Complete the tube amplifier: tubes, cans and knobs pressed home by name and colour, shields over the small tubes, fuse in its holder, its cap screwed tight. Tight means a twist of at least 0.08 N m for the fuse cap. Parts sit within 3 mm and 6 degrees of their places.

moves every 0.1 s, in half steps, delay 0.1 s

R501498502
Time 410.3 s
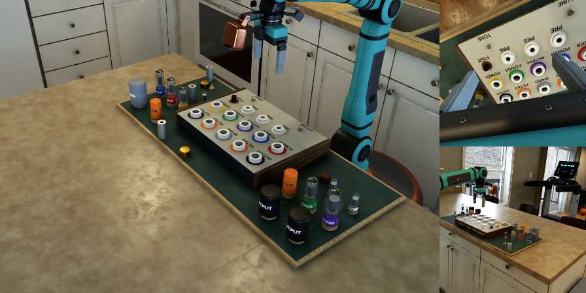C535 R532655575500600500547500412110

B499505500
B497518500
B495531500
B495537500
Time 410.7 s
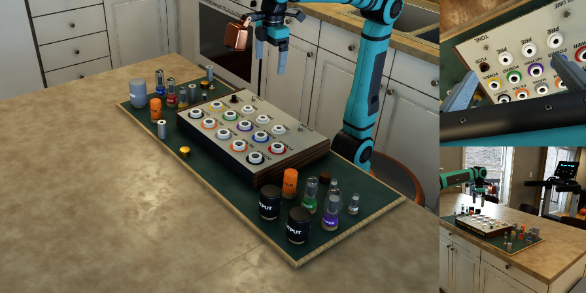C535 R536655570500600500547500412110

B496530500
B498515500
hold
hold
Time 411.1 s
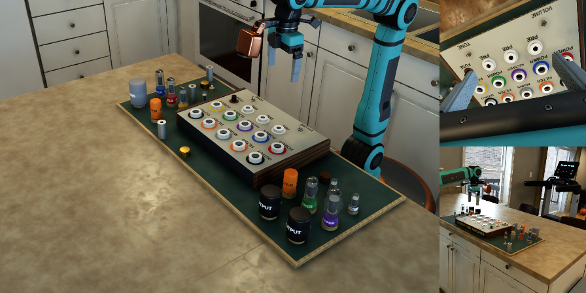C535 R541655563500600500547500412110

hold
hold
hold
hold
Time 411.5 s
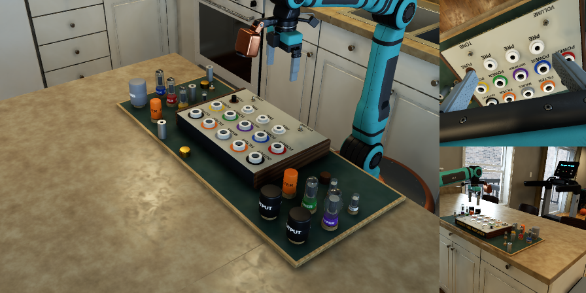C535 R540655564500600500547500412110

R485498510500500500460
R466498517500498500460
R439504526500496500460
R419508532500496500500
R396514541500496500500
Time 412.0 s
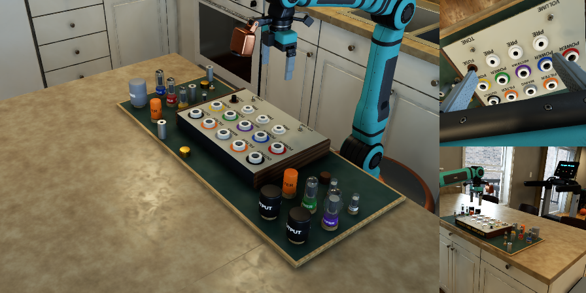C535 R534656566500600500548500412110

R383518547500494500460
R375520552501494502469
R371524554501492502500
R371524554
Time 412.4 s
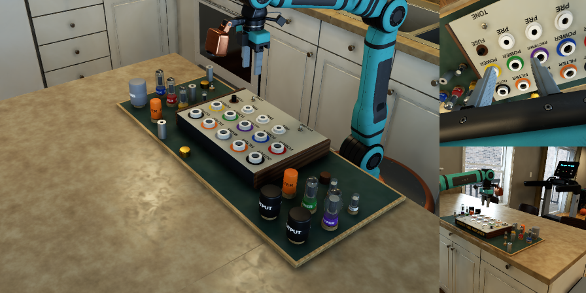C535 R514659574501600500551500414049

R371526554501494502500
R373526553501494502500
R372528552501492502500
R374532551500492500500
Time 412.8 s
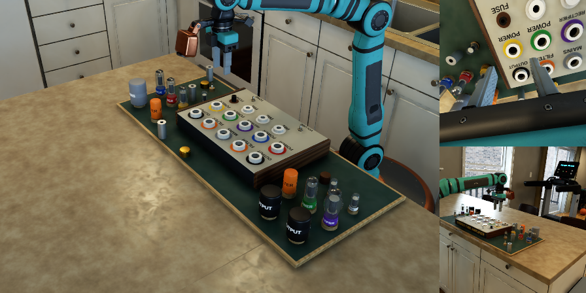C535 R492664583500600500554500416049

R380536549500492500500
R395540544
R415542537501496502500
R444542523
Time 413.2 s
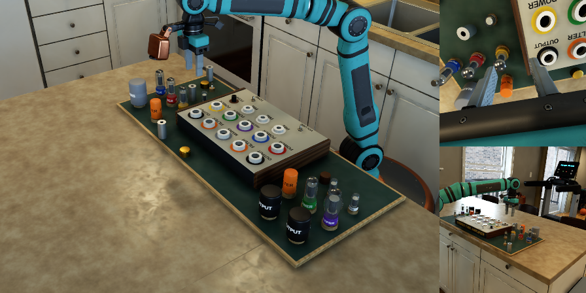C535 R472670591501600500557499418049

R470538512499498503500
R490526504
hold
hold
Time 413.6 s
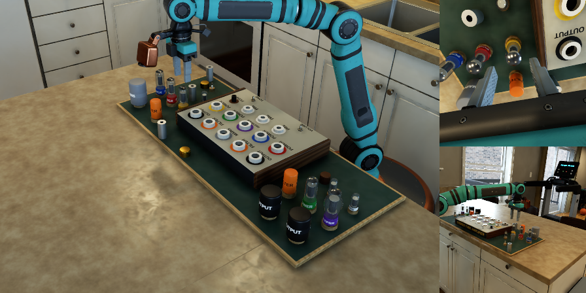C535 R466676594500600500558500419049

hold
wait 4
R504494500
hold
hold
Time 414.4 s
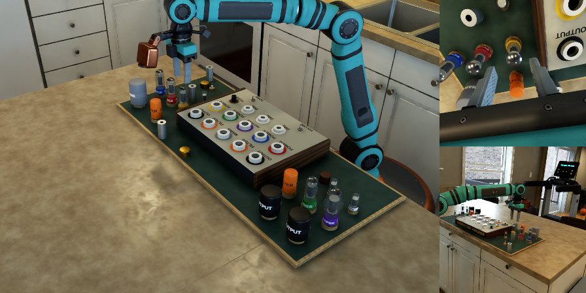C535 R466677594500600500558500419049

hold
hold
R503520498
R502544496
R502568496
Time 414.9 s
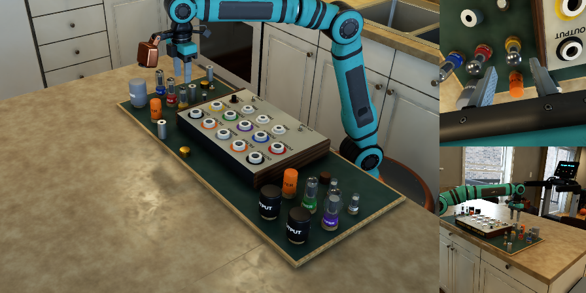C535 R466678594500600500558500419049

R501576497
R502572499
R503558501
R503534501
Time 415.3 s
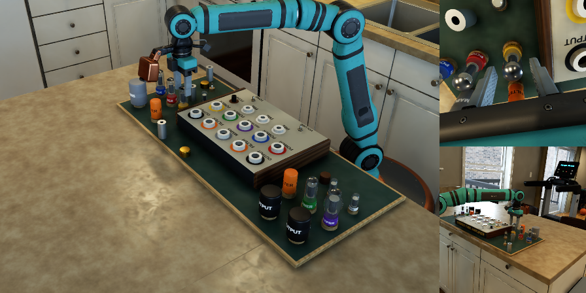C535 R466691593500600500558500419049

R503514501500500500500
hold
R504498500500500500460
R503496498500500500460
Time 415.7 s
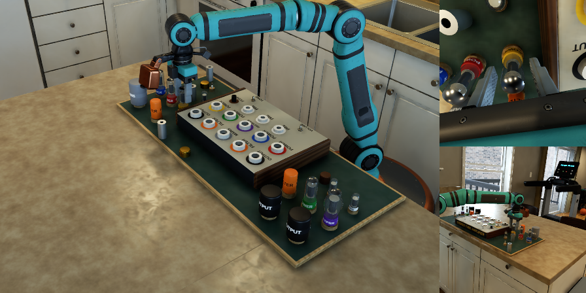C535 R466694593500600500558500419047

R502496499500500500463
hold
R503496501
R503484501
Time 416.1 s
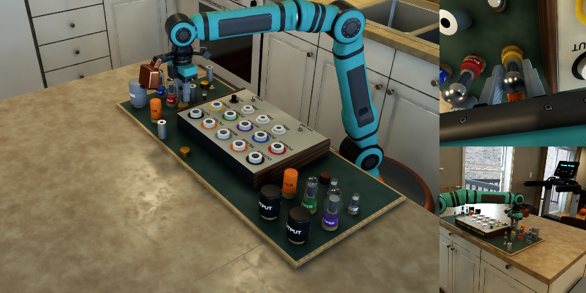C535 R466694593500600500558500419029

R504468500
R504448500
R508432497
R519416493
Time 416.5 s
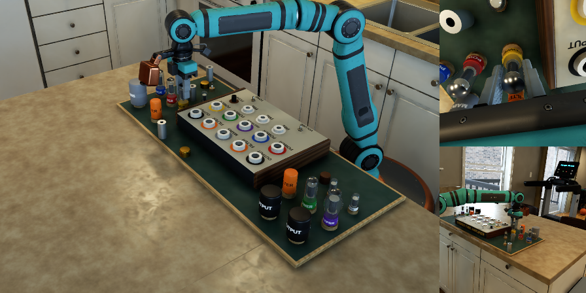C535 R466689593500600500558500419029

R534408483
R560416472
R584436461500498500500
R599462455
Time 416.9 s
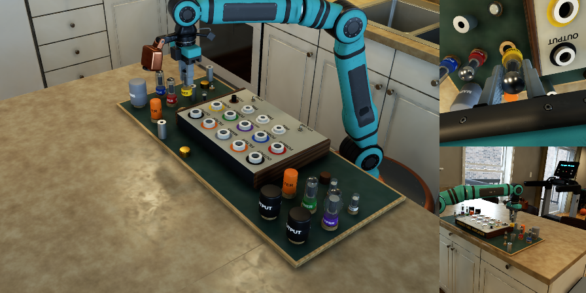C535 R472675590500600500558500419029

R601482454
R591496457
R577504464
R553512476
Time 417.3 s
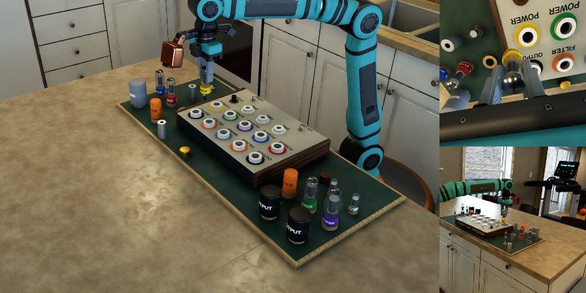C535 R488672582500600500559500419029

R534518486
R516514495
hold
hold
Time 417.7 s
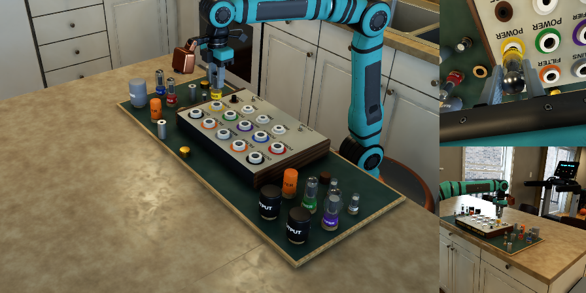C535 R494675580500600500559500419029

hold
R503504501
R503510501
R503516501
R503518501
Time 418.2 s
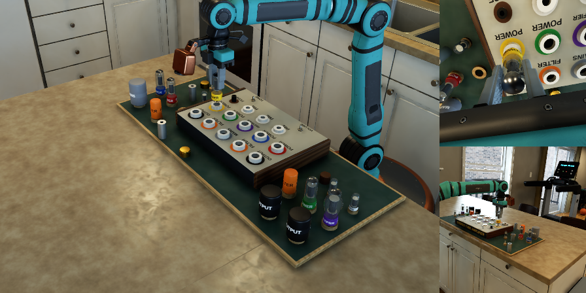C535 R494676580500600500559500419029

R503518501
R503518501
R503518501
R503520501
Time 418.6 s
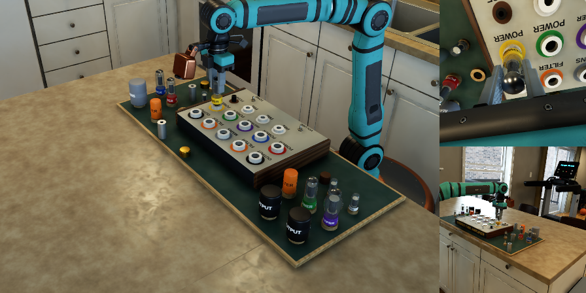C535 R494680580500600500559500419029

R503520501
R503522501
R503524501
R503522501
R503510501
R503498501
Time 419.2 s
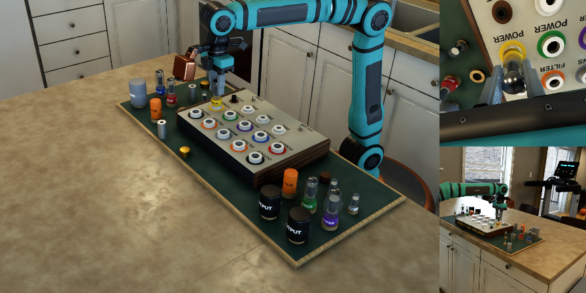C535 R494680580500600500559500419029

R504494500
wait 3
R504494500502500499511
hold
hold
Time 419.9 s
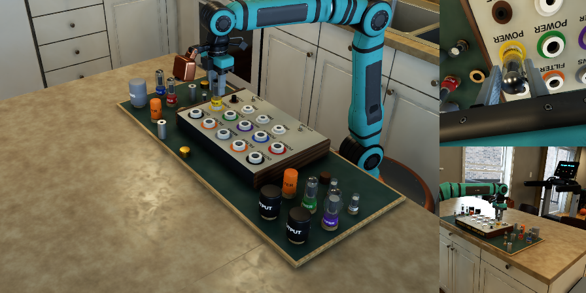C535 R494680580500600500559500419040

R501498502500500500500
R501488502
R501468502
R501440502
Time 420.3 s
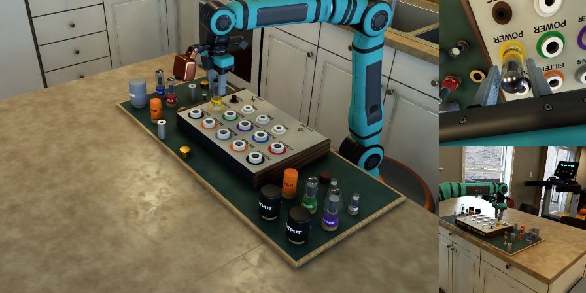C535 R494678580500600500559500419040

R501416502
R495408522
R480418555
R467452587
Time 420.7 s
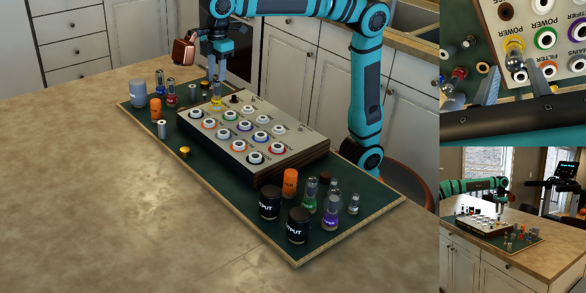C535 R493665583500600500559500419040

R456498607
R458544606
R464578593
R474594568
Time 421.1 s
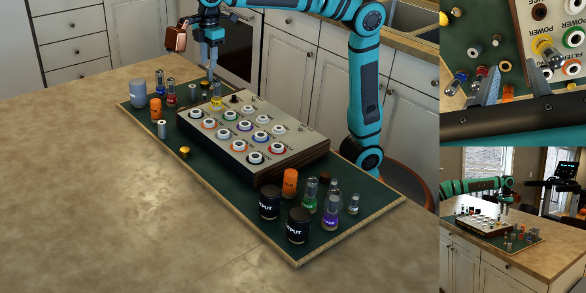C535 R485669600500600500559499419040

R484596543
R493584523
R499566510
R502544503
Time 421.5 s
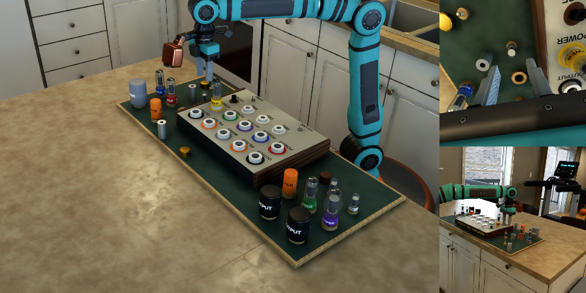C535 R483684606501600500559500419040

R503522501
hold
hold
hold
R502512499
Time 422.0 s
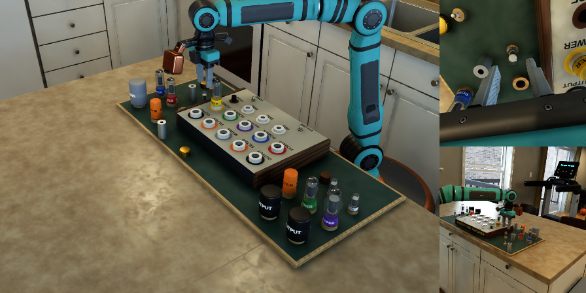C535 R483687606500600500559500419040

R500528500
R500544500
R500552500
R502548499
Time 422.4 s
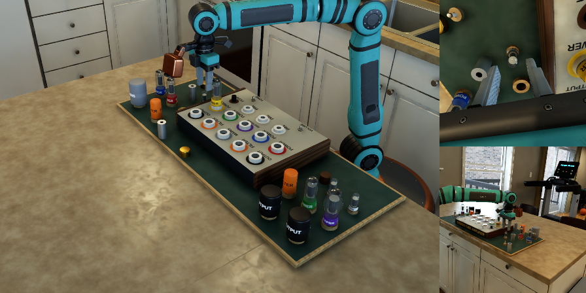C535 R483693606500600500559500419040

R503538501
R503522501
hold
hold
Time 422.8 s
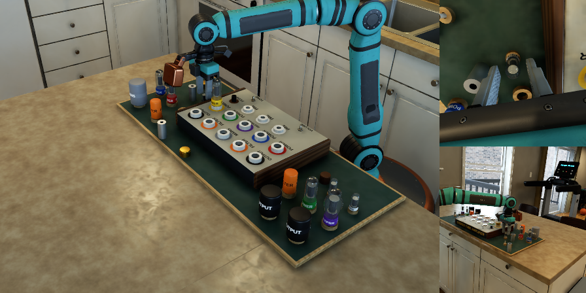C535 R483699606500600500559500419040

R502498499500500500460
hold
hold
hold
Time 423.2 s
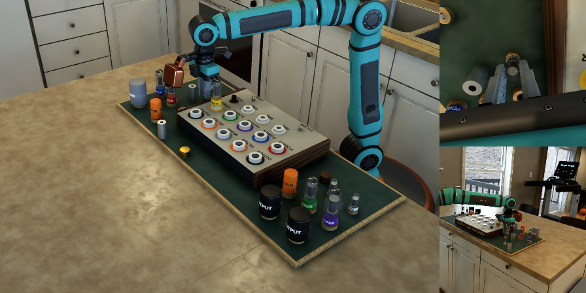C535 R483699606500600500559500419020

R503494501
R503482501
R504464500
R505442497
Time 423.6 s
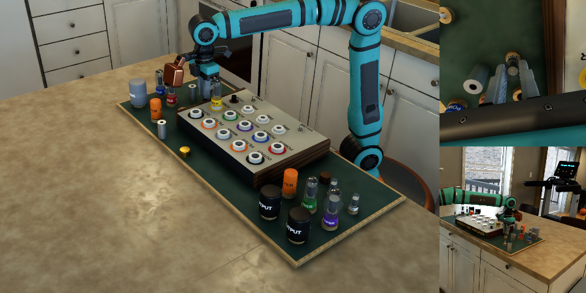C535 R483697606500600500559500419019

R508422495
R516402488
R528390478
R548390463
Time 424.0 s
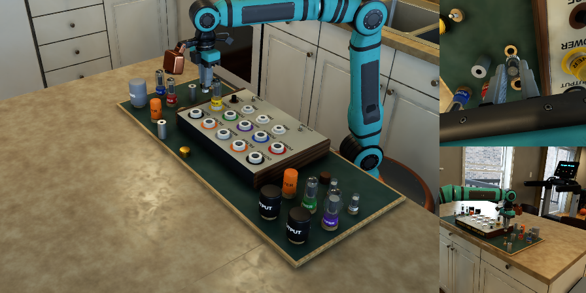C535 R485682604500600500559500419019

R564398448
R582418435
R593438426
R600460419
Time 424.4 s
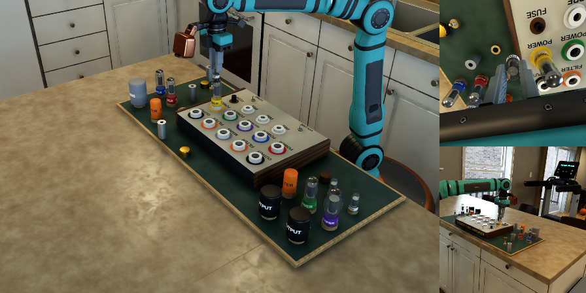C535 R497667594500600500559500419019

R602482415
R598510420
R589536428
R567558449
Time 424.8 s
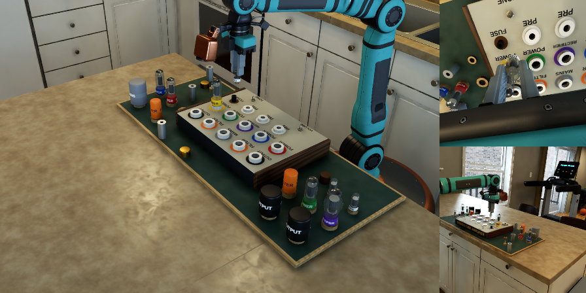C535 R513668580500600501559501419019

R543570466
R521564485
R508552495
R504530500
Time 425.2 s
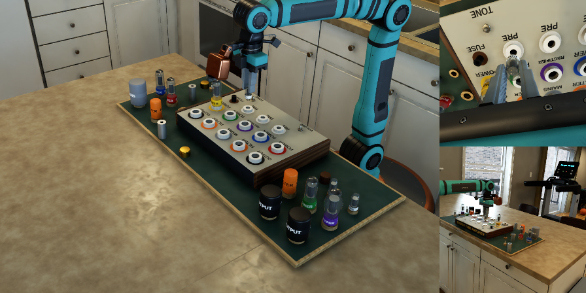C535 R518679576500600500559500419019

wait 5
R501498502
hold
hold
R501502502
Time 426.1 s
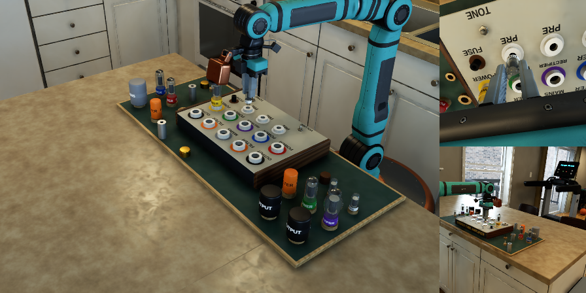C535 R518681576500600500559500419019

R499508503
R499512503
R501512502
R503510501
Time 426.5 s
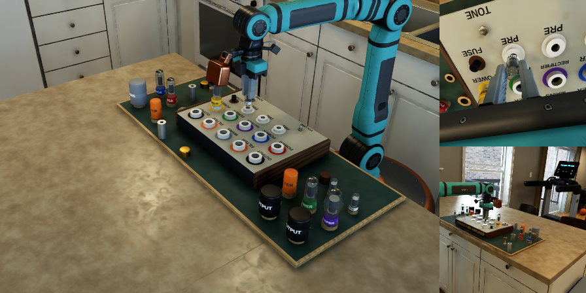C535 R518683576500600500559500419019

R503508501
R503506501
hold
hold
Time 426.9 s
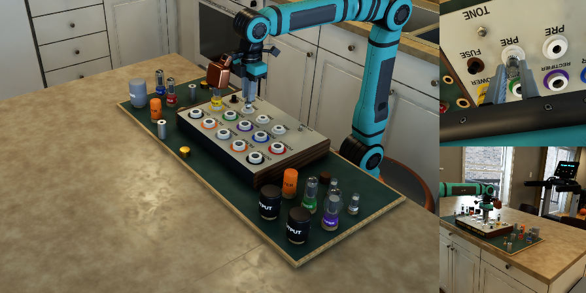C535 R518684576500600500559500419019

hold
R501506502
R501514502
R501520502
R501522502
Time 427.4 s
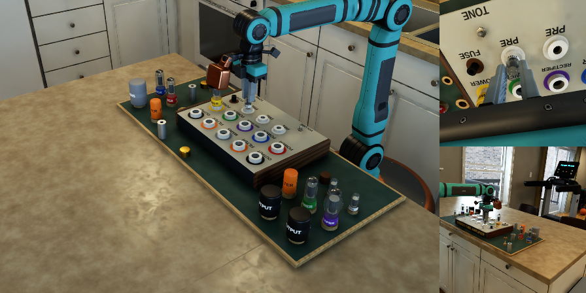C535 R518685576500600500559500419019

hold
hold
R501508502
R501496502
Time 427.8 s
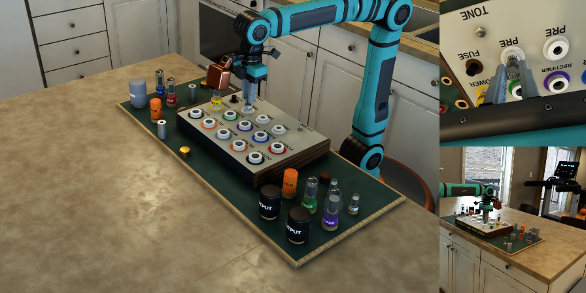C535 R518685576500600500559500419019

R501494502500500500500
hold
hold
R501498502
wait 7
R501498502500500500511
hold
hold
hold
hold
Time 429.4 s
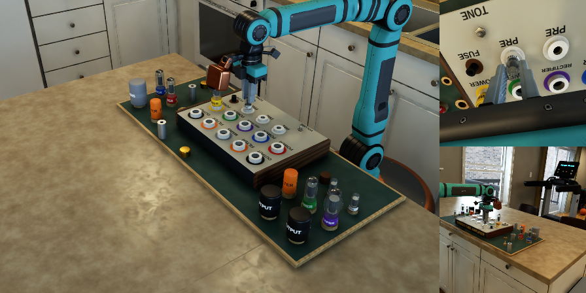C535 R518685575500600500559500419019

hold
hold
R503484501
R501462502
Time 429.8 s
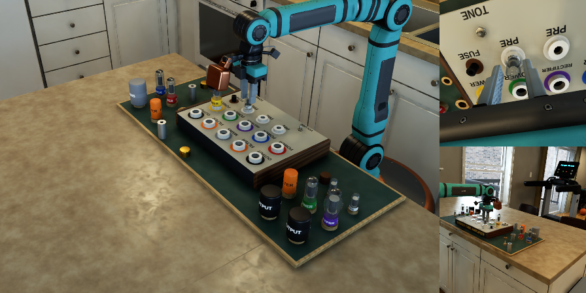C535 R518685576500600500559500419030

R495436508
R487418513
R462412526
R437416542500500500519
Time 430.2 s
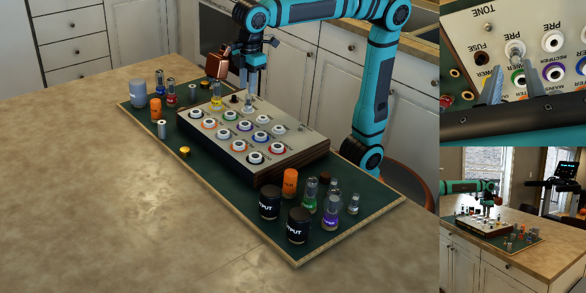C535 R516673577500600500559500419030

R411432558
R398450566
R389468572
R387480575
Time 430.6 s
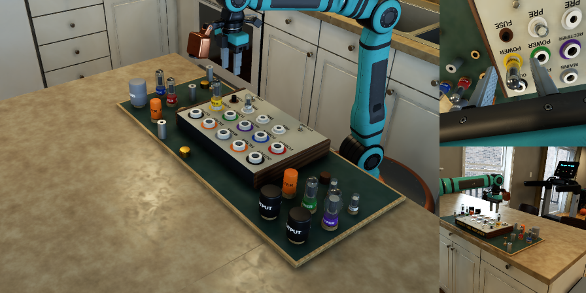C535 R499663588500600500559500419049

R385488577
R385494577
R384500575
R384504575
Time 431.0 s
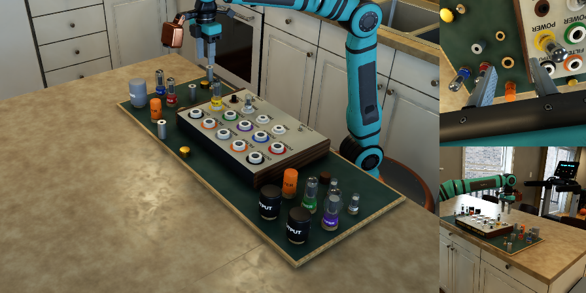C535 R480662601500600500559499419049

R386508574
R386512574
R387520573
R391528571
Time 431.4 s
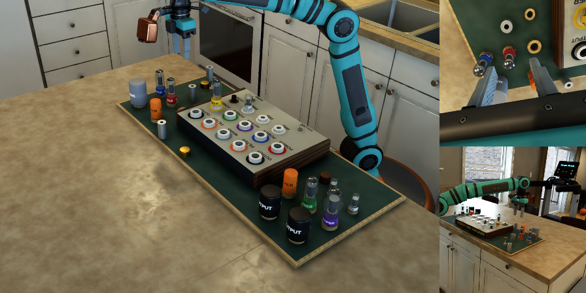C535 R460664613500600500559499419049

R406538561
R425546549
R452548532
R476546518
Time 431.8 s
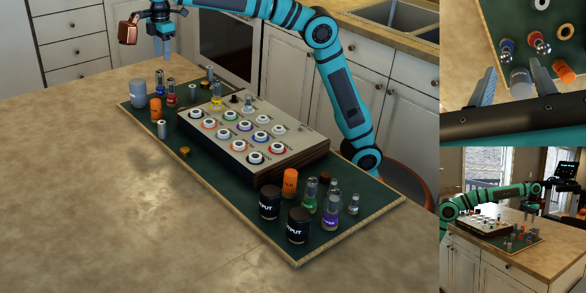C535 R445672623501600500559499419049

R493534507
R500518500
hold
hold
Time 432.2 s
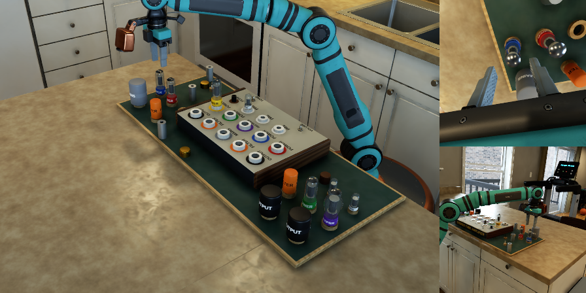C535 R444677624500600500559500419049

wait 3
R503496498
hold
R505496497
hold
R503496498
hold
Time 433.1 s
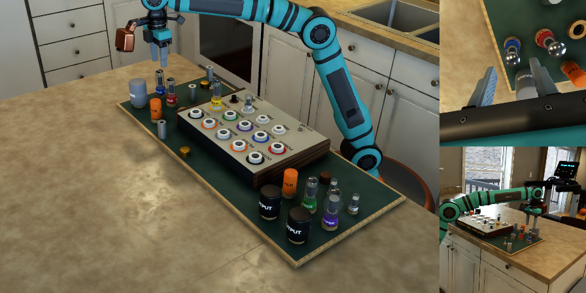C535 R444677623500600500559500419049

hold
R500518500
R500542500
R499566498
R500578500
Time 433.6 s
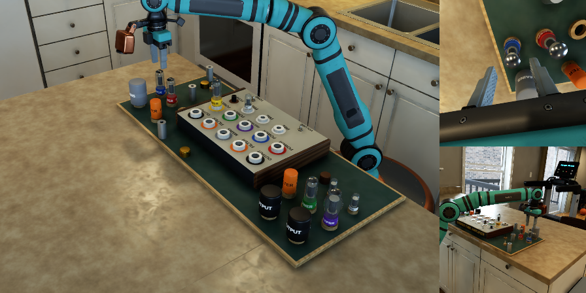C535 R444681623500600500559500419049

R502572499
R503556501
R504532500
hold
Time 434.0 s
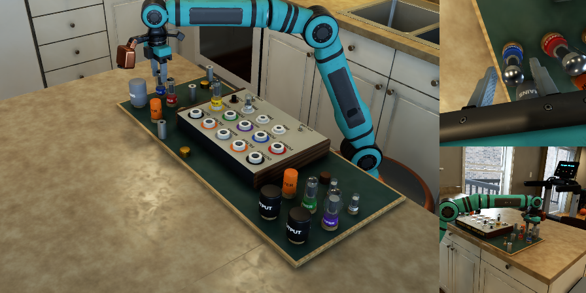C535 R443693623500600500559500419049

hold
R502498499500500500460
R502496499500500500460
R502496499500500500461
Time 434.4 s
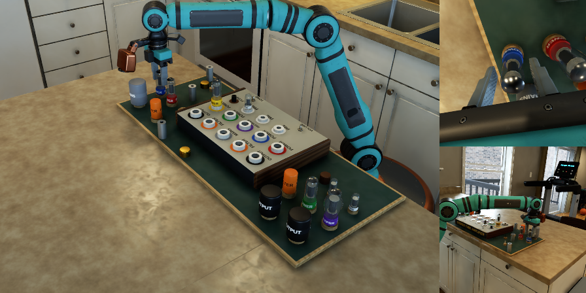C535 R443694623500600500559500419030

hold
R503494498
R503482498
R503464498
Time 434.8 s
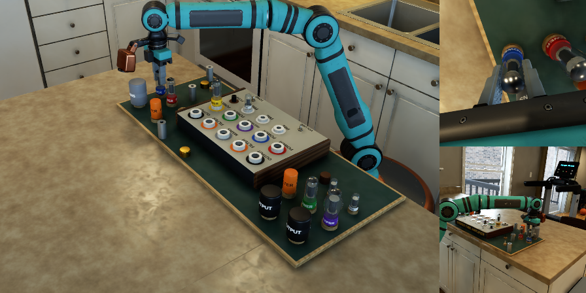C535 R443694623500600500559500419029

R504440500
R505420497
R511398491
R518384484
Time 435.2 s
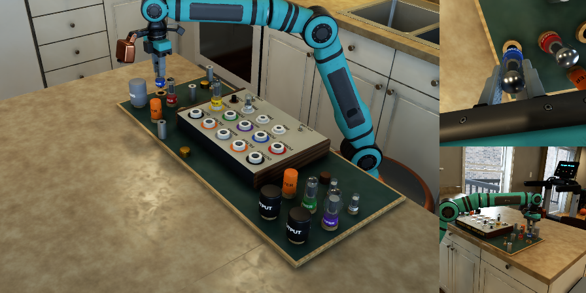C535 R444682623500600500559500419029

R530376472
R539378461
R553386448
R564398436
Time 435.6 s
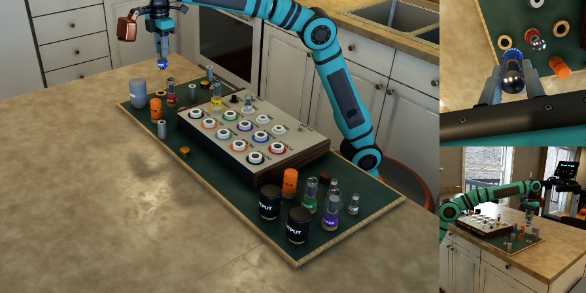C535 R449662617500600500559500419029

R577416423
R585432416
R591450408
R594464406
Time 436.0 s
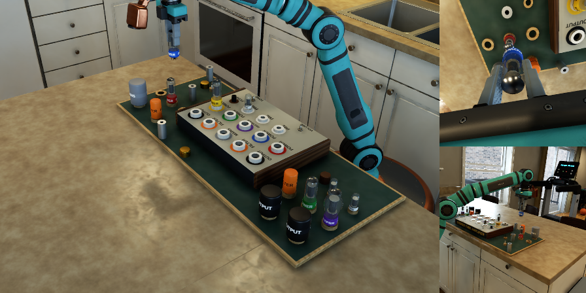C535 R462649603500600500559500419029

R597480402
R597488402
R598498401
R597506402
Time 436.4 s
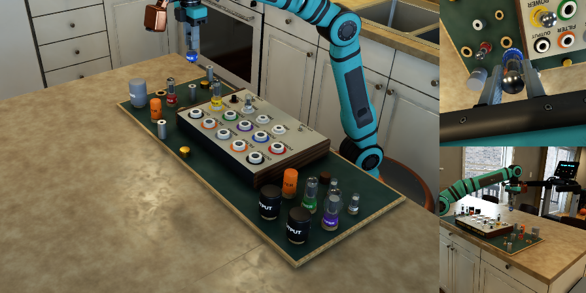C535 R478647586500600501559500419029

R598512404498500501500
R596514405
R596518405
R596520405
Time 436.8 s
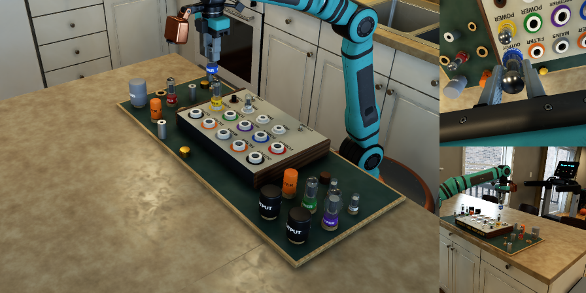C535 R494650570500600500559500419029

R596526405
R594528406
R593534407
R591540408
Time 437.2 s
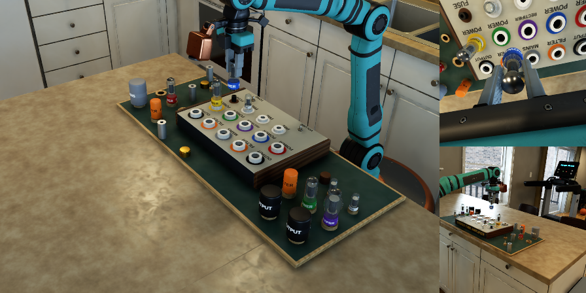C535 R510655553500600500559501419029

R585550414
R579560422
R563566439
R546568457
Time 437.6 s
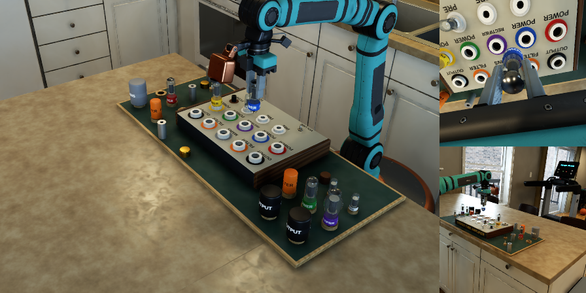C535 R523665539500600500559501419029

R526562477
R513550490
R503530498
hold
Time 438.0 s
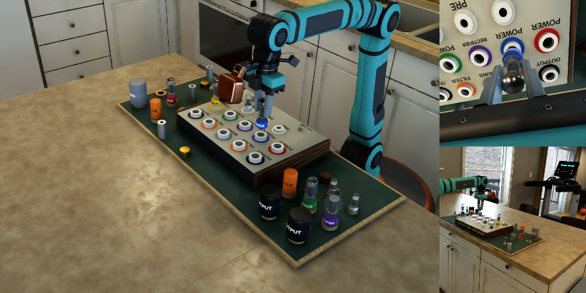C535 R526675535500600500559500419029

R501500502
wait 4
R499498506
hold
hold
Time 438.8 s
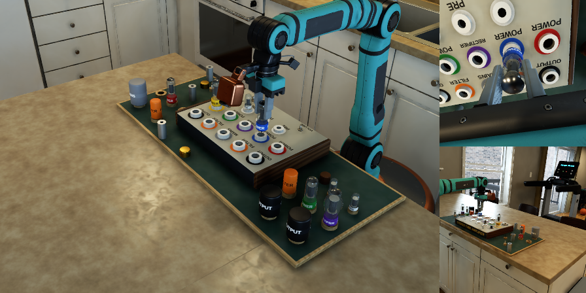C535 R526675536500600500559500419029

hold
R502496503
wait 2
R501502502
R499508503
R499512503
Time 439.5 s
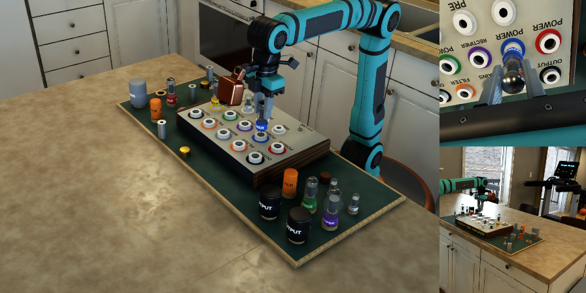C535 R526676536500600500559500419029

R501516502
R502516503
R502518503
R501518502
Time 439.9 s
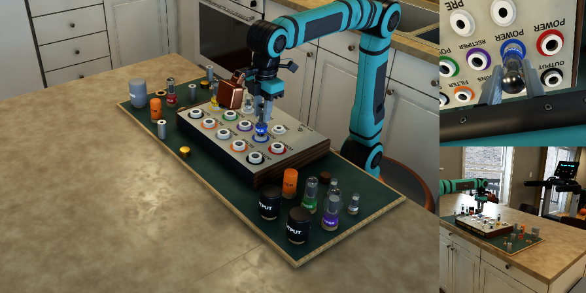C535 R526679536500600500559500419029

R501518502
R501518502
R501522502
R501522502
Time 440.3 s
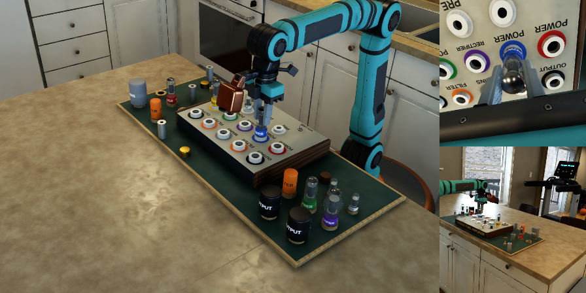C535 R526680536499600499559500419029

hold
R502506503
R502494503
R502492503
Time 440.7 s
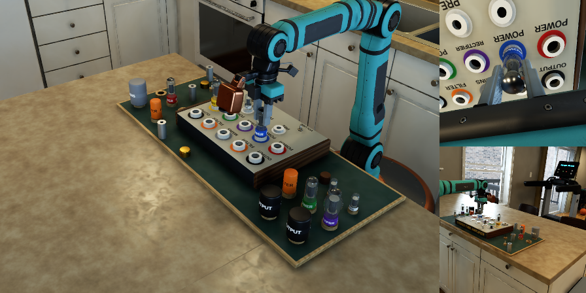C535 R526681536500600500559500419029

hold
hold
hold
R502496503
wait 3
R502496503500500500511
hold
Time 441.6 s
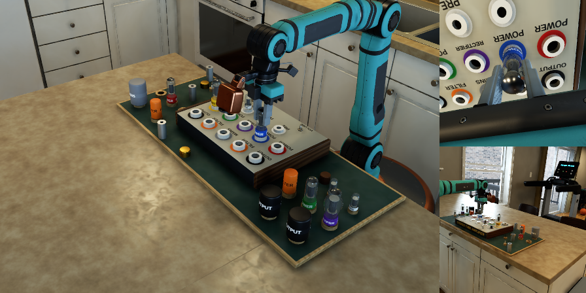C535 R526681536500600500559500419030

hold
hold
R501490502
R501470502
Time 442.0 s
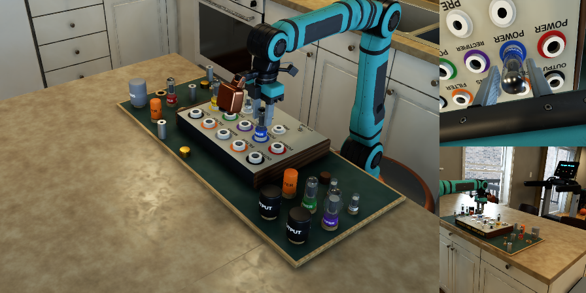C535 R526680536500600500559500419040

R502446503
R503424501500496500500
R514418489500490500500
R537428461500480500500
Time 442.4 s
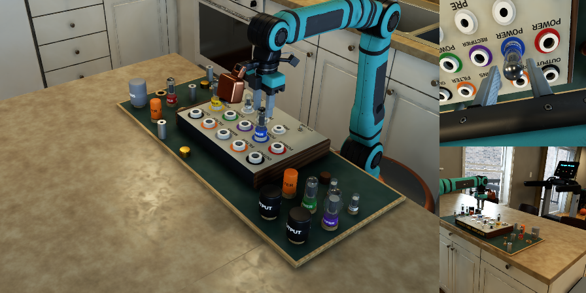C535 R526670535500600500561500420040

R563452435500472500500
R579480415500466500500
R587502408500464500500
R589518404500462500500
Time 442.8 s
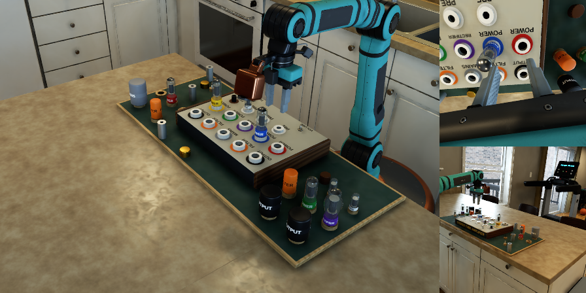C535 R538664522499600500574501433040

R590528406499462498500
R588534407499464498500
R587536408499464498500
R585538409499464498500
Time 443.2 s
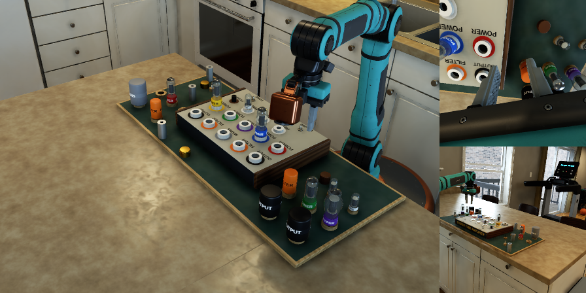C535 R552670506500600500587501451040

R585538409499462498500
R585540409499464498500
R585540409500464500500
R583540410500464500500
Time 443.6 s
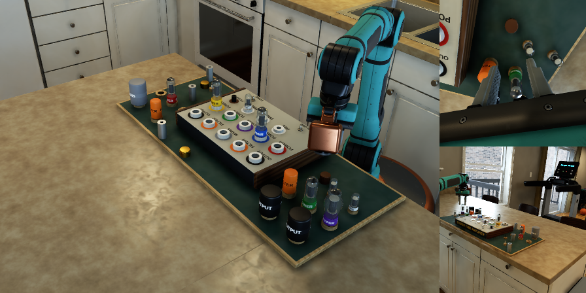C535 R567677490500600501596500471040

R578538418497466499500
R569534429497470499500
R555532444499476498500
R536530463499484498500
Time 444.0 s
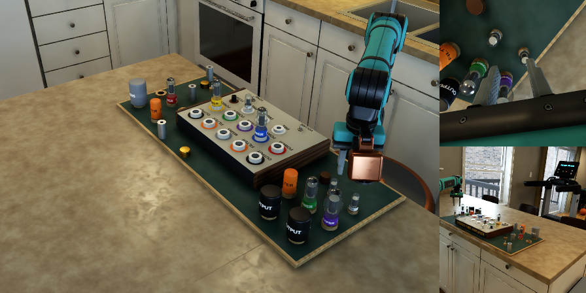C535 R579684476499600500599501489040

R521526480
R508514495
hold
hold
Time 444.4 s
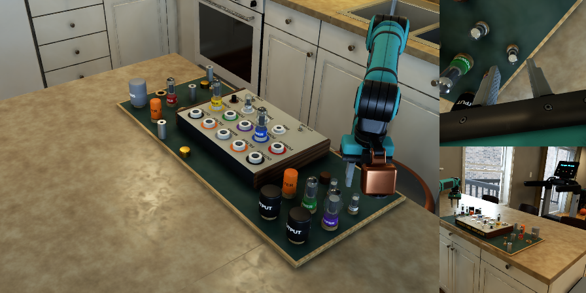C535 R581687473500600500600500493040

hold
R500512500
R500528500
R500544500
R501548502
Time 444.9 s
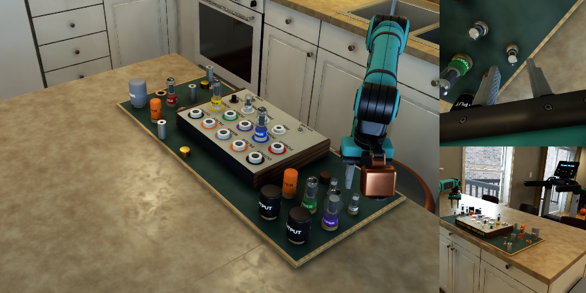C535 R581690473500600500600500492040

R501544502
R501536502
R499522503
hold
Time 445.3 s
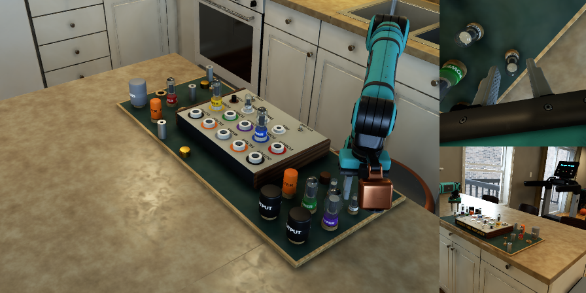C535 R581698473500600500600500492040

hold
R502498503500500500460
hold
hold
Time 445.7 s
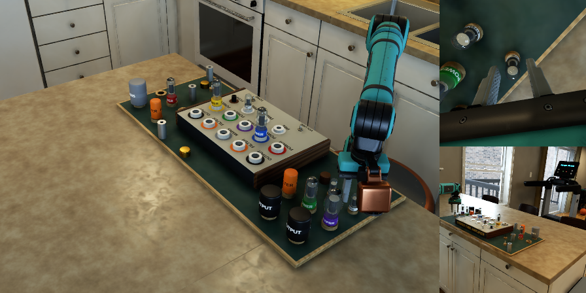C535 R581699473500600500600500492025

hold
R501494502
R501482502
R499464503
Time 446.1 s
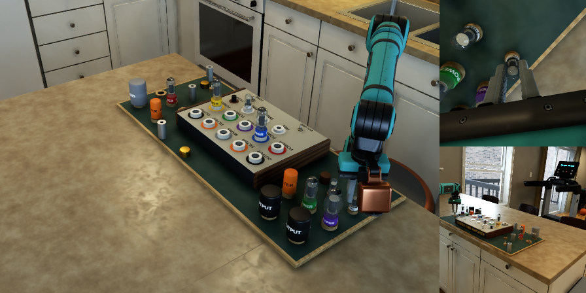C535 R581699473500600500600500492020

R498442508
R495422515
R485408533
R472402550
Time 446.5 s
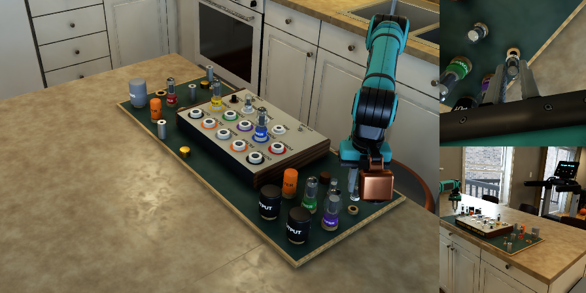C535 R580687475500600500600500492020

R458414576
R446432595
R441454610
R437470615
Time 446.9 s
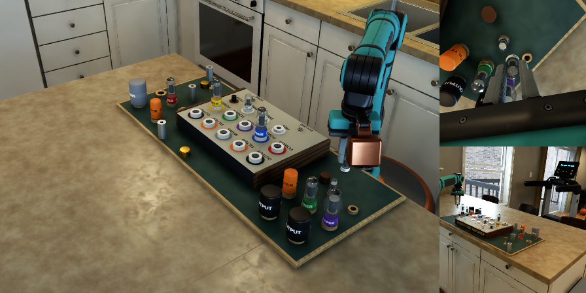C535 R572675489501600500600499492020

R435484618
R433494620
R434502621
R434506621
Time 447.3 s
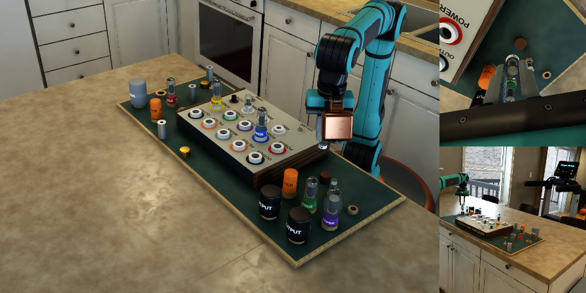C535 R561674509501600500600499492020

R435510618
R435510618
R436510616
R439510614
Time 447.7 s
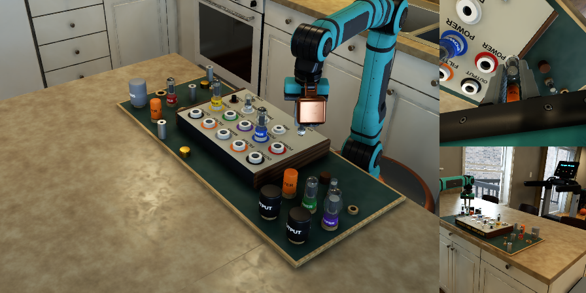C535 R550676529501600500600499492020

R445510600
R452512586
R467516561
R481520538
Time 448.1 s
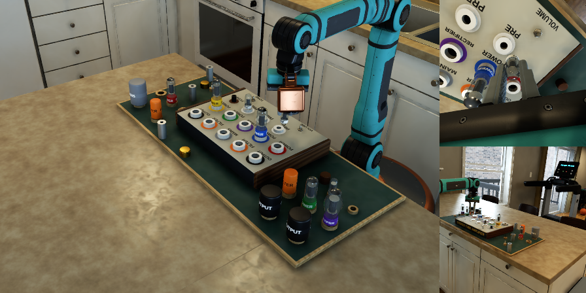C535 R541678544501600500600499492020

R493516519
hold
hold
hold
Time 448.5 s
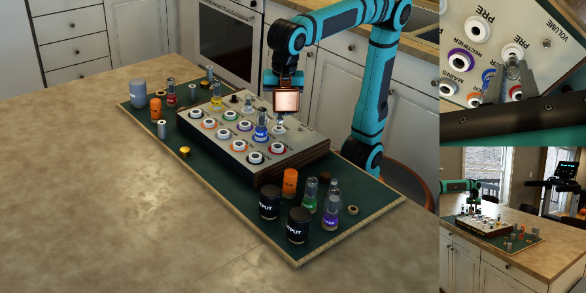C535 R540681546500600500600500492020

R501502502
R500508500
R500510500
R501512502
R501510502
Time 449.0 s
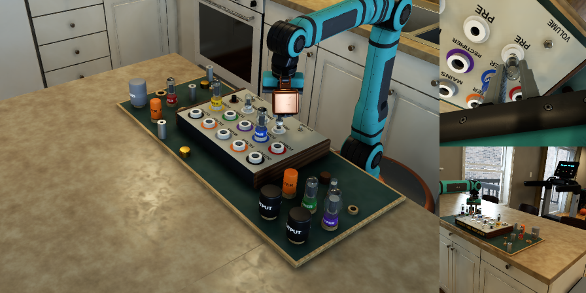C535 R540683546500600500600500492020

R502510503
R501506502
hold
hold
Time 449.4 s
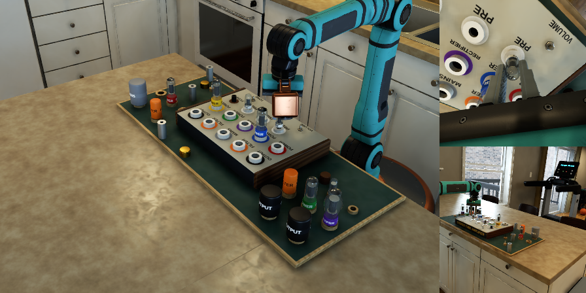C535 R540684546500600500600500492020

hold
R501506502
R501514502
R501520502
R501522502
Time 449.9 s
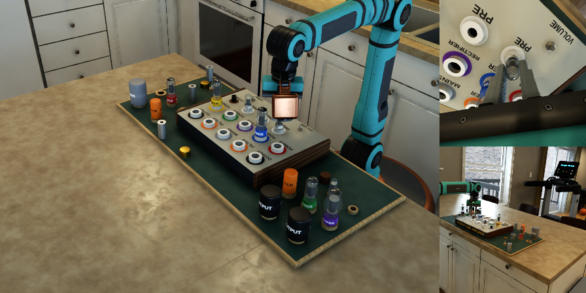C535 R540685546500600500600500492020

R501524502
R501520502
R501508502
R501496502
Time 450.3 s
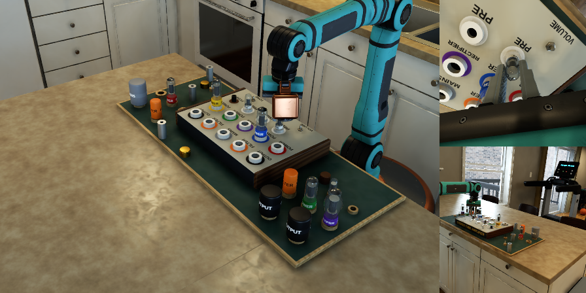C535 R540685546500600500600500492020

R501494502
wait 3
R502498503
hold
hold
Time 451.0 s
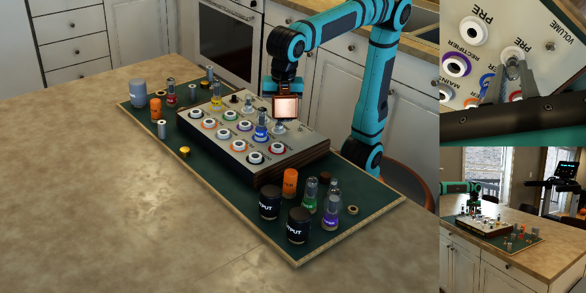C535 R540685546500600500600500492020

hold
R501498502
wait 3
R501498502500500500511
hold
hold
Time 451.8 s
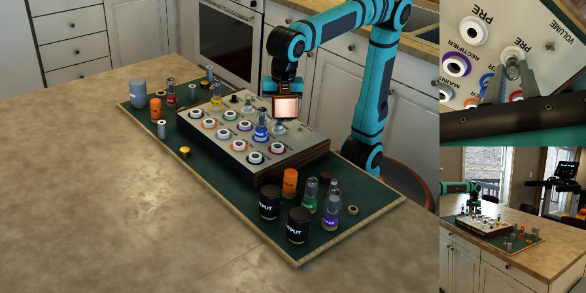C535 R540685546500600500600500492031

hold
R501492502
R501474502
R503452501
R503428498498502501500
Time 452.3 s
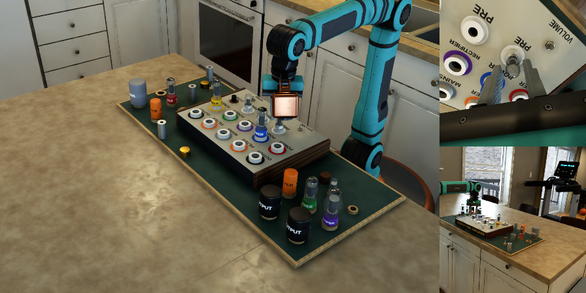C535 R540682546500600500600500492031

R506412487498504501500
R510404463500506500500
R514408435500506500518
R519430406500508500500
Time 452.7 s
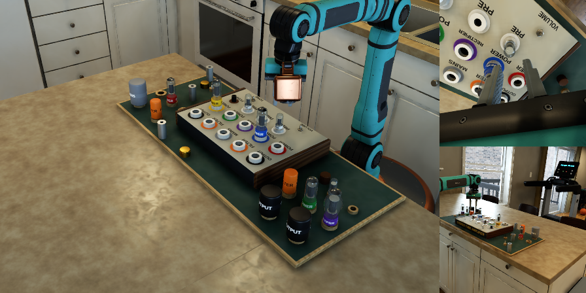C535 R541667541500600500599500490031

R523456386500508500500
R526484375500508500500
R525504371500508500500
R527518373500508500500
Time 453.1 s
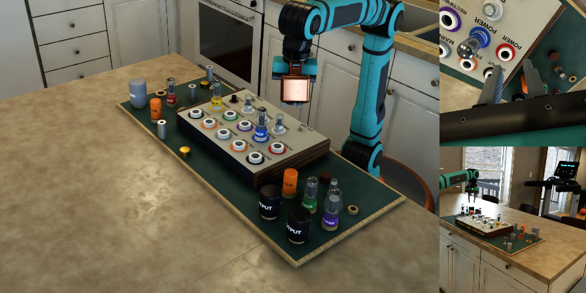C535 R544662520500600500599500485045

R527526373500508500500
R528530374500508500500
R526532375497508499500
R526532380497508499500
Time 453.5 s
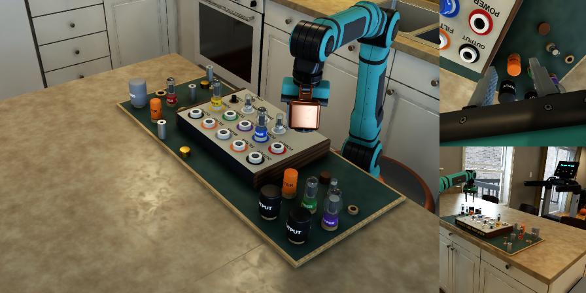C535 R549668498500600501598500480049

R523530386
R522528399500506500500
R518528416
R512528443500504500500
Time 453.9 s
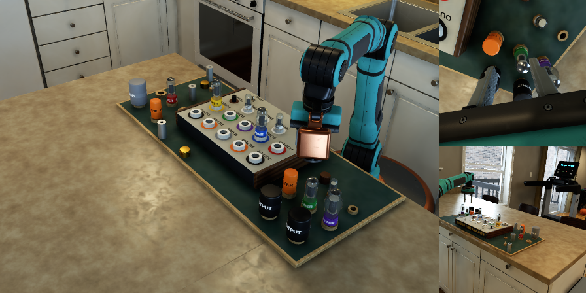C535 R552673480500600501597500477049

R509524469
R504516488
hold
hold
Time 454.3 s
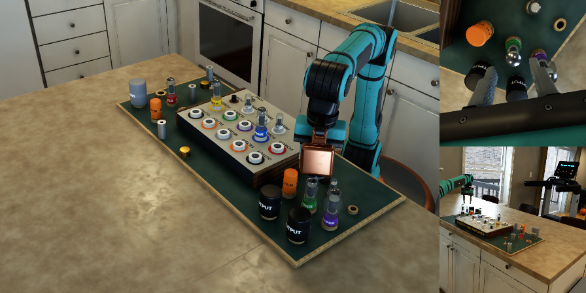C535 R553677475500600500597500476049

hold
R499500503
R501518502
R501542502
R501564502
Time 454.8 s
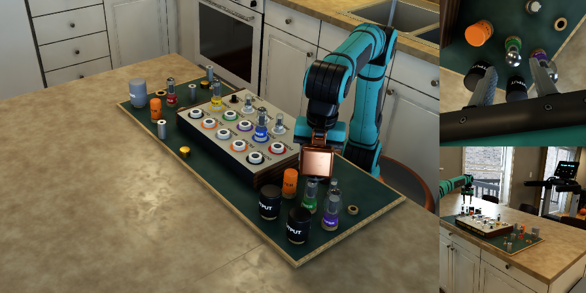C535 R553679475500600500597500476049

R501576502
R501570502
R501558502
R502534503
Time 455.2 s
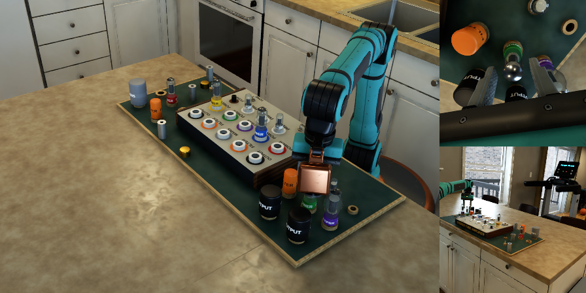C535 R553691475500600500597500476049

hold
hold
R499496503498500501460
R499496503498500501460
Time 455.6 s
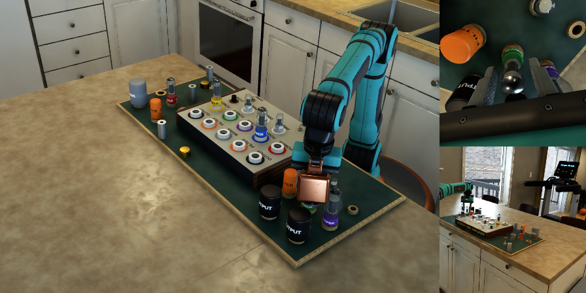C535 R553694475500600500597500476049

R499496503500500500460
R501496502500500500490
R501494502500500500490
R502480503500500500490
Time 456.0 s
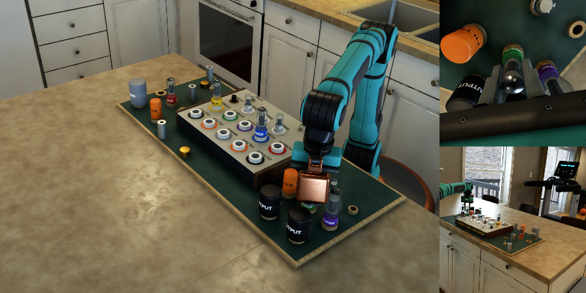C535 R553694475500600500597500476029

R500462504
R499438506
R498416508
R493394519
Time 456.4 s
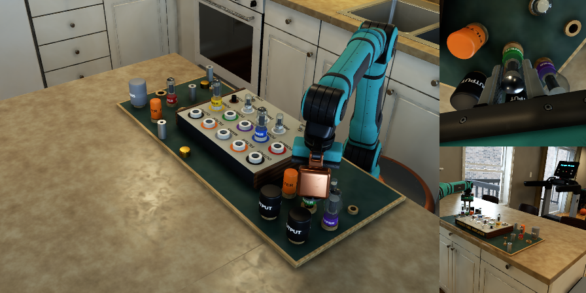C535 R553688475500600500597500476029

R487378529
R478374547
R468380562
R459394582
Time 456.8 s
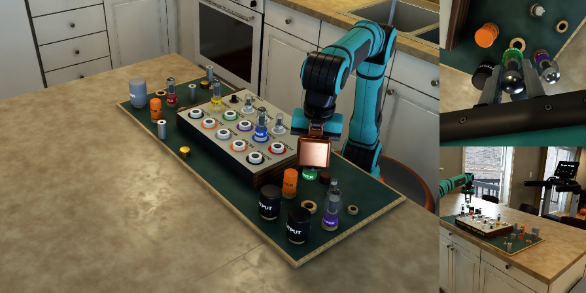C535 R550668480500600500597500476029

R450408597
R445426608
R438442616
R436458620
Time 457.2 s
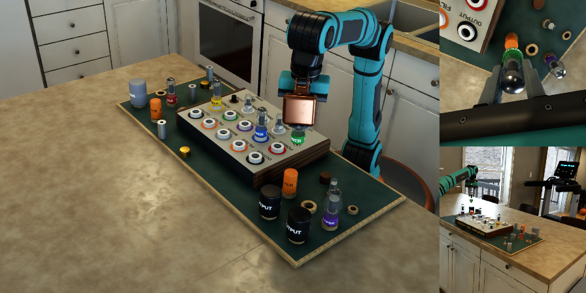C535 R541654496500600500597500476029

R434470624
R435480626
R433490627
R433496627
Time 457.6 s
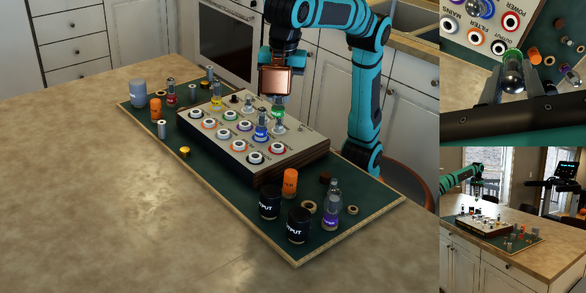C535 R530649517500600500597500476029

R433502627
R433510627
R433516627
R435528623
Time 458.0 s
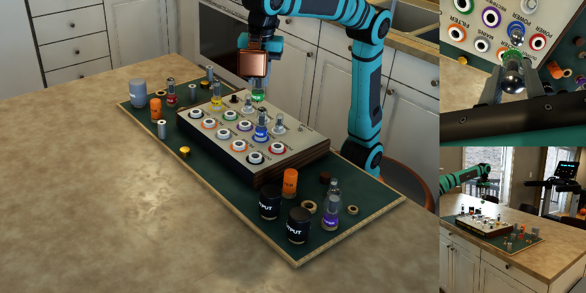C535 R519650538500600500597500476029

R438540619
R443560609
R451576595
R465586569
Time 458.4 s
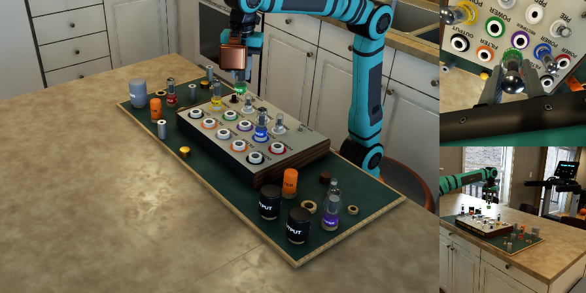C535 R508658558500600500597500476029

R478584544
R490572522
R496556509
R500532504
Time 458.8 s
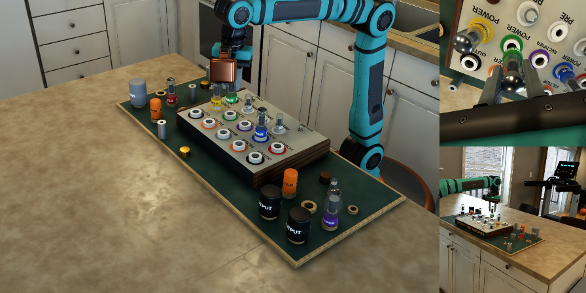C535 R504672565500600500597500476029

hold
R501500502
hold
hold
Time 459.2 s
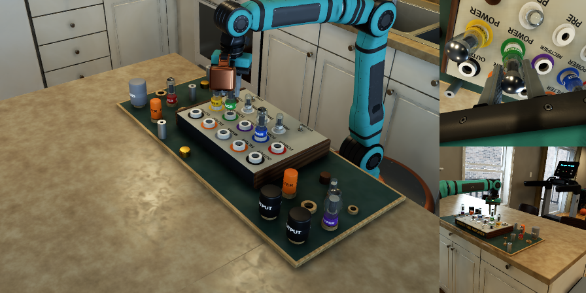C535 R504675565500600500597500476029

R502502499
R502508499
R502514499
R501516502
R501518502
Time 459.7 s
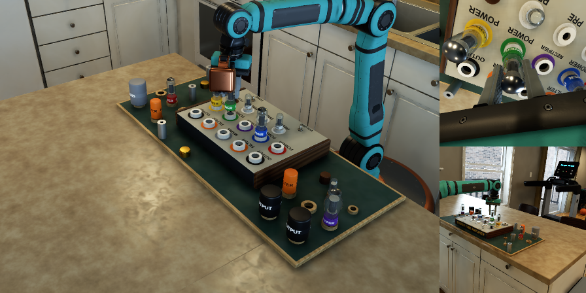C535 R504677565500600500597500476029

R501518502
R503518501
R503518501
R503518501
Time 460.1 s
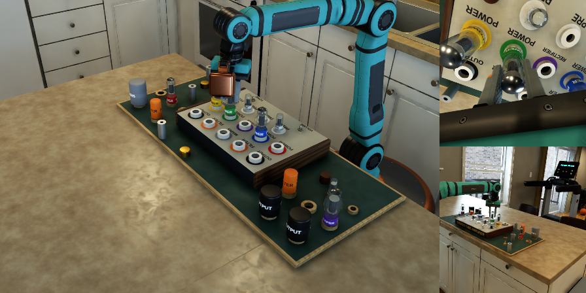C535 R504680565500600500597500476029

R501522502
hold
R501520502
R501508502
R501496502
R501494502
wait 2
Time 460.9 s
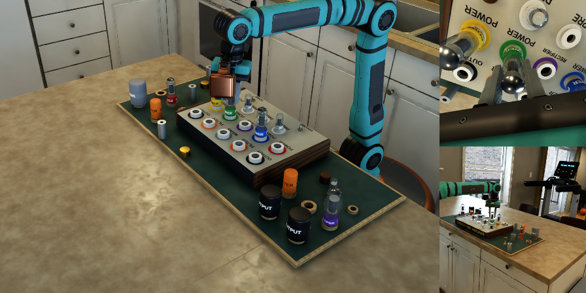C535 R504681565500600500597501476029

hold
R503496501
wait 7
R501498502500500500511
hold
hold
hold
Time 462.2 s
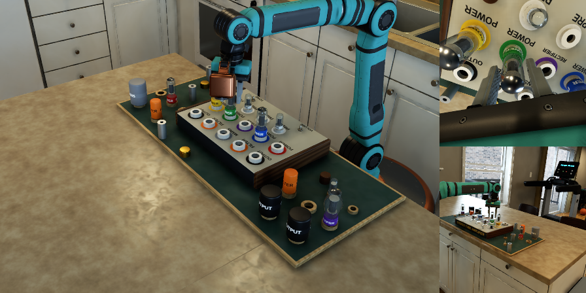C535 R504681565500600500597501476040

R503492501
R503472501
R499450503499502498500
R495424508499506498500
R483414518500510500500
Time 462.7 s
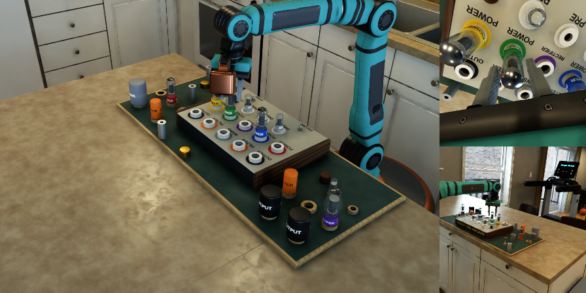C535 R504676565500600500597500475040

R455424542500520500500
R428446566500530500509
R406468584500536500500
R397482592500538500500
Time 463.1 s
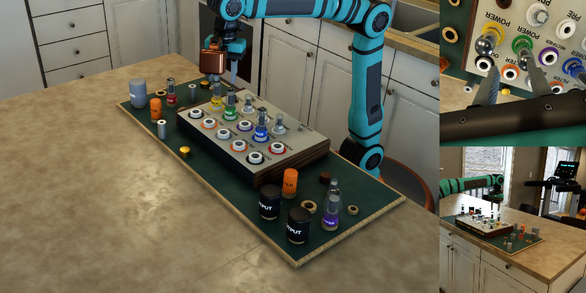C535 R496664572500600500593500463049

R396492593500538500500
R396500593501538502500
R396506593501538502500
R397512592501538502500
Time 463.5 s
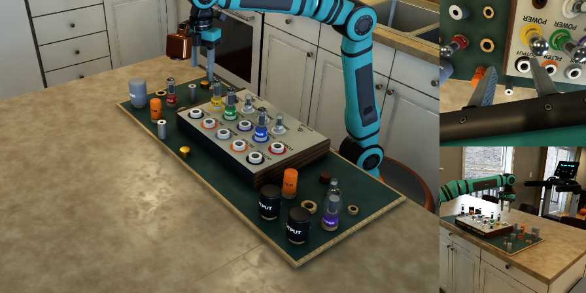C535 R478663588500600499582499443049

R401520590501538502500
R406532584500536500500
R425544568502534499500
R445552551503528501500
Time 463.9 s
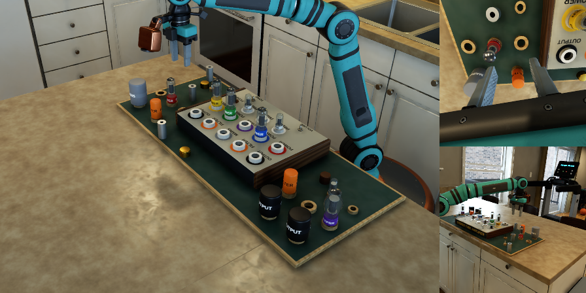C535 R461667603500600499568499426049

R469552529503520501500
R488544515
R498528504
hold
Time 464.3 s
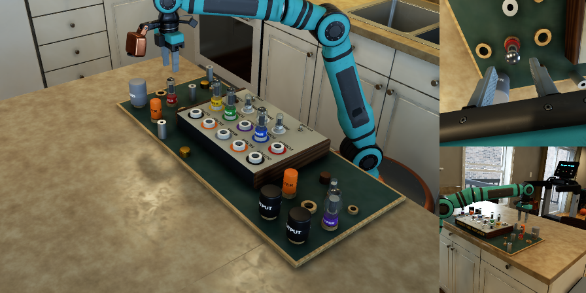C535 R455676609501600500559500419049

hold
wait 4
R505496497
hold
hold
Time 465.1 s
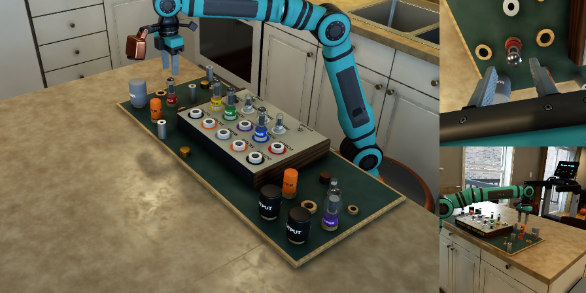C535 R455677609500600500559500419049

R503498498
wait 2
R502500499
R502518499
R501540497
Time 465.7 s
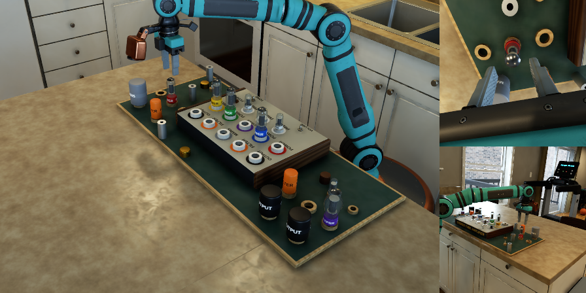C535 R455677608500600500559500419049

R501564497
R501574497
R502570499
R503556501
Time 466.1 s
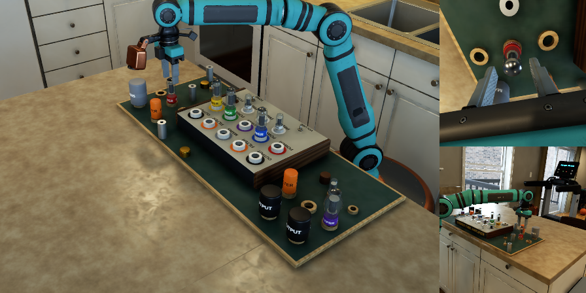C535 R455688608501600500559500419049

R504534500
hold
R503502498498502501500
R502496499498502501460
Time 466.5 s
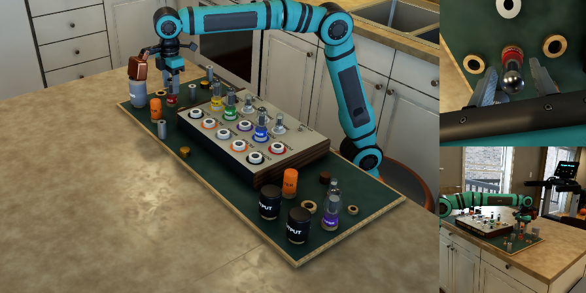C535 R455694608500600500559500419049

R502496499500500500460
R502496499501500502460
hold
R503494501
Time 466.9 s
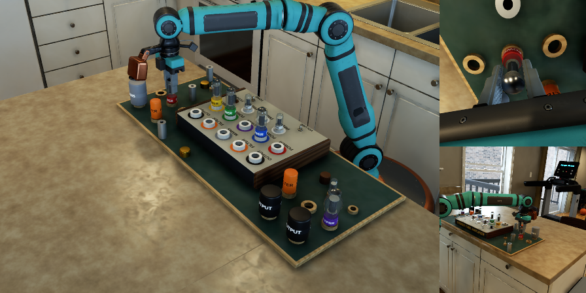C535 R455694608500600500559500419029

R503482501500500500500
R504464500
R507438496
R511416491
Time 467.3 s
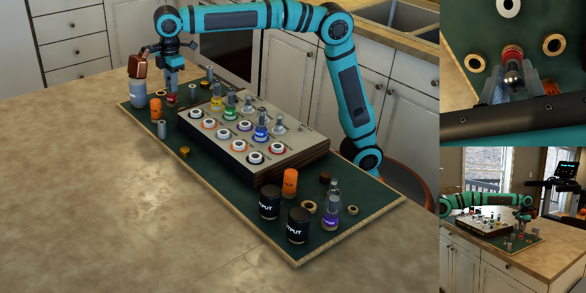C535 R455691608500600500559500419029

R521396480
R534386467
R549384450
R562390437
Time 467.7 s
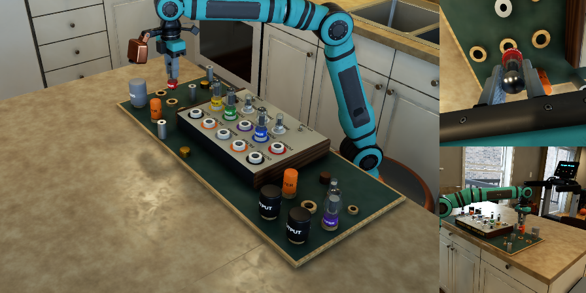C535 R458674605500600500559500419029

R573402428
R580412420
R585424414
R589432409
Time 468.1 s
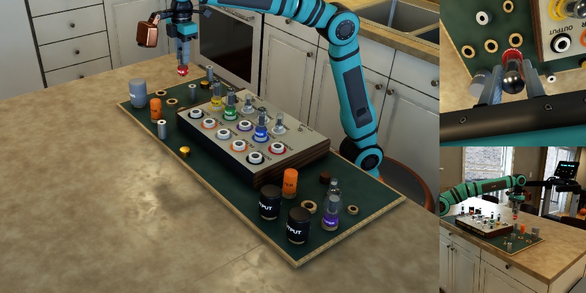C535 R470658592500600500559500419029

R593440407
R594446406
R596452405
R598456404
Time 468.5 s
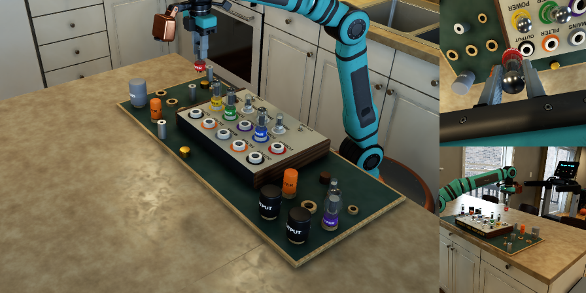C535 R485648576500600500559500419029

R597464402
R597468402
R598474401
R600478400
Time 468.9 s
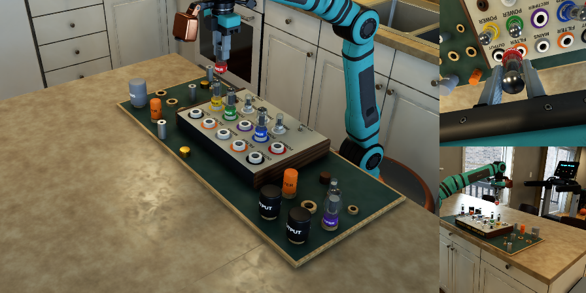C535 R501642559500600500559501419029

R600488400
R598500401
R597516402
R594532406
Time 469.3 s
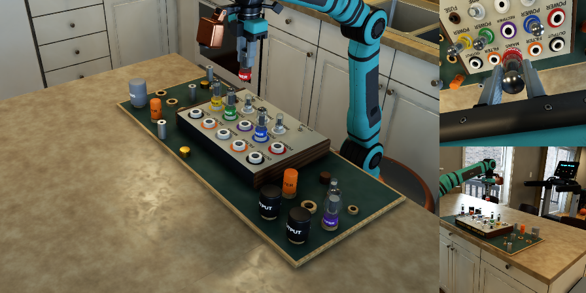C535 R517641541500600500559501419029

R587554413
R577576423
R562598440
R545610455
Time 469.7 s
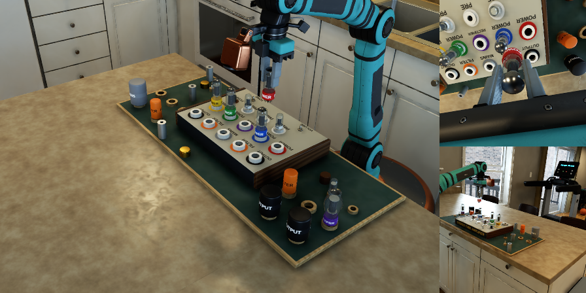C535 R532651526500600501559501419029

R531608474
R518598487
R508578495
R504556500
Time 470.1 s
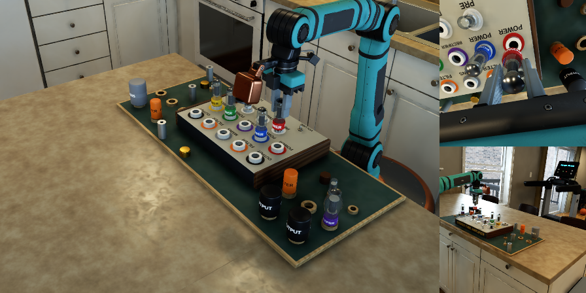C535 R537669521500600500559500419029

R501530502
R502512503
hold
hold
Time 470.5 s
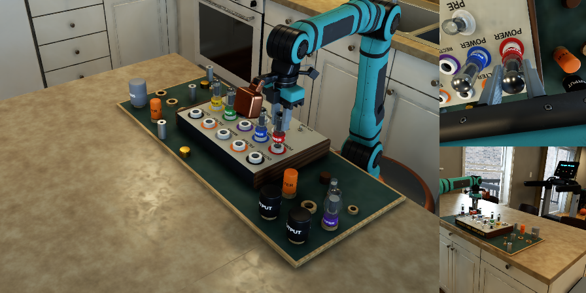C535 R537675521500600500559500419029

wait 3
R499496506
hold
R499496506
hold
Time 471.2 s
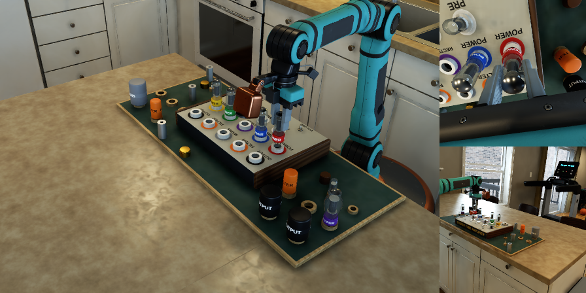C535 R537675521500600500559500419029

hold
R500502504
R500508504
R500512504
R501516502
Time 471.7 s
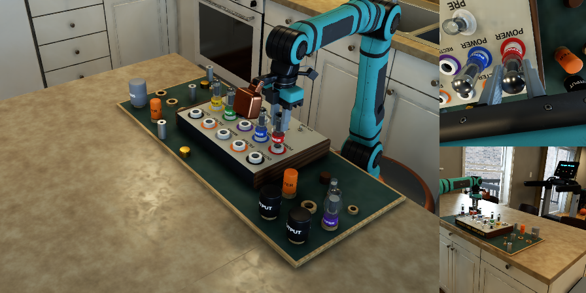C535 R536677521500600500559500419029

R501518502
R501518502
R500518504
R500518504
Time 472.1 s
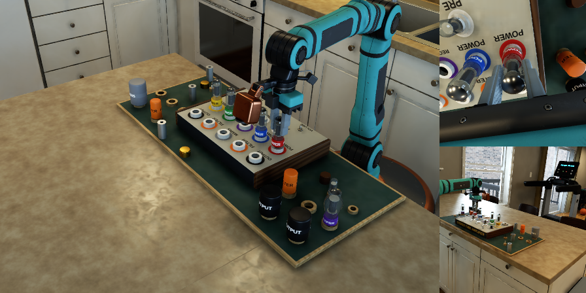C535 R536680521500600500559500419029

R500518504
R499524503
R499524503
R500520504
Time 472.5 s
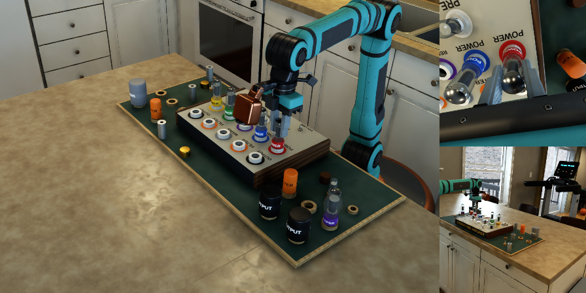C535 R536681521500600499559499419029

R500508504
R500496504
R500494504
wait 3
R500494504500500500511
hold
hold
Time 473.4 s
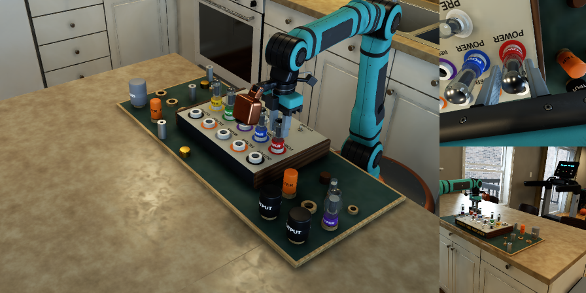C535 R536680521500600499559499419040

hold
R501486502
R501468502
R503442501
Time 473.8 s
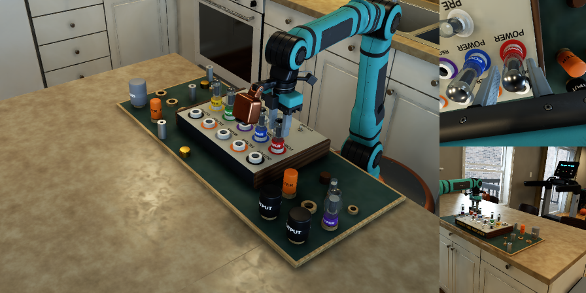C535 R536678521500600499559500419040

R504418500
R519416486
R546430460
R572466434
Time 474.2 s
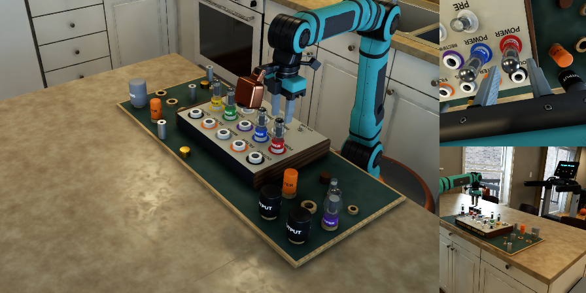C535 R539666519500600499558499419040

R587502417
R592530414
R591546415
R588554419500500500500
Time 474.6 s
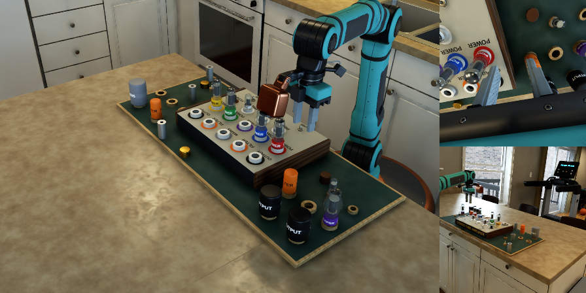C535 R554669504500600500559500419040

R585560421
R574564430
R561564443
R542560462
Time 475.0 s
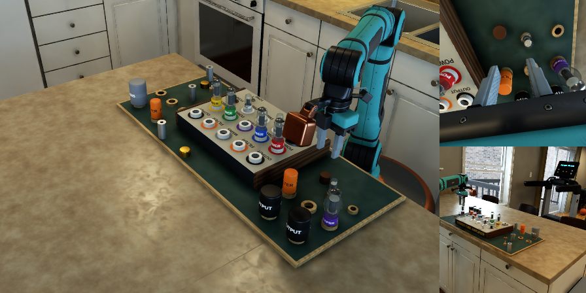C535 R567680491499600500559501419040

R527550479
R512536493
hold
hold
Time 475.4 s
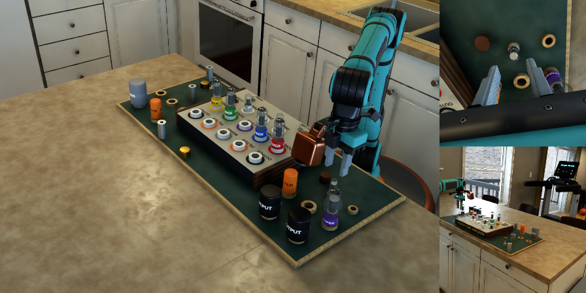C535 R570687488500600500559500419040

hold
R502498503
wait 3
R501512502
R501528502
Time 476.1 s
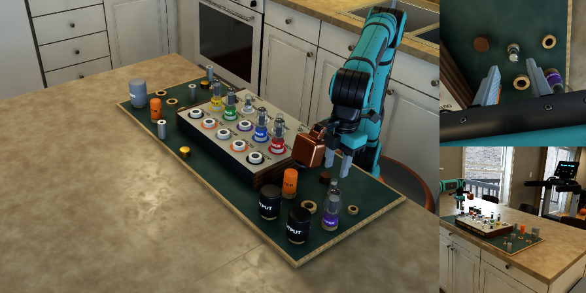C535 R570688488500600500559500419040

R503544501
R503548501
R501546502
R501536502
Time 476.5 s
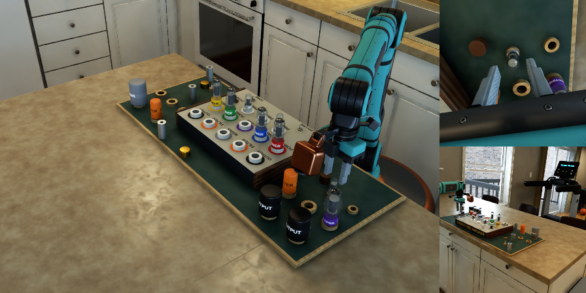C535 R570695487500600500559500419040

R499522503
hold
hold
R502498503500500500460
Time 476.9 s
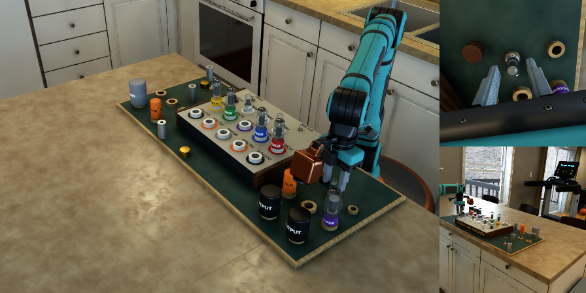C535 R570699487500600500559500419040

hold
hold
hold
R499494503
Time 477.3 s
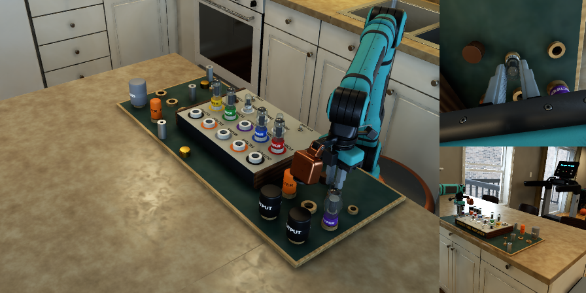C535 R570699487500600500559500419020

R499480503
R499464506
R491446520
R479432539
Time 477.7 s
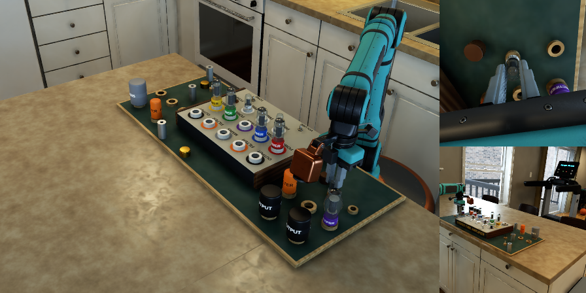C535 R570696488500600500559500419019

R466426566
R452426586
R444430603
R441432610
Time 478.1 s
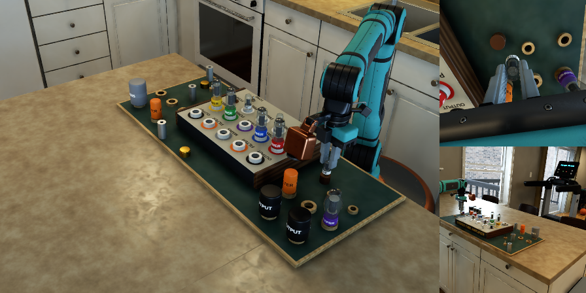C535 R564684499500600500559500419019

R439438614
R437440615
R436444616
R436444616
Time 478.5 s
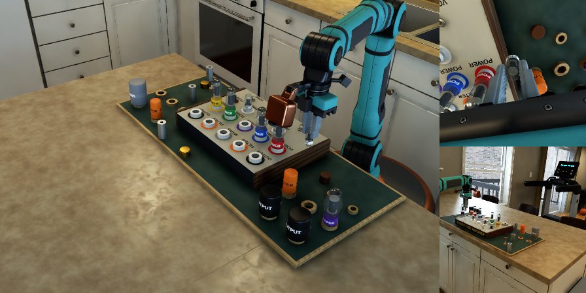C535 R553674518500600499558500419019

R435450618
R434456621
R433468622
R433480622
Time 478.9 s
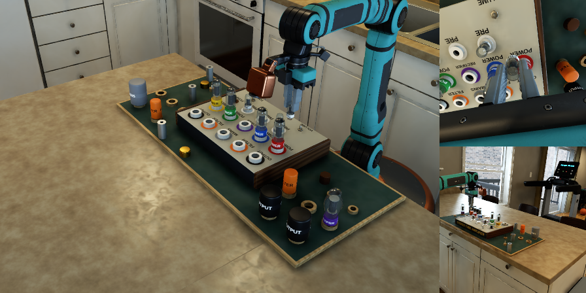C535 R542666537500600499559499419019

R436508616
R443536604
R457562579
R473574552
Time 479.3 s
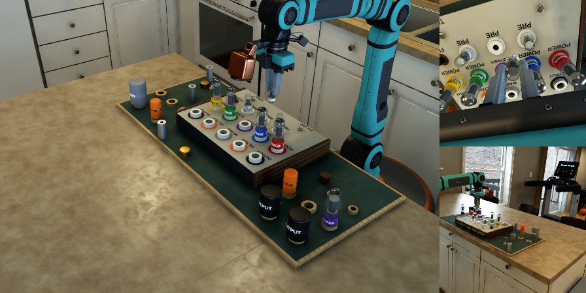C535 R532668556500600499558499419019

R488570526
R496556512
R500532504
R501514502
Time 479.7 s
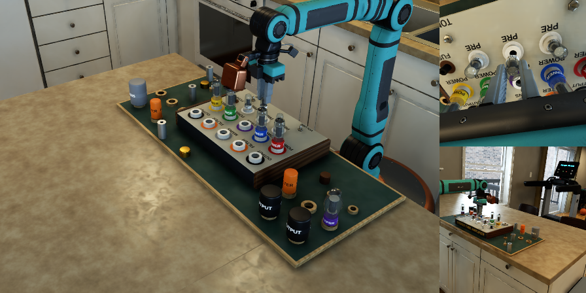C535 R529680561500600500559500419019

hold
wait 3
R503498501
hold
R503498498
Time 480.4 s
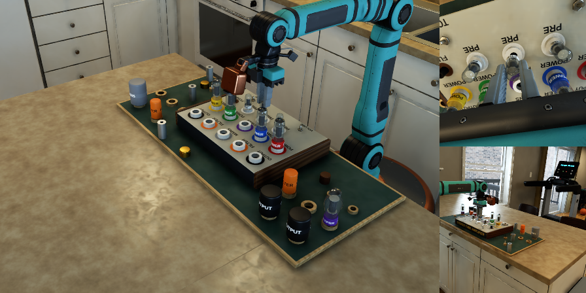C535 R529681561500600500559500419019

hold
hold
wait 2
R502500503
R502504503
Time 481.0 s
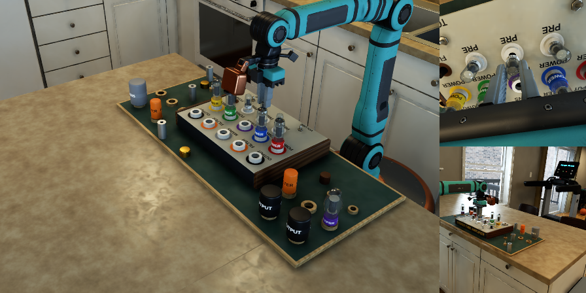C535 R529681561500600500559500419019

R502508503
R501510502
R501512502
R501510502
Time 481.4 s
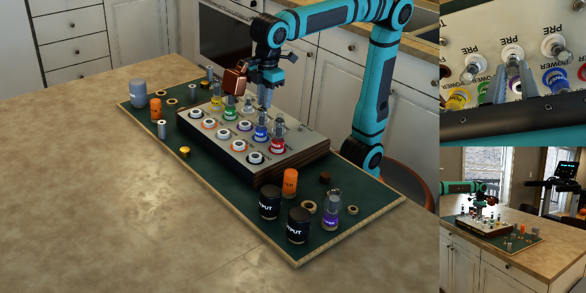C535 R529683561500600500559500419019

R501508502
hold
hold
hold
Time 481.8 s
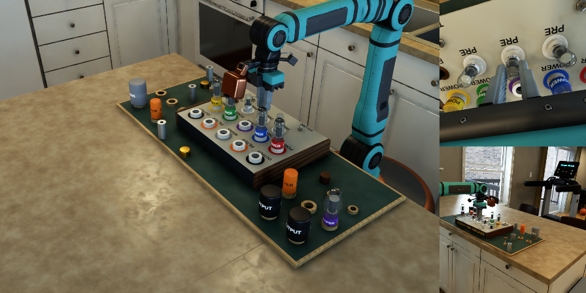C535 R529684561500600500559500419019

hold
R501504502
R501514502
R501520502
R501520502
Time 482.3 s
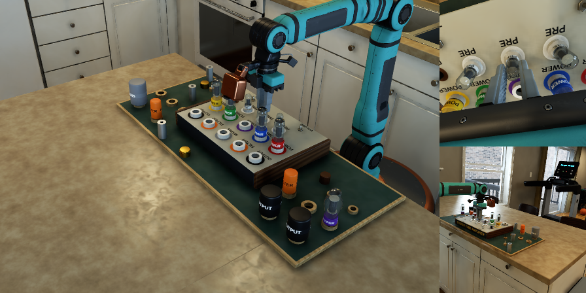C535 R529686561500600500559500419019

R501520502
R501518502
R501506502
R501496502
R501492502
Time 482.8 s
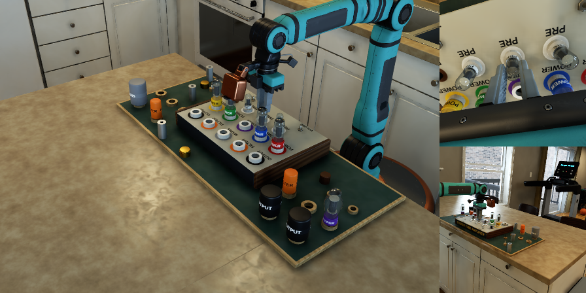C535 R529686561500600500559500419019

hold
hold
hold
R501498502
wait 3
R501498502500500500511
hold
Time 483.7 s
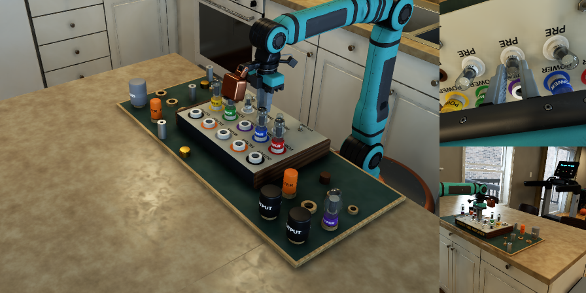C535 R529686561500600500559500419030

hold
hold
R504488502
R504468502
R505444497
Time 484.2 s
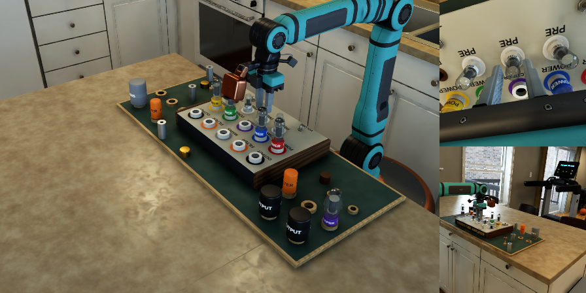C535 R529684561500600500559500419030

R507422484
R514414463
R526418432
R537432404500500500533
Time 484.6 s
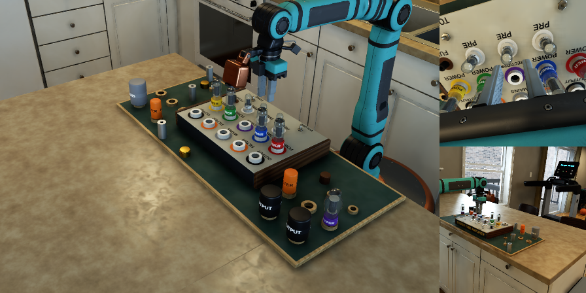C535 R531671555500600500559500419030

R545450383
R548466373
R549478370
R549486370
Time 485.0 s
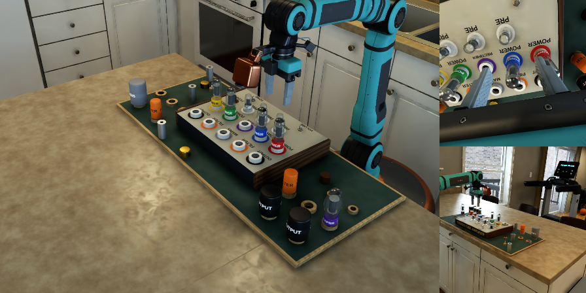C535 R538664534499600500558501419063

R548494369
R548498369
R549502370
R549504370
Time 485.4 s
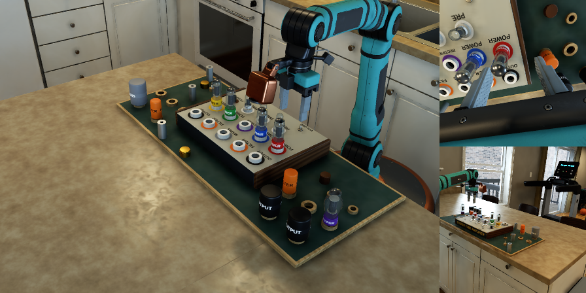C535 R546663512499600500558501419063

R549506370
R549506370
R549508370
R548510373
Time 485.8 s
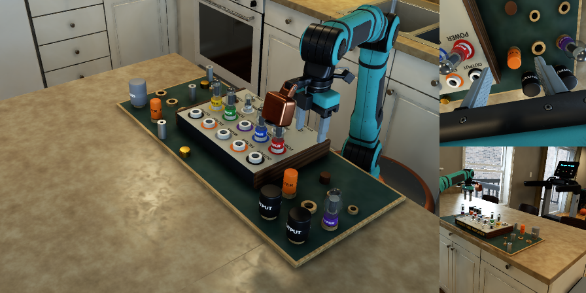C535 R554665489499600500559501419063

R548514376
R545518383
R540524397
R530528420
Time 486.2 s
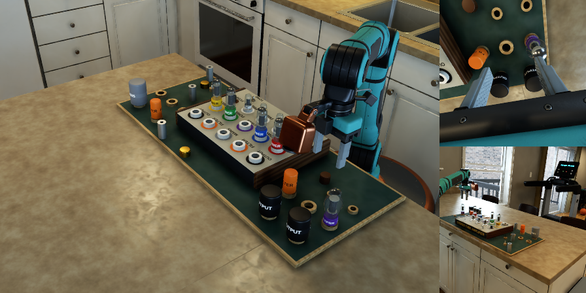C535 R561668468499600500559501419063

R520532450
R510530475
R505520492
hold
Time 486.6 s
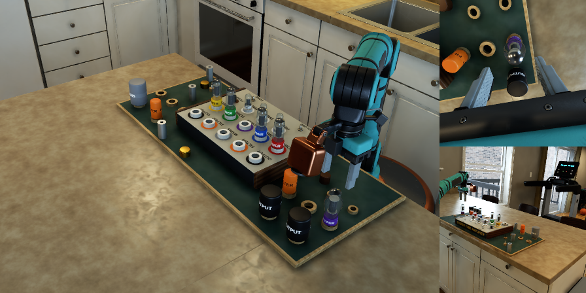C535 R563674461500600500558500419063

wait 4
R500496504
hold
hold
R500496504
hold
hold
R501512502
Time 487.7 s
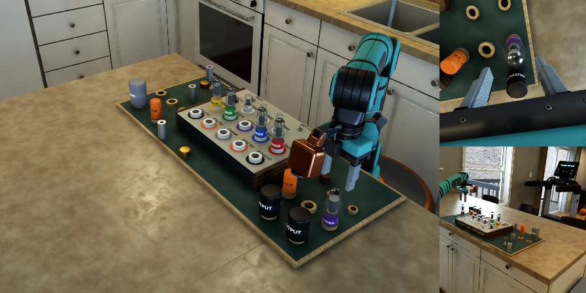C535 R563674461500600500559500419063

R502532499
R501554497
R502566499
R501572502
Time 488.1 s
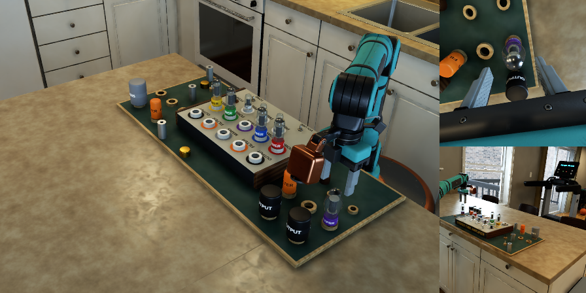C535 R563680461500600500559500419063

R502568503
R502558503
R501544502
R501524502
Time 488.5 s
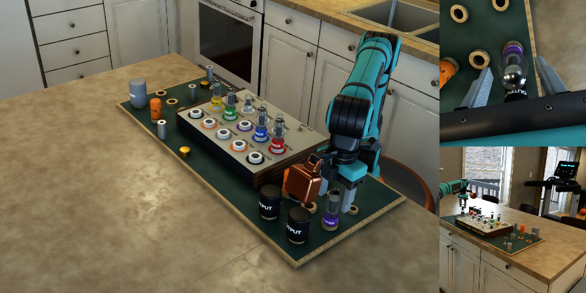C535 R564692461500600500559500419063

hold
hold
R502498503500500500460
R499498503500500500460
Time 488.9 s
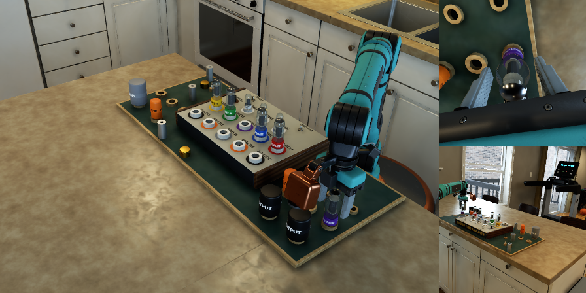C535 R564694460500600500559500419063

R499498503500500500460
R499496503500500500490
R501494502500500500490
R502482503500500500490
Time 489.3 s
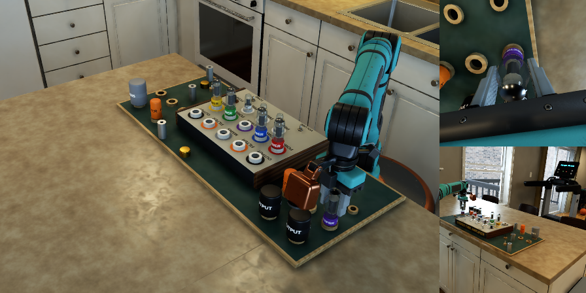C535 R563694460500600500559500419043

R502464503
R500442507
R494422513
R486404527
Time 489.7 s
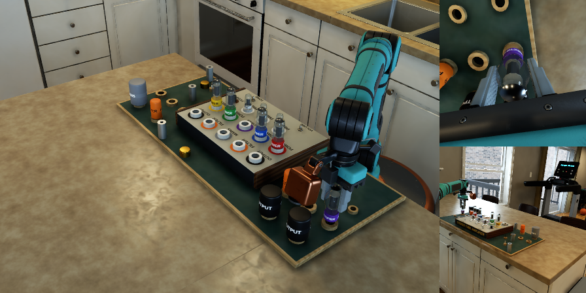C535 R563688461500600500559500419043

R476394545
R468392565
R458398580
R453408591
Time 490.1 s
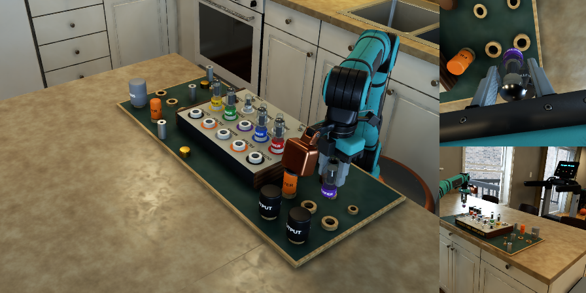C535 R559671468500600500558500419043

R450416597
R446426602
R445430608
R442438611
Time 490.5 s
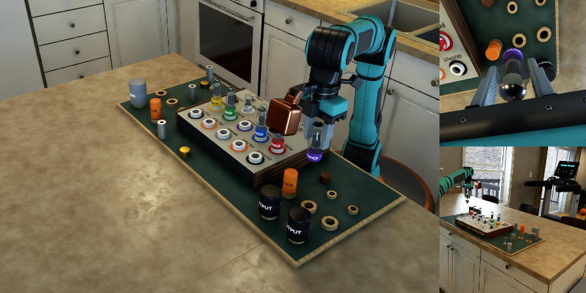C535 R551658485500600500559500419043

R441442613
R441448613
R439452614
R438456616
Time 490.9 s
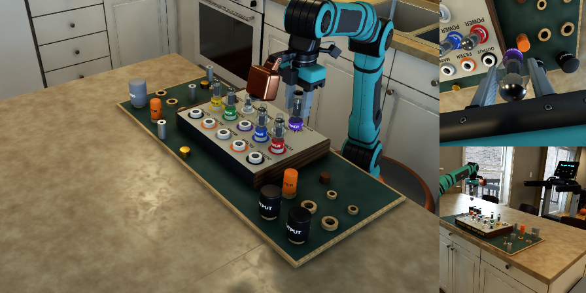C535 R540648503500600500559500419043

R438462619
R438472619
R438484619
R438504619
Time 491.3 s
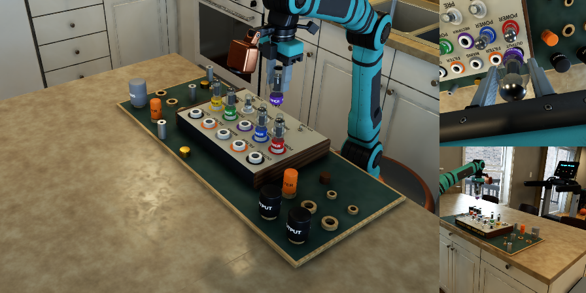C535 R530643523500600500559500419043

R438522616
R444550606
R453574591
R464596570
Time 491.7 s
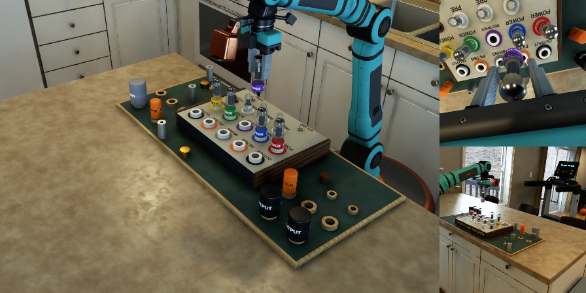C535 R520648542500600500558500419043

R475606551
R486604530
R493592519
R498572508
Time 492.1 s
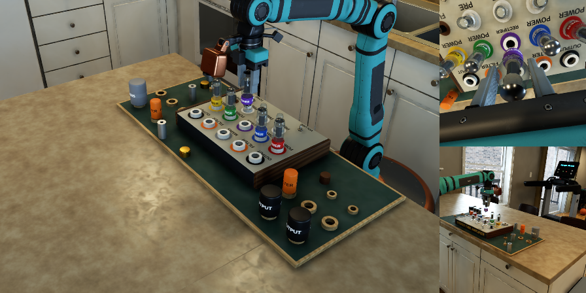C535 R515666550500600500559500419043

R500552504
R501530502
hold
hold
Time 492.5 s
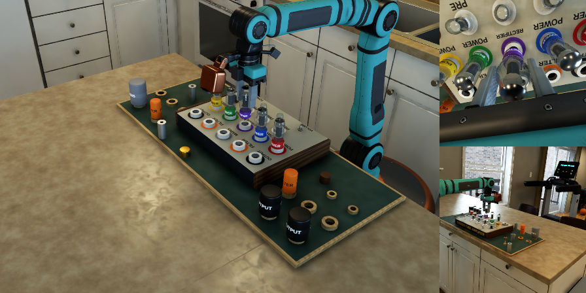C535 R515675551500600500559500419043

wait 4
R503498501
hold
hold
hold
R503502501
R503506501
R503512501
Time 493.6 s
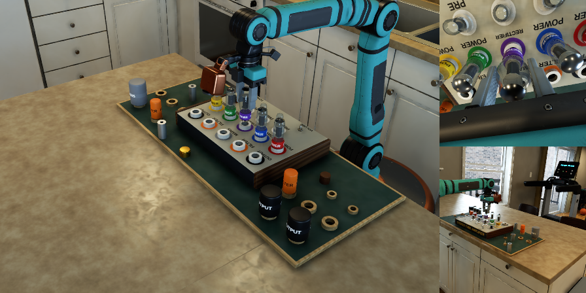C535 R515676550500600500559500419043

R502516503
R502518503
R501518502
R501518502
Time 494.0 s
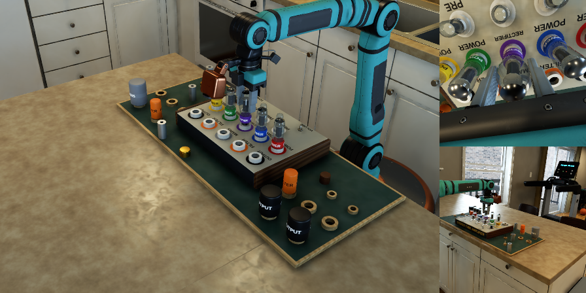C535 R515679551500600500559500419043

R501518502
R501518502
R501524502
hold
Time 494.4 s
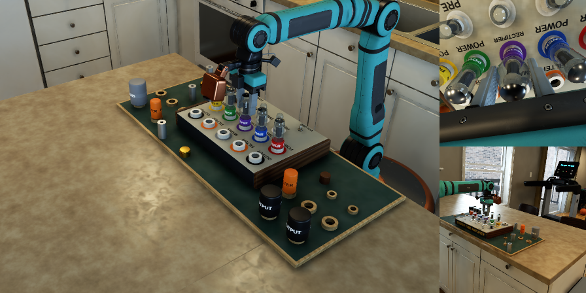C535 R515680551499600500559500419043

hold
R501508502
R501496502
R501494502
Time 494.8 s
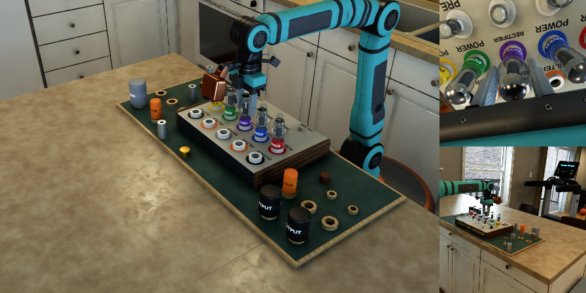C535 R515681550500600500559500419043

hold
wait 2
R501494502498500501511
hold
hold
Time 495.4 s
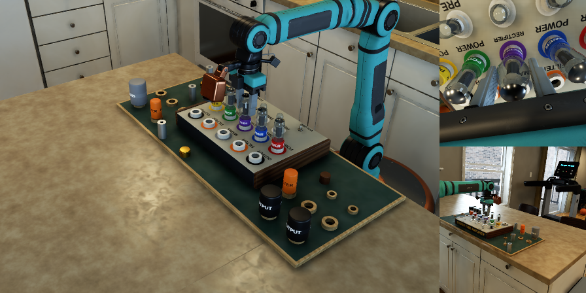C535 R515680551499600500559500419054

hold
R503488501
R503468501
R504440502
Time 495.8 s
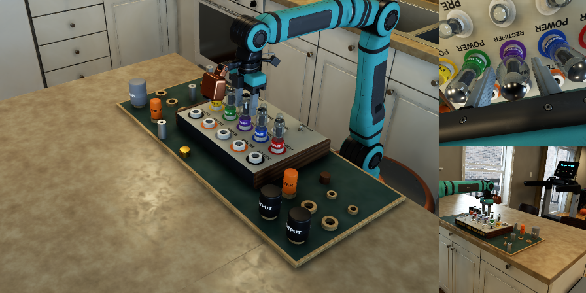C535 R515679550499600500558500419054

R501416502
R508404486
R521404458
R538422425
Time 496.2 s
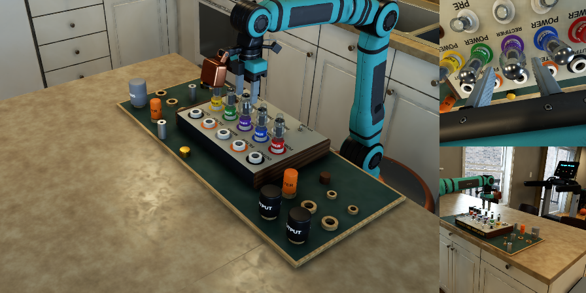C535 R516666549499600500558500419054

R550450398
R556478382
R559496376
R559508376
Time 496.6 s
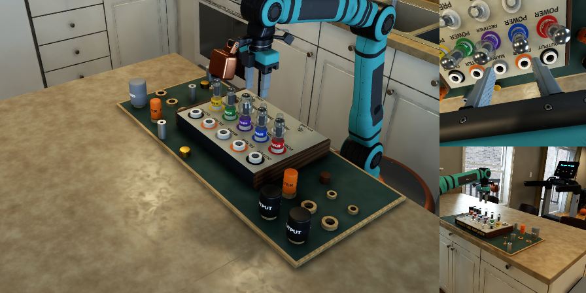C535 R523658532499600500558501419054

R559516376499500498500
R559526379
R557536380
R554548386
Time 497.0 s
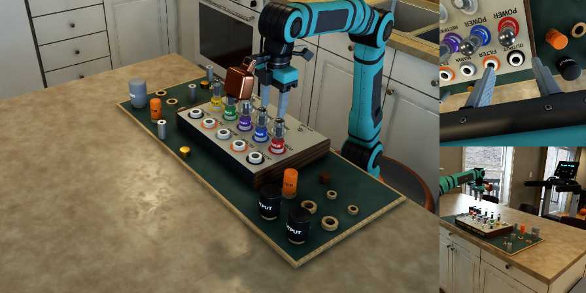C535 R533661510500600500559500419054

R551562397
R542574417
R529580441
R517574466
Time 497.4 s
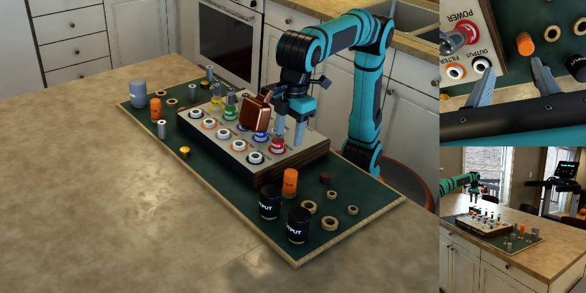C535 R541672493500600500559500419054

R509562485
R505540497
R503520501
hold
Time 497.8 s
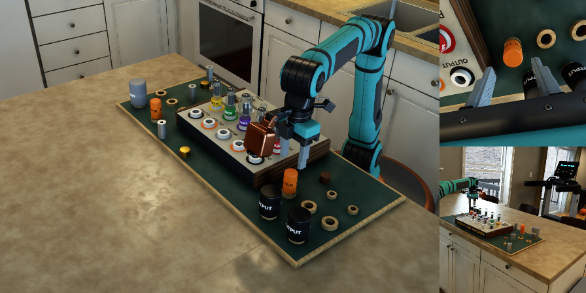C535 R542683490500600500559500419054

hold
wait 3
R500496504
R499496506
hold
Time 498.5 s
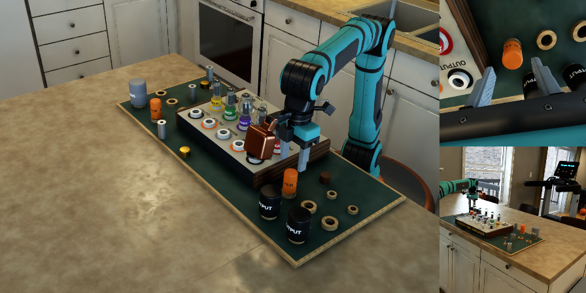C535 R542683490500600500559500419054

hold
hold
R501514502
R500532500
R500552500
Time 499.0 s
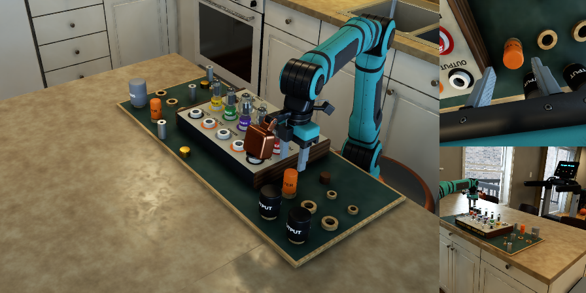C535 R542685490500600500559500419054

R501560502
R501554502
R502544503
R502526503
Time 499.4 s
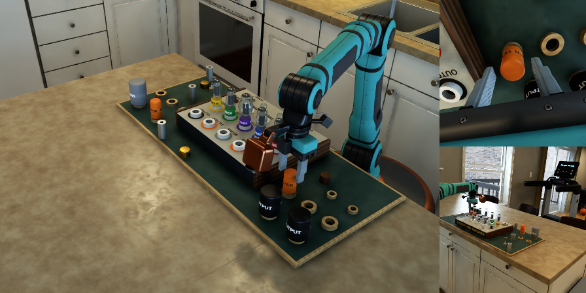C535 R542694489500600500559500419054

hold
hold
R499498503500500500460
R499498503500500500460
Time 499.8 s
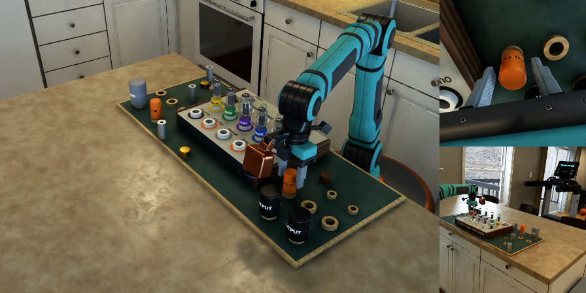C535 R542697490500600500559500419052

R499496503500500500460
R501496502500500500490
R501494502500500500490
R501482502500500500490
R500468504
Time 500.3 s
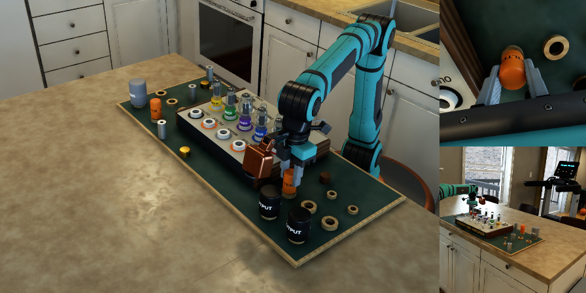C535 R542697489500600500559500419034

R497446507
R493428511
R480414524
R464408541
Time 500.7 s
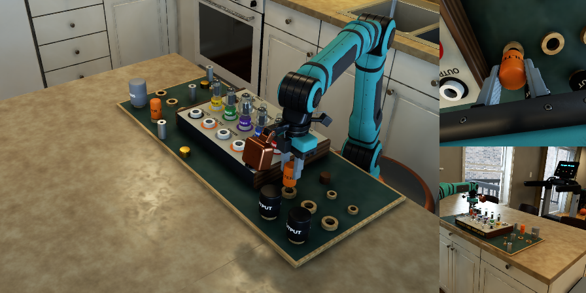C535 R541688490500600500559500419034

R445420563
R429440579
R417464590
R413480595
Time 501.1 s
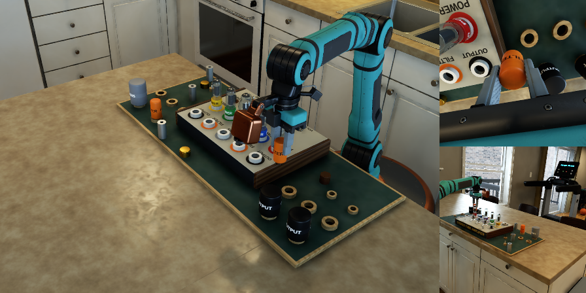C535 R532676501500600500559500419034

R415492593
R418496591
R428500581
R438504567
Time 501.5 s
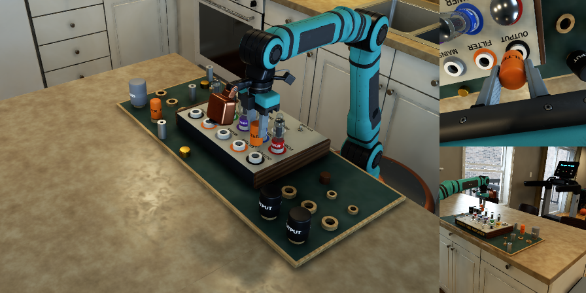C535 R517675516500600500559499419034

R459512547
R474518530
hold
R497506507
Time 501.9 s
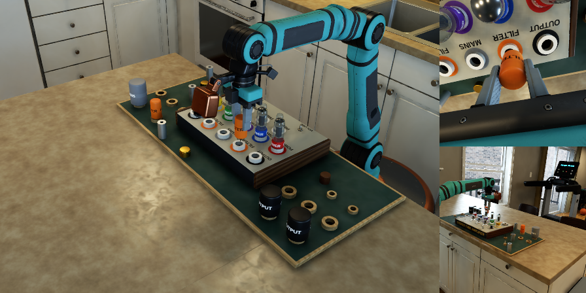C535 R510677524500600500559500419034

hold
hold
hold
R501502502
R499508503
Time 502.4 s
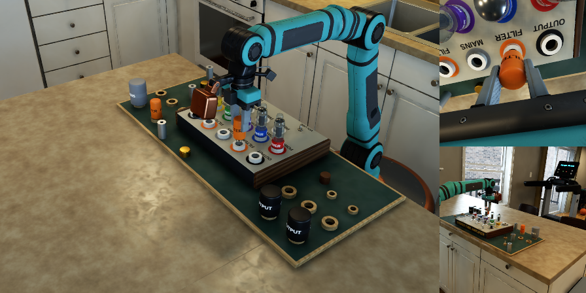C535 R510678524500600500559500419034

R500514504
R502516503
R502518503
R501520502
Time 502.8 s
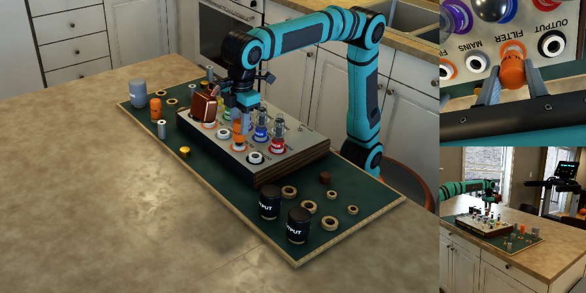C535 R510681524500600500559500419034

R501522502
R501528502
R501532502
R501538502
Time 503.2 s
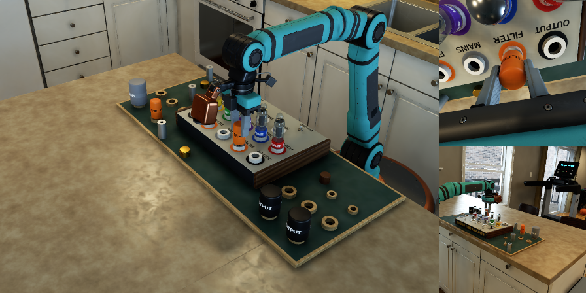C535 R510683524499600499559500419034

R501536502
R501528502
R501512502
R501496502
R501492502
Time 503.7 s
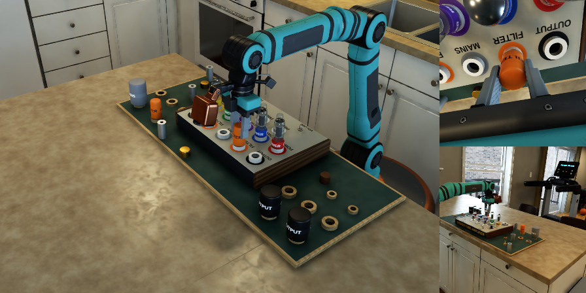C535 R510683524500600500559500419034

R502492503
hold
hold
R502492503500500500511
hold
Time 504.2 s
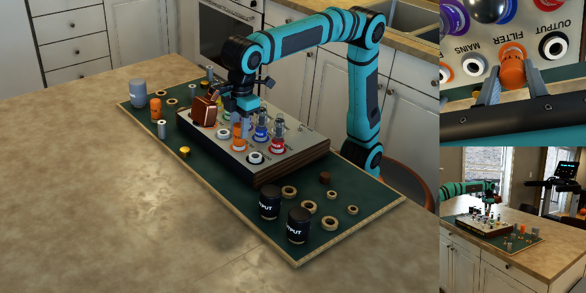C535 R510683524500600500559500419036

hold
hold
R499488503
R499468503
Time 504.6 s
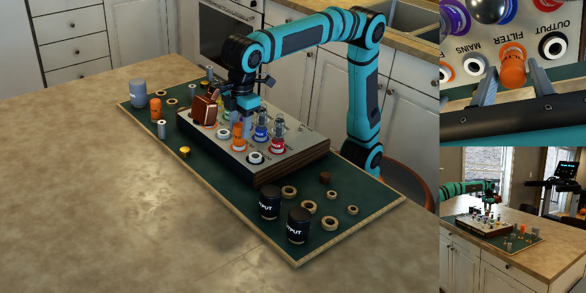C535 R510683524500600500559500419045

R504446495498502501500
R511426484498508501500
R523428457500516500500
R537442423500522500500
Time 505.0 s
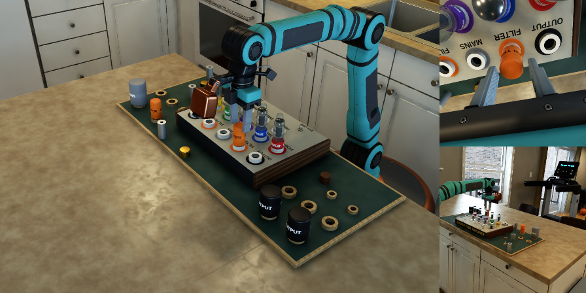C535 R511674522500600500556500417045

R548468395500526500528
R555488381500526500500
R559502379500528500500
R557512377500528500500
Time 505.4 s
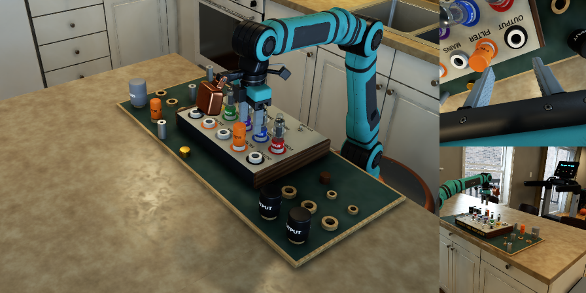C535 R518669505500600500544500410073

R557516377499528498500
R556520378499528498500
R557522380499528498500
R555524381500528500500
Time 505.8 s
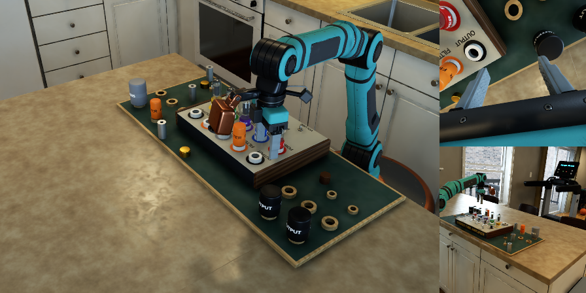C535 R527672483500600500528500404073

R555524381498526501500
R555526383498526501500
R551524393497524499500
R545522406499522498500
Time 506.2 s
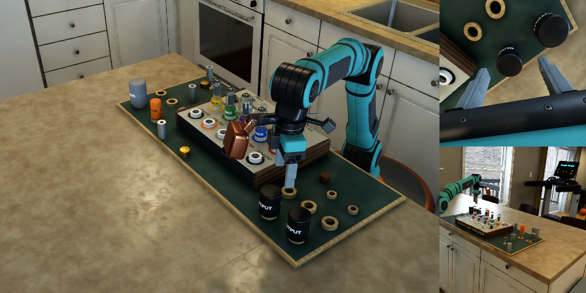C535 R536676462499600500512500401073

R534522427499518498500
R524524452
R513520475500506500500
R506510494
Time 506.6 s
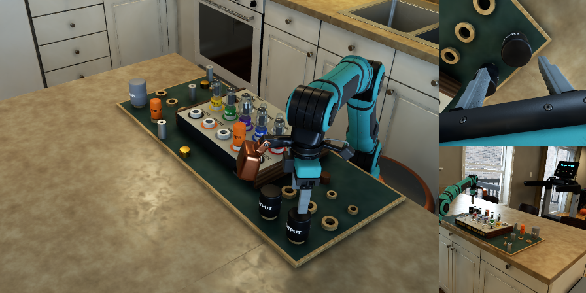C535 R542681450500600500502500400073

hold
hold
hold
R502514503
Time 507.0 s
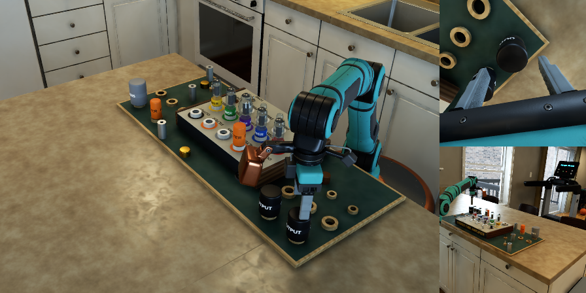C535 R542682449500600500502500400073

R502530503
R503548505
R502554503
R502550503
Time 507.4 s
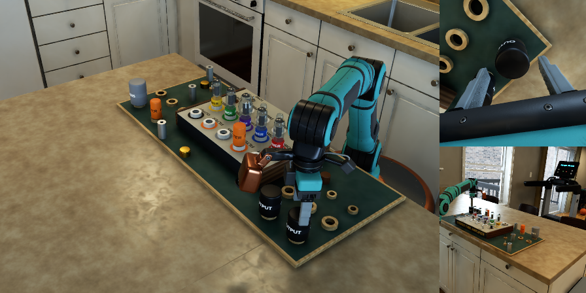C535 R542689449500600500502500400073

R502540503
R502524503
hold
hold
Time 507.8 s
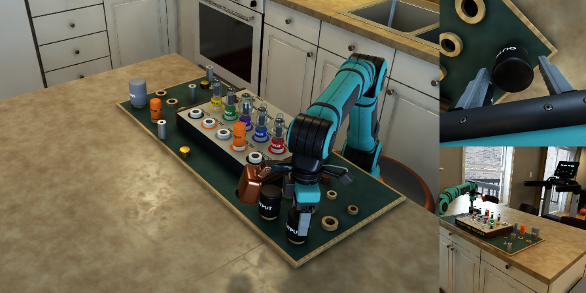C535 R542695449500600500502500400073

R499496503500500500460
R499496503500500500460
R499496503500500500460
R501496502500500500460
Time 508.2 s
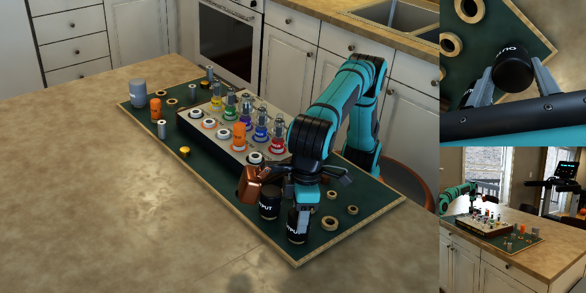C535 R542695449500600500502500400053

R501494502500500500490
R501482502500500500490
R502464503498500501490
R500440507
R499418513
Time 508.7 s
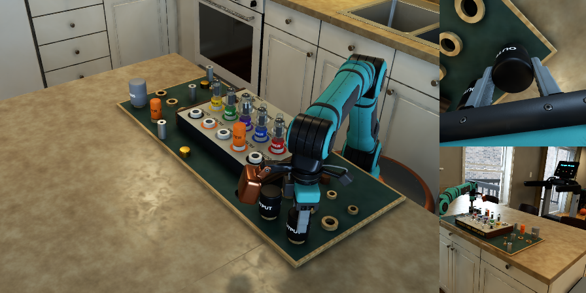C535 R542693449500600500502500400053

R493398526
R486390542
R477392569
R469406590
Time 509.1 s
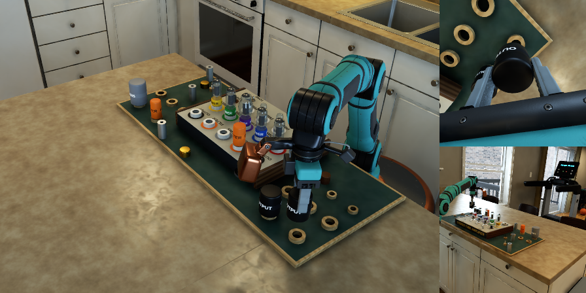C535 R541677453499600500502500400053

R462426606
R459446615
R457462624
R455474627
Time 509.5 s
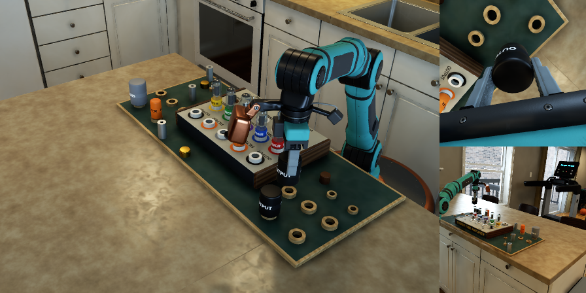C535 R534666471500600500502500400053

R455484627500500500500
R455494627
R455504625
R460514617
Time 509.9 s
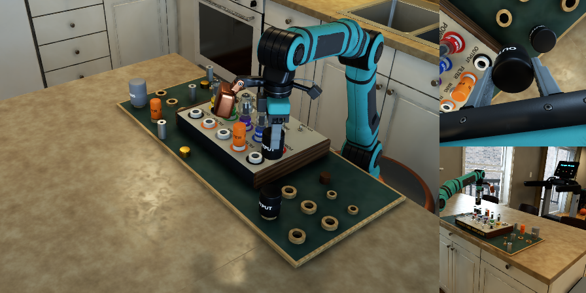C535 R527665492500600500502500400053

R466530597
R475542572
R485546545
R495538522
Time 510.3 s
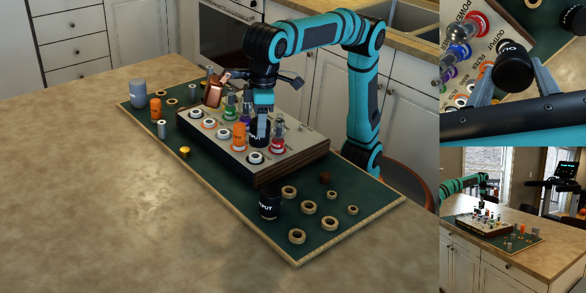C535 R521671508500600500502500400053

R499522510
hold
hold
hold
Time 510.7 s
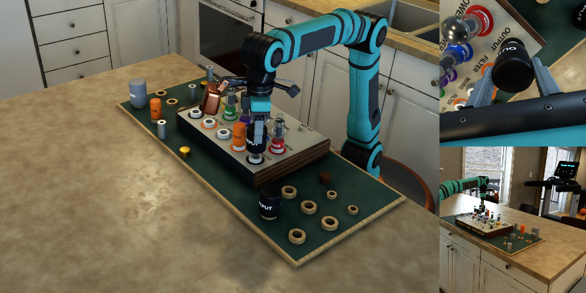C535 R520676509500600500502500400053

hold
R501500502
R500506504
R500512504
R500514504
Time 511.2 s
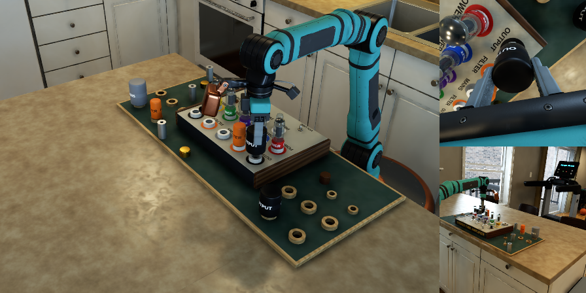C535 R520677509500600500502500400053

R501516502
R501518502
R502518503
R502516503
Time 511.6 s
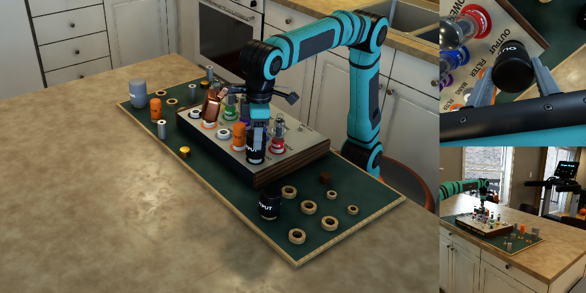C535 R520681509500600500502500400053

R502520503
R499528503
hold
R499526503
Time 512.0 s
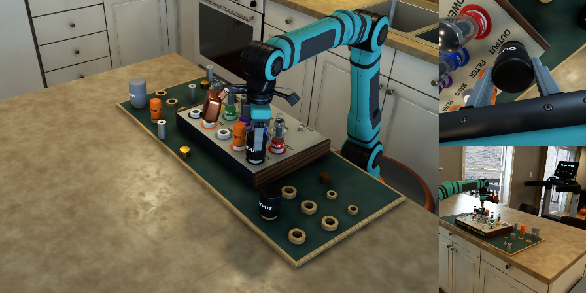C535 R520681509499600499502499400054

R500508504
R500492504
R500490504
R500488504
hold
hold
R502492503500500500500
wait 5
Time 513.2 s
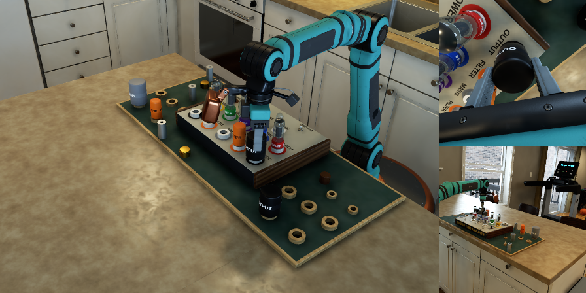C535 R520681509499600499502499400053

hold
hold
R502494503500500500511
R502496503
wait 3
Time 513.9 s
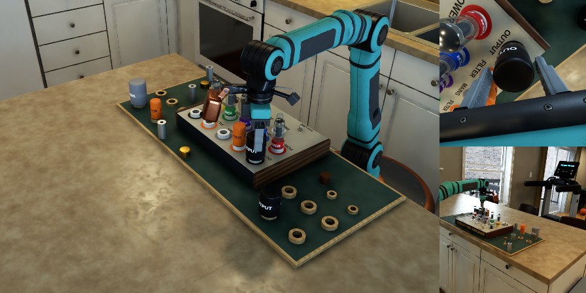C535 R521681509499600499502499400064

R499486503
R499464503
R502444492
R506430475
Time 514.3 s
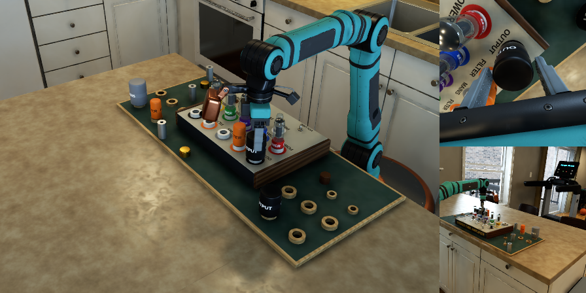C535 R520678509499600500502500400064

R512438443502500499500
R518456411502500499508
R523478386
R526494375
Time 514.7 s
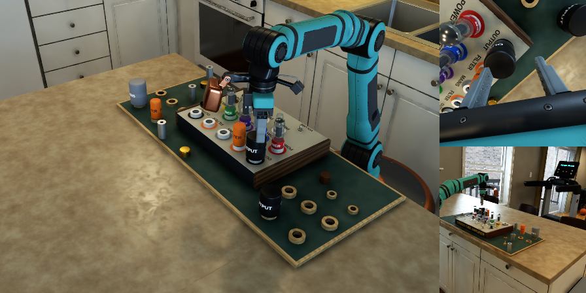C535 R522669499499600500502500400072

R526510375
R523524382
R520542403
R515556429
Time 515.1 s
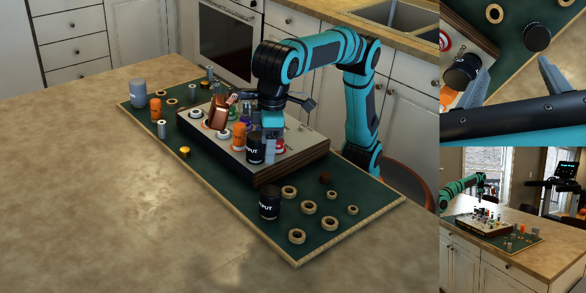C535 R526671477499600501502501400072

R510556459
R507550481
R503534493497500499500
hold
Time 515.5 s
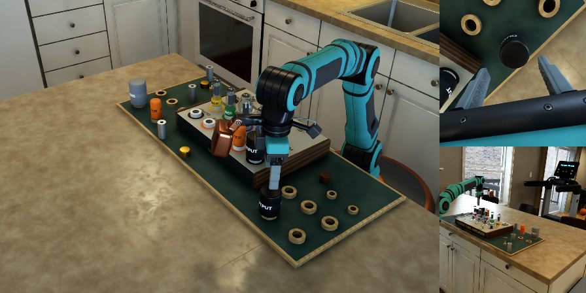C535 R527681470500600501502501400072

hold
hold
R502500503
R502514503
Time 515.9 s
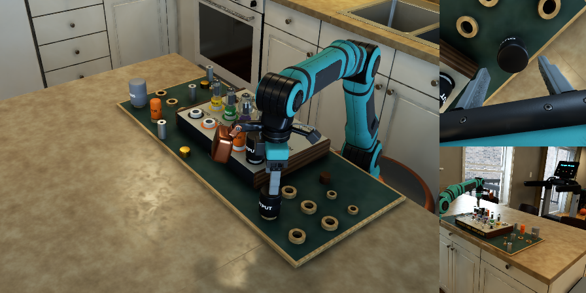C535 R527682470500600500502500400072

R502530503
R501546502
R501552502
R501550502
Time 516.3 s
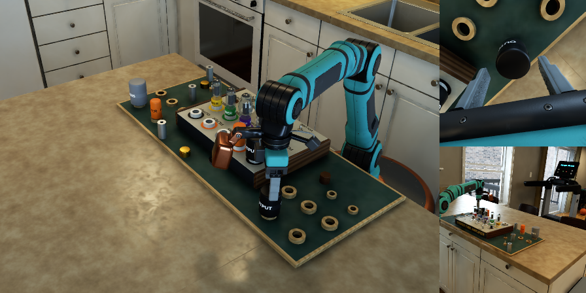C535 R527689469500600500502500400072

R502540503
R501524502
hold
hold
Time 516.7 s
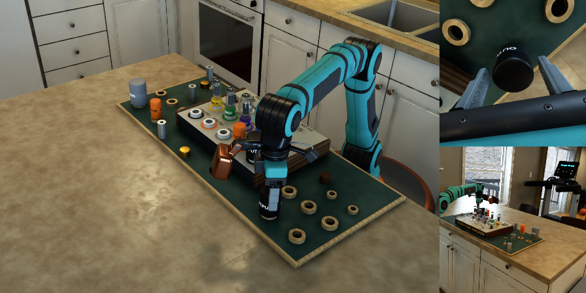C535 R527695469500600500502500400072

R500498504500500500460
R500498504500500500460
R500496504500500500460
R499496503500500500490
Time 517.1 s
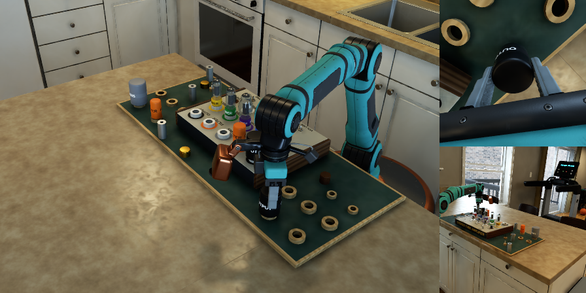C535 R527695469500600500502500400053

R499494503500500500490
R501482502500500500490
R499462503
R501434506
R499410510
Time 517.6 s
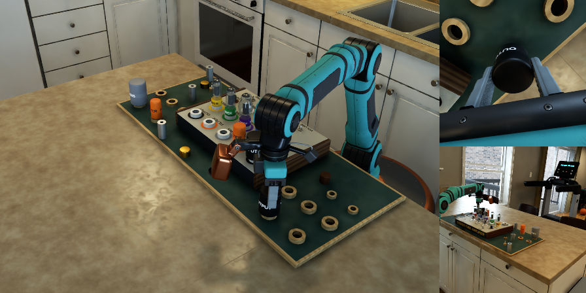C535 R527693469500600500502500400053

R494388520
R485376533
R475374551
R468382570
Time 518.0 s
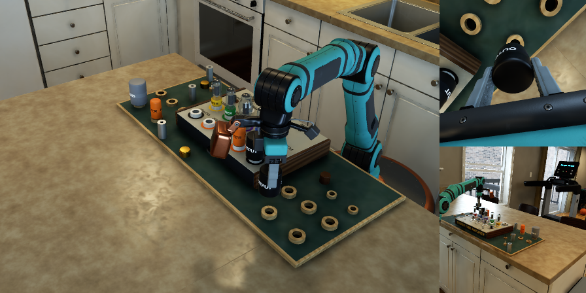C535 R526675473500600500502500400053

R456400589
R450418605
R444440615
R441456621
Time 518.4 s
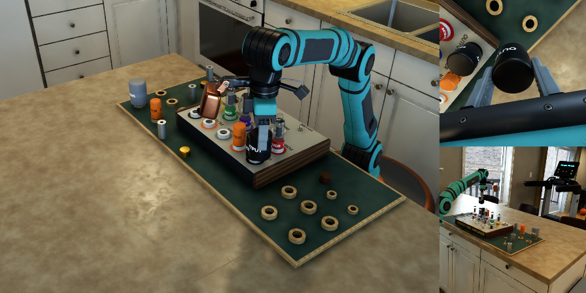C535 R518659487500600500502500400053

R438474624
R437484626
R436494627
R436500627
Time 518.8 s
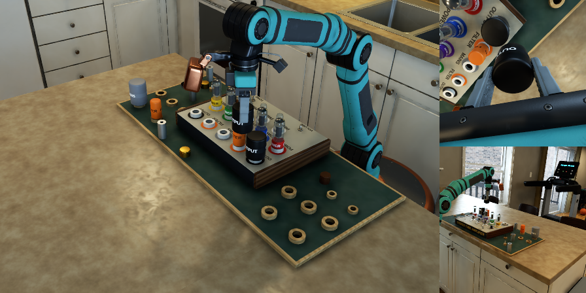C535 R508656508500600500502500400053

R437506626
R437510626
R437514626
R437516626
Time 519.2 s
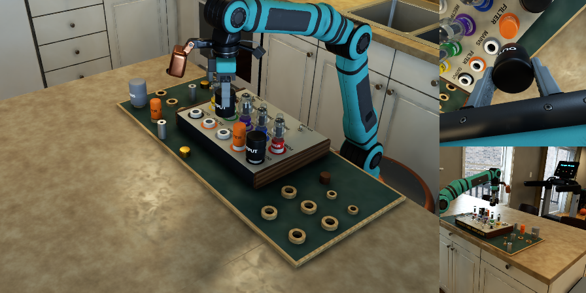C535 R497658529500600500502500400053

R438520624
R440522623
R440530620
R442536614
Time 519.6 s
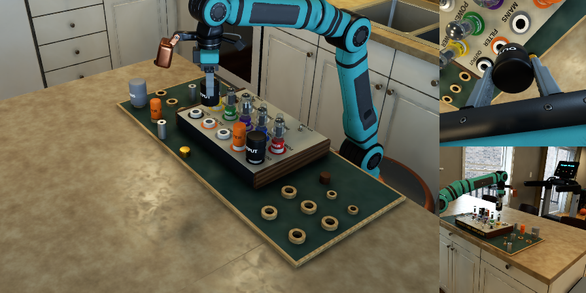C535 R486662550500600500502500400053

R452544596
R462548575
R478548547
R489542524
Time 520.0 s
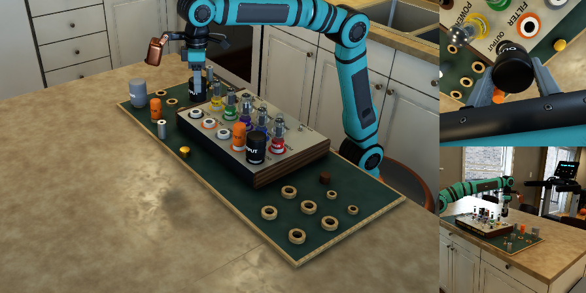C535 R478670566500600500502500400053

R498526508
hold
hold
hold
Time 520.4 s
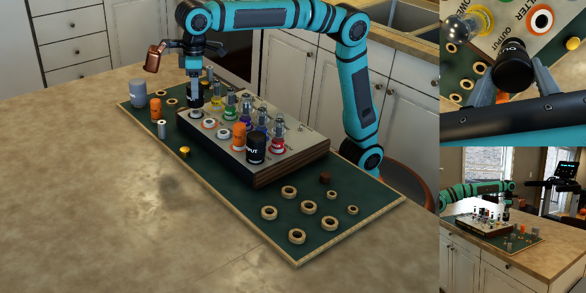C535 R477676568500600500502500400053

hold
hold
R502494499
R503494498
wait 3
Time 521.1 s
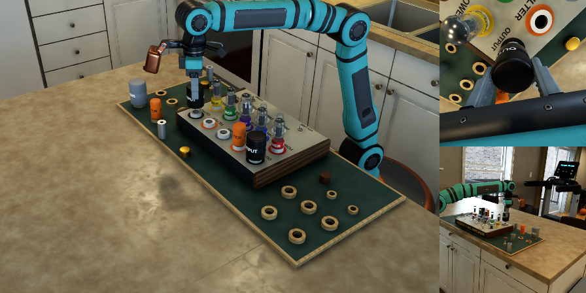C535 R477676568500600500502500400053

R503500501
R503508501
R503514501
R503514501
R503516501
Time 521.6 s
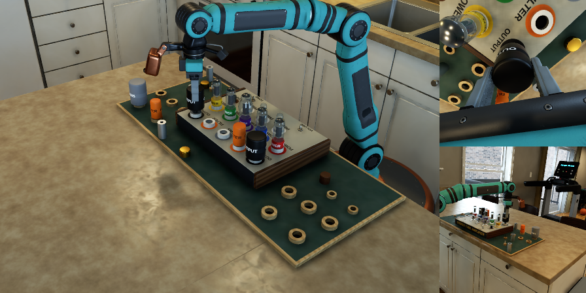C535 R478678568500600500502500400053

R503516501
R503518501
R503518501
R503522501
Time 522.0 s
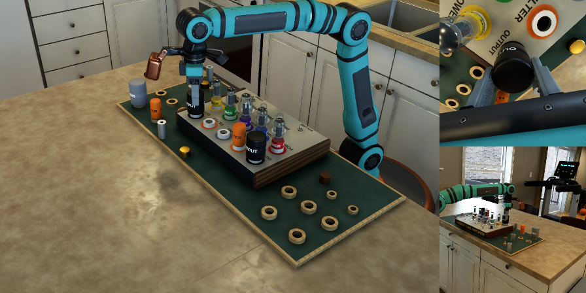C535 R478681568499600500502500400053

R502528499
R502530499
R500526500
R500512500
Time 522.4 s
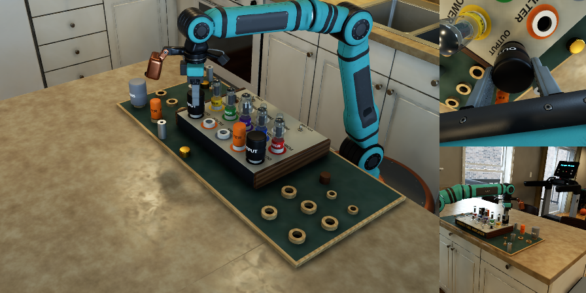C535 R477681568499600500502500400054

R503494501
R503490501
hold
hold
hold
R503492501500500500500
hold
hold
hold
R503494501
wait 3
R503498501500500500511
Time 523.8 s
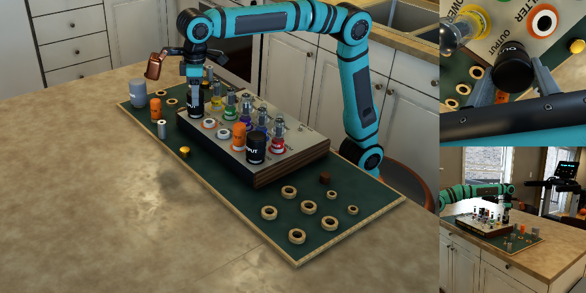C535 R477681568499600500502500400053

hold
hold
hold
R501494502
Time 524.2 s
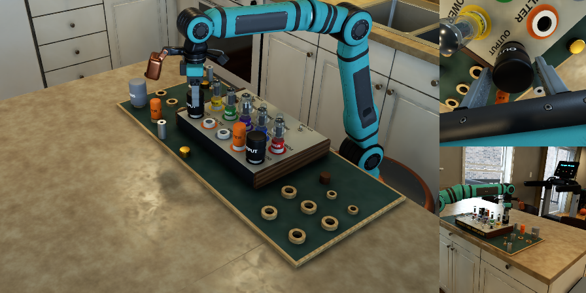C535 R478681568499600500502500400064

R503476501
R501456502
R495436503500502500500
R482428509500504500500
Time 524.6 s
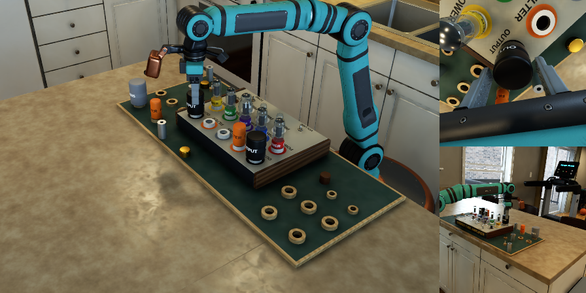C535 R478677568499600500502500400064

R453444522501506497500
R425472535501506497489
R404508543500506500500
R399532546500506500500
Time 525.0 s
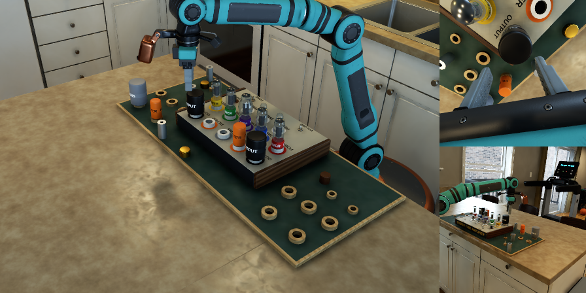C535 R469669572500600500498500400053

R404544546500506500500
R411546542500506500500
R422544534501506502500
R438540529501506502500
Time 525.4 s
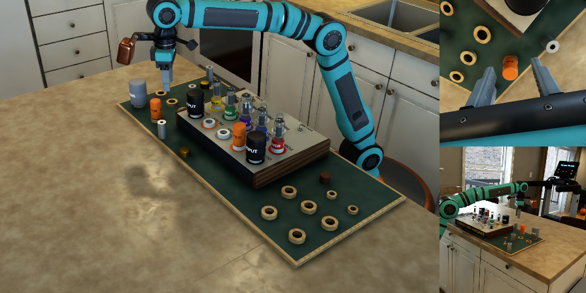C535 R452676579501600499495500400053

R461534520
R479530511
R493518504
hold
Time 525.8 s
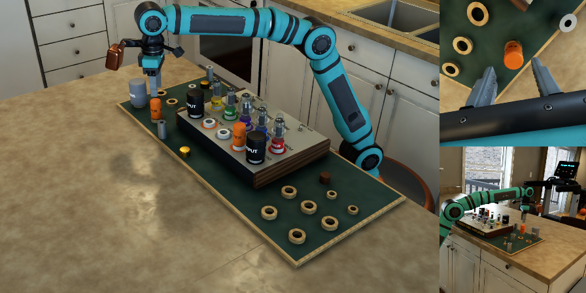C535 R445683582500600500493500400053

hold
R503498501
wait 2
R502508499
R499524498
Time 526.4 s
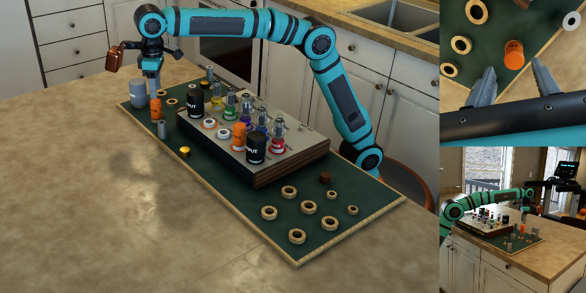C535 R445684583500600500493500400053

R498544497
R499556498
R502556499
R502548499
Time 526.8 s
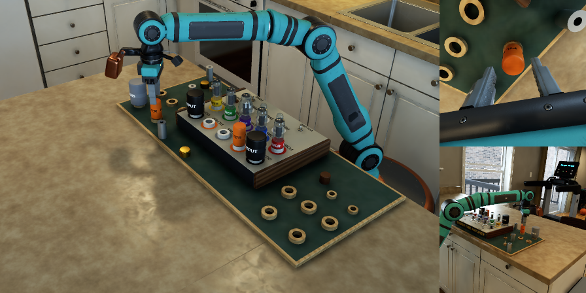C535 R444691582500600500493500400053

R502534499
hold
hold
R504498500500500500460
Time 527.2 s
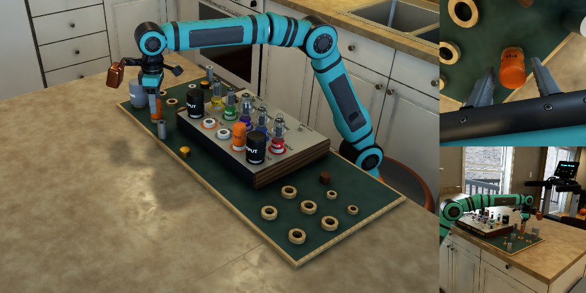C535 R444697582500600500493500400053

R504496500500500500460
R503496501500500500460
R503496501500500500466
hold
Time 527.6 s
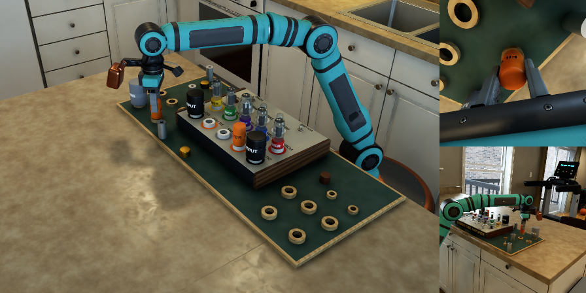C535 R444697582500600500493500400034

R502488499
R502474499
R503452498
R506432499
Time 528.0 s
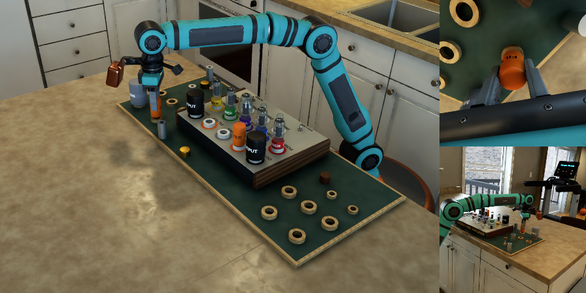C535 R444694582500600500493500400034

R513412494
R523396488
R536386478
R551384468
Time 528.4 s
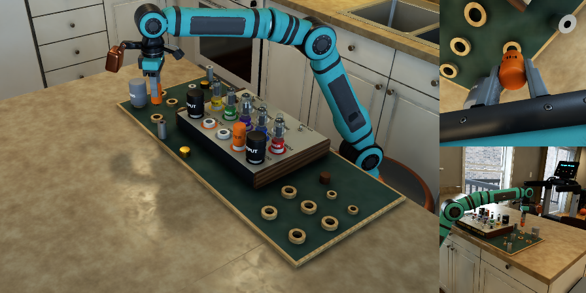C535 R447678580500600500493500400034

R564392460
R578402451
R587412446
R595424441
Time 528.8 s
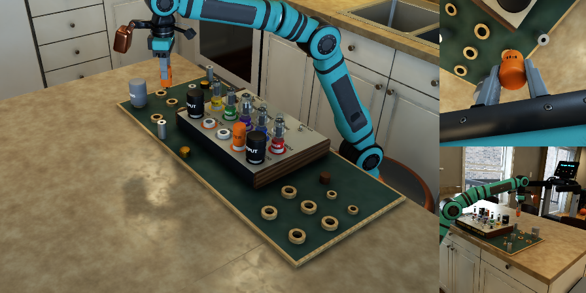C535 R459661573500600500493500400034

R600438437
R605452434
R605484434
R600520437
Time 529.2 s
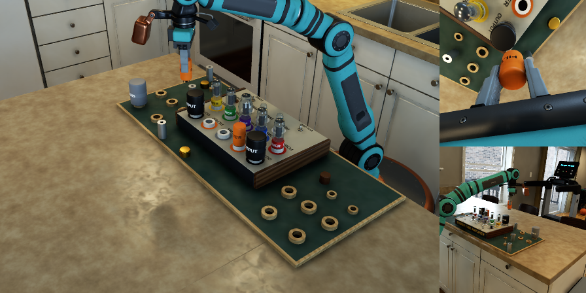C535 R476653562500600500493500400034

R583558448
R561586462
R538596478
R520594490
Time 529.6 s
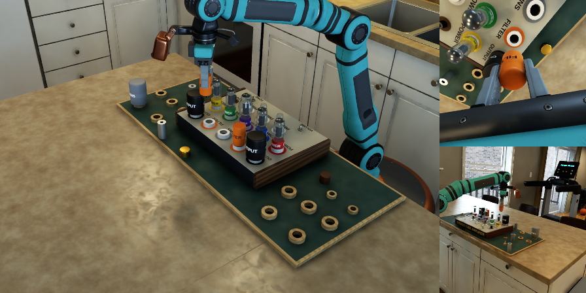C535 R487665554500600500493500400034

R511578498
R504558500
R504536500
R503516501
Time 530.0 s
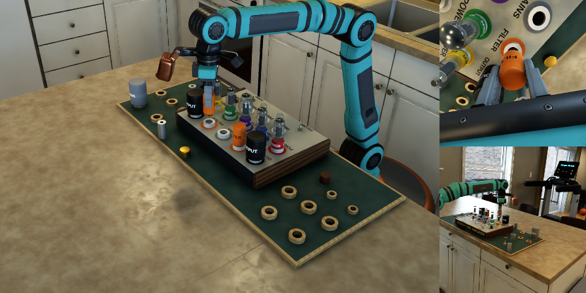C535 R488677553500600500493500400034

hold
hold
R501498502
R501504502
R501508502
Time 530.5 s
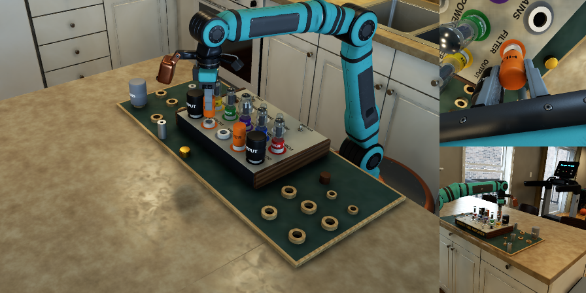C535 R488678553500600500493500400034

R501514502
R501516502
R501518502
R501520502
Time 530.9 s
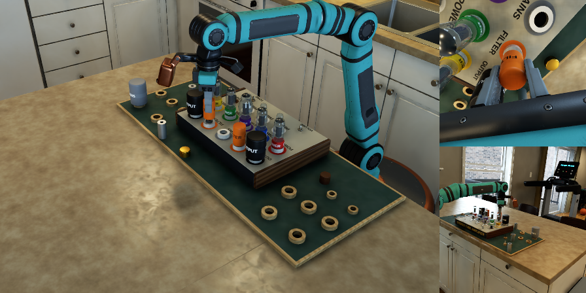C535 R488681553500600500493500400034

R501522502
R503526501
R503530501
R503536501
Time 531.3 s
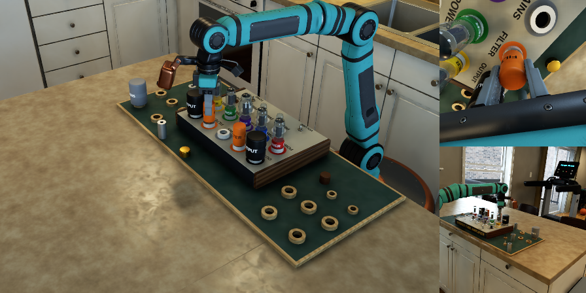C535 R488683553499600500493499400034

R503530501
R501528502
R501512502
R501496502
R503492501
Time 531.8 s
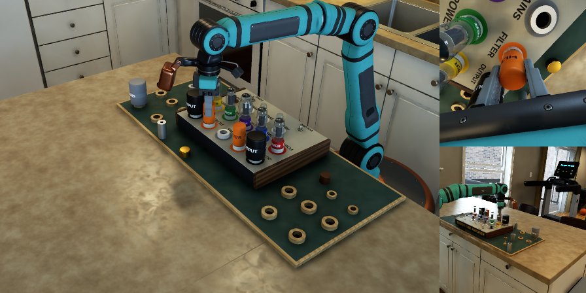C535 R488684553500600500493500400034

hold
hold
hold
R504496502
hold
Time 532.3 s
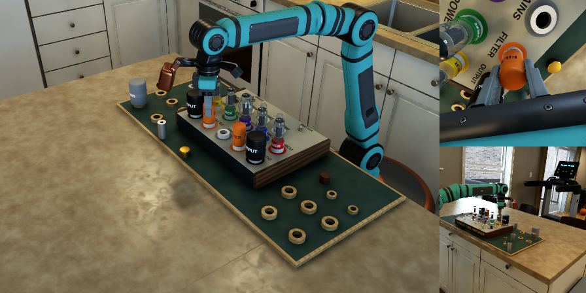C535 R488684553500600500493500400034

hold
hold
R503496501502500499511
hold
hold
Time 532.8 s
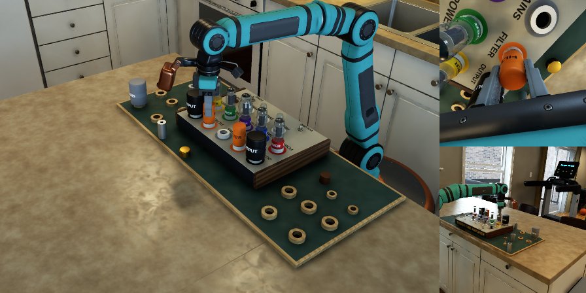C535 R488683553500600500493500400043

R501498502
R501492502
R501470502498500501500
R499448506
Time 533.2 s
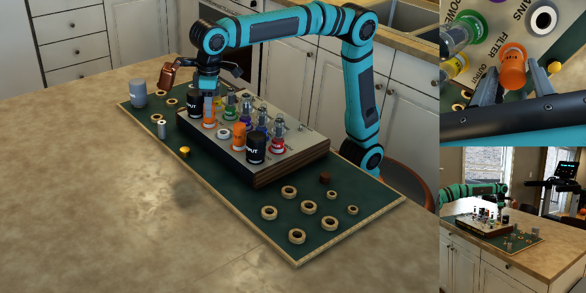C535 R488683553500600501493501400045

R490426514498498501500
R470422528500496500500
R442436550500494500500
R419458570500492500531
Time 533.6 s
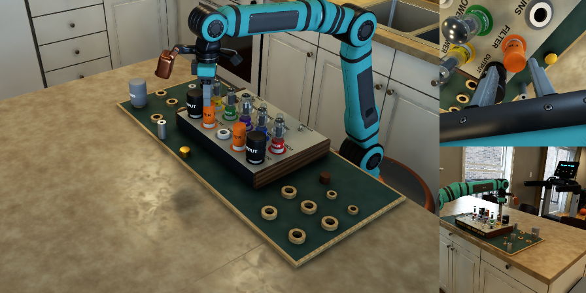C535 R485671556499600500494500400045

R404478584500492500500
R400494589500492500500
R398504590500492500500
R398510590500492500500
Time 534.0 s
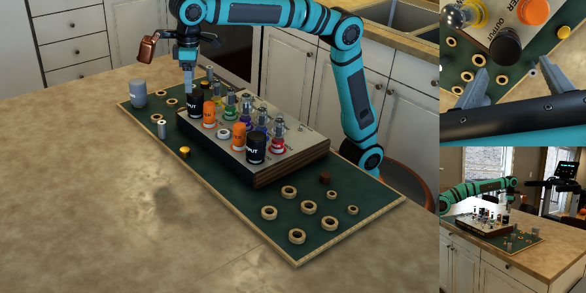C535 R469668569500600500499500400076

R398514590500492500500
R400516589500492500500
R400518589501492502500
R401520588501492502500
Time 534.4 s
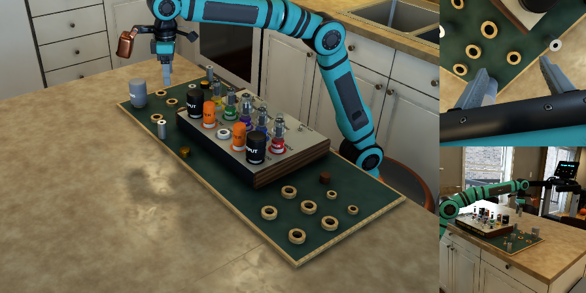C535 R452671585500600499504499400076

R402520585501492502500
R409520581
R419520570502494499500
R436520556
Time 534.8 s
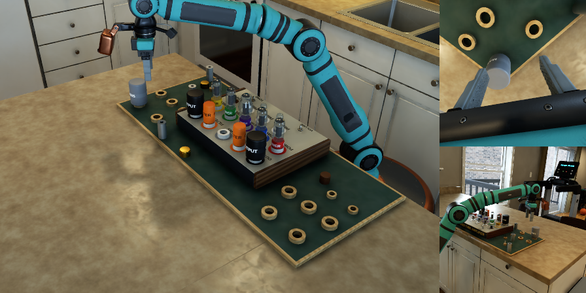C535 R435675599500600499508499400076

R458522538501496502500
R479520520
R494512509
hold
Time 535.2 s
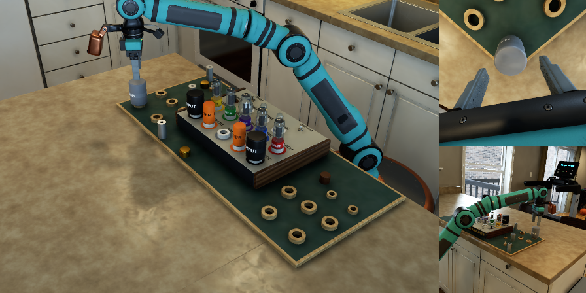C535 R427679606500600500510500400076

hold
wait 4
R503496498
R505496497
hold
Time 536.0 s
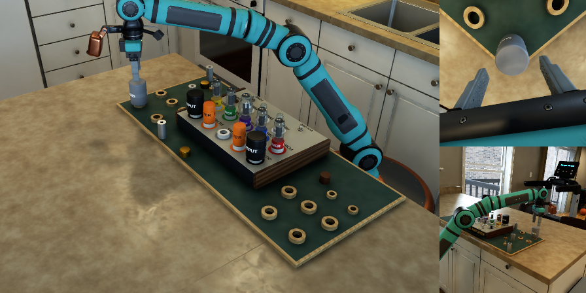C535 R427679606500600500510500400076

hold
hold
R499512503
R498530504
R498548504
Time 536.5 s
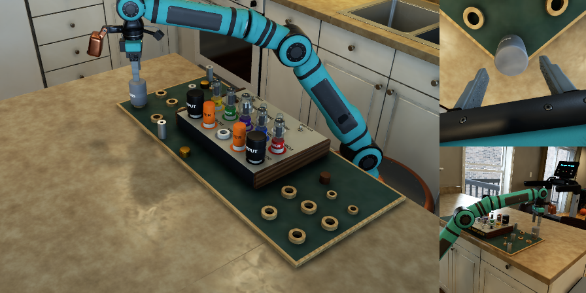C535 R427680606499600500510500400076

R500554500
R502550499
R503540498
R504524500
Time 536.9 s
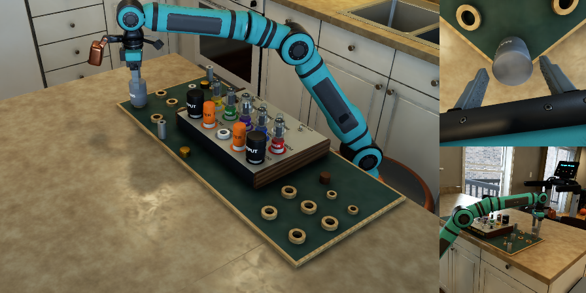C535 R426689606500600500510500400076

hold
hold
R502498499500500500460
R502498499500500500460
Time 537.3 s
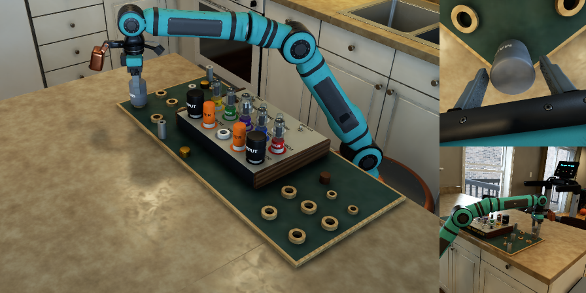C535 R427692606500600500510500400076

R502496499500500500460
R503496498500500500490
R503494498500500500490
R503480498500500500490
R503462498
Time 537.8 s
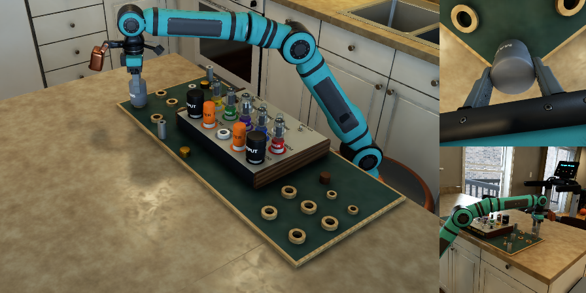C535 R427692606500600500510500400057

R510434494
R522410486
R539392468
R556390451
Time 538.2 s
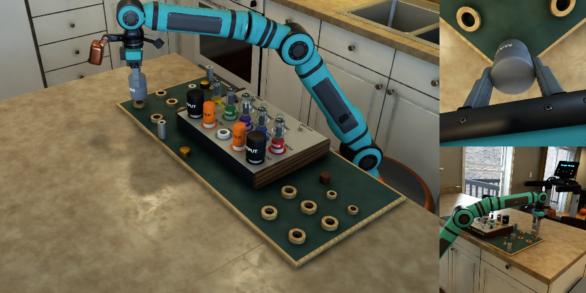C535 R428682605500600500510500400057

R574396433
R586408423
R593418418
R597426414
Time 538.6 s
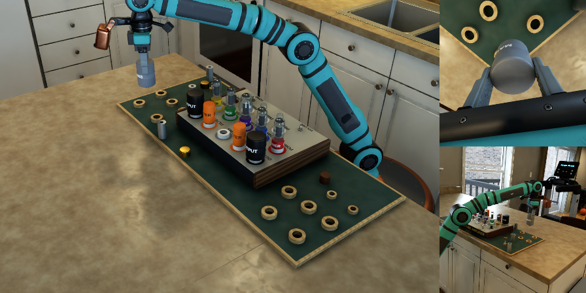C535 R440666594500600500510500400057

R599432412
R599438410
R602442410
R603446408
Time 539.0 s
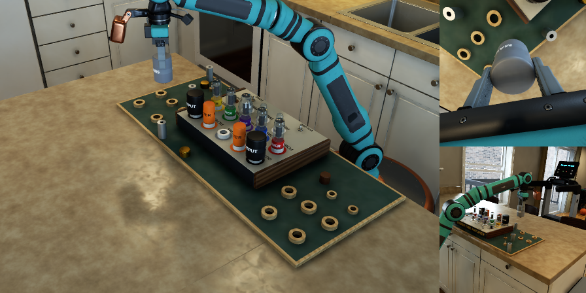C535 R456656579500600500510500400057

R604452407
R606458405
R606466405
R606478405
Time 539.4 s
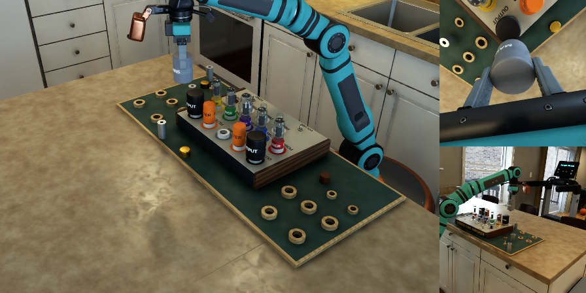C535 R473649562500600500510500400057

R606496405
R603520408
R589550421
R573576436
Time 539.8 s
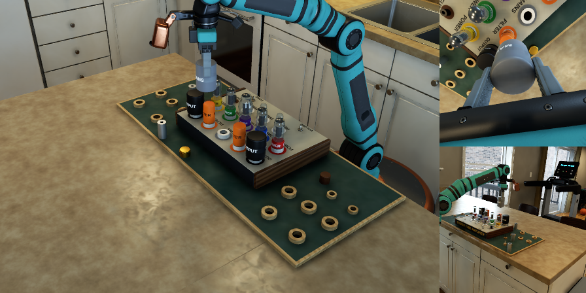C535 R491650546500600500510500400057

R550590459
R530590476
R514574492
R505556497
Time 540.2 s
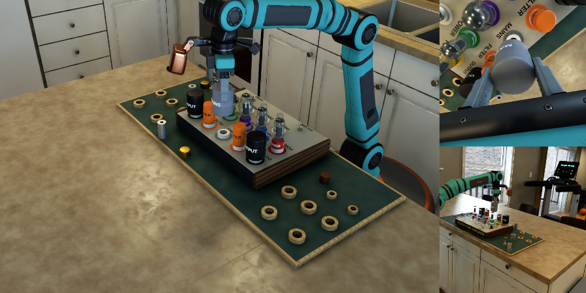C535 R499665539500600500510500400057

R503528501
hold
hold
hold
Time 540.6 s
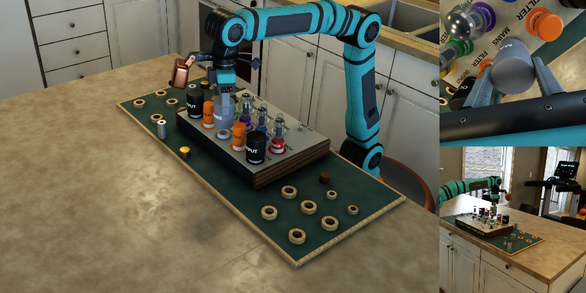C535 R499672538500600500510500400057

hold
hold
R500494504
hold
R500494504
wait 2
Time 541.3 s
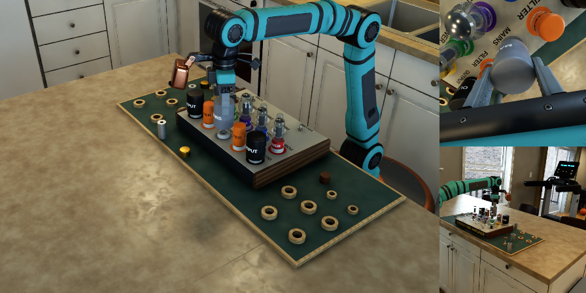C535 R499672538500600500510500400057

R502500503
R502508503
R502512503
R502512503
R502514503
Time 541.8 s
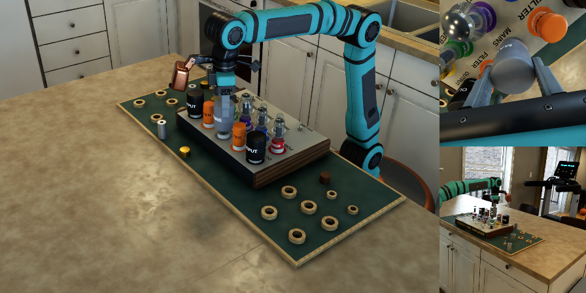C535 R499674539500600500510500400057

R502516503
R501518502
R501518502
R502518503
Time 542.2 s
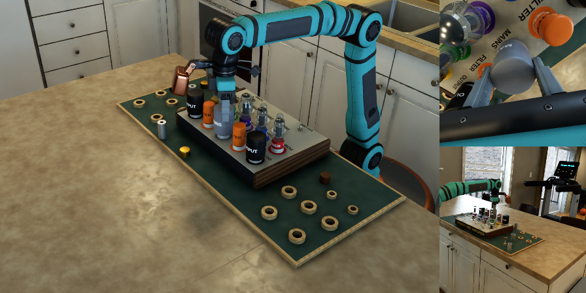C535 R499678539500600499510499400057

R501526502
R499528503
R499524503
R502508503
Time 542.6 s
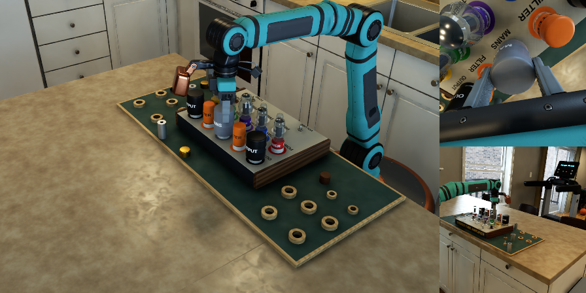C535 R499678538499600499510499401057

R502490503
R502486503
hold
hold
R502486503502500499500
hold
hold
R502492503500500500500
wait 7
R501498502500500500511
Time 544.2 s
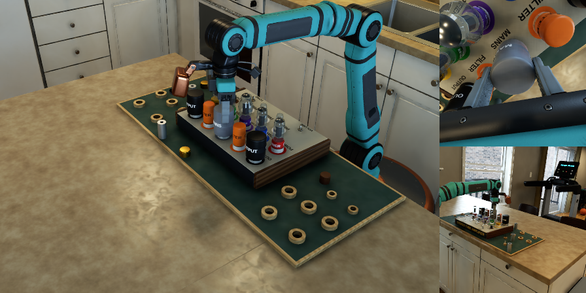C535 R499678538499600499510499401057

hold
hold
hold
R501494502
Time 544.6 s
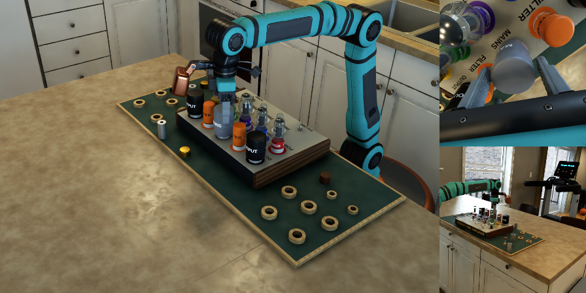C535 R499678539499600499510499401068

R502476503502500499500
R500454504501498497500
R494432501501492494500
R483424499502486492500
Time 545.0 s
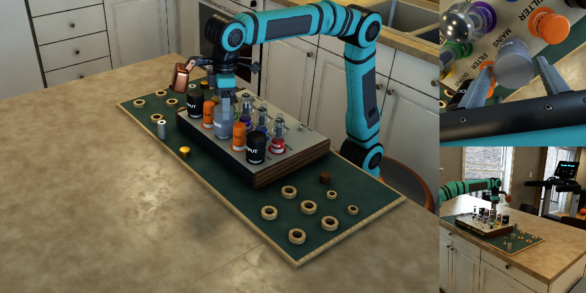C535 R499672539501600500512500401068

R453438492503478489500
R422464485503472486477
R400502483504468483500
R395536483504466483500
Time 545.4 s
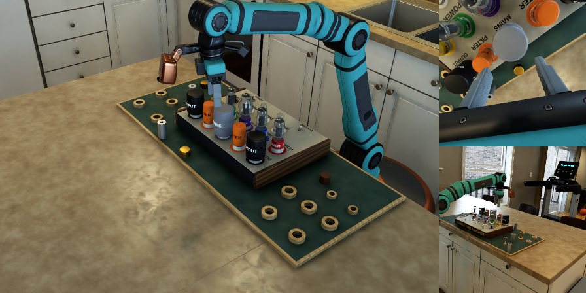C535 R488664536508600502526500403045

R409568486507466484500
R428588491507466484500
R450602496508468486500
R467604500506468487500
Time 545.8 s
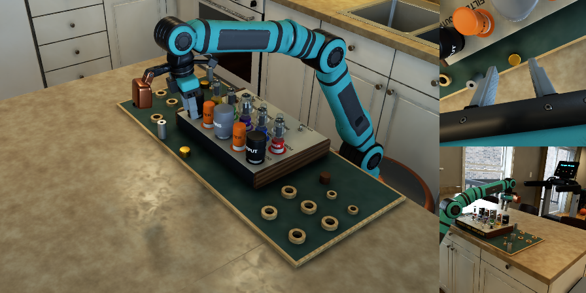C535 R474678534516598508545500411045

R482596502507472489500
R491582501506478491500
R498564501504486495500
R501546502502492496500
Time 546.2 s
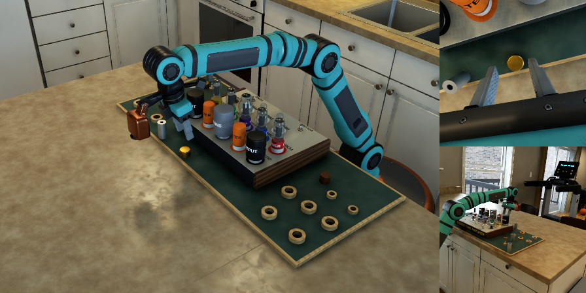C535 R471693534521597514557500418045

R502524503
R501510502500498500500
hold
hold
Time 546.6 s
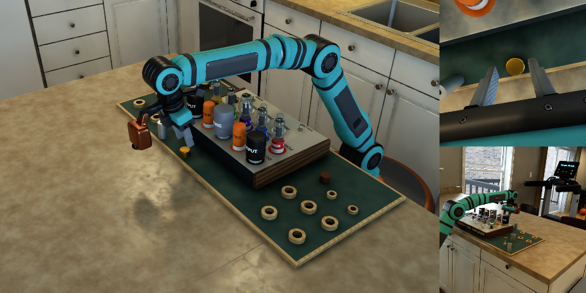C535 R471697534521597515559500419045

hold
R499516498
R498536497
R498548497
R499546498
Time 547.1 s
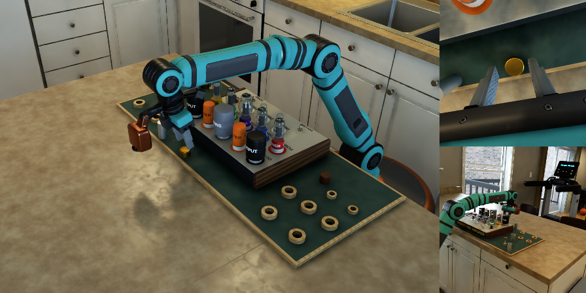C535 R471701534521597515559500419045

R500530500
hold
R501502502
R501498502500500500460
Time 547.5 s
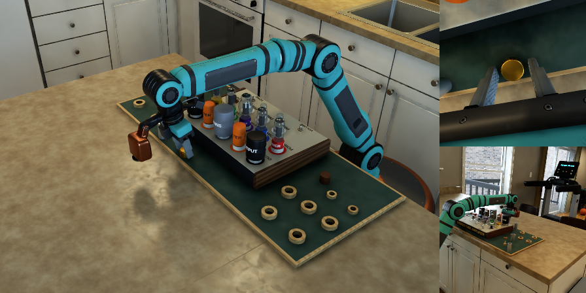C535 R471706533521597515559500419045

R501496502500500500460
R501498502500500500460
R501498502500500500490
R501494502500500500490
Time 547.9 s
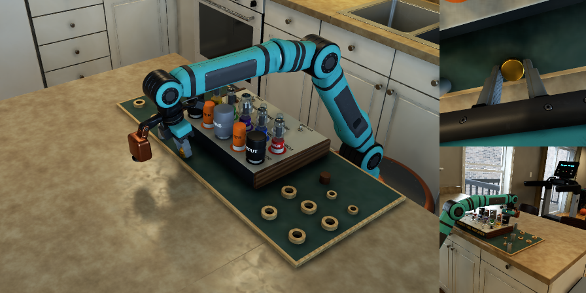C535 R471706533521597515559500419031

R502480503500500500490
R504462502
R504436502498500501500
R506414501498498504500
R511394503494488506500
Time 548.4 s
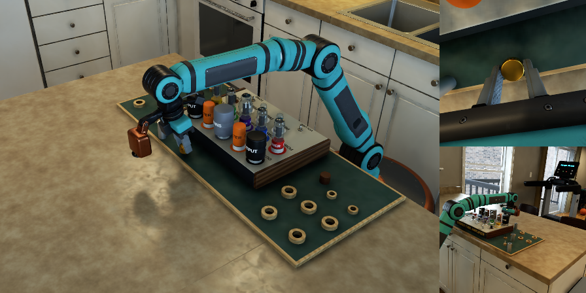C535 R471699534521597515559500419031

R517382504492476510500
R528378506490464511500
R536380508490458511500
R550386509491454508500
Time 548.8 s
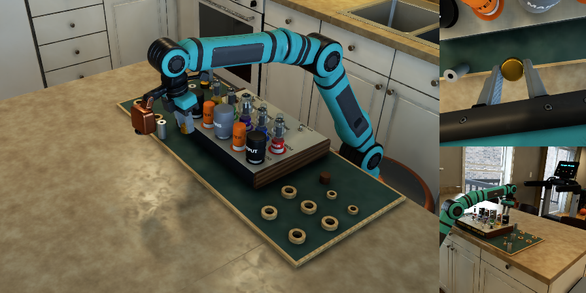C535 R474680534513598513570500429031

R564394512493452507500
R582408515495452503500
R598420517497452502500
R610438521500452500500
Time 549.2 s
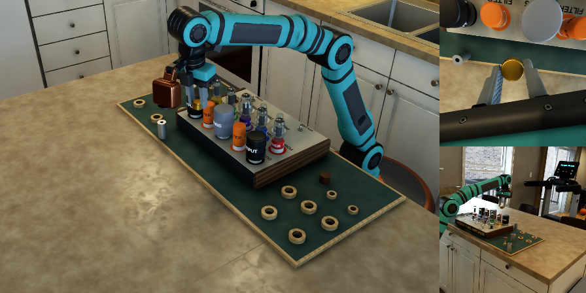C535 R485663535506599512587500451031

R617454521500452500500
R624472521500452500500
R627486522499452498500
R627500522499452498500
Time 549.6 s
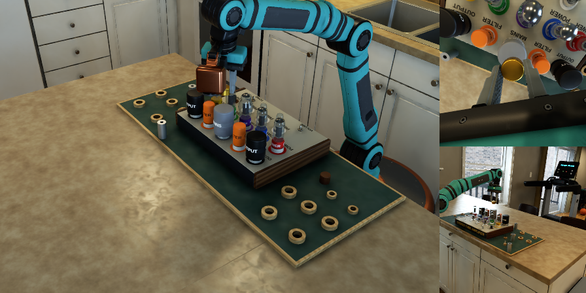C535 R505656538502599513598501478031

R627508522499454498500
R628518524502460499500
R631524524504468500500
R631536524510480501500
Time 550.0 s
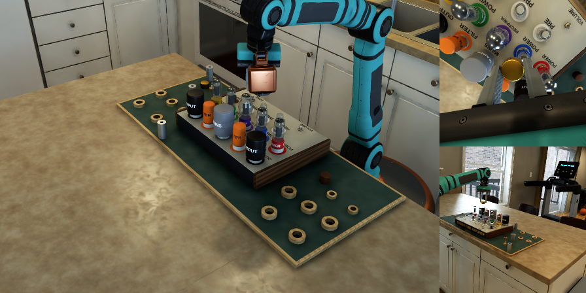C535 R527658542499599514600500504031

R627548527513490501500
R616566524514498500500
R601580522514500500500
R574588517512500500500
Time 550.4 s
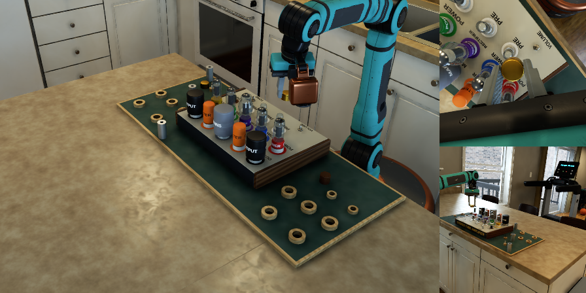C535 R548668545497598521599501511031

R550588511507500500500
R526574507
R512556504
R504532502
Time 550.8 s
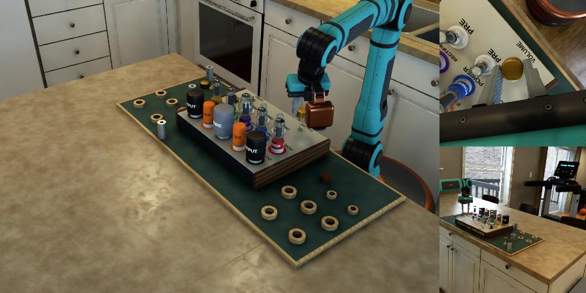C535 R556682547497597526599500511031

hold
hold
hold
hold
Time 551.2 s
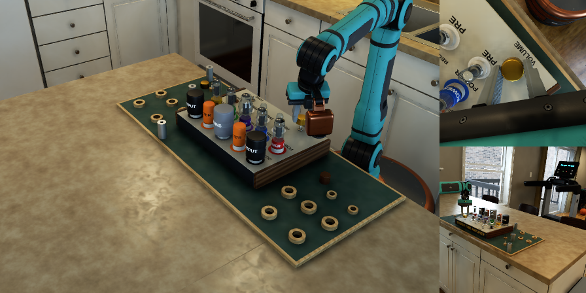C535 R556686547497597526599500510031

R501498502504500500500
R501498502510500501500
hold
hold
hold
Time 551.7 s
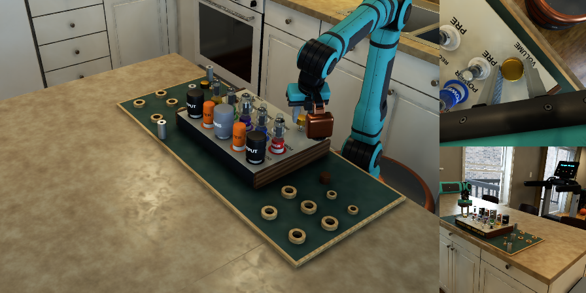C535 R556686547497595530599500510031

hold
R501498502494500499500
R503502501492500498500
R502504503492500498500
R502508503
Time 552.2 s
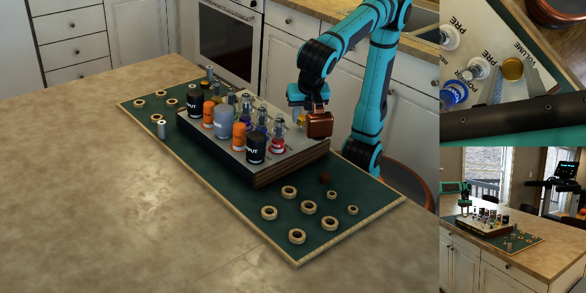C535 R556686547497596527599500510031

R502510503
R501510502
hold
hold
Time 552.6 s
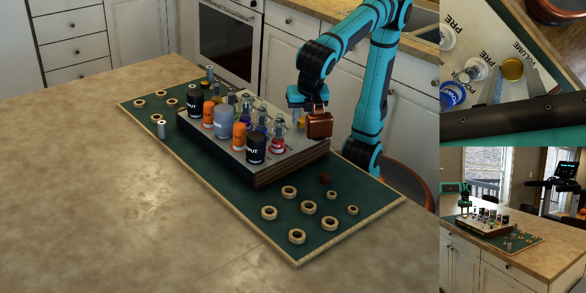C535 R556688547498597526599499510031

hold
R501506502
R502514503
R502520503
R502522503
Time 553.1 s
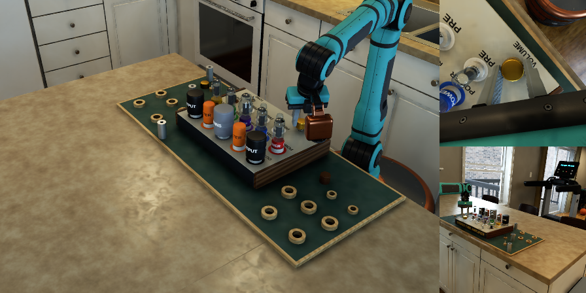C535 R556690547498597526599500510031

R501522502
R501524502
R501526502
hold
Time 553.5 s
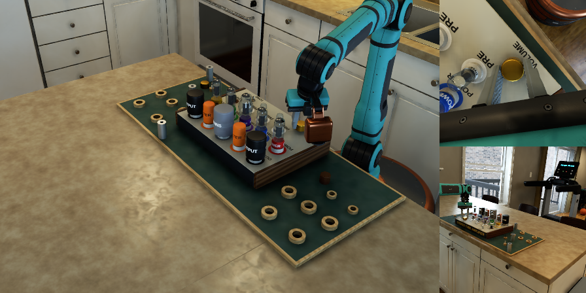C535 R556691547497597526599500510032

hold
hold
hold
R502508503
R502500503500500500511
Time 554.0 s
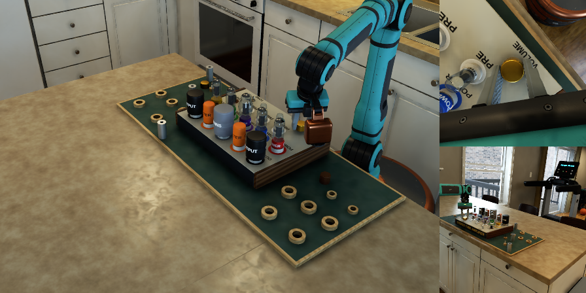C535 R556692547497596526599500510031

R502498503
R502494503
hold
R501490502
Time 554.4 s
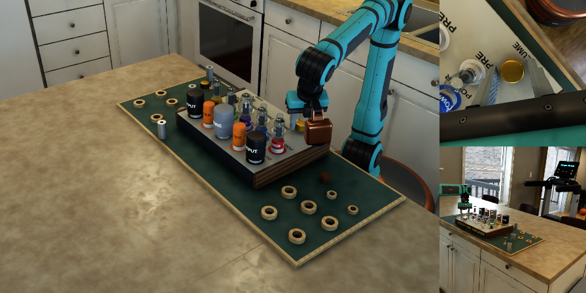C535 R556692547497596526599500510043

R501472502
R501454502496500500500
R501458502485500498500
R501476502470500497500
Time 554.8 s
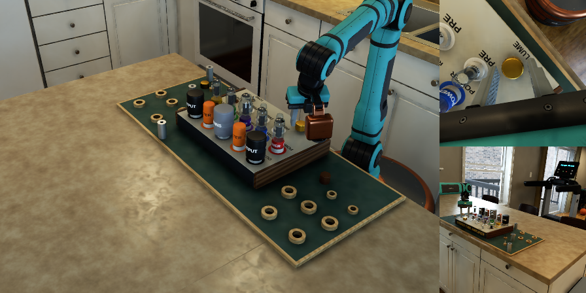C535 R556687547498597524599500511043

R499492503462500496500
R502498503460500497500
R501498502470500497500
R501498502
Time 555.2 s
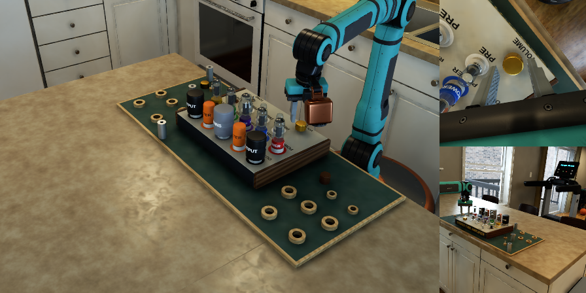C535 R556686547500600503599500510043

hold
R501498502497500499460
R503498501500500500460
R501496502500500500460
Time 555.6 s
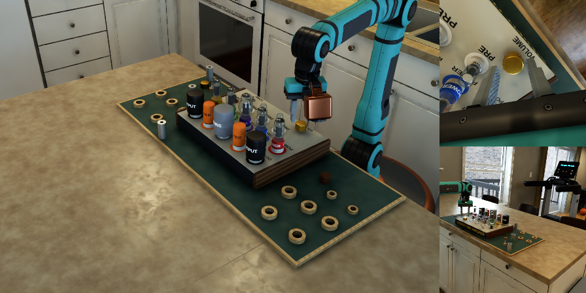C535 R556686547500600500599500510019

R501498502
hold
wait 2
R501504502
R501512502
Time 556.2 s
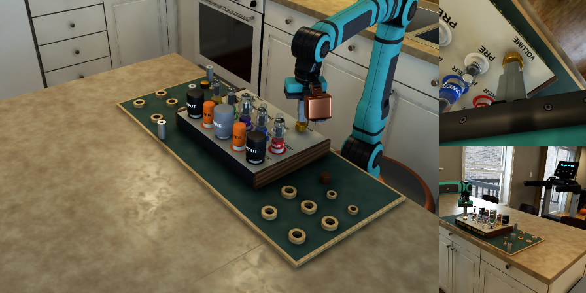C535 R556686547500600500599500510000

R501518502
R502520503
R502518503
R501524502
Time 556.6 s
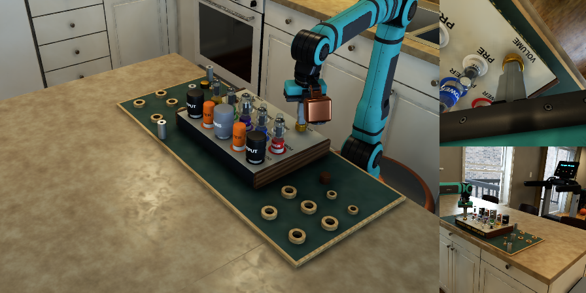C535 R556688547500600500599500510000

R501532502
R501538502
hold
hold
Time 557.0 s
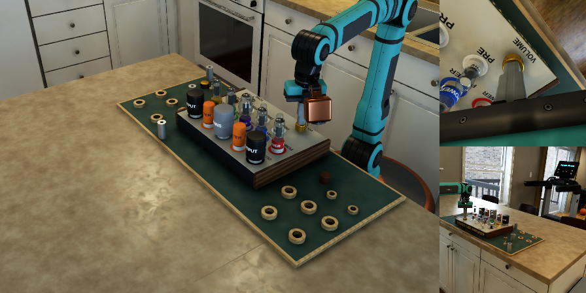C535 R556688547499600499599501510000

hold
R504518502
R504498502
R502478503
R500458507
R490432518
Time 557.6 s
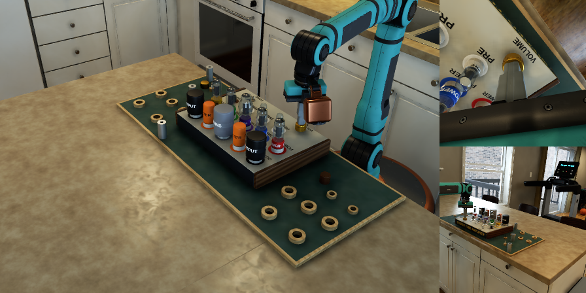C535 R556687547500600500599500510000

R478420533500500500540
R459422556500500500540
R442432577500500500540
R429452594500500500527
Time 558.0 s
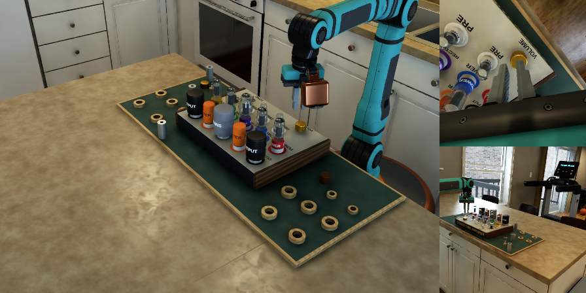C535 R551675553500600500599500511034

R423468603
R419484605
R419494607
R417504609
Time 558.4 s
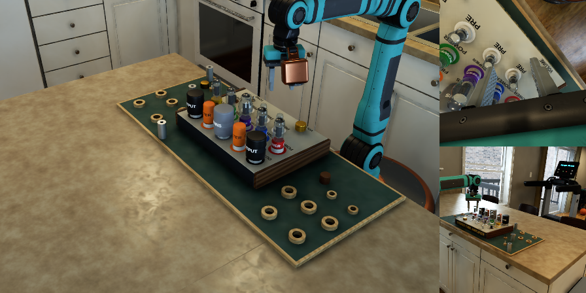C535 R538670570500600499599500511051

R417510609
R416514607
R416518607
R418522606
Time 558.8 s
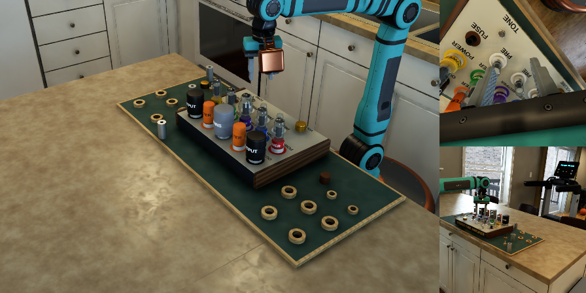C535 R524671588501600499599500511051

R419524607
R418526606
R418526606
R419528605
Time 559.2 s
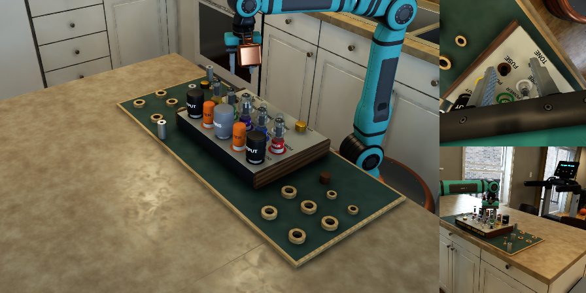C535 R510675605501600499599500511051

R419532605
R419534605
R420538602
R422544598
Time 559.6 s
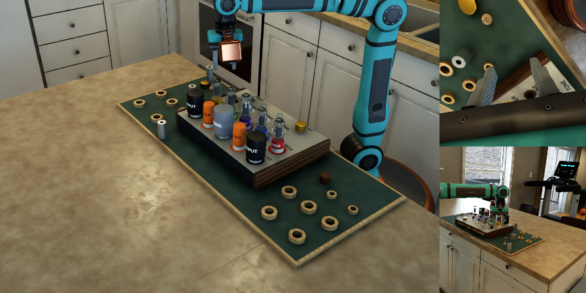C535 R497681623500600499599500511051

R428550592
R440554578
R454556559
R474550538
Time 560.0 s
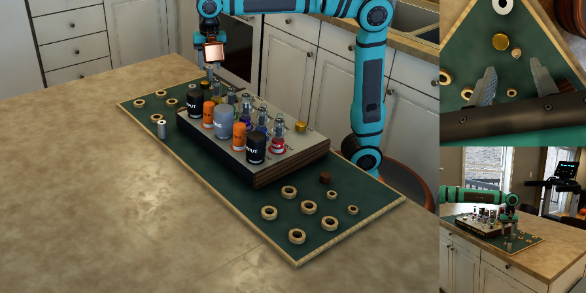C535 R485690638500600499599500511051

R488544519
R497526507
hold
R502502499
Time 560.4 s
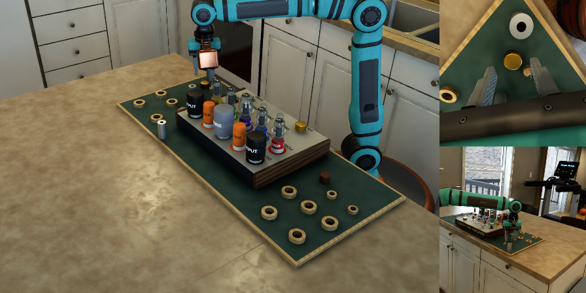C535 R482697642500600500599500511051

hold
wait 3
R503496498
R505496497
hold
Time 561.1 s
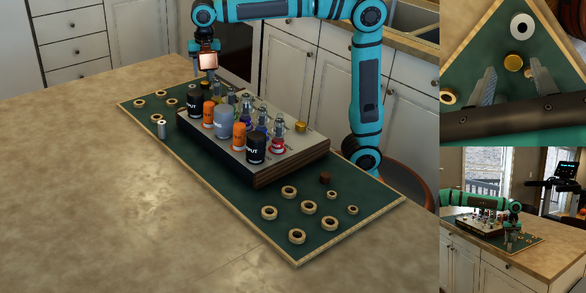C535 R482697642500600500599500511051

hold
hold
R503510493
R502522492
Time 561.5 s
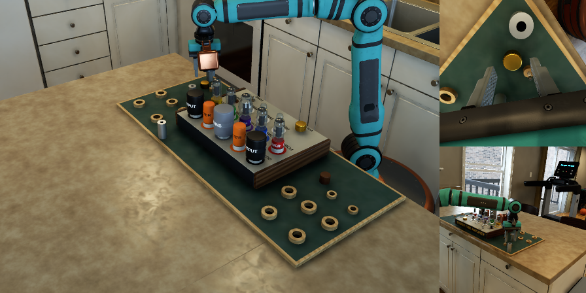C535 R482697641500600500599500511051

R502536492
R502540496
R503538498
R503530498
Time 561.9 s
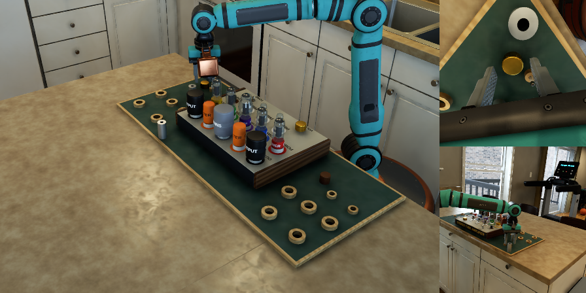C535 R482704641500600500599500511051

R503518498
hold
hold
R503498501500500500460
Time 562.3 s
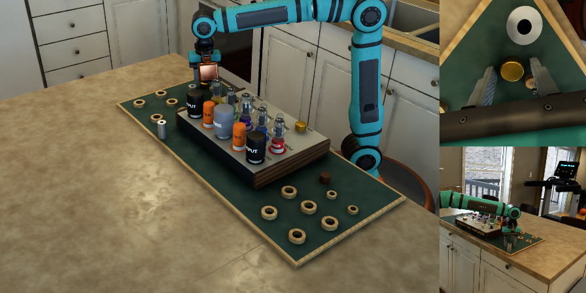C535 R482707640500600500599500511051

R502498499500500500460
R502498499500500500462
hold
R502494499
R502482499
R503464498500498500500
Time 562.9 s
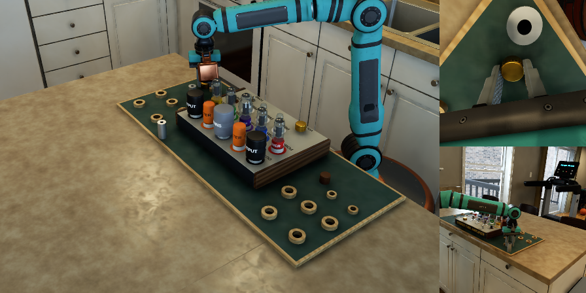C535 R482706640500600500599500511031

R508440495500494500500
R515420486501490502500
R529406470500488500500
R545400451500486500500
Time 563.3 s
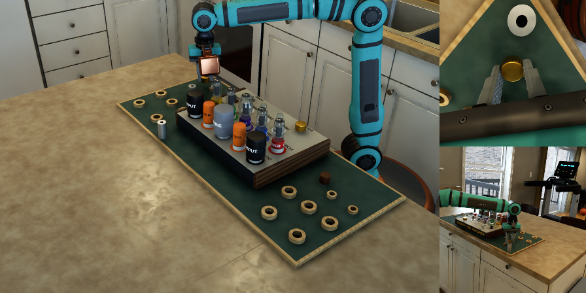C535 R483697639500600500599500514031

R561414429500484500500
R575432413500482500500
R587458401500482500500
R591476396500482500500
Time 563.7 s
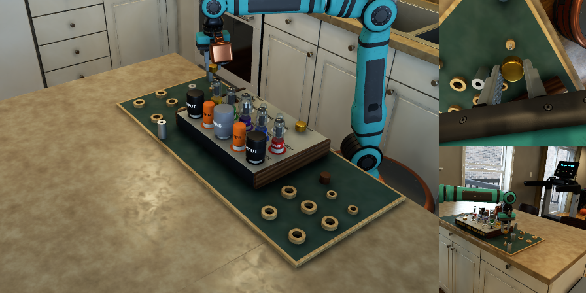C535 R493683627500600500597500524031

R592490395498482501500
R591498393497482499500
R592504395497482499500
R589506397499482498500
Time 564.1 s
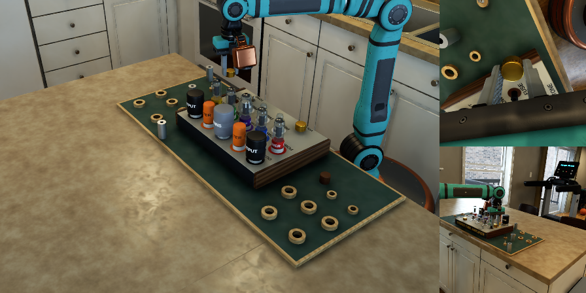C535 R508682609500600500594500534031

R580508410499484498500
R567508423499488498500
R549516446497492499500
R531520467
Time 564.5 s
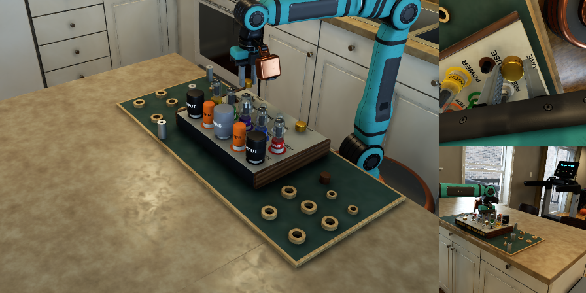C535 R521683594500600500591500542031

R517516485500498500500
R506508494500498500500
hold
hold
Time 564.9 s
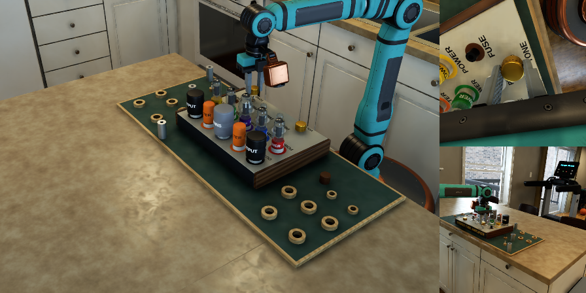C535 R524686591500600500590500544031

hold
hold
R503496501
hold
R501496502
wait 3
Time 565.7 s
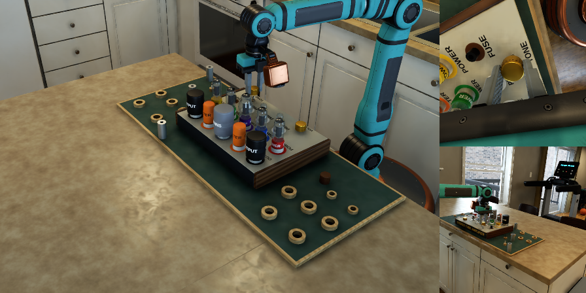C535 R523686591500600500590500544031

R503498501494500499500
R503500501491500496500
R503500501491500496500
hold
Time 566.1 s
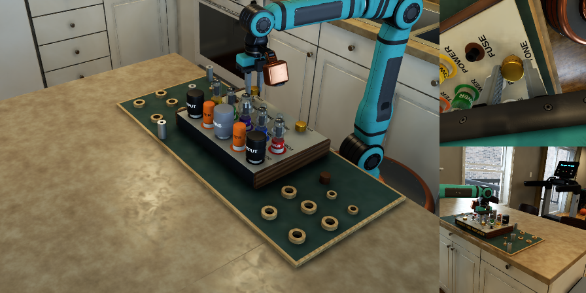C535 R523686591502600496590500544031

R503498501
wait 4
R501500502
hold
hold
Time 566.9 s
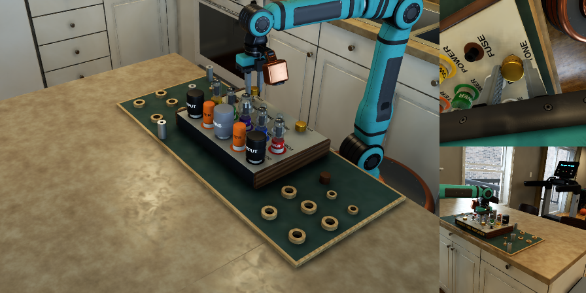C535 R523686591502600495590500544031

hold
hold
R503496501504500502500
R503498501509500504500
R503502501
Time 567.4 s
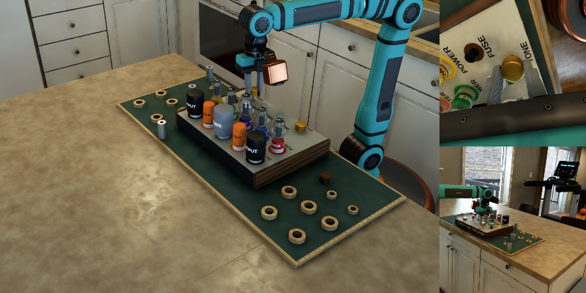C535 R523687591501600496590500544031

R502506499
R502510499
R503510501
hold
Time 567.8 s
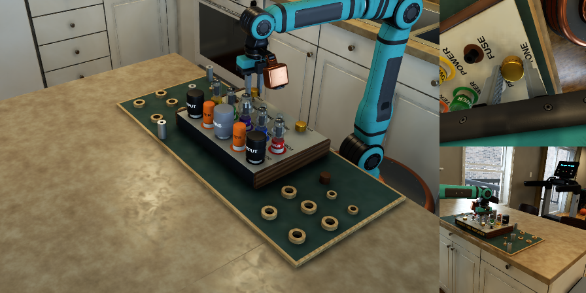C535 R523688591501600500590500544031

hold
hold
R501506502
R501514502
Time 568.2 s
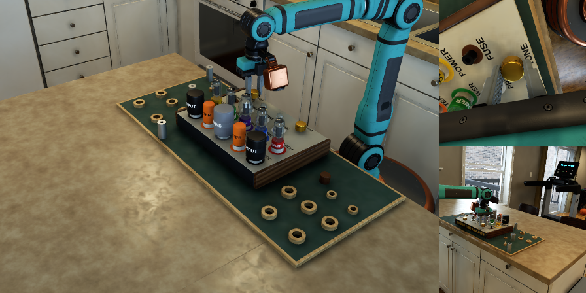C535 R524689591500600499590500544031

R501522502
R501524502
R503522501
R503522501
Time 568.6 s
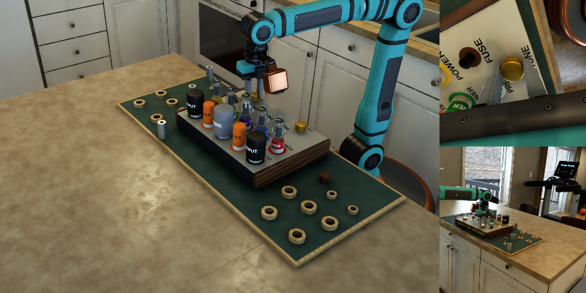C535 R524692591500600499590500544031

R503524501
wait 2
R502510503
R502500503502500499511
R502496503
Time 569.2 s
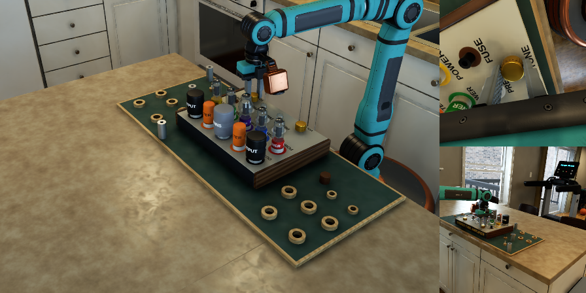C535 R524692590500600500590500544032

hold
hold
R503492501
R501478502
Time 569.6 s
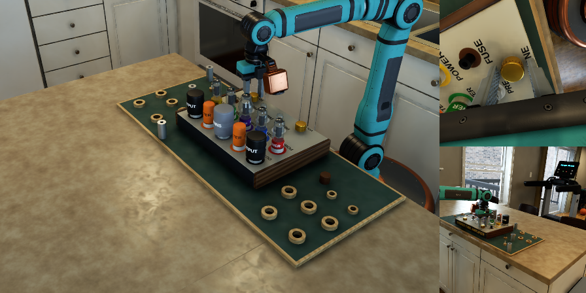C535 R524692591500600500590500544042

R496462509
R484454531
R468456558498500501503
R452466586
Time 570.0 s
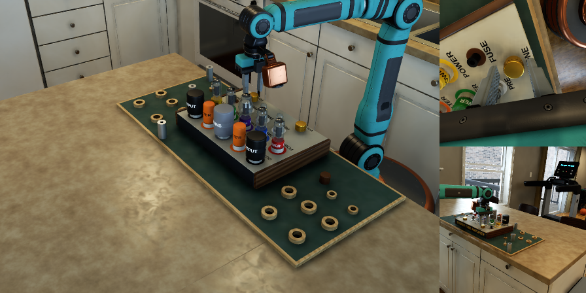C535 R521685595500600500590500544043

R441478605
R436488616
R435496618
R433502620
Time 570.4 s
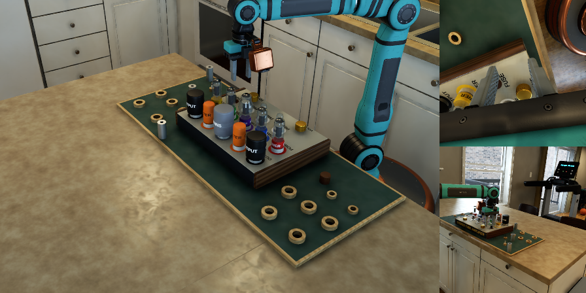C535 R511683613500600499590501544045

R433504620
R433506620
R433506620
R435508618
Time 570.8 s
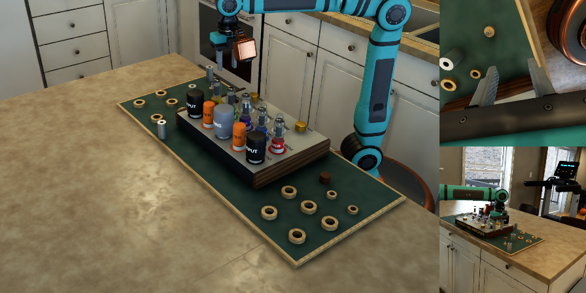C535 R499684633500600499590501544045

R436510613
R443510602
R451512585
R469514560503500501500
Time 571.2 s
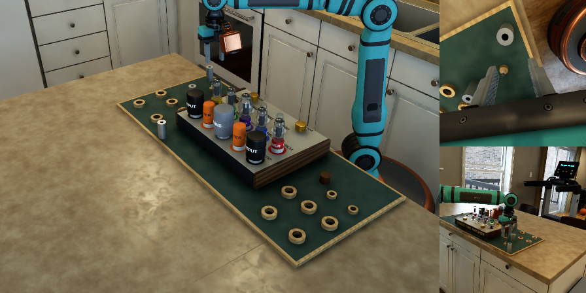C535 R489686651500600499590501544045

R482520535
R493514516
hold
hold
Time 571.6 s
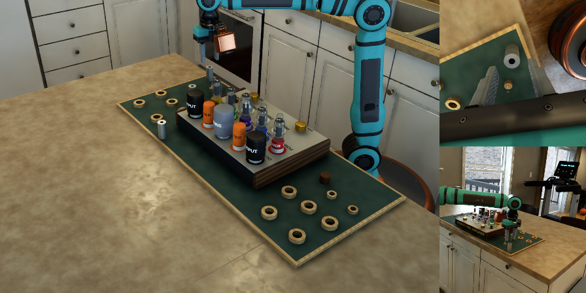C535 R486689656500600500590500544045

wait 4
R503496498
hold
hold
R502514496
R501530494
R501548494
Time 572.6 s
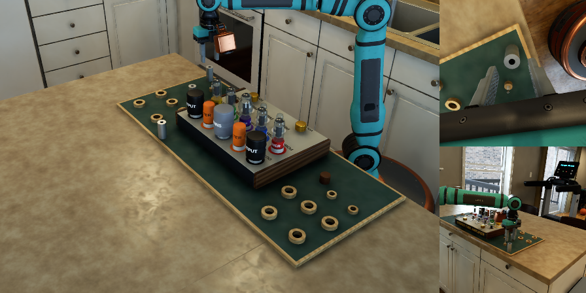C535 R486690656500600500590500544045

R502554496
R503550498
R502540499
R502524499
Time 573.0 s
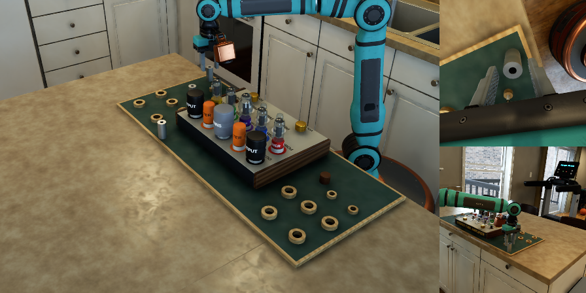C535 R486699655500600500590500544045

hold
hold
R504496500500500500460
R504496500500500500460
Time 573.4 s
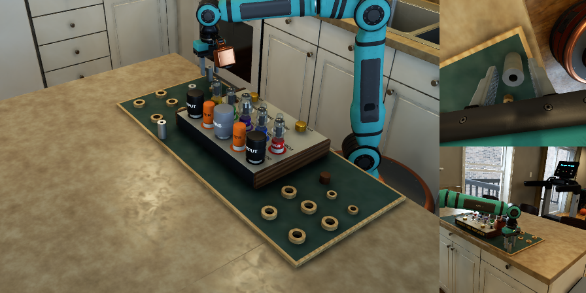C535 R486701655500600500590500544045

R504496500500500500460
R502498499
R502496499
R502482496
R505466492
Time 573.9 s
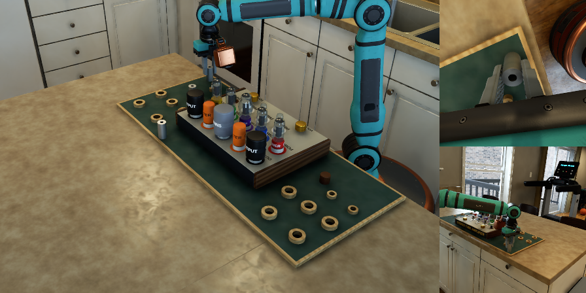C535 R486701655500600500590500544026

R512450478
R522440460
R535436436500498500500
R546434415
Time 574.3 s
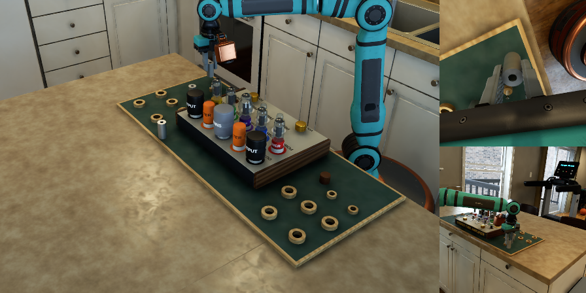C535 R488693651500600500590500544026

R553440401500496500500
R558444393
R560448389
R559452387498498501500
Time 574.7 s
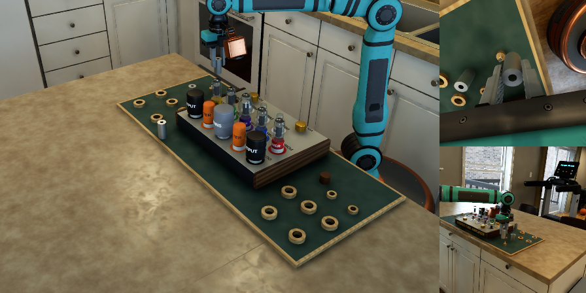C535 R497683634500600500589500545026

R560456385
R560460385497496499500
R562462384
R562462384
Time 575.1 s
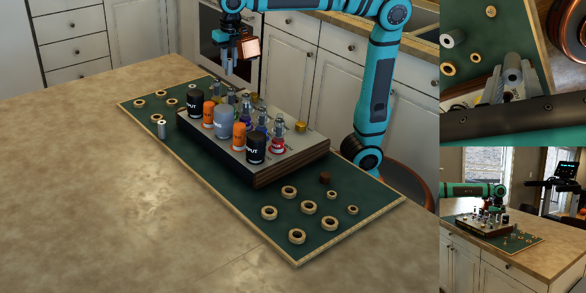C535 R506676615500600500588500547026

R561464382500498500500
R561466382
R561468382500496500500
R562468381
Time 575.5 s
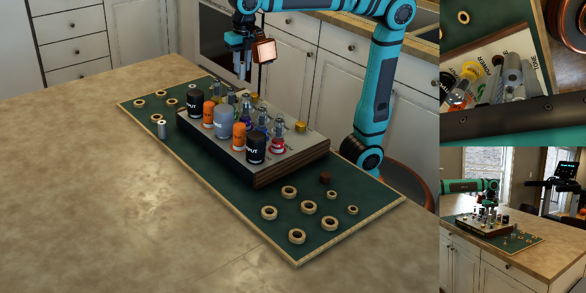C535 R516670595500600501588500548026

R562470381
R562472381497498499500
R561476382
R561480382497496499500
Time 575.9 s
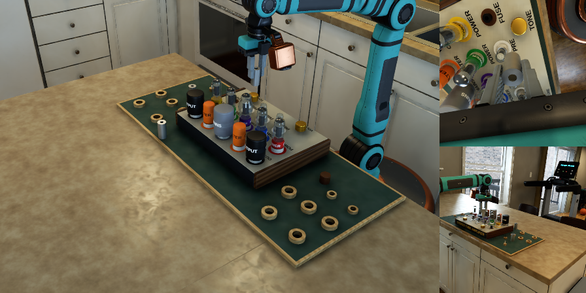C535 R526666574500600501587500549026

R561486382
R559496387
R552508402499498498500
R541522422
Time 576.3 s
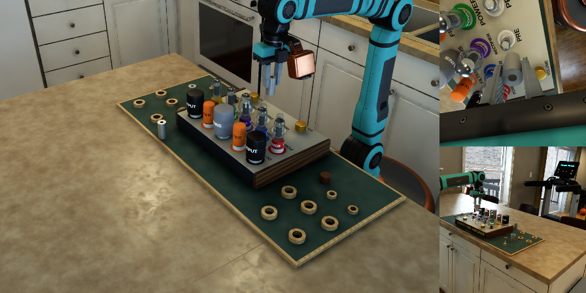C535 R536664555499600500586500550026

R527532448
R514536473
R506524491
hold
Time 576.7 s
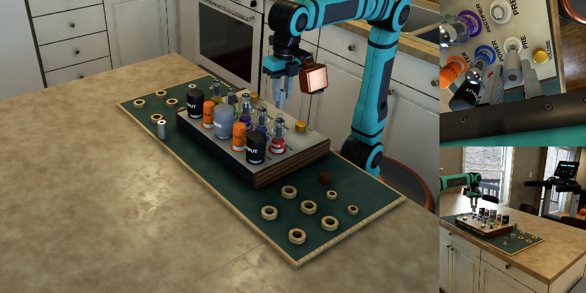C535 R540669546500600500586500551026

R501502502
hold
hold
hold
hold
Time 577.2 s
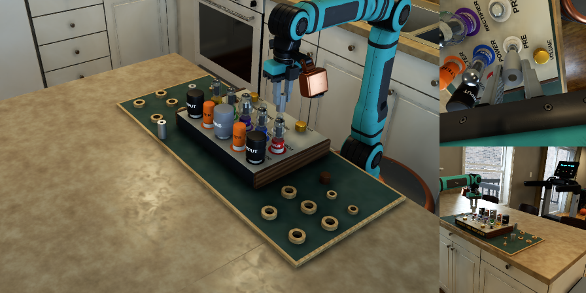C535 R540670546500600500586500551026

R501498506
hold
hold
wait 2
R501504502
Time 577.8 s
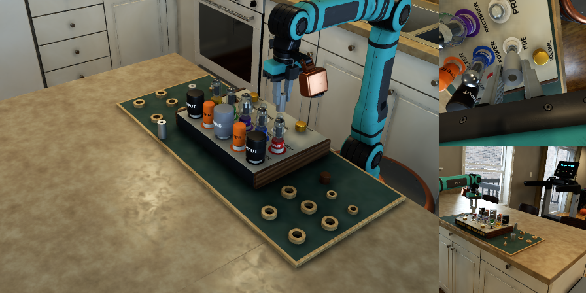C535 R540670546500600500586500551026

R501512502
R501522502
R501528502
R501536502
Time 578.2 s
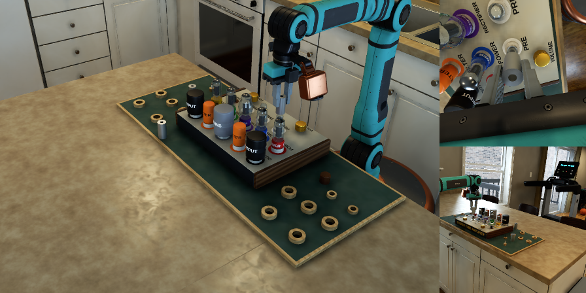C535 R540674546500600500586500551026

R501542502
R501544502
R501542502
R501536502
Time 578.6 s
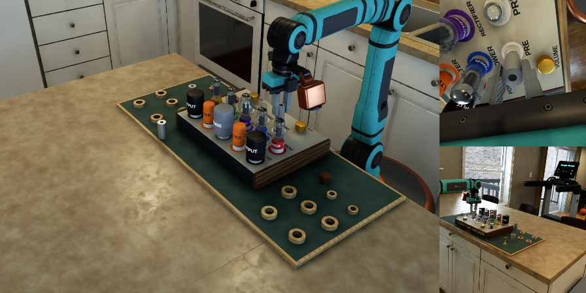C535 R540681546500600500586500551026

R501528502
R501516502
hold
hold
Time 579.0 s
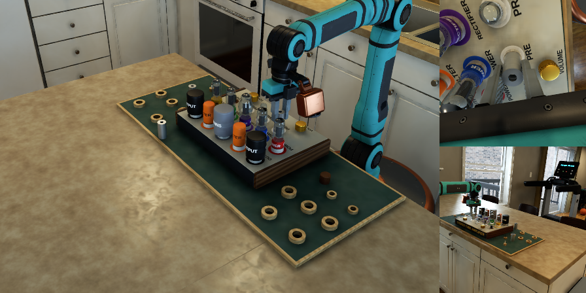C535 R540685546500600500586500551026

hold
R501498502500498500511
hold
hold
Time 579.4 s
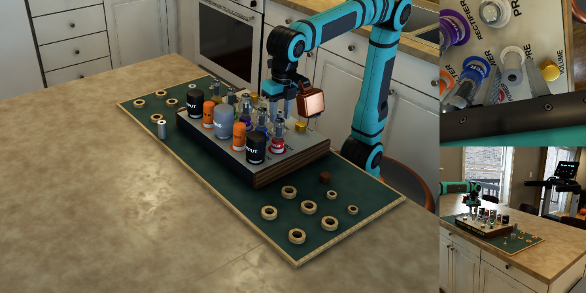C535 R540685546500600500586500552037

hold
R501494502
R501478502
R501454502
R497426502
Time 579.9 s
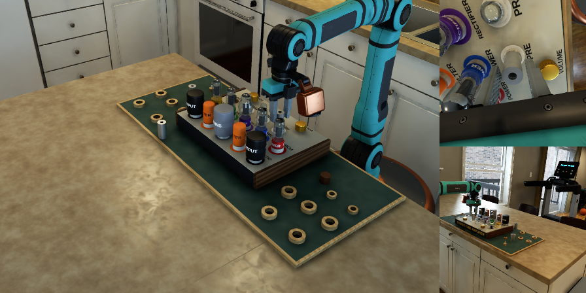C535 R540682546500600500586500552037

R486406504
R462396507
R434398511500500500508
R402414514
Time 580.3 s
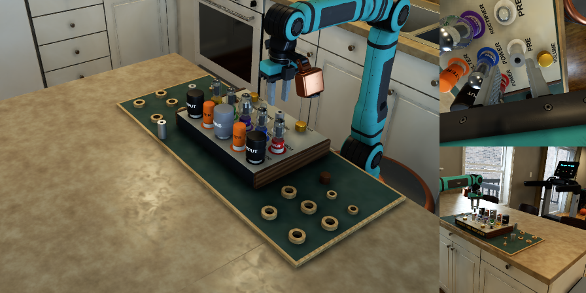C535 R534666547500600500586500552045

R381434518
R368458519
R362474520
R359490520
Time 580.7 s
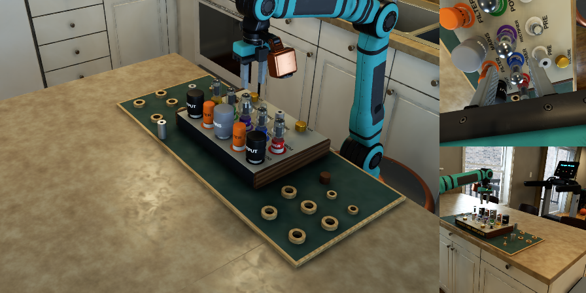C535 R513657549501600500586500552045

R359500520
R359508520
R359514520
R361522519
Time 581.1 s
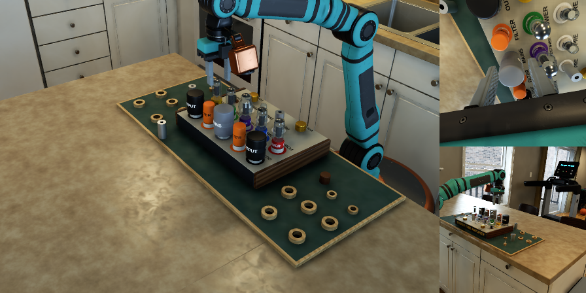C535 R489658552501600500586499552045

R362532518
R368542519
R374556517
R387572516
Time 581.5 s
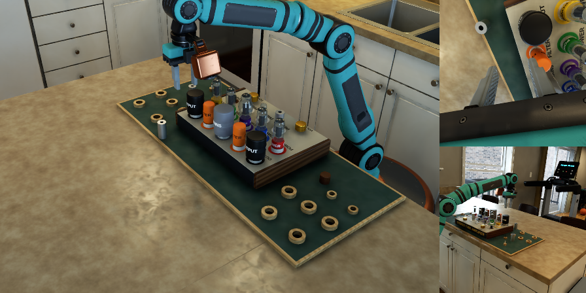C535 R466665556501600500586499552045

R404588513
R433592509
R459590507
R480574503
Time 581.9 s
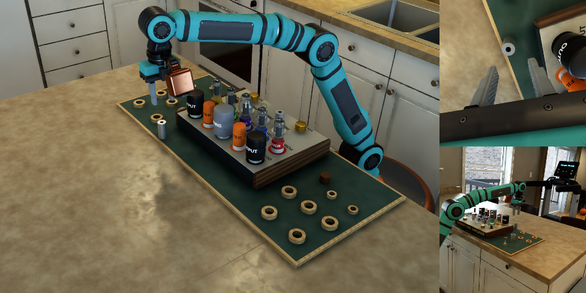C535 R452681557501600500586499552045

R494556501
R500532500
hold
hold
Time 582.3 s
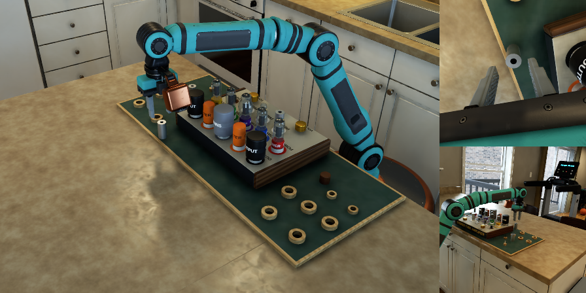C535 R451688557500600500586500552045

hold
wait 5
R503514498
R505530497
R506548499
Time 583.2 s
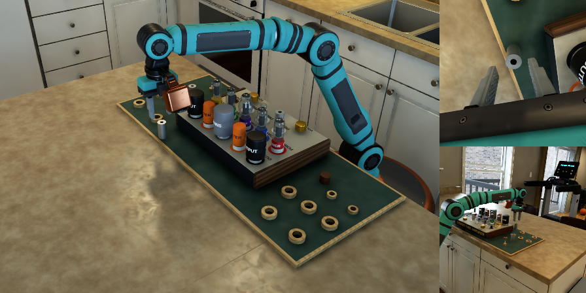C535 R451691557500600500586500552045

R504554500
R503550501
R503540501
R503524501
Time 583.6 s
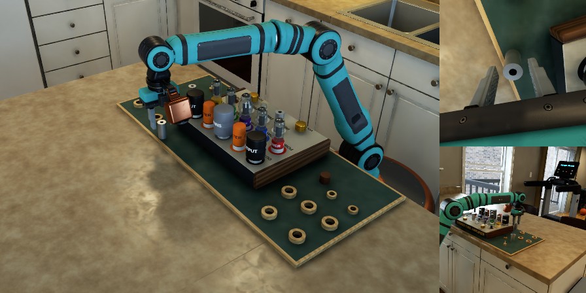C535 R452699557500600500586500552045

hold
hold
R501498502500500500460
R501496502500500500460
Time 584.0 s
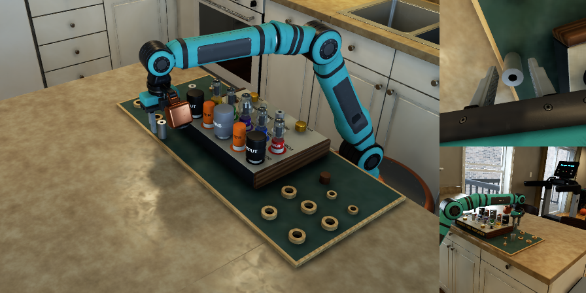C535 R452701557500600500586500552030

R503496501500500500470
hold
R503494501
R503484501
R503468501498496501500
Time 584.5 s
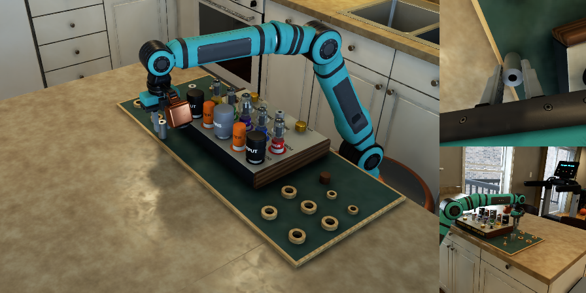C535 R452700557501600500586500552026

R504444500498490501500
R507424500501482502500
R514404503501476502500
R523390502500472500500
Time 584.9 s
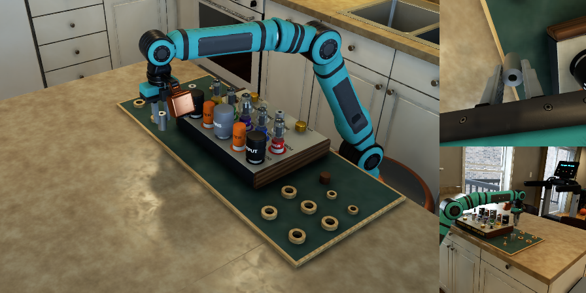C535 R453689557500600500581500559026

R537380503500470500500
R550378504500468500500
R567384505500466500500
R581394506500466500500
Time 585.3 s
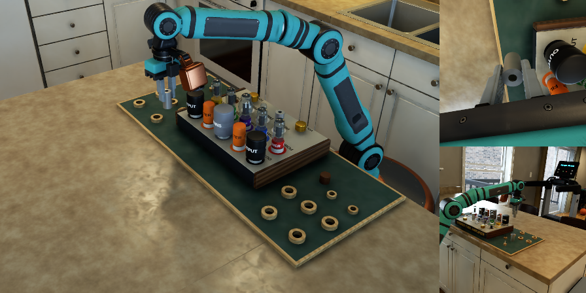C535 R460670557500600499568501573026

R598408505502466499500
R607420506502468499500
R616434508500468500500
R623446508500466500500
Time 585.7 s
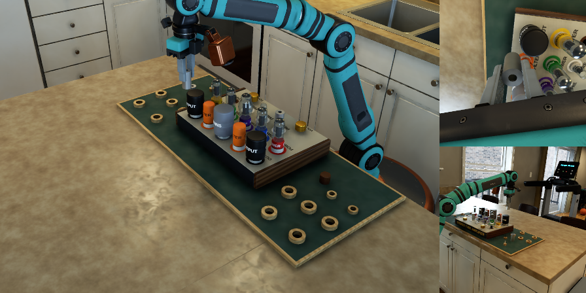C535 R477655558500600500553500585026

R627458508500466500500
R630468508500466500500
R631480510499468498500
R634490511499468498500
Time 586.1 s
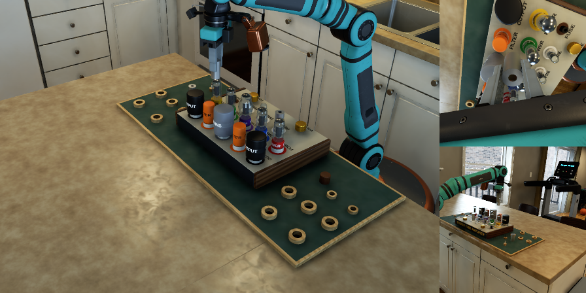C535 R499650559499600500534500594026

R631506510499466498500
R628522509500466500500
R613546507500468500500
R594566507500470500500
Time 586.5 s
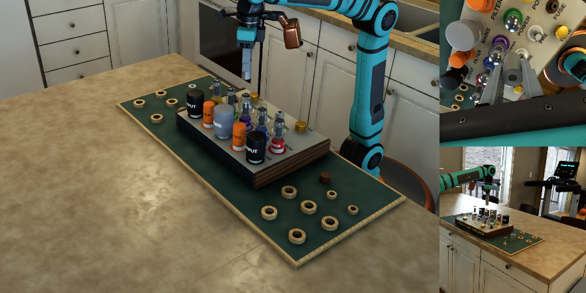C535 R520653560499600500515500599026

R564578505502472499500
R540578503501476497500
R520566502499482498500
R511550503
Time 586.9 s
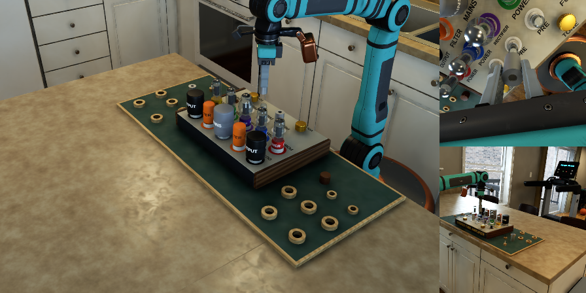C535 R529666561500600500500500600026

R505528504500496500500
hold
R501502502
hold
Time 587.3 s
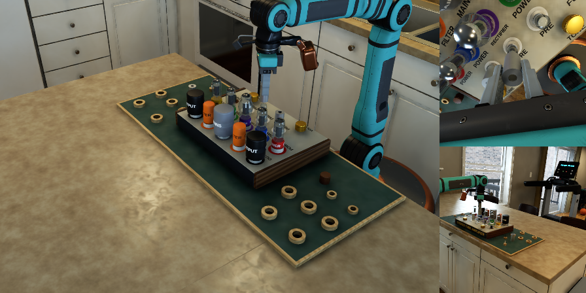C535 R529670561500600500499500600026

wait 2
R503504501
R503510501
R503520501
R501526502
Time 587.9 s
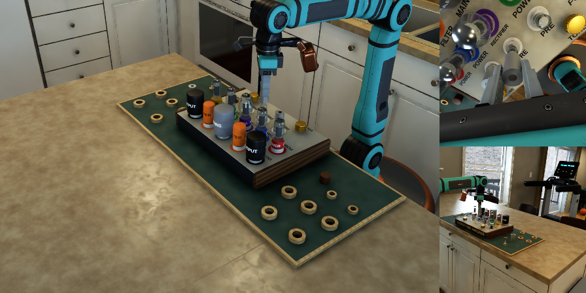C535 R529672561500600500499500600026

R501536502
R501542502
R501544502
R501542502
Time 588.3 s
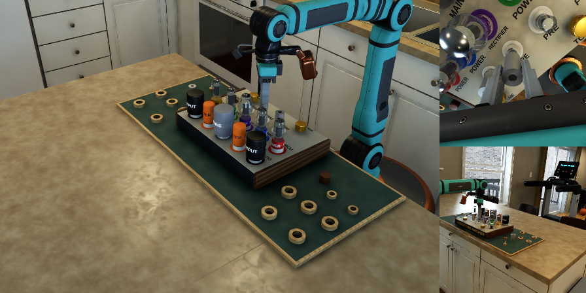C535 R529679561500600500499500600026

R501536502
R503528501
R504516502
hold
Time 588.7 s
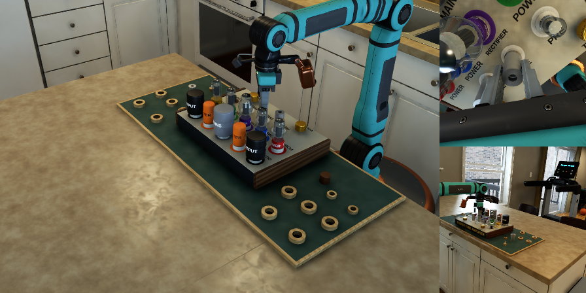C535 R529685561500600500499500600026

R501500502
hold
hold
R501498502500500500511
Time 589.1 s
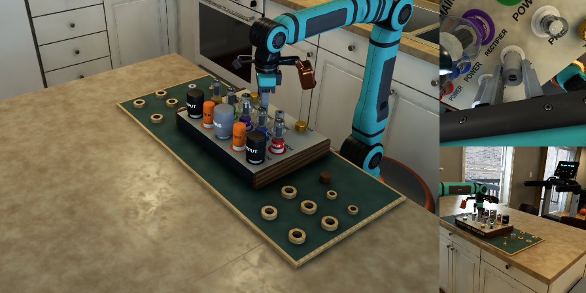C535 R529685561500600500499500600026

hold
hold
hold
R501486502
R501466502
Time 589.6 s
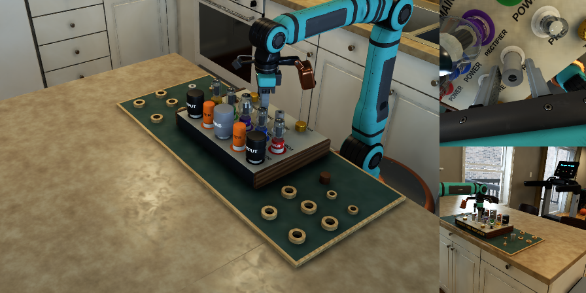C535 R529685561500600500499500600037

R499440503
R497416507500502500500
R482400521498506501500
R462396540498508501500
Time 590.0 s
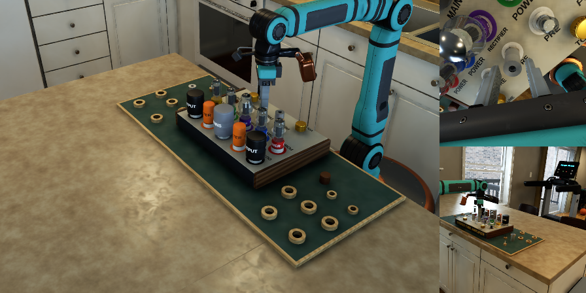C535 R529675561500600500499500600037

R438410563500510500508
R419434581500510500500
R407462593500512500500
R402484599501512502500
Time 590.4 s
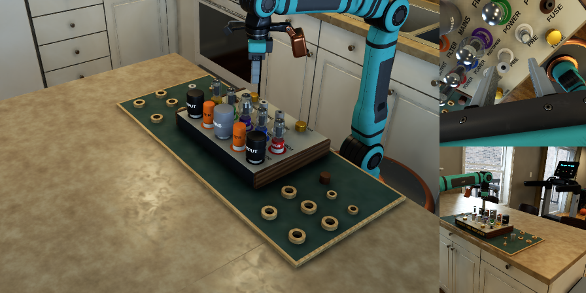C535 R518661571500600499505501600045

R398502601501512502500
R398514601503510501500
R398522601503510501500
R400530600501510502500
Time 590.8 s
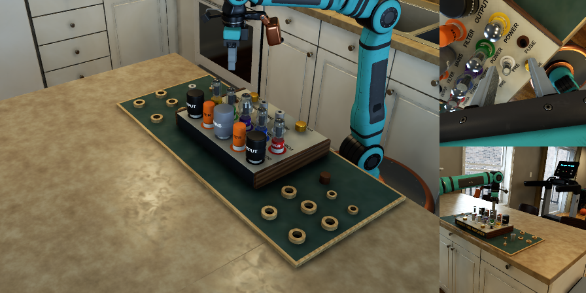C535 R501661588501600499511501599045

R402536599501512502500
R405546597501512502500
R409556592501512502500
R414568585501510502500
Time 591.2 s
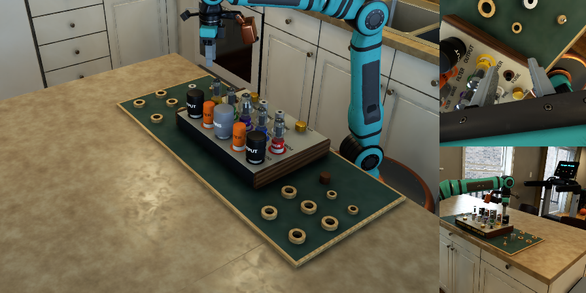C535 R484668605500600499517501598045

R429576571500510500500
R447582552500508500500
R471576532503506501500
R487564517503504501500
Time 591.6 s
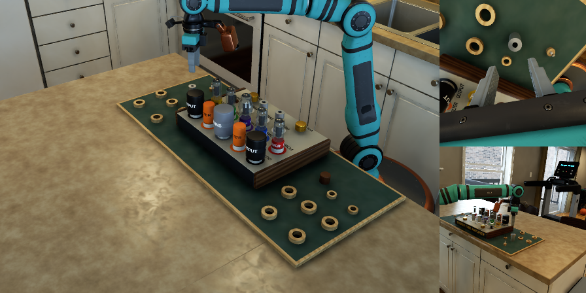C535 R473681616501600499523501597045

R497542507
R501522502
hold
hold
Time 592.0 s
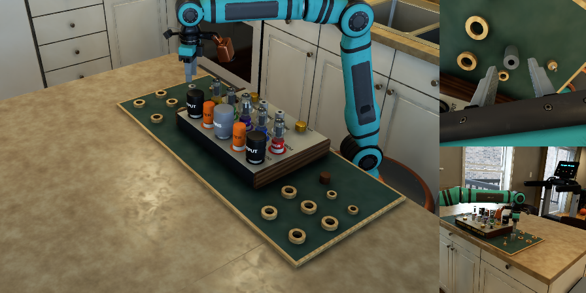C535 R471688618500600500524500597045

hold
R504512495
R506530491
R507548493
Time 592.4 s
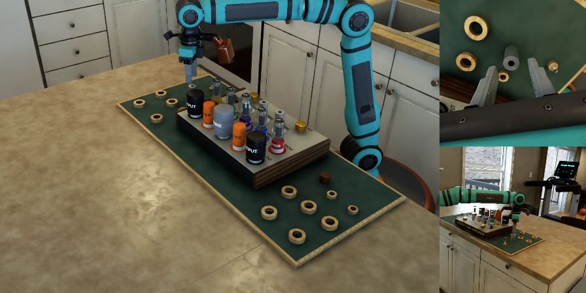C535 R472691618500600500524500597045

R507554496
R503550498
R503542498
R502524499
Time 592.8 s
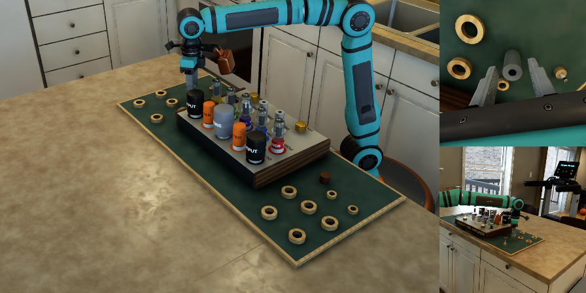C535 R472699617500600500524500597045

hold
hold
R502498499500500500460
R502498499500500500460
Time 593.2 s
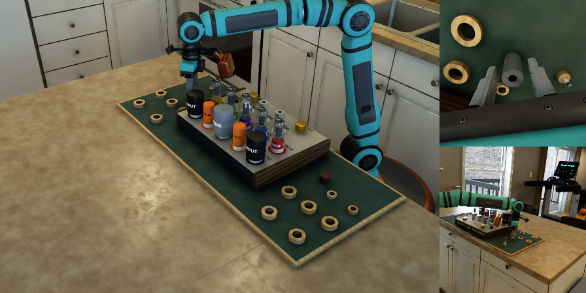C535 R472701617500600500524500597044

R502498499500500500460
R504498500498500501474
R504494500
R504482500
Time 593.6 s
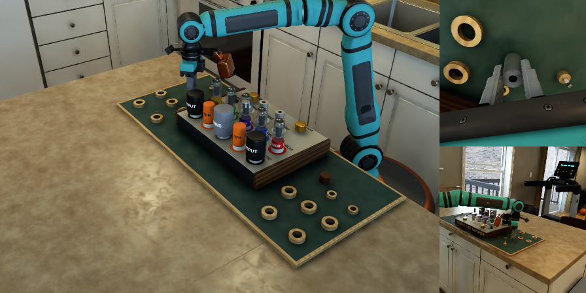C535 R472701617500600499524500597026

R503466498
R505444497
R511428491
R522410482
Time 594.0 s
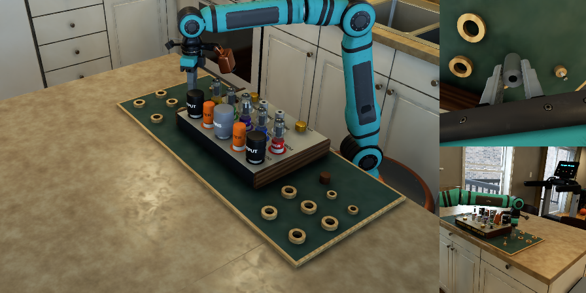C535 R472694616500600499524501597026

R536398471
R553396457
R567402444
R579416434
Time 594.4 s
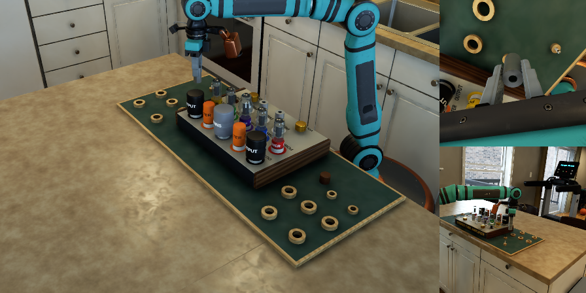C535 R480677610500600500524500597026

R585428425
R592442421500500500500
R596452419
R597462418
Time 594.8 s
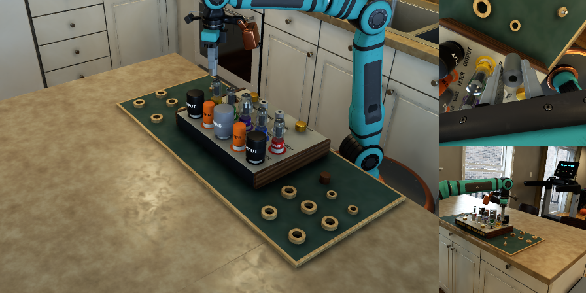C535 R494666597499600500524500597026

R599468417
R596478416
R594490420
R578514432
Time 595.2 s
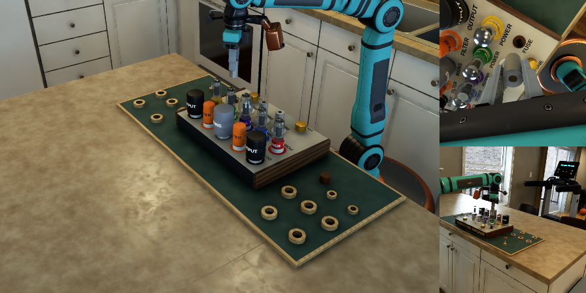C535 R510662582499600500524500597026

R561532450
R538542469
R519538486
R508526495
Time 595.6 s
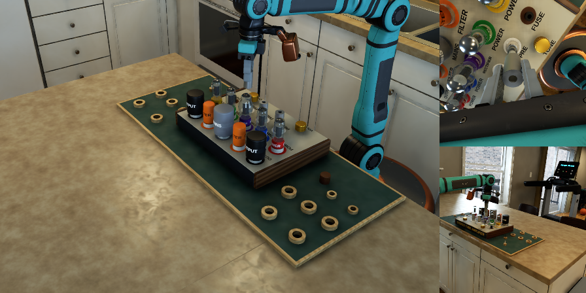C535 R518669576500600500524500597026

hold
hold
R501498502
hold
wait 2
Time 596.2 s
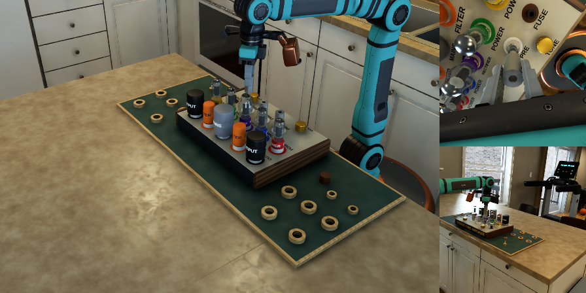C535 R518670575500600500524500597026

R501504502
R501512502
R501522502
R501528502
R501536502
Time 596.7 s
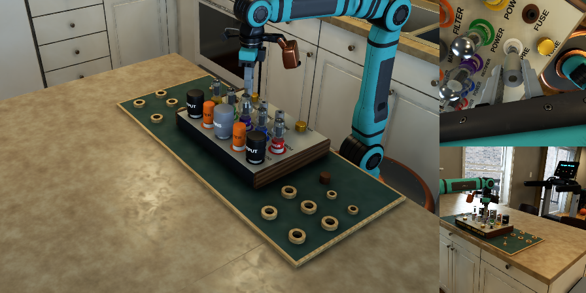C535 R518674575500600500524500597026

R501542502
R501544502
R503544501
R503536501
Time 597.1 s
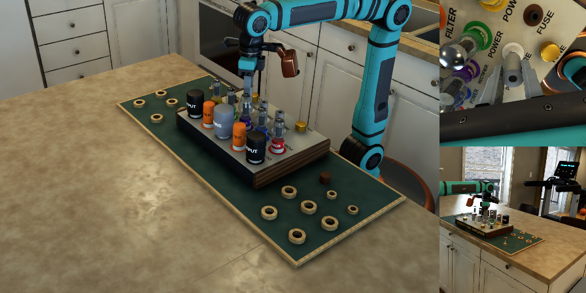C535 R518681575500600500524500597026

R503528501
R501516502
hold
hold
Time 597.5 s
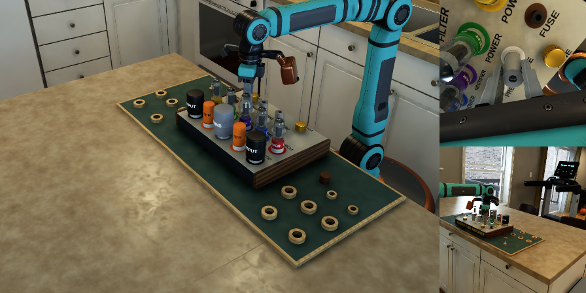C535 R518685575500600500524500597026

hold
R503500501500500500511
hold
hold
hold
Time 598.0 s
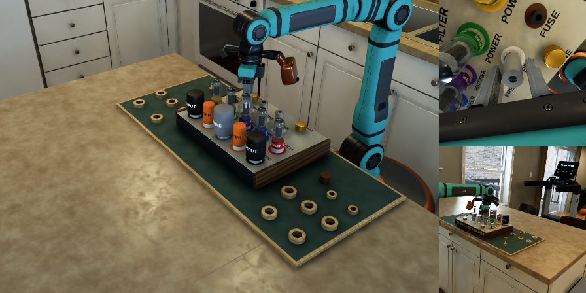C535 R518686575500600500524500597037

R501486502
R501468502
R498446508
R493430519
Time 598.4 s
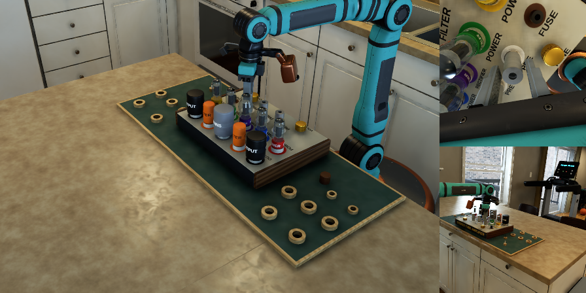C535 R518681576500600500524500597037

R480434543
R464456574
R450486602500500500487
R444510615
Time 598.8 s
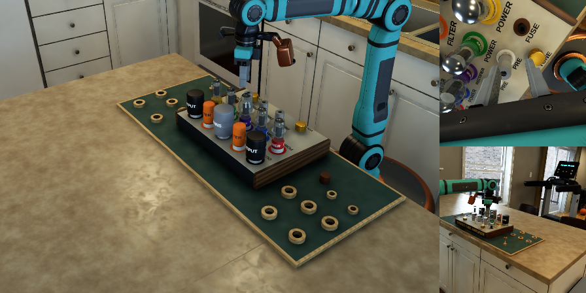C535 R513673586500600499524501597029

R443526616
R443538616
R444542615
R444546615
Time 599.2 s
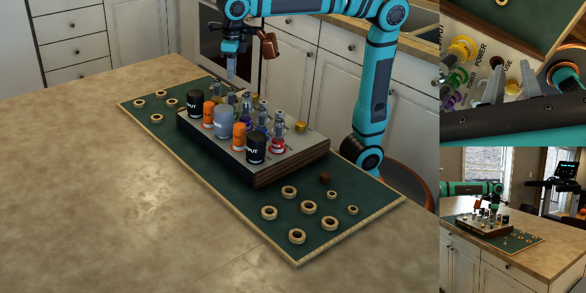C535 R503679605500600499524501597024

R446546614
R446546609
R450544602
R456542589
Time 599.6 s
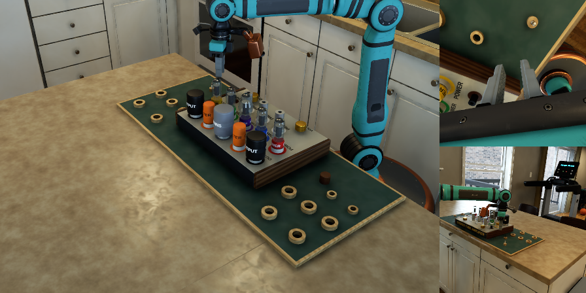C535 R494687624500600499524501597024

R467538568
R480534543
R490526522
hold
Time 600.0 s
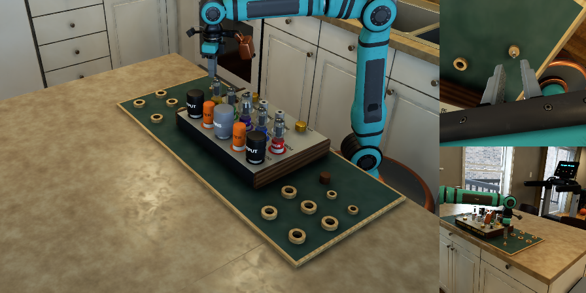C535 R489693633500600499524501597024

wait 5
R503498498
hold
hold
hold
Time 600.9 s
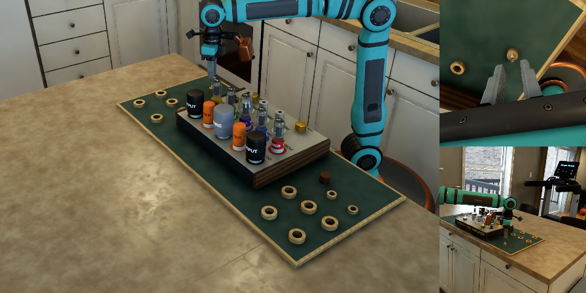C535 R489694634500600500524500597024

R502516499
R502536499
R502546499
R502544499
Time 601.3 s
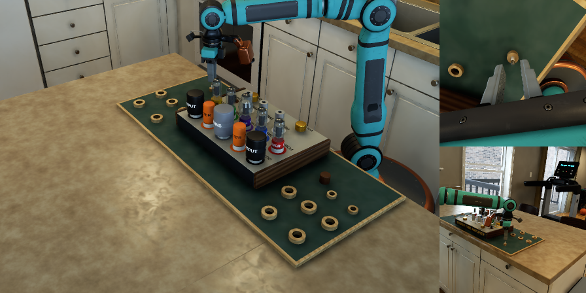C535 R489699634500600500524500597024

R502528499
hold
hold
R504496500500500500476
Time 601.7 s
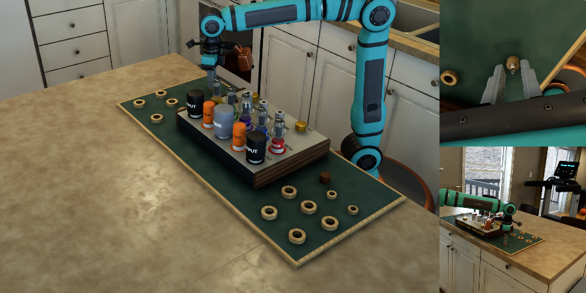C535 R489703633500600500524500597024

hold
hold
R502498499
R502496499
R502482499
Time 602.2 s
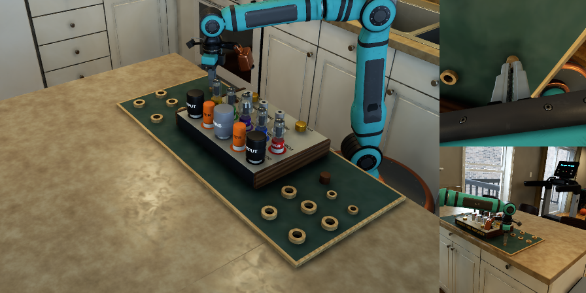C535 R489703633500600500524500597005

R505464497
R511444484501498502500
R520432464501494502500
R531428433500490500500
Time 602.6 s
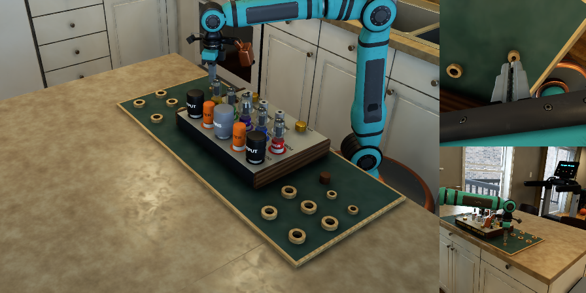C535 R490695631500600500523500597005

R542432408500488500500
R550440391500488500500
R555446381500488500500
R557454380499486498500
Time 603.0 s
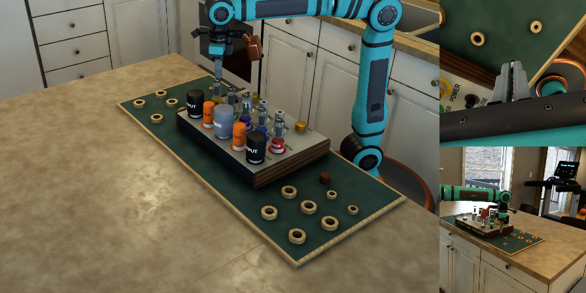C535 R497685614500600501516499599005

R555460381497486499500
R550468391497488499500
R545478406498490501500
R533498432
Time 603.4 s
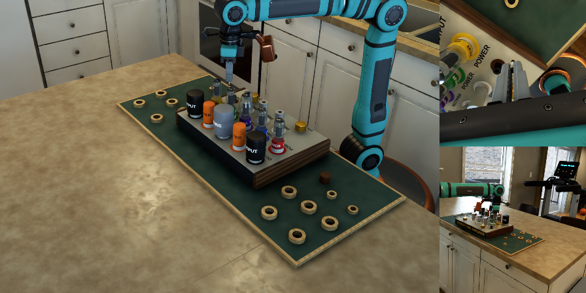C535 R505679595500600500509500600005

R521514458
R510516482499498498500
hold
hold
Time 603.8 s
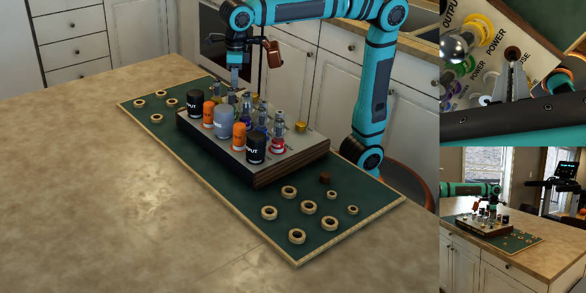C535 R508681590500600500507500600005

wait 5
R501498502
hold
hold
R504502502
R504506502
R504510502
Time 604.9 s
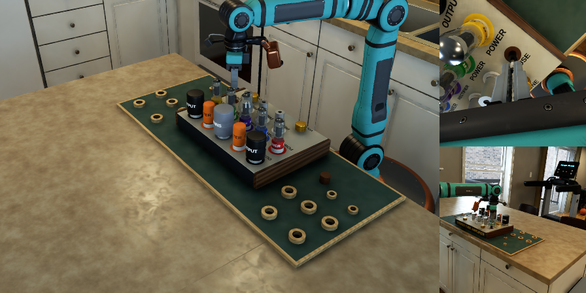C535 R508682590500600500507500600005

R503512501
R503512501
R503510501
R501506502
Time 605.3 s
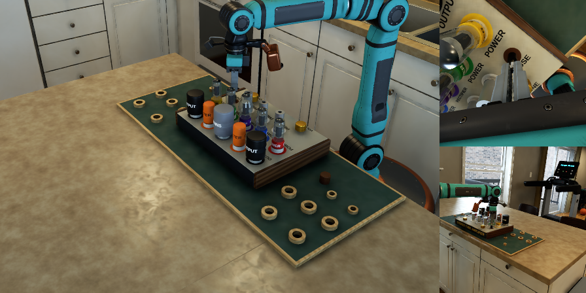C535 R508684590500600500507500600005

hold
hold
hold
R503506501
R503514501
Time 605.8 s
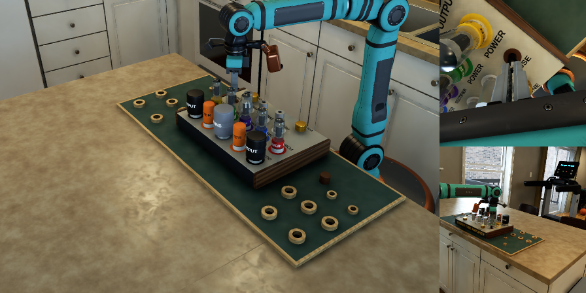C535 R508685590501600500507500600005

R503520501
R501518502
R501512502
R501508502500500500511
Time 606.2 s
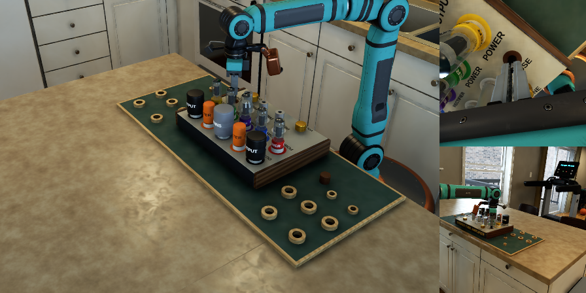C535 R508688590500600500507500600005

hold
hold
hold
R502494499
R502478499500504500500
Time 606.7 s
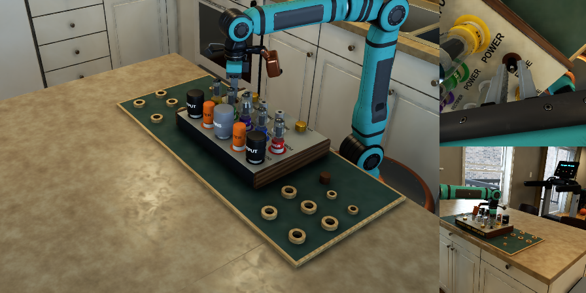C535 R508689590500600500507500600016

R503456498500508500500
R508428495500518500500
R514408484501528502530
R528396466501538502500
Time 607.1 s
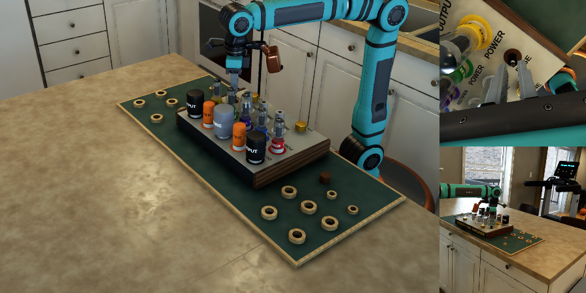C535 R508681589501600500514500599017

R540394447500542500500
R556404427498546501500
R567420411498546501500
R576440398500548500500
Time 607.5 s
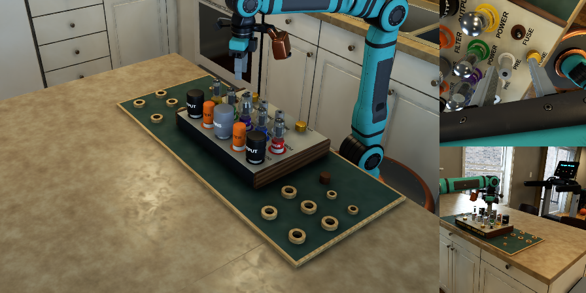C535 R515664580500600500538500593046

R579456392499548498500
R581472388499548498500
R583484387497546499500
R584494386498546501500
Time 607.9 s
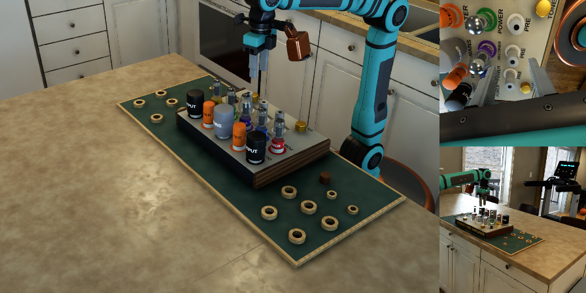C535 R527657561500600501563500578046

R584500386498546501500
R584508386499548498500
R583512384499548498500
R582522385499548498500
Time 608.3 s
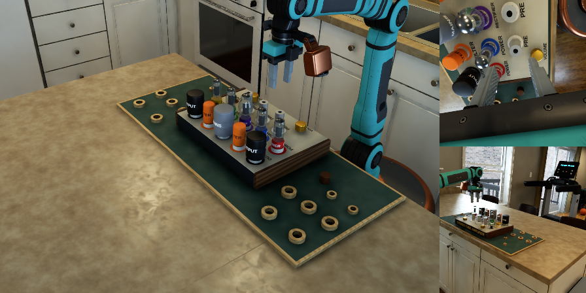C535 R541657542500600501582500558046

R583528387497546499500
R580538391497546499500
R578550395497546499500
R572566401499548498500
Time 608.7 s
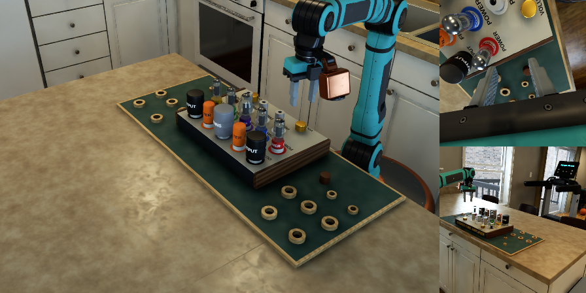C535 R554662522500600500594500533046

R567580411500548500500
R557596425498546501500
R545608439498544501500
R529606460497540499500
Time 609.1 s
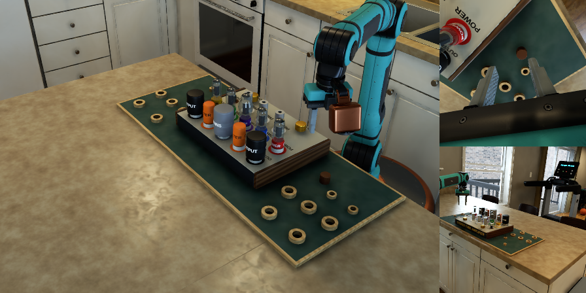C535 R565676507499600501600500506046

R518596477497534499500
R509578492497526499500
R506558499
R503532501500508500500
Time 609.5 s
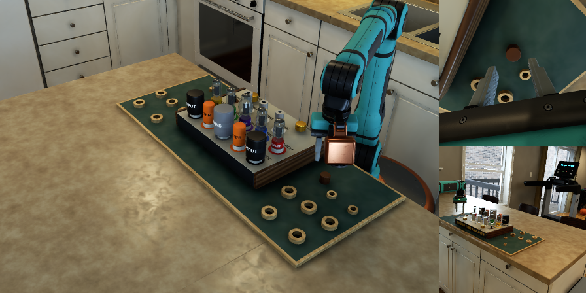C535 R568693503500600500599500486046

hold
R501502502
hold
hold
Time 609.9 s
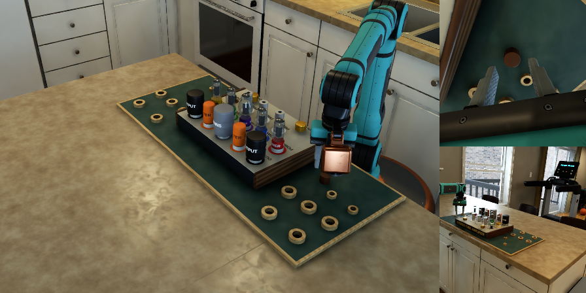C535 R568696502500600500599500484046

hold
hold
hold
R499496506
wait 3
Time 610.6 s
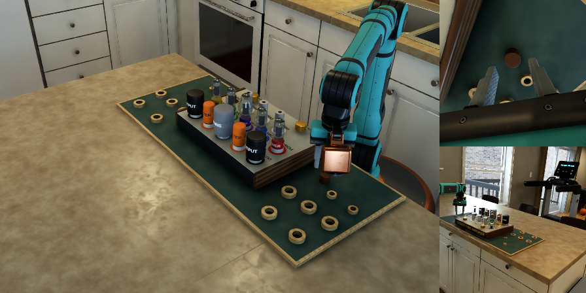C535 R568696503500600500599500484046

hold
R501518502
R501538502
R501550502
R501548502
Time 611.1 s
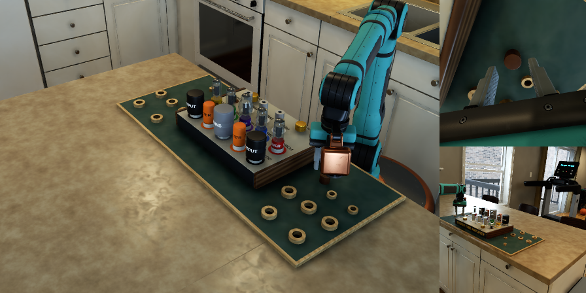C535 R568700503500600500599500484046

R499530503
hold
R499502503
R501498502498500501460
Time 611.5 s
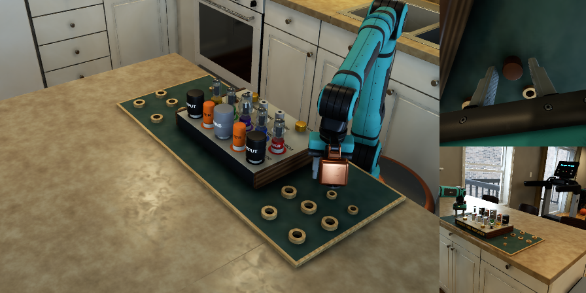C535 R568705503500600500599500484046

R501498502500500500460
R501496502500500500465
hold
R502494503
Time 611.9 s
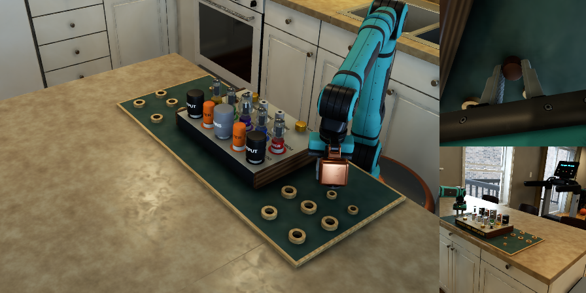C535 R568705503500600500599500484026

R500482504500502500500
R500466504500506500500
R497444507500516500500
R494426513500524500500
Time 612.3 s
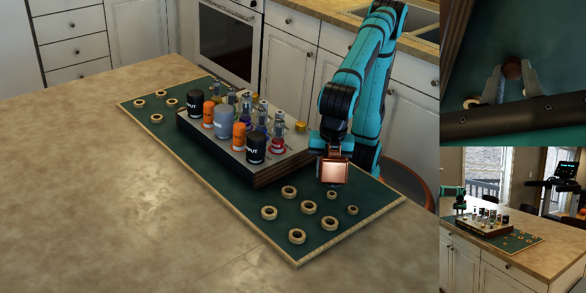C535 R568702503500600500598500482026

R484406527498532501500
R474396542498538501500
R462396559500542500500
R451404573500544500500
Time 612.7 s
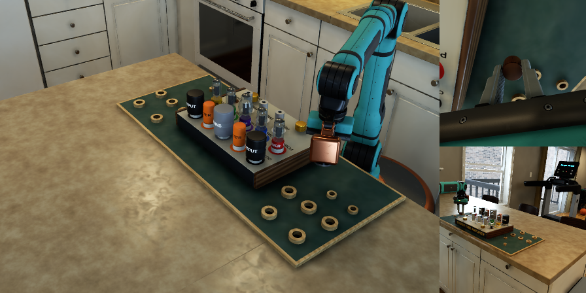C535 R565687507500600500593500463026

R441418586500546500500
R436430594500546500500
R431442602500546500500
R429456606501546502500
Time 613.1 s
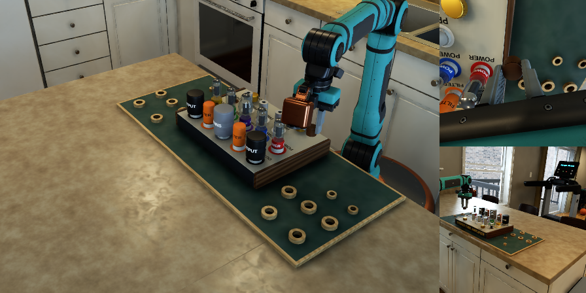C535 R555673521500600499580499440026

R426466608501546502500
R427472609501544502500
R425478610502544499500
R425484610502546499500
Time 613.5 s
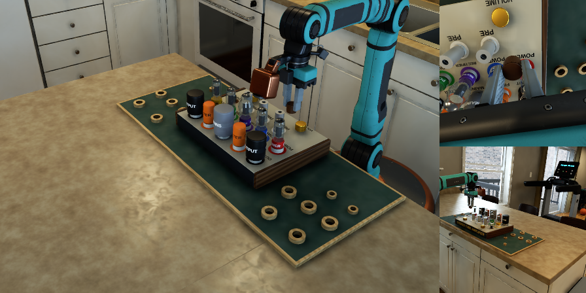C535 R543667539500600499561499420026

R423488611503546501500
R423492611501546502500
R423496611501544502500
R423500611501544502500
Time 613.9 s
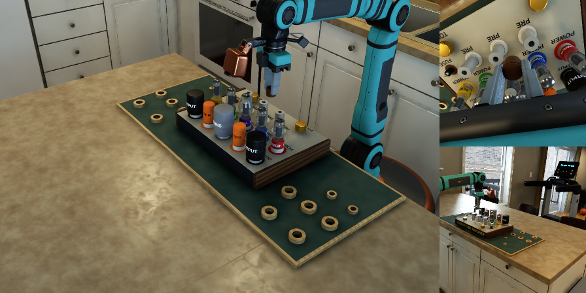C535 R530665558501600499537499407026

R423506611501544502500
R425514610503546501500
R427528607503546501500
R434542598503544501500
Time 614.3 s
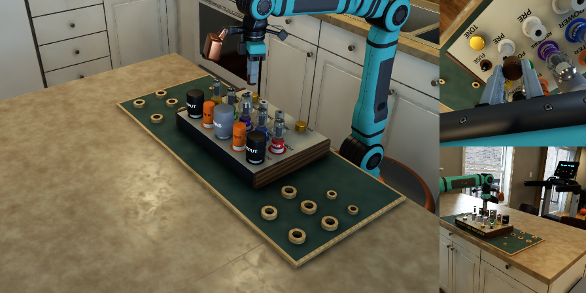C535 R517667577500600499511499401026

R447554578501538502500
R463562554501532502500
R480560532501522502500
R491550515501514502500
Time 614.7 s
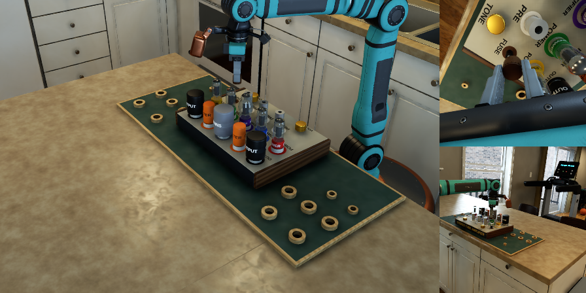C535 R508676589500600500488500401026

R499530506
hold
hold
hold
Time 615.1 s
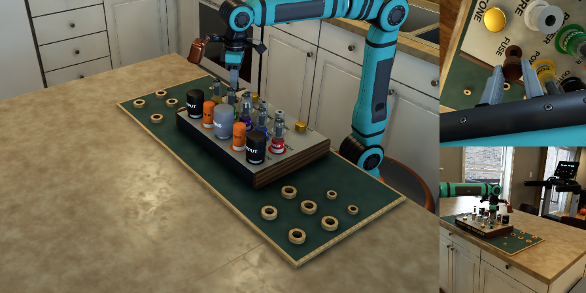C535 R507681590500600500484500401026

hold
hold
R502498499
R503498498
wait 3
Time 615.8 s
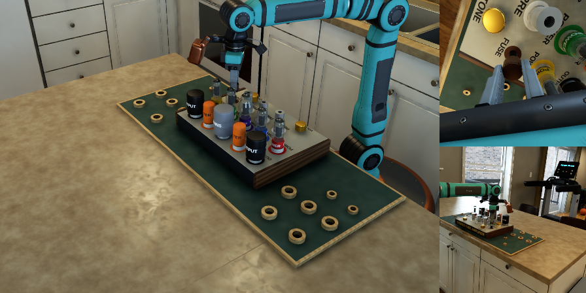C535 R508681590500600500484500401026

R502504499
R500508500
R500514500
R501514502
R503516501
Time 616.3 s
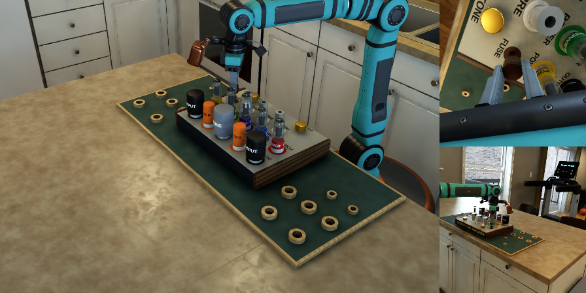C535 R507684590500600500484500401026

R503516501
R503516501
R503514501
R503508501
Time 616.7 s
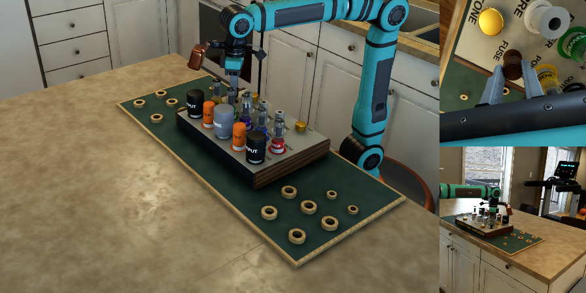C535 R507687590500600500484500401026

hold
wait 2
R503500501
R503502501500508500500
R501500502500544500500
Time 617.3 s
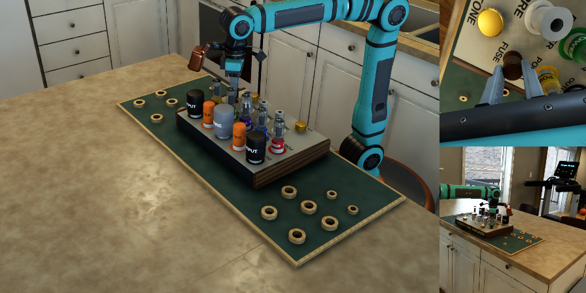C535 R507688590500600500484500401026

R503500501500586500500
R503500501500618500500
R503500501500630500500
R503500501500632500500
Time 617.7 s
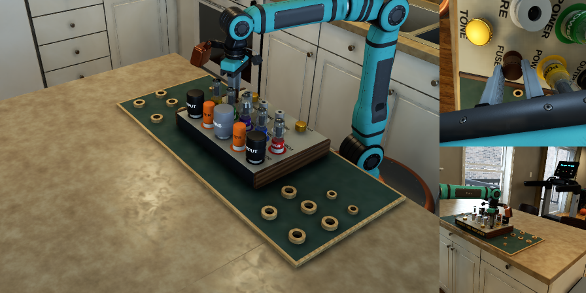C535 R507688590500600500439500421026

R503500501500632500500
R503500501498632501500
R503500501498632501500
R503500501500634500500
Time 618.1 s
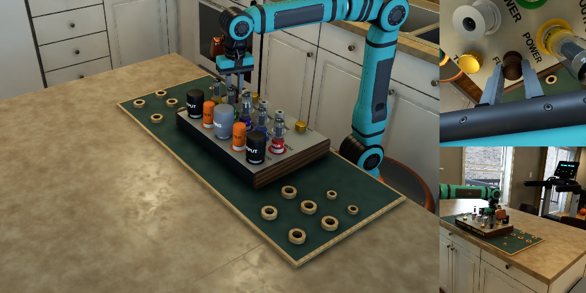C535 R508688590500600500401500487026

R503500501500634500500
R503500501500634500500
R503500501500626500500
R503500501500588500500
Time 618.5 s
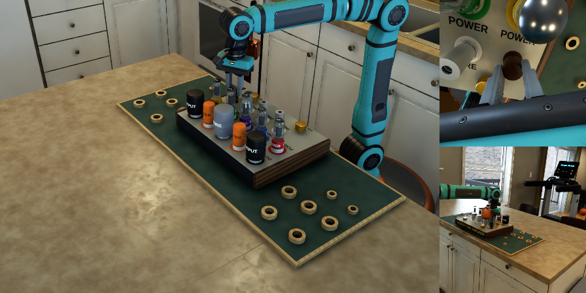C535 R508688590500600500421500561026

R503500501500540500510
R503498501500472500500
R502498499500416500500
R502496499500380500500
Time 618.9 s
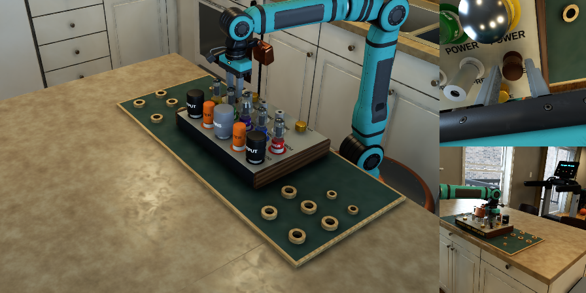C535 R508688590500600500432500574036

R500498500500368500500
R501498502500366500500
R503498501499366503500
R503498501499364503500
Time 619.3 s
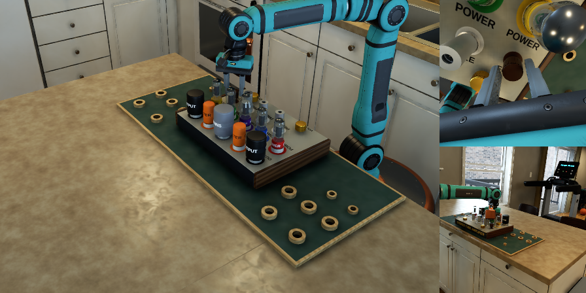C535 R507688590501600500400501506036

R503498501499364503500
R503498501500364500500
R503498501500366500500
R503496501500366500500
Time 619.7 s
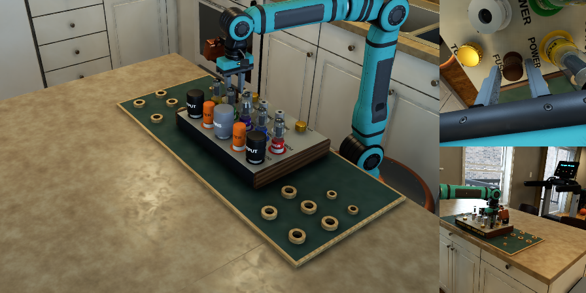C535 R508688590500600500426500432036

R503496501500372500500
R501498502498410501500
R501498502498452501500
hold
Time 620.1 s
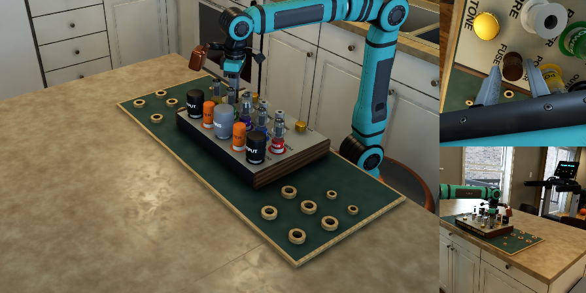C535 R508688590500600500484500401036

R503498501501496502464
R502498499
hold
hold
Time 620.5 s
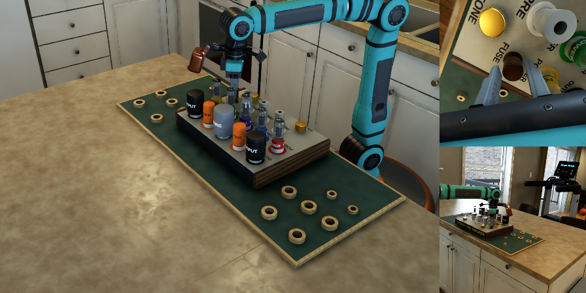C535 R508688590500600500488500401036

hold
hold
hold
hold
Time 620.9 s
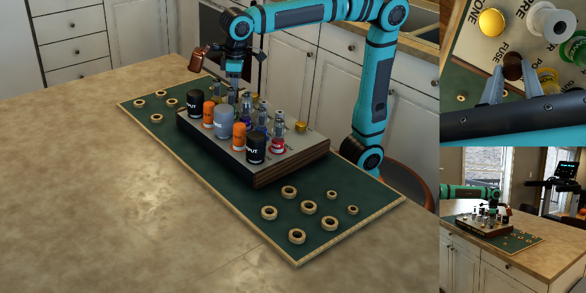C535 R508688590500600500488500401026

R503498501500508500500
R503498501500546500500
R503498501500588500500
R503498501500618500500
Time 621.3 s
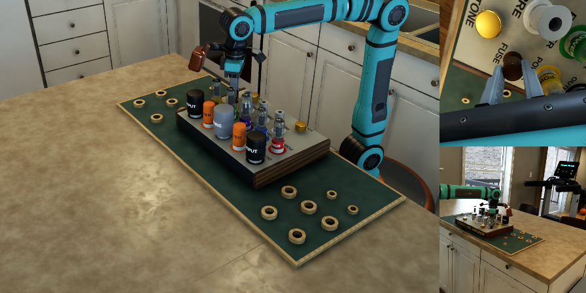C535 R508688590500600500466500406026

R503498501500630500500
R503498501500634500500
R503498501500634500500
R503498501500634500500
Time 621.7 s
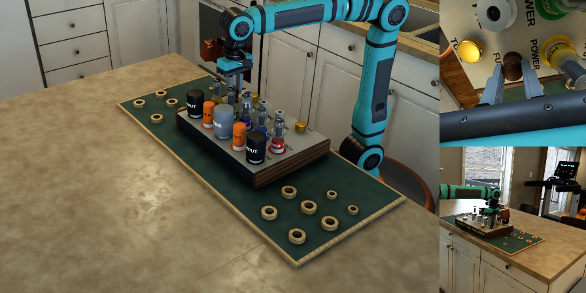C535 R508688590500600500410500457026

R503498501500634500500
R503498501500636500500
R503498501500636500500
R503498501500636500500
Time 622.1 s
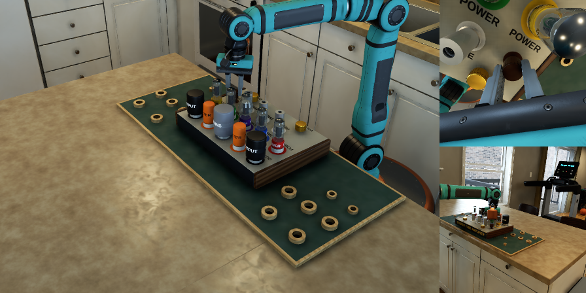C535 R508688590500600500406500535026

R503498501500628500500
R503498501500590500500
R503498501500548500500
hold
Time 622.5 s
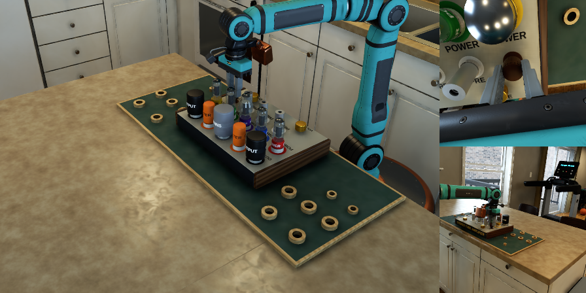C535 R508688590500600500441500581026

hold
hold
hold
R503498501500456500510
R503498501500410500500
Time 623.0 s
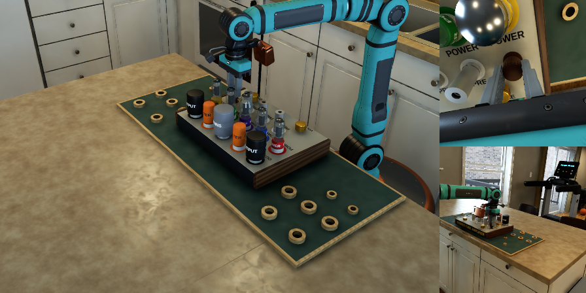C535 R508688590500600500442500581026

R503498501500376500500
R503498501500368500500
R502498499498366501500
R502496499499366503500
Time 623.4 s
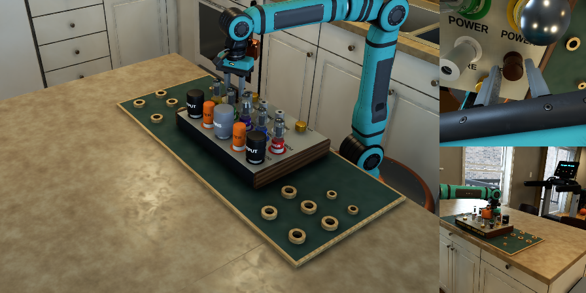C535 R508688590501600500403501526036

R501496502499364503500
R501496502501364502500
R501498502500364500500
R503498501500366500500
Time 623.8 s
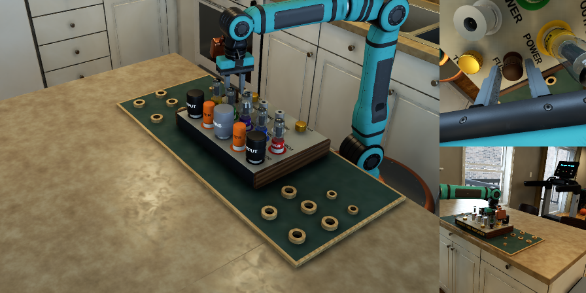C535 R508688590500600500414500448036

R503498501500366500500
R503498501498372501500
R503498501498410501500
R503498501498452501500
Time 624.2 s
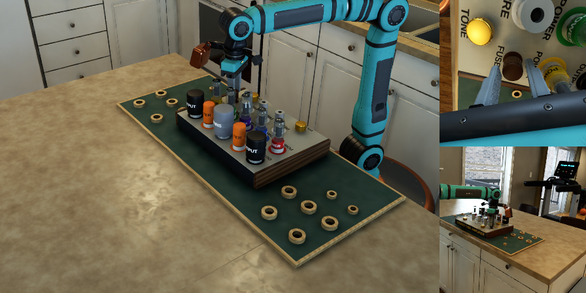C535 R508688590500600500475500403036

hold
R503498501500496500464
hold
hold
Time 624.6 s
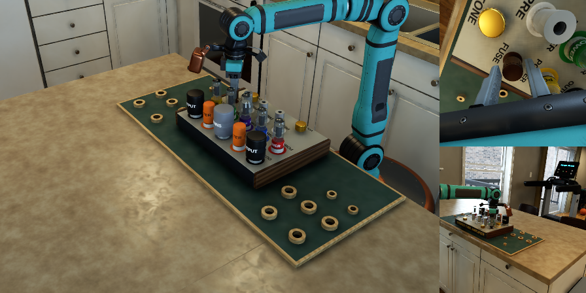C535 R508688590500600500488500401027

hold
R500498500501508502500
R500498500501546502500
R500498500500588500500
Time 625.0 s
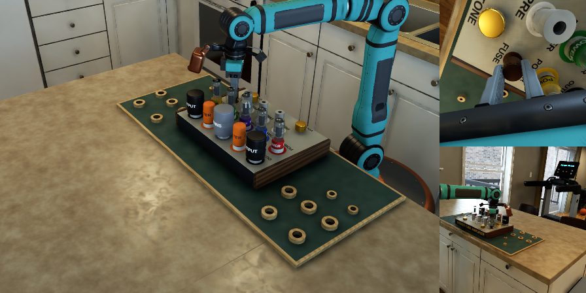C535 R508688590500600500481500402026

R500498500500620500500
R501498502500632500500
R501498502500634500500
R501498502500636500500
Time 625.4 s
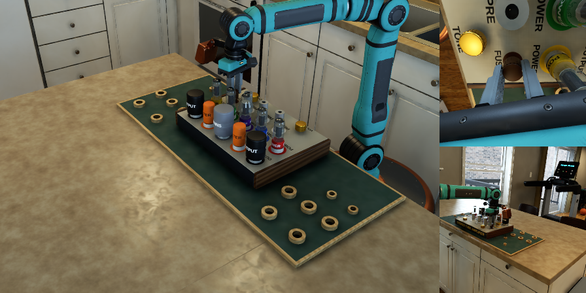C535 R508688590500600499420499440026

R501498502502636499500
R503498501502636499500
R503498501500634500500
R503498501500634500500
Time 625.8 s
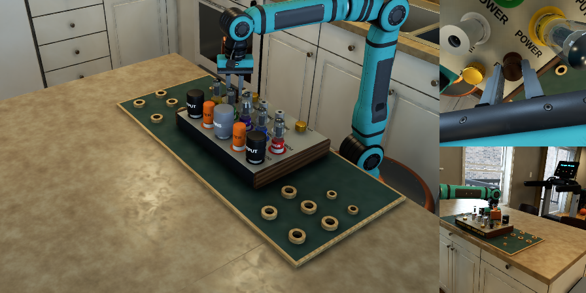C535 R508688590499600500401499516026

R503498501499634498500
R503498501499628498500
R503498501499590498500
R503498501499540498510
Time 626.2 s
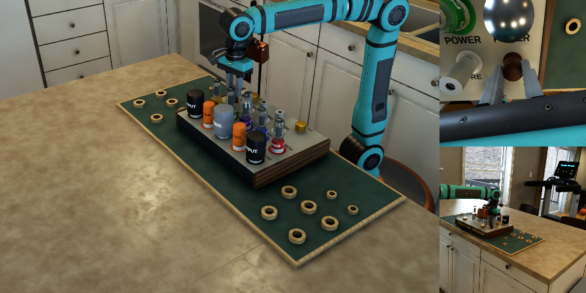C535 R507688590500600500437500577026

R503498501500472500500
R503498501500418500500
R503498501500382500500
R503498501500368500500
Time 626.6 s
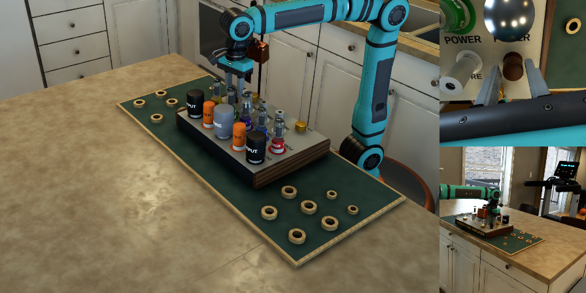C535 R508688590500600500415500553036

R503498501500364500500
R503498501500364500500
R503498501500366500500
R501498502500366500500
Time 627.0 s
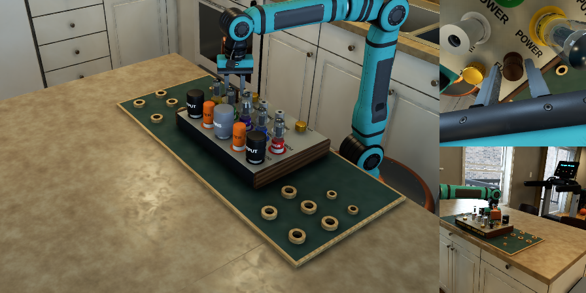C535 R508688590500600500403500476036

R501496502501366502500
R503496501499364503500
R503498501498364501500
R503498501500372500500
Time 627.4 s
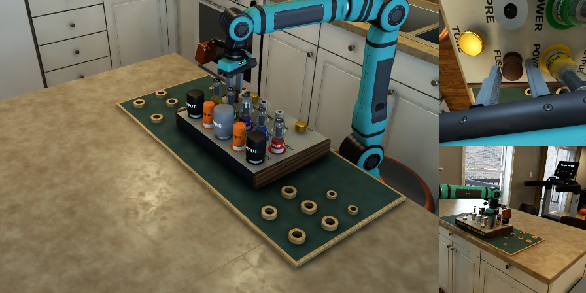C535 R508688590500600500450500414036

R501498502500410500500
hold
R503498501498484501500
R503498501498496501464
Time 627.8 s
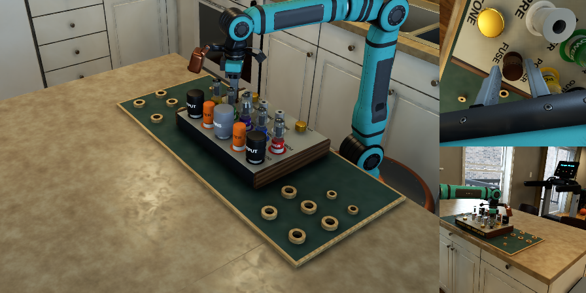C535 R508688590500600500487500401036

R502498499500500500500
hold
hold
R503498501500508500500
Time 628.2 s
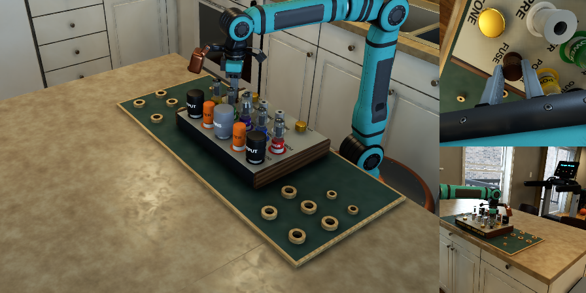C535 R508688590500600500488500401026

R501498502500544500500
R501498502500588500500
R501498502500618500500
R503498501500632500500
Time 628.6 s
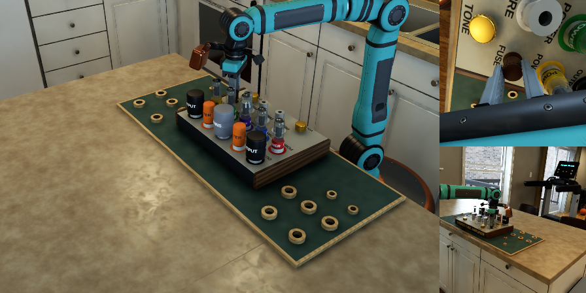C535 R508688590500600500450500414026

R503498501500634500500
R503498501500634500500
R503498501500634500500
R503498501500634500500
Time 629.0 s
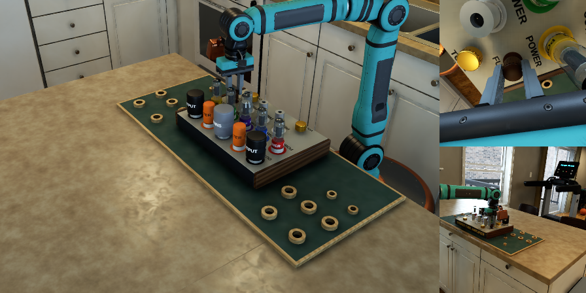C535 R508688590500600500403500475026

R503498501500636500500
R503498501500636500500
R503498501500636500500
R503498501500628500500
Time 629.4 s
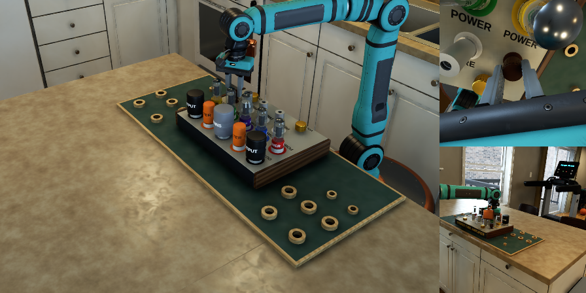C535 R508688590500600500415500553026

R503498501500590500500
R503496501500548500500
hold
hold
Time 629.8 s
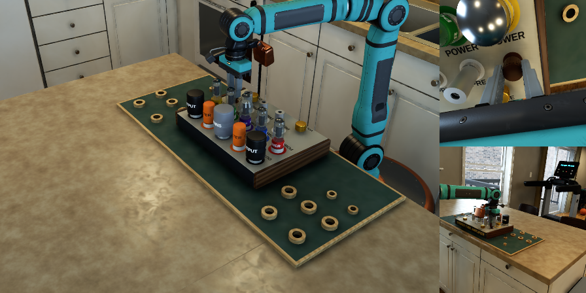C535 R507689590500600500442500582026

hold
hold
R503496501500454500510
R503496501500410500500
R503498501500376500500
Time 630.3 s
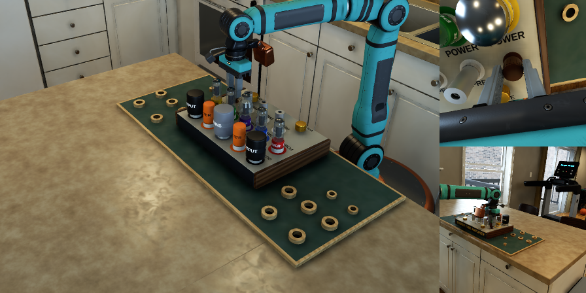C535 R508688590500600500433500574036

R503500501500368500500
R503500501500366500500
R503498501500366500500
R501498502501366502500
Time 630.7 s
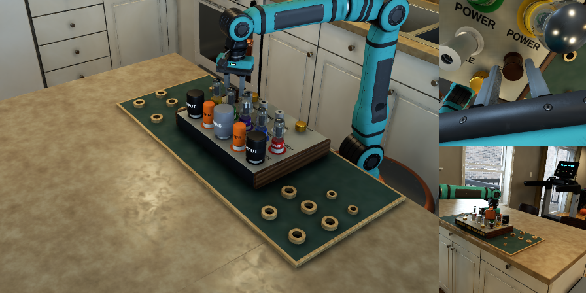C535 R508688590500600500400500506036

R501496502501364502500
R503498501500364500500
R502498499500364500500
R502498499498366501500
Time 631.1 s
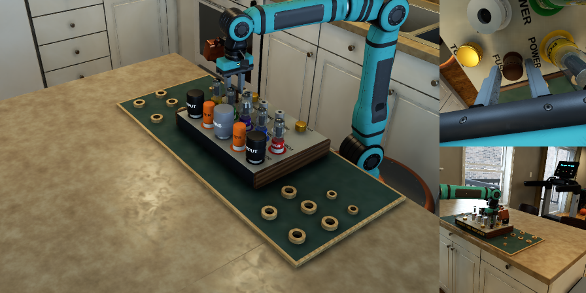C535 R508688590500600500426500432036

R503498501498374501500
R504496502498410501500
R501498502500452500500
hold
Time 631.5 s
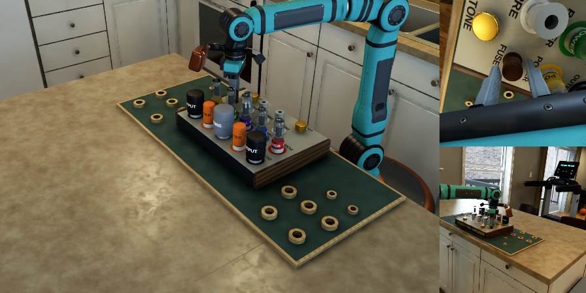C535 R508688590500600500484500401036

R500498500500496500464
hold
hold
hold
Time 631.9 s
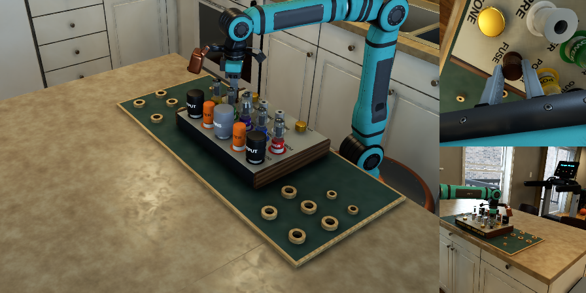C535 R507689590500600500488500401026

R503496501500508500500
R503496501500540500500
R503498501500578500500
R503498501500606500500
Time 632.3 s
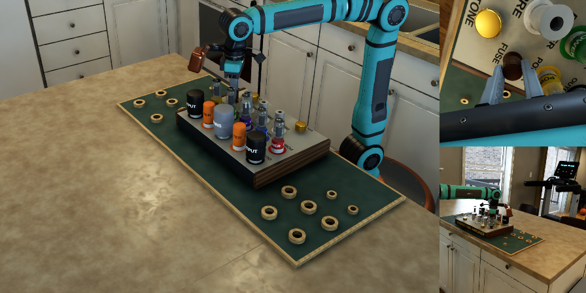C535 R507689590500600500469500405026

R503498501500616500500
R503498501500618500500
R503498501500618500500
R503498501500620500500
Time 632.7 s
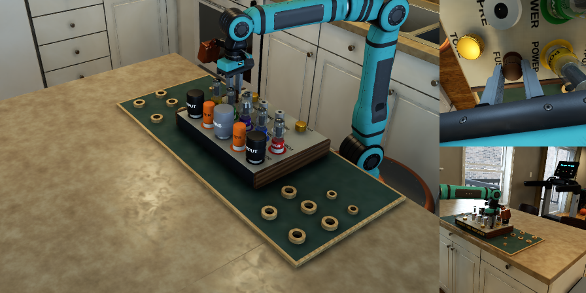C535 R507689590500600500415500447026

R502498499500620500500
R502498499500620500500
R502498499500618500500
R502498499500618500500
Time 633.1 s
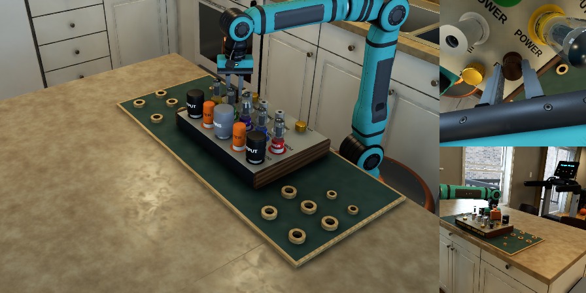C535 R508689590500600500401500515026

R502498499500612500500
R502496499500580500500
R502496499500538500510
R502496499500480500500
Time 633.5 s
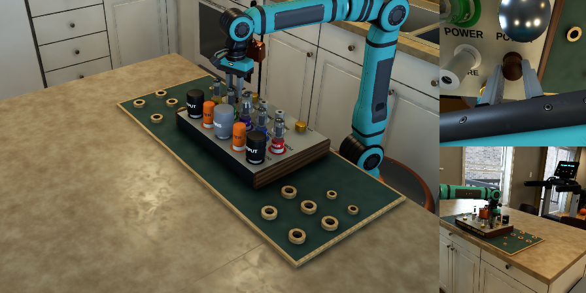C535 R508689590500600500421500562026

R502496499500434500500
R503498501500406500500
R503498501500396500500
R503498501500394500500
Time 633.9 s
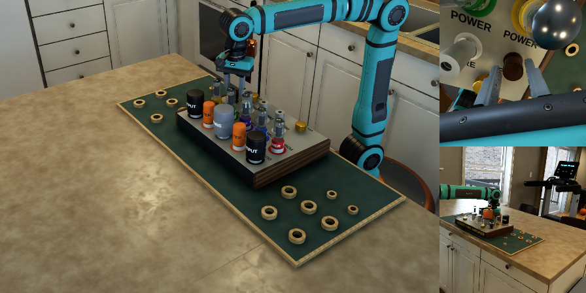C535 R508689590500600500402500521036

R501498502500398500500
R501498502501428502500
hold
hold
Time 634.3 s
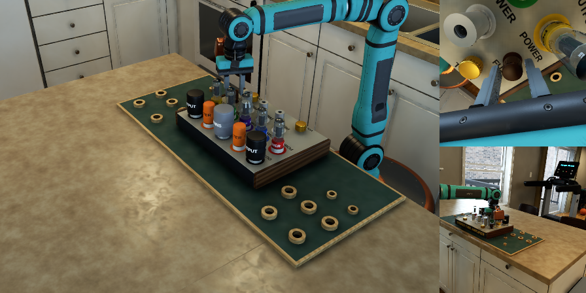C535 R507689590500600500403500475036

R503498501500498500464
hold
hold
hold
R503498501500506500500
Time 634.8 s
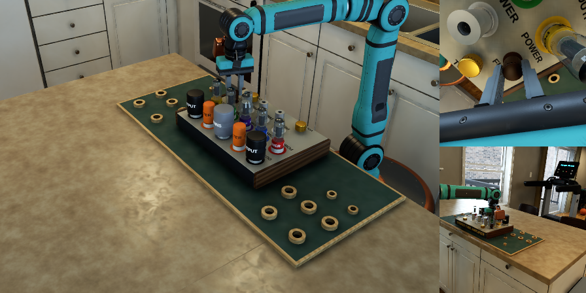C535 R508689590500600500403500474027

R503498501500532500500
R503498501500562500500
R503498501500586500500
R503498501500596500500
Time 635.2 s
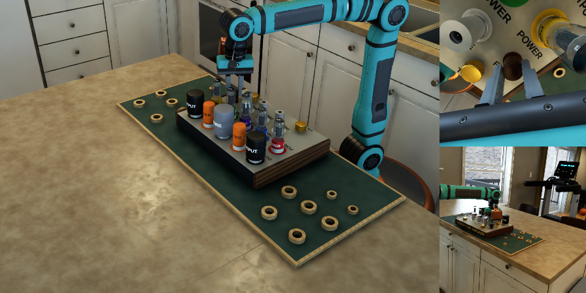C535 R508689590500600500400500503027

R503498501500598500500
R503498501500596500500
R503498501498590501500
R503498501498582501500
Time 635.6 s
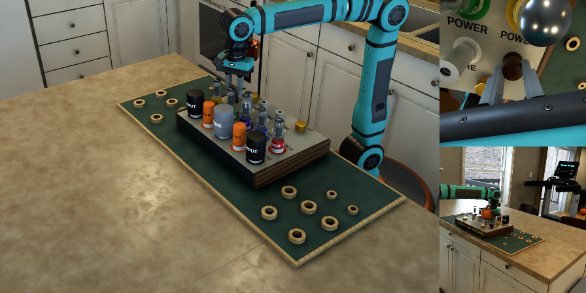C535 R508689590500600500417500556027

R503498501500568500500
R503498501500552500500
R503498501500534500500
hold
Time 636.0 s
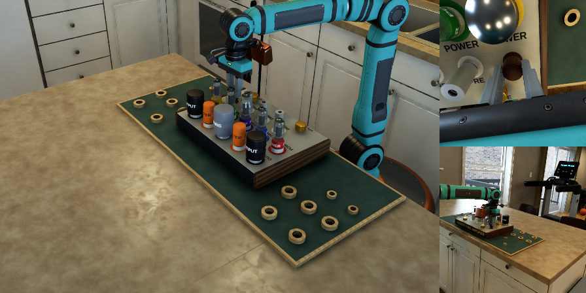C535 R508689590500600500439500579027

hold
hold
hold
R502498499500504500512
hold
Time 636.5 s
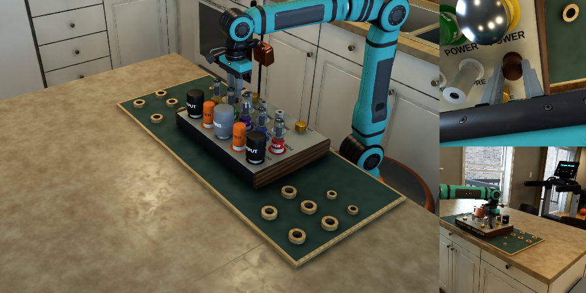C535 R508689590500600500441500581028

hold
hold
R501488502
R503472501
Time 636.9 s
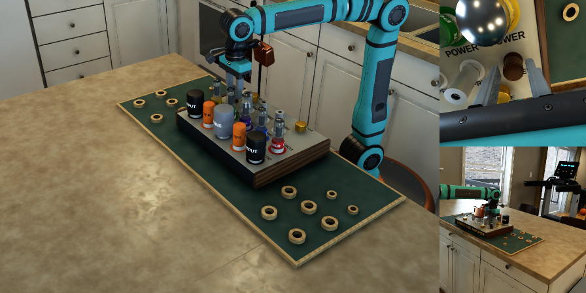C535 R508689590500600500442500582038

R503450501
R503432501
R501414502
R501400502
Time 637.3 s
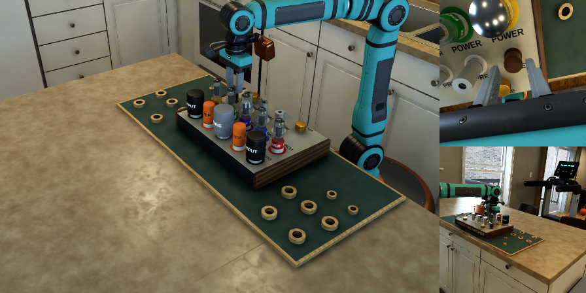C535 R508680590500600500442500582038

R503398501500494500540
R503404501500486500540
R503420501500480500540
R503436501500478500521
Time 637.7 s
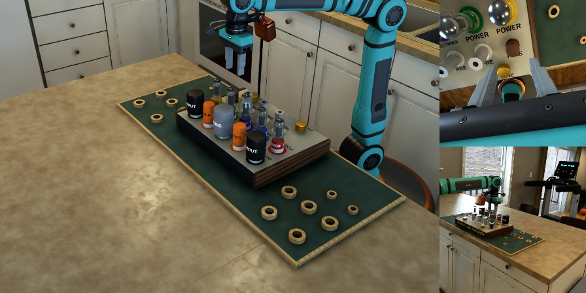C535 R508664590500600500439500579070

R503456501500482500500
R503474501
hold
hold
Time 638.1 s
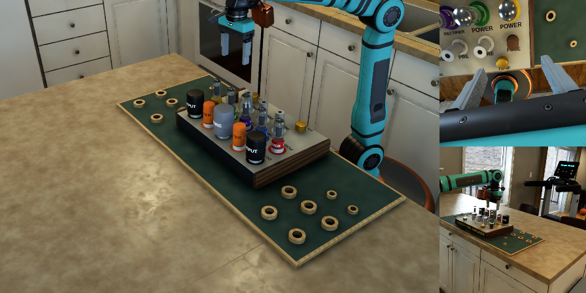C535 R508657590500600500432500573081

hold
hold
hold
hold
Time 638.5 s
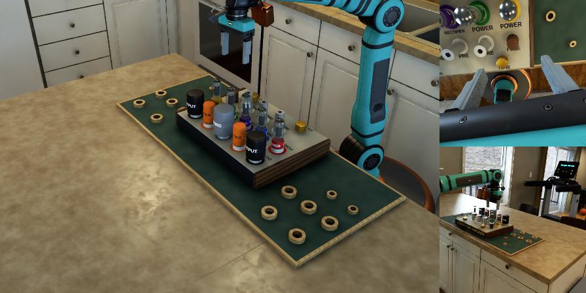C535 R508657590500600500431500573081

hold
hold
hold
hold
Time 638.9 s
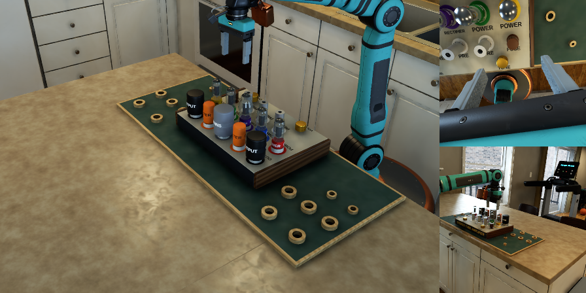C535 R508657590500600500431500573081

done
